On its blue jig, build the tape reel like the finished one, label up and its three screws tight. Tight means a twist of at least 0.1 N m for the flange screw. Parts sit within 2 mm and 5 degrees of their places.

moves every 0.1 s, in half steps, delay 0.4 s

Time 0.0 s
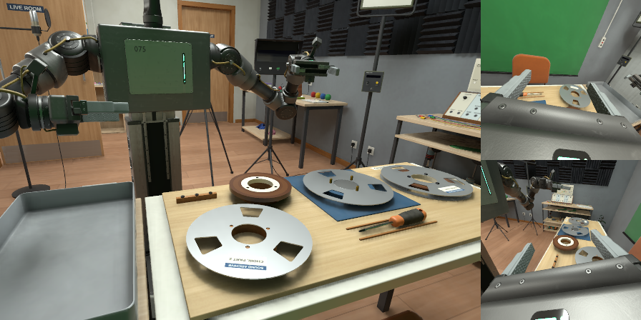C519 R437526401584507554553470421110e331541403 L559503471499507400400497501110e553545579

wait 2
L498502496
L496504490500502502500
L494506484
L490508478502502504500
L485510472502504506500e512500478
L481512466502504506500e513502472
L479516460504506506500e515502468
L473520456504506506500e517498468
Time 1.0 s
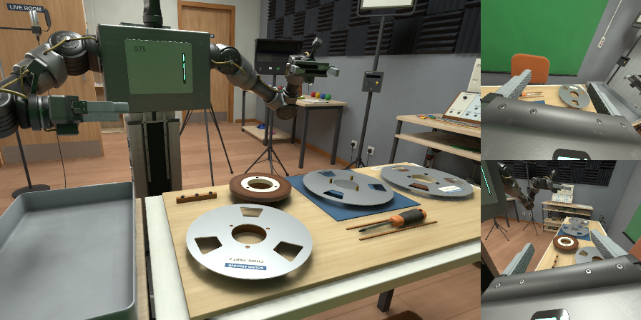C519 R437526401584507554553470421110e331541403 L558504469498507400400496502110e554545578

L469522453506506508500e519496464
L465524451506506508500
L463524449508506508500
L459530449508506508500
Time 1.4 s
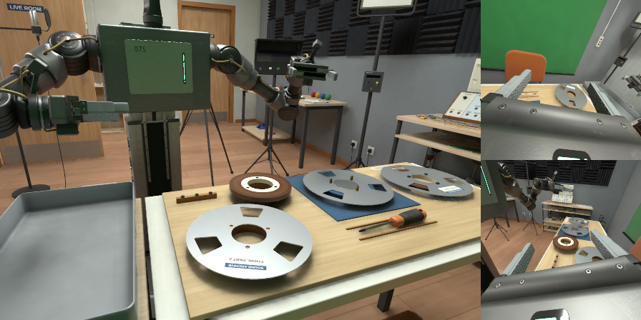C519 R437526401584507554553470421110e331541403 L554506461494509401400492505110e558545572

L457534449510506506500e521488456
L455536451512506506500e523484456
L453538453512506504500e523478458
L453544455514504504500e523478458
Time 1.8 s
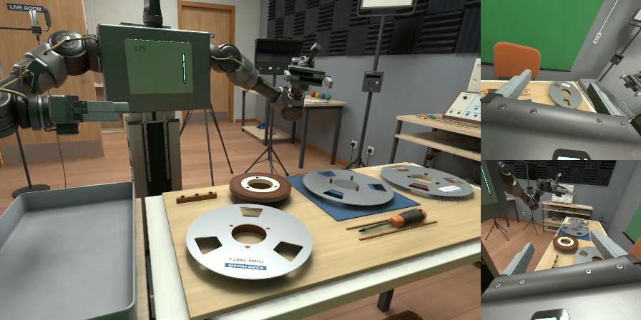C519 R437526401584507554553470421110e331541403 L548511451490514401401486508110e562543563

L453548461516504502500e521476458
L457550465516502502500e521474458
L459554471516502500500e519472462
L464556477518500498500e519470464
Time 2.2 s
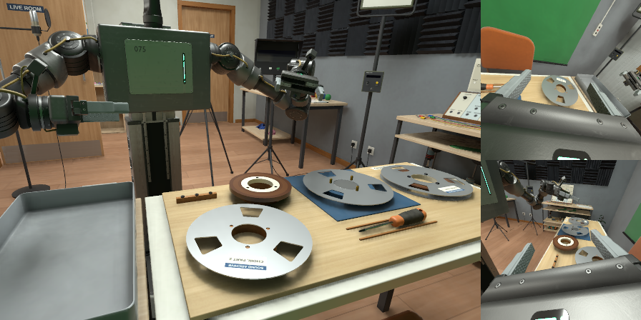C519 R437526401584507554553470421110e331541403 L539519441485521403402482511110e566540555

L468558485518498496500e517466466
L474560490518498496500e515464470
L482562494518496496500e516466474
L488560500518496494500e514464476
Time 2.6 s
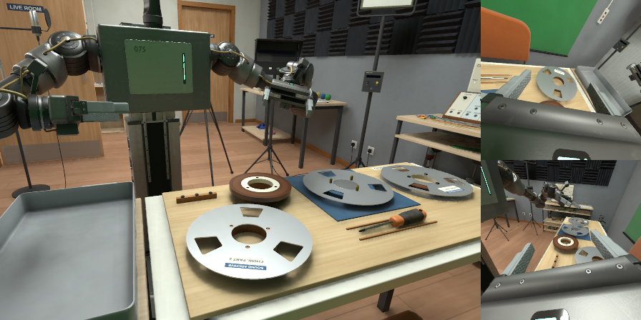C519 R437526401584507554553470421110e331541403 L530529434484531406402480510110e570535546

L494558504518494492500e514466476
L500558510518492492500e512466478
L504556514516492492500e510466484
L510552516516492492500e510468486
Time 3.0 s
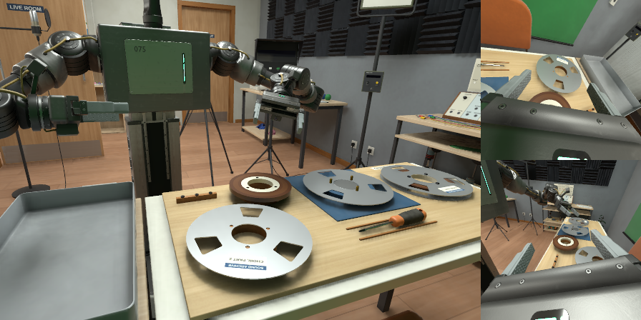C519 R437526401584507554553470421110e331541403 L526541432487543410402482505110e573528541

L514548518514492490500e510470488
L516542520514492490500e510472488
L516538522512492492500e506474492
L518532520510492492500e504476494
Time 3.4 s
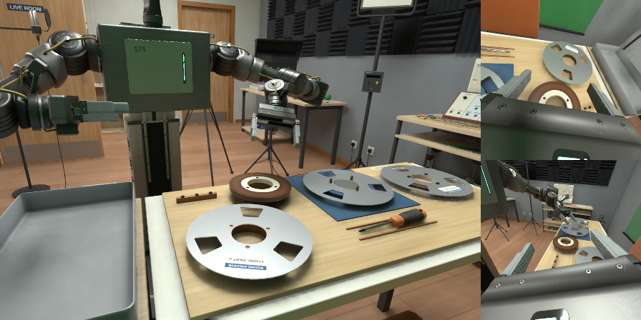C519 R437526401584507554553470421110e331541403 L526552434495553415401488499110e575522538

L518530518508492494500e502478496
L516526518508494494500e504482498
L514520516506494496500e500488498
L512514512506496496500e502490496
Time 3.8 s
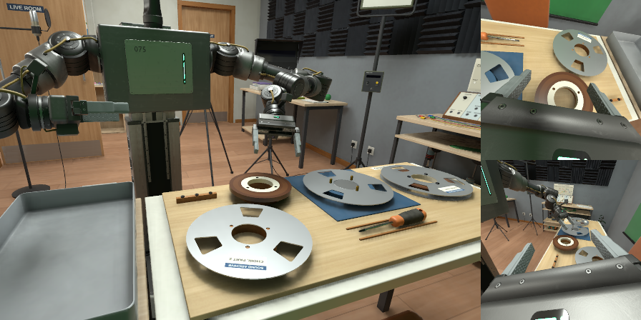C519 R437526401584507554553470421110e331541403 L529560438503560420400494492110e577517536

L508510508504496496500e504492494
L504506504
hold
hold
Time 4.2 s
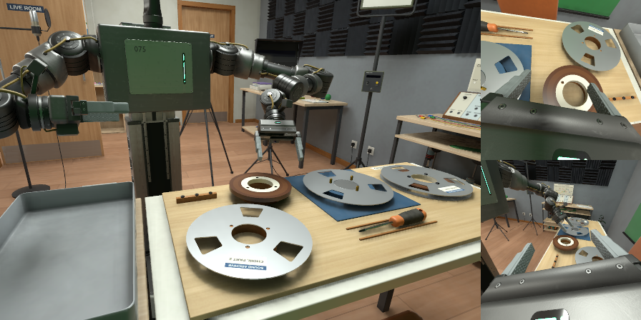C519 R437526401584507554553470421110e331541403 L532565441509563423401499488110e577514536

L500522494500502500470
L500544488500502500466
L502564484
L504564480
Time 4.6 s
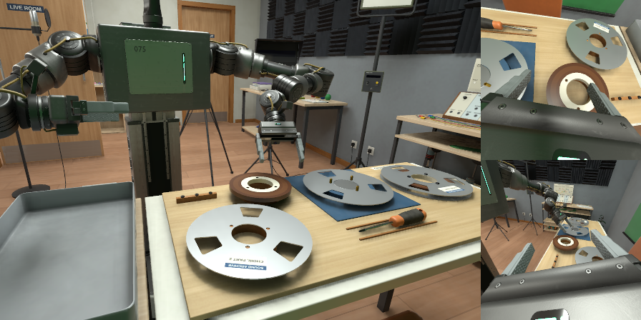C519 R437526401584507554553470421110e331541403 L533566442510564424401500487110e577514535

L502556484
L500542490
L500528496
L500520500
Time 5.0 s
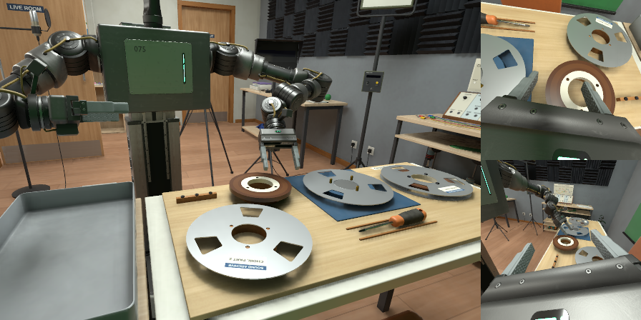C519 R437526401584507554553470421110e331541403 L533575439510565424401500487076e575522537

hold
hold
hold
L498500500500500500460
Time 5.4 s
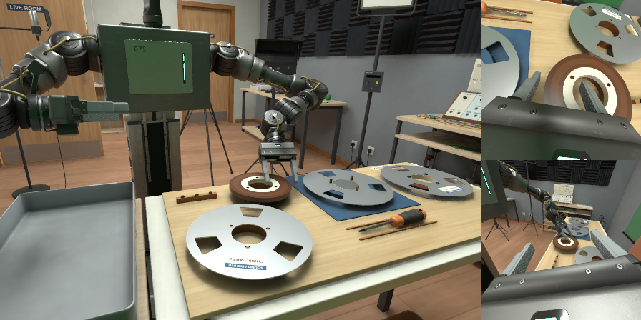C519 R437526401584507554553470421110e331541403 L533583437510565424401500487076e573528538

L500500500500500500460
L500500500500500500460
L500500500500500500460
L500500500500500500490
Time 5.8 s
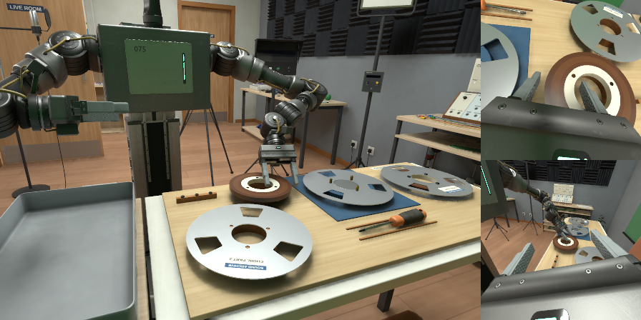C519 R437526401584507554553470421110e331541403 L533584438510564424401500487074e573528539

L500500500500500500490
L500498500500500500490
L500486500
L500472500
L498456500
L498450500
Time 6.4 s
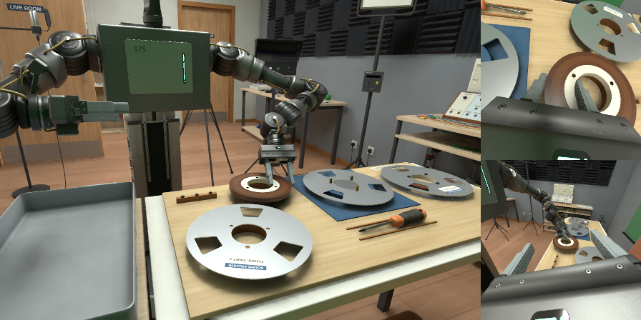C519 R437526401584507554553470421110e331541403 L533584438510564424401500487054e573528539

L498462500
hold
hold
hold
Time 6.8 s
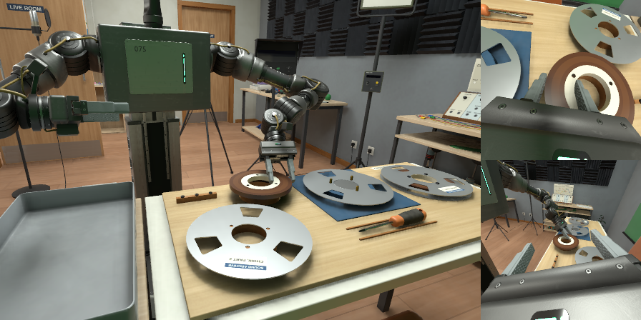C519 R437526401584507554553470421110e331541403 L533578438510565424401501488053e575524537

L512498502498506504500
L530498501498514504500
L560500501498526502500
L584500498498536502500
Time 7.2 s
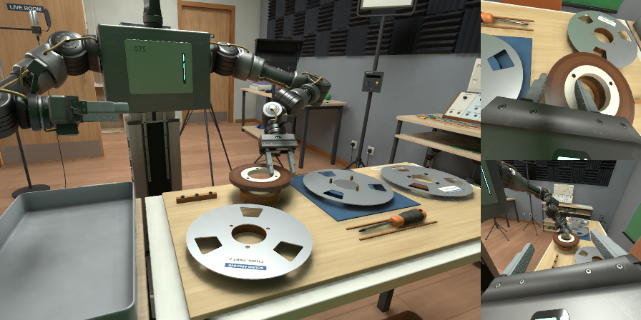C519 R437526401584507554553470421110e331541403 L533575438510565424401501487053e575522536

L606500500500544502500
L616498502500548502500e507458528
L620498502498548502500
L618500504498548504500
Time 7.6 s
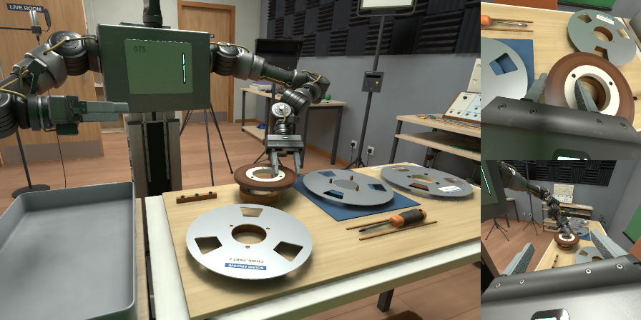C519 R437526401584507554553470421110e331541403 L541576437500564424400500500053e576518545

L614502504500548504500
L610502504500546504500
L600502502500538504500e504476384
L592504500500528502500e494470372
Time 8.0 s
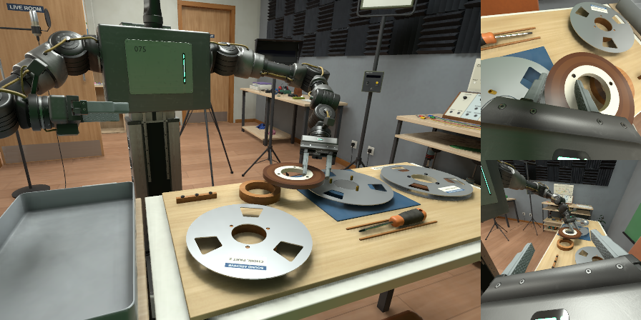C519 R437526401584507554553470421110e331541403 L563576438474564428406499533053e577512547

L578504499502518500500e486472382
L560508499502510500500
L540508499
L524506500
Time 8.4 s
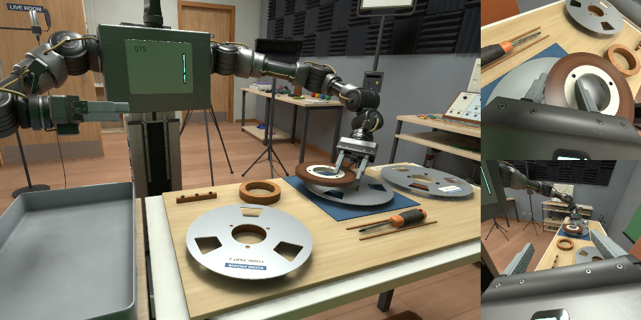C519 R437526401584507554553470421110e331541403 L585577439452563439420497560053e578508526

hold
hold
hold
L498498502
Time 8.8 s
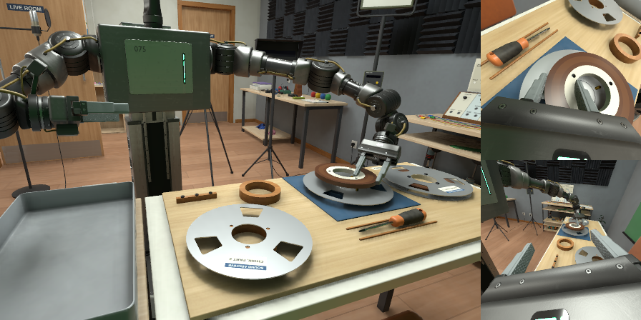C519 R437526401584507554553470421110e331541403 L596578439448563442424498565053e575508512

hold
L498500500
L496504498502500500500
L496508496
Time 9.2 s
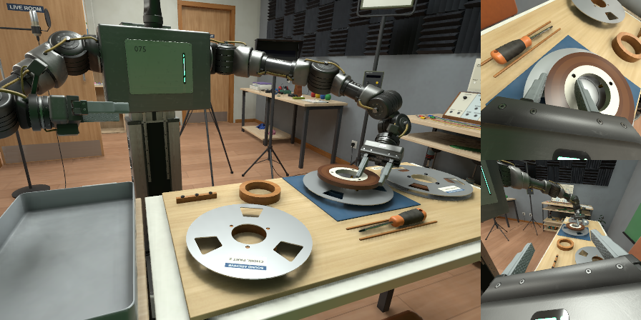C519 R437526401584507554553470421110e331541403 L597579439449564442424497565053e575508511

L498510498
L498508500
hold
hold
hold
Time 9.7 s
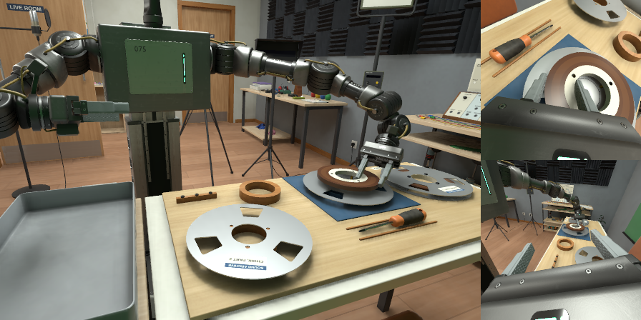C519 R437526401584507554553470421110e331541403 L597580438449564443424498565053e574509510

hold
hold
L498496502
hold
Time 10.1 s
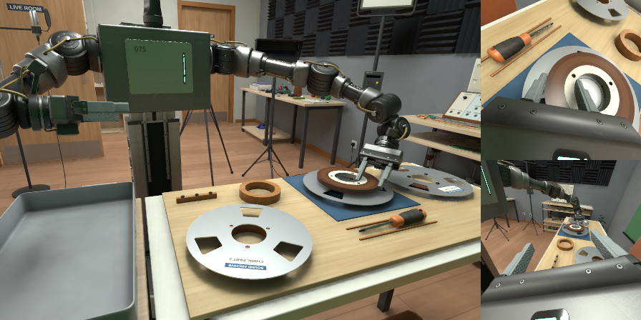C519 R437526401584507554553470421110e331541403 L597582438449564443424497565053e574510510

hold
L498496502
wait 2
L498504502
L498512502
L498514502
L498512500500500500521
hold
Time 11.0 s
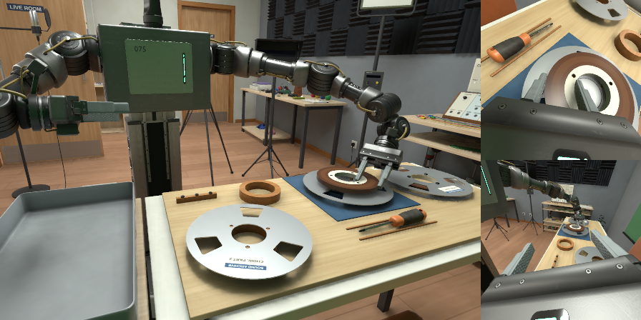C519 R437526401584507554553470421110e331541403 L597581438449564443424498565053e574510510

L498500502
hold
hold
hold
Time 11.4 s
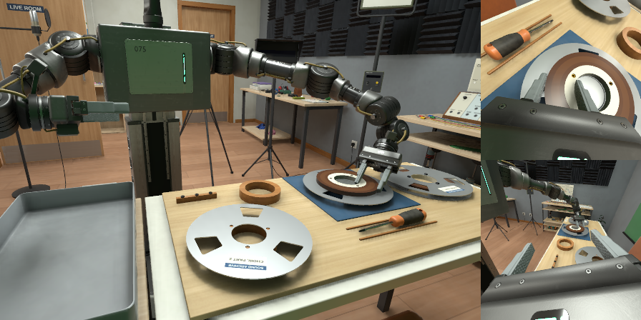C519 R437526401584507554553470421110e331541403 L597584438449564442424498565054e574511510

hold
hold
L500488500
L498478498502500500507
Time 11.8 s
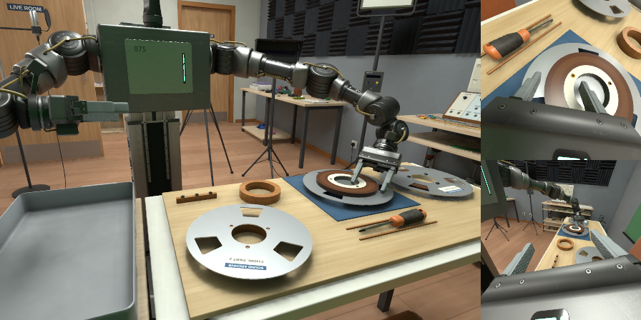C519 R437526401584507554553470421110e331541403 L597584438449564442424498565074e574511510

L490466492504492500500
L476462482508482498514
L457470467516468496500
L441482453524456494508
L431490443528446491500
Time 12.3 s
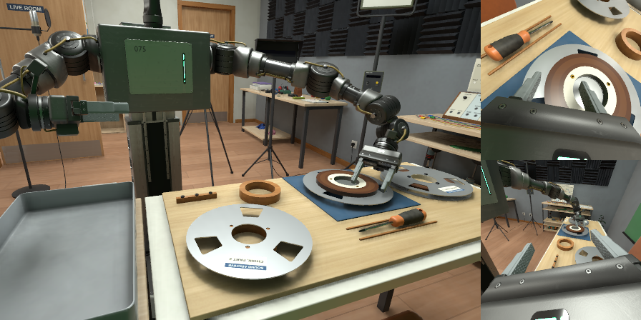C519 R437526401584507554553470421110e331541403 L596582438449565443424497564080e575509512

L427492441528442491508
L423494441526440492500
L423496443528440491506
L425496445528442491500
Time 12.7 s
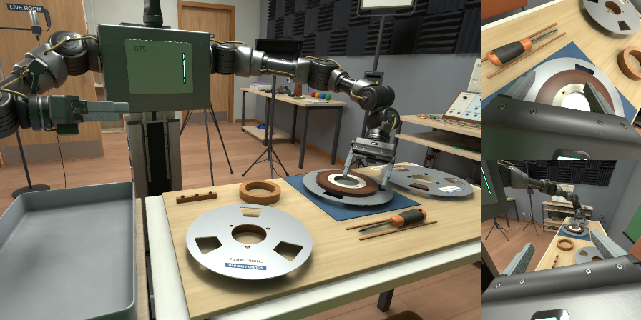C519 R437526402584507554553470421110e331541403 L587577431465573441410493544096e577507524

L431494447528446491500
L443496459522456492500
L459498473516468494500
L480500488508482498500
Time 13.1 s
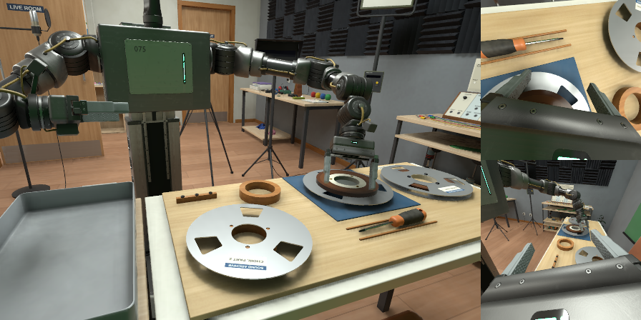C519 R437526402584507554553470421110e331541403 L572576420493585448400494504110e576506514

hold
hold
hold
hold
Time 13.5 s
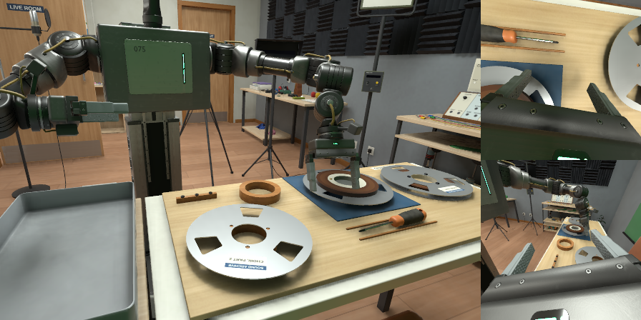C519 R437526401584507554553470421110e331541403 L562575412510591460403500476110e570504498

hold
hold
L502500500
hold
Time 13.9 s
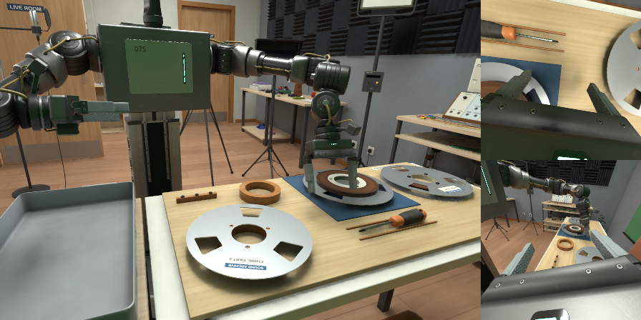C519 R437526401584507554553470421110e331541403 L562575412510591460403500475110e570504498

hold
hold
B500500495
B500500482
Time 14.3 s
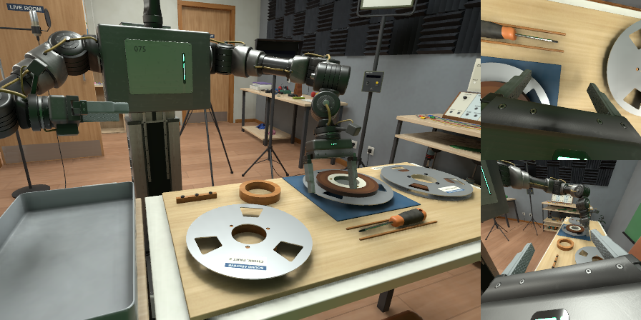C519 R437526401584507554553470421110e331541403 L562575412510591460403500475110e570504498

R498500500 L498500498 B500500463
B500500447
R494500498 L494500496 B500500438
L496500498 B500500437
B500500444
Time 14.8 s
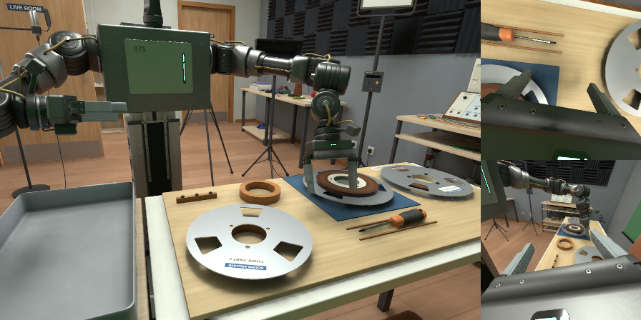C519 R433526401586507551551470419110e325541408 L559575408509591460402500478110e569504491

B500500459
B500500478
L504500502
L506500504
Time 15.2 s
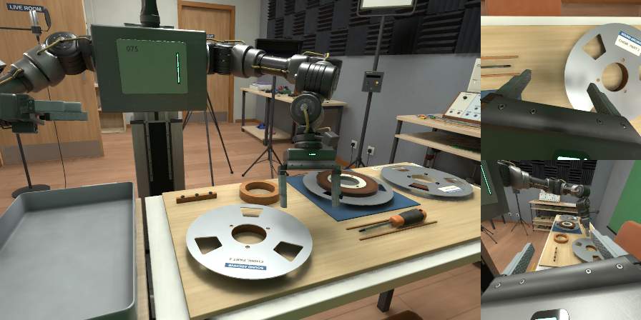C519 R411526400593507535536470412110e306541426 L536575384502591459400500495110e560505464

R504500500 L504500502500500500500
hold
hold
hold
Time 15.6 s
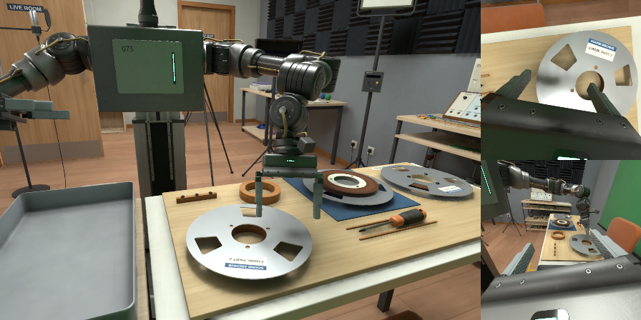C519 R404526401595507530531470410110e302541431 L528575378499591459400500501110e558505459

hold
L500502500
L500516498
L498534498
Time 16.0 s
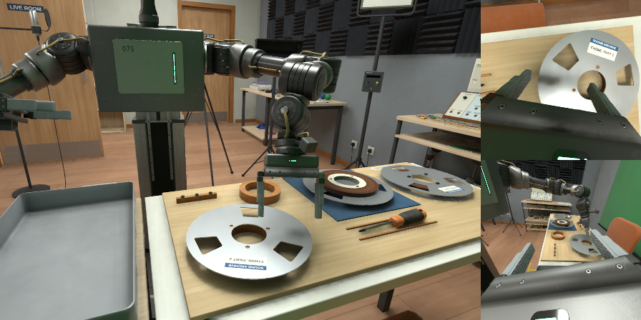C519 R404526401595507530531470410110e303541430 L528575378500591459400500501110e558505459

L500544496
L500544494
L500536494
L500528498
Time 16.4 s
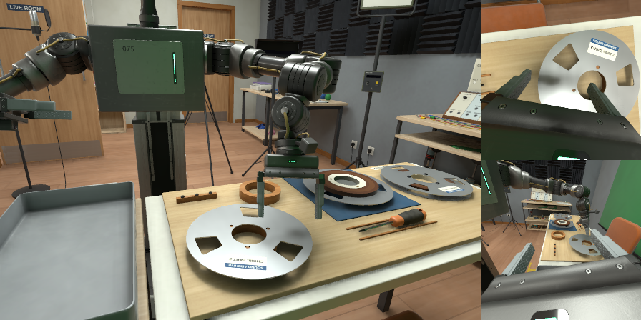C519 R405526401595507530531470410110e303541430 L528577378500591459400500501110e558506459

L500518500
L500514500500498500500
L500510500
hold
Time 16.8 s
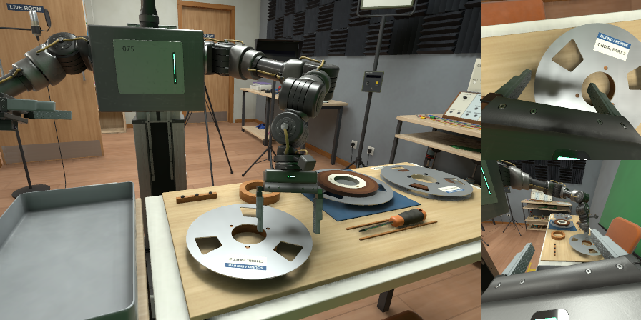C519 R405526401595507530531470410110e303541430 L528585377500591459400500501110e557510458

hold
L500498500500500500460
L500498500500500500460
L500500500500500500460
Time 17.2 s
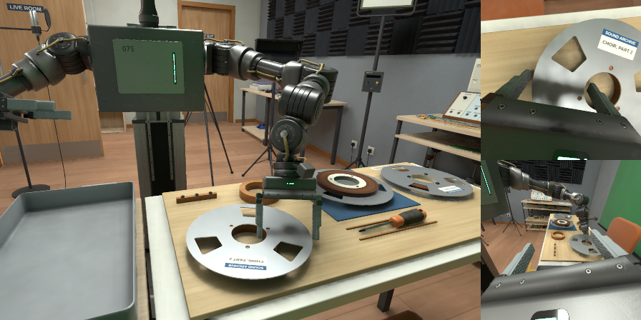C519 R405526401595507530531470410110e303541430 L528588377500591459400500500110e556512458

L500500500500500500460
L500500500500500500490
L500500500500500500490
L500498500500500500490
L500494500
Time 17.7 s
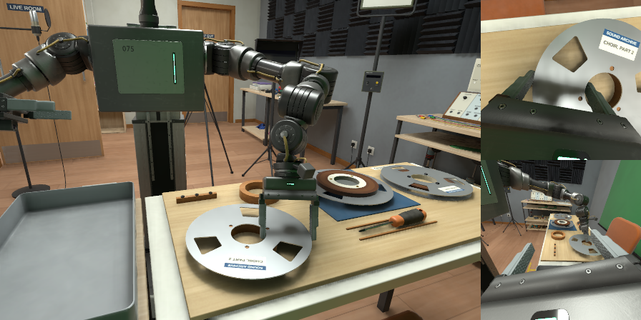C519 R405526401595507530531470410110e303541430 L528588377500591459400500500095e556511458

L500484500
L498468500
L498454502
L500452502
L500460502
L500478500
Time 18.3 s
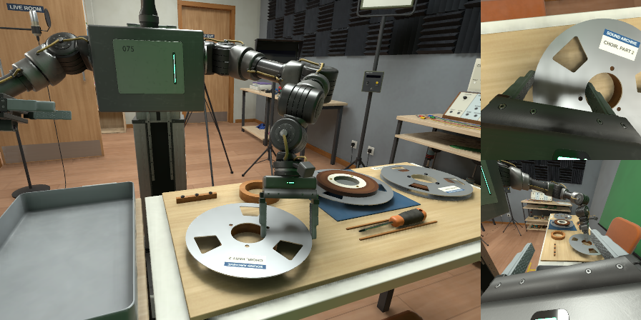C519 R405526401595507530531470410110e303541430 L528585377501591460400501500095e556510458

L500490500
hold
hold
L510498512500498502500
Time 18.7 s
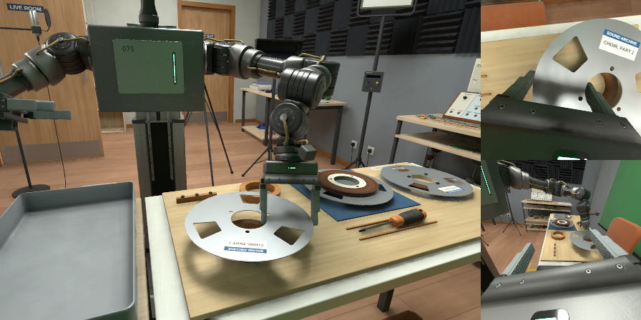C519 R405526401595507530531470410110e303541430 L528578377501591459400501500095e557506458

L525498528500496502500
L547500549498492502500
L565500569498488502500
L582500584500486502500
L588500594500484502500
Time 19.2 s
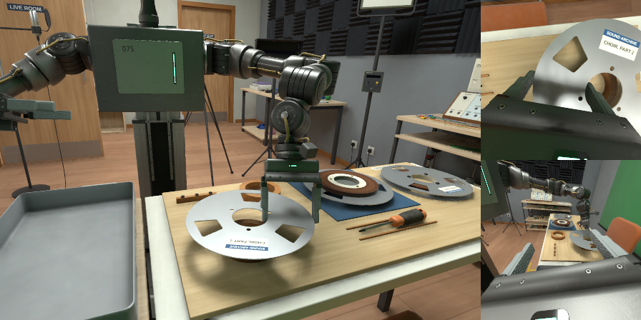C519 R404526401595507530531470410110e303541430 L530578379501592460400501499095e559506460

L592502596500484502500
L592500596500484502500
L592500596502484502500
L592502598502484502500
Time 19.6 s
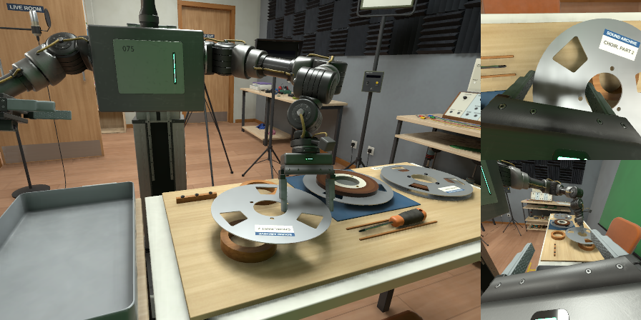C519 R405526401595507530531470410110e303541430 L545578395504591459401500490095e570506476

L592500596500484502500
L594500596500484502500
L594500598500482500500
L594502598500482500500
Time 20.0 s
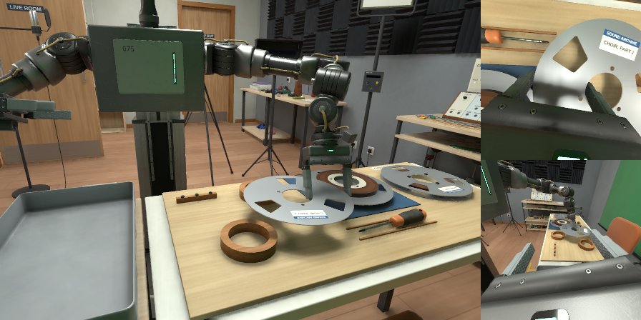C519 R405526401595507530531470410110e303541430 L563578414508591460402500479095e578504498

L590500596498484500500
L590500594500484502500
L582502586500486502500
L573504577500488500500
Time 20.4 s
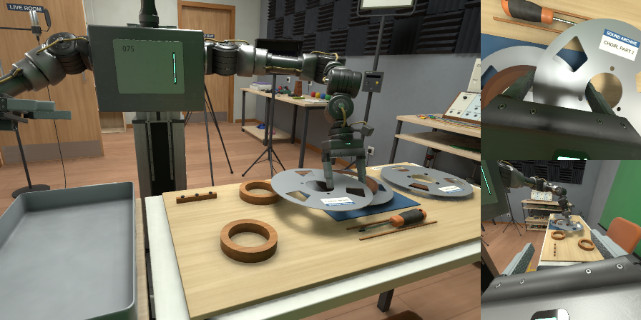C519 R405526401595507530531470410110e303541430 L582579433513591462405500468095e581501518

L559506563
L545506547
L529506531
L518504520498498500500
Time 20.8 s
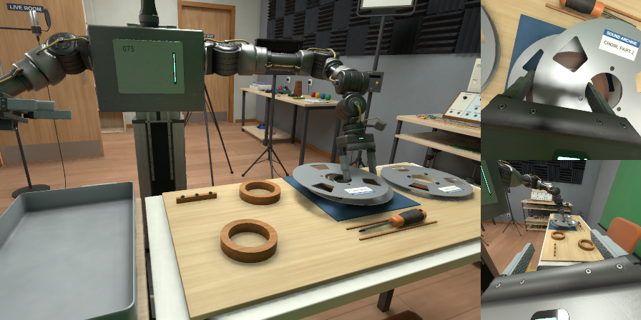C519 R405526401595507530531470410110e303541430 L598580450516592463409499459095e580496534

hold
hold
L498498500500500502500
hold
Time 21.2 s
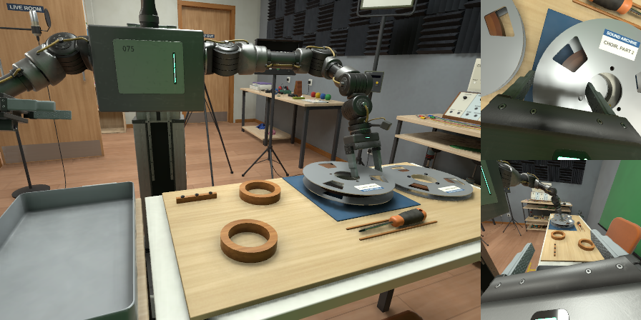C519 R405526401595507530531470410110e303541430 L605581458517591463409500458095e579495539

hold
L500504502
L502508502
L500512502
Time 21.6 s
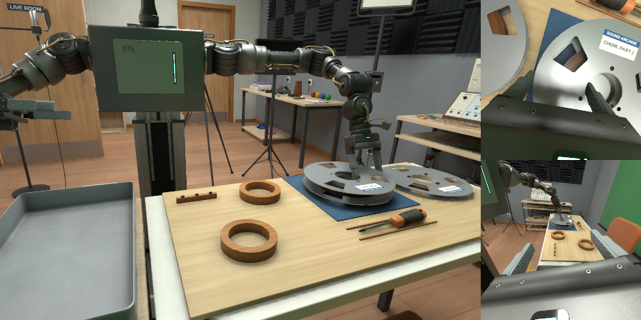C519 R405526401595507530531470410110e303541430 L605581458517591463409500458095e579495539

L500512502
L500512502500500500500
L500508502
L500504500
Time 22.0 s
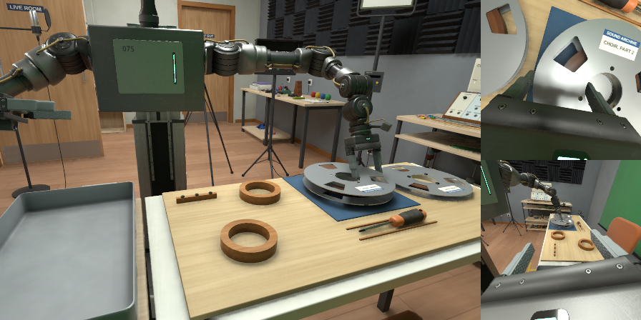C519 R405526401595507530531470410110e303541430 L606583458517591463409499458095e579495539

hold
hold
hold
L500500500500500500515
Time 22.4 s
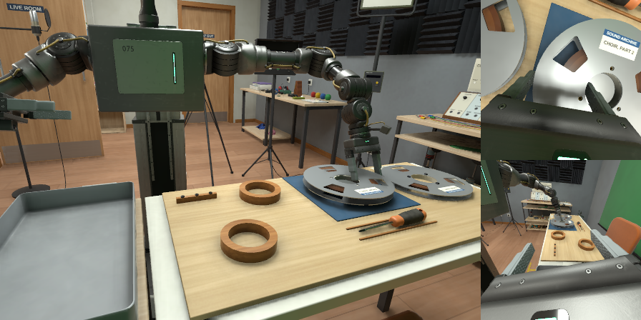C519 R405526401595507530531470410110e303541430 L606585458517591463409500458095e579495538

hold
hold
hold
L500498502
L498490502
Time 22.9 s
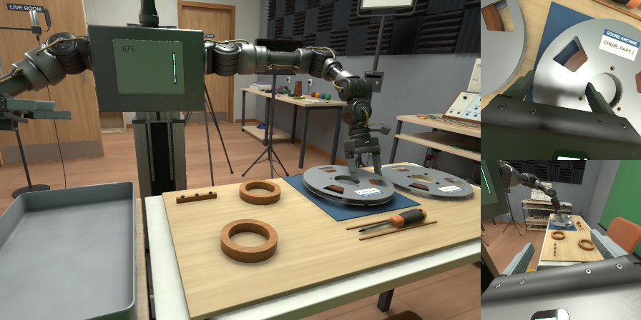C519 R405526401595507530531470410110e303541430 L606585458517591463409500458099e579495538

L498478500500500500479
L492464498
L480458494502500502460
L446466487506500502460
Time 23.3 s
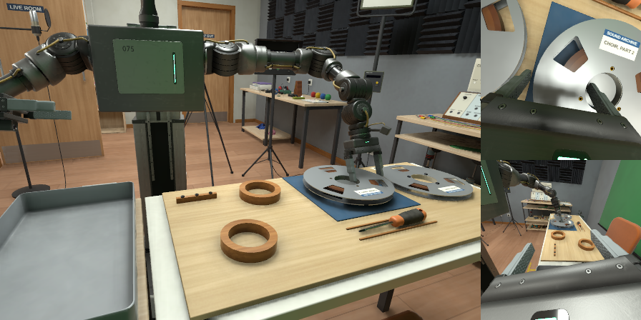C519 R405526401595507530531470410110e303541430 L606584458517591463409500458110e579495538

L412480480508502504460
L385494474510502504460
L371500472512502506463
L367502473514502506500
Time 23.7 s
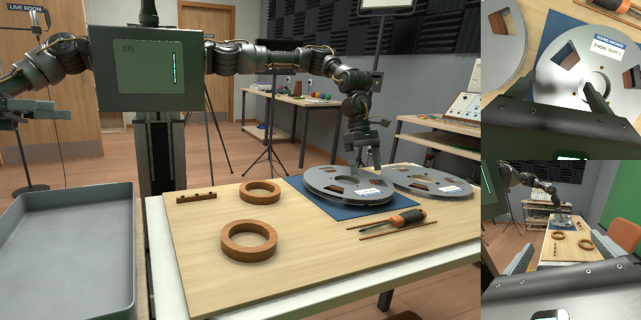C519 R405526401595507530531470410110e303541430 L601577457516592465409500458079e579494539

Re500500500 L367502473514502506500e506520412
L367502471512502506500
L365502469512502506500e498510382
L363504471514502508500e490498368
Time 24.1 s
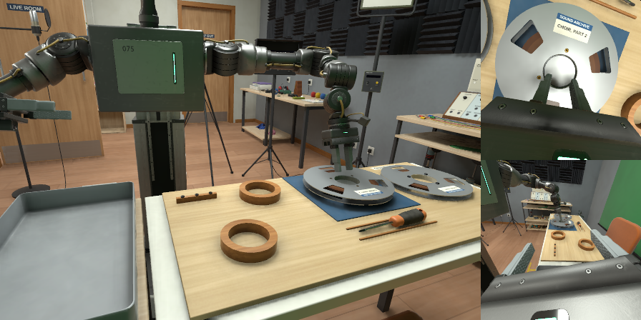C519 R405526401595507530531470410110e303541430 L577577452513595471409500459027e580497530

L365502471514502508500e479478358
Re500498498 L365500473514502506500e465460349
Re500500500 L367502473512504506500e449446345
L367500473512502506500e431430345
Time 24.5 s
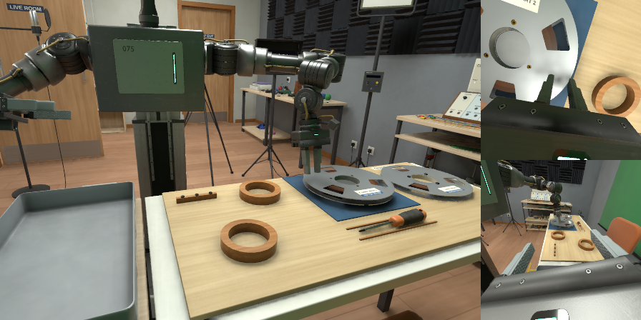C519 R405526401595507530531470410110e303541430 L551577446509597479408500460027e580500508

L367500473512502506500e409428346
L369500474514502506500e399448360
L367500473514502506500
L369502472512502506500
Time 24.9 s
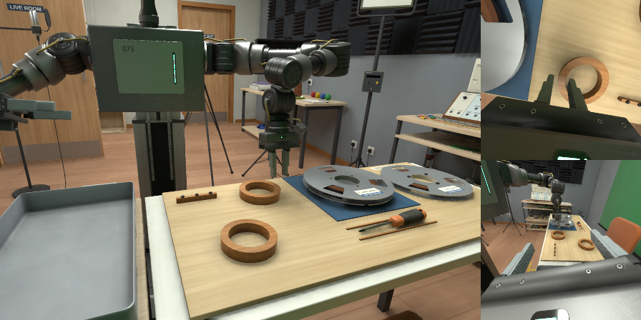C519 R405526401595507530531470410110e303541430 L525578440505599487407500462027e570490477

L377506474510502506500
L398516478508502504500
L422524481506502504500
L452526491
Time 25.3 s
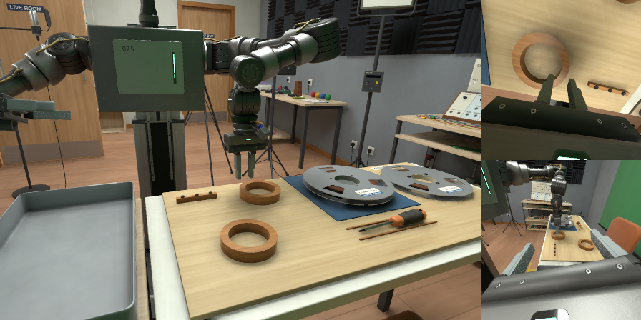C519 R405526401595507530531470410110e303541430 L499578435502600496407500463027e551483451

L472522495500500502500e476514482
hold
hold
hold
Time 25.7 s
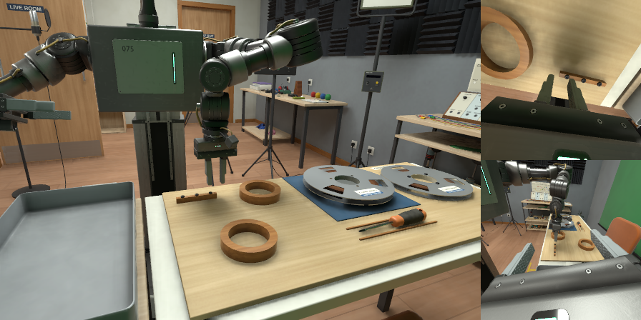C519 R404526401595507530531470410110e303541430 L482582431500600501407500464027e537487440

hold
L500500500
hold
L500504500
L500510500
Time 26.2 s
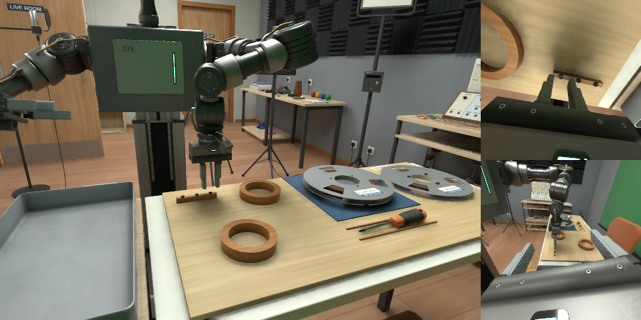C519 R405526401595507530531470410110e303541430 L481583431500600500407500464027e535487439

L502516502
L500520502
L500518500
L500514500
L500508500
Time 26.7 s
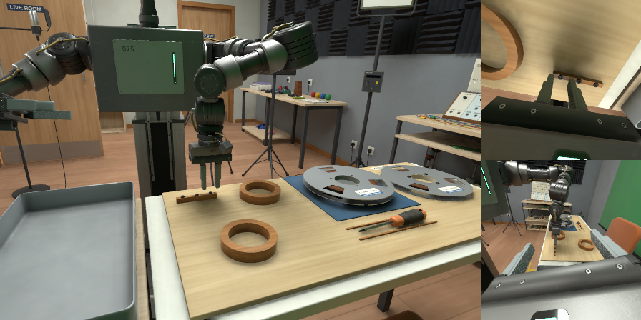C519 R405526401595507530531470410110e303541430 L481584431500600500407500464027e535489439

L500504500
hold
hold
L500500500500500500472
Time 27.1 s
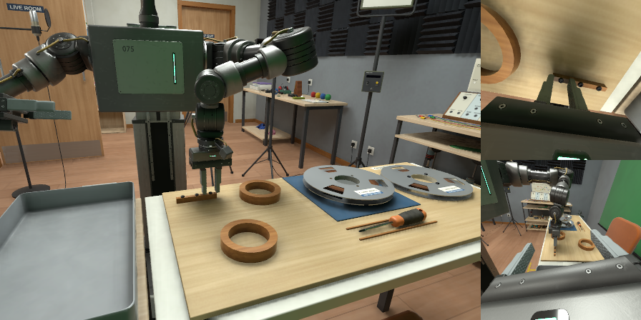C519 R405526401595507530531470410110e303541430 L481588431500600500407500464027e535491438

hold
hold
hold
hold
hold
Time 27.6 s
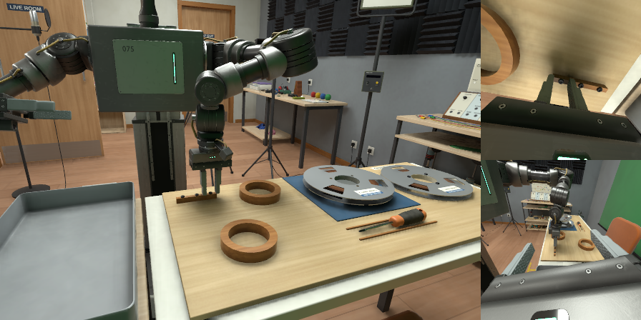C519 R405526401595507530531470410110e303541430 L481588431500600500407500464025e535492438

L500496500
L500490500
L500476500
L500460502
L500450502
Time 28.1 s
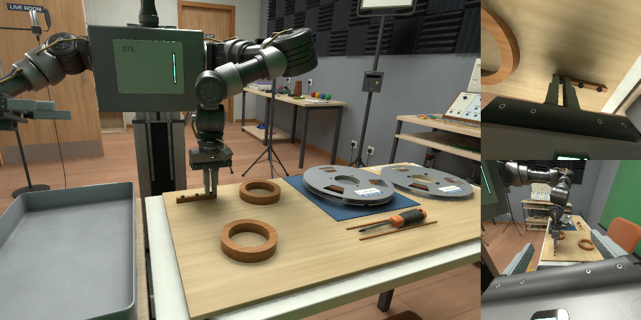C519 R405526401595507530531470410110e303541430 L481588431500600500407500464009e535491438

L500450502
L500462500
L500480500
hold
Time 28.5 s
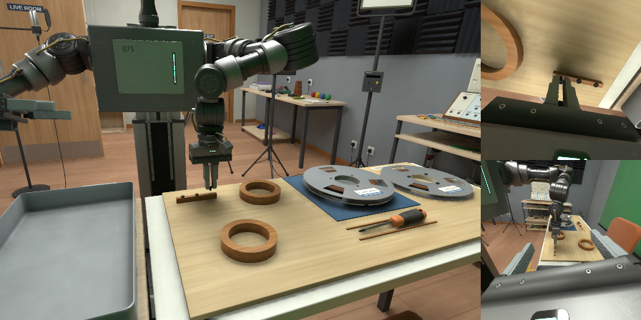C519 R405526401595507530531470410110e303541430 L481581431500600500407500464009e535486439

hold
hold
L516500504500484500500
L536500507500464500500e530494521
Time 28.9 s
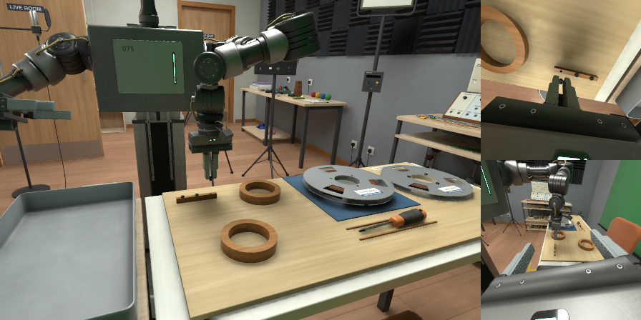C519 R405526401595507530531470410110e303541430 L481576431500600500407500464009e536482440

L568500515500434500500
L594498520500408500500
L611498526500390500500
L619498528500384498500
L621498528500382498500e588502598
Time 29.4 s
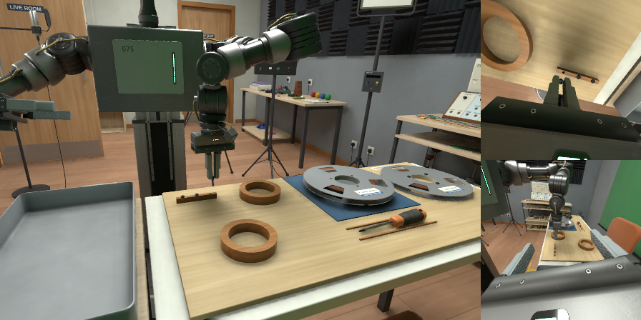C519 R404526401595507530531470410110e303541430 L485576432500600500414500450009e542482444

L621498526500380500500e582502606
L619498526500380500500e570502607
L621500528500378500500
L621500528502380500500
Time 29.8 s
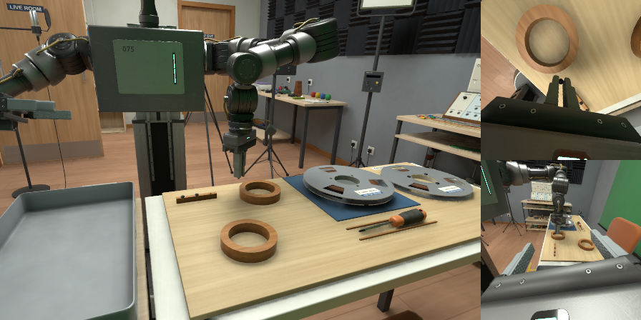C519 R405526401595507530531470410110e303541430 L507576437500600500470500405009e560483462

L621498526502380500500
L621498526500380498500
L619498526500380498500e526510586
L617498526500384498500e519508576
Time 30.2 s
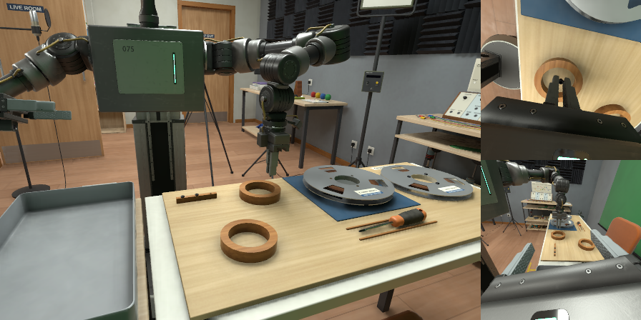C519 R405526401595507530531470410110e303541430 L531576442500600500550500413009e573485484

L611498526500392500500e513506566
L594502522500416500500e509508550
L574504519500440500500e505510532
L546504513500470498500
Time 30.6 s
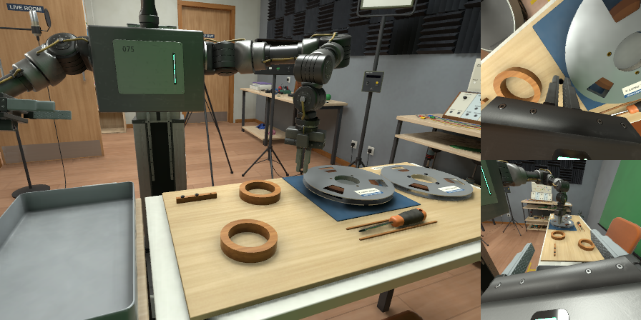C519 R405526401595507530531470410110e303541430 L555575447500600500598500478009e579488501

L524504508500488498500
L508502502
hold
hold
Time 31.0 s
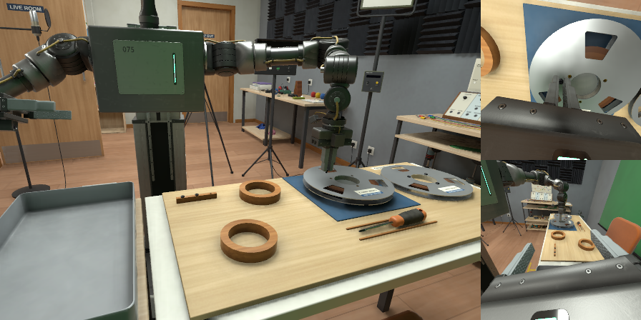C519 R405526401595507530531470410110e303541430 L572576452499600500595501531009e580489509

L500500500
hold
L500506500
L500516502
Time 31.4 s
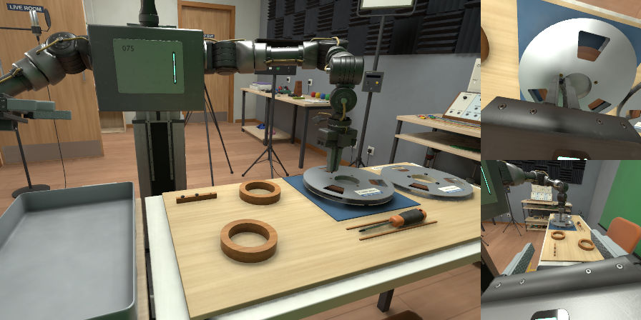C519 R405526401595507530531470410110e303541430 L574576452500600500594500533009e580489510

L500522502
L500520500
L500516500500492500500
L500510498500480500500
L500506500500468500500
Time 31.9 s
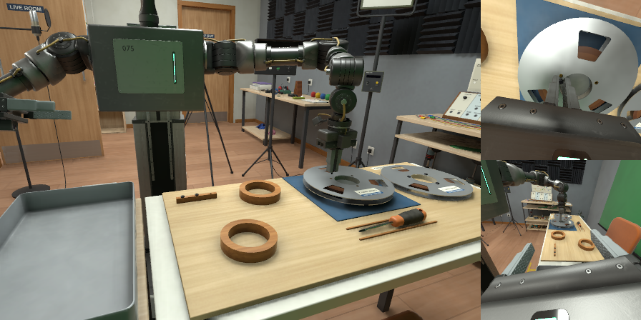C519 R405526401595507530531470410110e303541430 L574578453500600500594500533009e580490509

L500502500500464500500
L500502502500464500500
L500500502500464500500
L498500500500464500500
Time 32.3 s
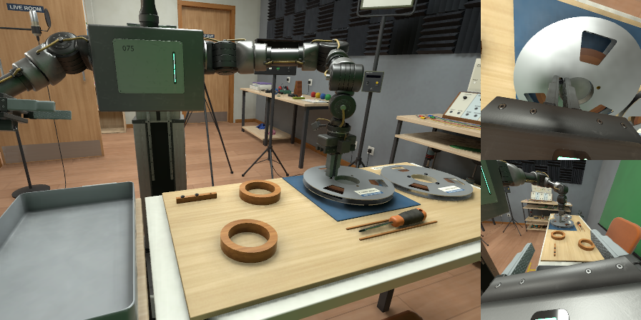C519 R405526401595507530531470410110e303541430 L574581452500600500591500541009e580491509

L498500500500462500500
L498500500500462500500
L500500500500464500500
L500500500500472500500
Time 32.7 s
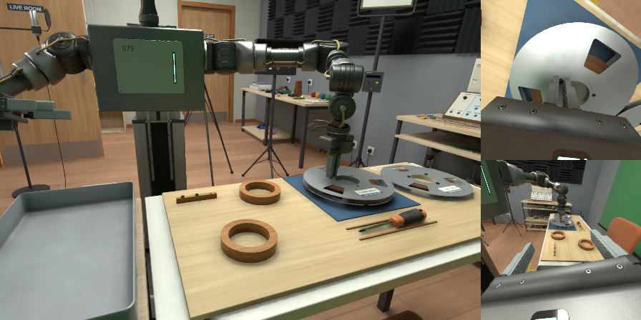C519 R405526401595507530531470410110e303541430 L574581453500600500578500562009e580492509

hold
hold
L500498500500500500500
hold
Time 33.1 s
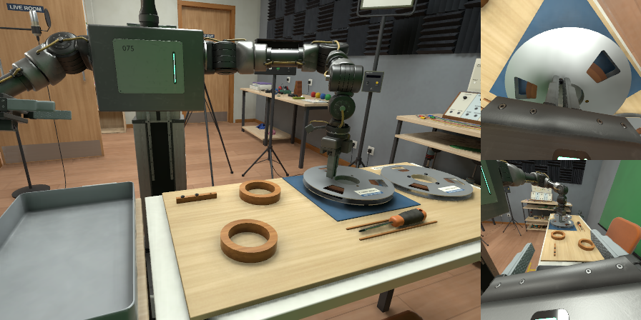C519 R405526401595507530531470410110e303541430 L574581453500600500560500580009e580492509

L500500500500502500500
L500502500500510500500
L500504500500526500500
L500502500500564500500e500492500
L500500500500602500500
L500500500500626500500
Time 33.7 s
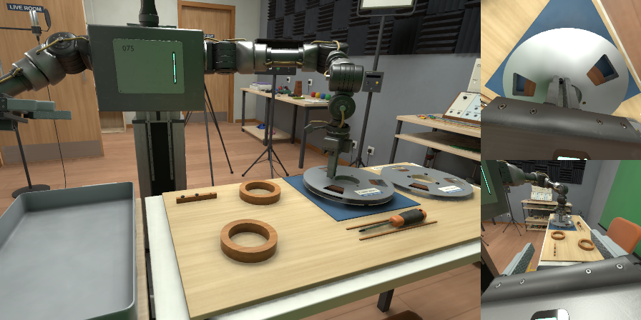C519 R405526401595507530531470410110e303541430 L574581453500600500558500582009e580492509

L500500500500632500500
L500500500500632500500e500494500
L500500500500632500500
L500500500500634500500
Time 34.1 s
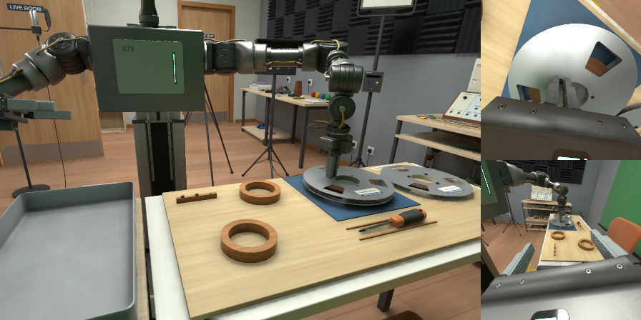C519 R405526401595507530531470410110e303541430 L574582453500600500590500544009e580491509

L500500500500632500500
L500500500500632500500e500492498
L500500500500632500500
L500500498500632500500
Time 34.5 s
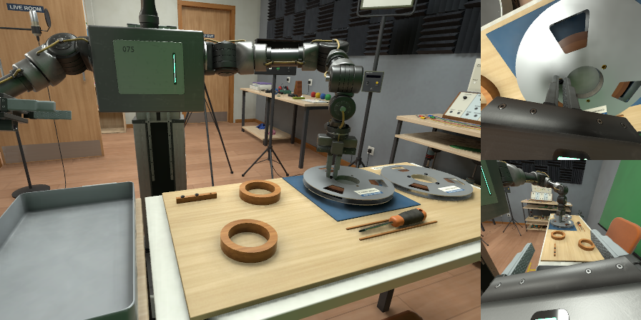C519 R405526401595507530531470410110e303541430 L574582453500600500590500457009e580491508

L498500498498632500500
L498500498498632500500e500492502
L498500500500632500500
L498500500500634500500
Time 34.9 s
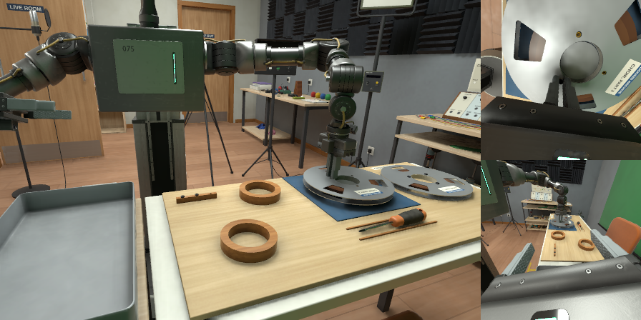C519 R405526401595507530531470410110e303541430 L574582452500600500523500403009e580490508

L498500500500632500500
L498500500500632500500e500492500
L498500500500632500500
L498500500500632500500
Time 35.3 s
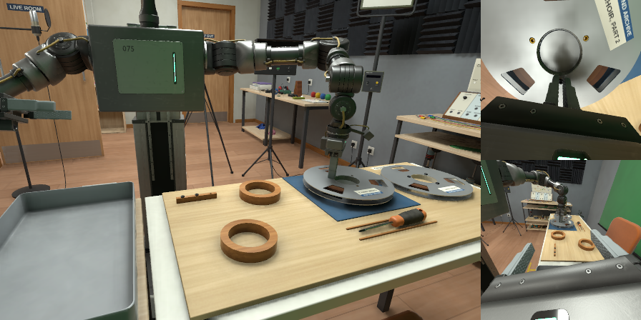C519 R405526401595507530531470410110e303541430 L574582452500600500438500421009e580489507

L498500500500632500500
L498498500500632500500
L498498502500632500500
L498498502500634500500
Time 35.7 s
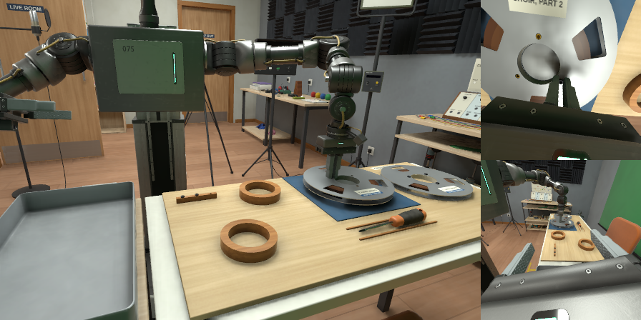C519 R405526401595507530531470410110e303541430 L574582452500600500400500500009e580488507

L500498502500626500510
L500498500500582500507
L500498500500534500500
hold
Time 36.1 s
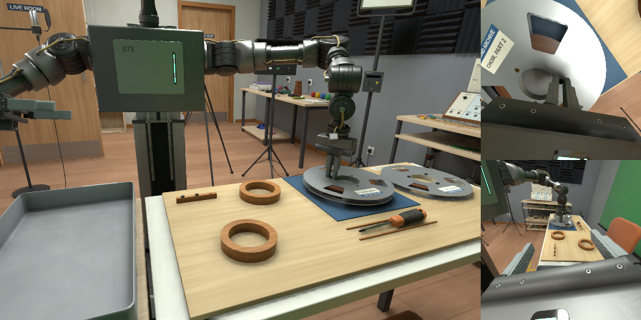C519 R405526401595507530531470410110e303541430 L574582452500600500437500578009e580488507

L500500500500492500509
L500500500500450500500
L500502502500404500500
L502502502500374500500e500502500
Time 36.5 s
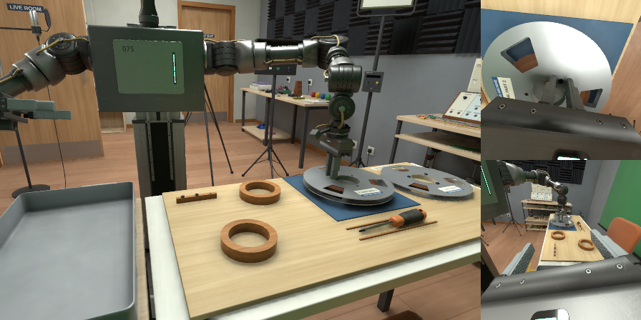C519 R405526401595507530531470410110e303541430 L574582452500600500481500598016e580488507

L502500502500368500500
L500498498500368500500
L500500500500368500500
L500500500500368500500
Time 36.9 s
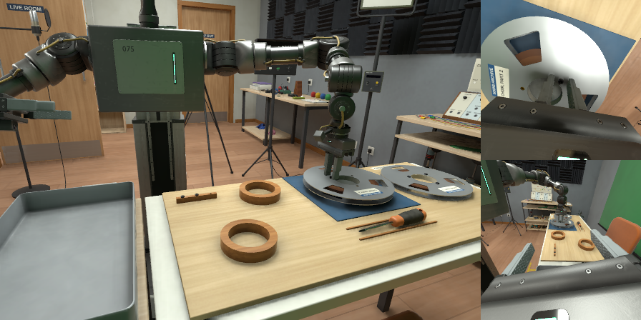C519 R405526401595507530531470410110e303541430 L574582452500600500442500582028e580489508

L500500500500368500500e500500502
L500500500500368500500
L500500500500368500500
L500500500500368500500
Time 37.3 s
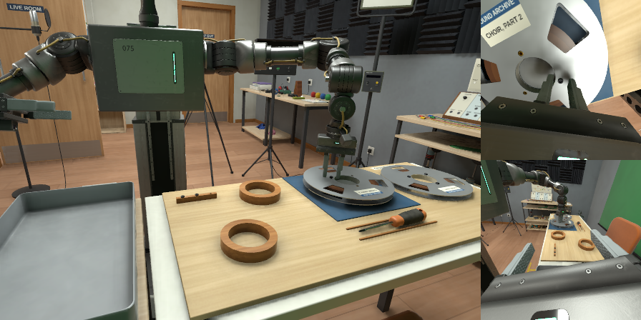C519 R405526401595507530531470410110e303541430 L574582452500600500400500506028e580490508

L500500500500368500500e500502500
L500500500500366500500
L500500500500366500500
L500500502500368500500
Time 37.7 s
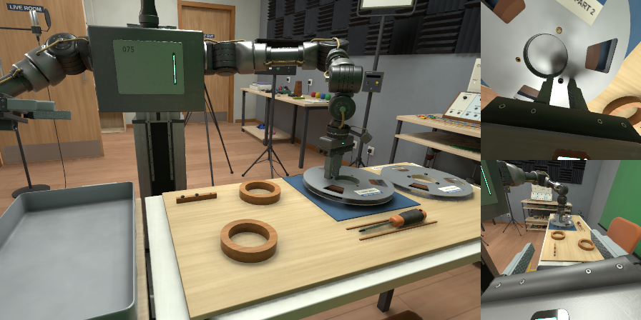C519 R405526401595507530531470410110e303541430 L574582452500600500433500425028e580491508

L500498500500370502500e500500502
L500500500500368502500
L500500500500368500500
L498500500500368500500
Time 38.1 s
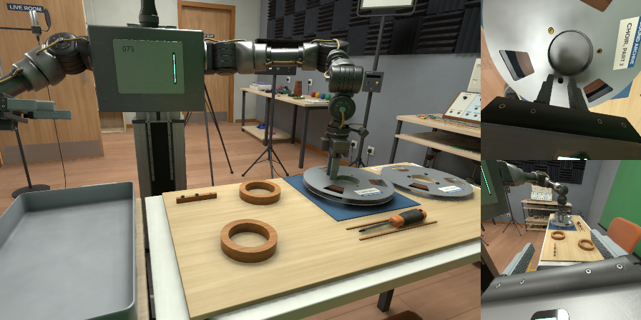C519 R405526401595507530531470410110e303541430 L574582452500600500517500401028e580492508

L498498500500368500500
Re500502500 L500500502500368502500e500500500
L500500502500366502500
L500500500500368500500
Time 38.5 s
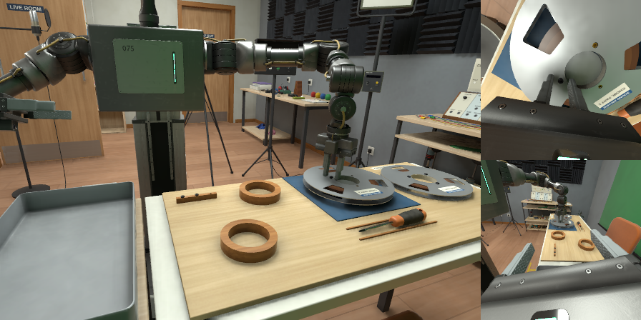C519 R405526401595507530531470410110e303541430 L574582452500600500588500452028e580492509

L500500500502376500472
L500500498500418500500
L500500500500462500500
hold
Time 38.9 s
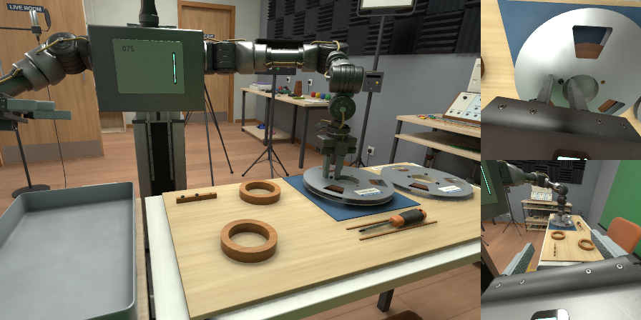C519 R405526401595507530531470410110e303541430 L574582452500600499592500539028e580493509

hold
hold
L500500500500510500500
L500500500500550500500
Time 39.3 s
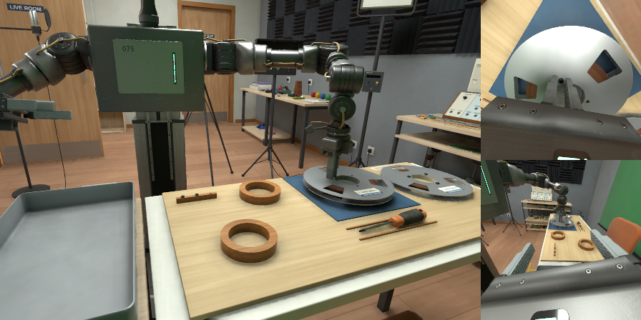C519 R405526401595507530531470410110e303541430 L574582452500600500563500577010e580493509

L500500500500596500500e500490500
L500500500500624500500
L500500500500630500500
L500500500500632500500
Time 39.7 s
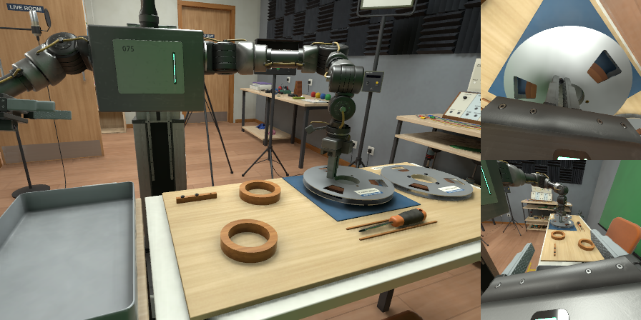C519 R405526401595507530531470410110e303541430 L574582452500600500567500574009e580493509

L500500500500632500500
L500500500500632500500e500492498
L500500500500632500500
L500500500500634500500
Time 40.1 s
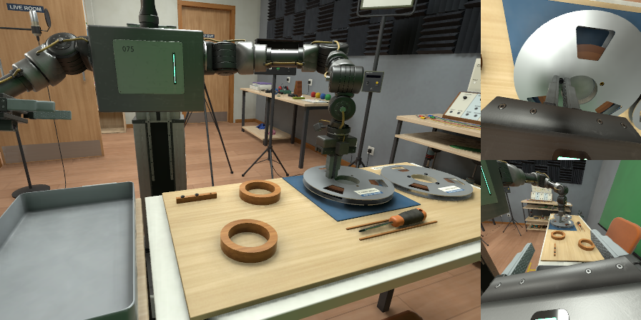C519 R405526401595507530531470410110e303541430 L574582452500600500600500501009e580492509

L500500500500634500500
L500500500498634500500
L500500500498632500500e500492502
L500500500498632500500
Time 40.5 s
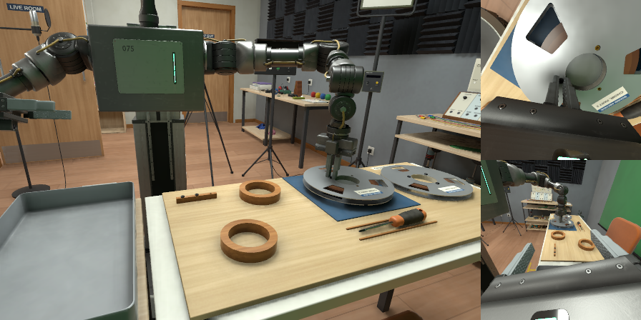C519 R405526401595507530531470410110e303541430 L574582452500600500563500423009e580491508

L500500500500632498500
L500500500500632498500
L500500500500634500500e500492500
L500500500500632500500
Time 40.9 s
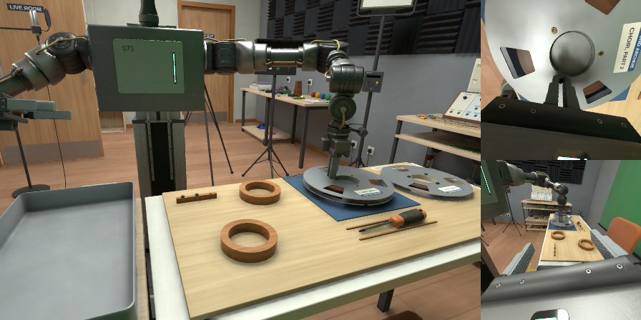C519 R405526401595507530531470410110e303541430 L574582452500600500478500402009e580490508

L500500500500632500500
L500500500500632500500
L500500500500632500500e500492500
L500500500498634500500
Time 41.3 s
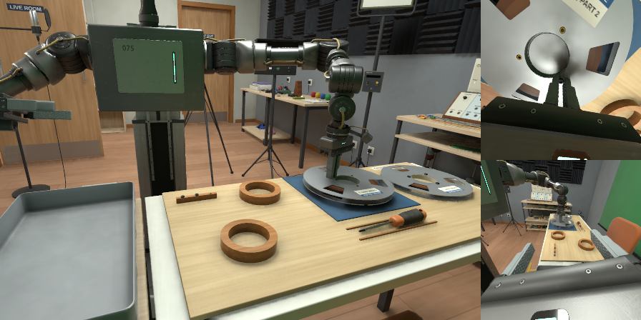C519 R405526401595507530531470410110e303541430 L574582452500600500410500456009e580490508

L500500500500634500500
L500500500500632500500
L500500500500622500500e500490498
L500500500500584500500
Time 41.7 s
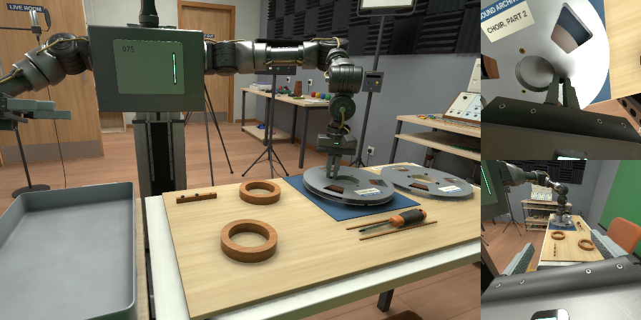C519 R405526401595507530531470410110e303541430 L574582452500600500410500543009e580489508

hold
hold
hold
L500500500500500500510
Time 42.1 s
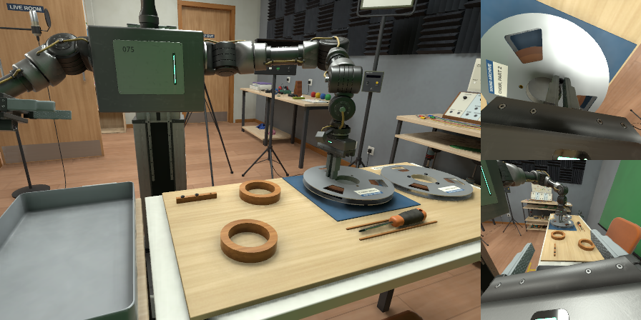C519 R405526401595507530531470410110e303541430 L574582452500600500473500596009e580487507

L500500500500500500507
hold
hold
L500500500500492500512
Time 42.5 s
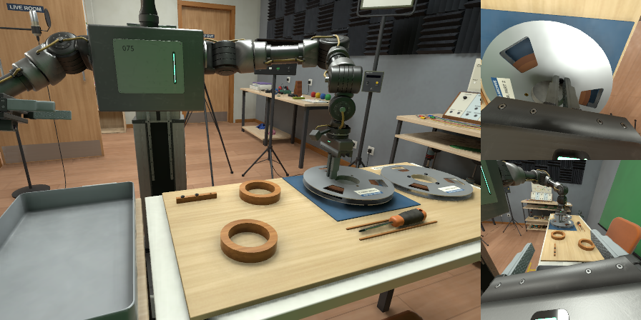C519 R405526401595507530531470410110e303541430 L574582452500600500481500598009e580487507

L500500502500450500500
L500500502500404500500
L500500500500376500500
L500500498500370500500e500502500
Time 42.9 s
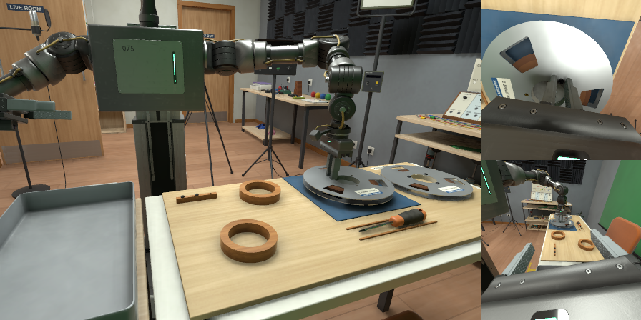C519 R405526401595507530531470410110e303541430 L574582452500600500479500598016e580487507

L500500500500366500500
L500498500500368500500
L500498500500368500500
L500500500500368500500e500502500
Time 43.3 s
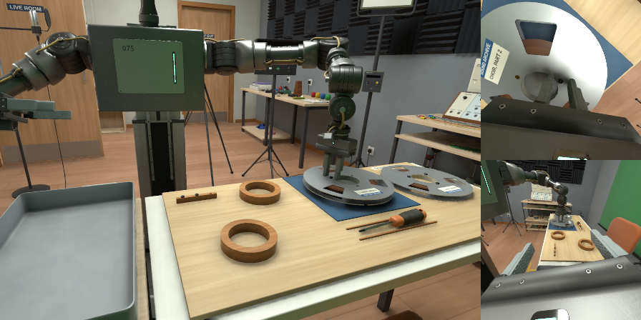C519 R405526401595507530531470410110e303541430 L574582452500600500418500558028e580489507

L500500500500368500500
L498500500500370500500
L500500500500368500500
L500500500500368500500e500502500
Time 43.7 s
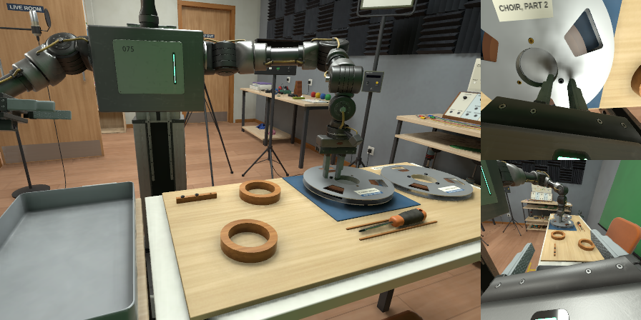C519 R405526401595507530531470410110e303541430 L574582452500600500404500472028e580490508

L500500502500366500500
L500500500500368500500
L500500500500366500500
L500500500500368502500e498500500
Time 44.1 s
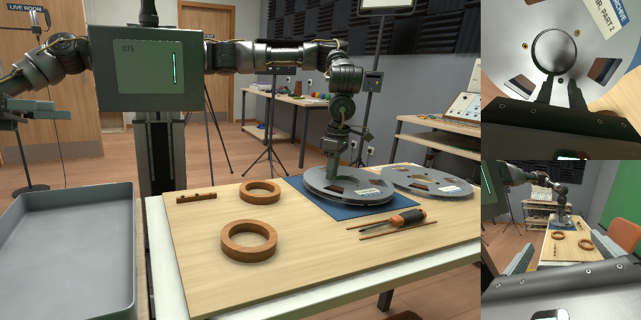C519 R405526401595507530531470410110e303541430 L574582452500600500462500408028e580491508

L500500500500368502500
L500500500500368500500
L498500500500368500500
L498500502500368500500
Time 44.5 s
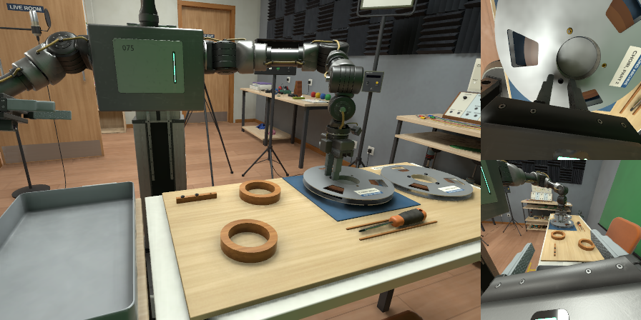C519 R405526401595507530531470410110e303541431 L574582452500600500549500413028e580492508

L500500500500366502500e498502502
L500500500500368502500
L500498500500368500500
L500498502502378500472
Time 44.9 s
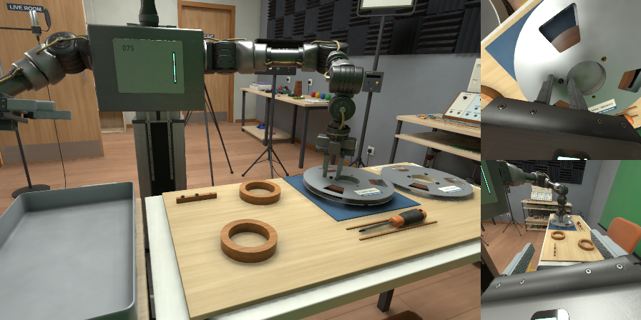C519 R405526401595507530531470410110e303541430 L574582452500600500599500484028e580493509

L500500500500416500500
hold
hold
hold
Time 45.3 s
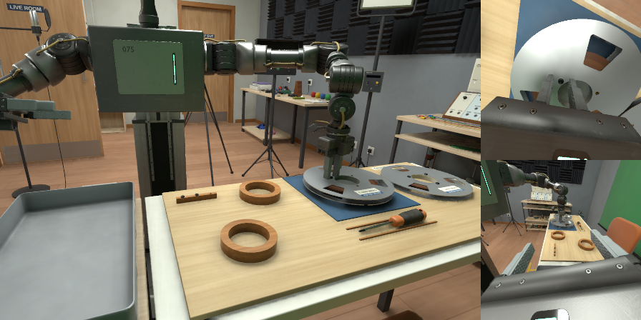C519 R405526401595507530531469410110e303541430 L574582452500600500575500566028e580493509

hold
L500500500500508500500
L500500500500550500500e500494498
L500500500500596500500
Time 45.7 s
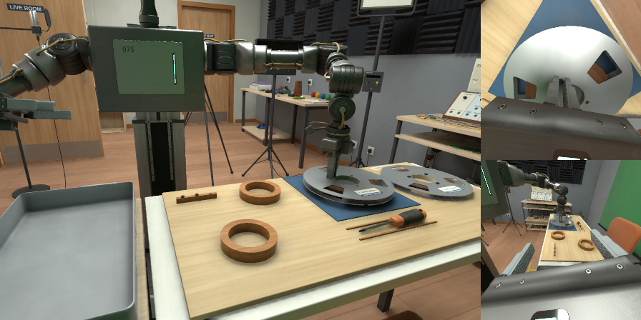C519 R405526401595507530531470410110e303541430 L574582452500600500564500577009e580494509

L500500500500624500500
L500500500500632500500e498494498
L500500500500632500500
L500500500500632500500
L500500500500632500500
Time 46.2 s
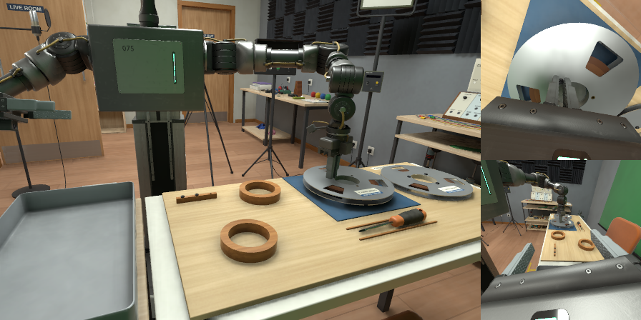C519 R405526401595507530531470410110e303541430 L574582452500600500590500544009e580493509

L500500500500632500500e500492498
L500500500500632500500
L500500500498632498500
L500500500498632500500
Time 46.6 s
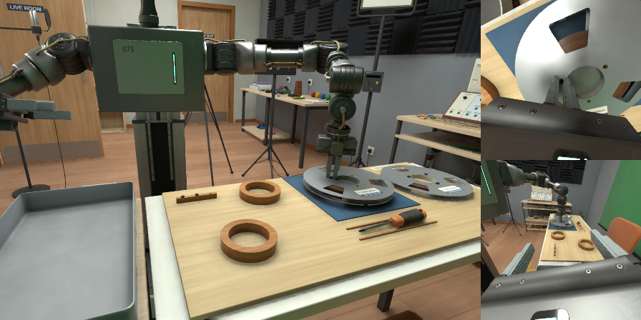C519 R405526401595507530531470410110e303541430 L574582452500600500590500457009e580492509

L500500500500634500500e500494498
L500500500500634500500
L500500500500632498500
L500500500500632500500
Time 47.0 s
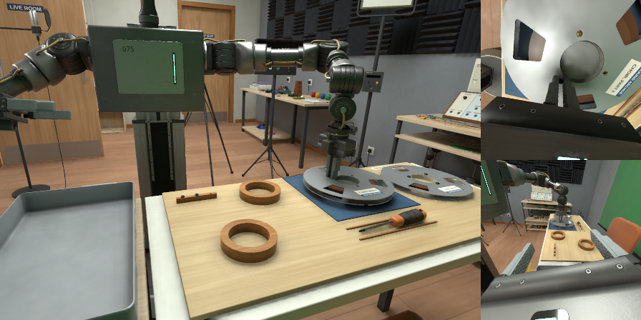C519 R405526401595507530531470410110e303541430 L574582452500600500523500403009e580491508

L500500500500632500500e500492498
L500500500500632500500
L500500500498632500500
L500500500498632500500
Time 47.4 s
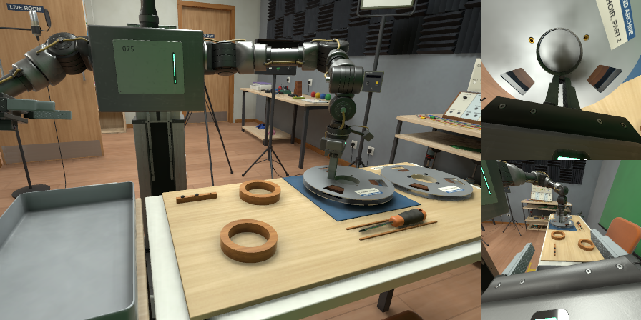C519 R405526401595507530531470410110e303541430 L574582452500600500438500421009e580491508

L500500502498632500500e498492500
L500500502500632500500
L500500502500634500500
L500500500500634498500
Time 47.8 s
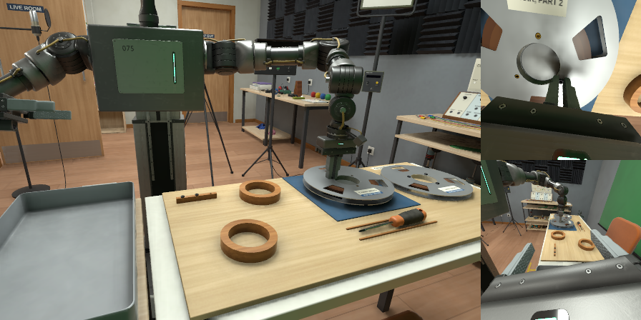C519 R405526401595507530531470410110e303541430 L574582452500600500400500500009e580490508

L500500500500624500510
L500500500500582500506e500492498
L500500500500534500500
hold
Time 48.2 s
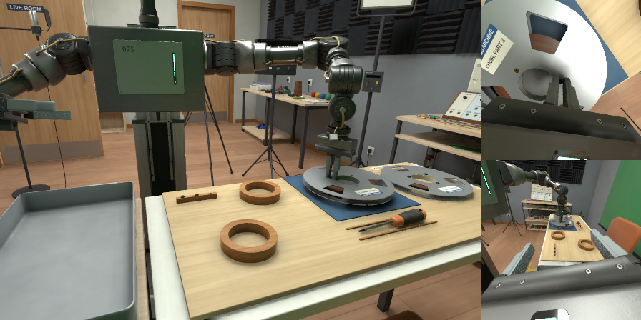C519 R405526401595507530531470410110e303541430 L574582452500600500438500578009e580489508

L500500502500492500508
L500500502500450500500
L500500500500404500500
L500500500500374500500
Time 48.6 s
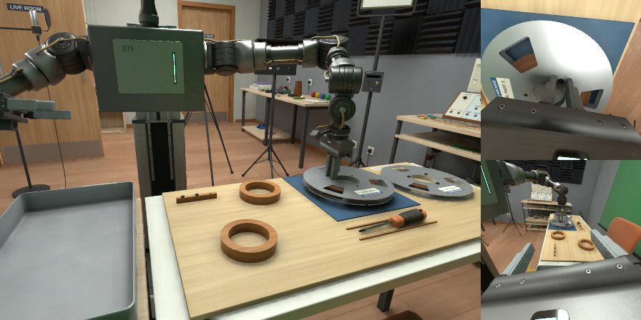C519 R405526401595507530531470410110e303541430 L574582452500600500480500598015e580488507

L500500500500368500500e500502502
L500500500500368500500
L500498500500370500500
L500498500500370500500
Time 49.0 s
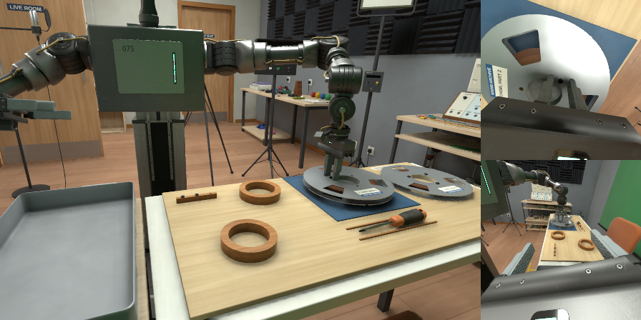C519 R405526401595507530531470410110e303541430 L574582452500600500442500582027e580489508

L500500500500368500500e500502500
L500500500500366500500
L500500498500368500500
L500500500500368500500
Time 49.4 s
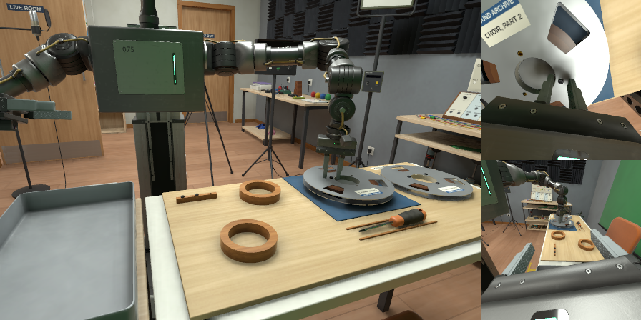C519 R405526401595507530531470410110e303541430 L574582452500600500400500506027e580490508

L500500500500368502500e500502502
L500500502500368502500
L500500500500366500500
L500500500502368500500
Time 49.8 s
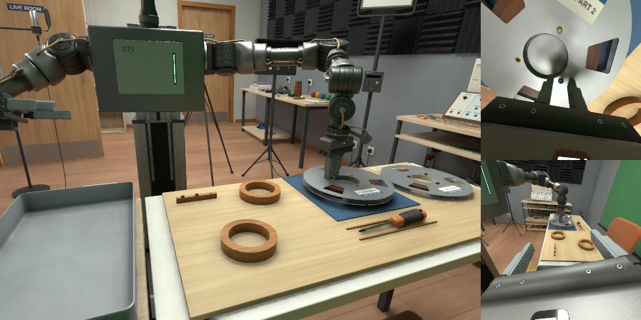C519 R405526401595507530531470410110e303541430 L574582452500600500433500425027e580491508

L500500500502368500500e502500500
L500500500500368500500
L498498500500368500500
L498500502500366500500
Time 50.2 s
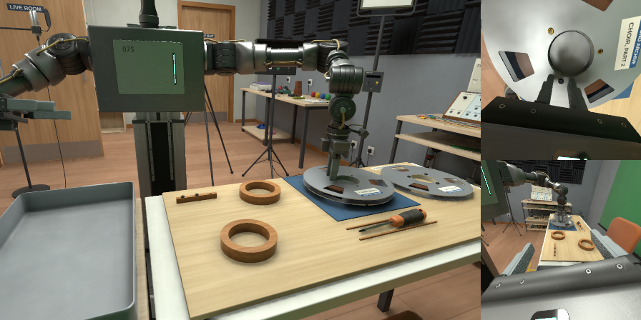C519 R405526401595507530531470410110e303541430 L574582452500600500517500401027e580492508

L500500500500368500500e502500504
L500500500500368500500
L500498500500370502500
L500500500500368502500
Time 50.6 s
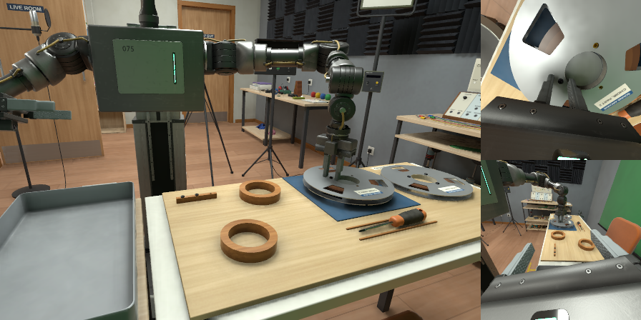C519 R405526401595507530531470410110e303541430 L574582452500600500588500452027e580492509

L500500502500376500472
L500500500500418500500
L500500500500464500500
L500500500
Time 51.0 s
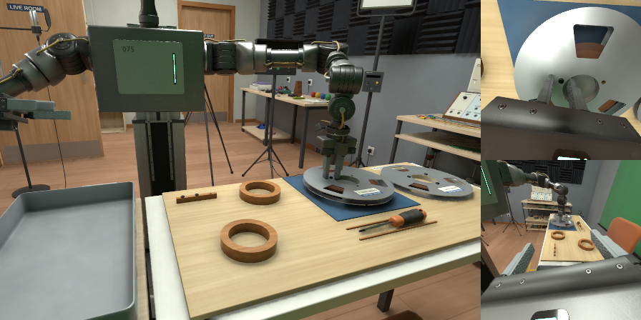C519 R405526401595507530531470410110e303541430 L574582452500600500592500538027e580493509

hold
hold
hold
hold
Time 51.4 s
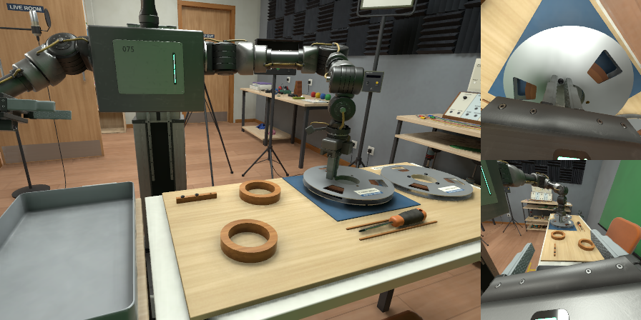C519 R405526401595507530531470410110e303541430 L574582452500600500564500577010e580494509

L500500500500550500500e500494498
L500500500500600500500
L500500500500630500500
L500500500500632500500e500492500
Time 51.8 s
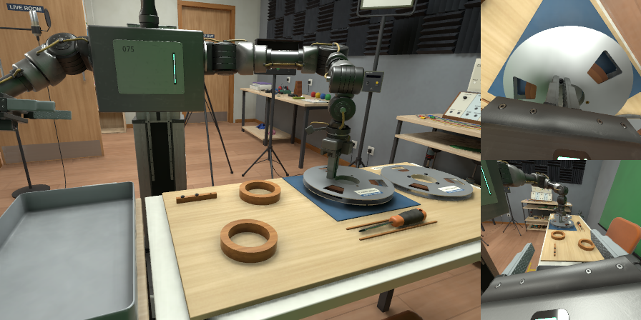C519 R405526401595507530531470410110e303541430 L574582452500600500564500577009e580494509

L500500500500632500500
L500500500500632500500
L500500500500632500500
L500500500500632500500e500494498
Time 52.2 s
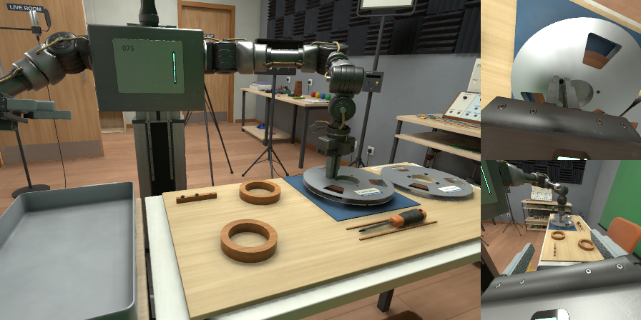C519 R405526401595507530531470410110e303541430 L574582452500600500597500523009e580493509

L500500500498632500500
L500500500498632500500
L500500500498632500500
L500500500500632498500e500492498
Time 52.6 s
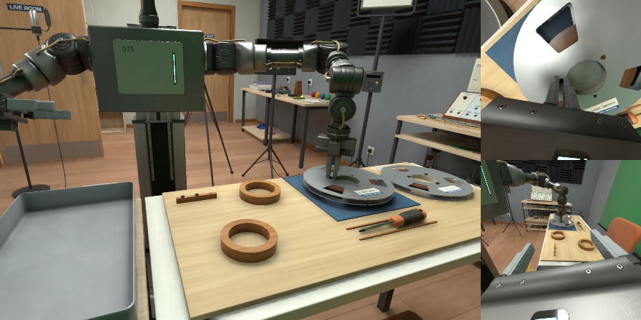C519 R405526401595507530531470410110e303541430 L574582452500600500579500438009e580492508

L500500500500634498500
L500500500500632500500
L500500500500632500500
L500500500500632500500e500492500
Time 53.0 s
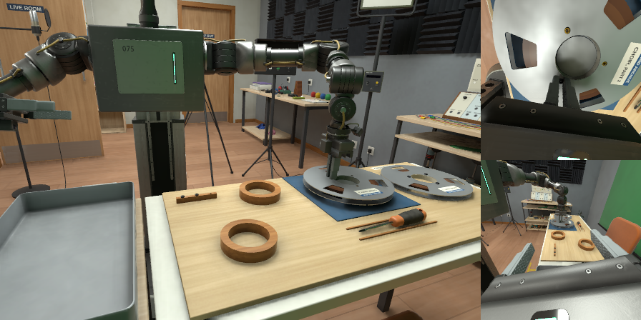C519 R405526401595507530531470410110e303541430 L574582452500600500501500400009e580491508

L500500500498632500500
L500500500500634500500
L500502500500632500500
L500502500500632500500e500492498
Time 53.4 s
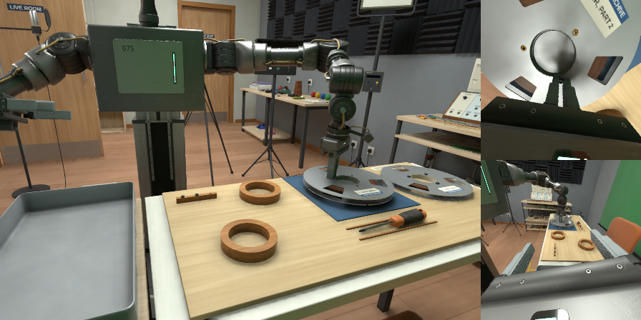C519 R405526401595507530531470410110e303541430 L574582452500600500422500437009e580490508

L500502500500632500500
L500502500500632500500
L500502500500632500500
L500502500500624500510e500492500
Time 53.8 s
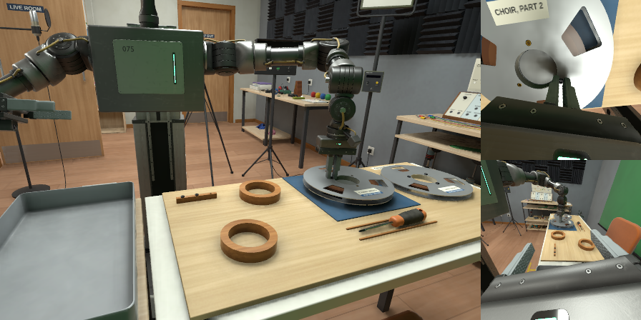C519 R405526401595507530531470410110e303541430 L574582452500600500402500522009e580489507

L500502500500582500507
hold
L500502500500506500500
L500500500500492500510
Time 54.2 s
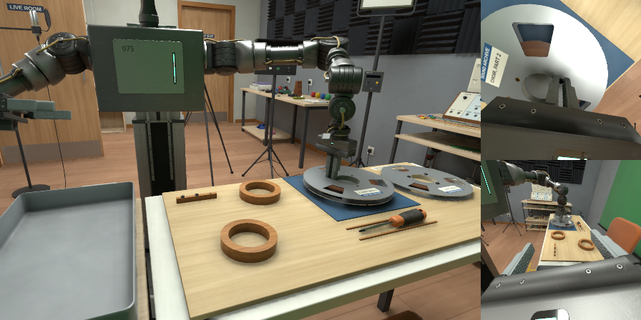C519 R405526401595507530531470410110e303541430 L574582452500600500457500590009e580488507

L500498500500450500500
L500500500500402500500
L500500502500374500500
L500500500500368500500e502502506
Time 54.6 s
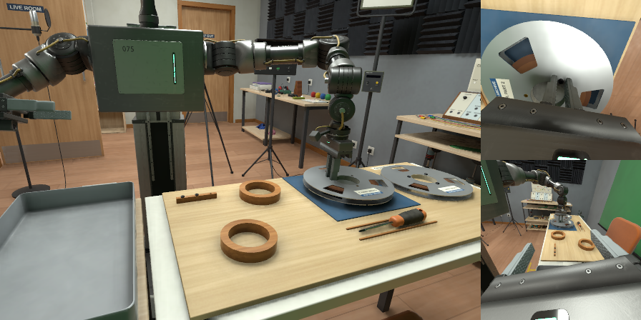C519 R405526401595507530531470410110e303541430 L574583452500600500481500598016e580488507

L500500500500368500500
L500500500500370500500
L500500500500368500500e502502506
L500500500500368500500
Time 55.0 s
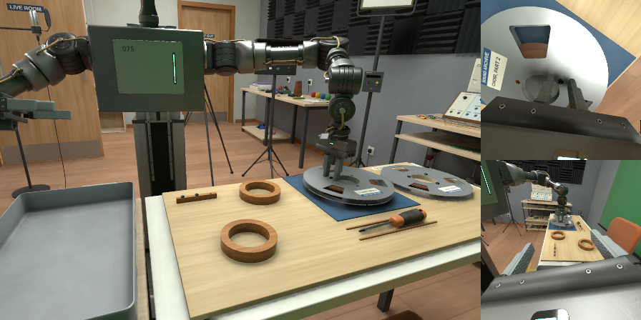C519 R405526401595507530531470410110e303541430 L574583452500600500425500566028e580489507

L500498500500368500500
L500498500500368500500
L500500500500366500500e500502502
L500500500500366500500
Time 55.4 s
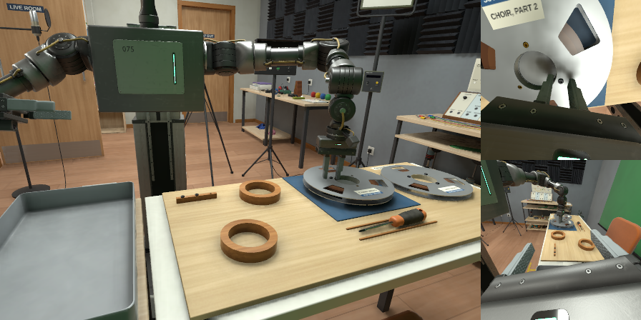C519 R405526401595507530531470410110e303541430 L574583452500600500401500483028e580490508

L500500500500368500500
L500500500500368500500
L500500500500368500500e500502500
L500500500500368502500
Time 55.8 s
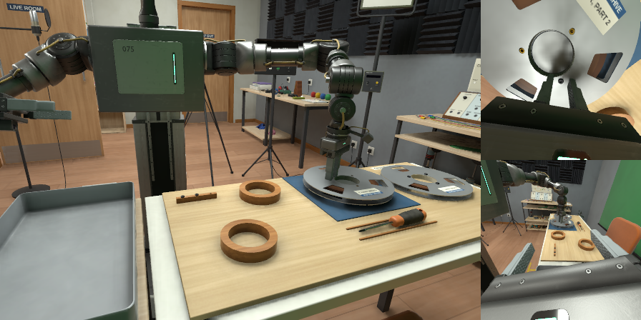C519 R405526401595507530531470410110e303541430 L574583452500600500452500412028e580491508

L498500500500368502500
L500500502502368502500
L500500500502368500500e502500500
L500500500500370500500
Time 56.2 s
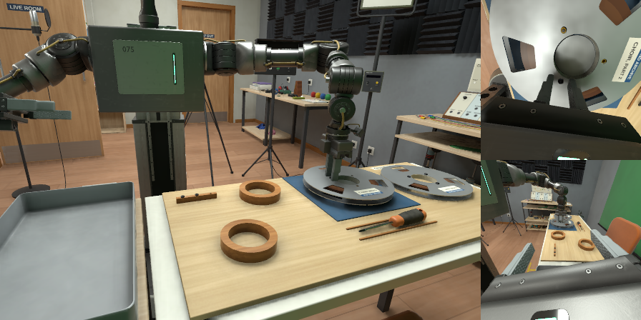C519 R405526401595507530531470410110e303541430 L574583452500600500539499408028e580492508

L498500500500370500500
L500500502500376500472
L500500500500418500500
L500500500500464500500
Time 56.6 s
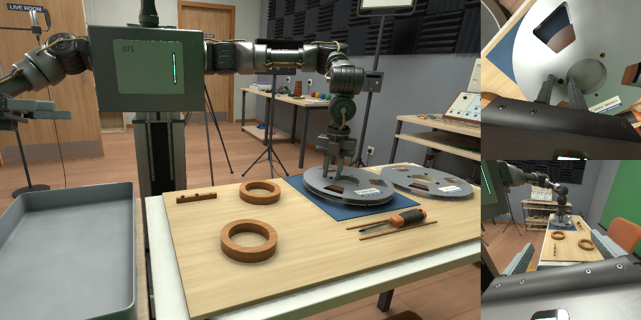C519 R405526401595507530531470410110e303541430 L574583452500600500596500473028e580492508

hold
hold
hold
hold
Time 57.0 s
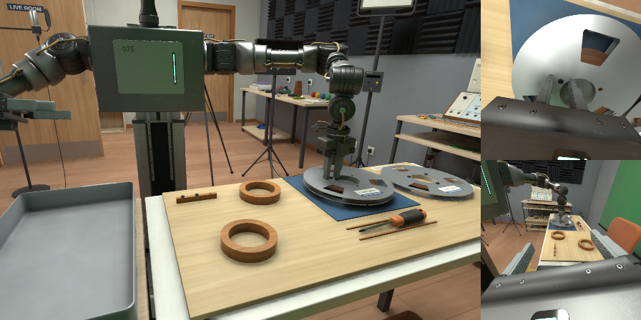C519 R405526401595507530531470410110e303541430 L574583452500600500591500541028e580494509

hold
L500498500500508500500
L500498500500550500500e500492500
L500498500500596500500
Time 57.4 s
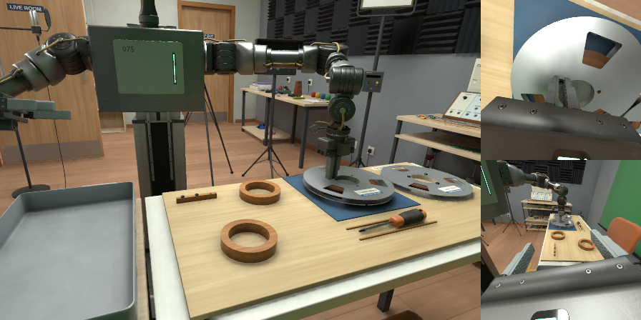C519 R405526401595507530531470410110e303541430 L574583452500600500591500542009e580494509

L500498500500624500500
L500500500500630500500
L500500500500632500500e500492498
L500500500500632500500
L500500500500632500500
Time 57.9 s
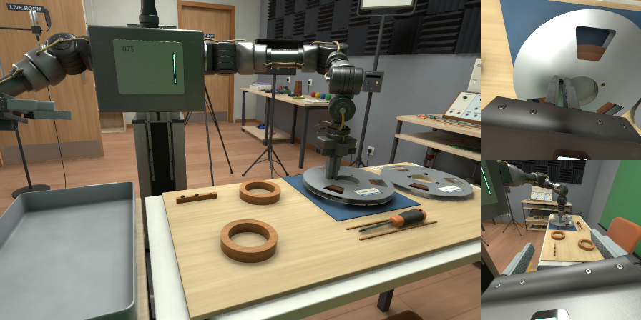C519 R405526401595507530531470410110e303541430 L574583452500600500600500500009e580493509

L500500500500632500500
L498500500498632500500e498494500
L498500500498632500500
L498500500500632500500
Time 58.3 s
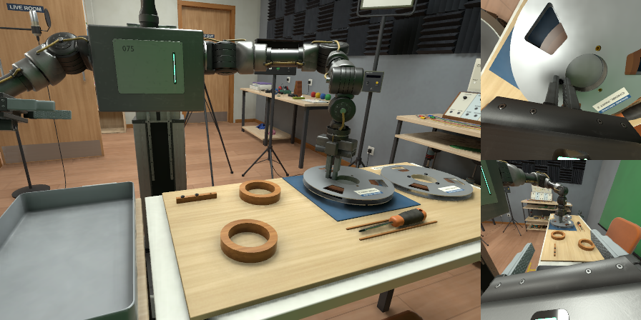C519 R405526401595507530531470410110e303541430 L574583452500600500563500422009e580492508

L498500500500634500500
L498500500500634500500e500494498
L498500500500634500500
L500500500500634500500
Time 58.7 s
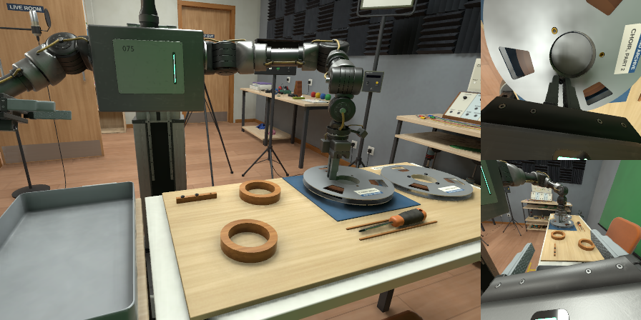C519 R405526401595507530531470410110e303541430 L574583452500600500479500402009e580491508

L500500500500632500500
L500500502500634500500e500492502
L500500502500632500500
L500500500500634500500
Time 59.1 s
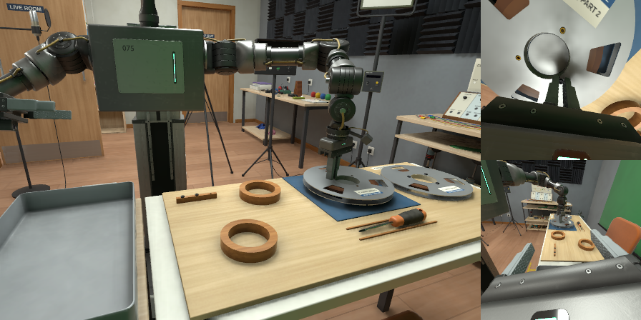C519 R405526401595507530531470410110e303541430 L574583452500600500410500456009e580490507

L500500500500632500500
L500500500500634500500e500492500
L500500500500624500500
L500500500500584500500e500504500
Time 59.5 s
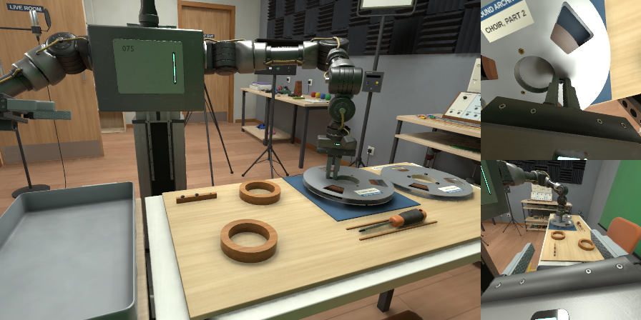C519 R405526401595507530531470410110e303541430 L574583452500600500410500543010e580489507

hold
L500500500500508500500
hold
hold
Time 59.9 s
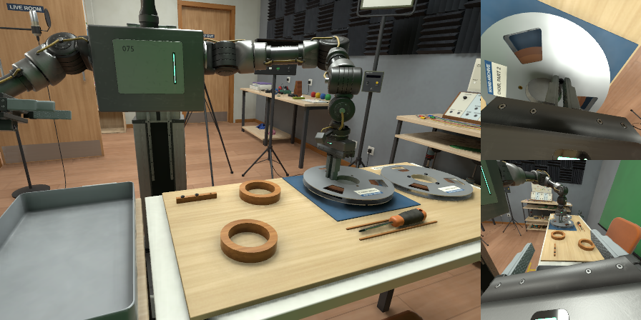C519 R405526401595507530531470410110e303541430 L574583452500600500473500596010e580489507

L500500500500500500514
hold
hold
hold
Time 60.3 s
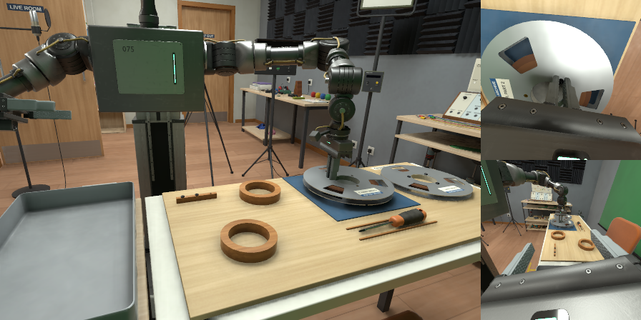C519 R405526401595507530531470410110e303541430 L574583452500600500481500598009e580489507

hold
hold
L500494500
L500486500
L486476498500494500503
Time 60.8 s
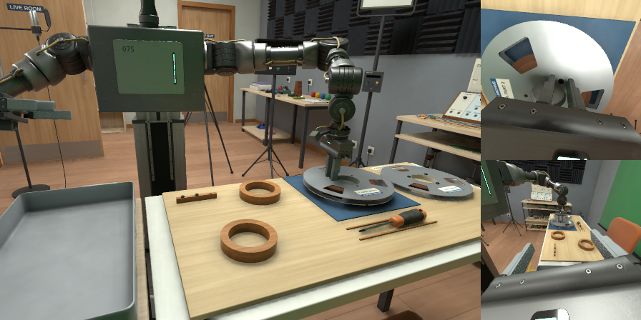C519 R405526401595507530531470410110e303541430 L574583452500600500481500598023e580489507

L464472493500484500500
L430476483500472500504
L400488476500460500500
L377498470500450500500
L371500468500446502500e478484416
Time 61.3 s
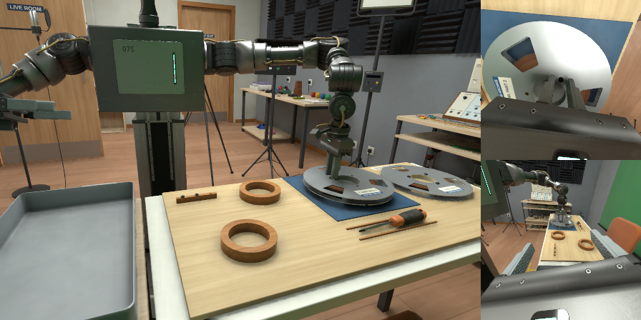C519 R405526401595507530531470410110e303541430 L573580452500600500478500598023e580488507

L369500468500444502500e470482405
L369500470500444502500e460486395
L369500470500446500500e452492389
L369502468500446500500e440492383
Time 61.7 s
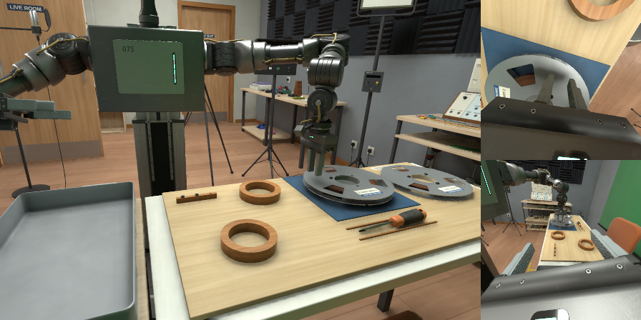C519 R405526401595507530531470410110e303541430 L553578447501600500452501588027e577486495

L371502468500444500500e432496385
L371500468500444502500e418496388
L369500470500444502500e410498392
L371500470500446502500e402500400
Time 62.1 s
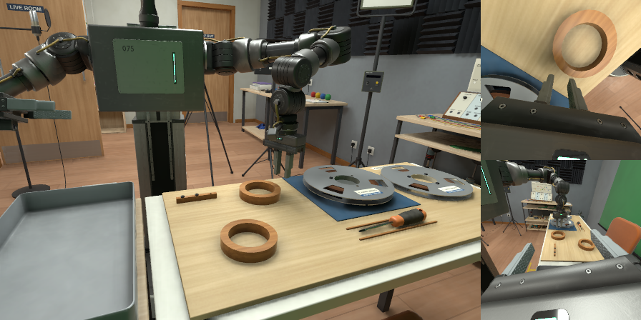C519 R405526401595507530531470410110e303541430 L527578441501600500424501564027e568484473

L371502470500446500500e392504404
L375504470500448500500e392506416
L389510474500456500500e403512432
L414520480500470502500e419522452
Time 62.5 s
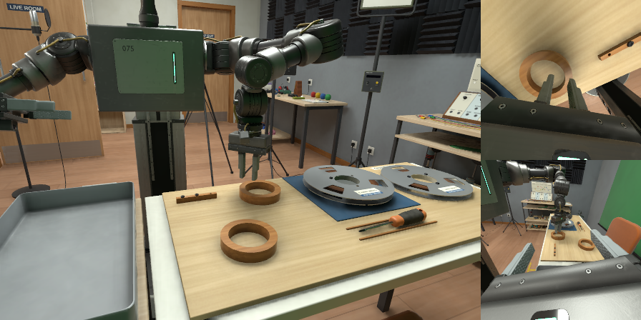C519 R405526401595507530531470410110e303541430 L502578435500600500405500532027e550483451

L442526485500484502500
L466524491
L484518496
L494508500498500500500
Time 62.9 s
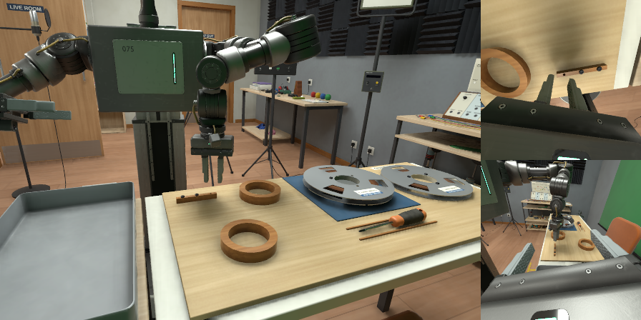C519 R404526401595507530531470410110e303541430 L478579429501600500400501500027e530485437

L500502500
hold
hold
hold
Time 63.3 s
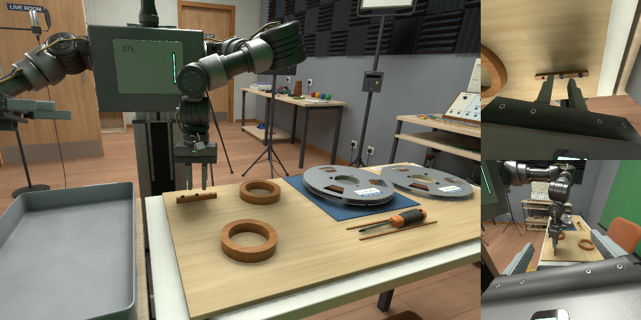C519 R405526401595507530531470410110e303541430 L472584427500600500400500496027e526489434

L500506502
L500512502
L500518502
L500516500
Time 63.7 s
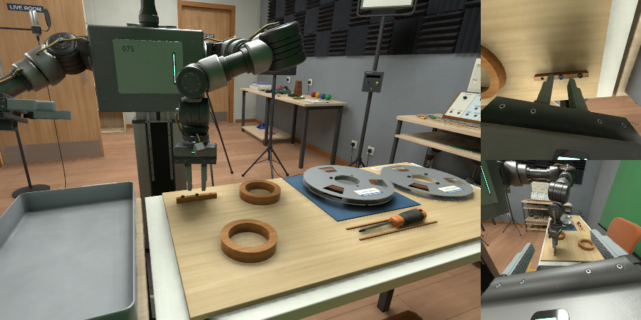C519 R405526401595507530531470410110e303541430 L472584427500600500400500496027e526489434

L500514500
L500510500
hold
hold
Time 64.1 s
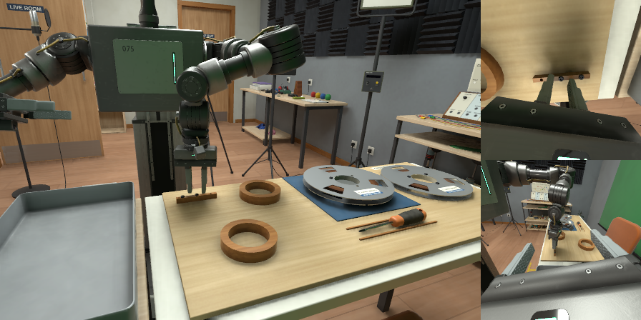C519 R405526401595507530531470410110e303541430 L472587428500600500400500496027e526491434

hold
L500500500500500500472
hold
hold
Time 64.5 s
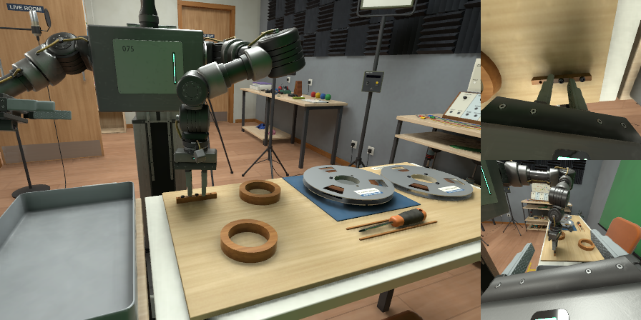C519 R405526401595507530531470410110e303541430 L472588427500600500400500496027e526492434

hold
hold
hold
L500496500
L500490500
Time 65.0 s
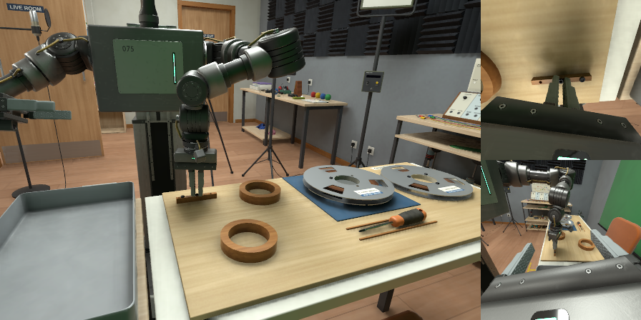C519 R405526401595507530531470410110e303541430 L472588427500600500400500496009e526492434

L500476500
L500460500
L500450500
L500450500
L500462500
L502480500
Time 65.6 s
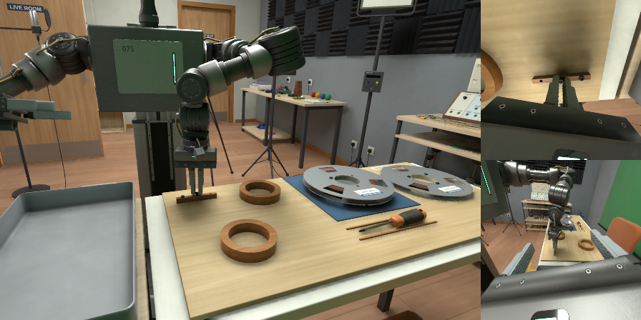C519 R405526401595507530531470410110e303541430 L472585427500600500400500496009e526489434

hold
hold
hold
L516500502500486500500
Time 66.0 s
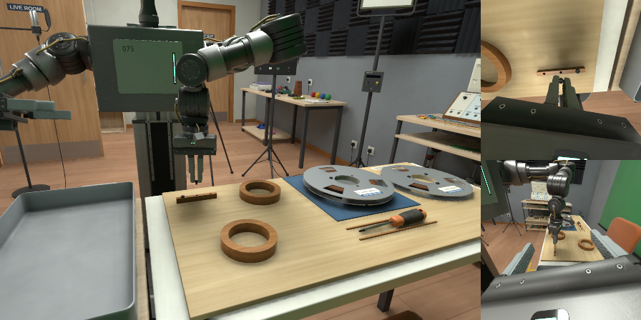C519 R405526401595507530531470410110e303541430 L472576427500600500400500496009e527483435

L536500505500466500500
L568500507500436500500e563490535
L596500510500412500500e577474551
L614498512500396500500e589476564
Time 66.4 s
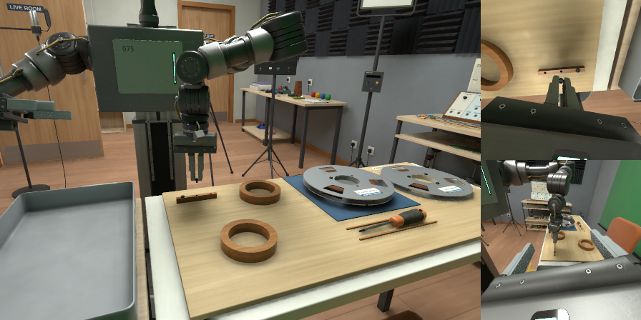C519 R404526401595507530531470410110e303541430 L472576427500600500400500493009e528483435

L620496512500390500500e599490576
L620498512502388500500e596504582
L622500512502386500500e588506586
L622500512500386500500
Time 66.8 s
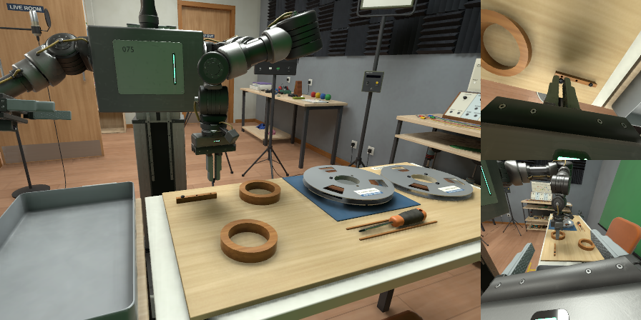C519 R405526401595507530531470410110e303541430 L489576429500600500418500443009e542480445

L622498512500386498500
L624498512500386498500
L622498512500386498500e552510583
L620498512500388500500e544506581
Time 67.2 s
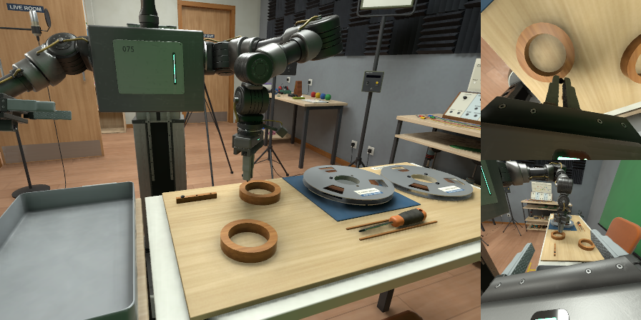C519 R405526401595507530531470410110e303541430 L513576431499600500482500402009e560481462

L620498512500388500500e535510573
L620498510500386500500e531512569
L622498512500386500500e521512556
L622500512500386498500e517510548
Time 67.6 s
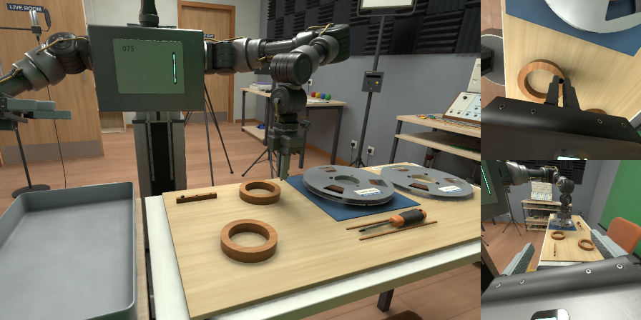C519 R405526401595507530531470410110e303541430 L538576434500600500557500418009e571483479

L622498512500388498500
L620498510500390498500
L612500510500400500500
L592502508500422500500
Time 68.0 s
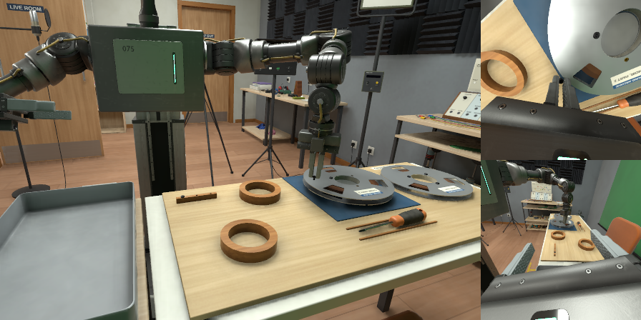C519 R405526401595507530531470410110e303541430 L562575436499600500598501481009e576486492

L570504507500448498500
L544504503500476498500
L524504502
L508502500
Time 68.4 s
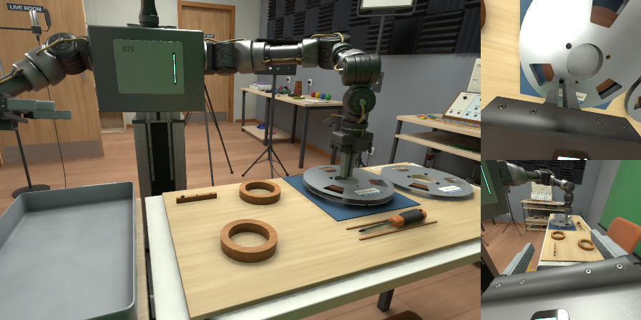C519 R405526401595507530531470410110e303541430 L584575439499600500588501548009e577488496

hold
L500500498500500500500
hold
hold
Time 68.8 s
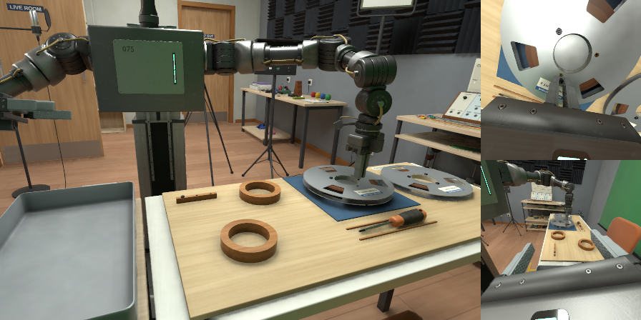C519 R405526401595507530531470410110e303541430 L590576439500600500582500557009e577489496

L500510500
L500518500
L500522500
L498518500500498500500
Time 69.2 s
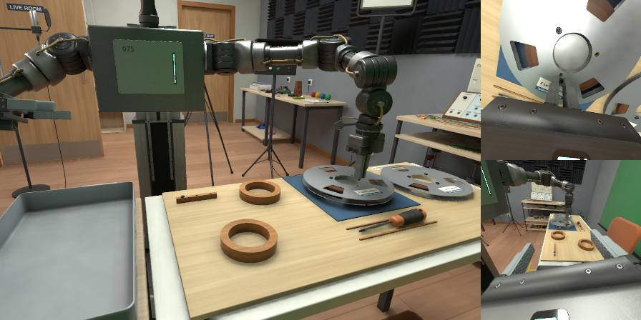C519 R405526401595507530531470410110e303541430 L590576439500600500582500557009e577489495

L498514500500486500500
L500508500500472500500e500500498
L502504500500464500500e500496498
L500502502500464500500
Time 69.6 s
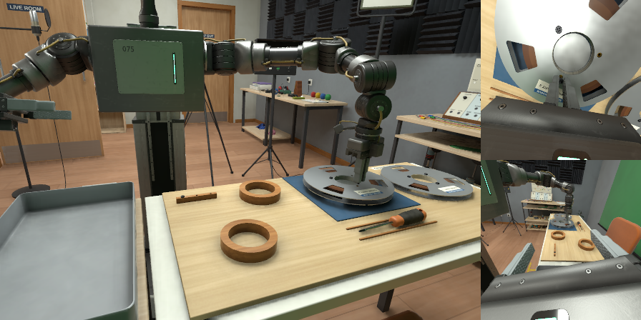C519 R405526401595507530531470410110e303541430 L590580439500600500582500557009e577491495

L500502502500464500500
L500502502500464500500
L498502502500464500500
L498502500500464500500
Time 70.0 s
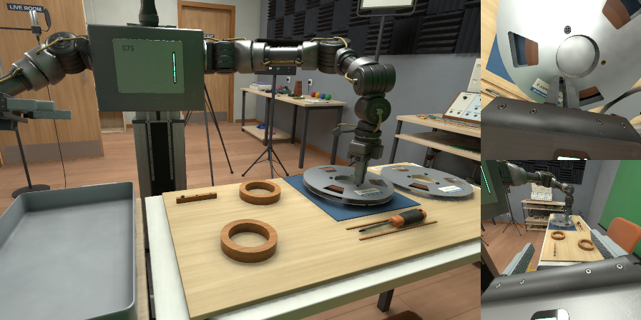C519 R405526401595507530531470410110e303541430 L590581439500600500568500573009e577490494

L500502500500464502500
L502502500500466502500
L500500500500478500500
hold
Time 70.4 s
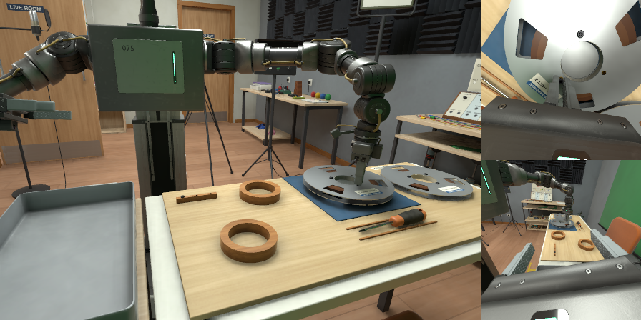C519 R405526401595507530531470410110e303541430 L590581439501600500548500588009e577491495

L500498500500498500500
hold
hold
L500502500500510500500
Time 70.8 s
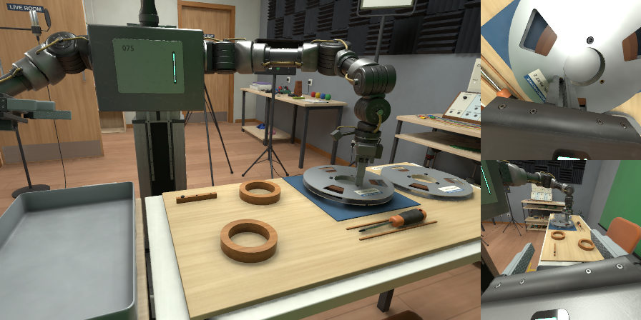C519 R405526401595507530531470410110e303541430 L590581439500600500533500594009e577492495

L500504500500526500500
L500504500500566500500
L500500500500604498500e498486496
L500500500500626498500
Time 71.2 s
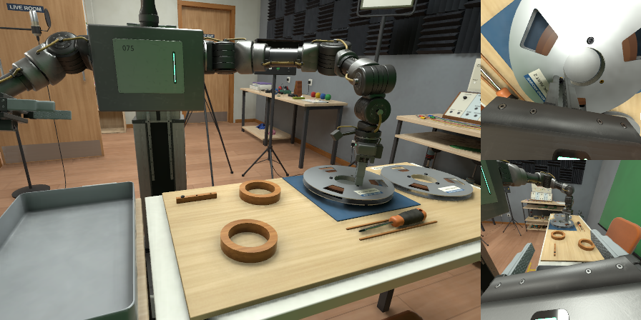C519 R405526401595507530531470410110e303541430 L590581439500600500534500594009e577492495

L500500500500630500500
L500500500500632500500
L500500500500632500500e498486496
L500500500500632500500
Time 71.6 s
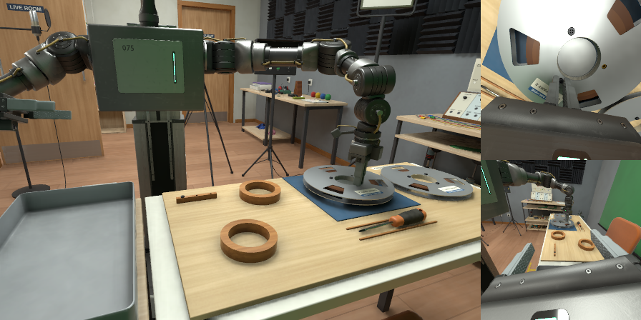C519 R405526401595507530531470410110e303540431 L590582439500600500582500558009e577490494

L500500500500632498500
L500500500500632498500
L500500500500632500500
L500500500500632500500e500504500
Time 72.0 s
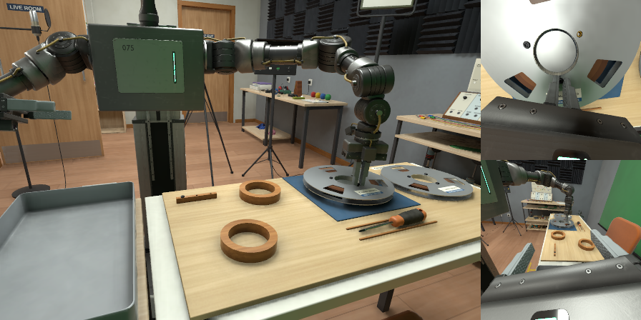C519 R405526401595507530531470410110e303541430 L590582439500600500596500473009e577488494

L500500500500632500500
L500500500498632500500
L500500500498632500500e500502500
L500500500500632500500
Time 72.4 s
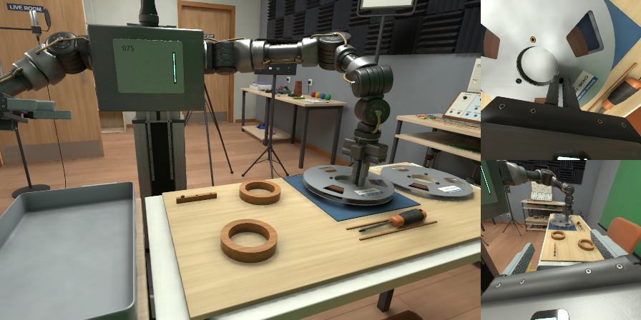C519 R405526401595507530531470410110e303541430 L590582439500600500538500408009e577487493

L500498500500632498500e500502500
L500498500498632500500
L500498500498632500500e500500502
L500498500500632500500
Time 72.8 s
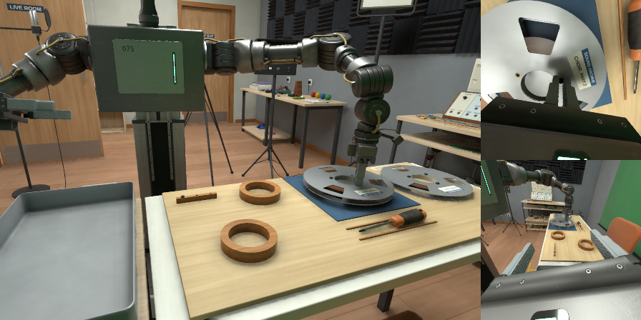C519 R405526401595507530531470410110e303541430 L590582439500600500451500413009e577488493

L500498500500632498500e500502500
L500498500500630498500
L500498500498630500500
L500498500500632500500e500498500
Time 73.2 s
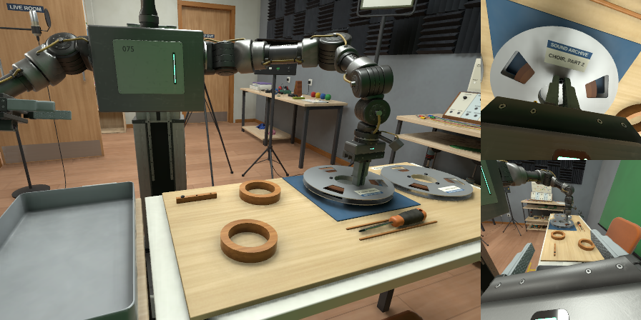C519 R405526401595507530531470410110e303541430 L590582439500600500401500484009e577487493

L500498500500624500510
L500498500500584500507e500508498
L500498500500536500500
hold
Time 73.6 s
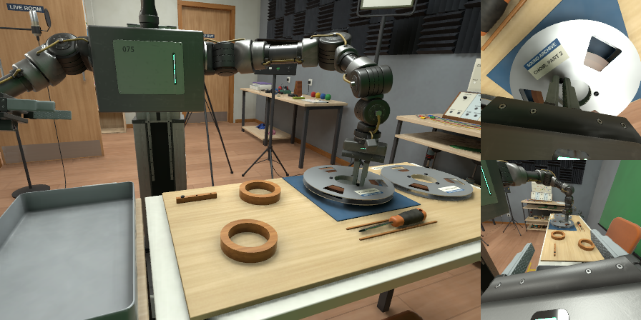C519 R405526401595507530531470410110e303541430 L590582439500600500425500567009e577487494

L500502502500492500511
L500500500500450500500
L500500500500402500500
L500500500500374500500
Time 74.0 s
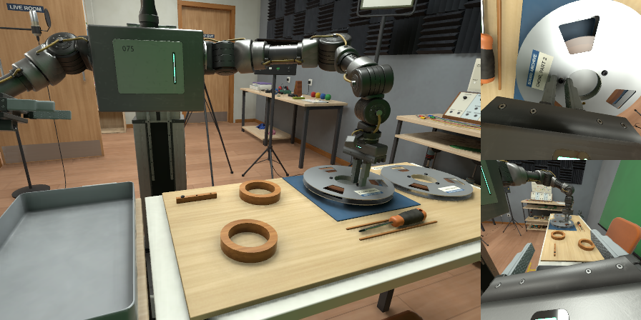C519 R405526401595507530531470410110e303541430 L590582439500600500455500589016e577488494

L500502502500368500500
L500500500500368500500e502508504
L500500500500368500500
L498498500500368500500
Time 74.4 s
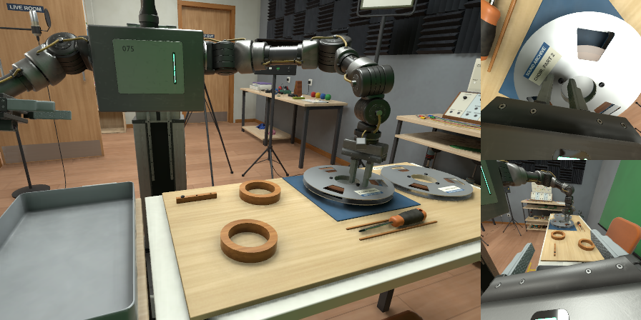C519 R405526401595507530531470410110e303541430 L590582439500600500416500554028e577490494

L500500500500368500500
L500500500500368500500
L500500500500368502500e500496500
L500500500500368502500
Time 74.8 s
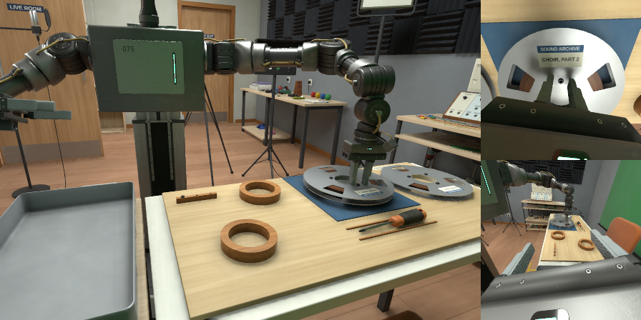C519 R405526401595507530531470410110e303541430 L590582439500600500405500467028e577492495

L500498498500368500500
L498500500502368500500e500502498
L500500502500368500500e498494500
L500500500500368500500
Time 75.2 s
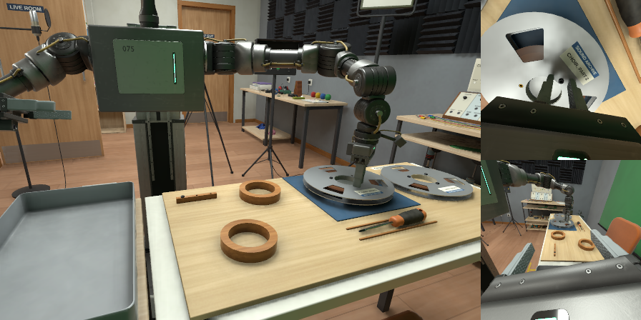C519 R405526401595507530531470410110e303541430 L590582439500600500467500406028e577493495

L500500500500368500500e498496500
L500502500500368502500
L500498500500368502500
Re500500500 L500498500500368500500e500496500
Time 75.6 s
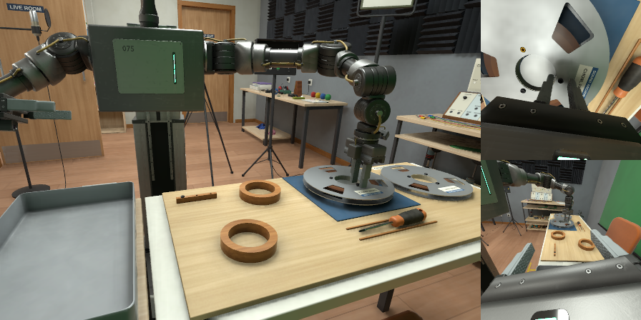C519 R405526401595507530531470410110e303540431 L590582439500600500553500415028e577493495

L500500502502368500500
L500498500500368500500
L498500500500368500500e502500502
L500500500500368500500
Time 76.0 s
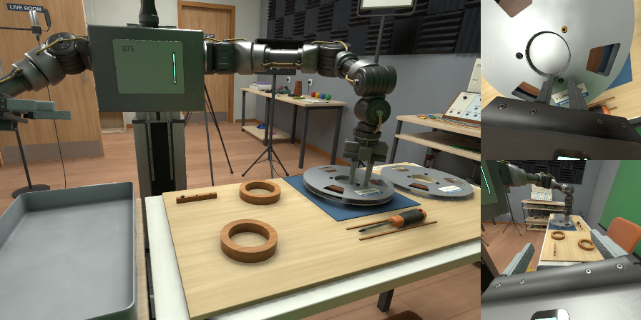C519 R405526401595507530531470410110e303541430 L590582439500600500599500489028e577493495

L500500500500376502472e502498500
L500500502500418502500
L500500500500464500500
hold
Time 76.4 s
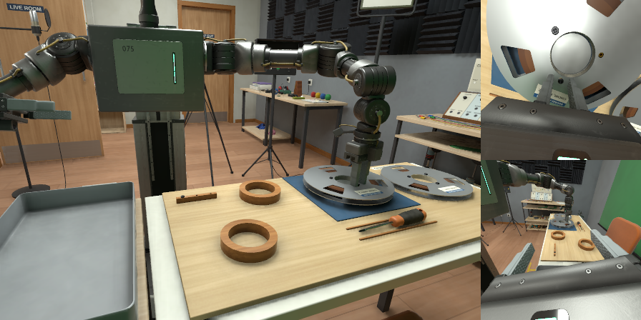C519 R405526401595507530531470410110e303541430 L590582439500600500571500571028e577493495

L500500500
hold
L500500500500510500500
L500500500500550500500
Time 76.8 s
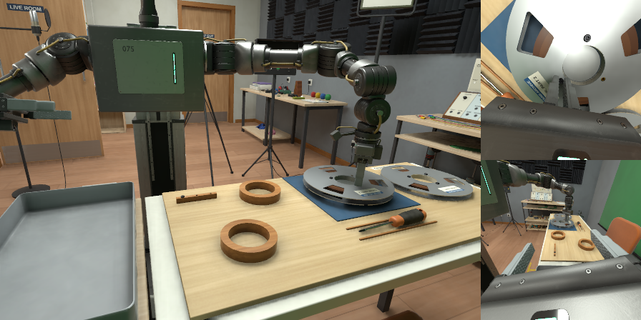C519 R405526401595507530531470410110e303541430 L590582439500600500540500591009e577493495

L500500500500596500500
L500500500500626500500e502488500
L500500500500632500500
L500500500500632500500
L500500500500632500500e500486498
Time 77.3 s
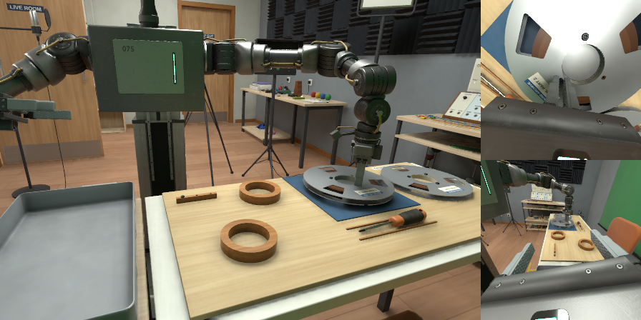C519 R405526401595507530531470410110e303541430 L590582439500600500558500581009e577493495

L500500500498632500500
L500500500498632500500
L500500500500632500500
L500500500500634498500e498486496
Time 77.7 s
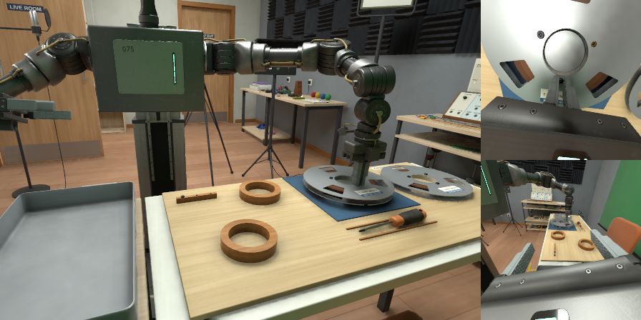C519 R405526401595507530531470410110e303541430 L590582439500600500600500506009e577491494

L500500500500632498500
L500500500500632498500
L500500500500632500500e500500500
L500500500500632500500
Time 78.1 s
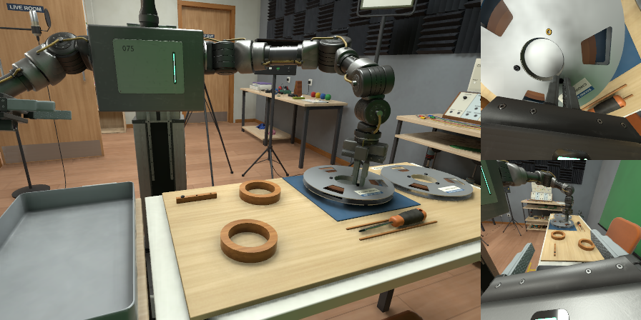C519 R405526401595507530531470410110e303541430 L590582439499600500566501425009e577488494

L500500500498630500500
L500500500498632500500e502504506
L500500500500632500500
L500500500500634500500
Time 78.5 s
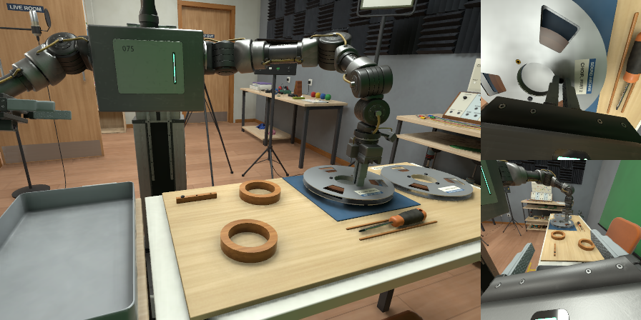C519 R405526401595507530531470410110e303541430 L590582439500600500483500402009e577487493

L500500500500634500500e500504498
L500500500500632500500
L500500500500630500500
L500500500498632500500
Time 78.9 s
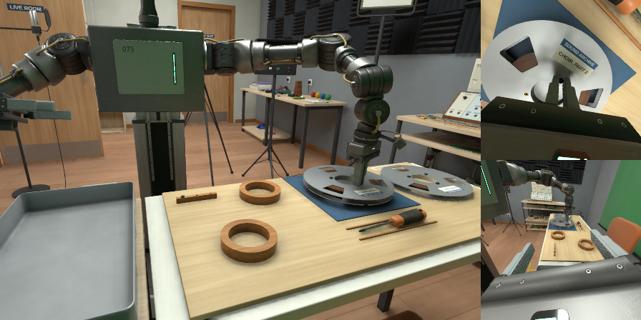C519 R405526401595507530531470410110e303541430 L590582439500600500412500452009e577487493

L500500500498632500500e500500502
L500500500500626500500e502508504
L500500500500582500500
L500500500500536500500
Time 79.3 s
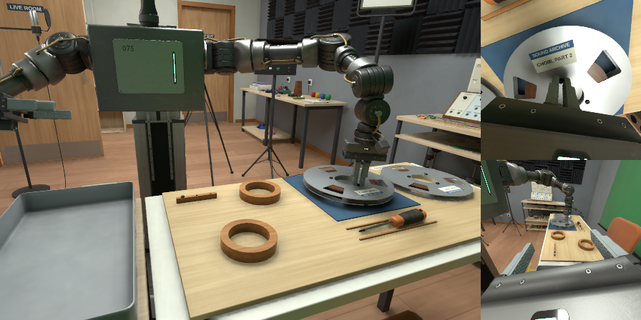C519 R405526401595507530531470410110e303541430 L590582439500600500408500538009e577487493

hold
hold
L500500500500500500510
L500500500500500500507
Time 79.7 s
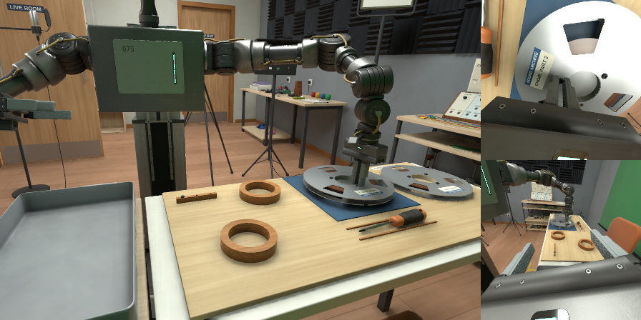C519 R405526401595507530531470410110e303541430 L590582439500600500454500589009e577488494

hold
hold
L500500500500492500512
L500500500500450500500
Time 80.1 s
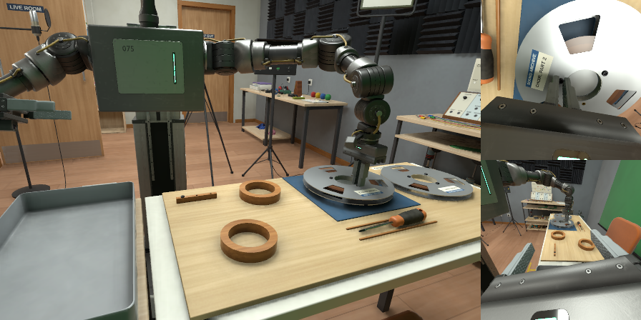C519 R405526401595507530531470410110e303541430 L590582439500600500455500589018e577488493

L500500500500404500500
L500500500500374500500
L500500502500368500500
L500500502500368500500
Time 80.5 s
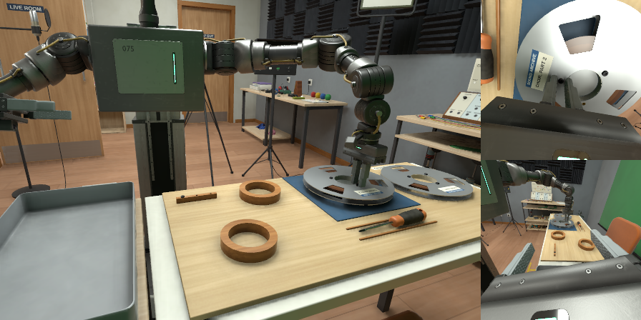C519 R405526401595507530531470410110e303541430 L590582439500600500451500587016e577489493

L500500500500368500500e500506502
L500500500500368500500
L498500500500368500500
L498500500500368500500
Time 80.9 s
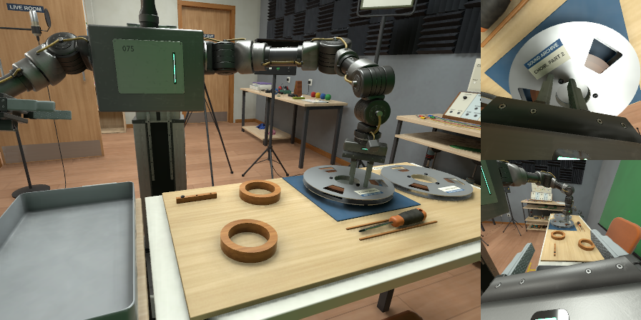C519 R405526401595507530531470410110e303541430 L590582439500600500403500523028e577492495

L500500500500368502500e498500500
L500500500500368502500
L500498500500368500500
L500500502502368500500e500500500
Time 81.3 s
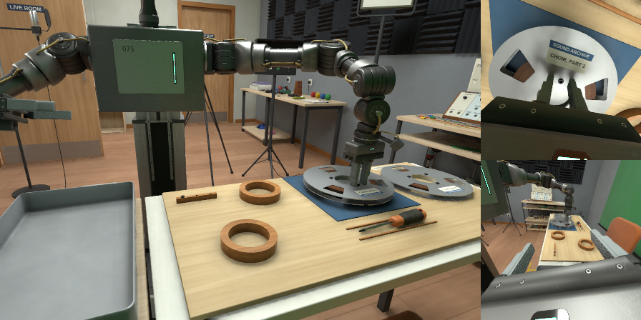C519 R405526401595507530531470410110e303541430 L590582439500600500421500438028e577493495

L500500500500368500500
L500498498500368500500e498500498
Re500496500 L500498500500368502500e500494498
L500500502500366502500
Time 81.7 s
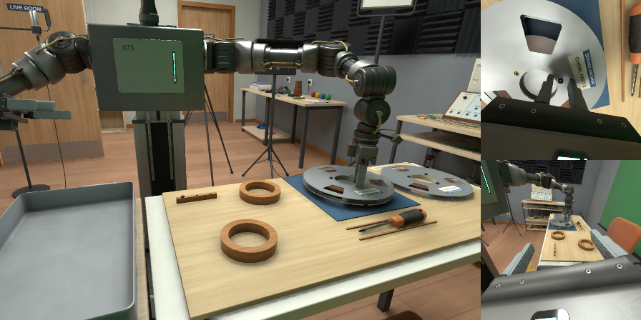C519 R405526401595507530531470410110e303541430 L590582439500600500499500400028e578494495

L500500502500368500500
Re500500500 L500500500500366500500e500498498
L500500500500368502500
L498500498500368502500
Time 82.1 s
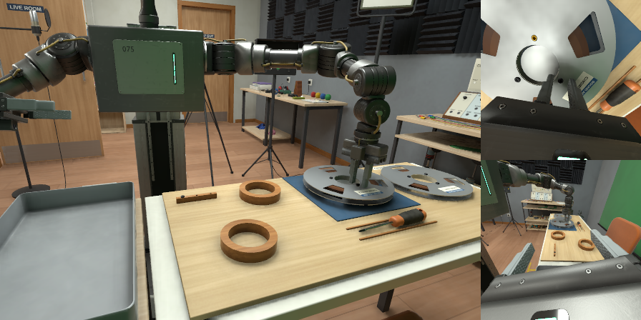C519 R405526401595507530531470410110e303541430 L590582439500600500578500437028e577493495

Re500500500 L498500500500368500500e500498498
L500500502502366500500
L500498500500376500472
L500500500500416500500
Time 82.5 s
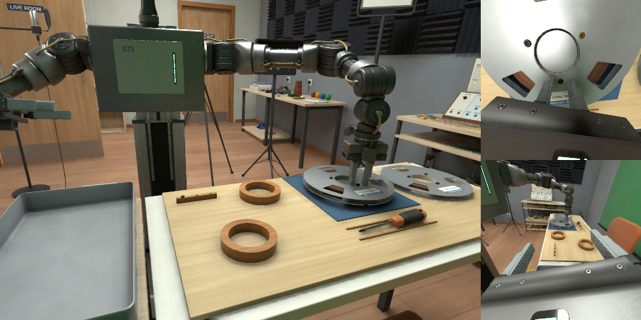C519 R405526401595507530531470410110e303541430 L590582439500600500598500521028e578494495

hold
hold
hold
hold
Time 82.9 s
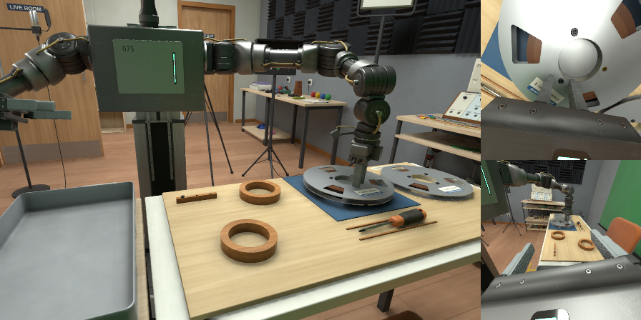C519 R405526401595507530531470410110e303541430 L590582439500600500547500588028e577494495

L500500500500508500500
L500500500500550500500e498492498
L500500500500596500500
L500500500500626500500
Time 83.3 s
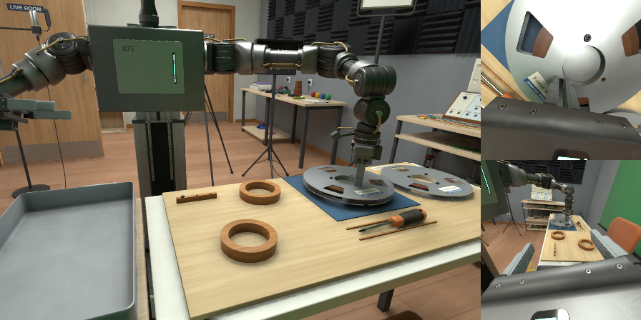C519 R405526401595507530531470410110e303541430 L590582439500600500541500591009e577494495

L500500500500632500500e500484498
L500500500500632500500
L500500500500630500500
L500500500500632500500
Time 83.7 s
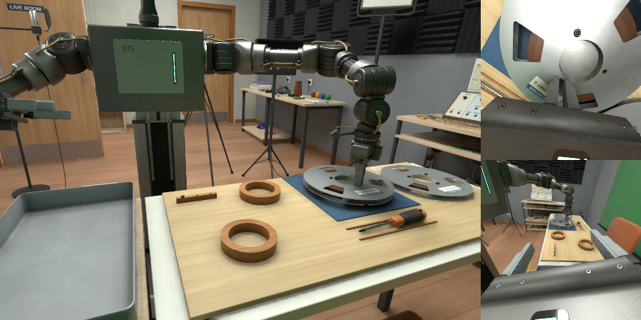C519 R405526401595507530531470410110e303541430 L590582439500600500575500567009e577493495

L500500500500632500500
L500500500500632500500e498484496
L500500500500634500500
L500500500500634500500
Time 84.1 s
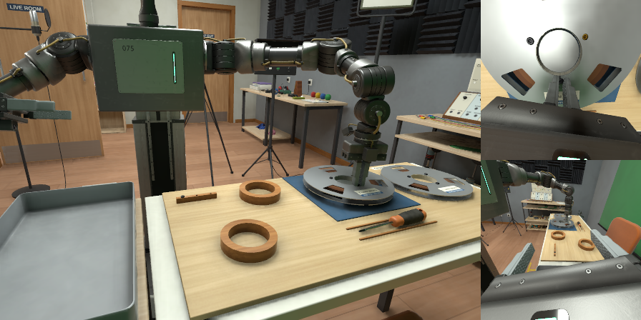C519 R405526401595507530531470410110e303541430 L590582439500600500599500484009e577490494

L500500500498632500500
L500500500498632500500e500502500
L500500500498632498500
L500500500500632498500
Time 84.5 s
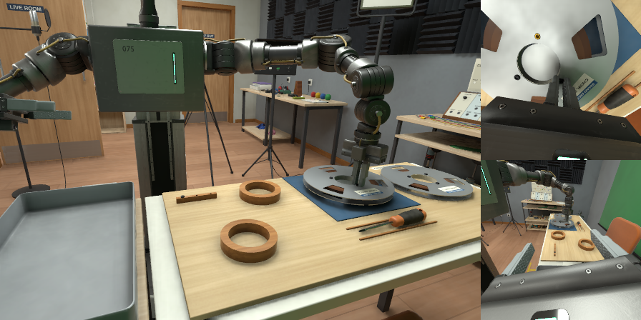C519 R405526401595507530531470410110e303541430 L590582439500600500548500412009e577488493

L500500500500632500500e502504504
L500500500500634500500
L500500500500632500500
L500500500498632500500e500502500
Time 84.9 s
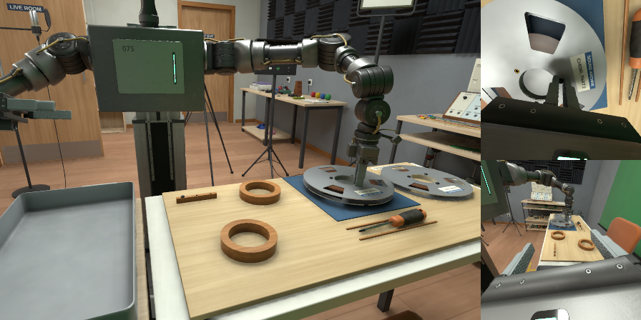C519 R405526401595507530531470410110e303541430 L590582439500600500462500408009e577487493

L500500500498632500500
L500500500500632500500
L500500500500634500500e500498500
L500500500500632500500
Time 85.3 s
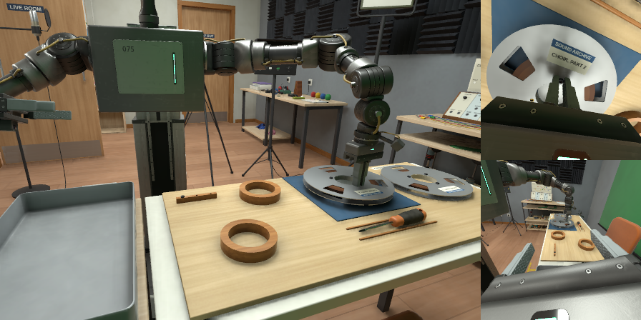C519 R405526401595507530531470410110e303541430 L590582439500600500404500473009e577488493

L500500500500624500510e502504504
L500500500500582500507
hold
hold
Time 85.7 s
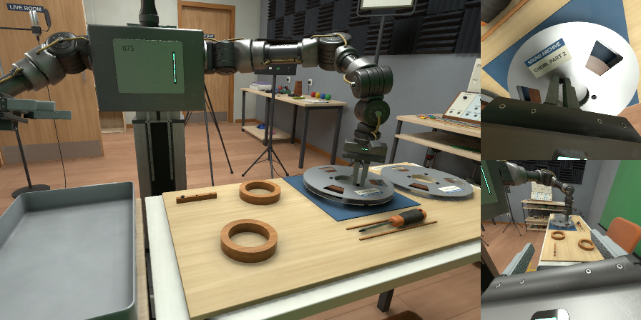C519 R405526401595507530531470410110e303541430 L590582439500600500419500559009e577488493

L500500500500492500512
L500500500500450500500
L500500500500404500500
L500500500500374500500
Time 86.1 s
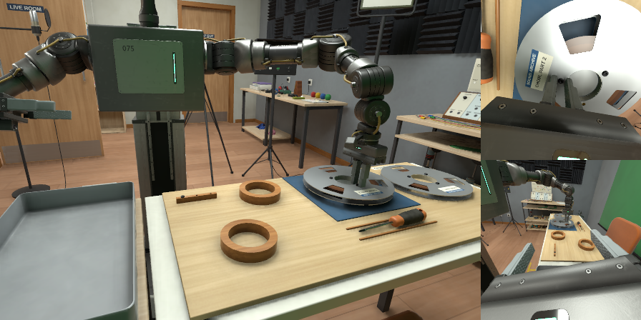C519 R405526401595507530531470410110e303541430 L590582439500600500455500589016e577488493

L500500502500368500500
L500500500500366500500
L500500500500366500500
L500500500500368500500e500504502
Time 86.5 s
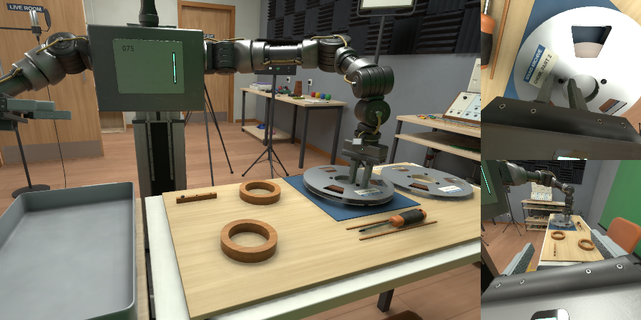C519 R405526401595507530531470410110e303541430 L590582439500600500423500563028e577490494

L500500502500368500500
L500498500500370500500
L498500500500368500500e500506502
L500500500500368500500
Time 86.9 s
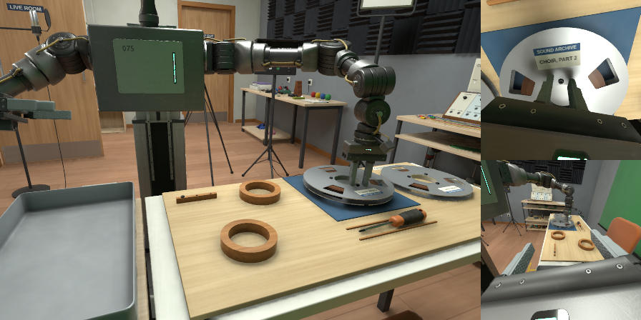C519 R405526401595507530531470410110e303541430 L590582439500600500402500478028e577493495

L500500500500368500500e500500500
Re498498500 L500500500500368502500e500496498
L498500500500368502500
L498498500500368502500
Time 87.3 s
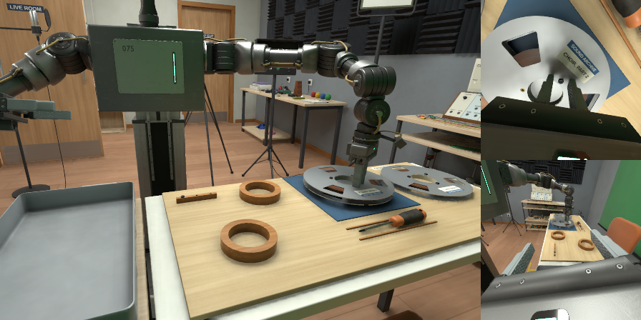C519 R405526401595507530531470410110e303541430 L590582439500600500456500410028e577493495

Re500500500 L500500500502368500500e500496498
L502500500502368500500
L500500500500368500500
L500500502500366500500e502500504
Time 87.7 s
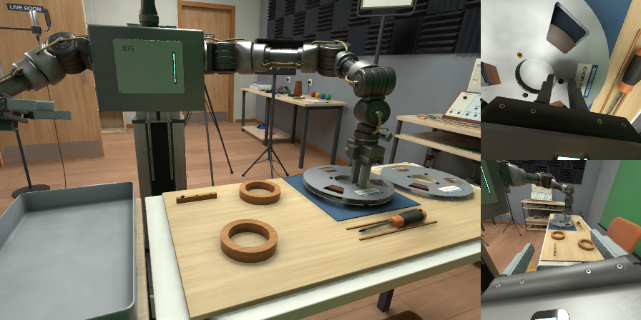C519 R405526401595507530531470410110e303541430 L590582439500600500543500410028e578494495

L500500500500368500500
L500498498500368502500e502496498
L498500500500368502500e500494500
L500498500500368500500
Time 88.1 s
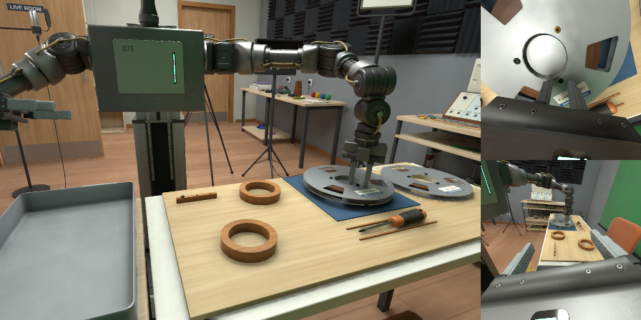C519 R405526401595507530531470410110e303541430 L590582439500600500597500478028e577494495

L500500502500376500472
L500500500500418500500
hold
L500500500500494500500
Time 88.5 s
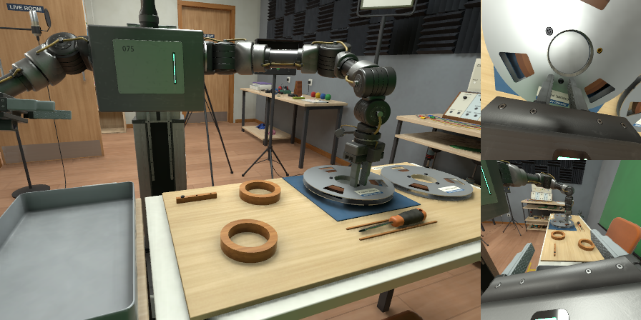C519 R405526401595507530531470410110e303541430 L590582439500600500578500562028e577493495

hold
hold
hold
L500500500
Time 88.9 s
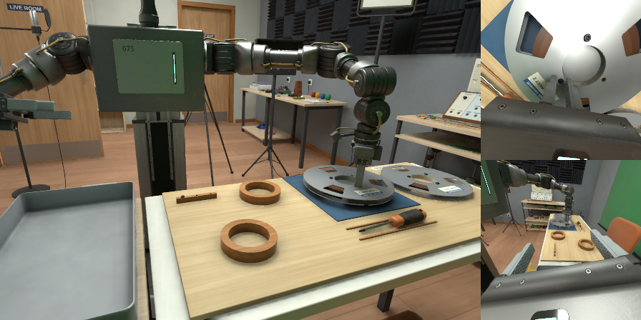C519 R405526401595507530531470410110e303541430 L590582439500600500541500591010e577494495

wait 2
L500500500500550500500e500490498
L500500500500600500500
L500500500500630500500
L500500500500630500500
L500500500500632500500e500486498
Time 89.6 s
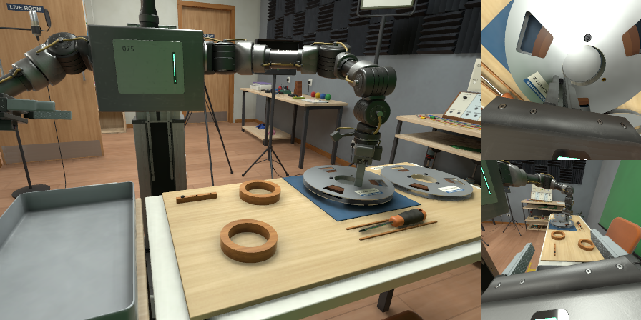C519 R405526401595507530531470410110e303541430 L590582439500600500542500591009e577494495

L500500500500632500500
L500500500500632498500
L500500500500632498500
L500500500500632500500e500486498
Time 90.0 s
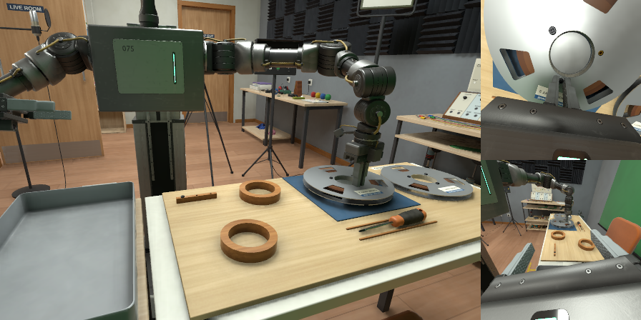C519 R405526401595507530531470410110e303541430 L590582439500600500596500528009e577492494

L500500500500632500500
L500500500500632500500
L500500500500632500500
L500500500498632500500
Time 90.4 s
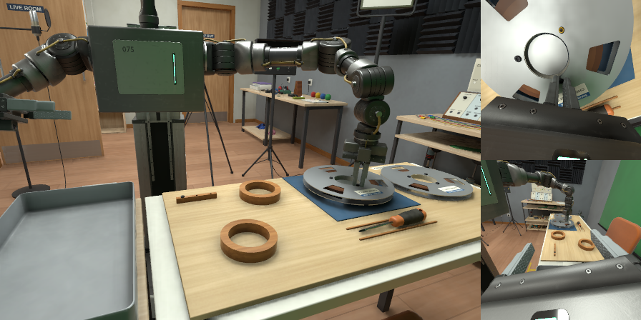C519 R405526401595507530531470410110e303541430 L590582439500600500582500442009e577490494

L500500500498632500500e502506506
L500500500498632500500
L500500500500632500500
L500500500500634498500
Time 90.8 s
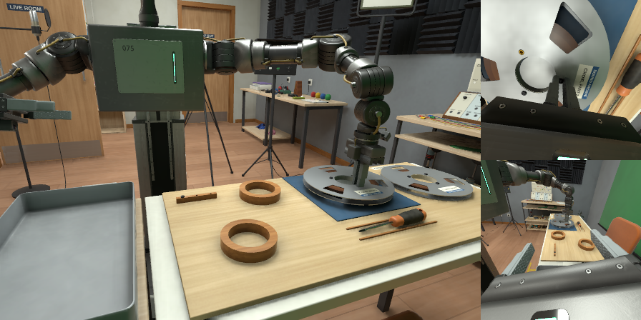C519 R405526401595507530531470410110e303541430 L590582439500600500505500400009e577488493

L500500500500632498500e502502504
L500500500500632500500
L500500500500632500500
L500500500500632500500e500500500
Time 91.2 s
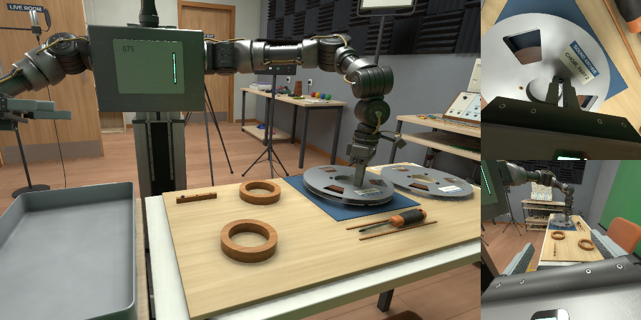C519 R405526401595507530531470410110e303541430 L590582439500600500425500434009e577488493

L500500500500632500500
L500500500500634500500
L500502500500624500510e502502504
L500500500500582500507
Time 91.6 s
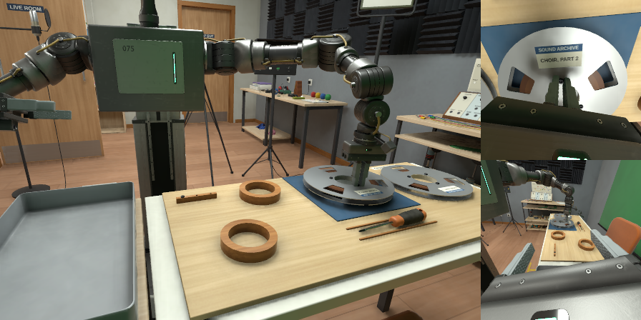C519 R405526401595507530531470410110e303541430 L590582439500600500401500517009e577488493

L500502500500536500500
hold
L500500500500492500512
L500498500500450500500
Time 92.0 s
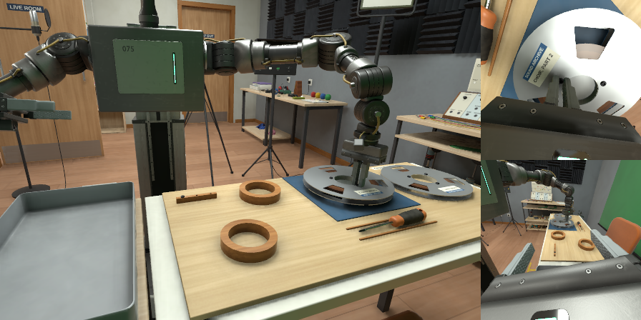C519 R405526401595507530531470410110e303541430 L590582439500600500448500586017e577488493

L500498500500402500500
L500500500500374500500
L500500502500368502500
L500500502500368502500
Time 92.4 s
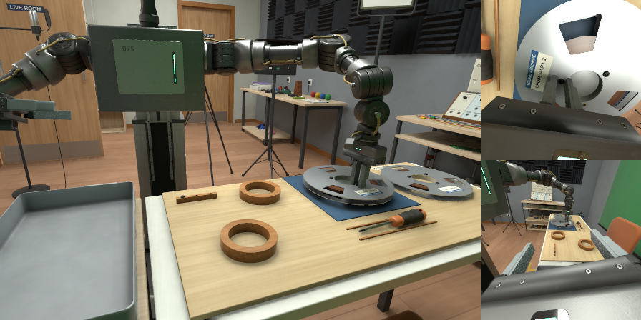C519 R405526401595507530531470410110e303541430 L590583439500600500451500587024e577489493

L500500500500366500500
L500500500500366500500e498504502
L500500500500368500500
L500498500500368500500
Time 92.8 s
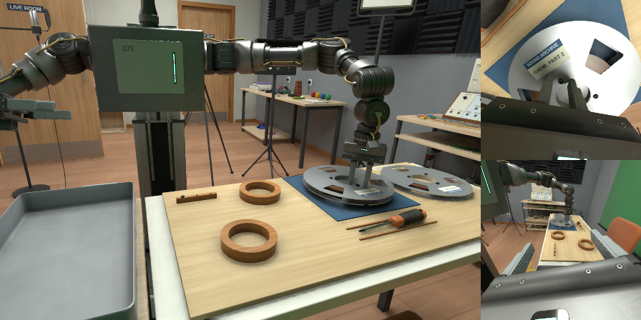C519 R405526401595507530531470410110e303541430 L590583439500600500403500524028e577492494

L498500500500368500500e500504502
L500500500500368500500
L500500500500368500500
Re498500500 L500500500500368502500e500500498
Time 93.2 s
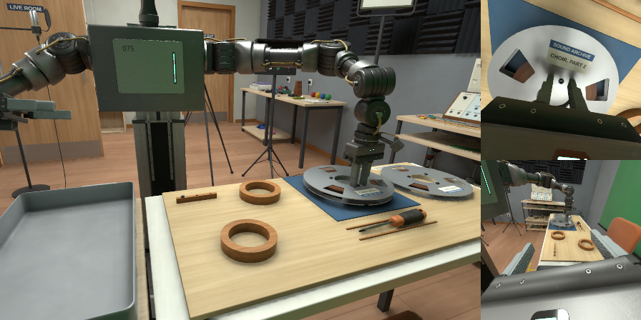C519 R405526401595507530531470410110e303541430 L590583439500600500422500438028e577493495

Re502506498 L500500500500368502500
Re502506496 L500498500500368500500e500498498
L498500502502368500500e500498498
L500500500502368500500
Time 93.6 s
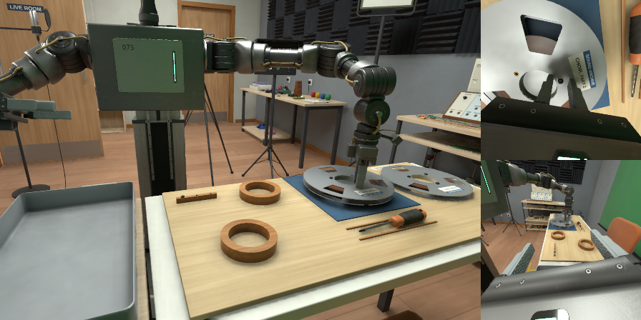C519 R405526401595507530531470410110e302540431 L590583439500600500500500400028e578494495

L498500500500366502500e500500500
L500500500500368500500e500498500
L500500500500368500500
L500500500500368500500e500500500
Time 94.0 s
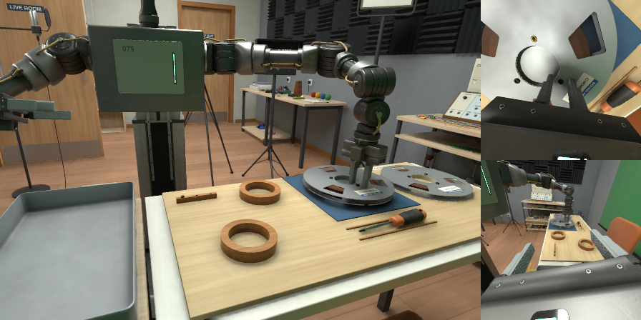C519 R405526401595507530531470410110e303541430 L590583439500600500578500437028e577494495

L500500502500374502472
L500498500500418500500
L500500500500464500500
hold
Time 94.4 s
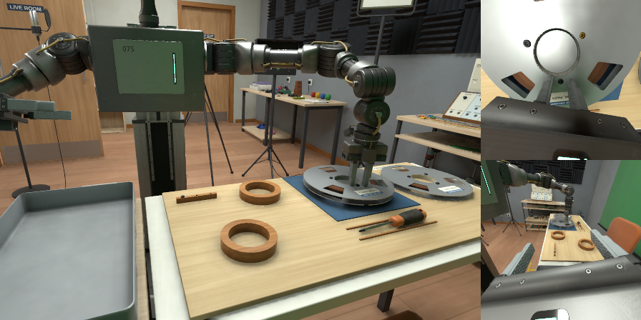C519 R405526401595507530531470410110e303541430 L590583439500600500598500522028e577494495

hold
L500500500
L500500500500508500500
L500500500500550500500e498490498
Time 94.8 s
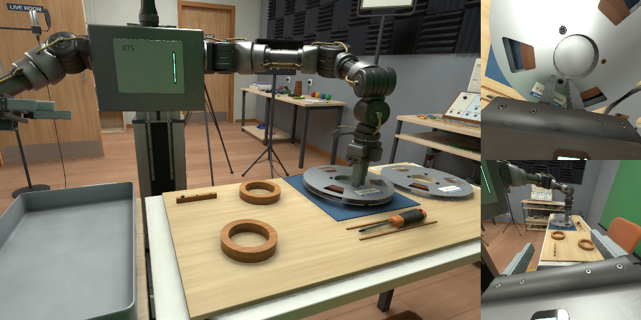C519 R405526401595507530531470410110e303541430 L590583439500600500576500565010e577494495

L500500500500596500500
L500500500500626500500
L500500500500632500500
L500500500500632500500e500486498
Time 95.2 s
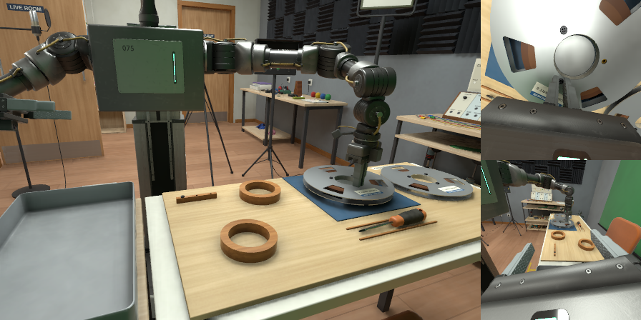C519 R405526401595507530531470410110e303541430 L590583439500600500579500561009e577494495

L500500500500632500500
L500500500500632500500
L500500500500632500500
L500500500498632500500e498482498
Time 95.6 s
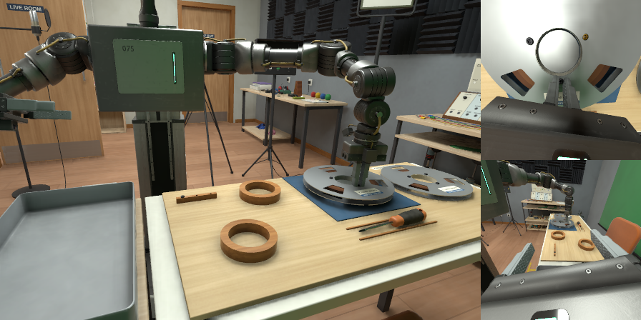C519 R405526401595507530531470410110e303541430 L590583439500600500599500483009e577492494

L500500500498632500500
L500500500500632498500e500496500
L500500500500630498500
L500500500500630500500
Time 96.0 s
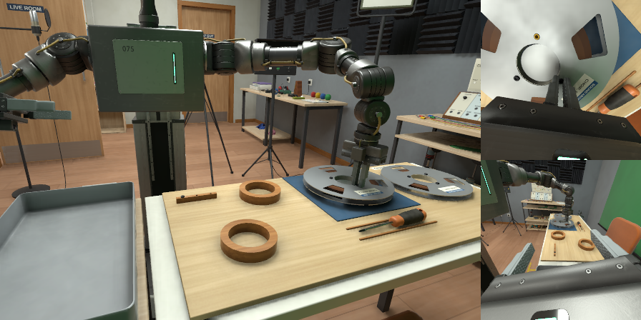C519 R405526401595507530531470410110e303541430 L590583439500600500548500412009e577489493

L500500500500634500500
L500500500500632500500e502502504
L500500500500632500500
L500500500500632500500
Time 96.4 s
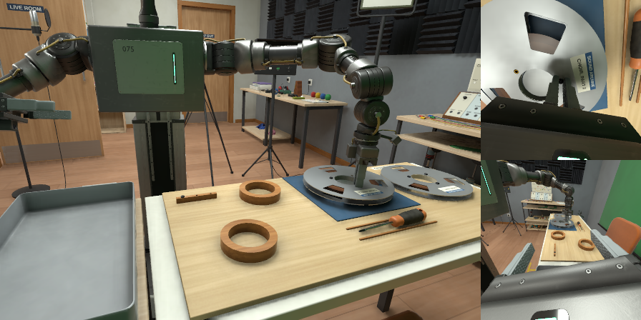C519 R405526401595507530531470410110e303541430 L590583439500600500462500408009e577488493

L500500500500632500500e502502504
L500500500500632500500
L500500500500632500500
L500500500500632500500e502502504
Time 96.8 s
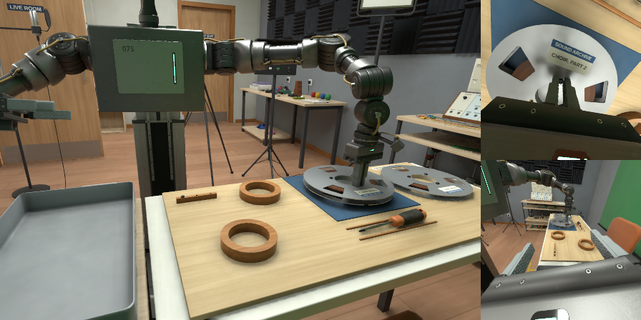C519 R405526401595507530531470410110e303541430 L590583439500600500404500473009e577488493

L500500500500624500500
L500500502500584500500
L500500500500538500500
hold
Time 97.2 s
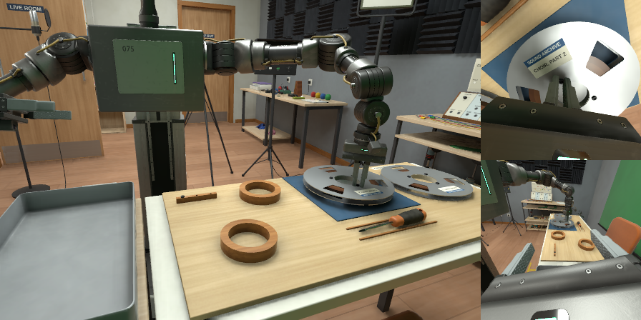C519 R405526401595507530531470410110e303541430 L590583439500600500418500558010e577488493

hold
L500500500500500500515
hold
hold
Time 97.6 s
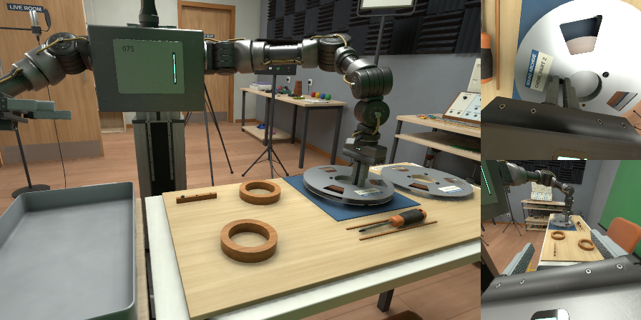C519 R405526401595507530531470410110e303541430 L590583439500600500455500589009e577488493

hold
L500500500
L498490500
L492480500500498500500
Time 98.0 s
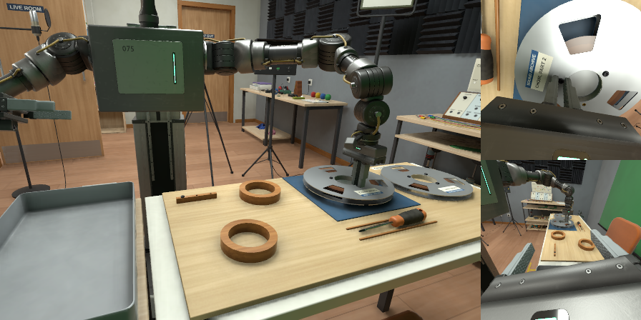C519 R405526401595507530531470410110e303541430 L590583439500600500455500589024e577488493

L470472497500492500500
L440474493500484500504
L404482490500474500500
L376492486500468502500e494494482
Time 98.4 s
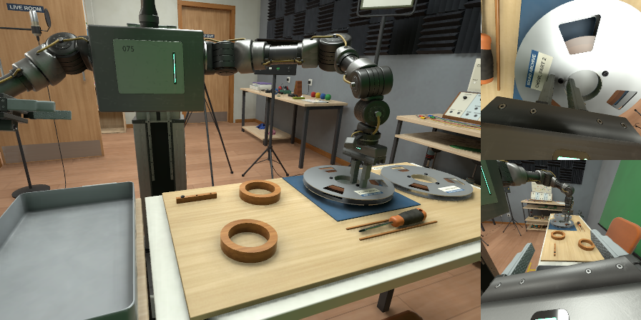C519 R405526401595507530531470410110e303541430 L589581439500600500454500589024e577487494

L360500485500464502500e489490468
L356500483500462500500e485494454
L358502485500462500500e479498442
L358502485502462502500e473498431
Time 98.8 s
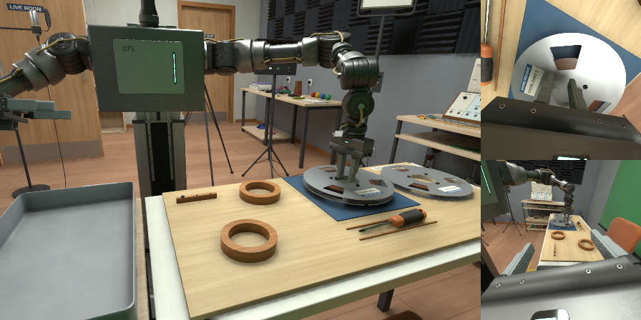C519 R405526401595507530531470410110e303541430 L573577437500600500441500581028e577486493

L356502485502462502500e462496417
L356500485500462502500e452496409
L356500483500462502500e444498405
L358500485500462502500e428500399
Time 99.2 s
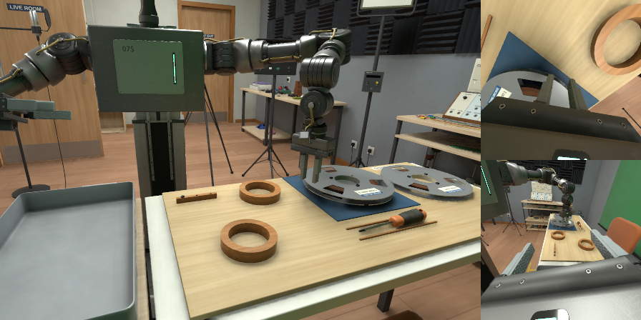C519 R405526401595507530531470410110e303541430 L545578434501600500423501564028e572485482

L358502485500462500500e420502397
L358500485500462500500e406502398
L356500483500462500500e396494400
L358500485500462502500e382482408
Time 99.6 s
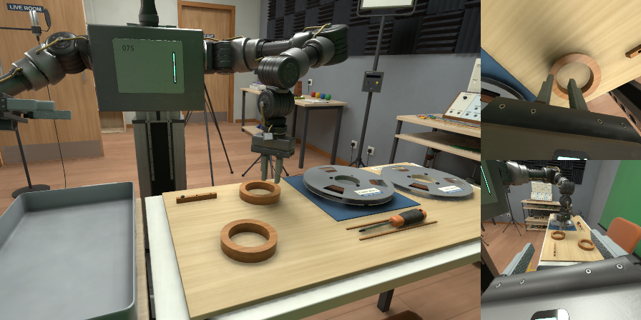C519 R405526401595507530531470410110e303541430 L517578430500600500409500542028e561484463

L362502485500464502500e376486418
L368506485500466500500e381500430
L390516488500474500500e397518446
L416524492500482500500e423526463
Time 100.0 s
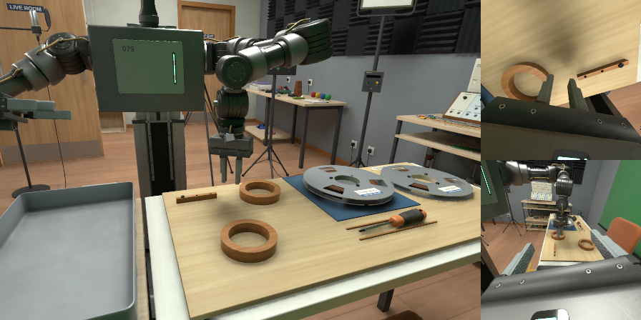C519 R405526401595507530531470410110e303541430 L489578427500600500402500518028e541483443

L448526495e450524477
L472522499500496502500
L488510498
hold
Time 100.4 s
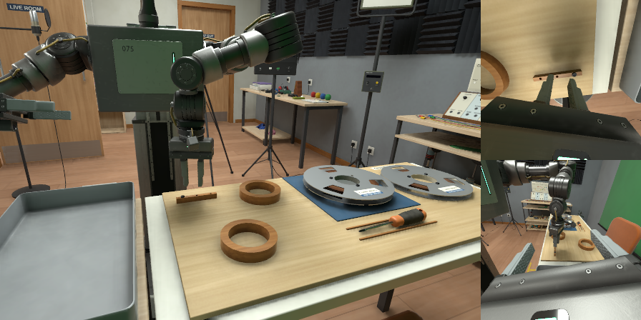C519 R404526401595507530531470410110e303541430 L466581424501600500400501499028e520485432

hold
hold
hold
L502506500
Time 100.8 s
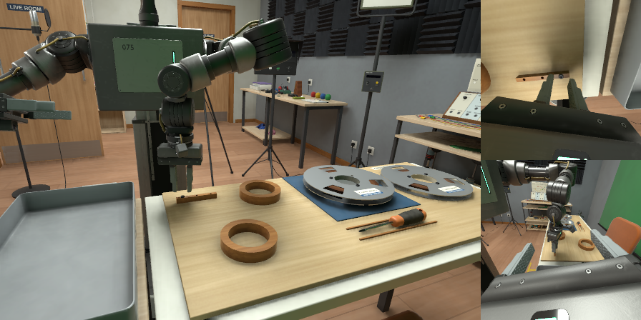C519 R405526401595507530531470410110e303540431 L462584424500600500400500498028e516488430

L502514498
L502518500
L500516500
L500514500
L500510500
L500506500
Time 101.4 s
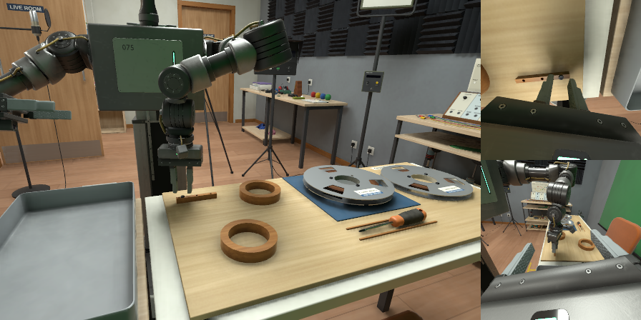C519 R405526401595507530531470410110e303540431 L462585424500600500400500498028e516490430

hold
hold
L500500500500500500472
hold
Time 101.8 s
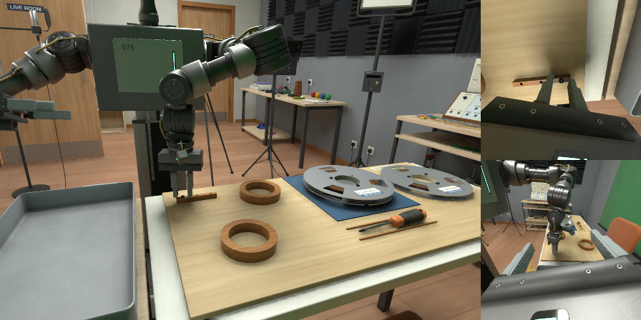C519 R405526401595507530531470410110e303540431 L462588424500600500400500498028e516491430

hold
hold
hold
hold
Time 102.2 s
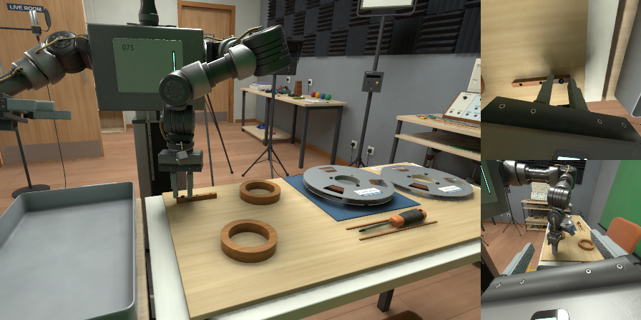C519 R405526401595507530531470410110e303540431 L462588424500600500400500498016e516491430

L500498500
L500492500
L500484500
L500468500
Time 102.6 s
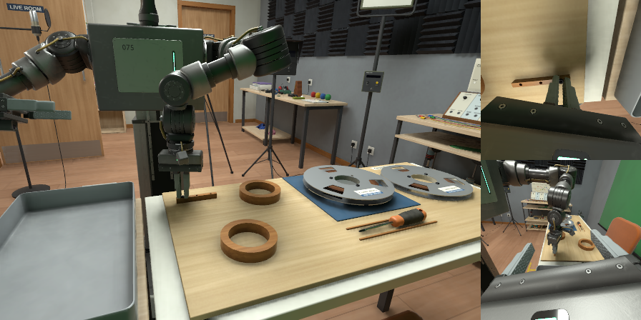C519 R405526401595507530531470410110e303540431 L462588424500600500400500498009e516491430

L500454502
L500448502
L500454500
L500472500
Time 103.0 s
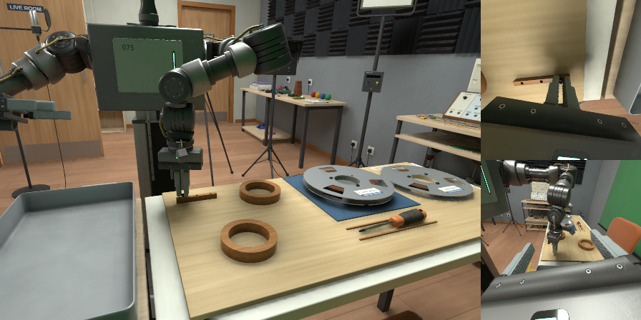C519 R405526401595507530531470410110e303540431 L462585424500600500400500498009e517489430

hold
hold
hold
L518500504500486500500
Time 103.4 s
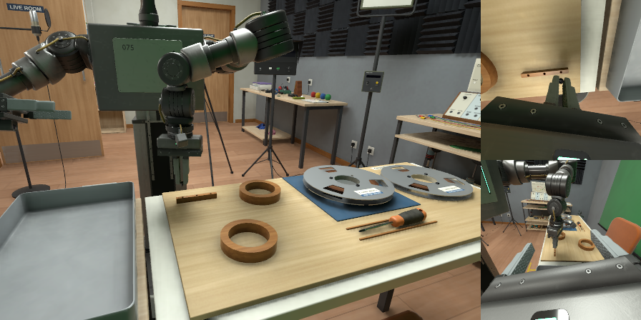C519 R405526401595507530531470410110e303540431 L462576424500600500400500498009e517483431

L540498511500466500500
L578498521500436500500e573498533
L607500528500412500500e601498550
L627500534500394500500e619500568
L633498535502388500500e620496580
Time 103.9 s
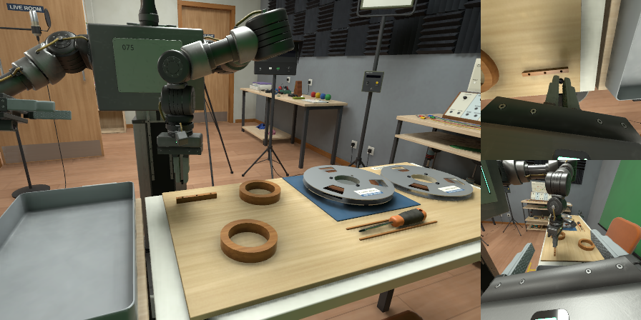C519 R404526401595507530531470410110e303540431 L464576424500600500400500492009e521483432

L635498535502386500500e608480588
L635498535502384498500e604482596
L635498537500384498500e602496608
L637498537500384500500e594508618
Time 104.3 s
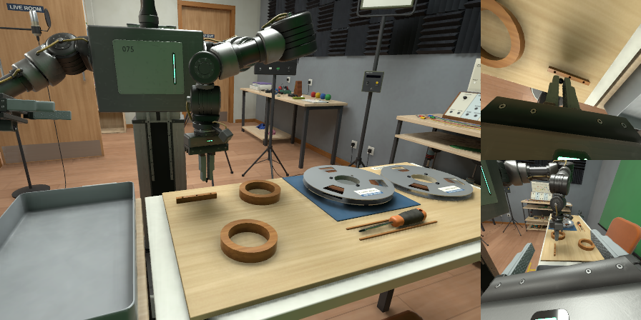C519 R405526401595507530531470410110e303541430 L485576430499600500423499436009e543482445

L639500537500384500500e588510626
L637498535500384500500e572512625
L635500535502384498500e560516619
L633498535502386498500e548518615
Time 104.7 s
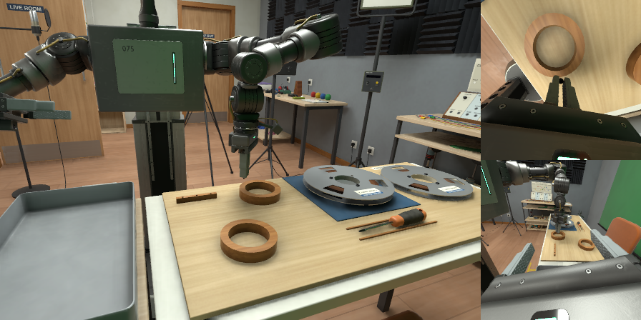C519 R404526401595507530531470410110e303541430 L512576437500600500491500400009e563481466

L635498535500386498500e538518611
L637500535500386498500e530518603
L637500535500386500500e520516590
L637498535500386500500
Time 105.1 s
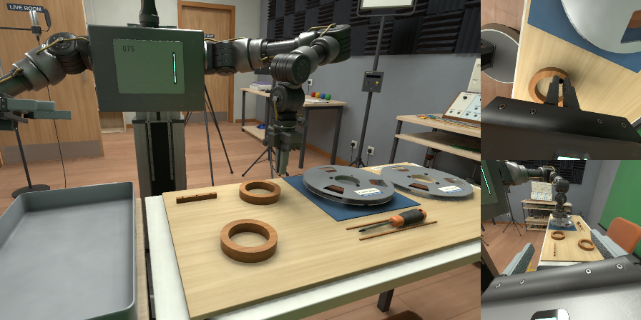C519 R405526401595507530531470410110e303541430 L539576444500600500565500424009e575484490

L633498533500388498500
L625498532502396498500
L607502526502418498500
L580504518500446498500
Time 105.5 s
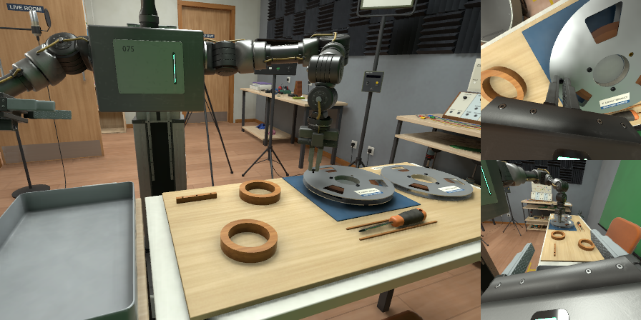C519 R405526401595507530531470410110e303541430 L566575452499600500600501493009e580488509

L548502509500474498500
L526502506500490498500
hold
hold
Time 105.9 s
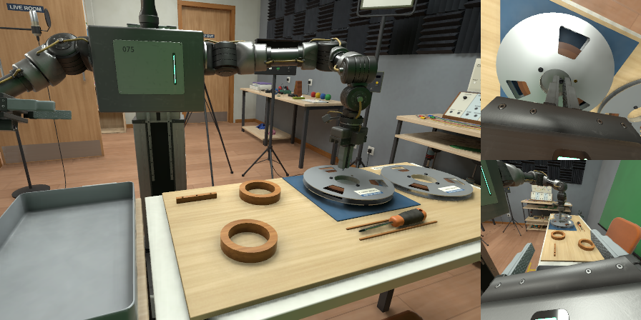C519 R405526401595507530531470410110e303541430 L589576458499600500584500554009e580490515

hold
L500510498
L500520498
L498524500
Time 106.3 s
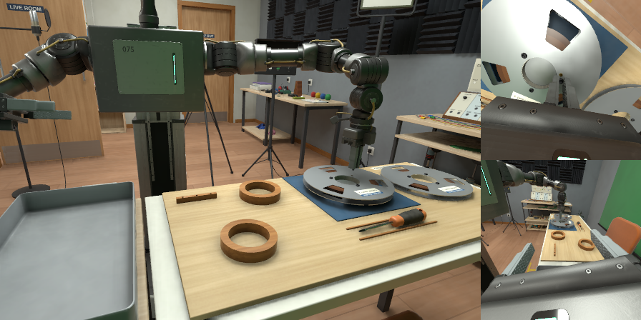C519 R405526401595507530531470410110e303541430 L594576459500600500579500561009e581491516

L498518500500498500500
L500512500500486500500
L500508498498474500500
L500506500498466500500
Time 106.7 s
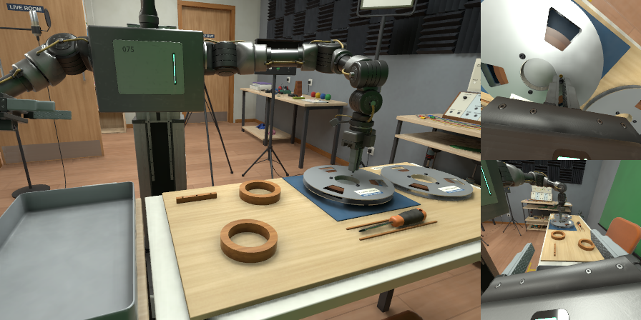C519 R405526401595507530531470410110e303541430 L594579459500600500580500561009e581491515

L500502502500464500500
L500504502500462502500
L500504502500462502500e498496498
L500504500500462500500
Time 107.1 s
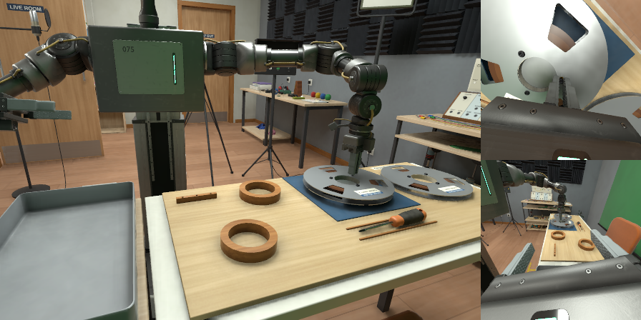C519 R405526401595507530531470410110e303541430 L593581459500600499570500572009e581492515

L500504500502464500500
L500504500502464500500
L500504502500466502500
L500504502500476500500
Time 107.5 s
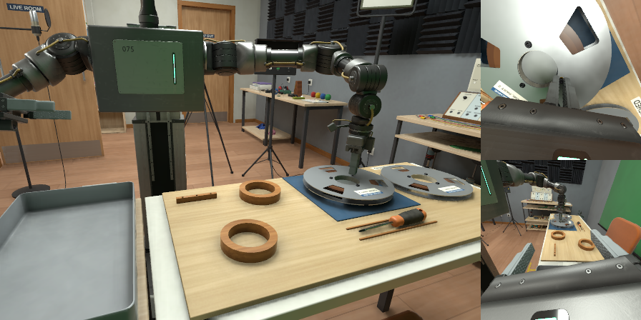C519 R404526401595507530531470410110e303541430 L593581459500600499549501587009e581492515

hold
hold
hold
L502502502500516500500
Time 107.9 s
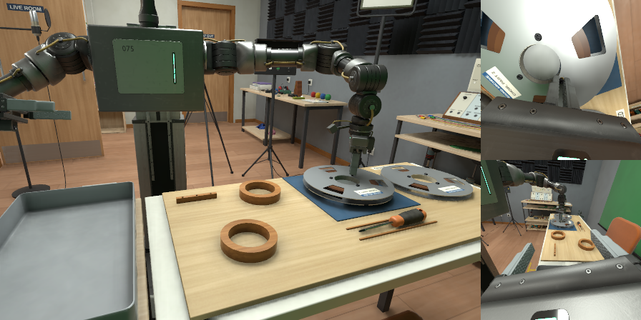C519 R404526401595507530531470410110e303541430 L593581459500600500530500596009e581492515

L502502502500526500500
L502504502500510500500
L500504502500488500500
L500504504500496500500
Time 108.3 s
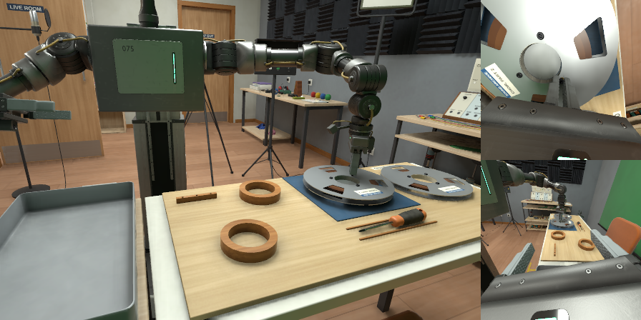C519 R404526401595507530531470410110e303541430 L593581459500600500531500595009e581492515

L498504504502514502500
L498504502502506502500
L498502500502486500500
L498502500500494500500
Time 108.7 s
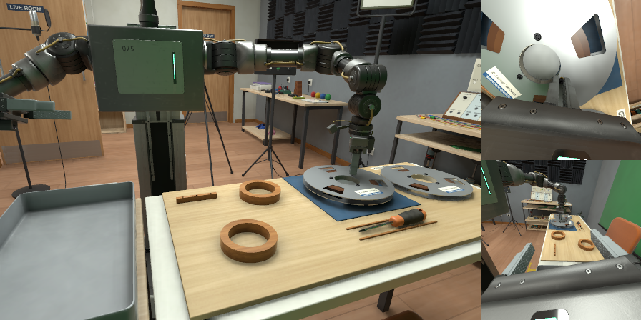C519 R404526401595507530531470410110e303541430 L594581459501600499533501594009e581492515

L500502498500514500500
L502502498500506500500
L502502498500484500500
L502504500500480500500
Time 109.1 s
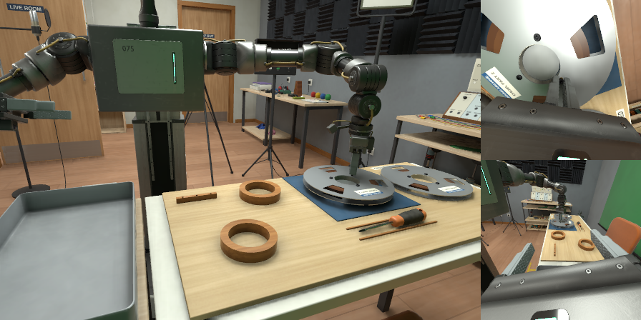C519 R405526401595507530531470410110e303541430 L593581459500600500533500594009e581492515

hold
L500504502500498500500
hold
hold
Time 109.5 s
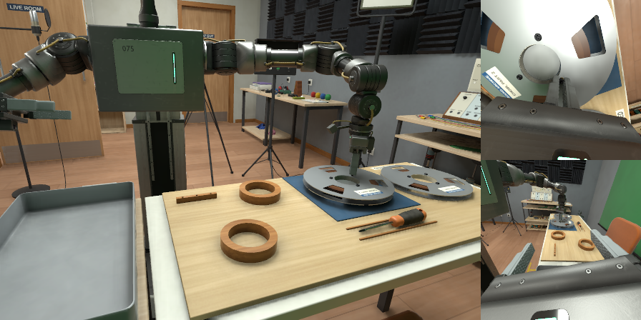C519 R405526401595507530531470410110e303541430 L593581459500600500530500595009e581492515

L502504504500516500500
L502504504500526500500
L502504504500510500500
Re500500498 L500504504500486500500e500494498
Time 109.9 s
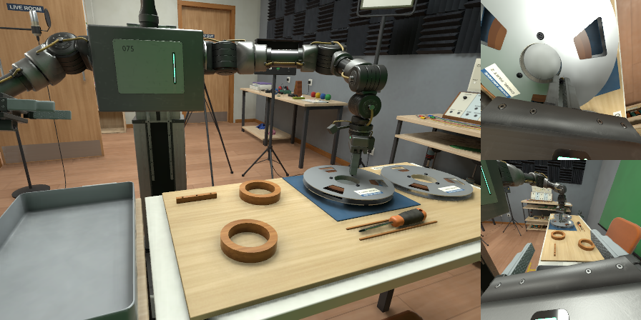C519 R405526401595507530531470410110e303541430 L593581459500600500529500596009e581493515

L498504502502494500500
L498502500502514500500
L498502498500508502500
L498504498500488502500
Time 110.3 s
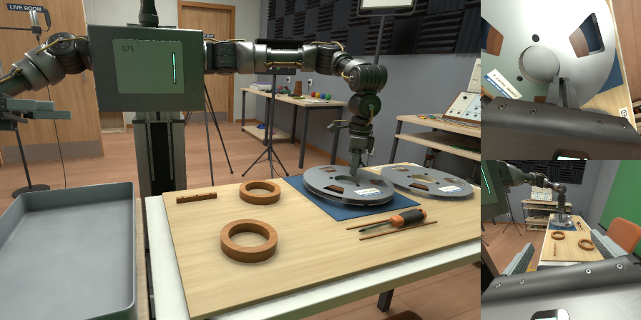C519 R404526401595507530531470410110e303541430 L593581459500600499534501594009e581492515

L500502498500494500500
L502504498500514500500
L504502500500506500500
L504504502500484500500
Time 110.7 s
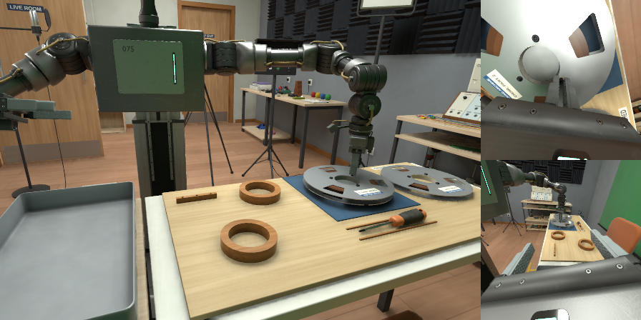C519 R405526401595507530531470410110e303541430 L593581459500600500534500594009e581492515

L502504502500478500500
hold
hold
L500504502
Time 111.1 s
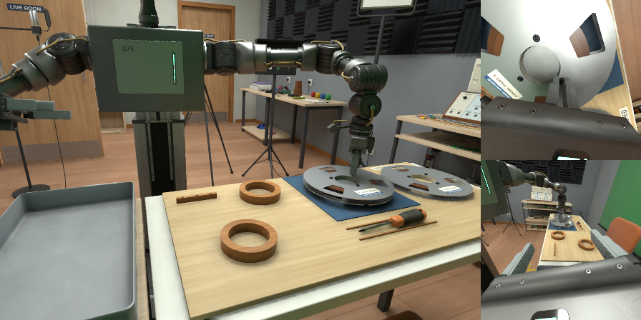C519 R405526401595507530531470410110e303541430 L594581459500600500533500594009e581492514

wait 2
L500504504500516500500
L500504504500526500500
L498504504502510500500
L498504502502488502500
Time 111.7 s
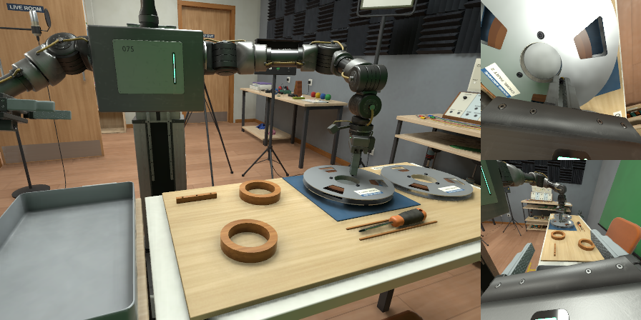C519 R404526401595507530531470410110e303541430 L594581459500600500529500596009e581492515

L498504502502496502500
L500504500500514500500
L500504500500506500500
L500504500500486500500
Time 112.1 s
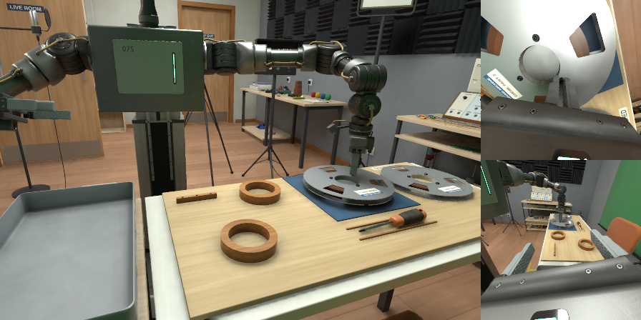C519 R405526401595507530531470410110e303541430 L593581459500600500534500594009e581492515

L502504500500494500500
L502504500500514500500
L502504502500506500500
L502504502500484500500
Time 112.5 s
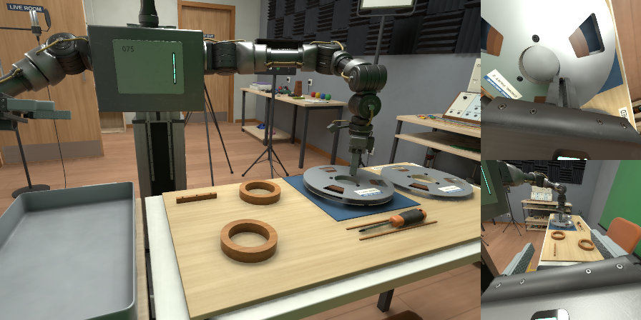C519 R404526401595507530531470410110e303541430 L593581459500600500534500594009e581492515

L502504502500480500500
L500504502
hold
hold
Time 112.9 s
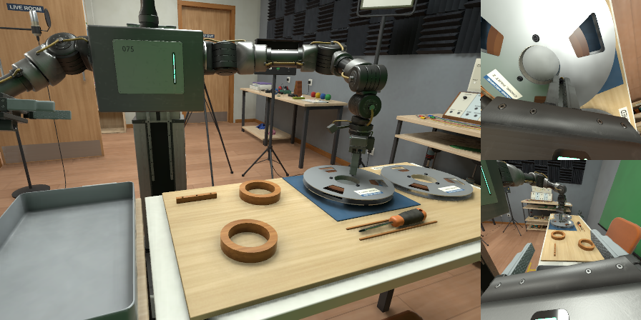C519 R404526401595507530531470410110e303541430 L593581459500600500533500594009e581492515

L498504502500514500500
L498504504500526500500
L496504502502510502500
L498504500502486502500
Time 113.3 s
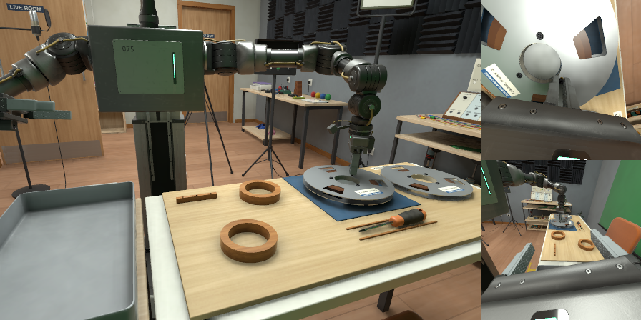C519 R404526401595507530531470410110e303541430 L593581459500600499529500596009e581493515

L500504498502494500500e498494490
L500504496500514500500e500492496
L502504496500506500500
L502504498500488500500
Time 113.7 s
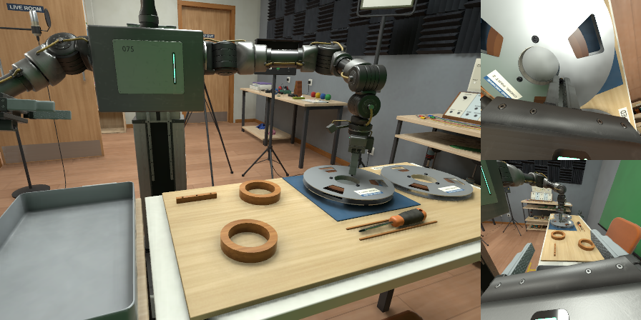C519 R405526401595507530531470410110e303541430 L593581459500600500534500594009e581493515

L504504498500496500500
L504504498498514500500
L504504500498504500500
L504504502500486500500
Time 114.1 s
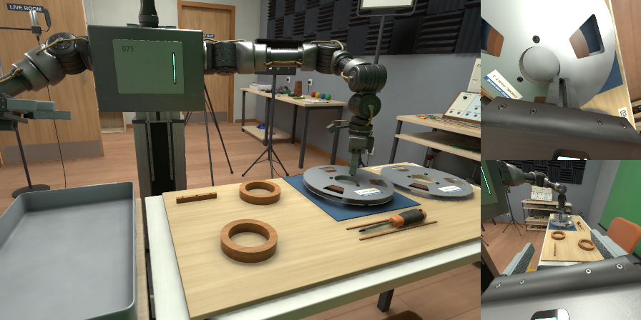C519 R404526401595507530531470410110e303541430 L593581459500600500534500594009e580492514

L504504504500496500500
L504504504500514500500
L502504506500506500500
L500504506502486500500
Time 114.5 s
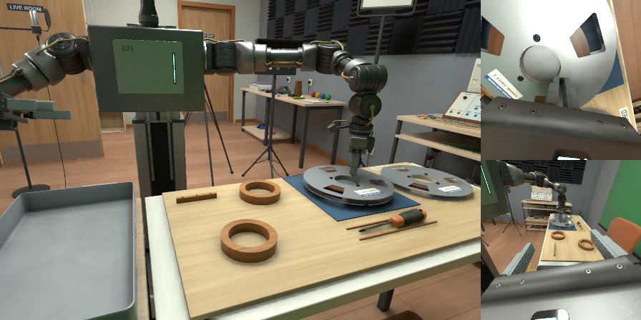C519 R404526401595507530531470410110e303541430 L594581459500600500534500594009e581492514

L498504504502494500500
L498504502502514500500
L498504500500506500500
L498504500500484500500
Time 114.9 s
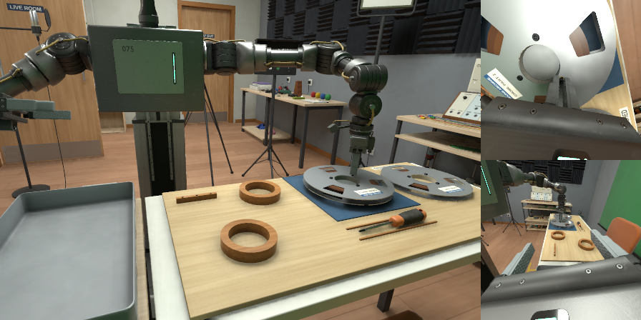C519 R404526401595507530531470410110e302541430 L594581459500600499534501594009e581492515

L498504498500480502500
L498504500500490502500
hold
L500504500
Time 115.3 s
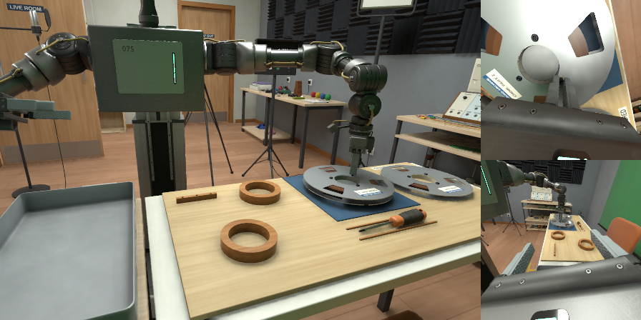C519 R405526401595507530531470410110e303541430 L594581459501600500533500594009e581492515

hold
L500498500
L500490500
L500482500
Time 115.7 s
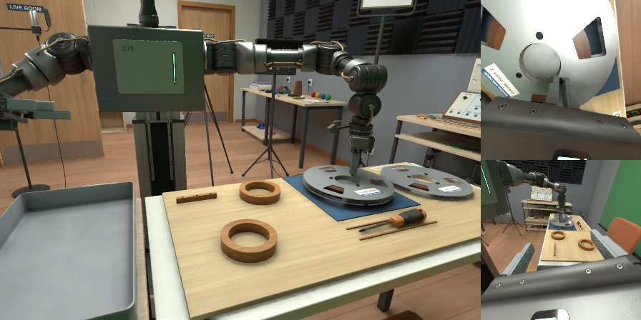C519 R405526401595507530531470410110e303541430 L593581459500600500529500596009e581492515

L500476500
L498480500
hold
L500498500
hold
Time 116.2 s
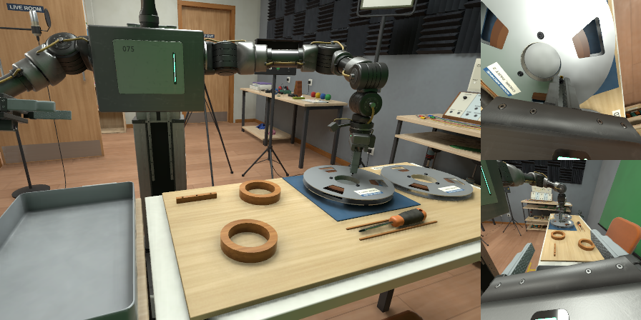C519 R405526401595507530531470410110e303541430 L594578459500600500529500596009e581492516

hold
L500508502
L500516502
L500518502
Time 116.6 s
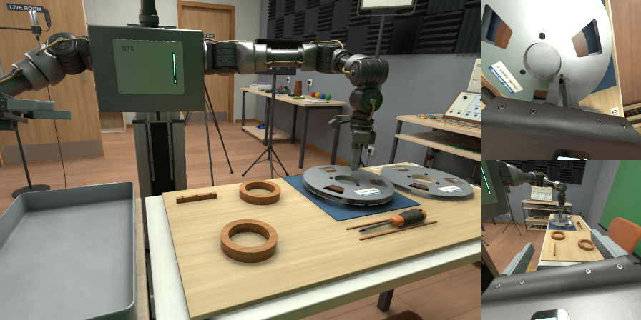C519 R405526401595507530531470410110e303541430 L594577459500600500529500596009e581492516

L500516500500502500500
L500512500500510500500
L500510500500518500500
L500504500500506500500
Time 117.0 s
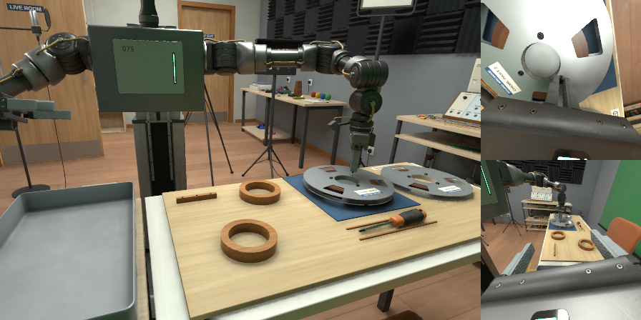C519 R405526401595507530531470410110e303541430 L594579459500600500529500596009e581492516

L500502502500490500500
L500500502500496500500
L500500502500510498500e498494500
L500500500500504498500
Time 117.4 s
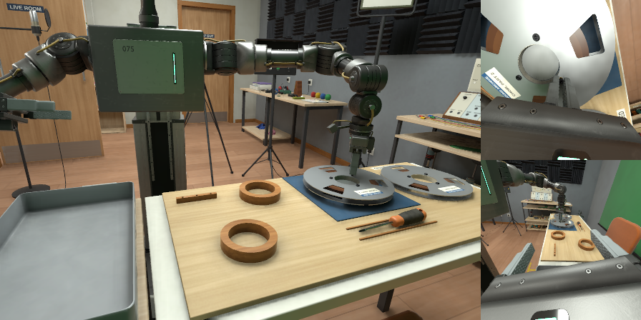C519 R405526401595507530531470410110e303541430 L593581459500600500536500593009e581493515

L500500500500488500500
L500500500500484500500
hold
L500500500500498500500
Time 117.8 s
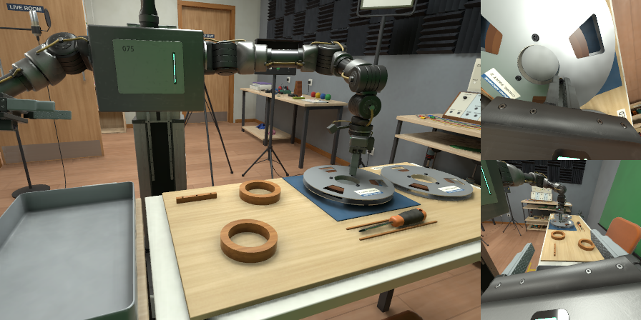C519 R405526401595507530531470410110e302541430 L593581460500600500536500593009e581492515

hold
hold
L500502500500510500500
L500502500500526500500
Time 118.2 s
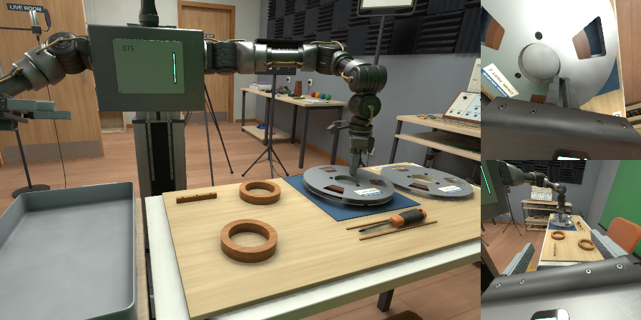C519 R405526401595507530531470410110e303541430 L593581460500600500529500596009e581492515

L500502500500566500500
L500500500500602500500
L500500500500626500500e500492500
L500500500500630500500
L500500500500632500500
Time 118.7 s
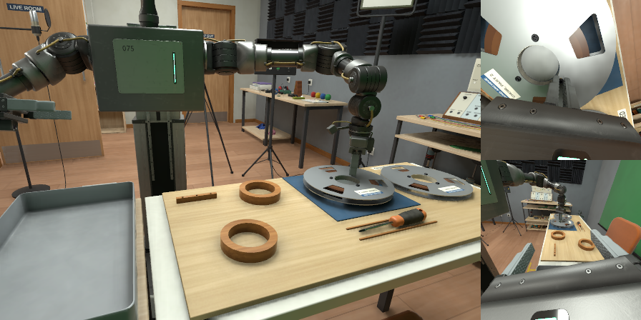C519 R405526401595507530531470410110e303541430 L593582460500600500547500588009e581492515

L500500500500632500500
L500500500500632500500
L500500500498634500500e498492498
L500500500498632500500
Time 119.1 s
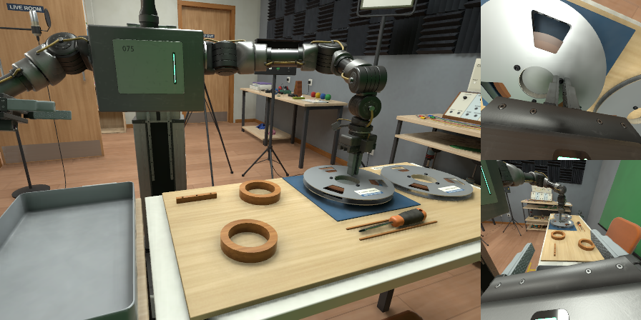C519 R405526401595507530531470410110e303541430 L594582460500600500598500521009e581491515

L500500500498632500500
L500500500500632498500
L500500500500632498500
L500500500500632498500
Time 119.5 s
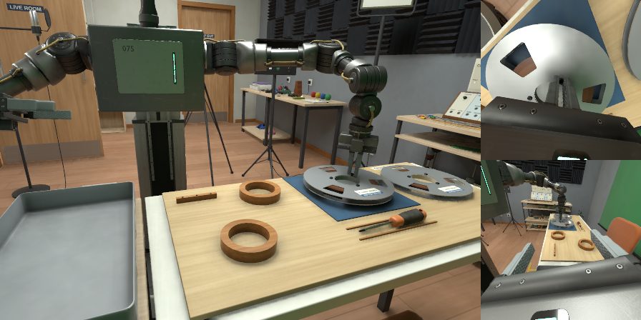C519 R405526401595507530531470410110e303541430 L594582460500600500578500437009e580490514

L498500500498632500500
L498500500498634500500
L498500500500634500500
L500500500500632500500
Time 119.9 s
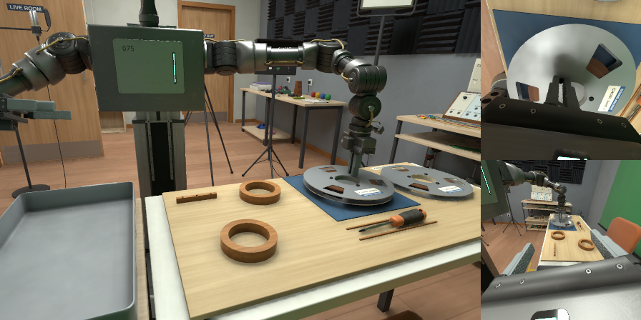C519 R405526401595507530531470410110e302541430 L594582460500600500499500400009e580490514

L500500500500632500500
L500500500500630500500
L500500500500634500500
L500500500498634500500
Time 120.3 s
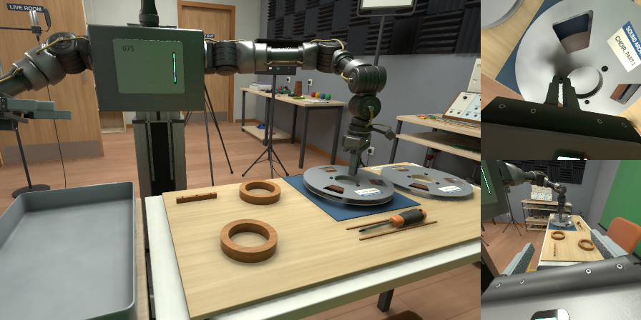C519 R405526401595507530531470410110e303541430 L594582459500600500420500439009e580490514

L500498500498632500500
L500498500500632500500
L500498500500624500510
L500498500500582500507
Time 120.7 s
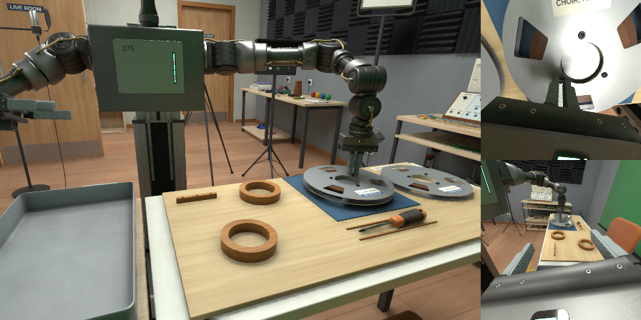C519 R405526401595507530531470410110e302541430 L594582459500600500403500524009e580490514

L500498500500536500500
hold
L500502500500492500510
L500502500500450500500
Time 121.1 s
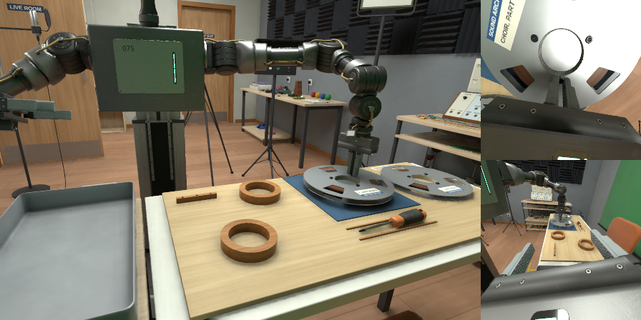C519 R405526401595507530531470410110e302541430 L594582459500600500448500586019e580490514

L500502500500404500500
L500500500500374500500
L500500502500366500500
L500500502500366500500
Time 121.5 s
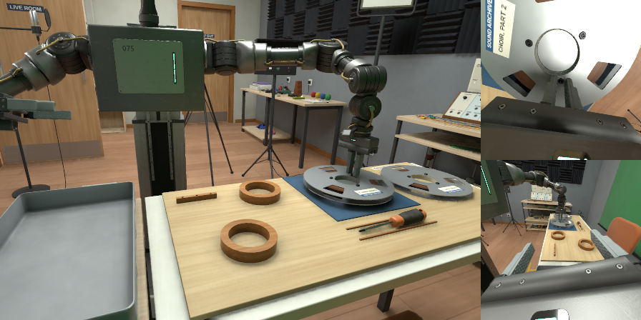C519 R405526401595507530531470410110e303541430 L594582459500600500442500581018e580490514

Re500502500 L500500502500370500500e500498500
L500500500500368500500
L498498498500368500500
L498500500500368502500
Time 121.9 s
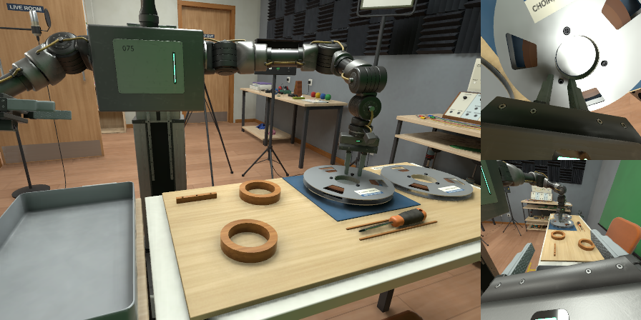C519 R405526401595507530531470410110e302541430 L594582460500600500400500508028e581492515

L500500500500368502500
L500500500502368500500
L500498500502368500500
Re500500500 L500500500500368500500e500498500
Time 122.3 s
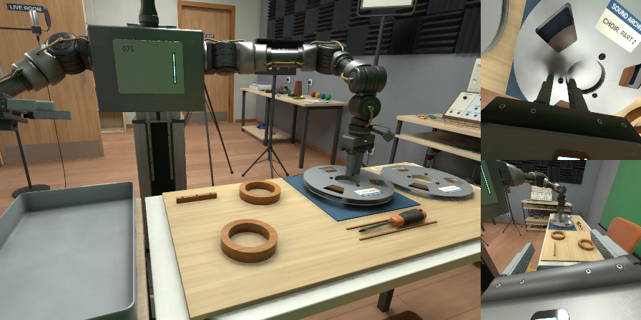C519 R405526401595507530531470410110e303541430 L593582459500600500432500427028e581492515

L500500500500368500500
L500500500500368500500
L500500502500368500500
L500500500500368500500
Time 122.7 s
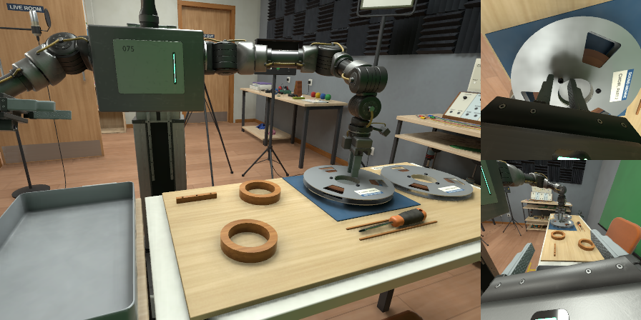C519 R405526401595507530531470410110e303541430 L593582459500600500515500401028e581493515

L500500500500368502500
Re500500500 L500500500500368502500e500498498
L500500500500368500500
L500498500500368500500
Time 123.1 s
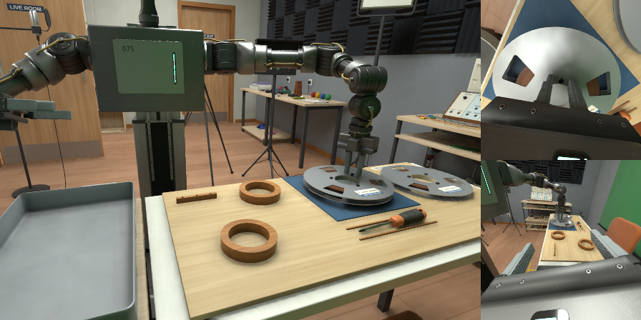C519 R405526401595507530531470410110e303541430 L594582460500600500587500450028e581494515

L500498500500366500500
L500500500500366502500
L498500500500376502472
L500500500500420502500
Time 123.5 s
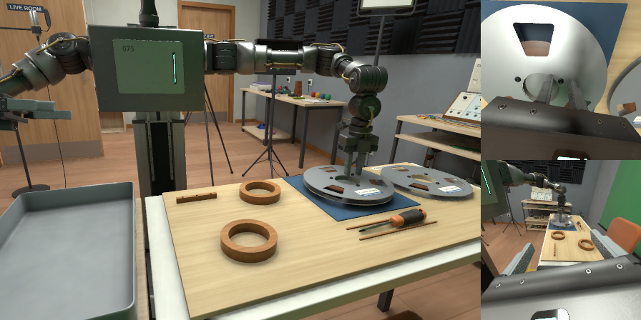C519 R405526401595507530531470410110e303541430 L594582459500600500593500536028e581494515

L500500500500464500500
hold
L500500500500508500500
L500500500500552500500
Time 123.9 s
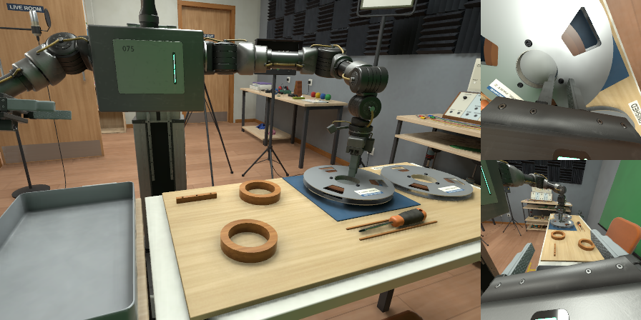C519 R405526401595507530531470410110e303541430 L594582460500600500540500592010e581495516

L500500500500598500500e500492498
L500500500500624498500
L500500500500632498500
L500500500500634500500
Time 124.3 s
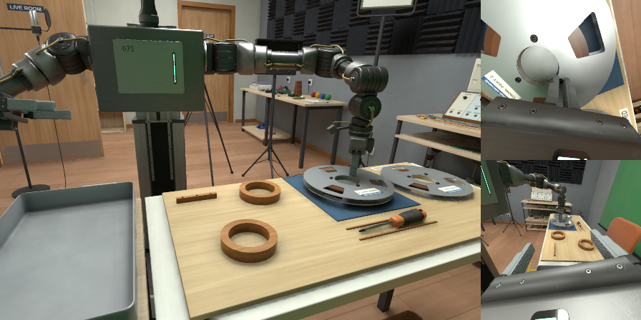C519 R405526401595507530531470410110e303541430 L594582460500600500547500588009e581495515

L500500500500632500500
L500500500500632500500e498494500
L500500500500632500500
L500500500500634500500
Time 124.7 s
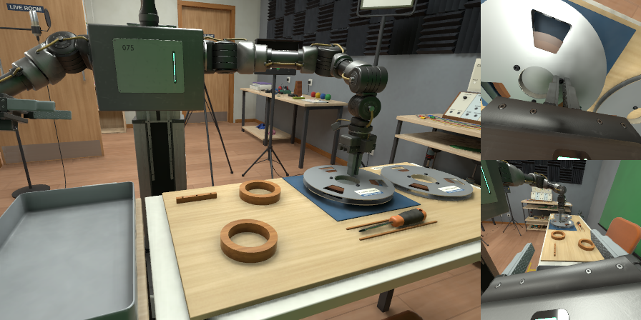C519 R405526401595507530531470410110e303540431 L594582460500600500598500521009e581494515

L500500500500632500500
L500500500498632500500
Re498500500 L500500500498632500500e500492500
L500500500498632500500
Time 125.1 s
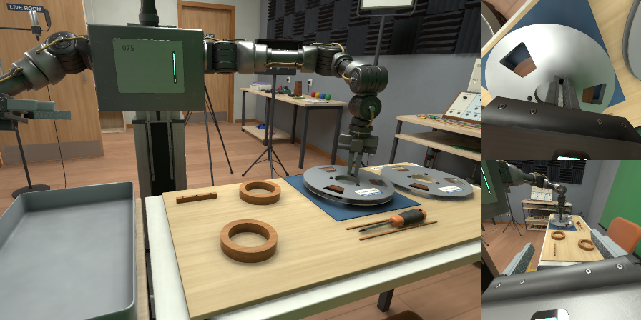C519 R405526401595507530531470410110e303540431 L594582460500600500577501437009e581494515

L500500500500634498500
L500500500500632498500
L500500500498634500500
L500500500498632500500e498494502
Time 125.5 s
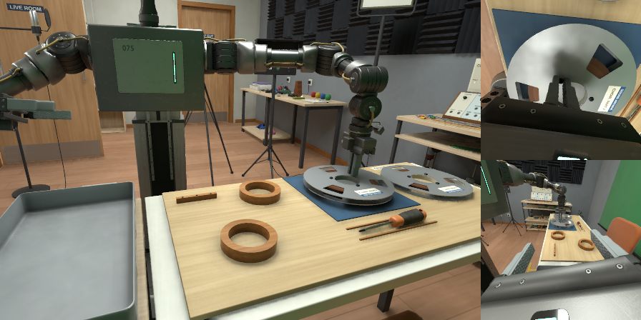C519 R405526401595507530531469410110e302540430 L594582460500600500499500400009e581493515

L500500500500634500500
L500500500500632500500
L500500500500632500500
L500502500498632500500
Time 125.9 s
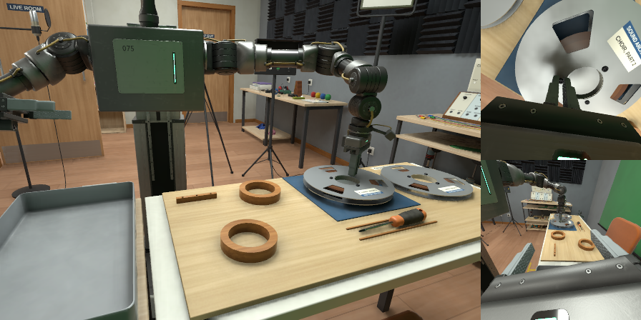C519 R405526401595507530531470410110e302540430 L594582460500600500420500439009e581492515

L500502500500630500500e500492500
L500502500500632500500
L500502500500624500500
L500502500500584500500
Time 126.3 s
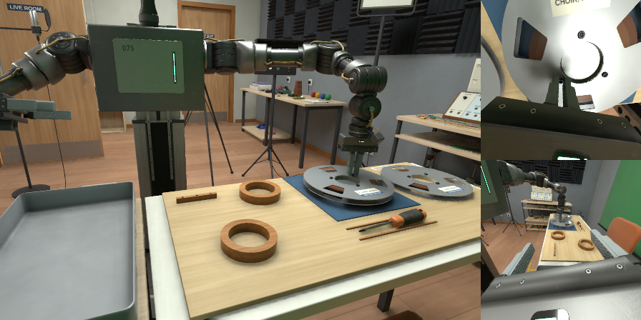C519 R405526401595507530531470410110e302540431 L594582460500600500403500524009e581492515

hold
hold
L500500500500500500500
hold
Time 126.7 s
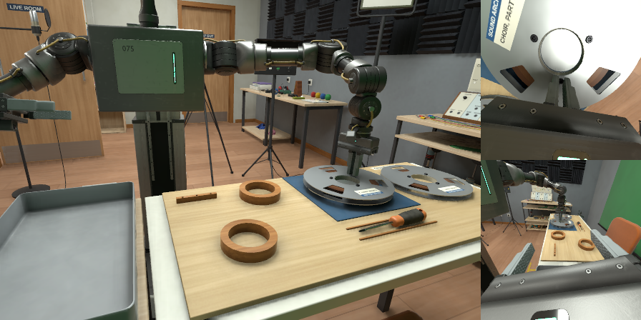C519 R405526401595507530531470410110e302540430 L594582460500600500449500586009e580491514

hold
L500500500500500500510
L500500500500500500507
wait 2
L500502500500472500512
L500500500500424500500
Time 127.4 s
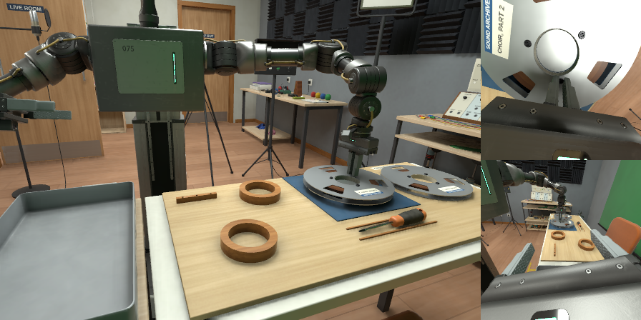C519 R405526401595507530531470410110e302540430 L594582460500600500452500587009e580491514

L500500500500386500500e500502502
L500500500500372500500
L500500500500368500500
L500500502500366500500
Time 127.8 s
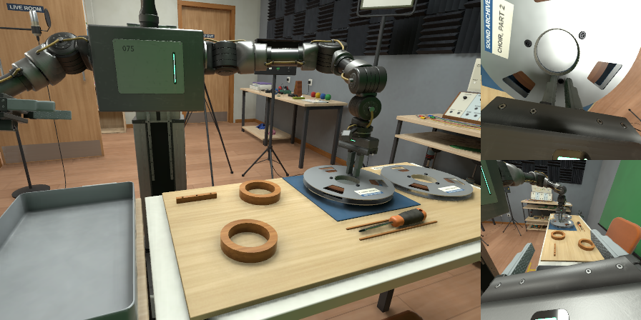C519 R405526401595507530531470410110e302540430 L594582459500600500441500581016e580491514

L500500502500368500500e498500502
L500500500500368500500
L498498498500368500500
L498500500500368500500
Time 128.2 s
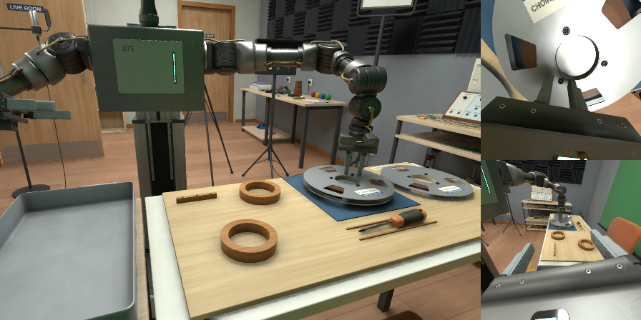C519 R405526401595507530531470410110e302540430 L594582459500600500400500508028e581492515

L500500500500368500500
L500500500500366502500
L500498500500368502500e498500500
L500500500500368500500
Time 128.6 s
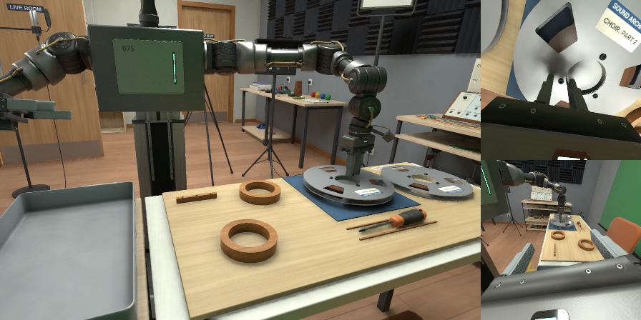C519 R405526401595507530531470410110e302540430 L593582459500600500432500427028e581493515

L500500500502368500500
L500500502502370500500
L500498500500368500500
L500500500500368500500e498500502
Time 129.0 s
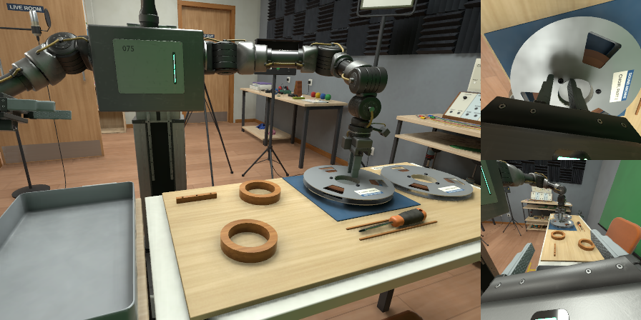C519 R405526401595507530531470410110e302540430 L594582460500600500515500401028e581493515

L500500500500368502500
L500500498500368500500
L500500500500366500500
L498500500500366500500
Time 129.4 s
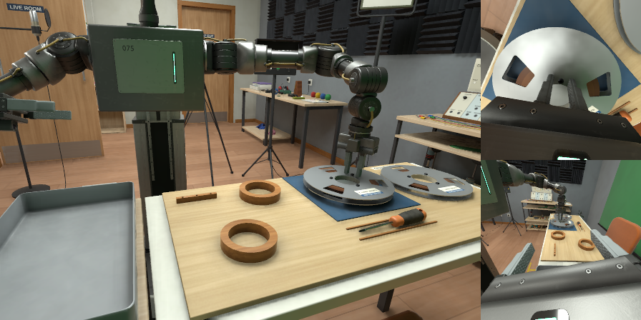C519 R405526401595507530531470410110e302540430 L594582460500600500587500450028e581494515

Re498500500 L500500502500368502500e500498500
L500500500500368502500
L500498500500396500472
L498498500500442500500
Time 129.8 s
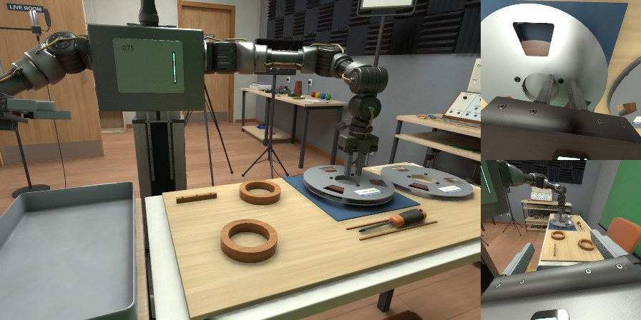C519 R405526401595507530531470410110e302540431 L594582459500600500593500537028e581495515

hold
L500500500
hold
hold
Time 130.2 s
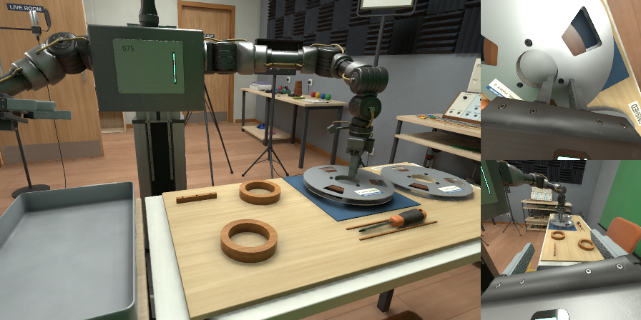C519 R405526401595507530531470410110e302540430 L594582460500600500540500592025e581495515

L500500500500528500500
L500500500500574500500
L500500500500614500500
L500500500500630498500
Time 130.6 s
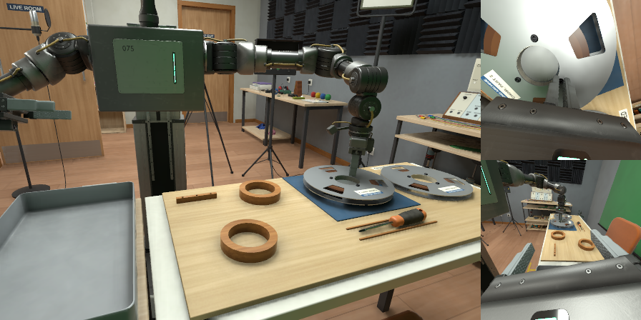C519 R405526401595507530531470410110e302540430 L593582460500600500537500593009e581495515

Re500500498 L500502500500632498500e500492498
L500502500500632500500
L500502500500632500500
L500502500500632500500
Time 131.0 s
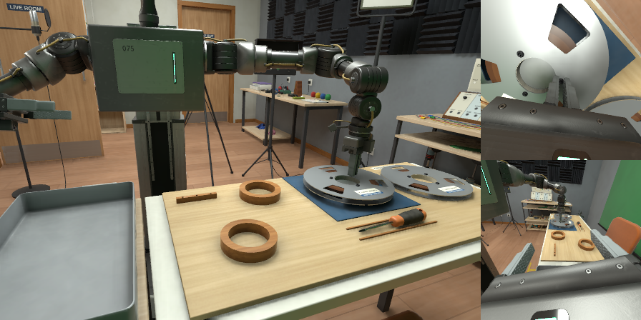C519 R405526401595507530531470410110e302540430 L593582460500600500586500552009e581495515

L500502500500634500500
L500502500500632500500
L500502500500632500500e500492500
L500502500500632500500
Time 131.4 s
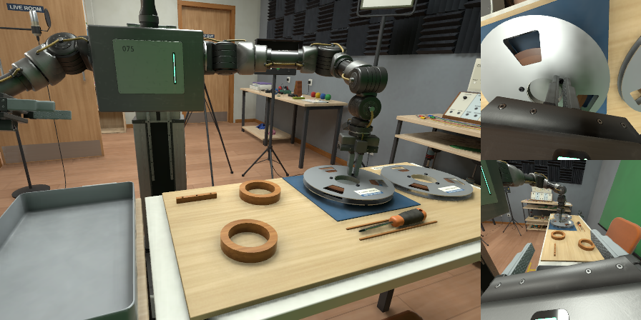C519 R405526401595507530531470410110e302540430 L594582460500600500594500465009e581494515

L500502500498632500500
L498502500498632500500
L498502500498632500500
L498502500500632500500e498492496
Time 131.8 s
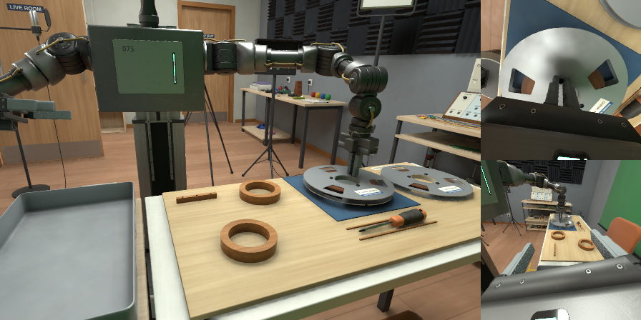C519 R405526401595507530531470410110e302540430 L594582460500600500531500405009e581493514

Re506506500 L498502500500632500500
L500502500500632500500
L500502500500632500500
L500502500500632500500
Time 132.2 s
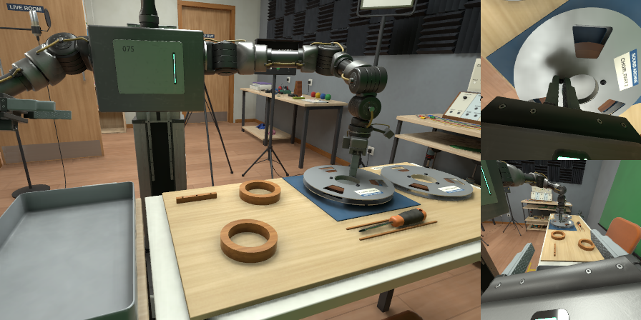C519 R405526401595507530531469410110e302540430 L594582459500600500445500416009e581493515

L500502500500632500500
L500502500500632500500e500492500
L500502500498632500500
L500502500500630500500
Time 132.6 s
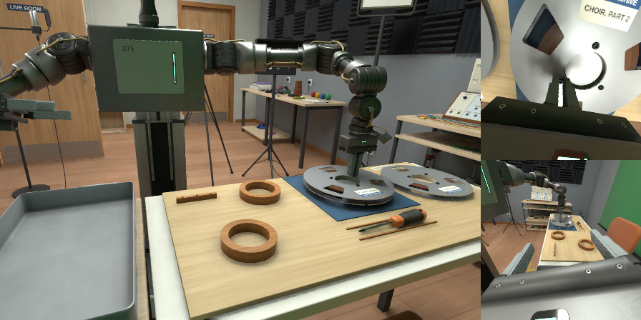C519 R405526401595507530531470410110e303541430 L594582459500600500400500491009e581492514

L500502500500606500510
L500502500500558500507
hold
hold
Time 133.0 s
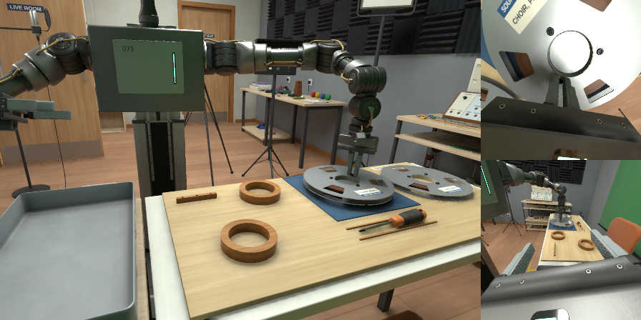C519 R405526401595507530531470410110e303541430 L593582459500600500431500572009e580491514

L500500500500472500512
L500498500500424500500
L500498500500386500500e500500502
L500500502500372500500
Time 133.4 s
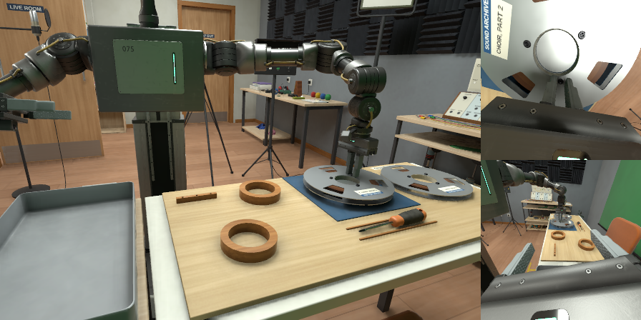C519 R405526401595507530531470410110e303541430 L593583459500600500452500587016e580491514

L500500500500368500500
L500500502500368500500
L500500500500368500500
L500500500500368500500e500500502
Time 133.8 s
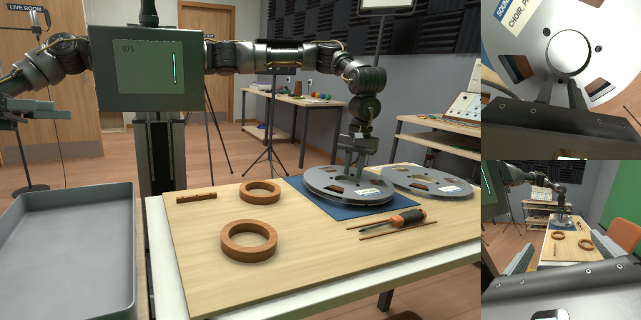C519 R405526401595507530531470410110e303541430 L594582459500600500409500541028e580491514

L500500500500368500500
L500498498500366500500
L500500500500368502500
L500500500500368502500
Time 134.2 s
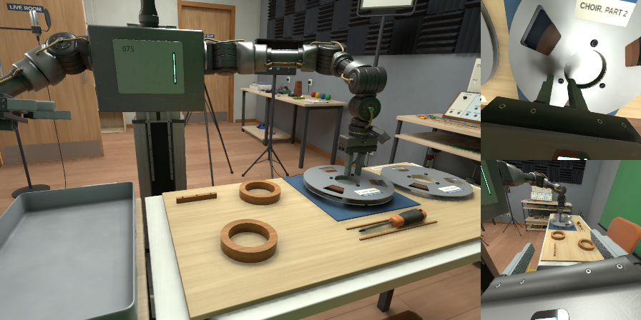C519 R405526401595507530531470410110e303541430 L594583460500600500411500454028e581492515

L500500502500368500500e498500502
L500500500502368500500
L500500500500368500500
L498500500500368500500
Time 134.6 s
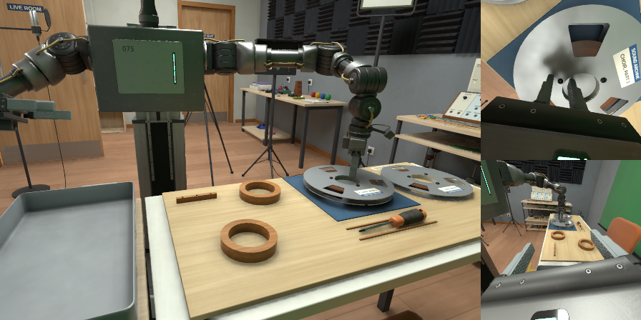C519 R405526401595507530531470410110e303541430 L594582459500600500482500402028e581493515

L500500502500368500500
L500500500500370502500
Re500500498 L500500500500368502500e500498498
L498500500500366502500
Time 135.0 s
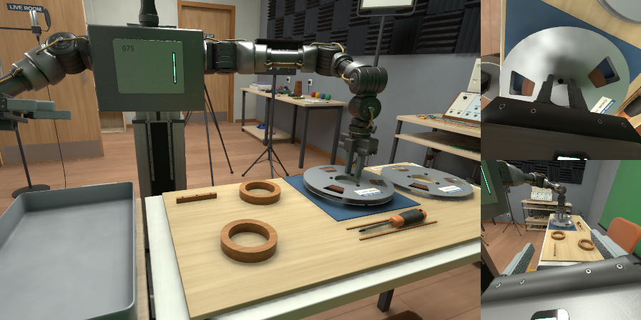C519 R405526401595507530531470410110e303541430 L594583460500600500566500425028e581494515

L500498498500368500500
L500500500502368500500
L500500500500368500500
L500500500500366500500
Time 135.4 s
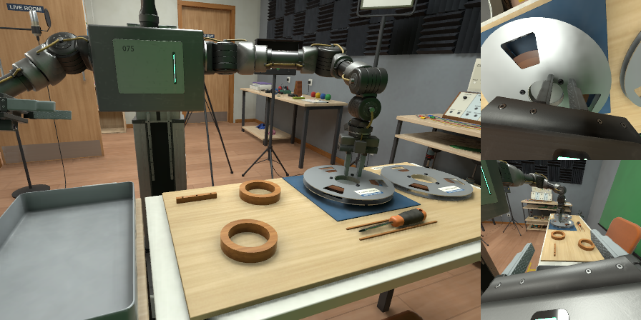C519 R405526401595507530531470410110e303541430 L593583459500600500600500504028e581494515

L500500502500396500472
L500498500500444502500
hold
L500500500500498500500
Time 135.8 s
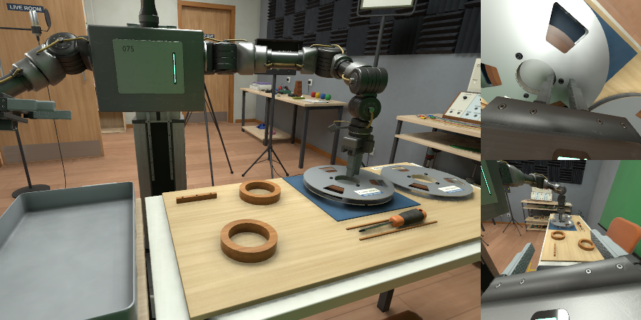C519 R405526401595507530531470410110e303541430 L594583460500600500559500581028e581495515

Le500494500
hold
hold
hold
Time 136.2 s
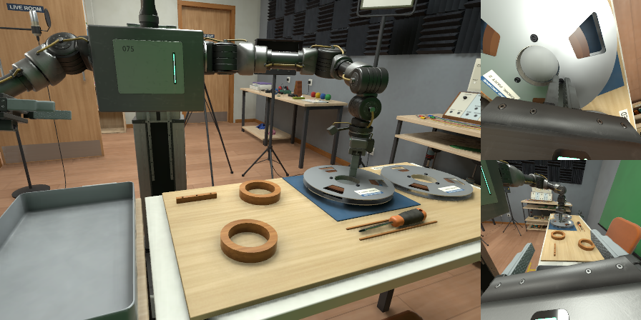C519 R405526401595507530531470410110e303541430 L594582460500600500537500593010e581496515

hold
L500500500500550500500
L500500500500600500500
L500500500500630500500
L500500500500632500500
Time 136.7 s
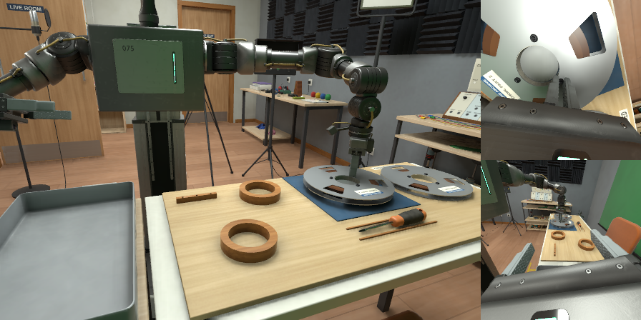C519 R405526401595507530531470410110e303541430 L594582460500600500537500593009e581495515

L500500500500632500500e498492500
L500500500500630500500
L500500500500632500500
L500500500498632500500
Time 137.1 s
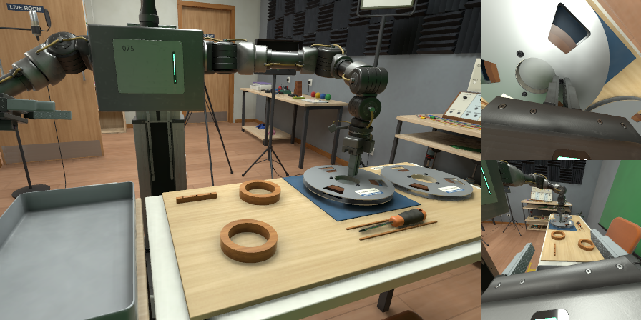C519 R405526401595507530531470410110e303541430 L594582460500600500586500552009e581495515

L500500500498632500500
Re500500500 L500500500498632500500e500492500
L500500500500632498500
L500500500500632498500
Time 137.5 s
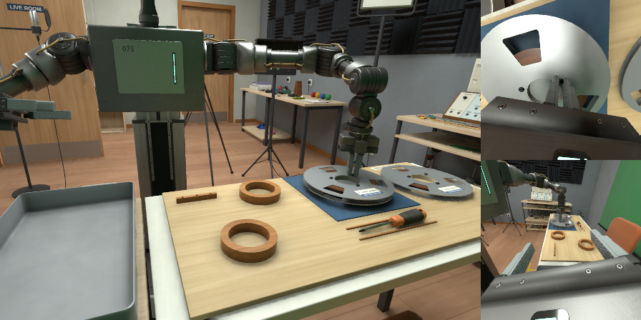C519 R405526401595507530531470410110e303541430 L594583460500600500594500465009e581494515

L500500500500632498500
L500500500498632500500
L500500500498632500500
L500500500500632500500e500492500
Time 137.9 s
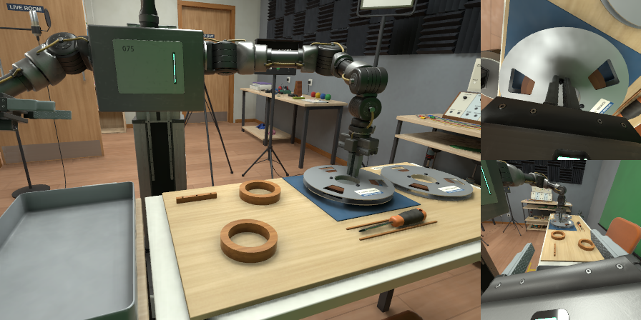C519 R405526401595507530531470410110e303541430 L594583460500600500532500405009e581493515

L500500500500634500500
L500500500500632500500
L500500500500632500500
L500500500500632500500
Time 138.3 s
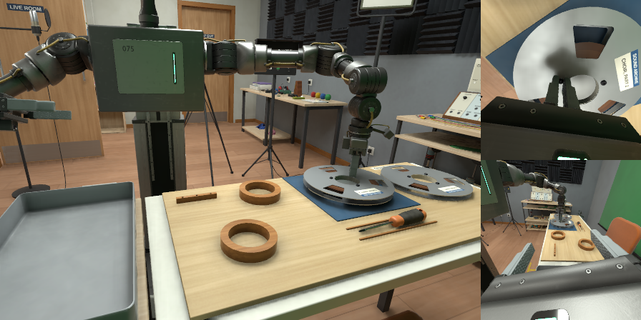C519 R405526401595507530531470410110e303541430 L594583460500600500445500416009e581493515

L500500500498632500500e498494500
L500500500498632500500
L500500500500634500500
L500500500500624500510
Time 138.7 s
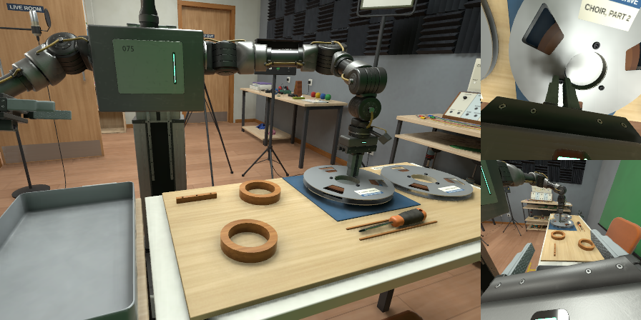C519 R405526401595507530531470410110e303541430 L594583460500600500400500491009e581492514

L500500500500582500506
L500500500500536500500
hold
L500500500500492500512
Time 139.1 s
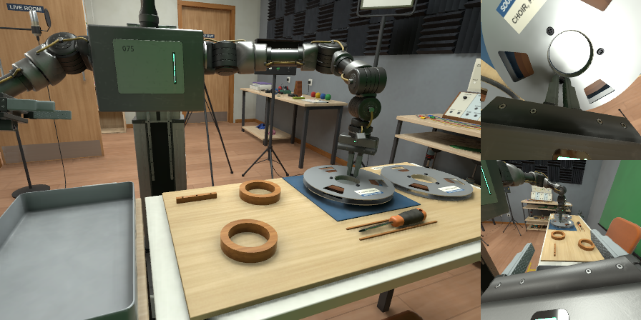C519 R405526401595507530531470410110e303541430 L594583460500600500431500572009e580491514

L500500500500450500500e500494502
L500500500500402500500
L500500500500374500500
L498500500500368500500
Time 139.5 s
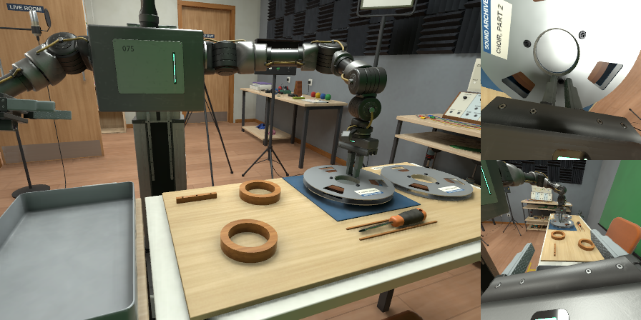C519 R405526401595507530531470410110e303541430 L594583460500600500451500587015e580491514

L500500500500370500500
L500500500500368500500
L500500502500368500500e498500502
L500500502500368500500
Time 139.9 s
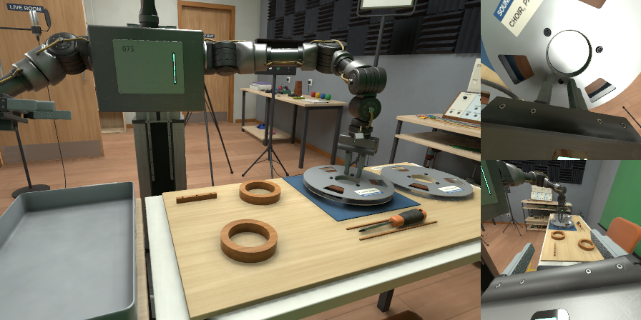C519 R405526401595507530531470410110e303541430 L594583459500600500408500540027e580492514

L500500500500368502500
L500500500500368502500
L498500500500366500500
L500500500502366500500
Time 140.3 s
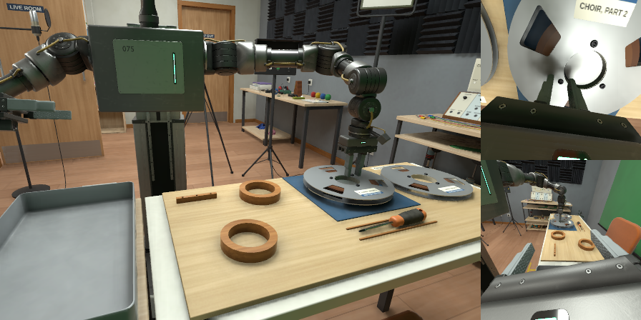C519 R405526401595507530531470410110e303541430 L594583460500600500411500454027e581492515

L500500500502368500500e500498496
L500500500500370500500
L498500500500368500500
L500500502500366502500
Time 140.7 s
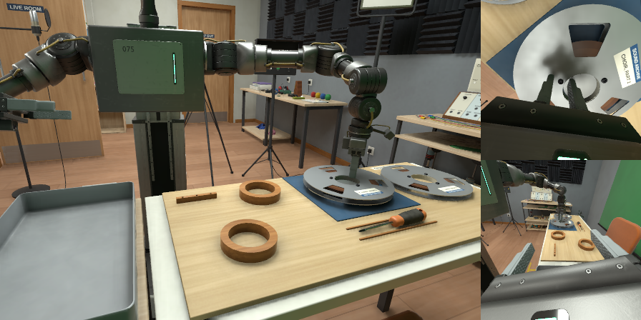C519 R405526401595507530531470410110e303541430 L594583460500600500482500402028e581494515

L500500500500368502500
L500500500500370500500e498500502
L500500500500368500500
L500500500500368500500
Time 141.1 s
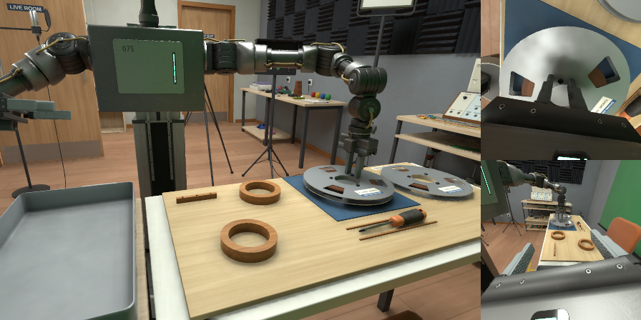C519 R405526401595507530531470410110e303541430 L593583460500600500566500424027e581494515

L500500500500368500500
L500500500500378500472
L500500500500418502500
L500500500500464502500
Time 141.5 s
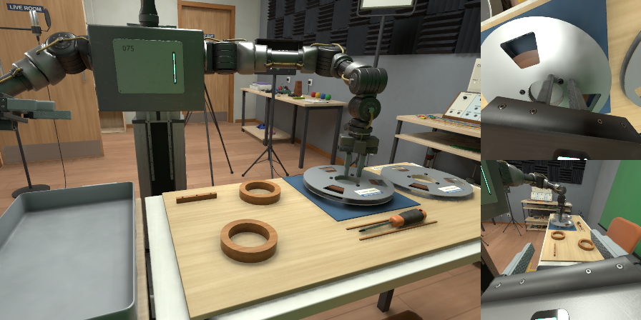C519 R405526401595507530531470410110e303541430 L594583459500600500600500504027e581494515

hold
hold
hold
L498500500500508500500
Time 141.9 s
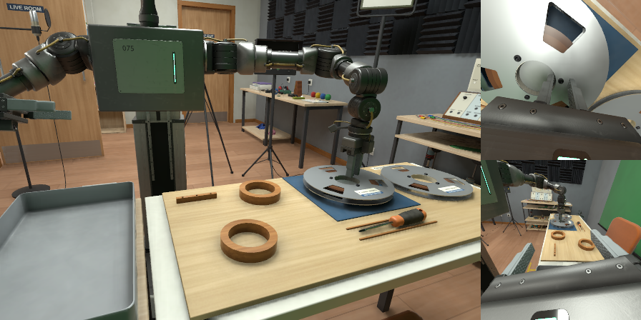C519 R405526401595507530531470410110e303541430 L594583460500600500574500567015e581495515

L498500500500550500500e500494500
L498500500500596500500
L500500500500626500500
L500500500500632498500
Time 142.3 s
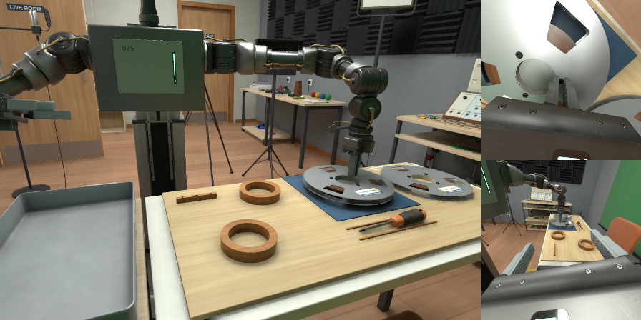C519 R405526401595507530531470410110e303541430 L594583459500600500574500567009e581495515

L500500500500632498500e498494500
L500500502500632500500
L500500500500632500500
L500500500500632500500
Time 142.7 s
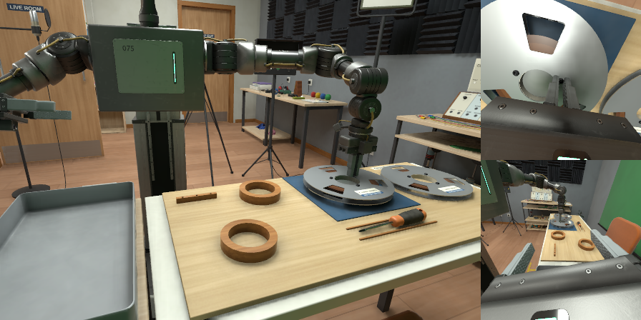C519 R405526401595507530531470410110e303541430 L594583459500600500600500510009e581495515

L500500500500632500500
L500500500500632500500e498492500
L500500500500634500500
L500500500500634500500
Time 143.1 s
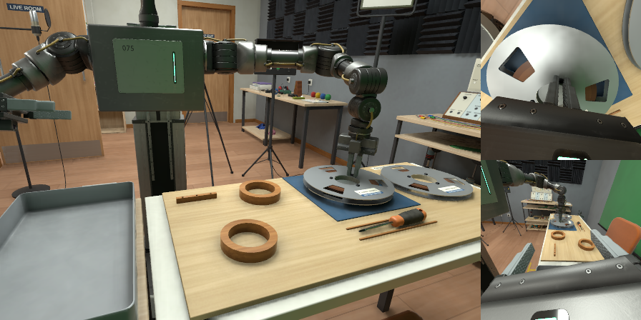C519 R405526401595507530531470410110e303541430 L593583459500600500570500428009e581494515

L500500500498634500500
L500500500500632500500
L500500500500630500500e498490498
L500500500500634500500
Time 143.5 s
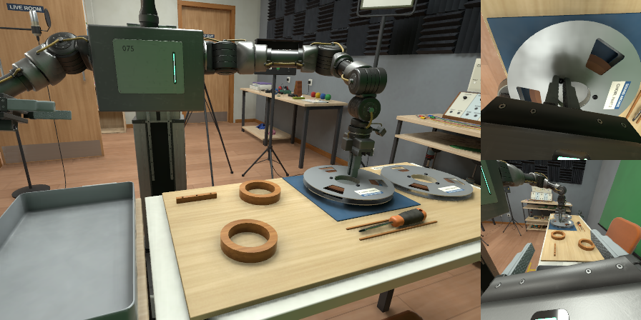C519 R405526401595507530531470410110e303541430 L593583460500600500487500401009e581493515

L500500500498634500500
L500500498500634500500
L500500500500634500500
L500500500500634500500
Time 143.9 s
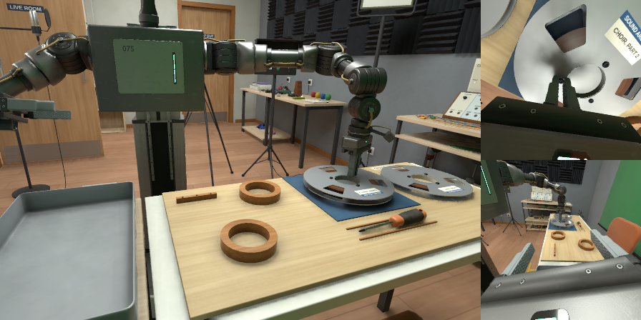C519 R405526401595507530531470410110e303541430 L593583460500600500415500448009e581492514

L500500500500632500500e500492500
L500500500500626500500
L500500500500582500500
L500500500500536500500
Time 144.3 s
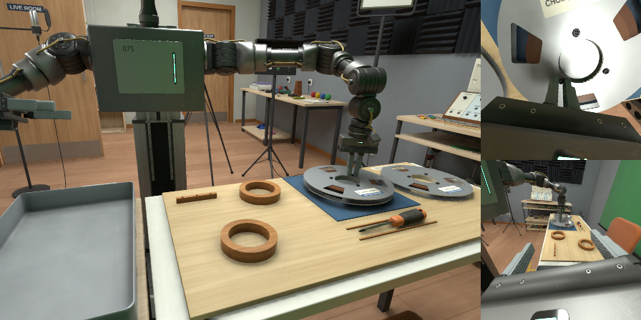C519 R405526401595507530531470410110e303541430 L593583459500600500406500535010e581492514

hold
hold
L500500500500500500515
hold
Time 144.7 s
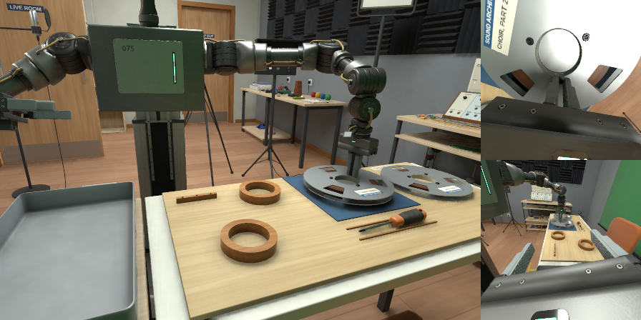C519 R405526401595507530531470410110e303541430 L593583459500600500450500587009e580491514

hold
hold
L500498500500500500504
L500490500
L496478498498500500527
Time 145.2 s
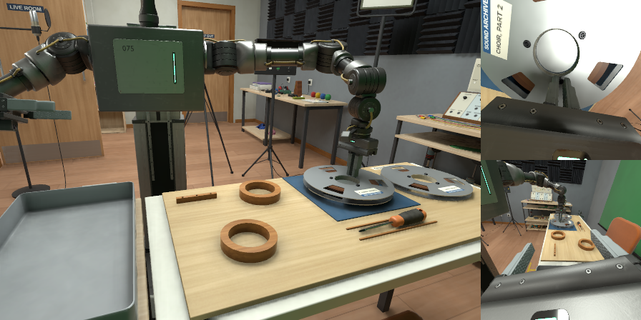C519 R405526401595507530531470410110e303541430 L593583460500600500451500587020e580491514

L478460490496498504500
L454446481492494508500
L421442465486490512500
L395446454482488516500
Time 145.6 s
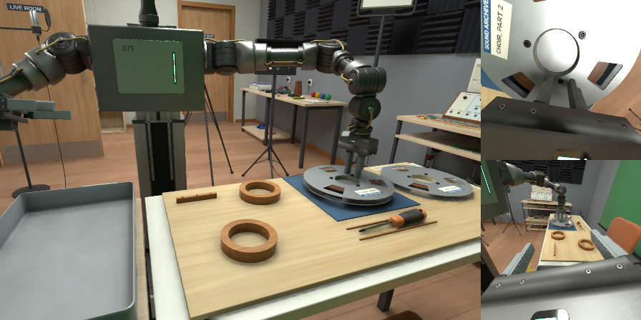C519 R405526401595507530531470410110e303541430 L593582459500600500451500587035e580490515

L377456446478486520500
L373466444478486522500e500494508
L369474444478486524500e500494500
L367474443476486524500e498494492
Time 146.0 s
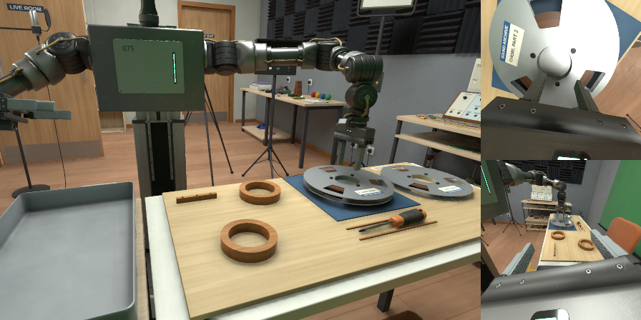C519 R405526401595507530531470410110e303541430 L583572455495600493447503585055e581489518

L367478443476486524500
L367478443478486526500
L367478443478486526500
L367478443478486526500
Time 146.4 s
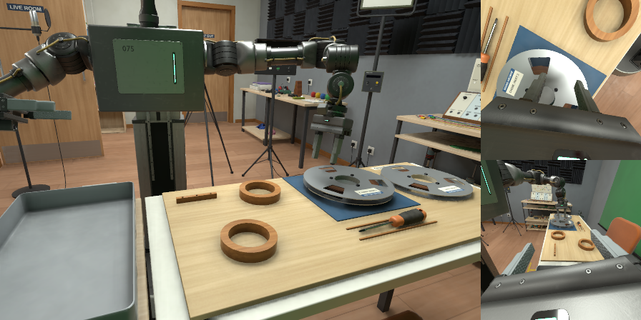C519 R405526401595507530531470410110e303541430 L558565443482596477438507579055e580488518

L367480443479486528500e495496448
L367480443479488528500e491496434
L369480442481488528500e487504422
L375480444481490528500e482510418
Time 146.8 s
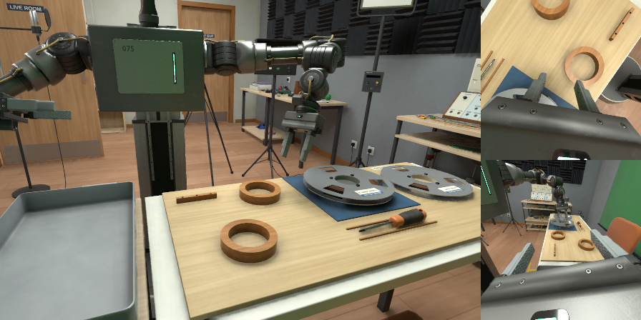C519 R405526401595507530531470410110e303541430 L532561432471587461430508571055e580488511

L399486456484492524500e485512434
L429490469488494516500
L464496485494496510500
L486498494
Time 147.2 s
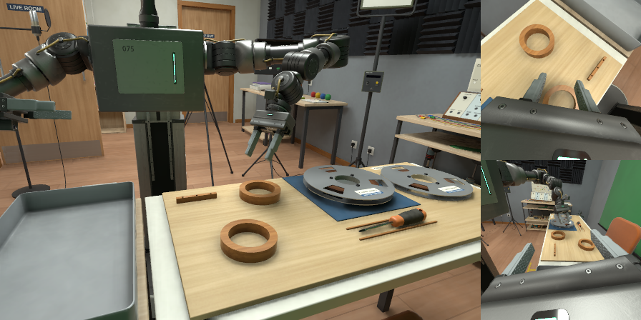C519 R405526401595507530531470410110e303541430 L507557421460575448423504564055e578488497

hold
hold
B500500498
B500500493
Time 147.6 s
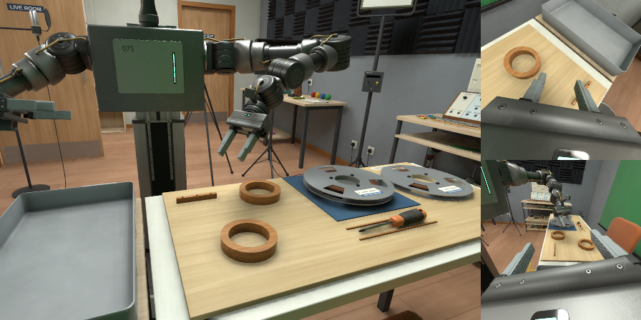C519 R405526401595507530531470410110e303541430 L494555416455567441421500561055e576489490

B500500486
B500500477
R498500500 B500500470
B500500462
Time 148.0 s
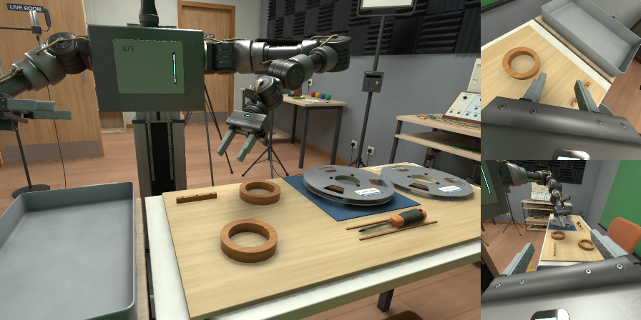C519 R404526401595507530531470410110e302541431 L494555415454567441421499561055e576489489

L496498500 B500500456
R498500500 B500500449
B500500443
L498500498 B500500437
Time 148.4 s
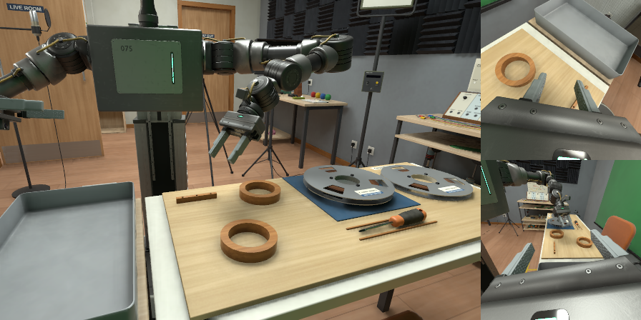C519 R396526402597507523524470408110e295541441 L486555410450567445425499566055e572489477

R498500502 B500500432
B500500427
B500500423
B500500419
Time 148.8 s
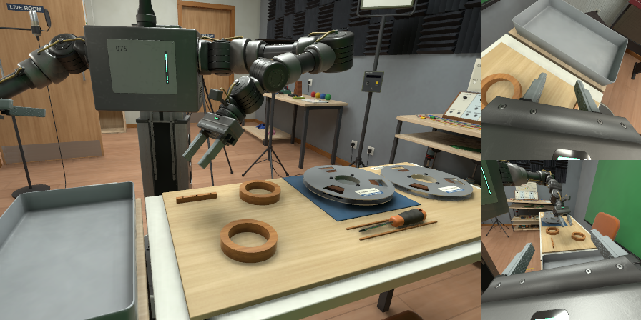C519 R378526407599507508510470405110e283541462 L468555401443567453436499577055e563489452

B500500417
B500500415
B500500413
B500500411
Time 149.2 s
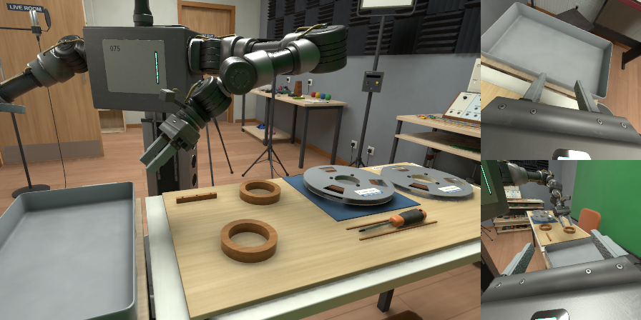C519 R354526418599507487490470405110e273541493 L441555393434567466454499589055e544489422

B500500412
B500500412
B500500413
B500500416
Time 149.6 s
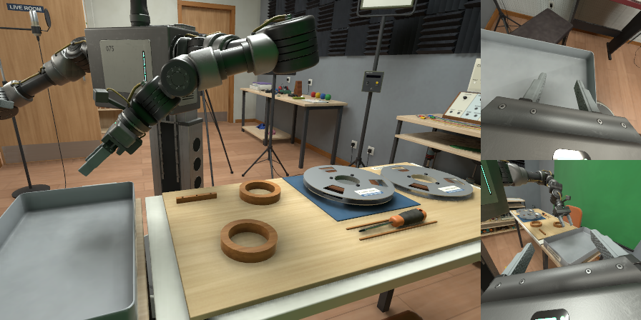C519 R330526437593507463467470411110e270541530 L409555392428567484477499597055e515489394

B500500418
B500500421
B500500425
B500500430
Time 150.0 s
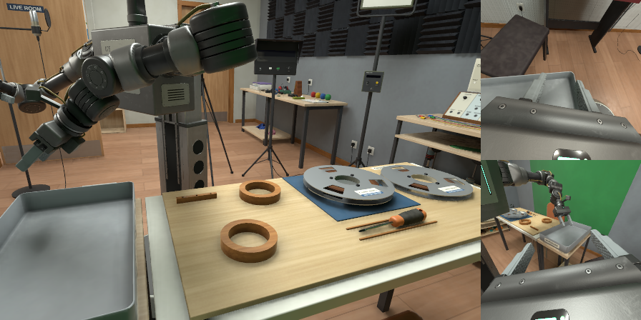C519 R312526462580507441445470422110e277541566 L376555398426567502502499600055e480489374

B500500436
B500500441
B500500447
B500500453
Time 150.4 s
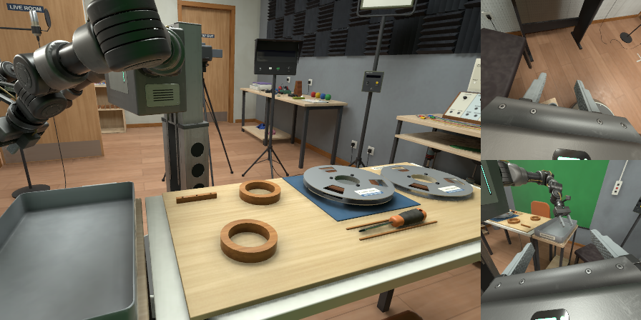C519 R301526488565507424429470436110e290541596 L349555411428567519525499597055e446489364

L502500500 B500500460
R500498498 B500500467
L502500498 B500500474
B500500483
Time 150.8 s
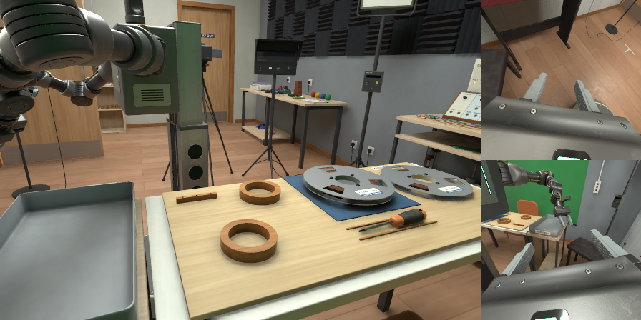C519 R297526508552507415420470449110e303541616 L332555424432567530540499591055e421489362

R502500496 L502500496 B500500490
L502500498 B498500497
B490500500
B479500501
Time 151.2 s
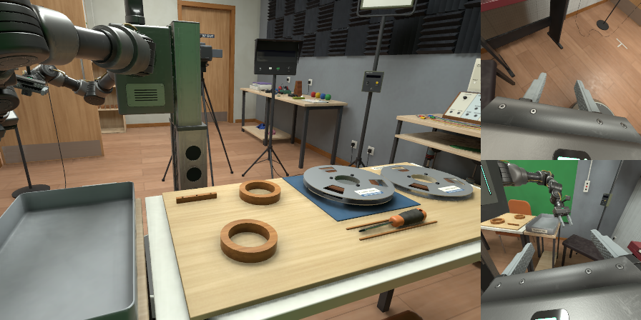C519 R296526519544507410415470456110e311541624 L324555432435567536548499587055e409489362

B466500500
B455500500
B446500500
R504498502 B440500500
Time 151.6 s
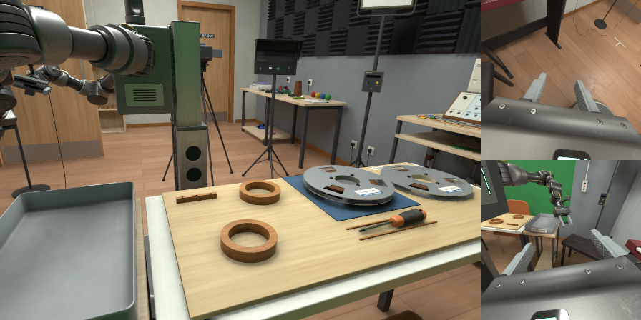C519 R297526520543507410415470457110e315541626 L324556433436567537549499587055e412489364

B435500500
B431500500
B432500500
B435500500
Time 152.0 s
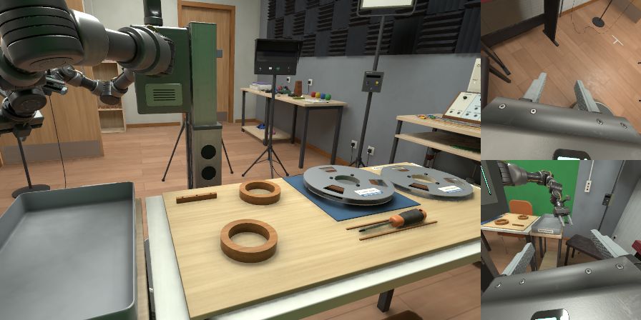C519 R316526527543507410415470457110e335541633 L343555441436567537549499587055e431489371

B439500500
B446500500
B455500500
B466500500
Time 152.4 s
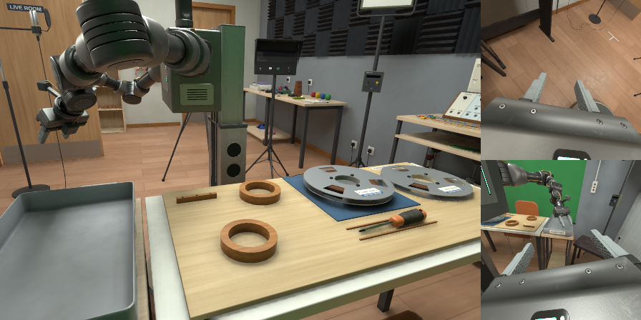C519 R343526537543507410415469457110e361541643 L370555450435567537549500587055e458489381

B478500500
B490500500
B498500504
B501500511
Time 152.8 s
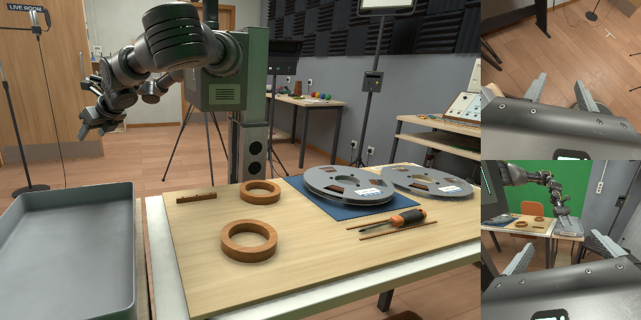C519 R363526545543507410415469457110e379541650 L390555458435567537549500587055e476489388

B500500520
B500500529
R504498498 L504498498 B500500537
B500500545
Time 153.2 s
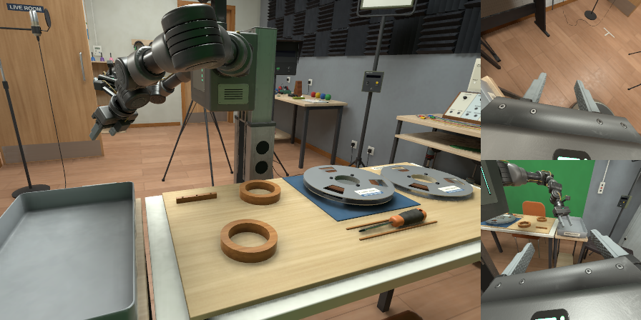C519 R366526545543507410415470457110e380541650 L394555459435567537549500587055e480489388

L500500498 B500500552
B500500559
B500500565
R502500498 B500500571
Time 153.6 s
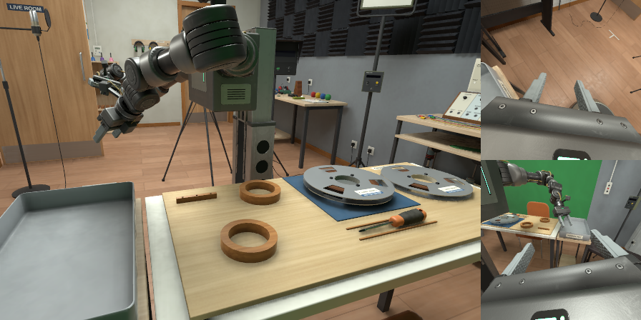C519 R367526534551507414419469449110e371541638 L402555450432567531541500591055e496489388

R502500498 L502500500 B500500576
B500500580
B500500583
L502500500 B500500585
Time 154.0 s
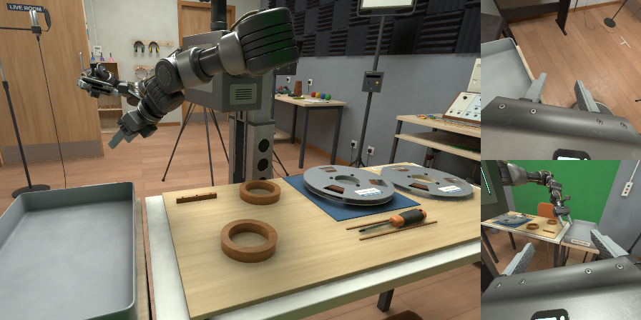C519 R371526513565507425429470436110e356541615 L421555437428567519525499597055e526489392

B500500587
B500500587
B500500586
B500500586
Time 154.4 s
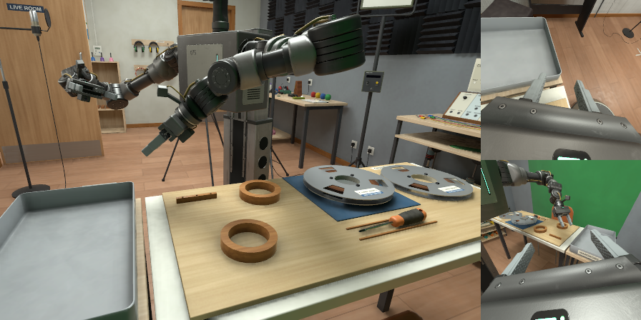C519 R383526487581507442446470421110e344541582 L448555424426567501501499600055e562489406

B500500583
B500500580
B500500576
B500500572
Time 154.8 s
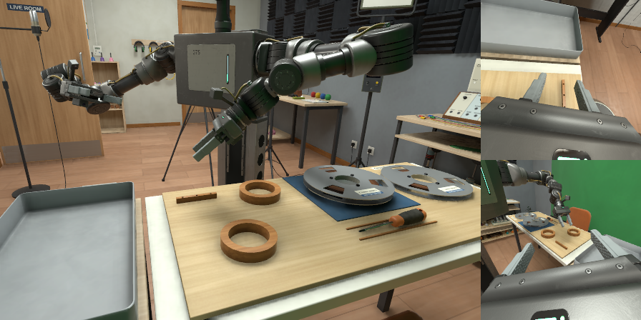C519 R402526462593507464467470411110e341541545 L481555418428567483477499597055e595489428

B500500566
B500500560
B500500552
B500500545
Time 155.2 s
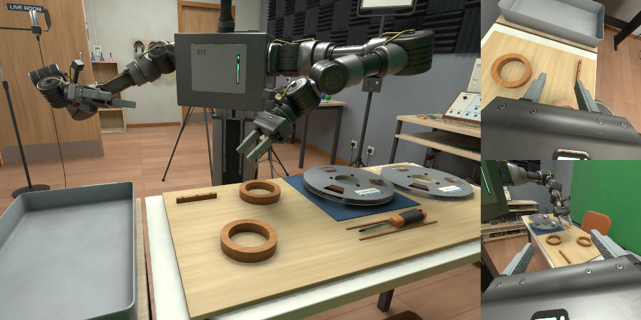C519 R423526445599507486488470405110e345541513 L511555419433567467455499589055e619489454

L498500500 B500500537
R498500502 B500500528
B500500520
R496500500 L498498498 B500500511
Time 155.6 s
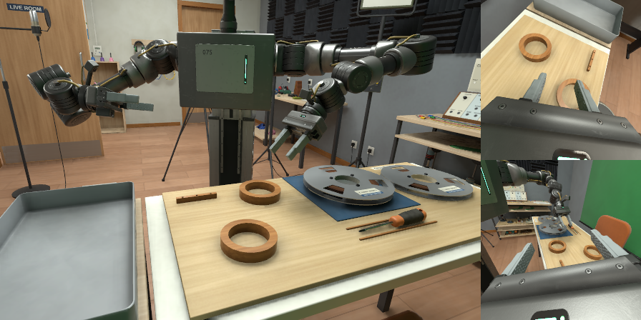C519 R442526436600507502504470405110e353541490 L532555425440567456441499581055e632489476

R496500500 L496498498
hold
hold
hold
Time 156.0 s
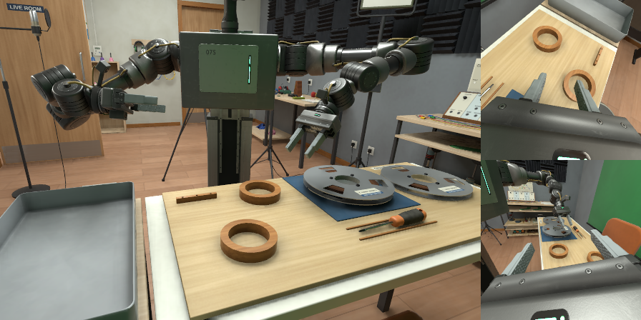C519 R450526433599507510511470405110e357541482 L541555429443567452435499576055e636489485

hold
L520504494498502502500
L542508487498506502500
L576514477496512506500
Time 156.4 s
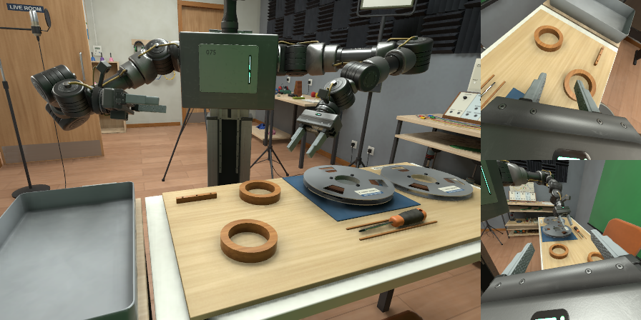C519 R450526432599507510512470405110e356541482 L541555428443567452435499576055e636489485

L601520470496516508500
L617524464494518508500
L621524462494518508500
L619522462494520508500e508508524
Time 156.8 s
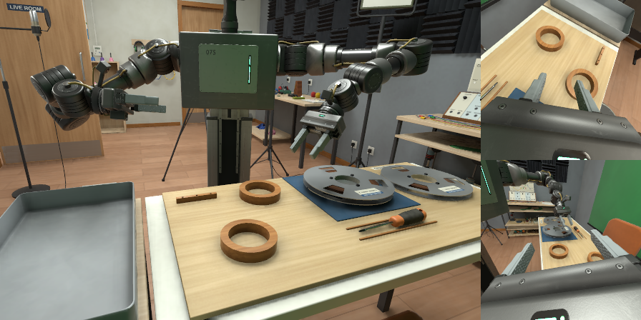C519 R450526432599507510512470405110e356541482 L546556427441566453437500578055e640492491

L619522464494520508500e502502504
L621522464494518508500
L619524464496518508500
L611528466496516506500
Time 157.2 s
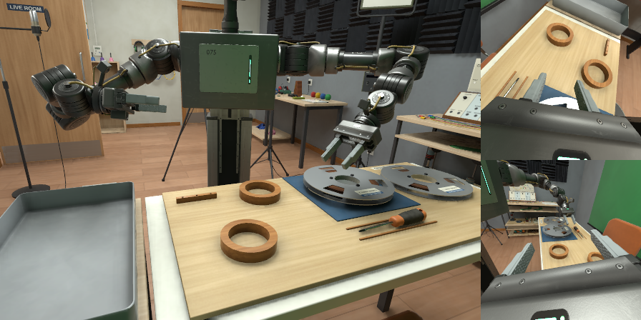C519 R450526432599507510512470405110e356541482 L569560420432561458447499585055e644495501

L597532468496514506500
L576540477
L558544481
L538540487500500500500
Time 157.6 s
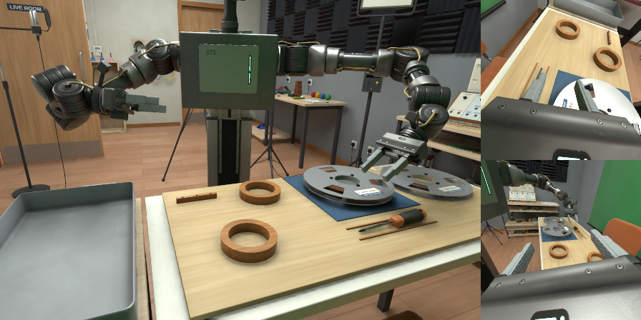C519 R450526433599507510512470405110e356541482 L593565413424555466459499591055e642497496

L524528492
L510514496
hold
hold
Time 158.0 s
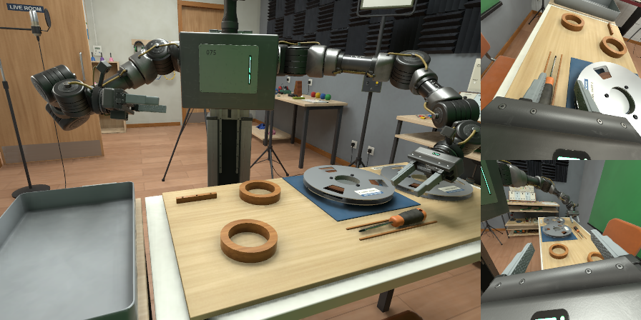C519 R450526432599507510512470405110e356541482 L607573408421553469463500593055e638502489

L500500502
hold
hold
L494512488500502500500
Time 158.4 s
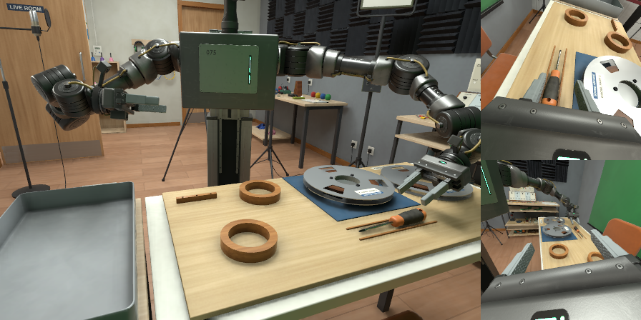C519 R450526432599507510512470405110e356541482 L609576407421553469463500593055e637504487

L490526478500504500500
L490540476
L494544486
L498542494
L500534500
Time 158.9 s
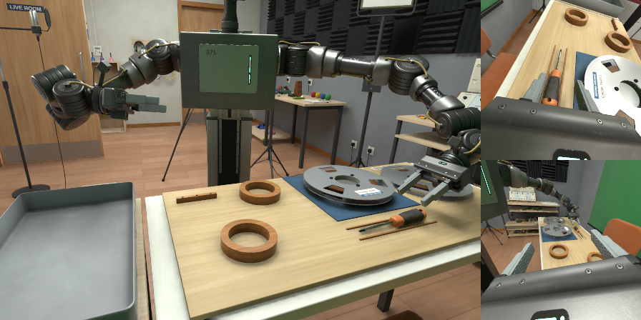C519 R450526433599507510512469405110e356541482 L608578406421553470464500593055e635506484

L500522500
L500516500
L500510500
hold
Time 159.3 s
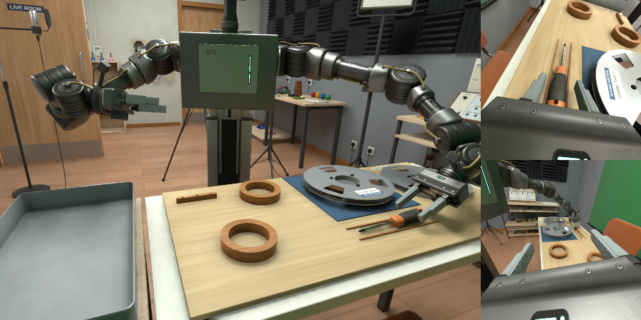C519 R450526432599507510512470405110e356541482 L608586404420553470465500594055e632512481

hold
L500498500500500500460
L500498500500502500460
L500500500500500500460
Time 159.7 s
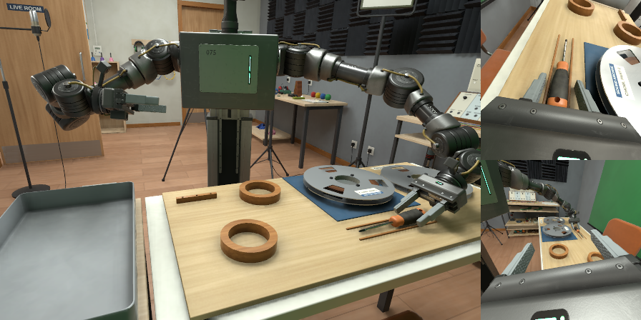C519 R450526432599507510512470405110e356541482 L608588404421553470465500594055e631514480

L500500500500500500462
hold
hold
hold
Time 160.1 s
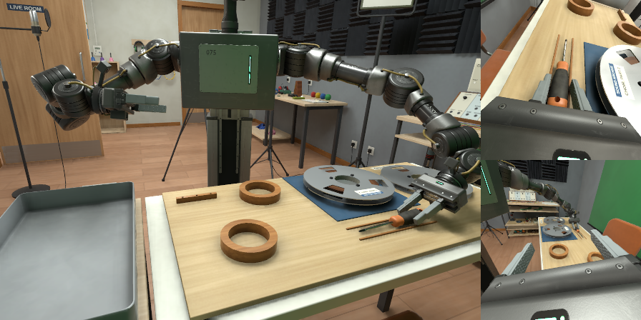C519 R450526432599507510512470405110e356541482 L608588404420553471465500594033e631514480

L498494500
L498484500
L500468500
L502458502
L500456500
L498462500
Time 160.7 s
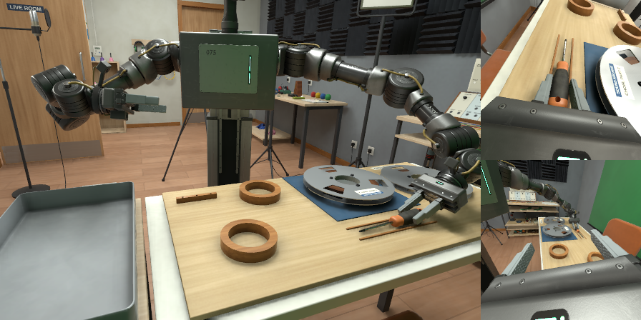C519 R450526432599507510512470405110e356541482 L608588404420553471465500594033e631513480

L500478500
hold
hold
hold
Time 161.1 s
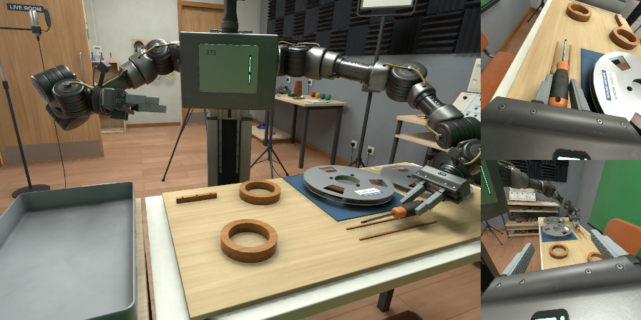C519 R450526432599507510512470405110e356541482 L608580404421553470465500594033e634507482

hold
L496488508512494502500
L492476516530484501500
L485454530558470503500
L479438540580456502500
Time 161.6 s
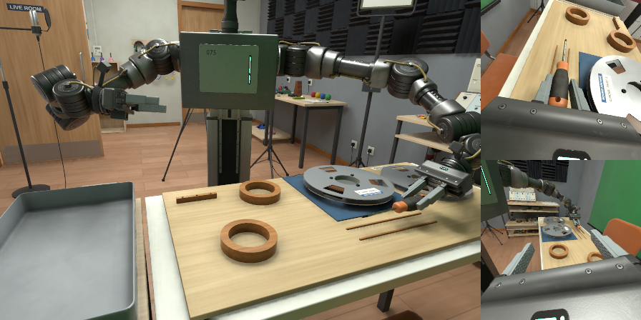C519 R450526432599507510512470405110e356541482 L608578404420553471465500594033e634507482

L473422551592446502500
L473418555596440498500
L473416557598436496500
L473418557596432492500
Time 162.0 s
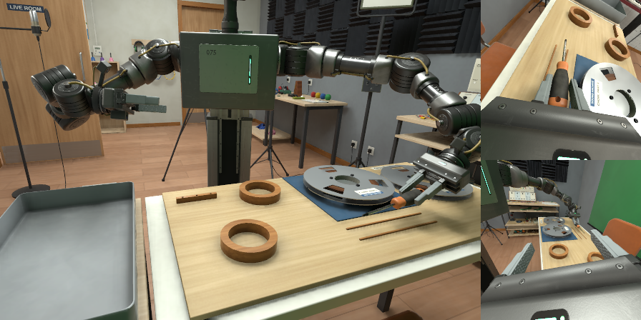C519 R450526432599507510512470405110e356541482 L606573407424559474452475584033e637497486

L471424557594428488500
L471428557592424484500e492454496
L471436557588420480500e488452492
L471446555582420476500e482440488
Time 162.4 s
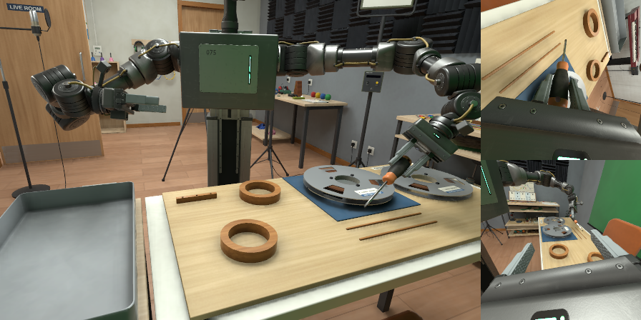C519 R450526432599507510512470405110e356541482 L601557418433573487427438528033e639486491

L473464555578420475500e480440488
L477476550569426473500e478446484
L483488540556440477500e484470486
L486494526538458483500e486478486
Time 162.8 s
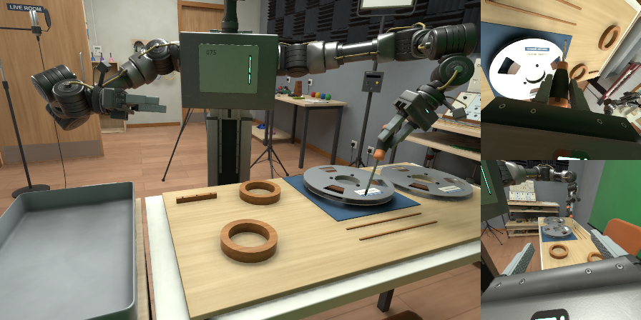C519 R450526432599507510512470405110e356541482 L595544429445584502426453452033e637476490

L492500514520478492500e492486494
hold
hold
hold
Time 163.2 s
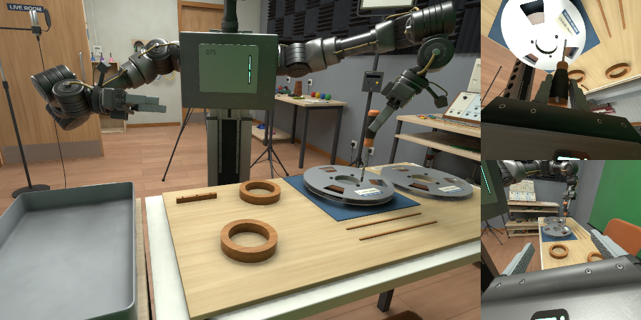C519 R450526432599507510512470405110e356541482 L591539438455588516455493411033e634469488

hold
L500506500
L502514500
L502522500
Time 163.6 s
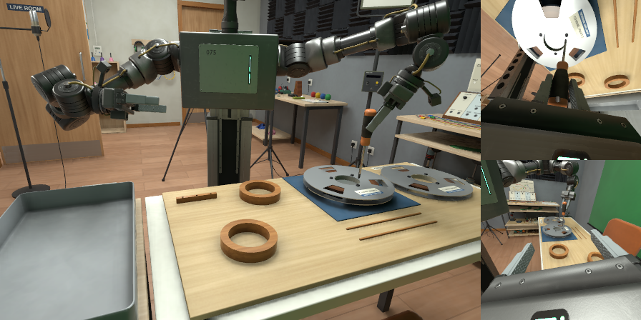C519 R450526432599507510512470405110e356541482 L591540439457588518460499408033e633468488

L502526500
L500524500
L500518500
L500514500
L500516500500506500500
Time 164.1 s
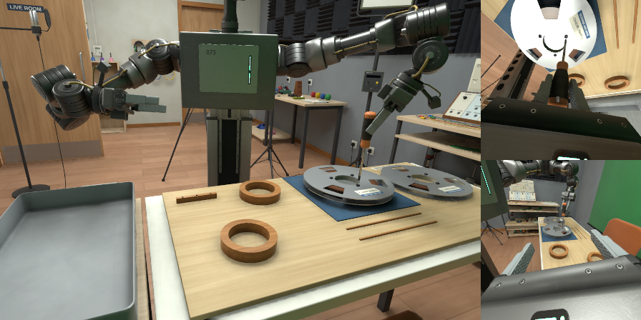C519 R450526432599507510512470405110e356541482 L591543439457588518460499408033e634470487

L500518498500530500500
L500518498500560500500
L500518498500578498500
L500518498498576498500e427464427
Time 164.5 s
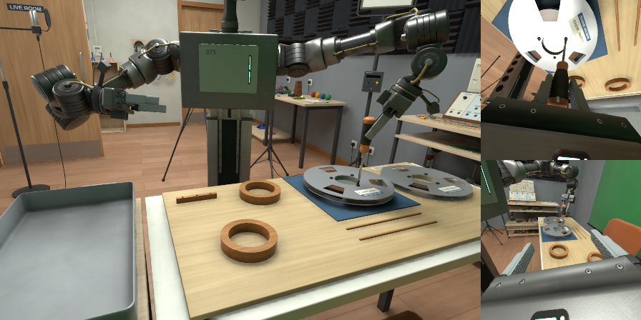C519 R450526433599507510512469406110e356541482 L591545439457588518460499408033e633470486

L500518498498552500500
hold
hold
hold
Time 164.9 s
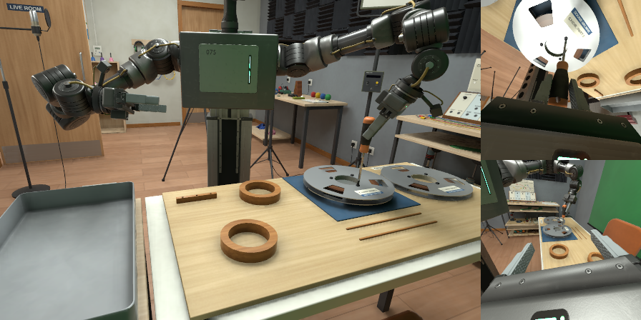C519 R450526433599507510511469405110e356541482 L590545439467588535428500431033e621464472

hold
L502516500498524498500
L502514500498548500500
L502514498498562500500
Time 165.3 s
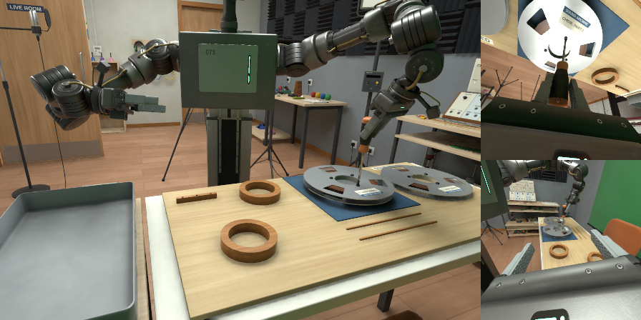C519 R450526433599507510512469406110e356541482 L590545439472588539418500443032e618462470

L502514498498558500500
L502514498498540500500
hold
L504514500
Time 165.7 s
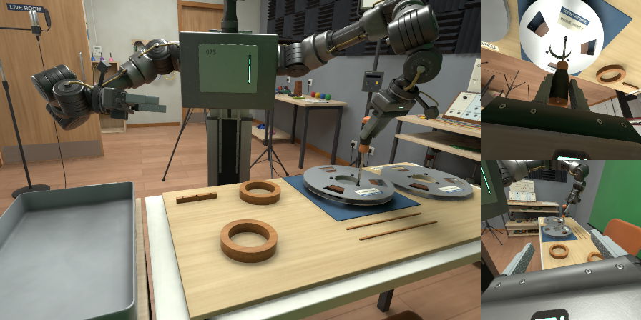C519 R450526433599507510511469405110e356541482 L590545439480588544408499460032e611459465

hold
hold
L502514500498532500500
L502514500498562500500
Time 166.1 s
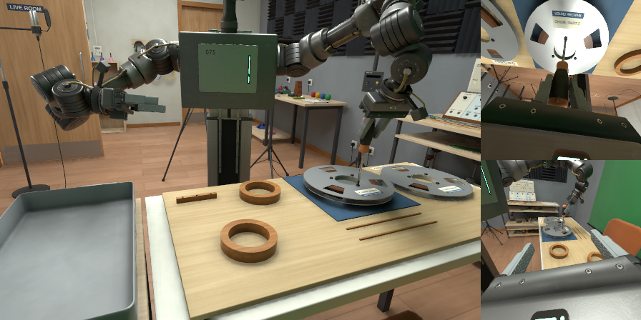C519 R450526433599507510511469405110e356541482 L590545439491588547402500482032e606457462

L500514500498582500500
L500514498498578500500
L502512498498552502500
hold
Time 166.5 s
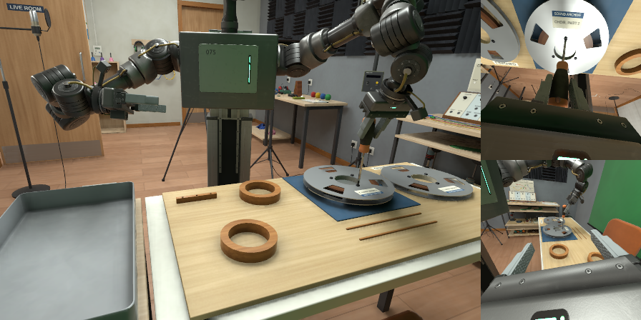C519 R450526433599507510512469406110e356541482 L590545439497588548400499494032e602456460

hold
L504512498498502502500
hold
L502512500498518500500
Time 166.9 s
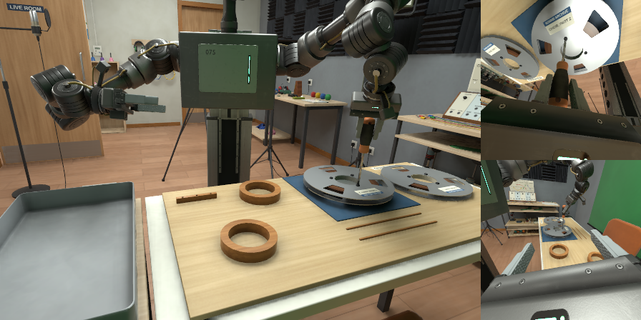C519 R450526433599507510511469405110e356541482 L590545439517588545407500536032e596452458

L502512500498548502500e484484500
L502514500498556502500e480480502
L502514500498536502500e490490502
Le502502500
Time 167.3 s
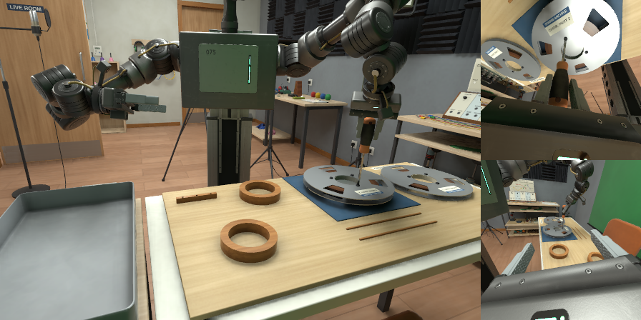C519 R450526433599507510512469405110e356541482 L590545439517588545407500537032e596452458

hold
hold
L502514500498526502500
L502514500498546502500
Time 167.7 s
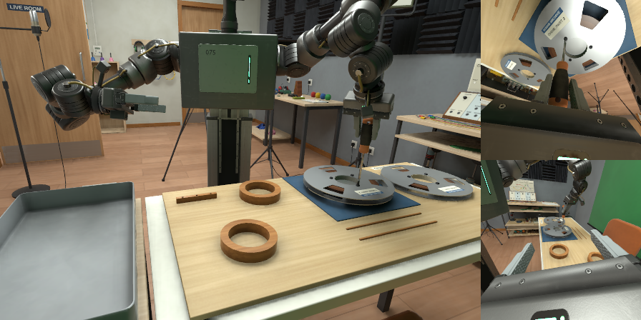C519 R450526433599507510511469405110e356541482 L590545439529588538420500560032e592449458

L502514498500540502500
L504514498500520502500
L504514498
hold
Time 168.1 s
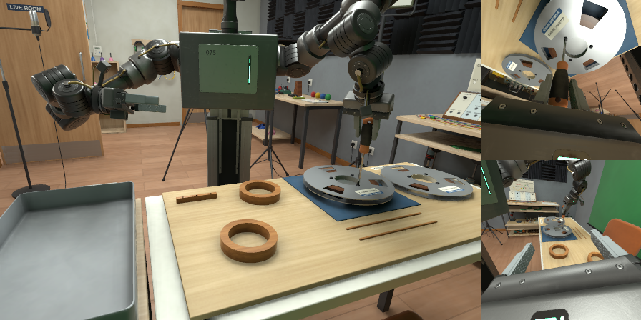C519 R450526433599507510512469405110e356541482 L590545439532588536426500567032e591448459

hold
L504514500498526502500
L504514500500546502500
L502514500500540502500
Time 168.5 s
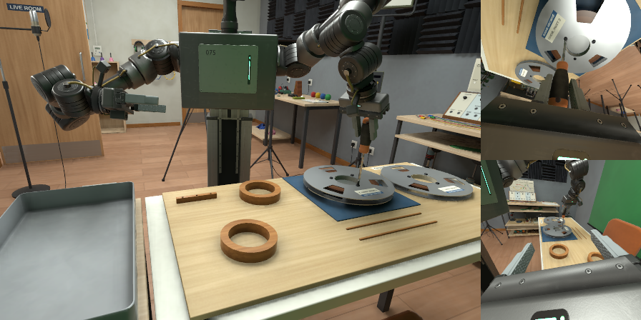C519 R450526433599507510512469405110e356541482 L590545439536588532434500575032e591447459

L502514498500522502500
hold
hold
hold
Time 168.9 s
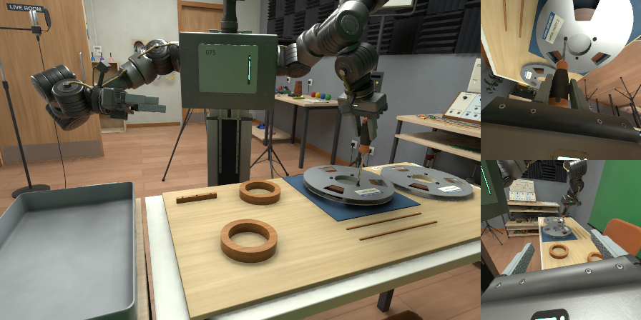C519 R450526433599507510512469405110e356541482 L590545439541588525448500585032e590445460

L504508500498494504500
L504504500498486504500
L504496498500486504500
L502488500500488502500
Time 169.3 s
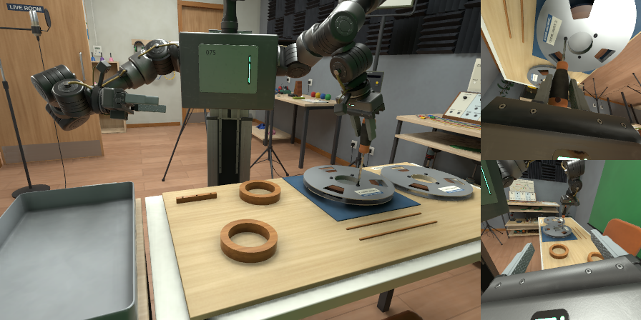C519 R450526433599507510512469405110e356541482 L589545439542587524451500587032e590445460

L502478508498474500500
L502474516498454500500
L506480524500426500500
L509490530502408500500e546516515
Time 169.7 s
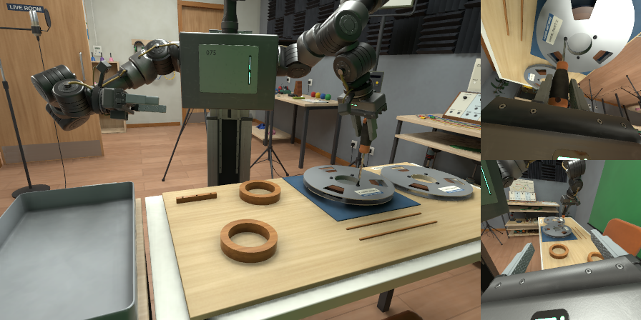C519 R450526432599507510512470405110e356541482 L590545439539588527445499584032e591445460

L509498534502398500500e562524523
L507498534500396500500e579528537
L507496536500394500500e595534552
L507496536500394500500e605538570
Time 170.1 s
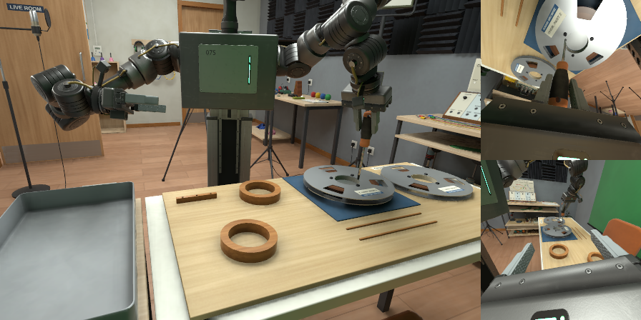C519 R450526433599507510511469405110e356541482 L591541442527588538419500558032e597446463

L509498536500394500500e612544588
L509500536502394502500e612552606
L507498536502396502500
L505498534500402500500
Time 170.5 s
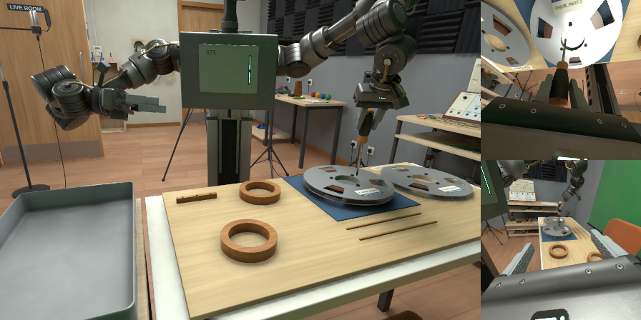C519 R450526432599507510512470405110e356541482 L592540449495588546400500490032e615452473

L504496526500422500500
L502498518502442500500
L500500508502470500500
hold
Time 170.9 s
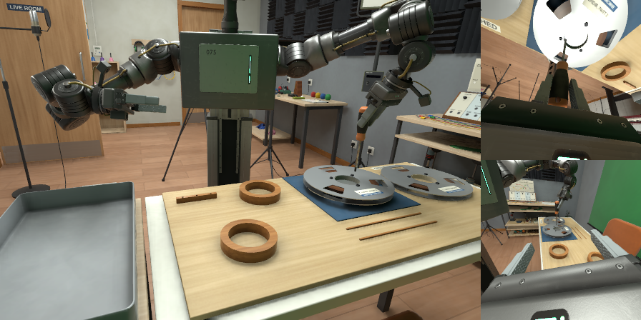C519 R450526432599507510512470405110e356541482 L594540456465588532431499427032e636464496

hold
hold
hold
hold
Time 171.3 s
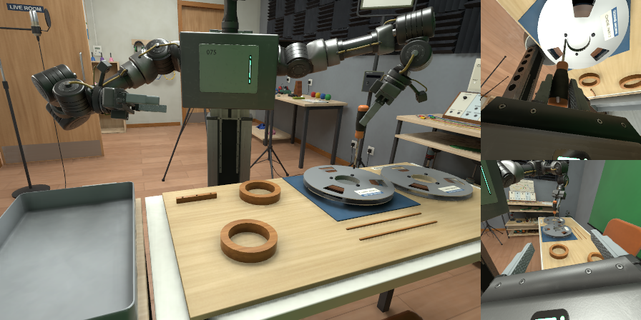C519 R450526433599507510512470405110e356541482 L594540459457588518460499408032e642472506

hold
L502498502
hold
hold
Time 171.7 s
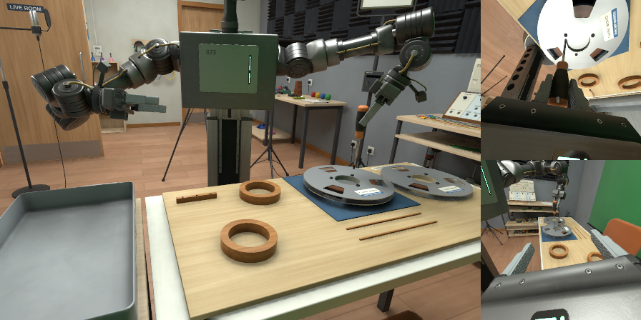C519 R450526432599507510512470405110e356541482 L594540459457588518460499408032e642471506

hold
L500500500
hold
L500504500
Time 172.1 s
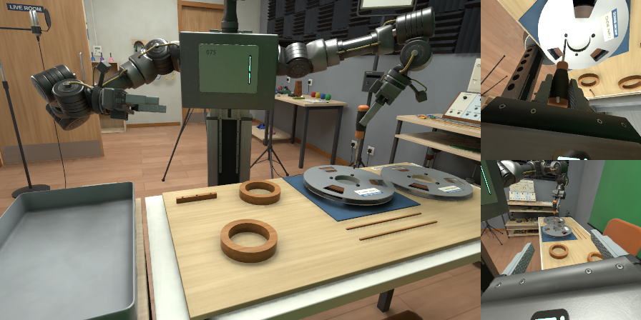C519 R450526432599507510512470405110e356541482 L594540459457588518460499409032e642472506

L500510500500500502500
L500520500
L500524500500498502500
L500524500
L500520502
L498516502
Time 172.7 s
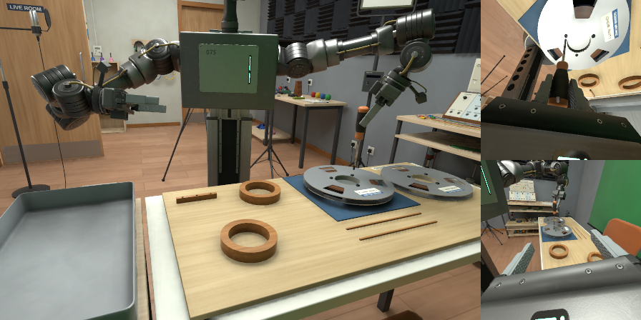C519 R450526432599507510512470405110e356541482 L594542459456588518460499409032e643473506

L500516500
L500518500500518500500
L502518498500546500500e471464445
L500518498500570498500e454450419
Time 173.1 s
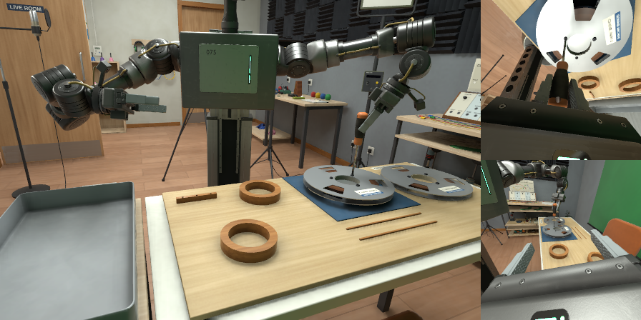C519 R450526433599507510512469405110e356541482 L594545459456588518460499408032e643474506

L500518498498580498500e444448413
L500518498498566498500
L502518500498538500500
L504518500
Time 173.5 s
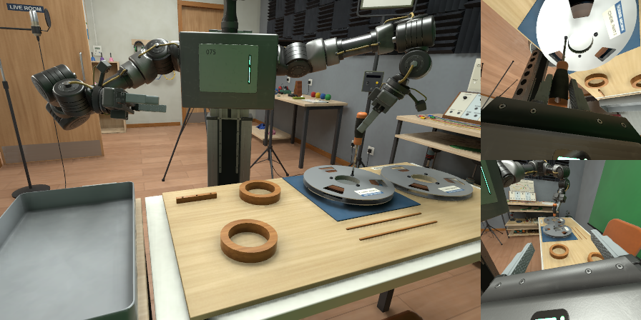C519 R450526433599507510512469406110e356541482 L594545459461587529438499421032e638468497

hold
hold
L502516500496532500500
L502516500496562498500
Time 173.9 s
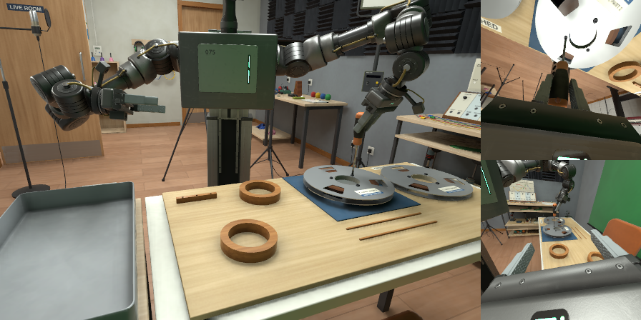C519 R450526433599507510511469405110e356541482 L594545459472587540418500443032e631462487

L500516500498580498500
L500516498498576498500e443470447
L502516498498554500500
hold
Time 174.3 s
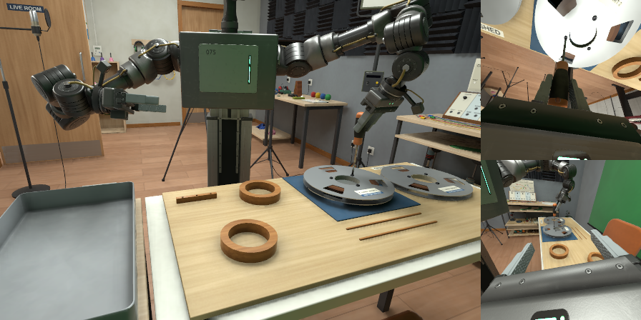C519 R450526433599507510512469406110e356541482 L594545459480587544408499460032e627460483

hold
hold
hold
L502514500496532500500
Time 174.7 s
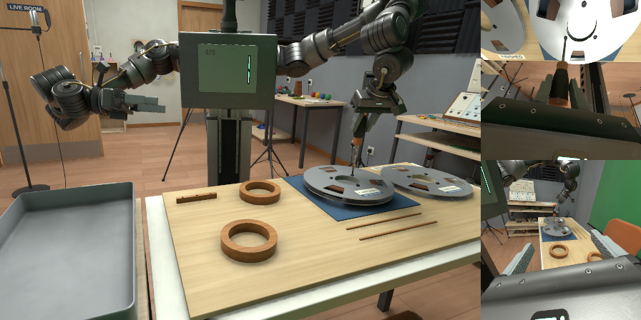C519 R450526433599507510511469405110e356541482 L593545459498587549400500496032e618455475

L502514500496562502500
L502514500498582502500
L502514500498578502500
L502514500498552502500
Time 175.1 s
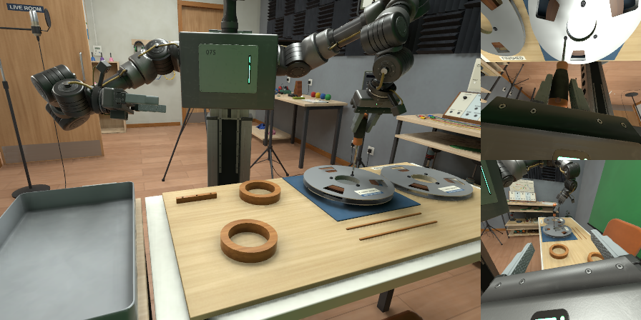C519 R450526433599507510512469405110e356541482 L593545459500587549400499501032e617454474

hold
L504514498
hold
hold
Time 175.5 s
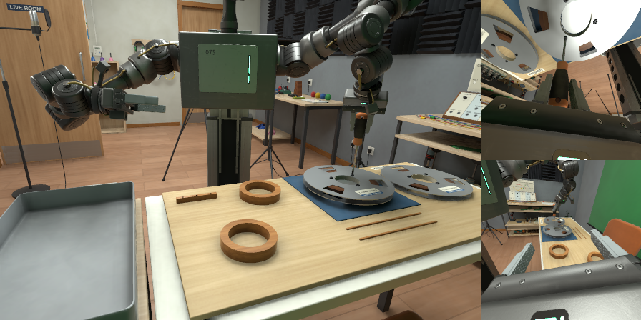C519 R450526433599507510511469405110e356541482 L593545459523587543412500547032e610450469

L502514500498542502500e484490492
L502514500498574502500e472482489
L502514500498566502500e478486492
hold
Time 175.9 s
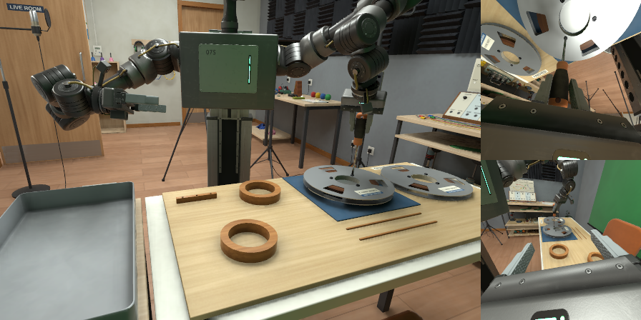C519 R450526433599507510512469405110e356541482 L593545459523587543412499548032e609450469

L504514498500510504500
hold
hold
L502510500500494502500
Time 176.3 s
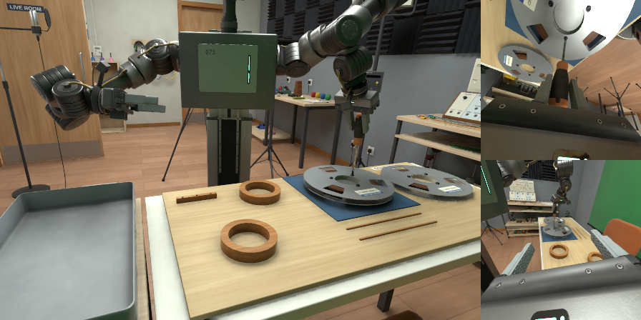C519 R449526433599507510511469405110e356541482 L593545459537587532434500575032e605447468

L504504500500486504500
L504498500500486504500
L502490500498488502500
L494480498498480500500
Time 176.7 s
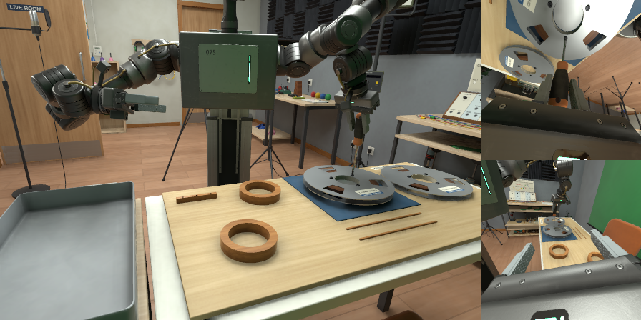C519 R450526433599507510512469405110e356541482 L593545459536587533433500574032e605447468

L484474494498462500500
L476480490500438500500
L474488488502418500500
L472496489502406500500e530524509
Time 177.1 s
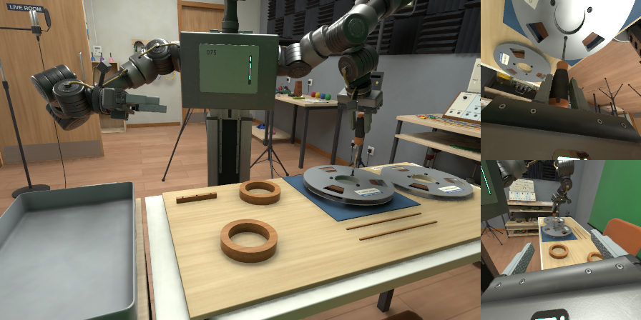C519 R450526432599507510512470405110e356541482 L593544459531588536426499567032e607446470

L470498489500402500500e542528519
L468498489500404500500
L466496489500404500500
L468498489500404500500
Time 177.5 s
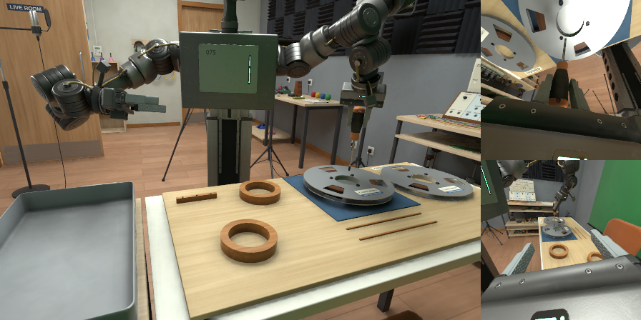C519 R450526432599507510512470405110e356541482 L588541457510588547402499522032e610449471

L468498489500402500500
L468498489500404500500e573550571
L470496489500410502500e565548573
L476496490500428502500e549540559
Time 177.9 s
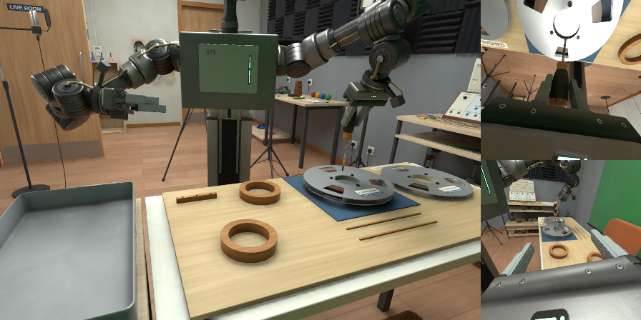C519 R450526432599507510512470405110e356541482 L582540455479588543409499458032e622457478

L482498494500448500500e535534543
L490500496500472500500e516514524
L496500498e506506510
hold
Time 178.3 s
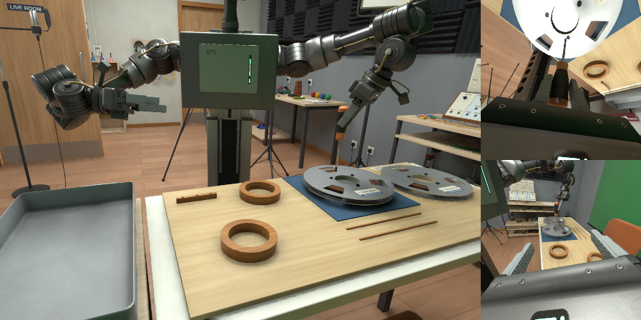C519 R450526433599507510512470405110e356541482 L576540453458588523449498414032e635466492

hold
hold
L500508500502500502500
L500516500
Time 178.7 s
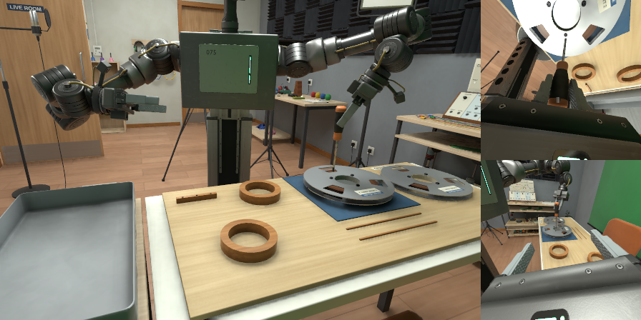C519 R450526432599507510512470405110e356541482 L575540452455588518460498408032e637468495

L500524502e504522494
L500524500e506524496
L500524502
L500518500
L500514500
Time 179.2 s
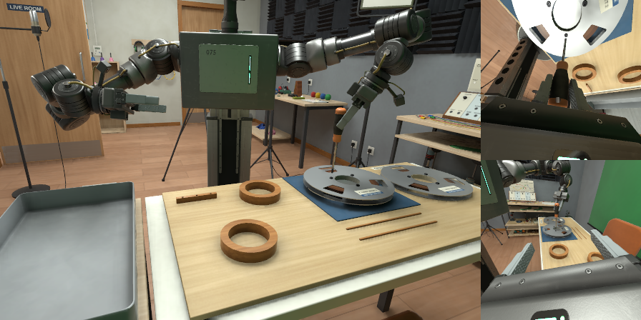C519 R450526432599507510512470405110e356541482 L575542452455587519460499408032e637470494

L500516500500504500500
L500518500500530500500
L500518498500560500500
L500518498500578498500
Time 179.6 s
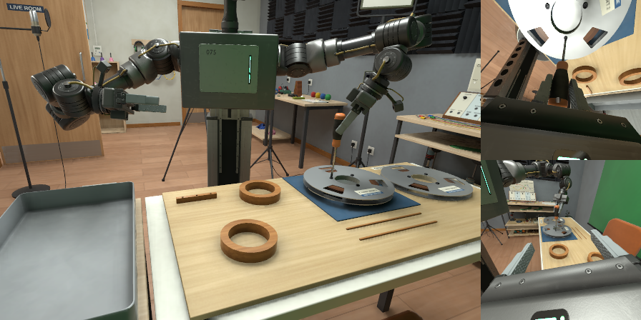C519 R450526433599507510512469405110e356541482 L575545452455587519460499408032e638473493

L500516498500576498500e430458419
L500516500498552498500e451472447
hold
L504516502496506500500
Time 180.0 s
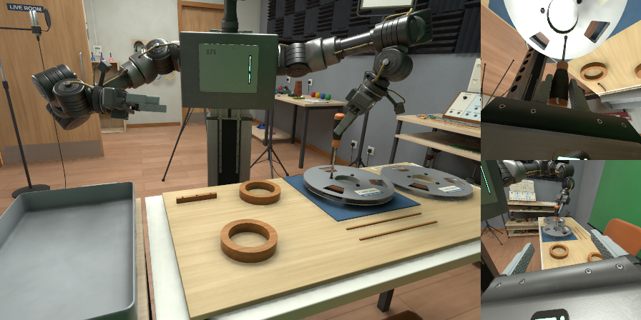C519 R450526433599507510512469405110e356541482 L575545452462586533433499426032e631468483

hold
hold
L500514498498532498500
L500514498498562498500
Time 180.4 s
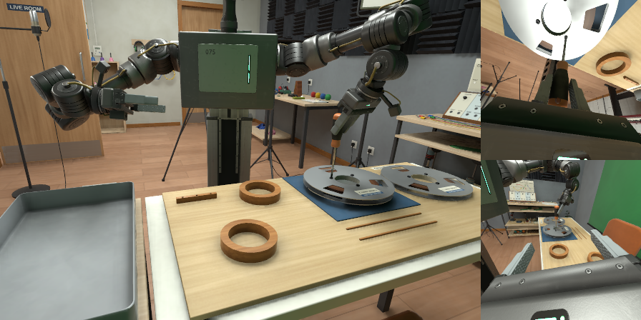C519 R450526433599507510511469405110e356541482 L574545452471587541418499443032e624464476

L500514498498582498500
L500514498498578500500
L502514500498554500500
hold
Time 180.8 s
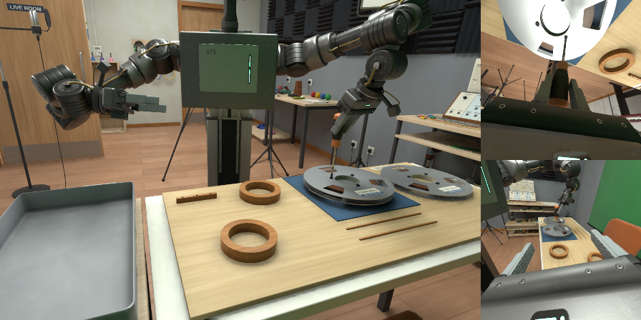C519 R450526433599507510512469406110e356541483 L574545452479587545408499460032e619461471

hold
hold
hold
L502514500498526500500e478492488
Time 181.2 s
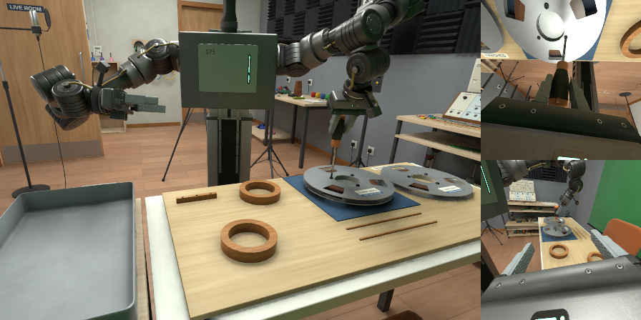C519 R450526433599507510511469405110e356541482 L574545452497586550400500494032e608457464

L502514500498546500500e460484481
L502514500498540500500
L502514500498520502500
hold
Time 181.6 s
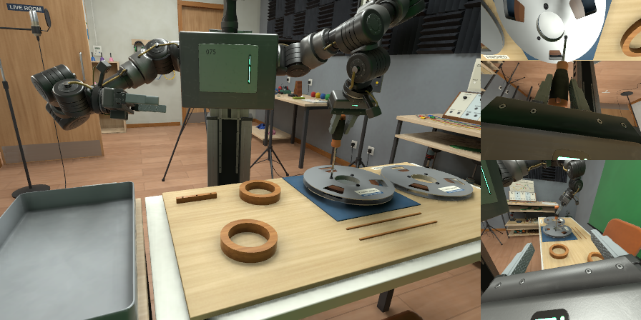C519 R450526433599507510512469405110e356541482 L574545452499587550400499498032e607456463

hold
L504514500498504502500
L502514500498516500500
L502514500498538500500
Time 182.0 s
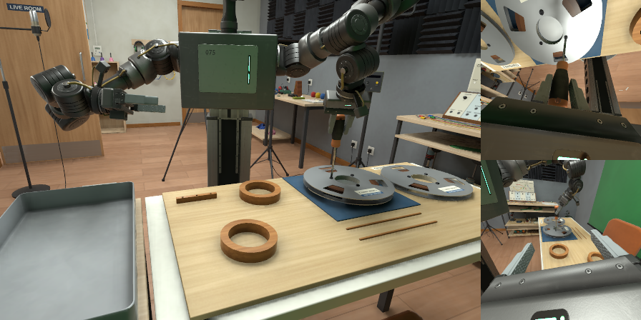C519 R450526433599507510512469405110e356541482 L574545452507586550401500515032e602454461

L502514500498546502500
hold
L504514498498514502500
hold
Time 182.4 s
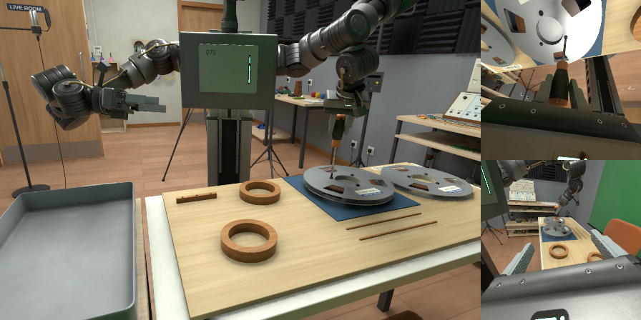C519 R450526433599507510512469405110e356541482 L574545452511587549403500524032e600453460

L504514500
L502514500498508502500
L502514500498518502500
L502514500498528502500
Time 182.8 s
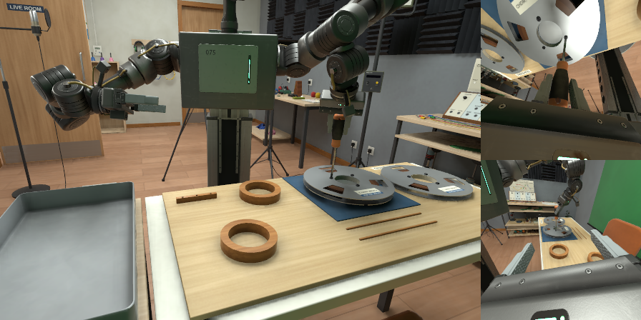C519 R450526433599507510512469405110e356541482 L574545452517586547406500535032e597452459

L504514500498526502500
hold
hold
hold
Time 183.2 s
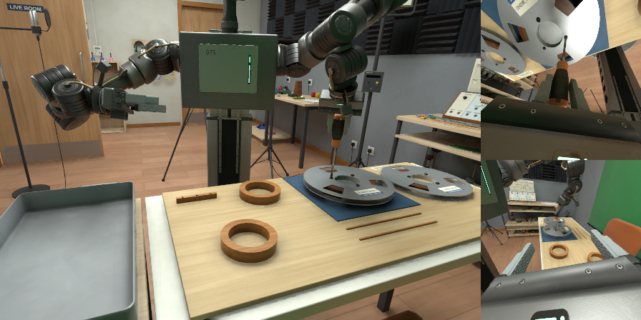C519 R450526433599507510512469405110e356541482 L574545452521587546409500542032e596451459

L504516498
L502520498
L502520498498516502500
L502520498498526502500
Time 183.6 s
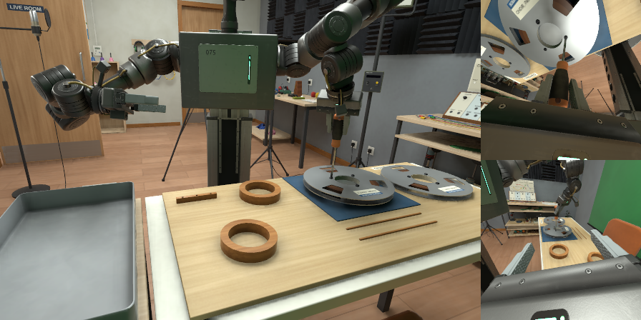C519 R450526433599507510512469405110e356541482 L574545452523587545411500546032e595451459

L504520498498524504500
hold
hold
hold
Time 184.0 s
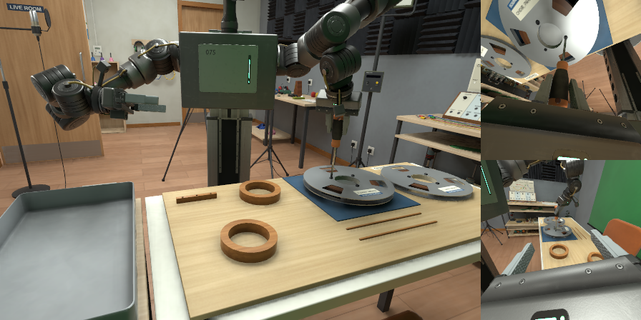C519 R450526433599507510511469406110e356541482 L574545452526586543414500551032e593451458

L504512500498498504500
L504504500498490502500e512496508
L504496498498490504500
L506488496496494506500e508480516
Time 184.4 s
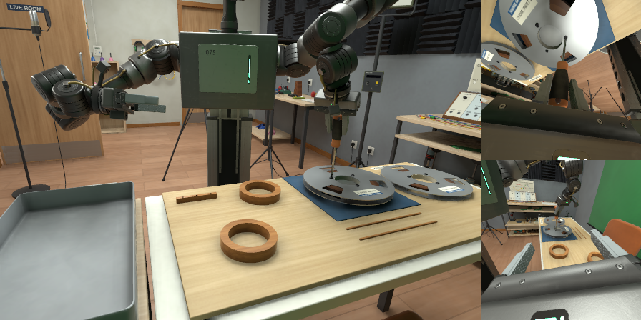C519 R450526433599507510511469405110e356541482 L574545452527586543416500554032e593451458

L514474480490504516500
L527466459481510532500
L545482433469520555500
L560506415459526571500e644552589
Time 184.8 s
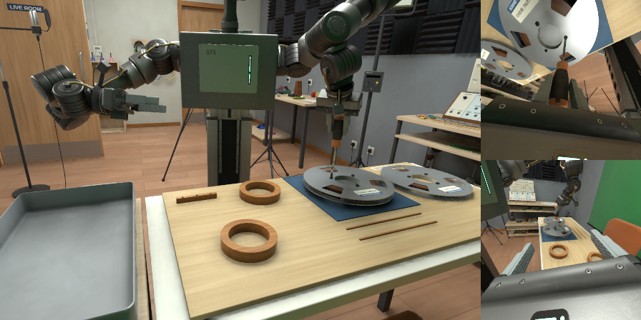C519 R450526432599507510512470405110e356541482 L574545452523587544413498550032e595449459

L566534407453530575500e650602585
L564554405451528571500e633640573
L558568411449526563500e603650560
L558576415447522559500e573634551
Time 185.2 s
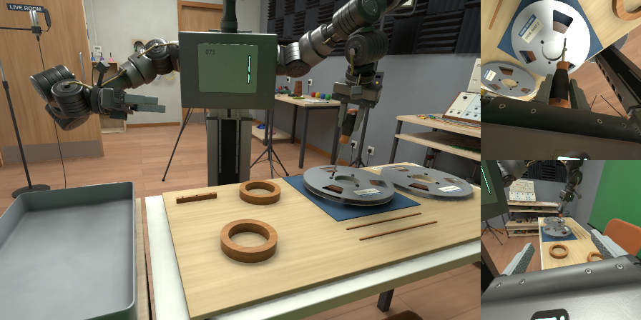C519 R450526433599507510511470405110e356541482 L582541440496597525424481562032e614450473

L557584421447520555500
L555588425447518551500
L553590431449514545500
L551592437451512541500
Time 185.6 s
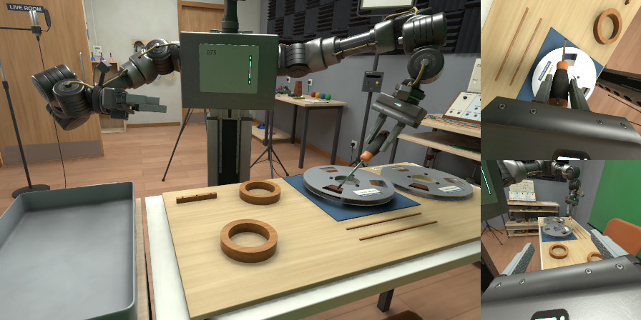C519 R450526432599507510511470405110e356541482 L593553422455589498447476581032e635476485

L539588451461510531500
L525582466470508523500
L510568482484504512500
L500554494
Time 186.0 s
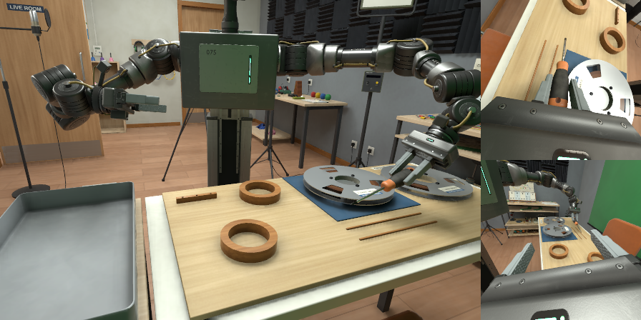C519 R450526432599507510512470405110e356541482 L604570409428566477462491592032e637495485

L496538500
L496526500
L498518500
L498510500500500502519
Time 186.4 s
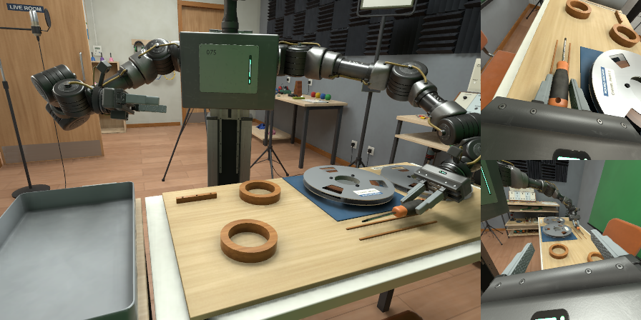C519 R450526432599507510512470405110e356541482 L608584404421555472466500594032e632510480

L498506500
hold
hold
hold
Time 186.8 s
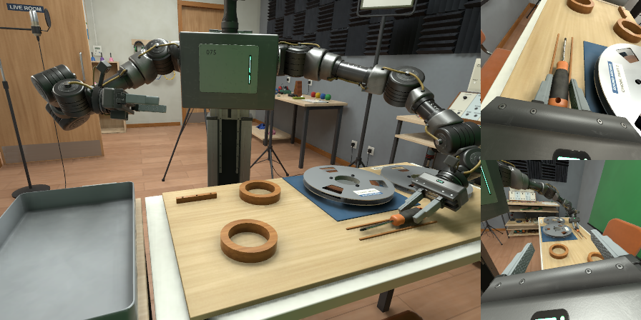C519 R450526432599507510512470405110e356541482 L608588404421555472466500594032e631513479

hold
hold
hold
L500492502
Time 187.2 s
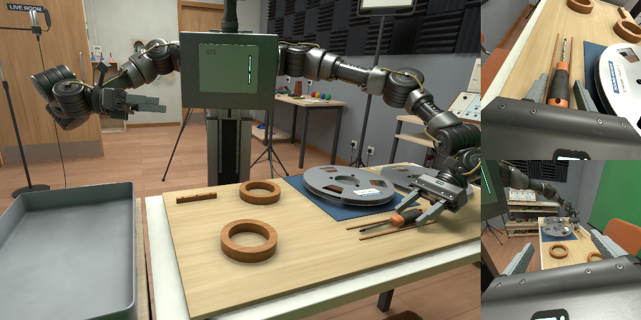C519 R450526432599507510512470405110e356541482 L608588404421554472466500594051e630514479

L500480502500500500507
L500464502
L500452508500500500524
L502440522
L503436540500500500524
L503430556
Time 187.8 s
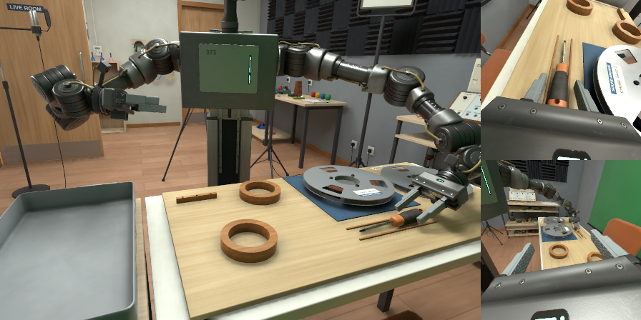C519 R450526432599507510512470405110e356541482 L608585404421554472466500594058e632511480

L503428566500500500519
L505428568
L503432566
L503446552
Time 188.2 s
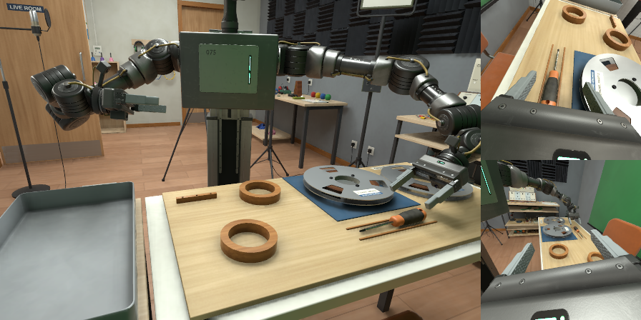C519 R450526432599507510512470405110e356541482 L608573411421555471466500594096e639501490

L503462538
L502480518
L500492506
hold
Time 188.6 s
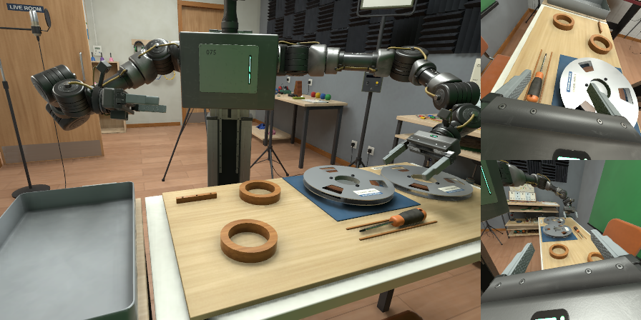C519 R450526433599507510512470405110e356541482 L609559423422555471465500594110e645494506

hold
hold
hold
hold
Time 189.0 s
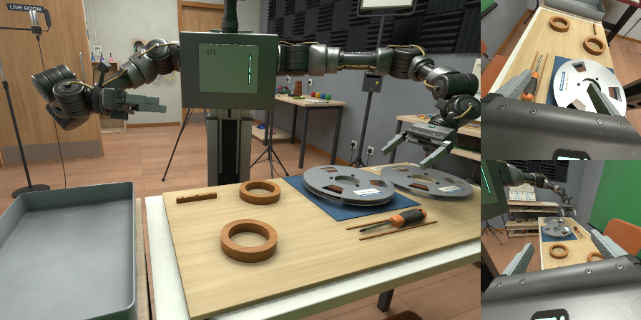C519 R450526432599507510512470405110e356541482 L609557426421555471466500594110e646494508

hold
hold
hold
hold
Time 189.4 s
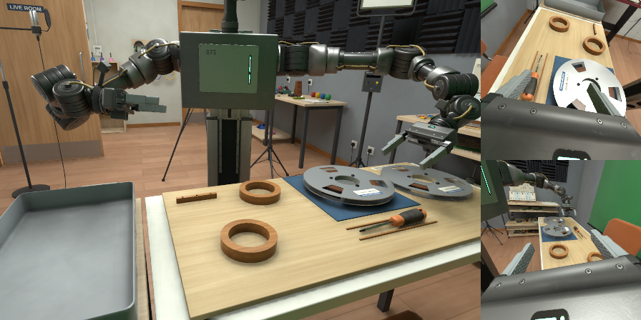C519 R450526432599507510512470405110e356541482 L609557426421555471466500594110e646494508

hold
hold
hold
hold
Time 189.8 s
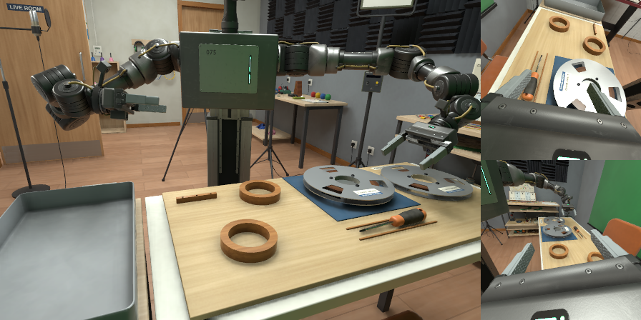C519 R450526432599507510512470405110e356541482 L609557426421555471466500594110e646494508

done
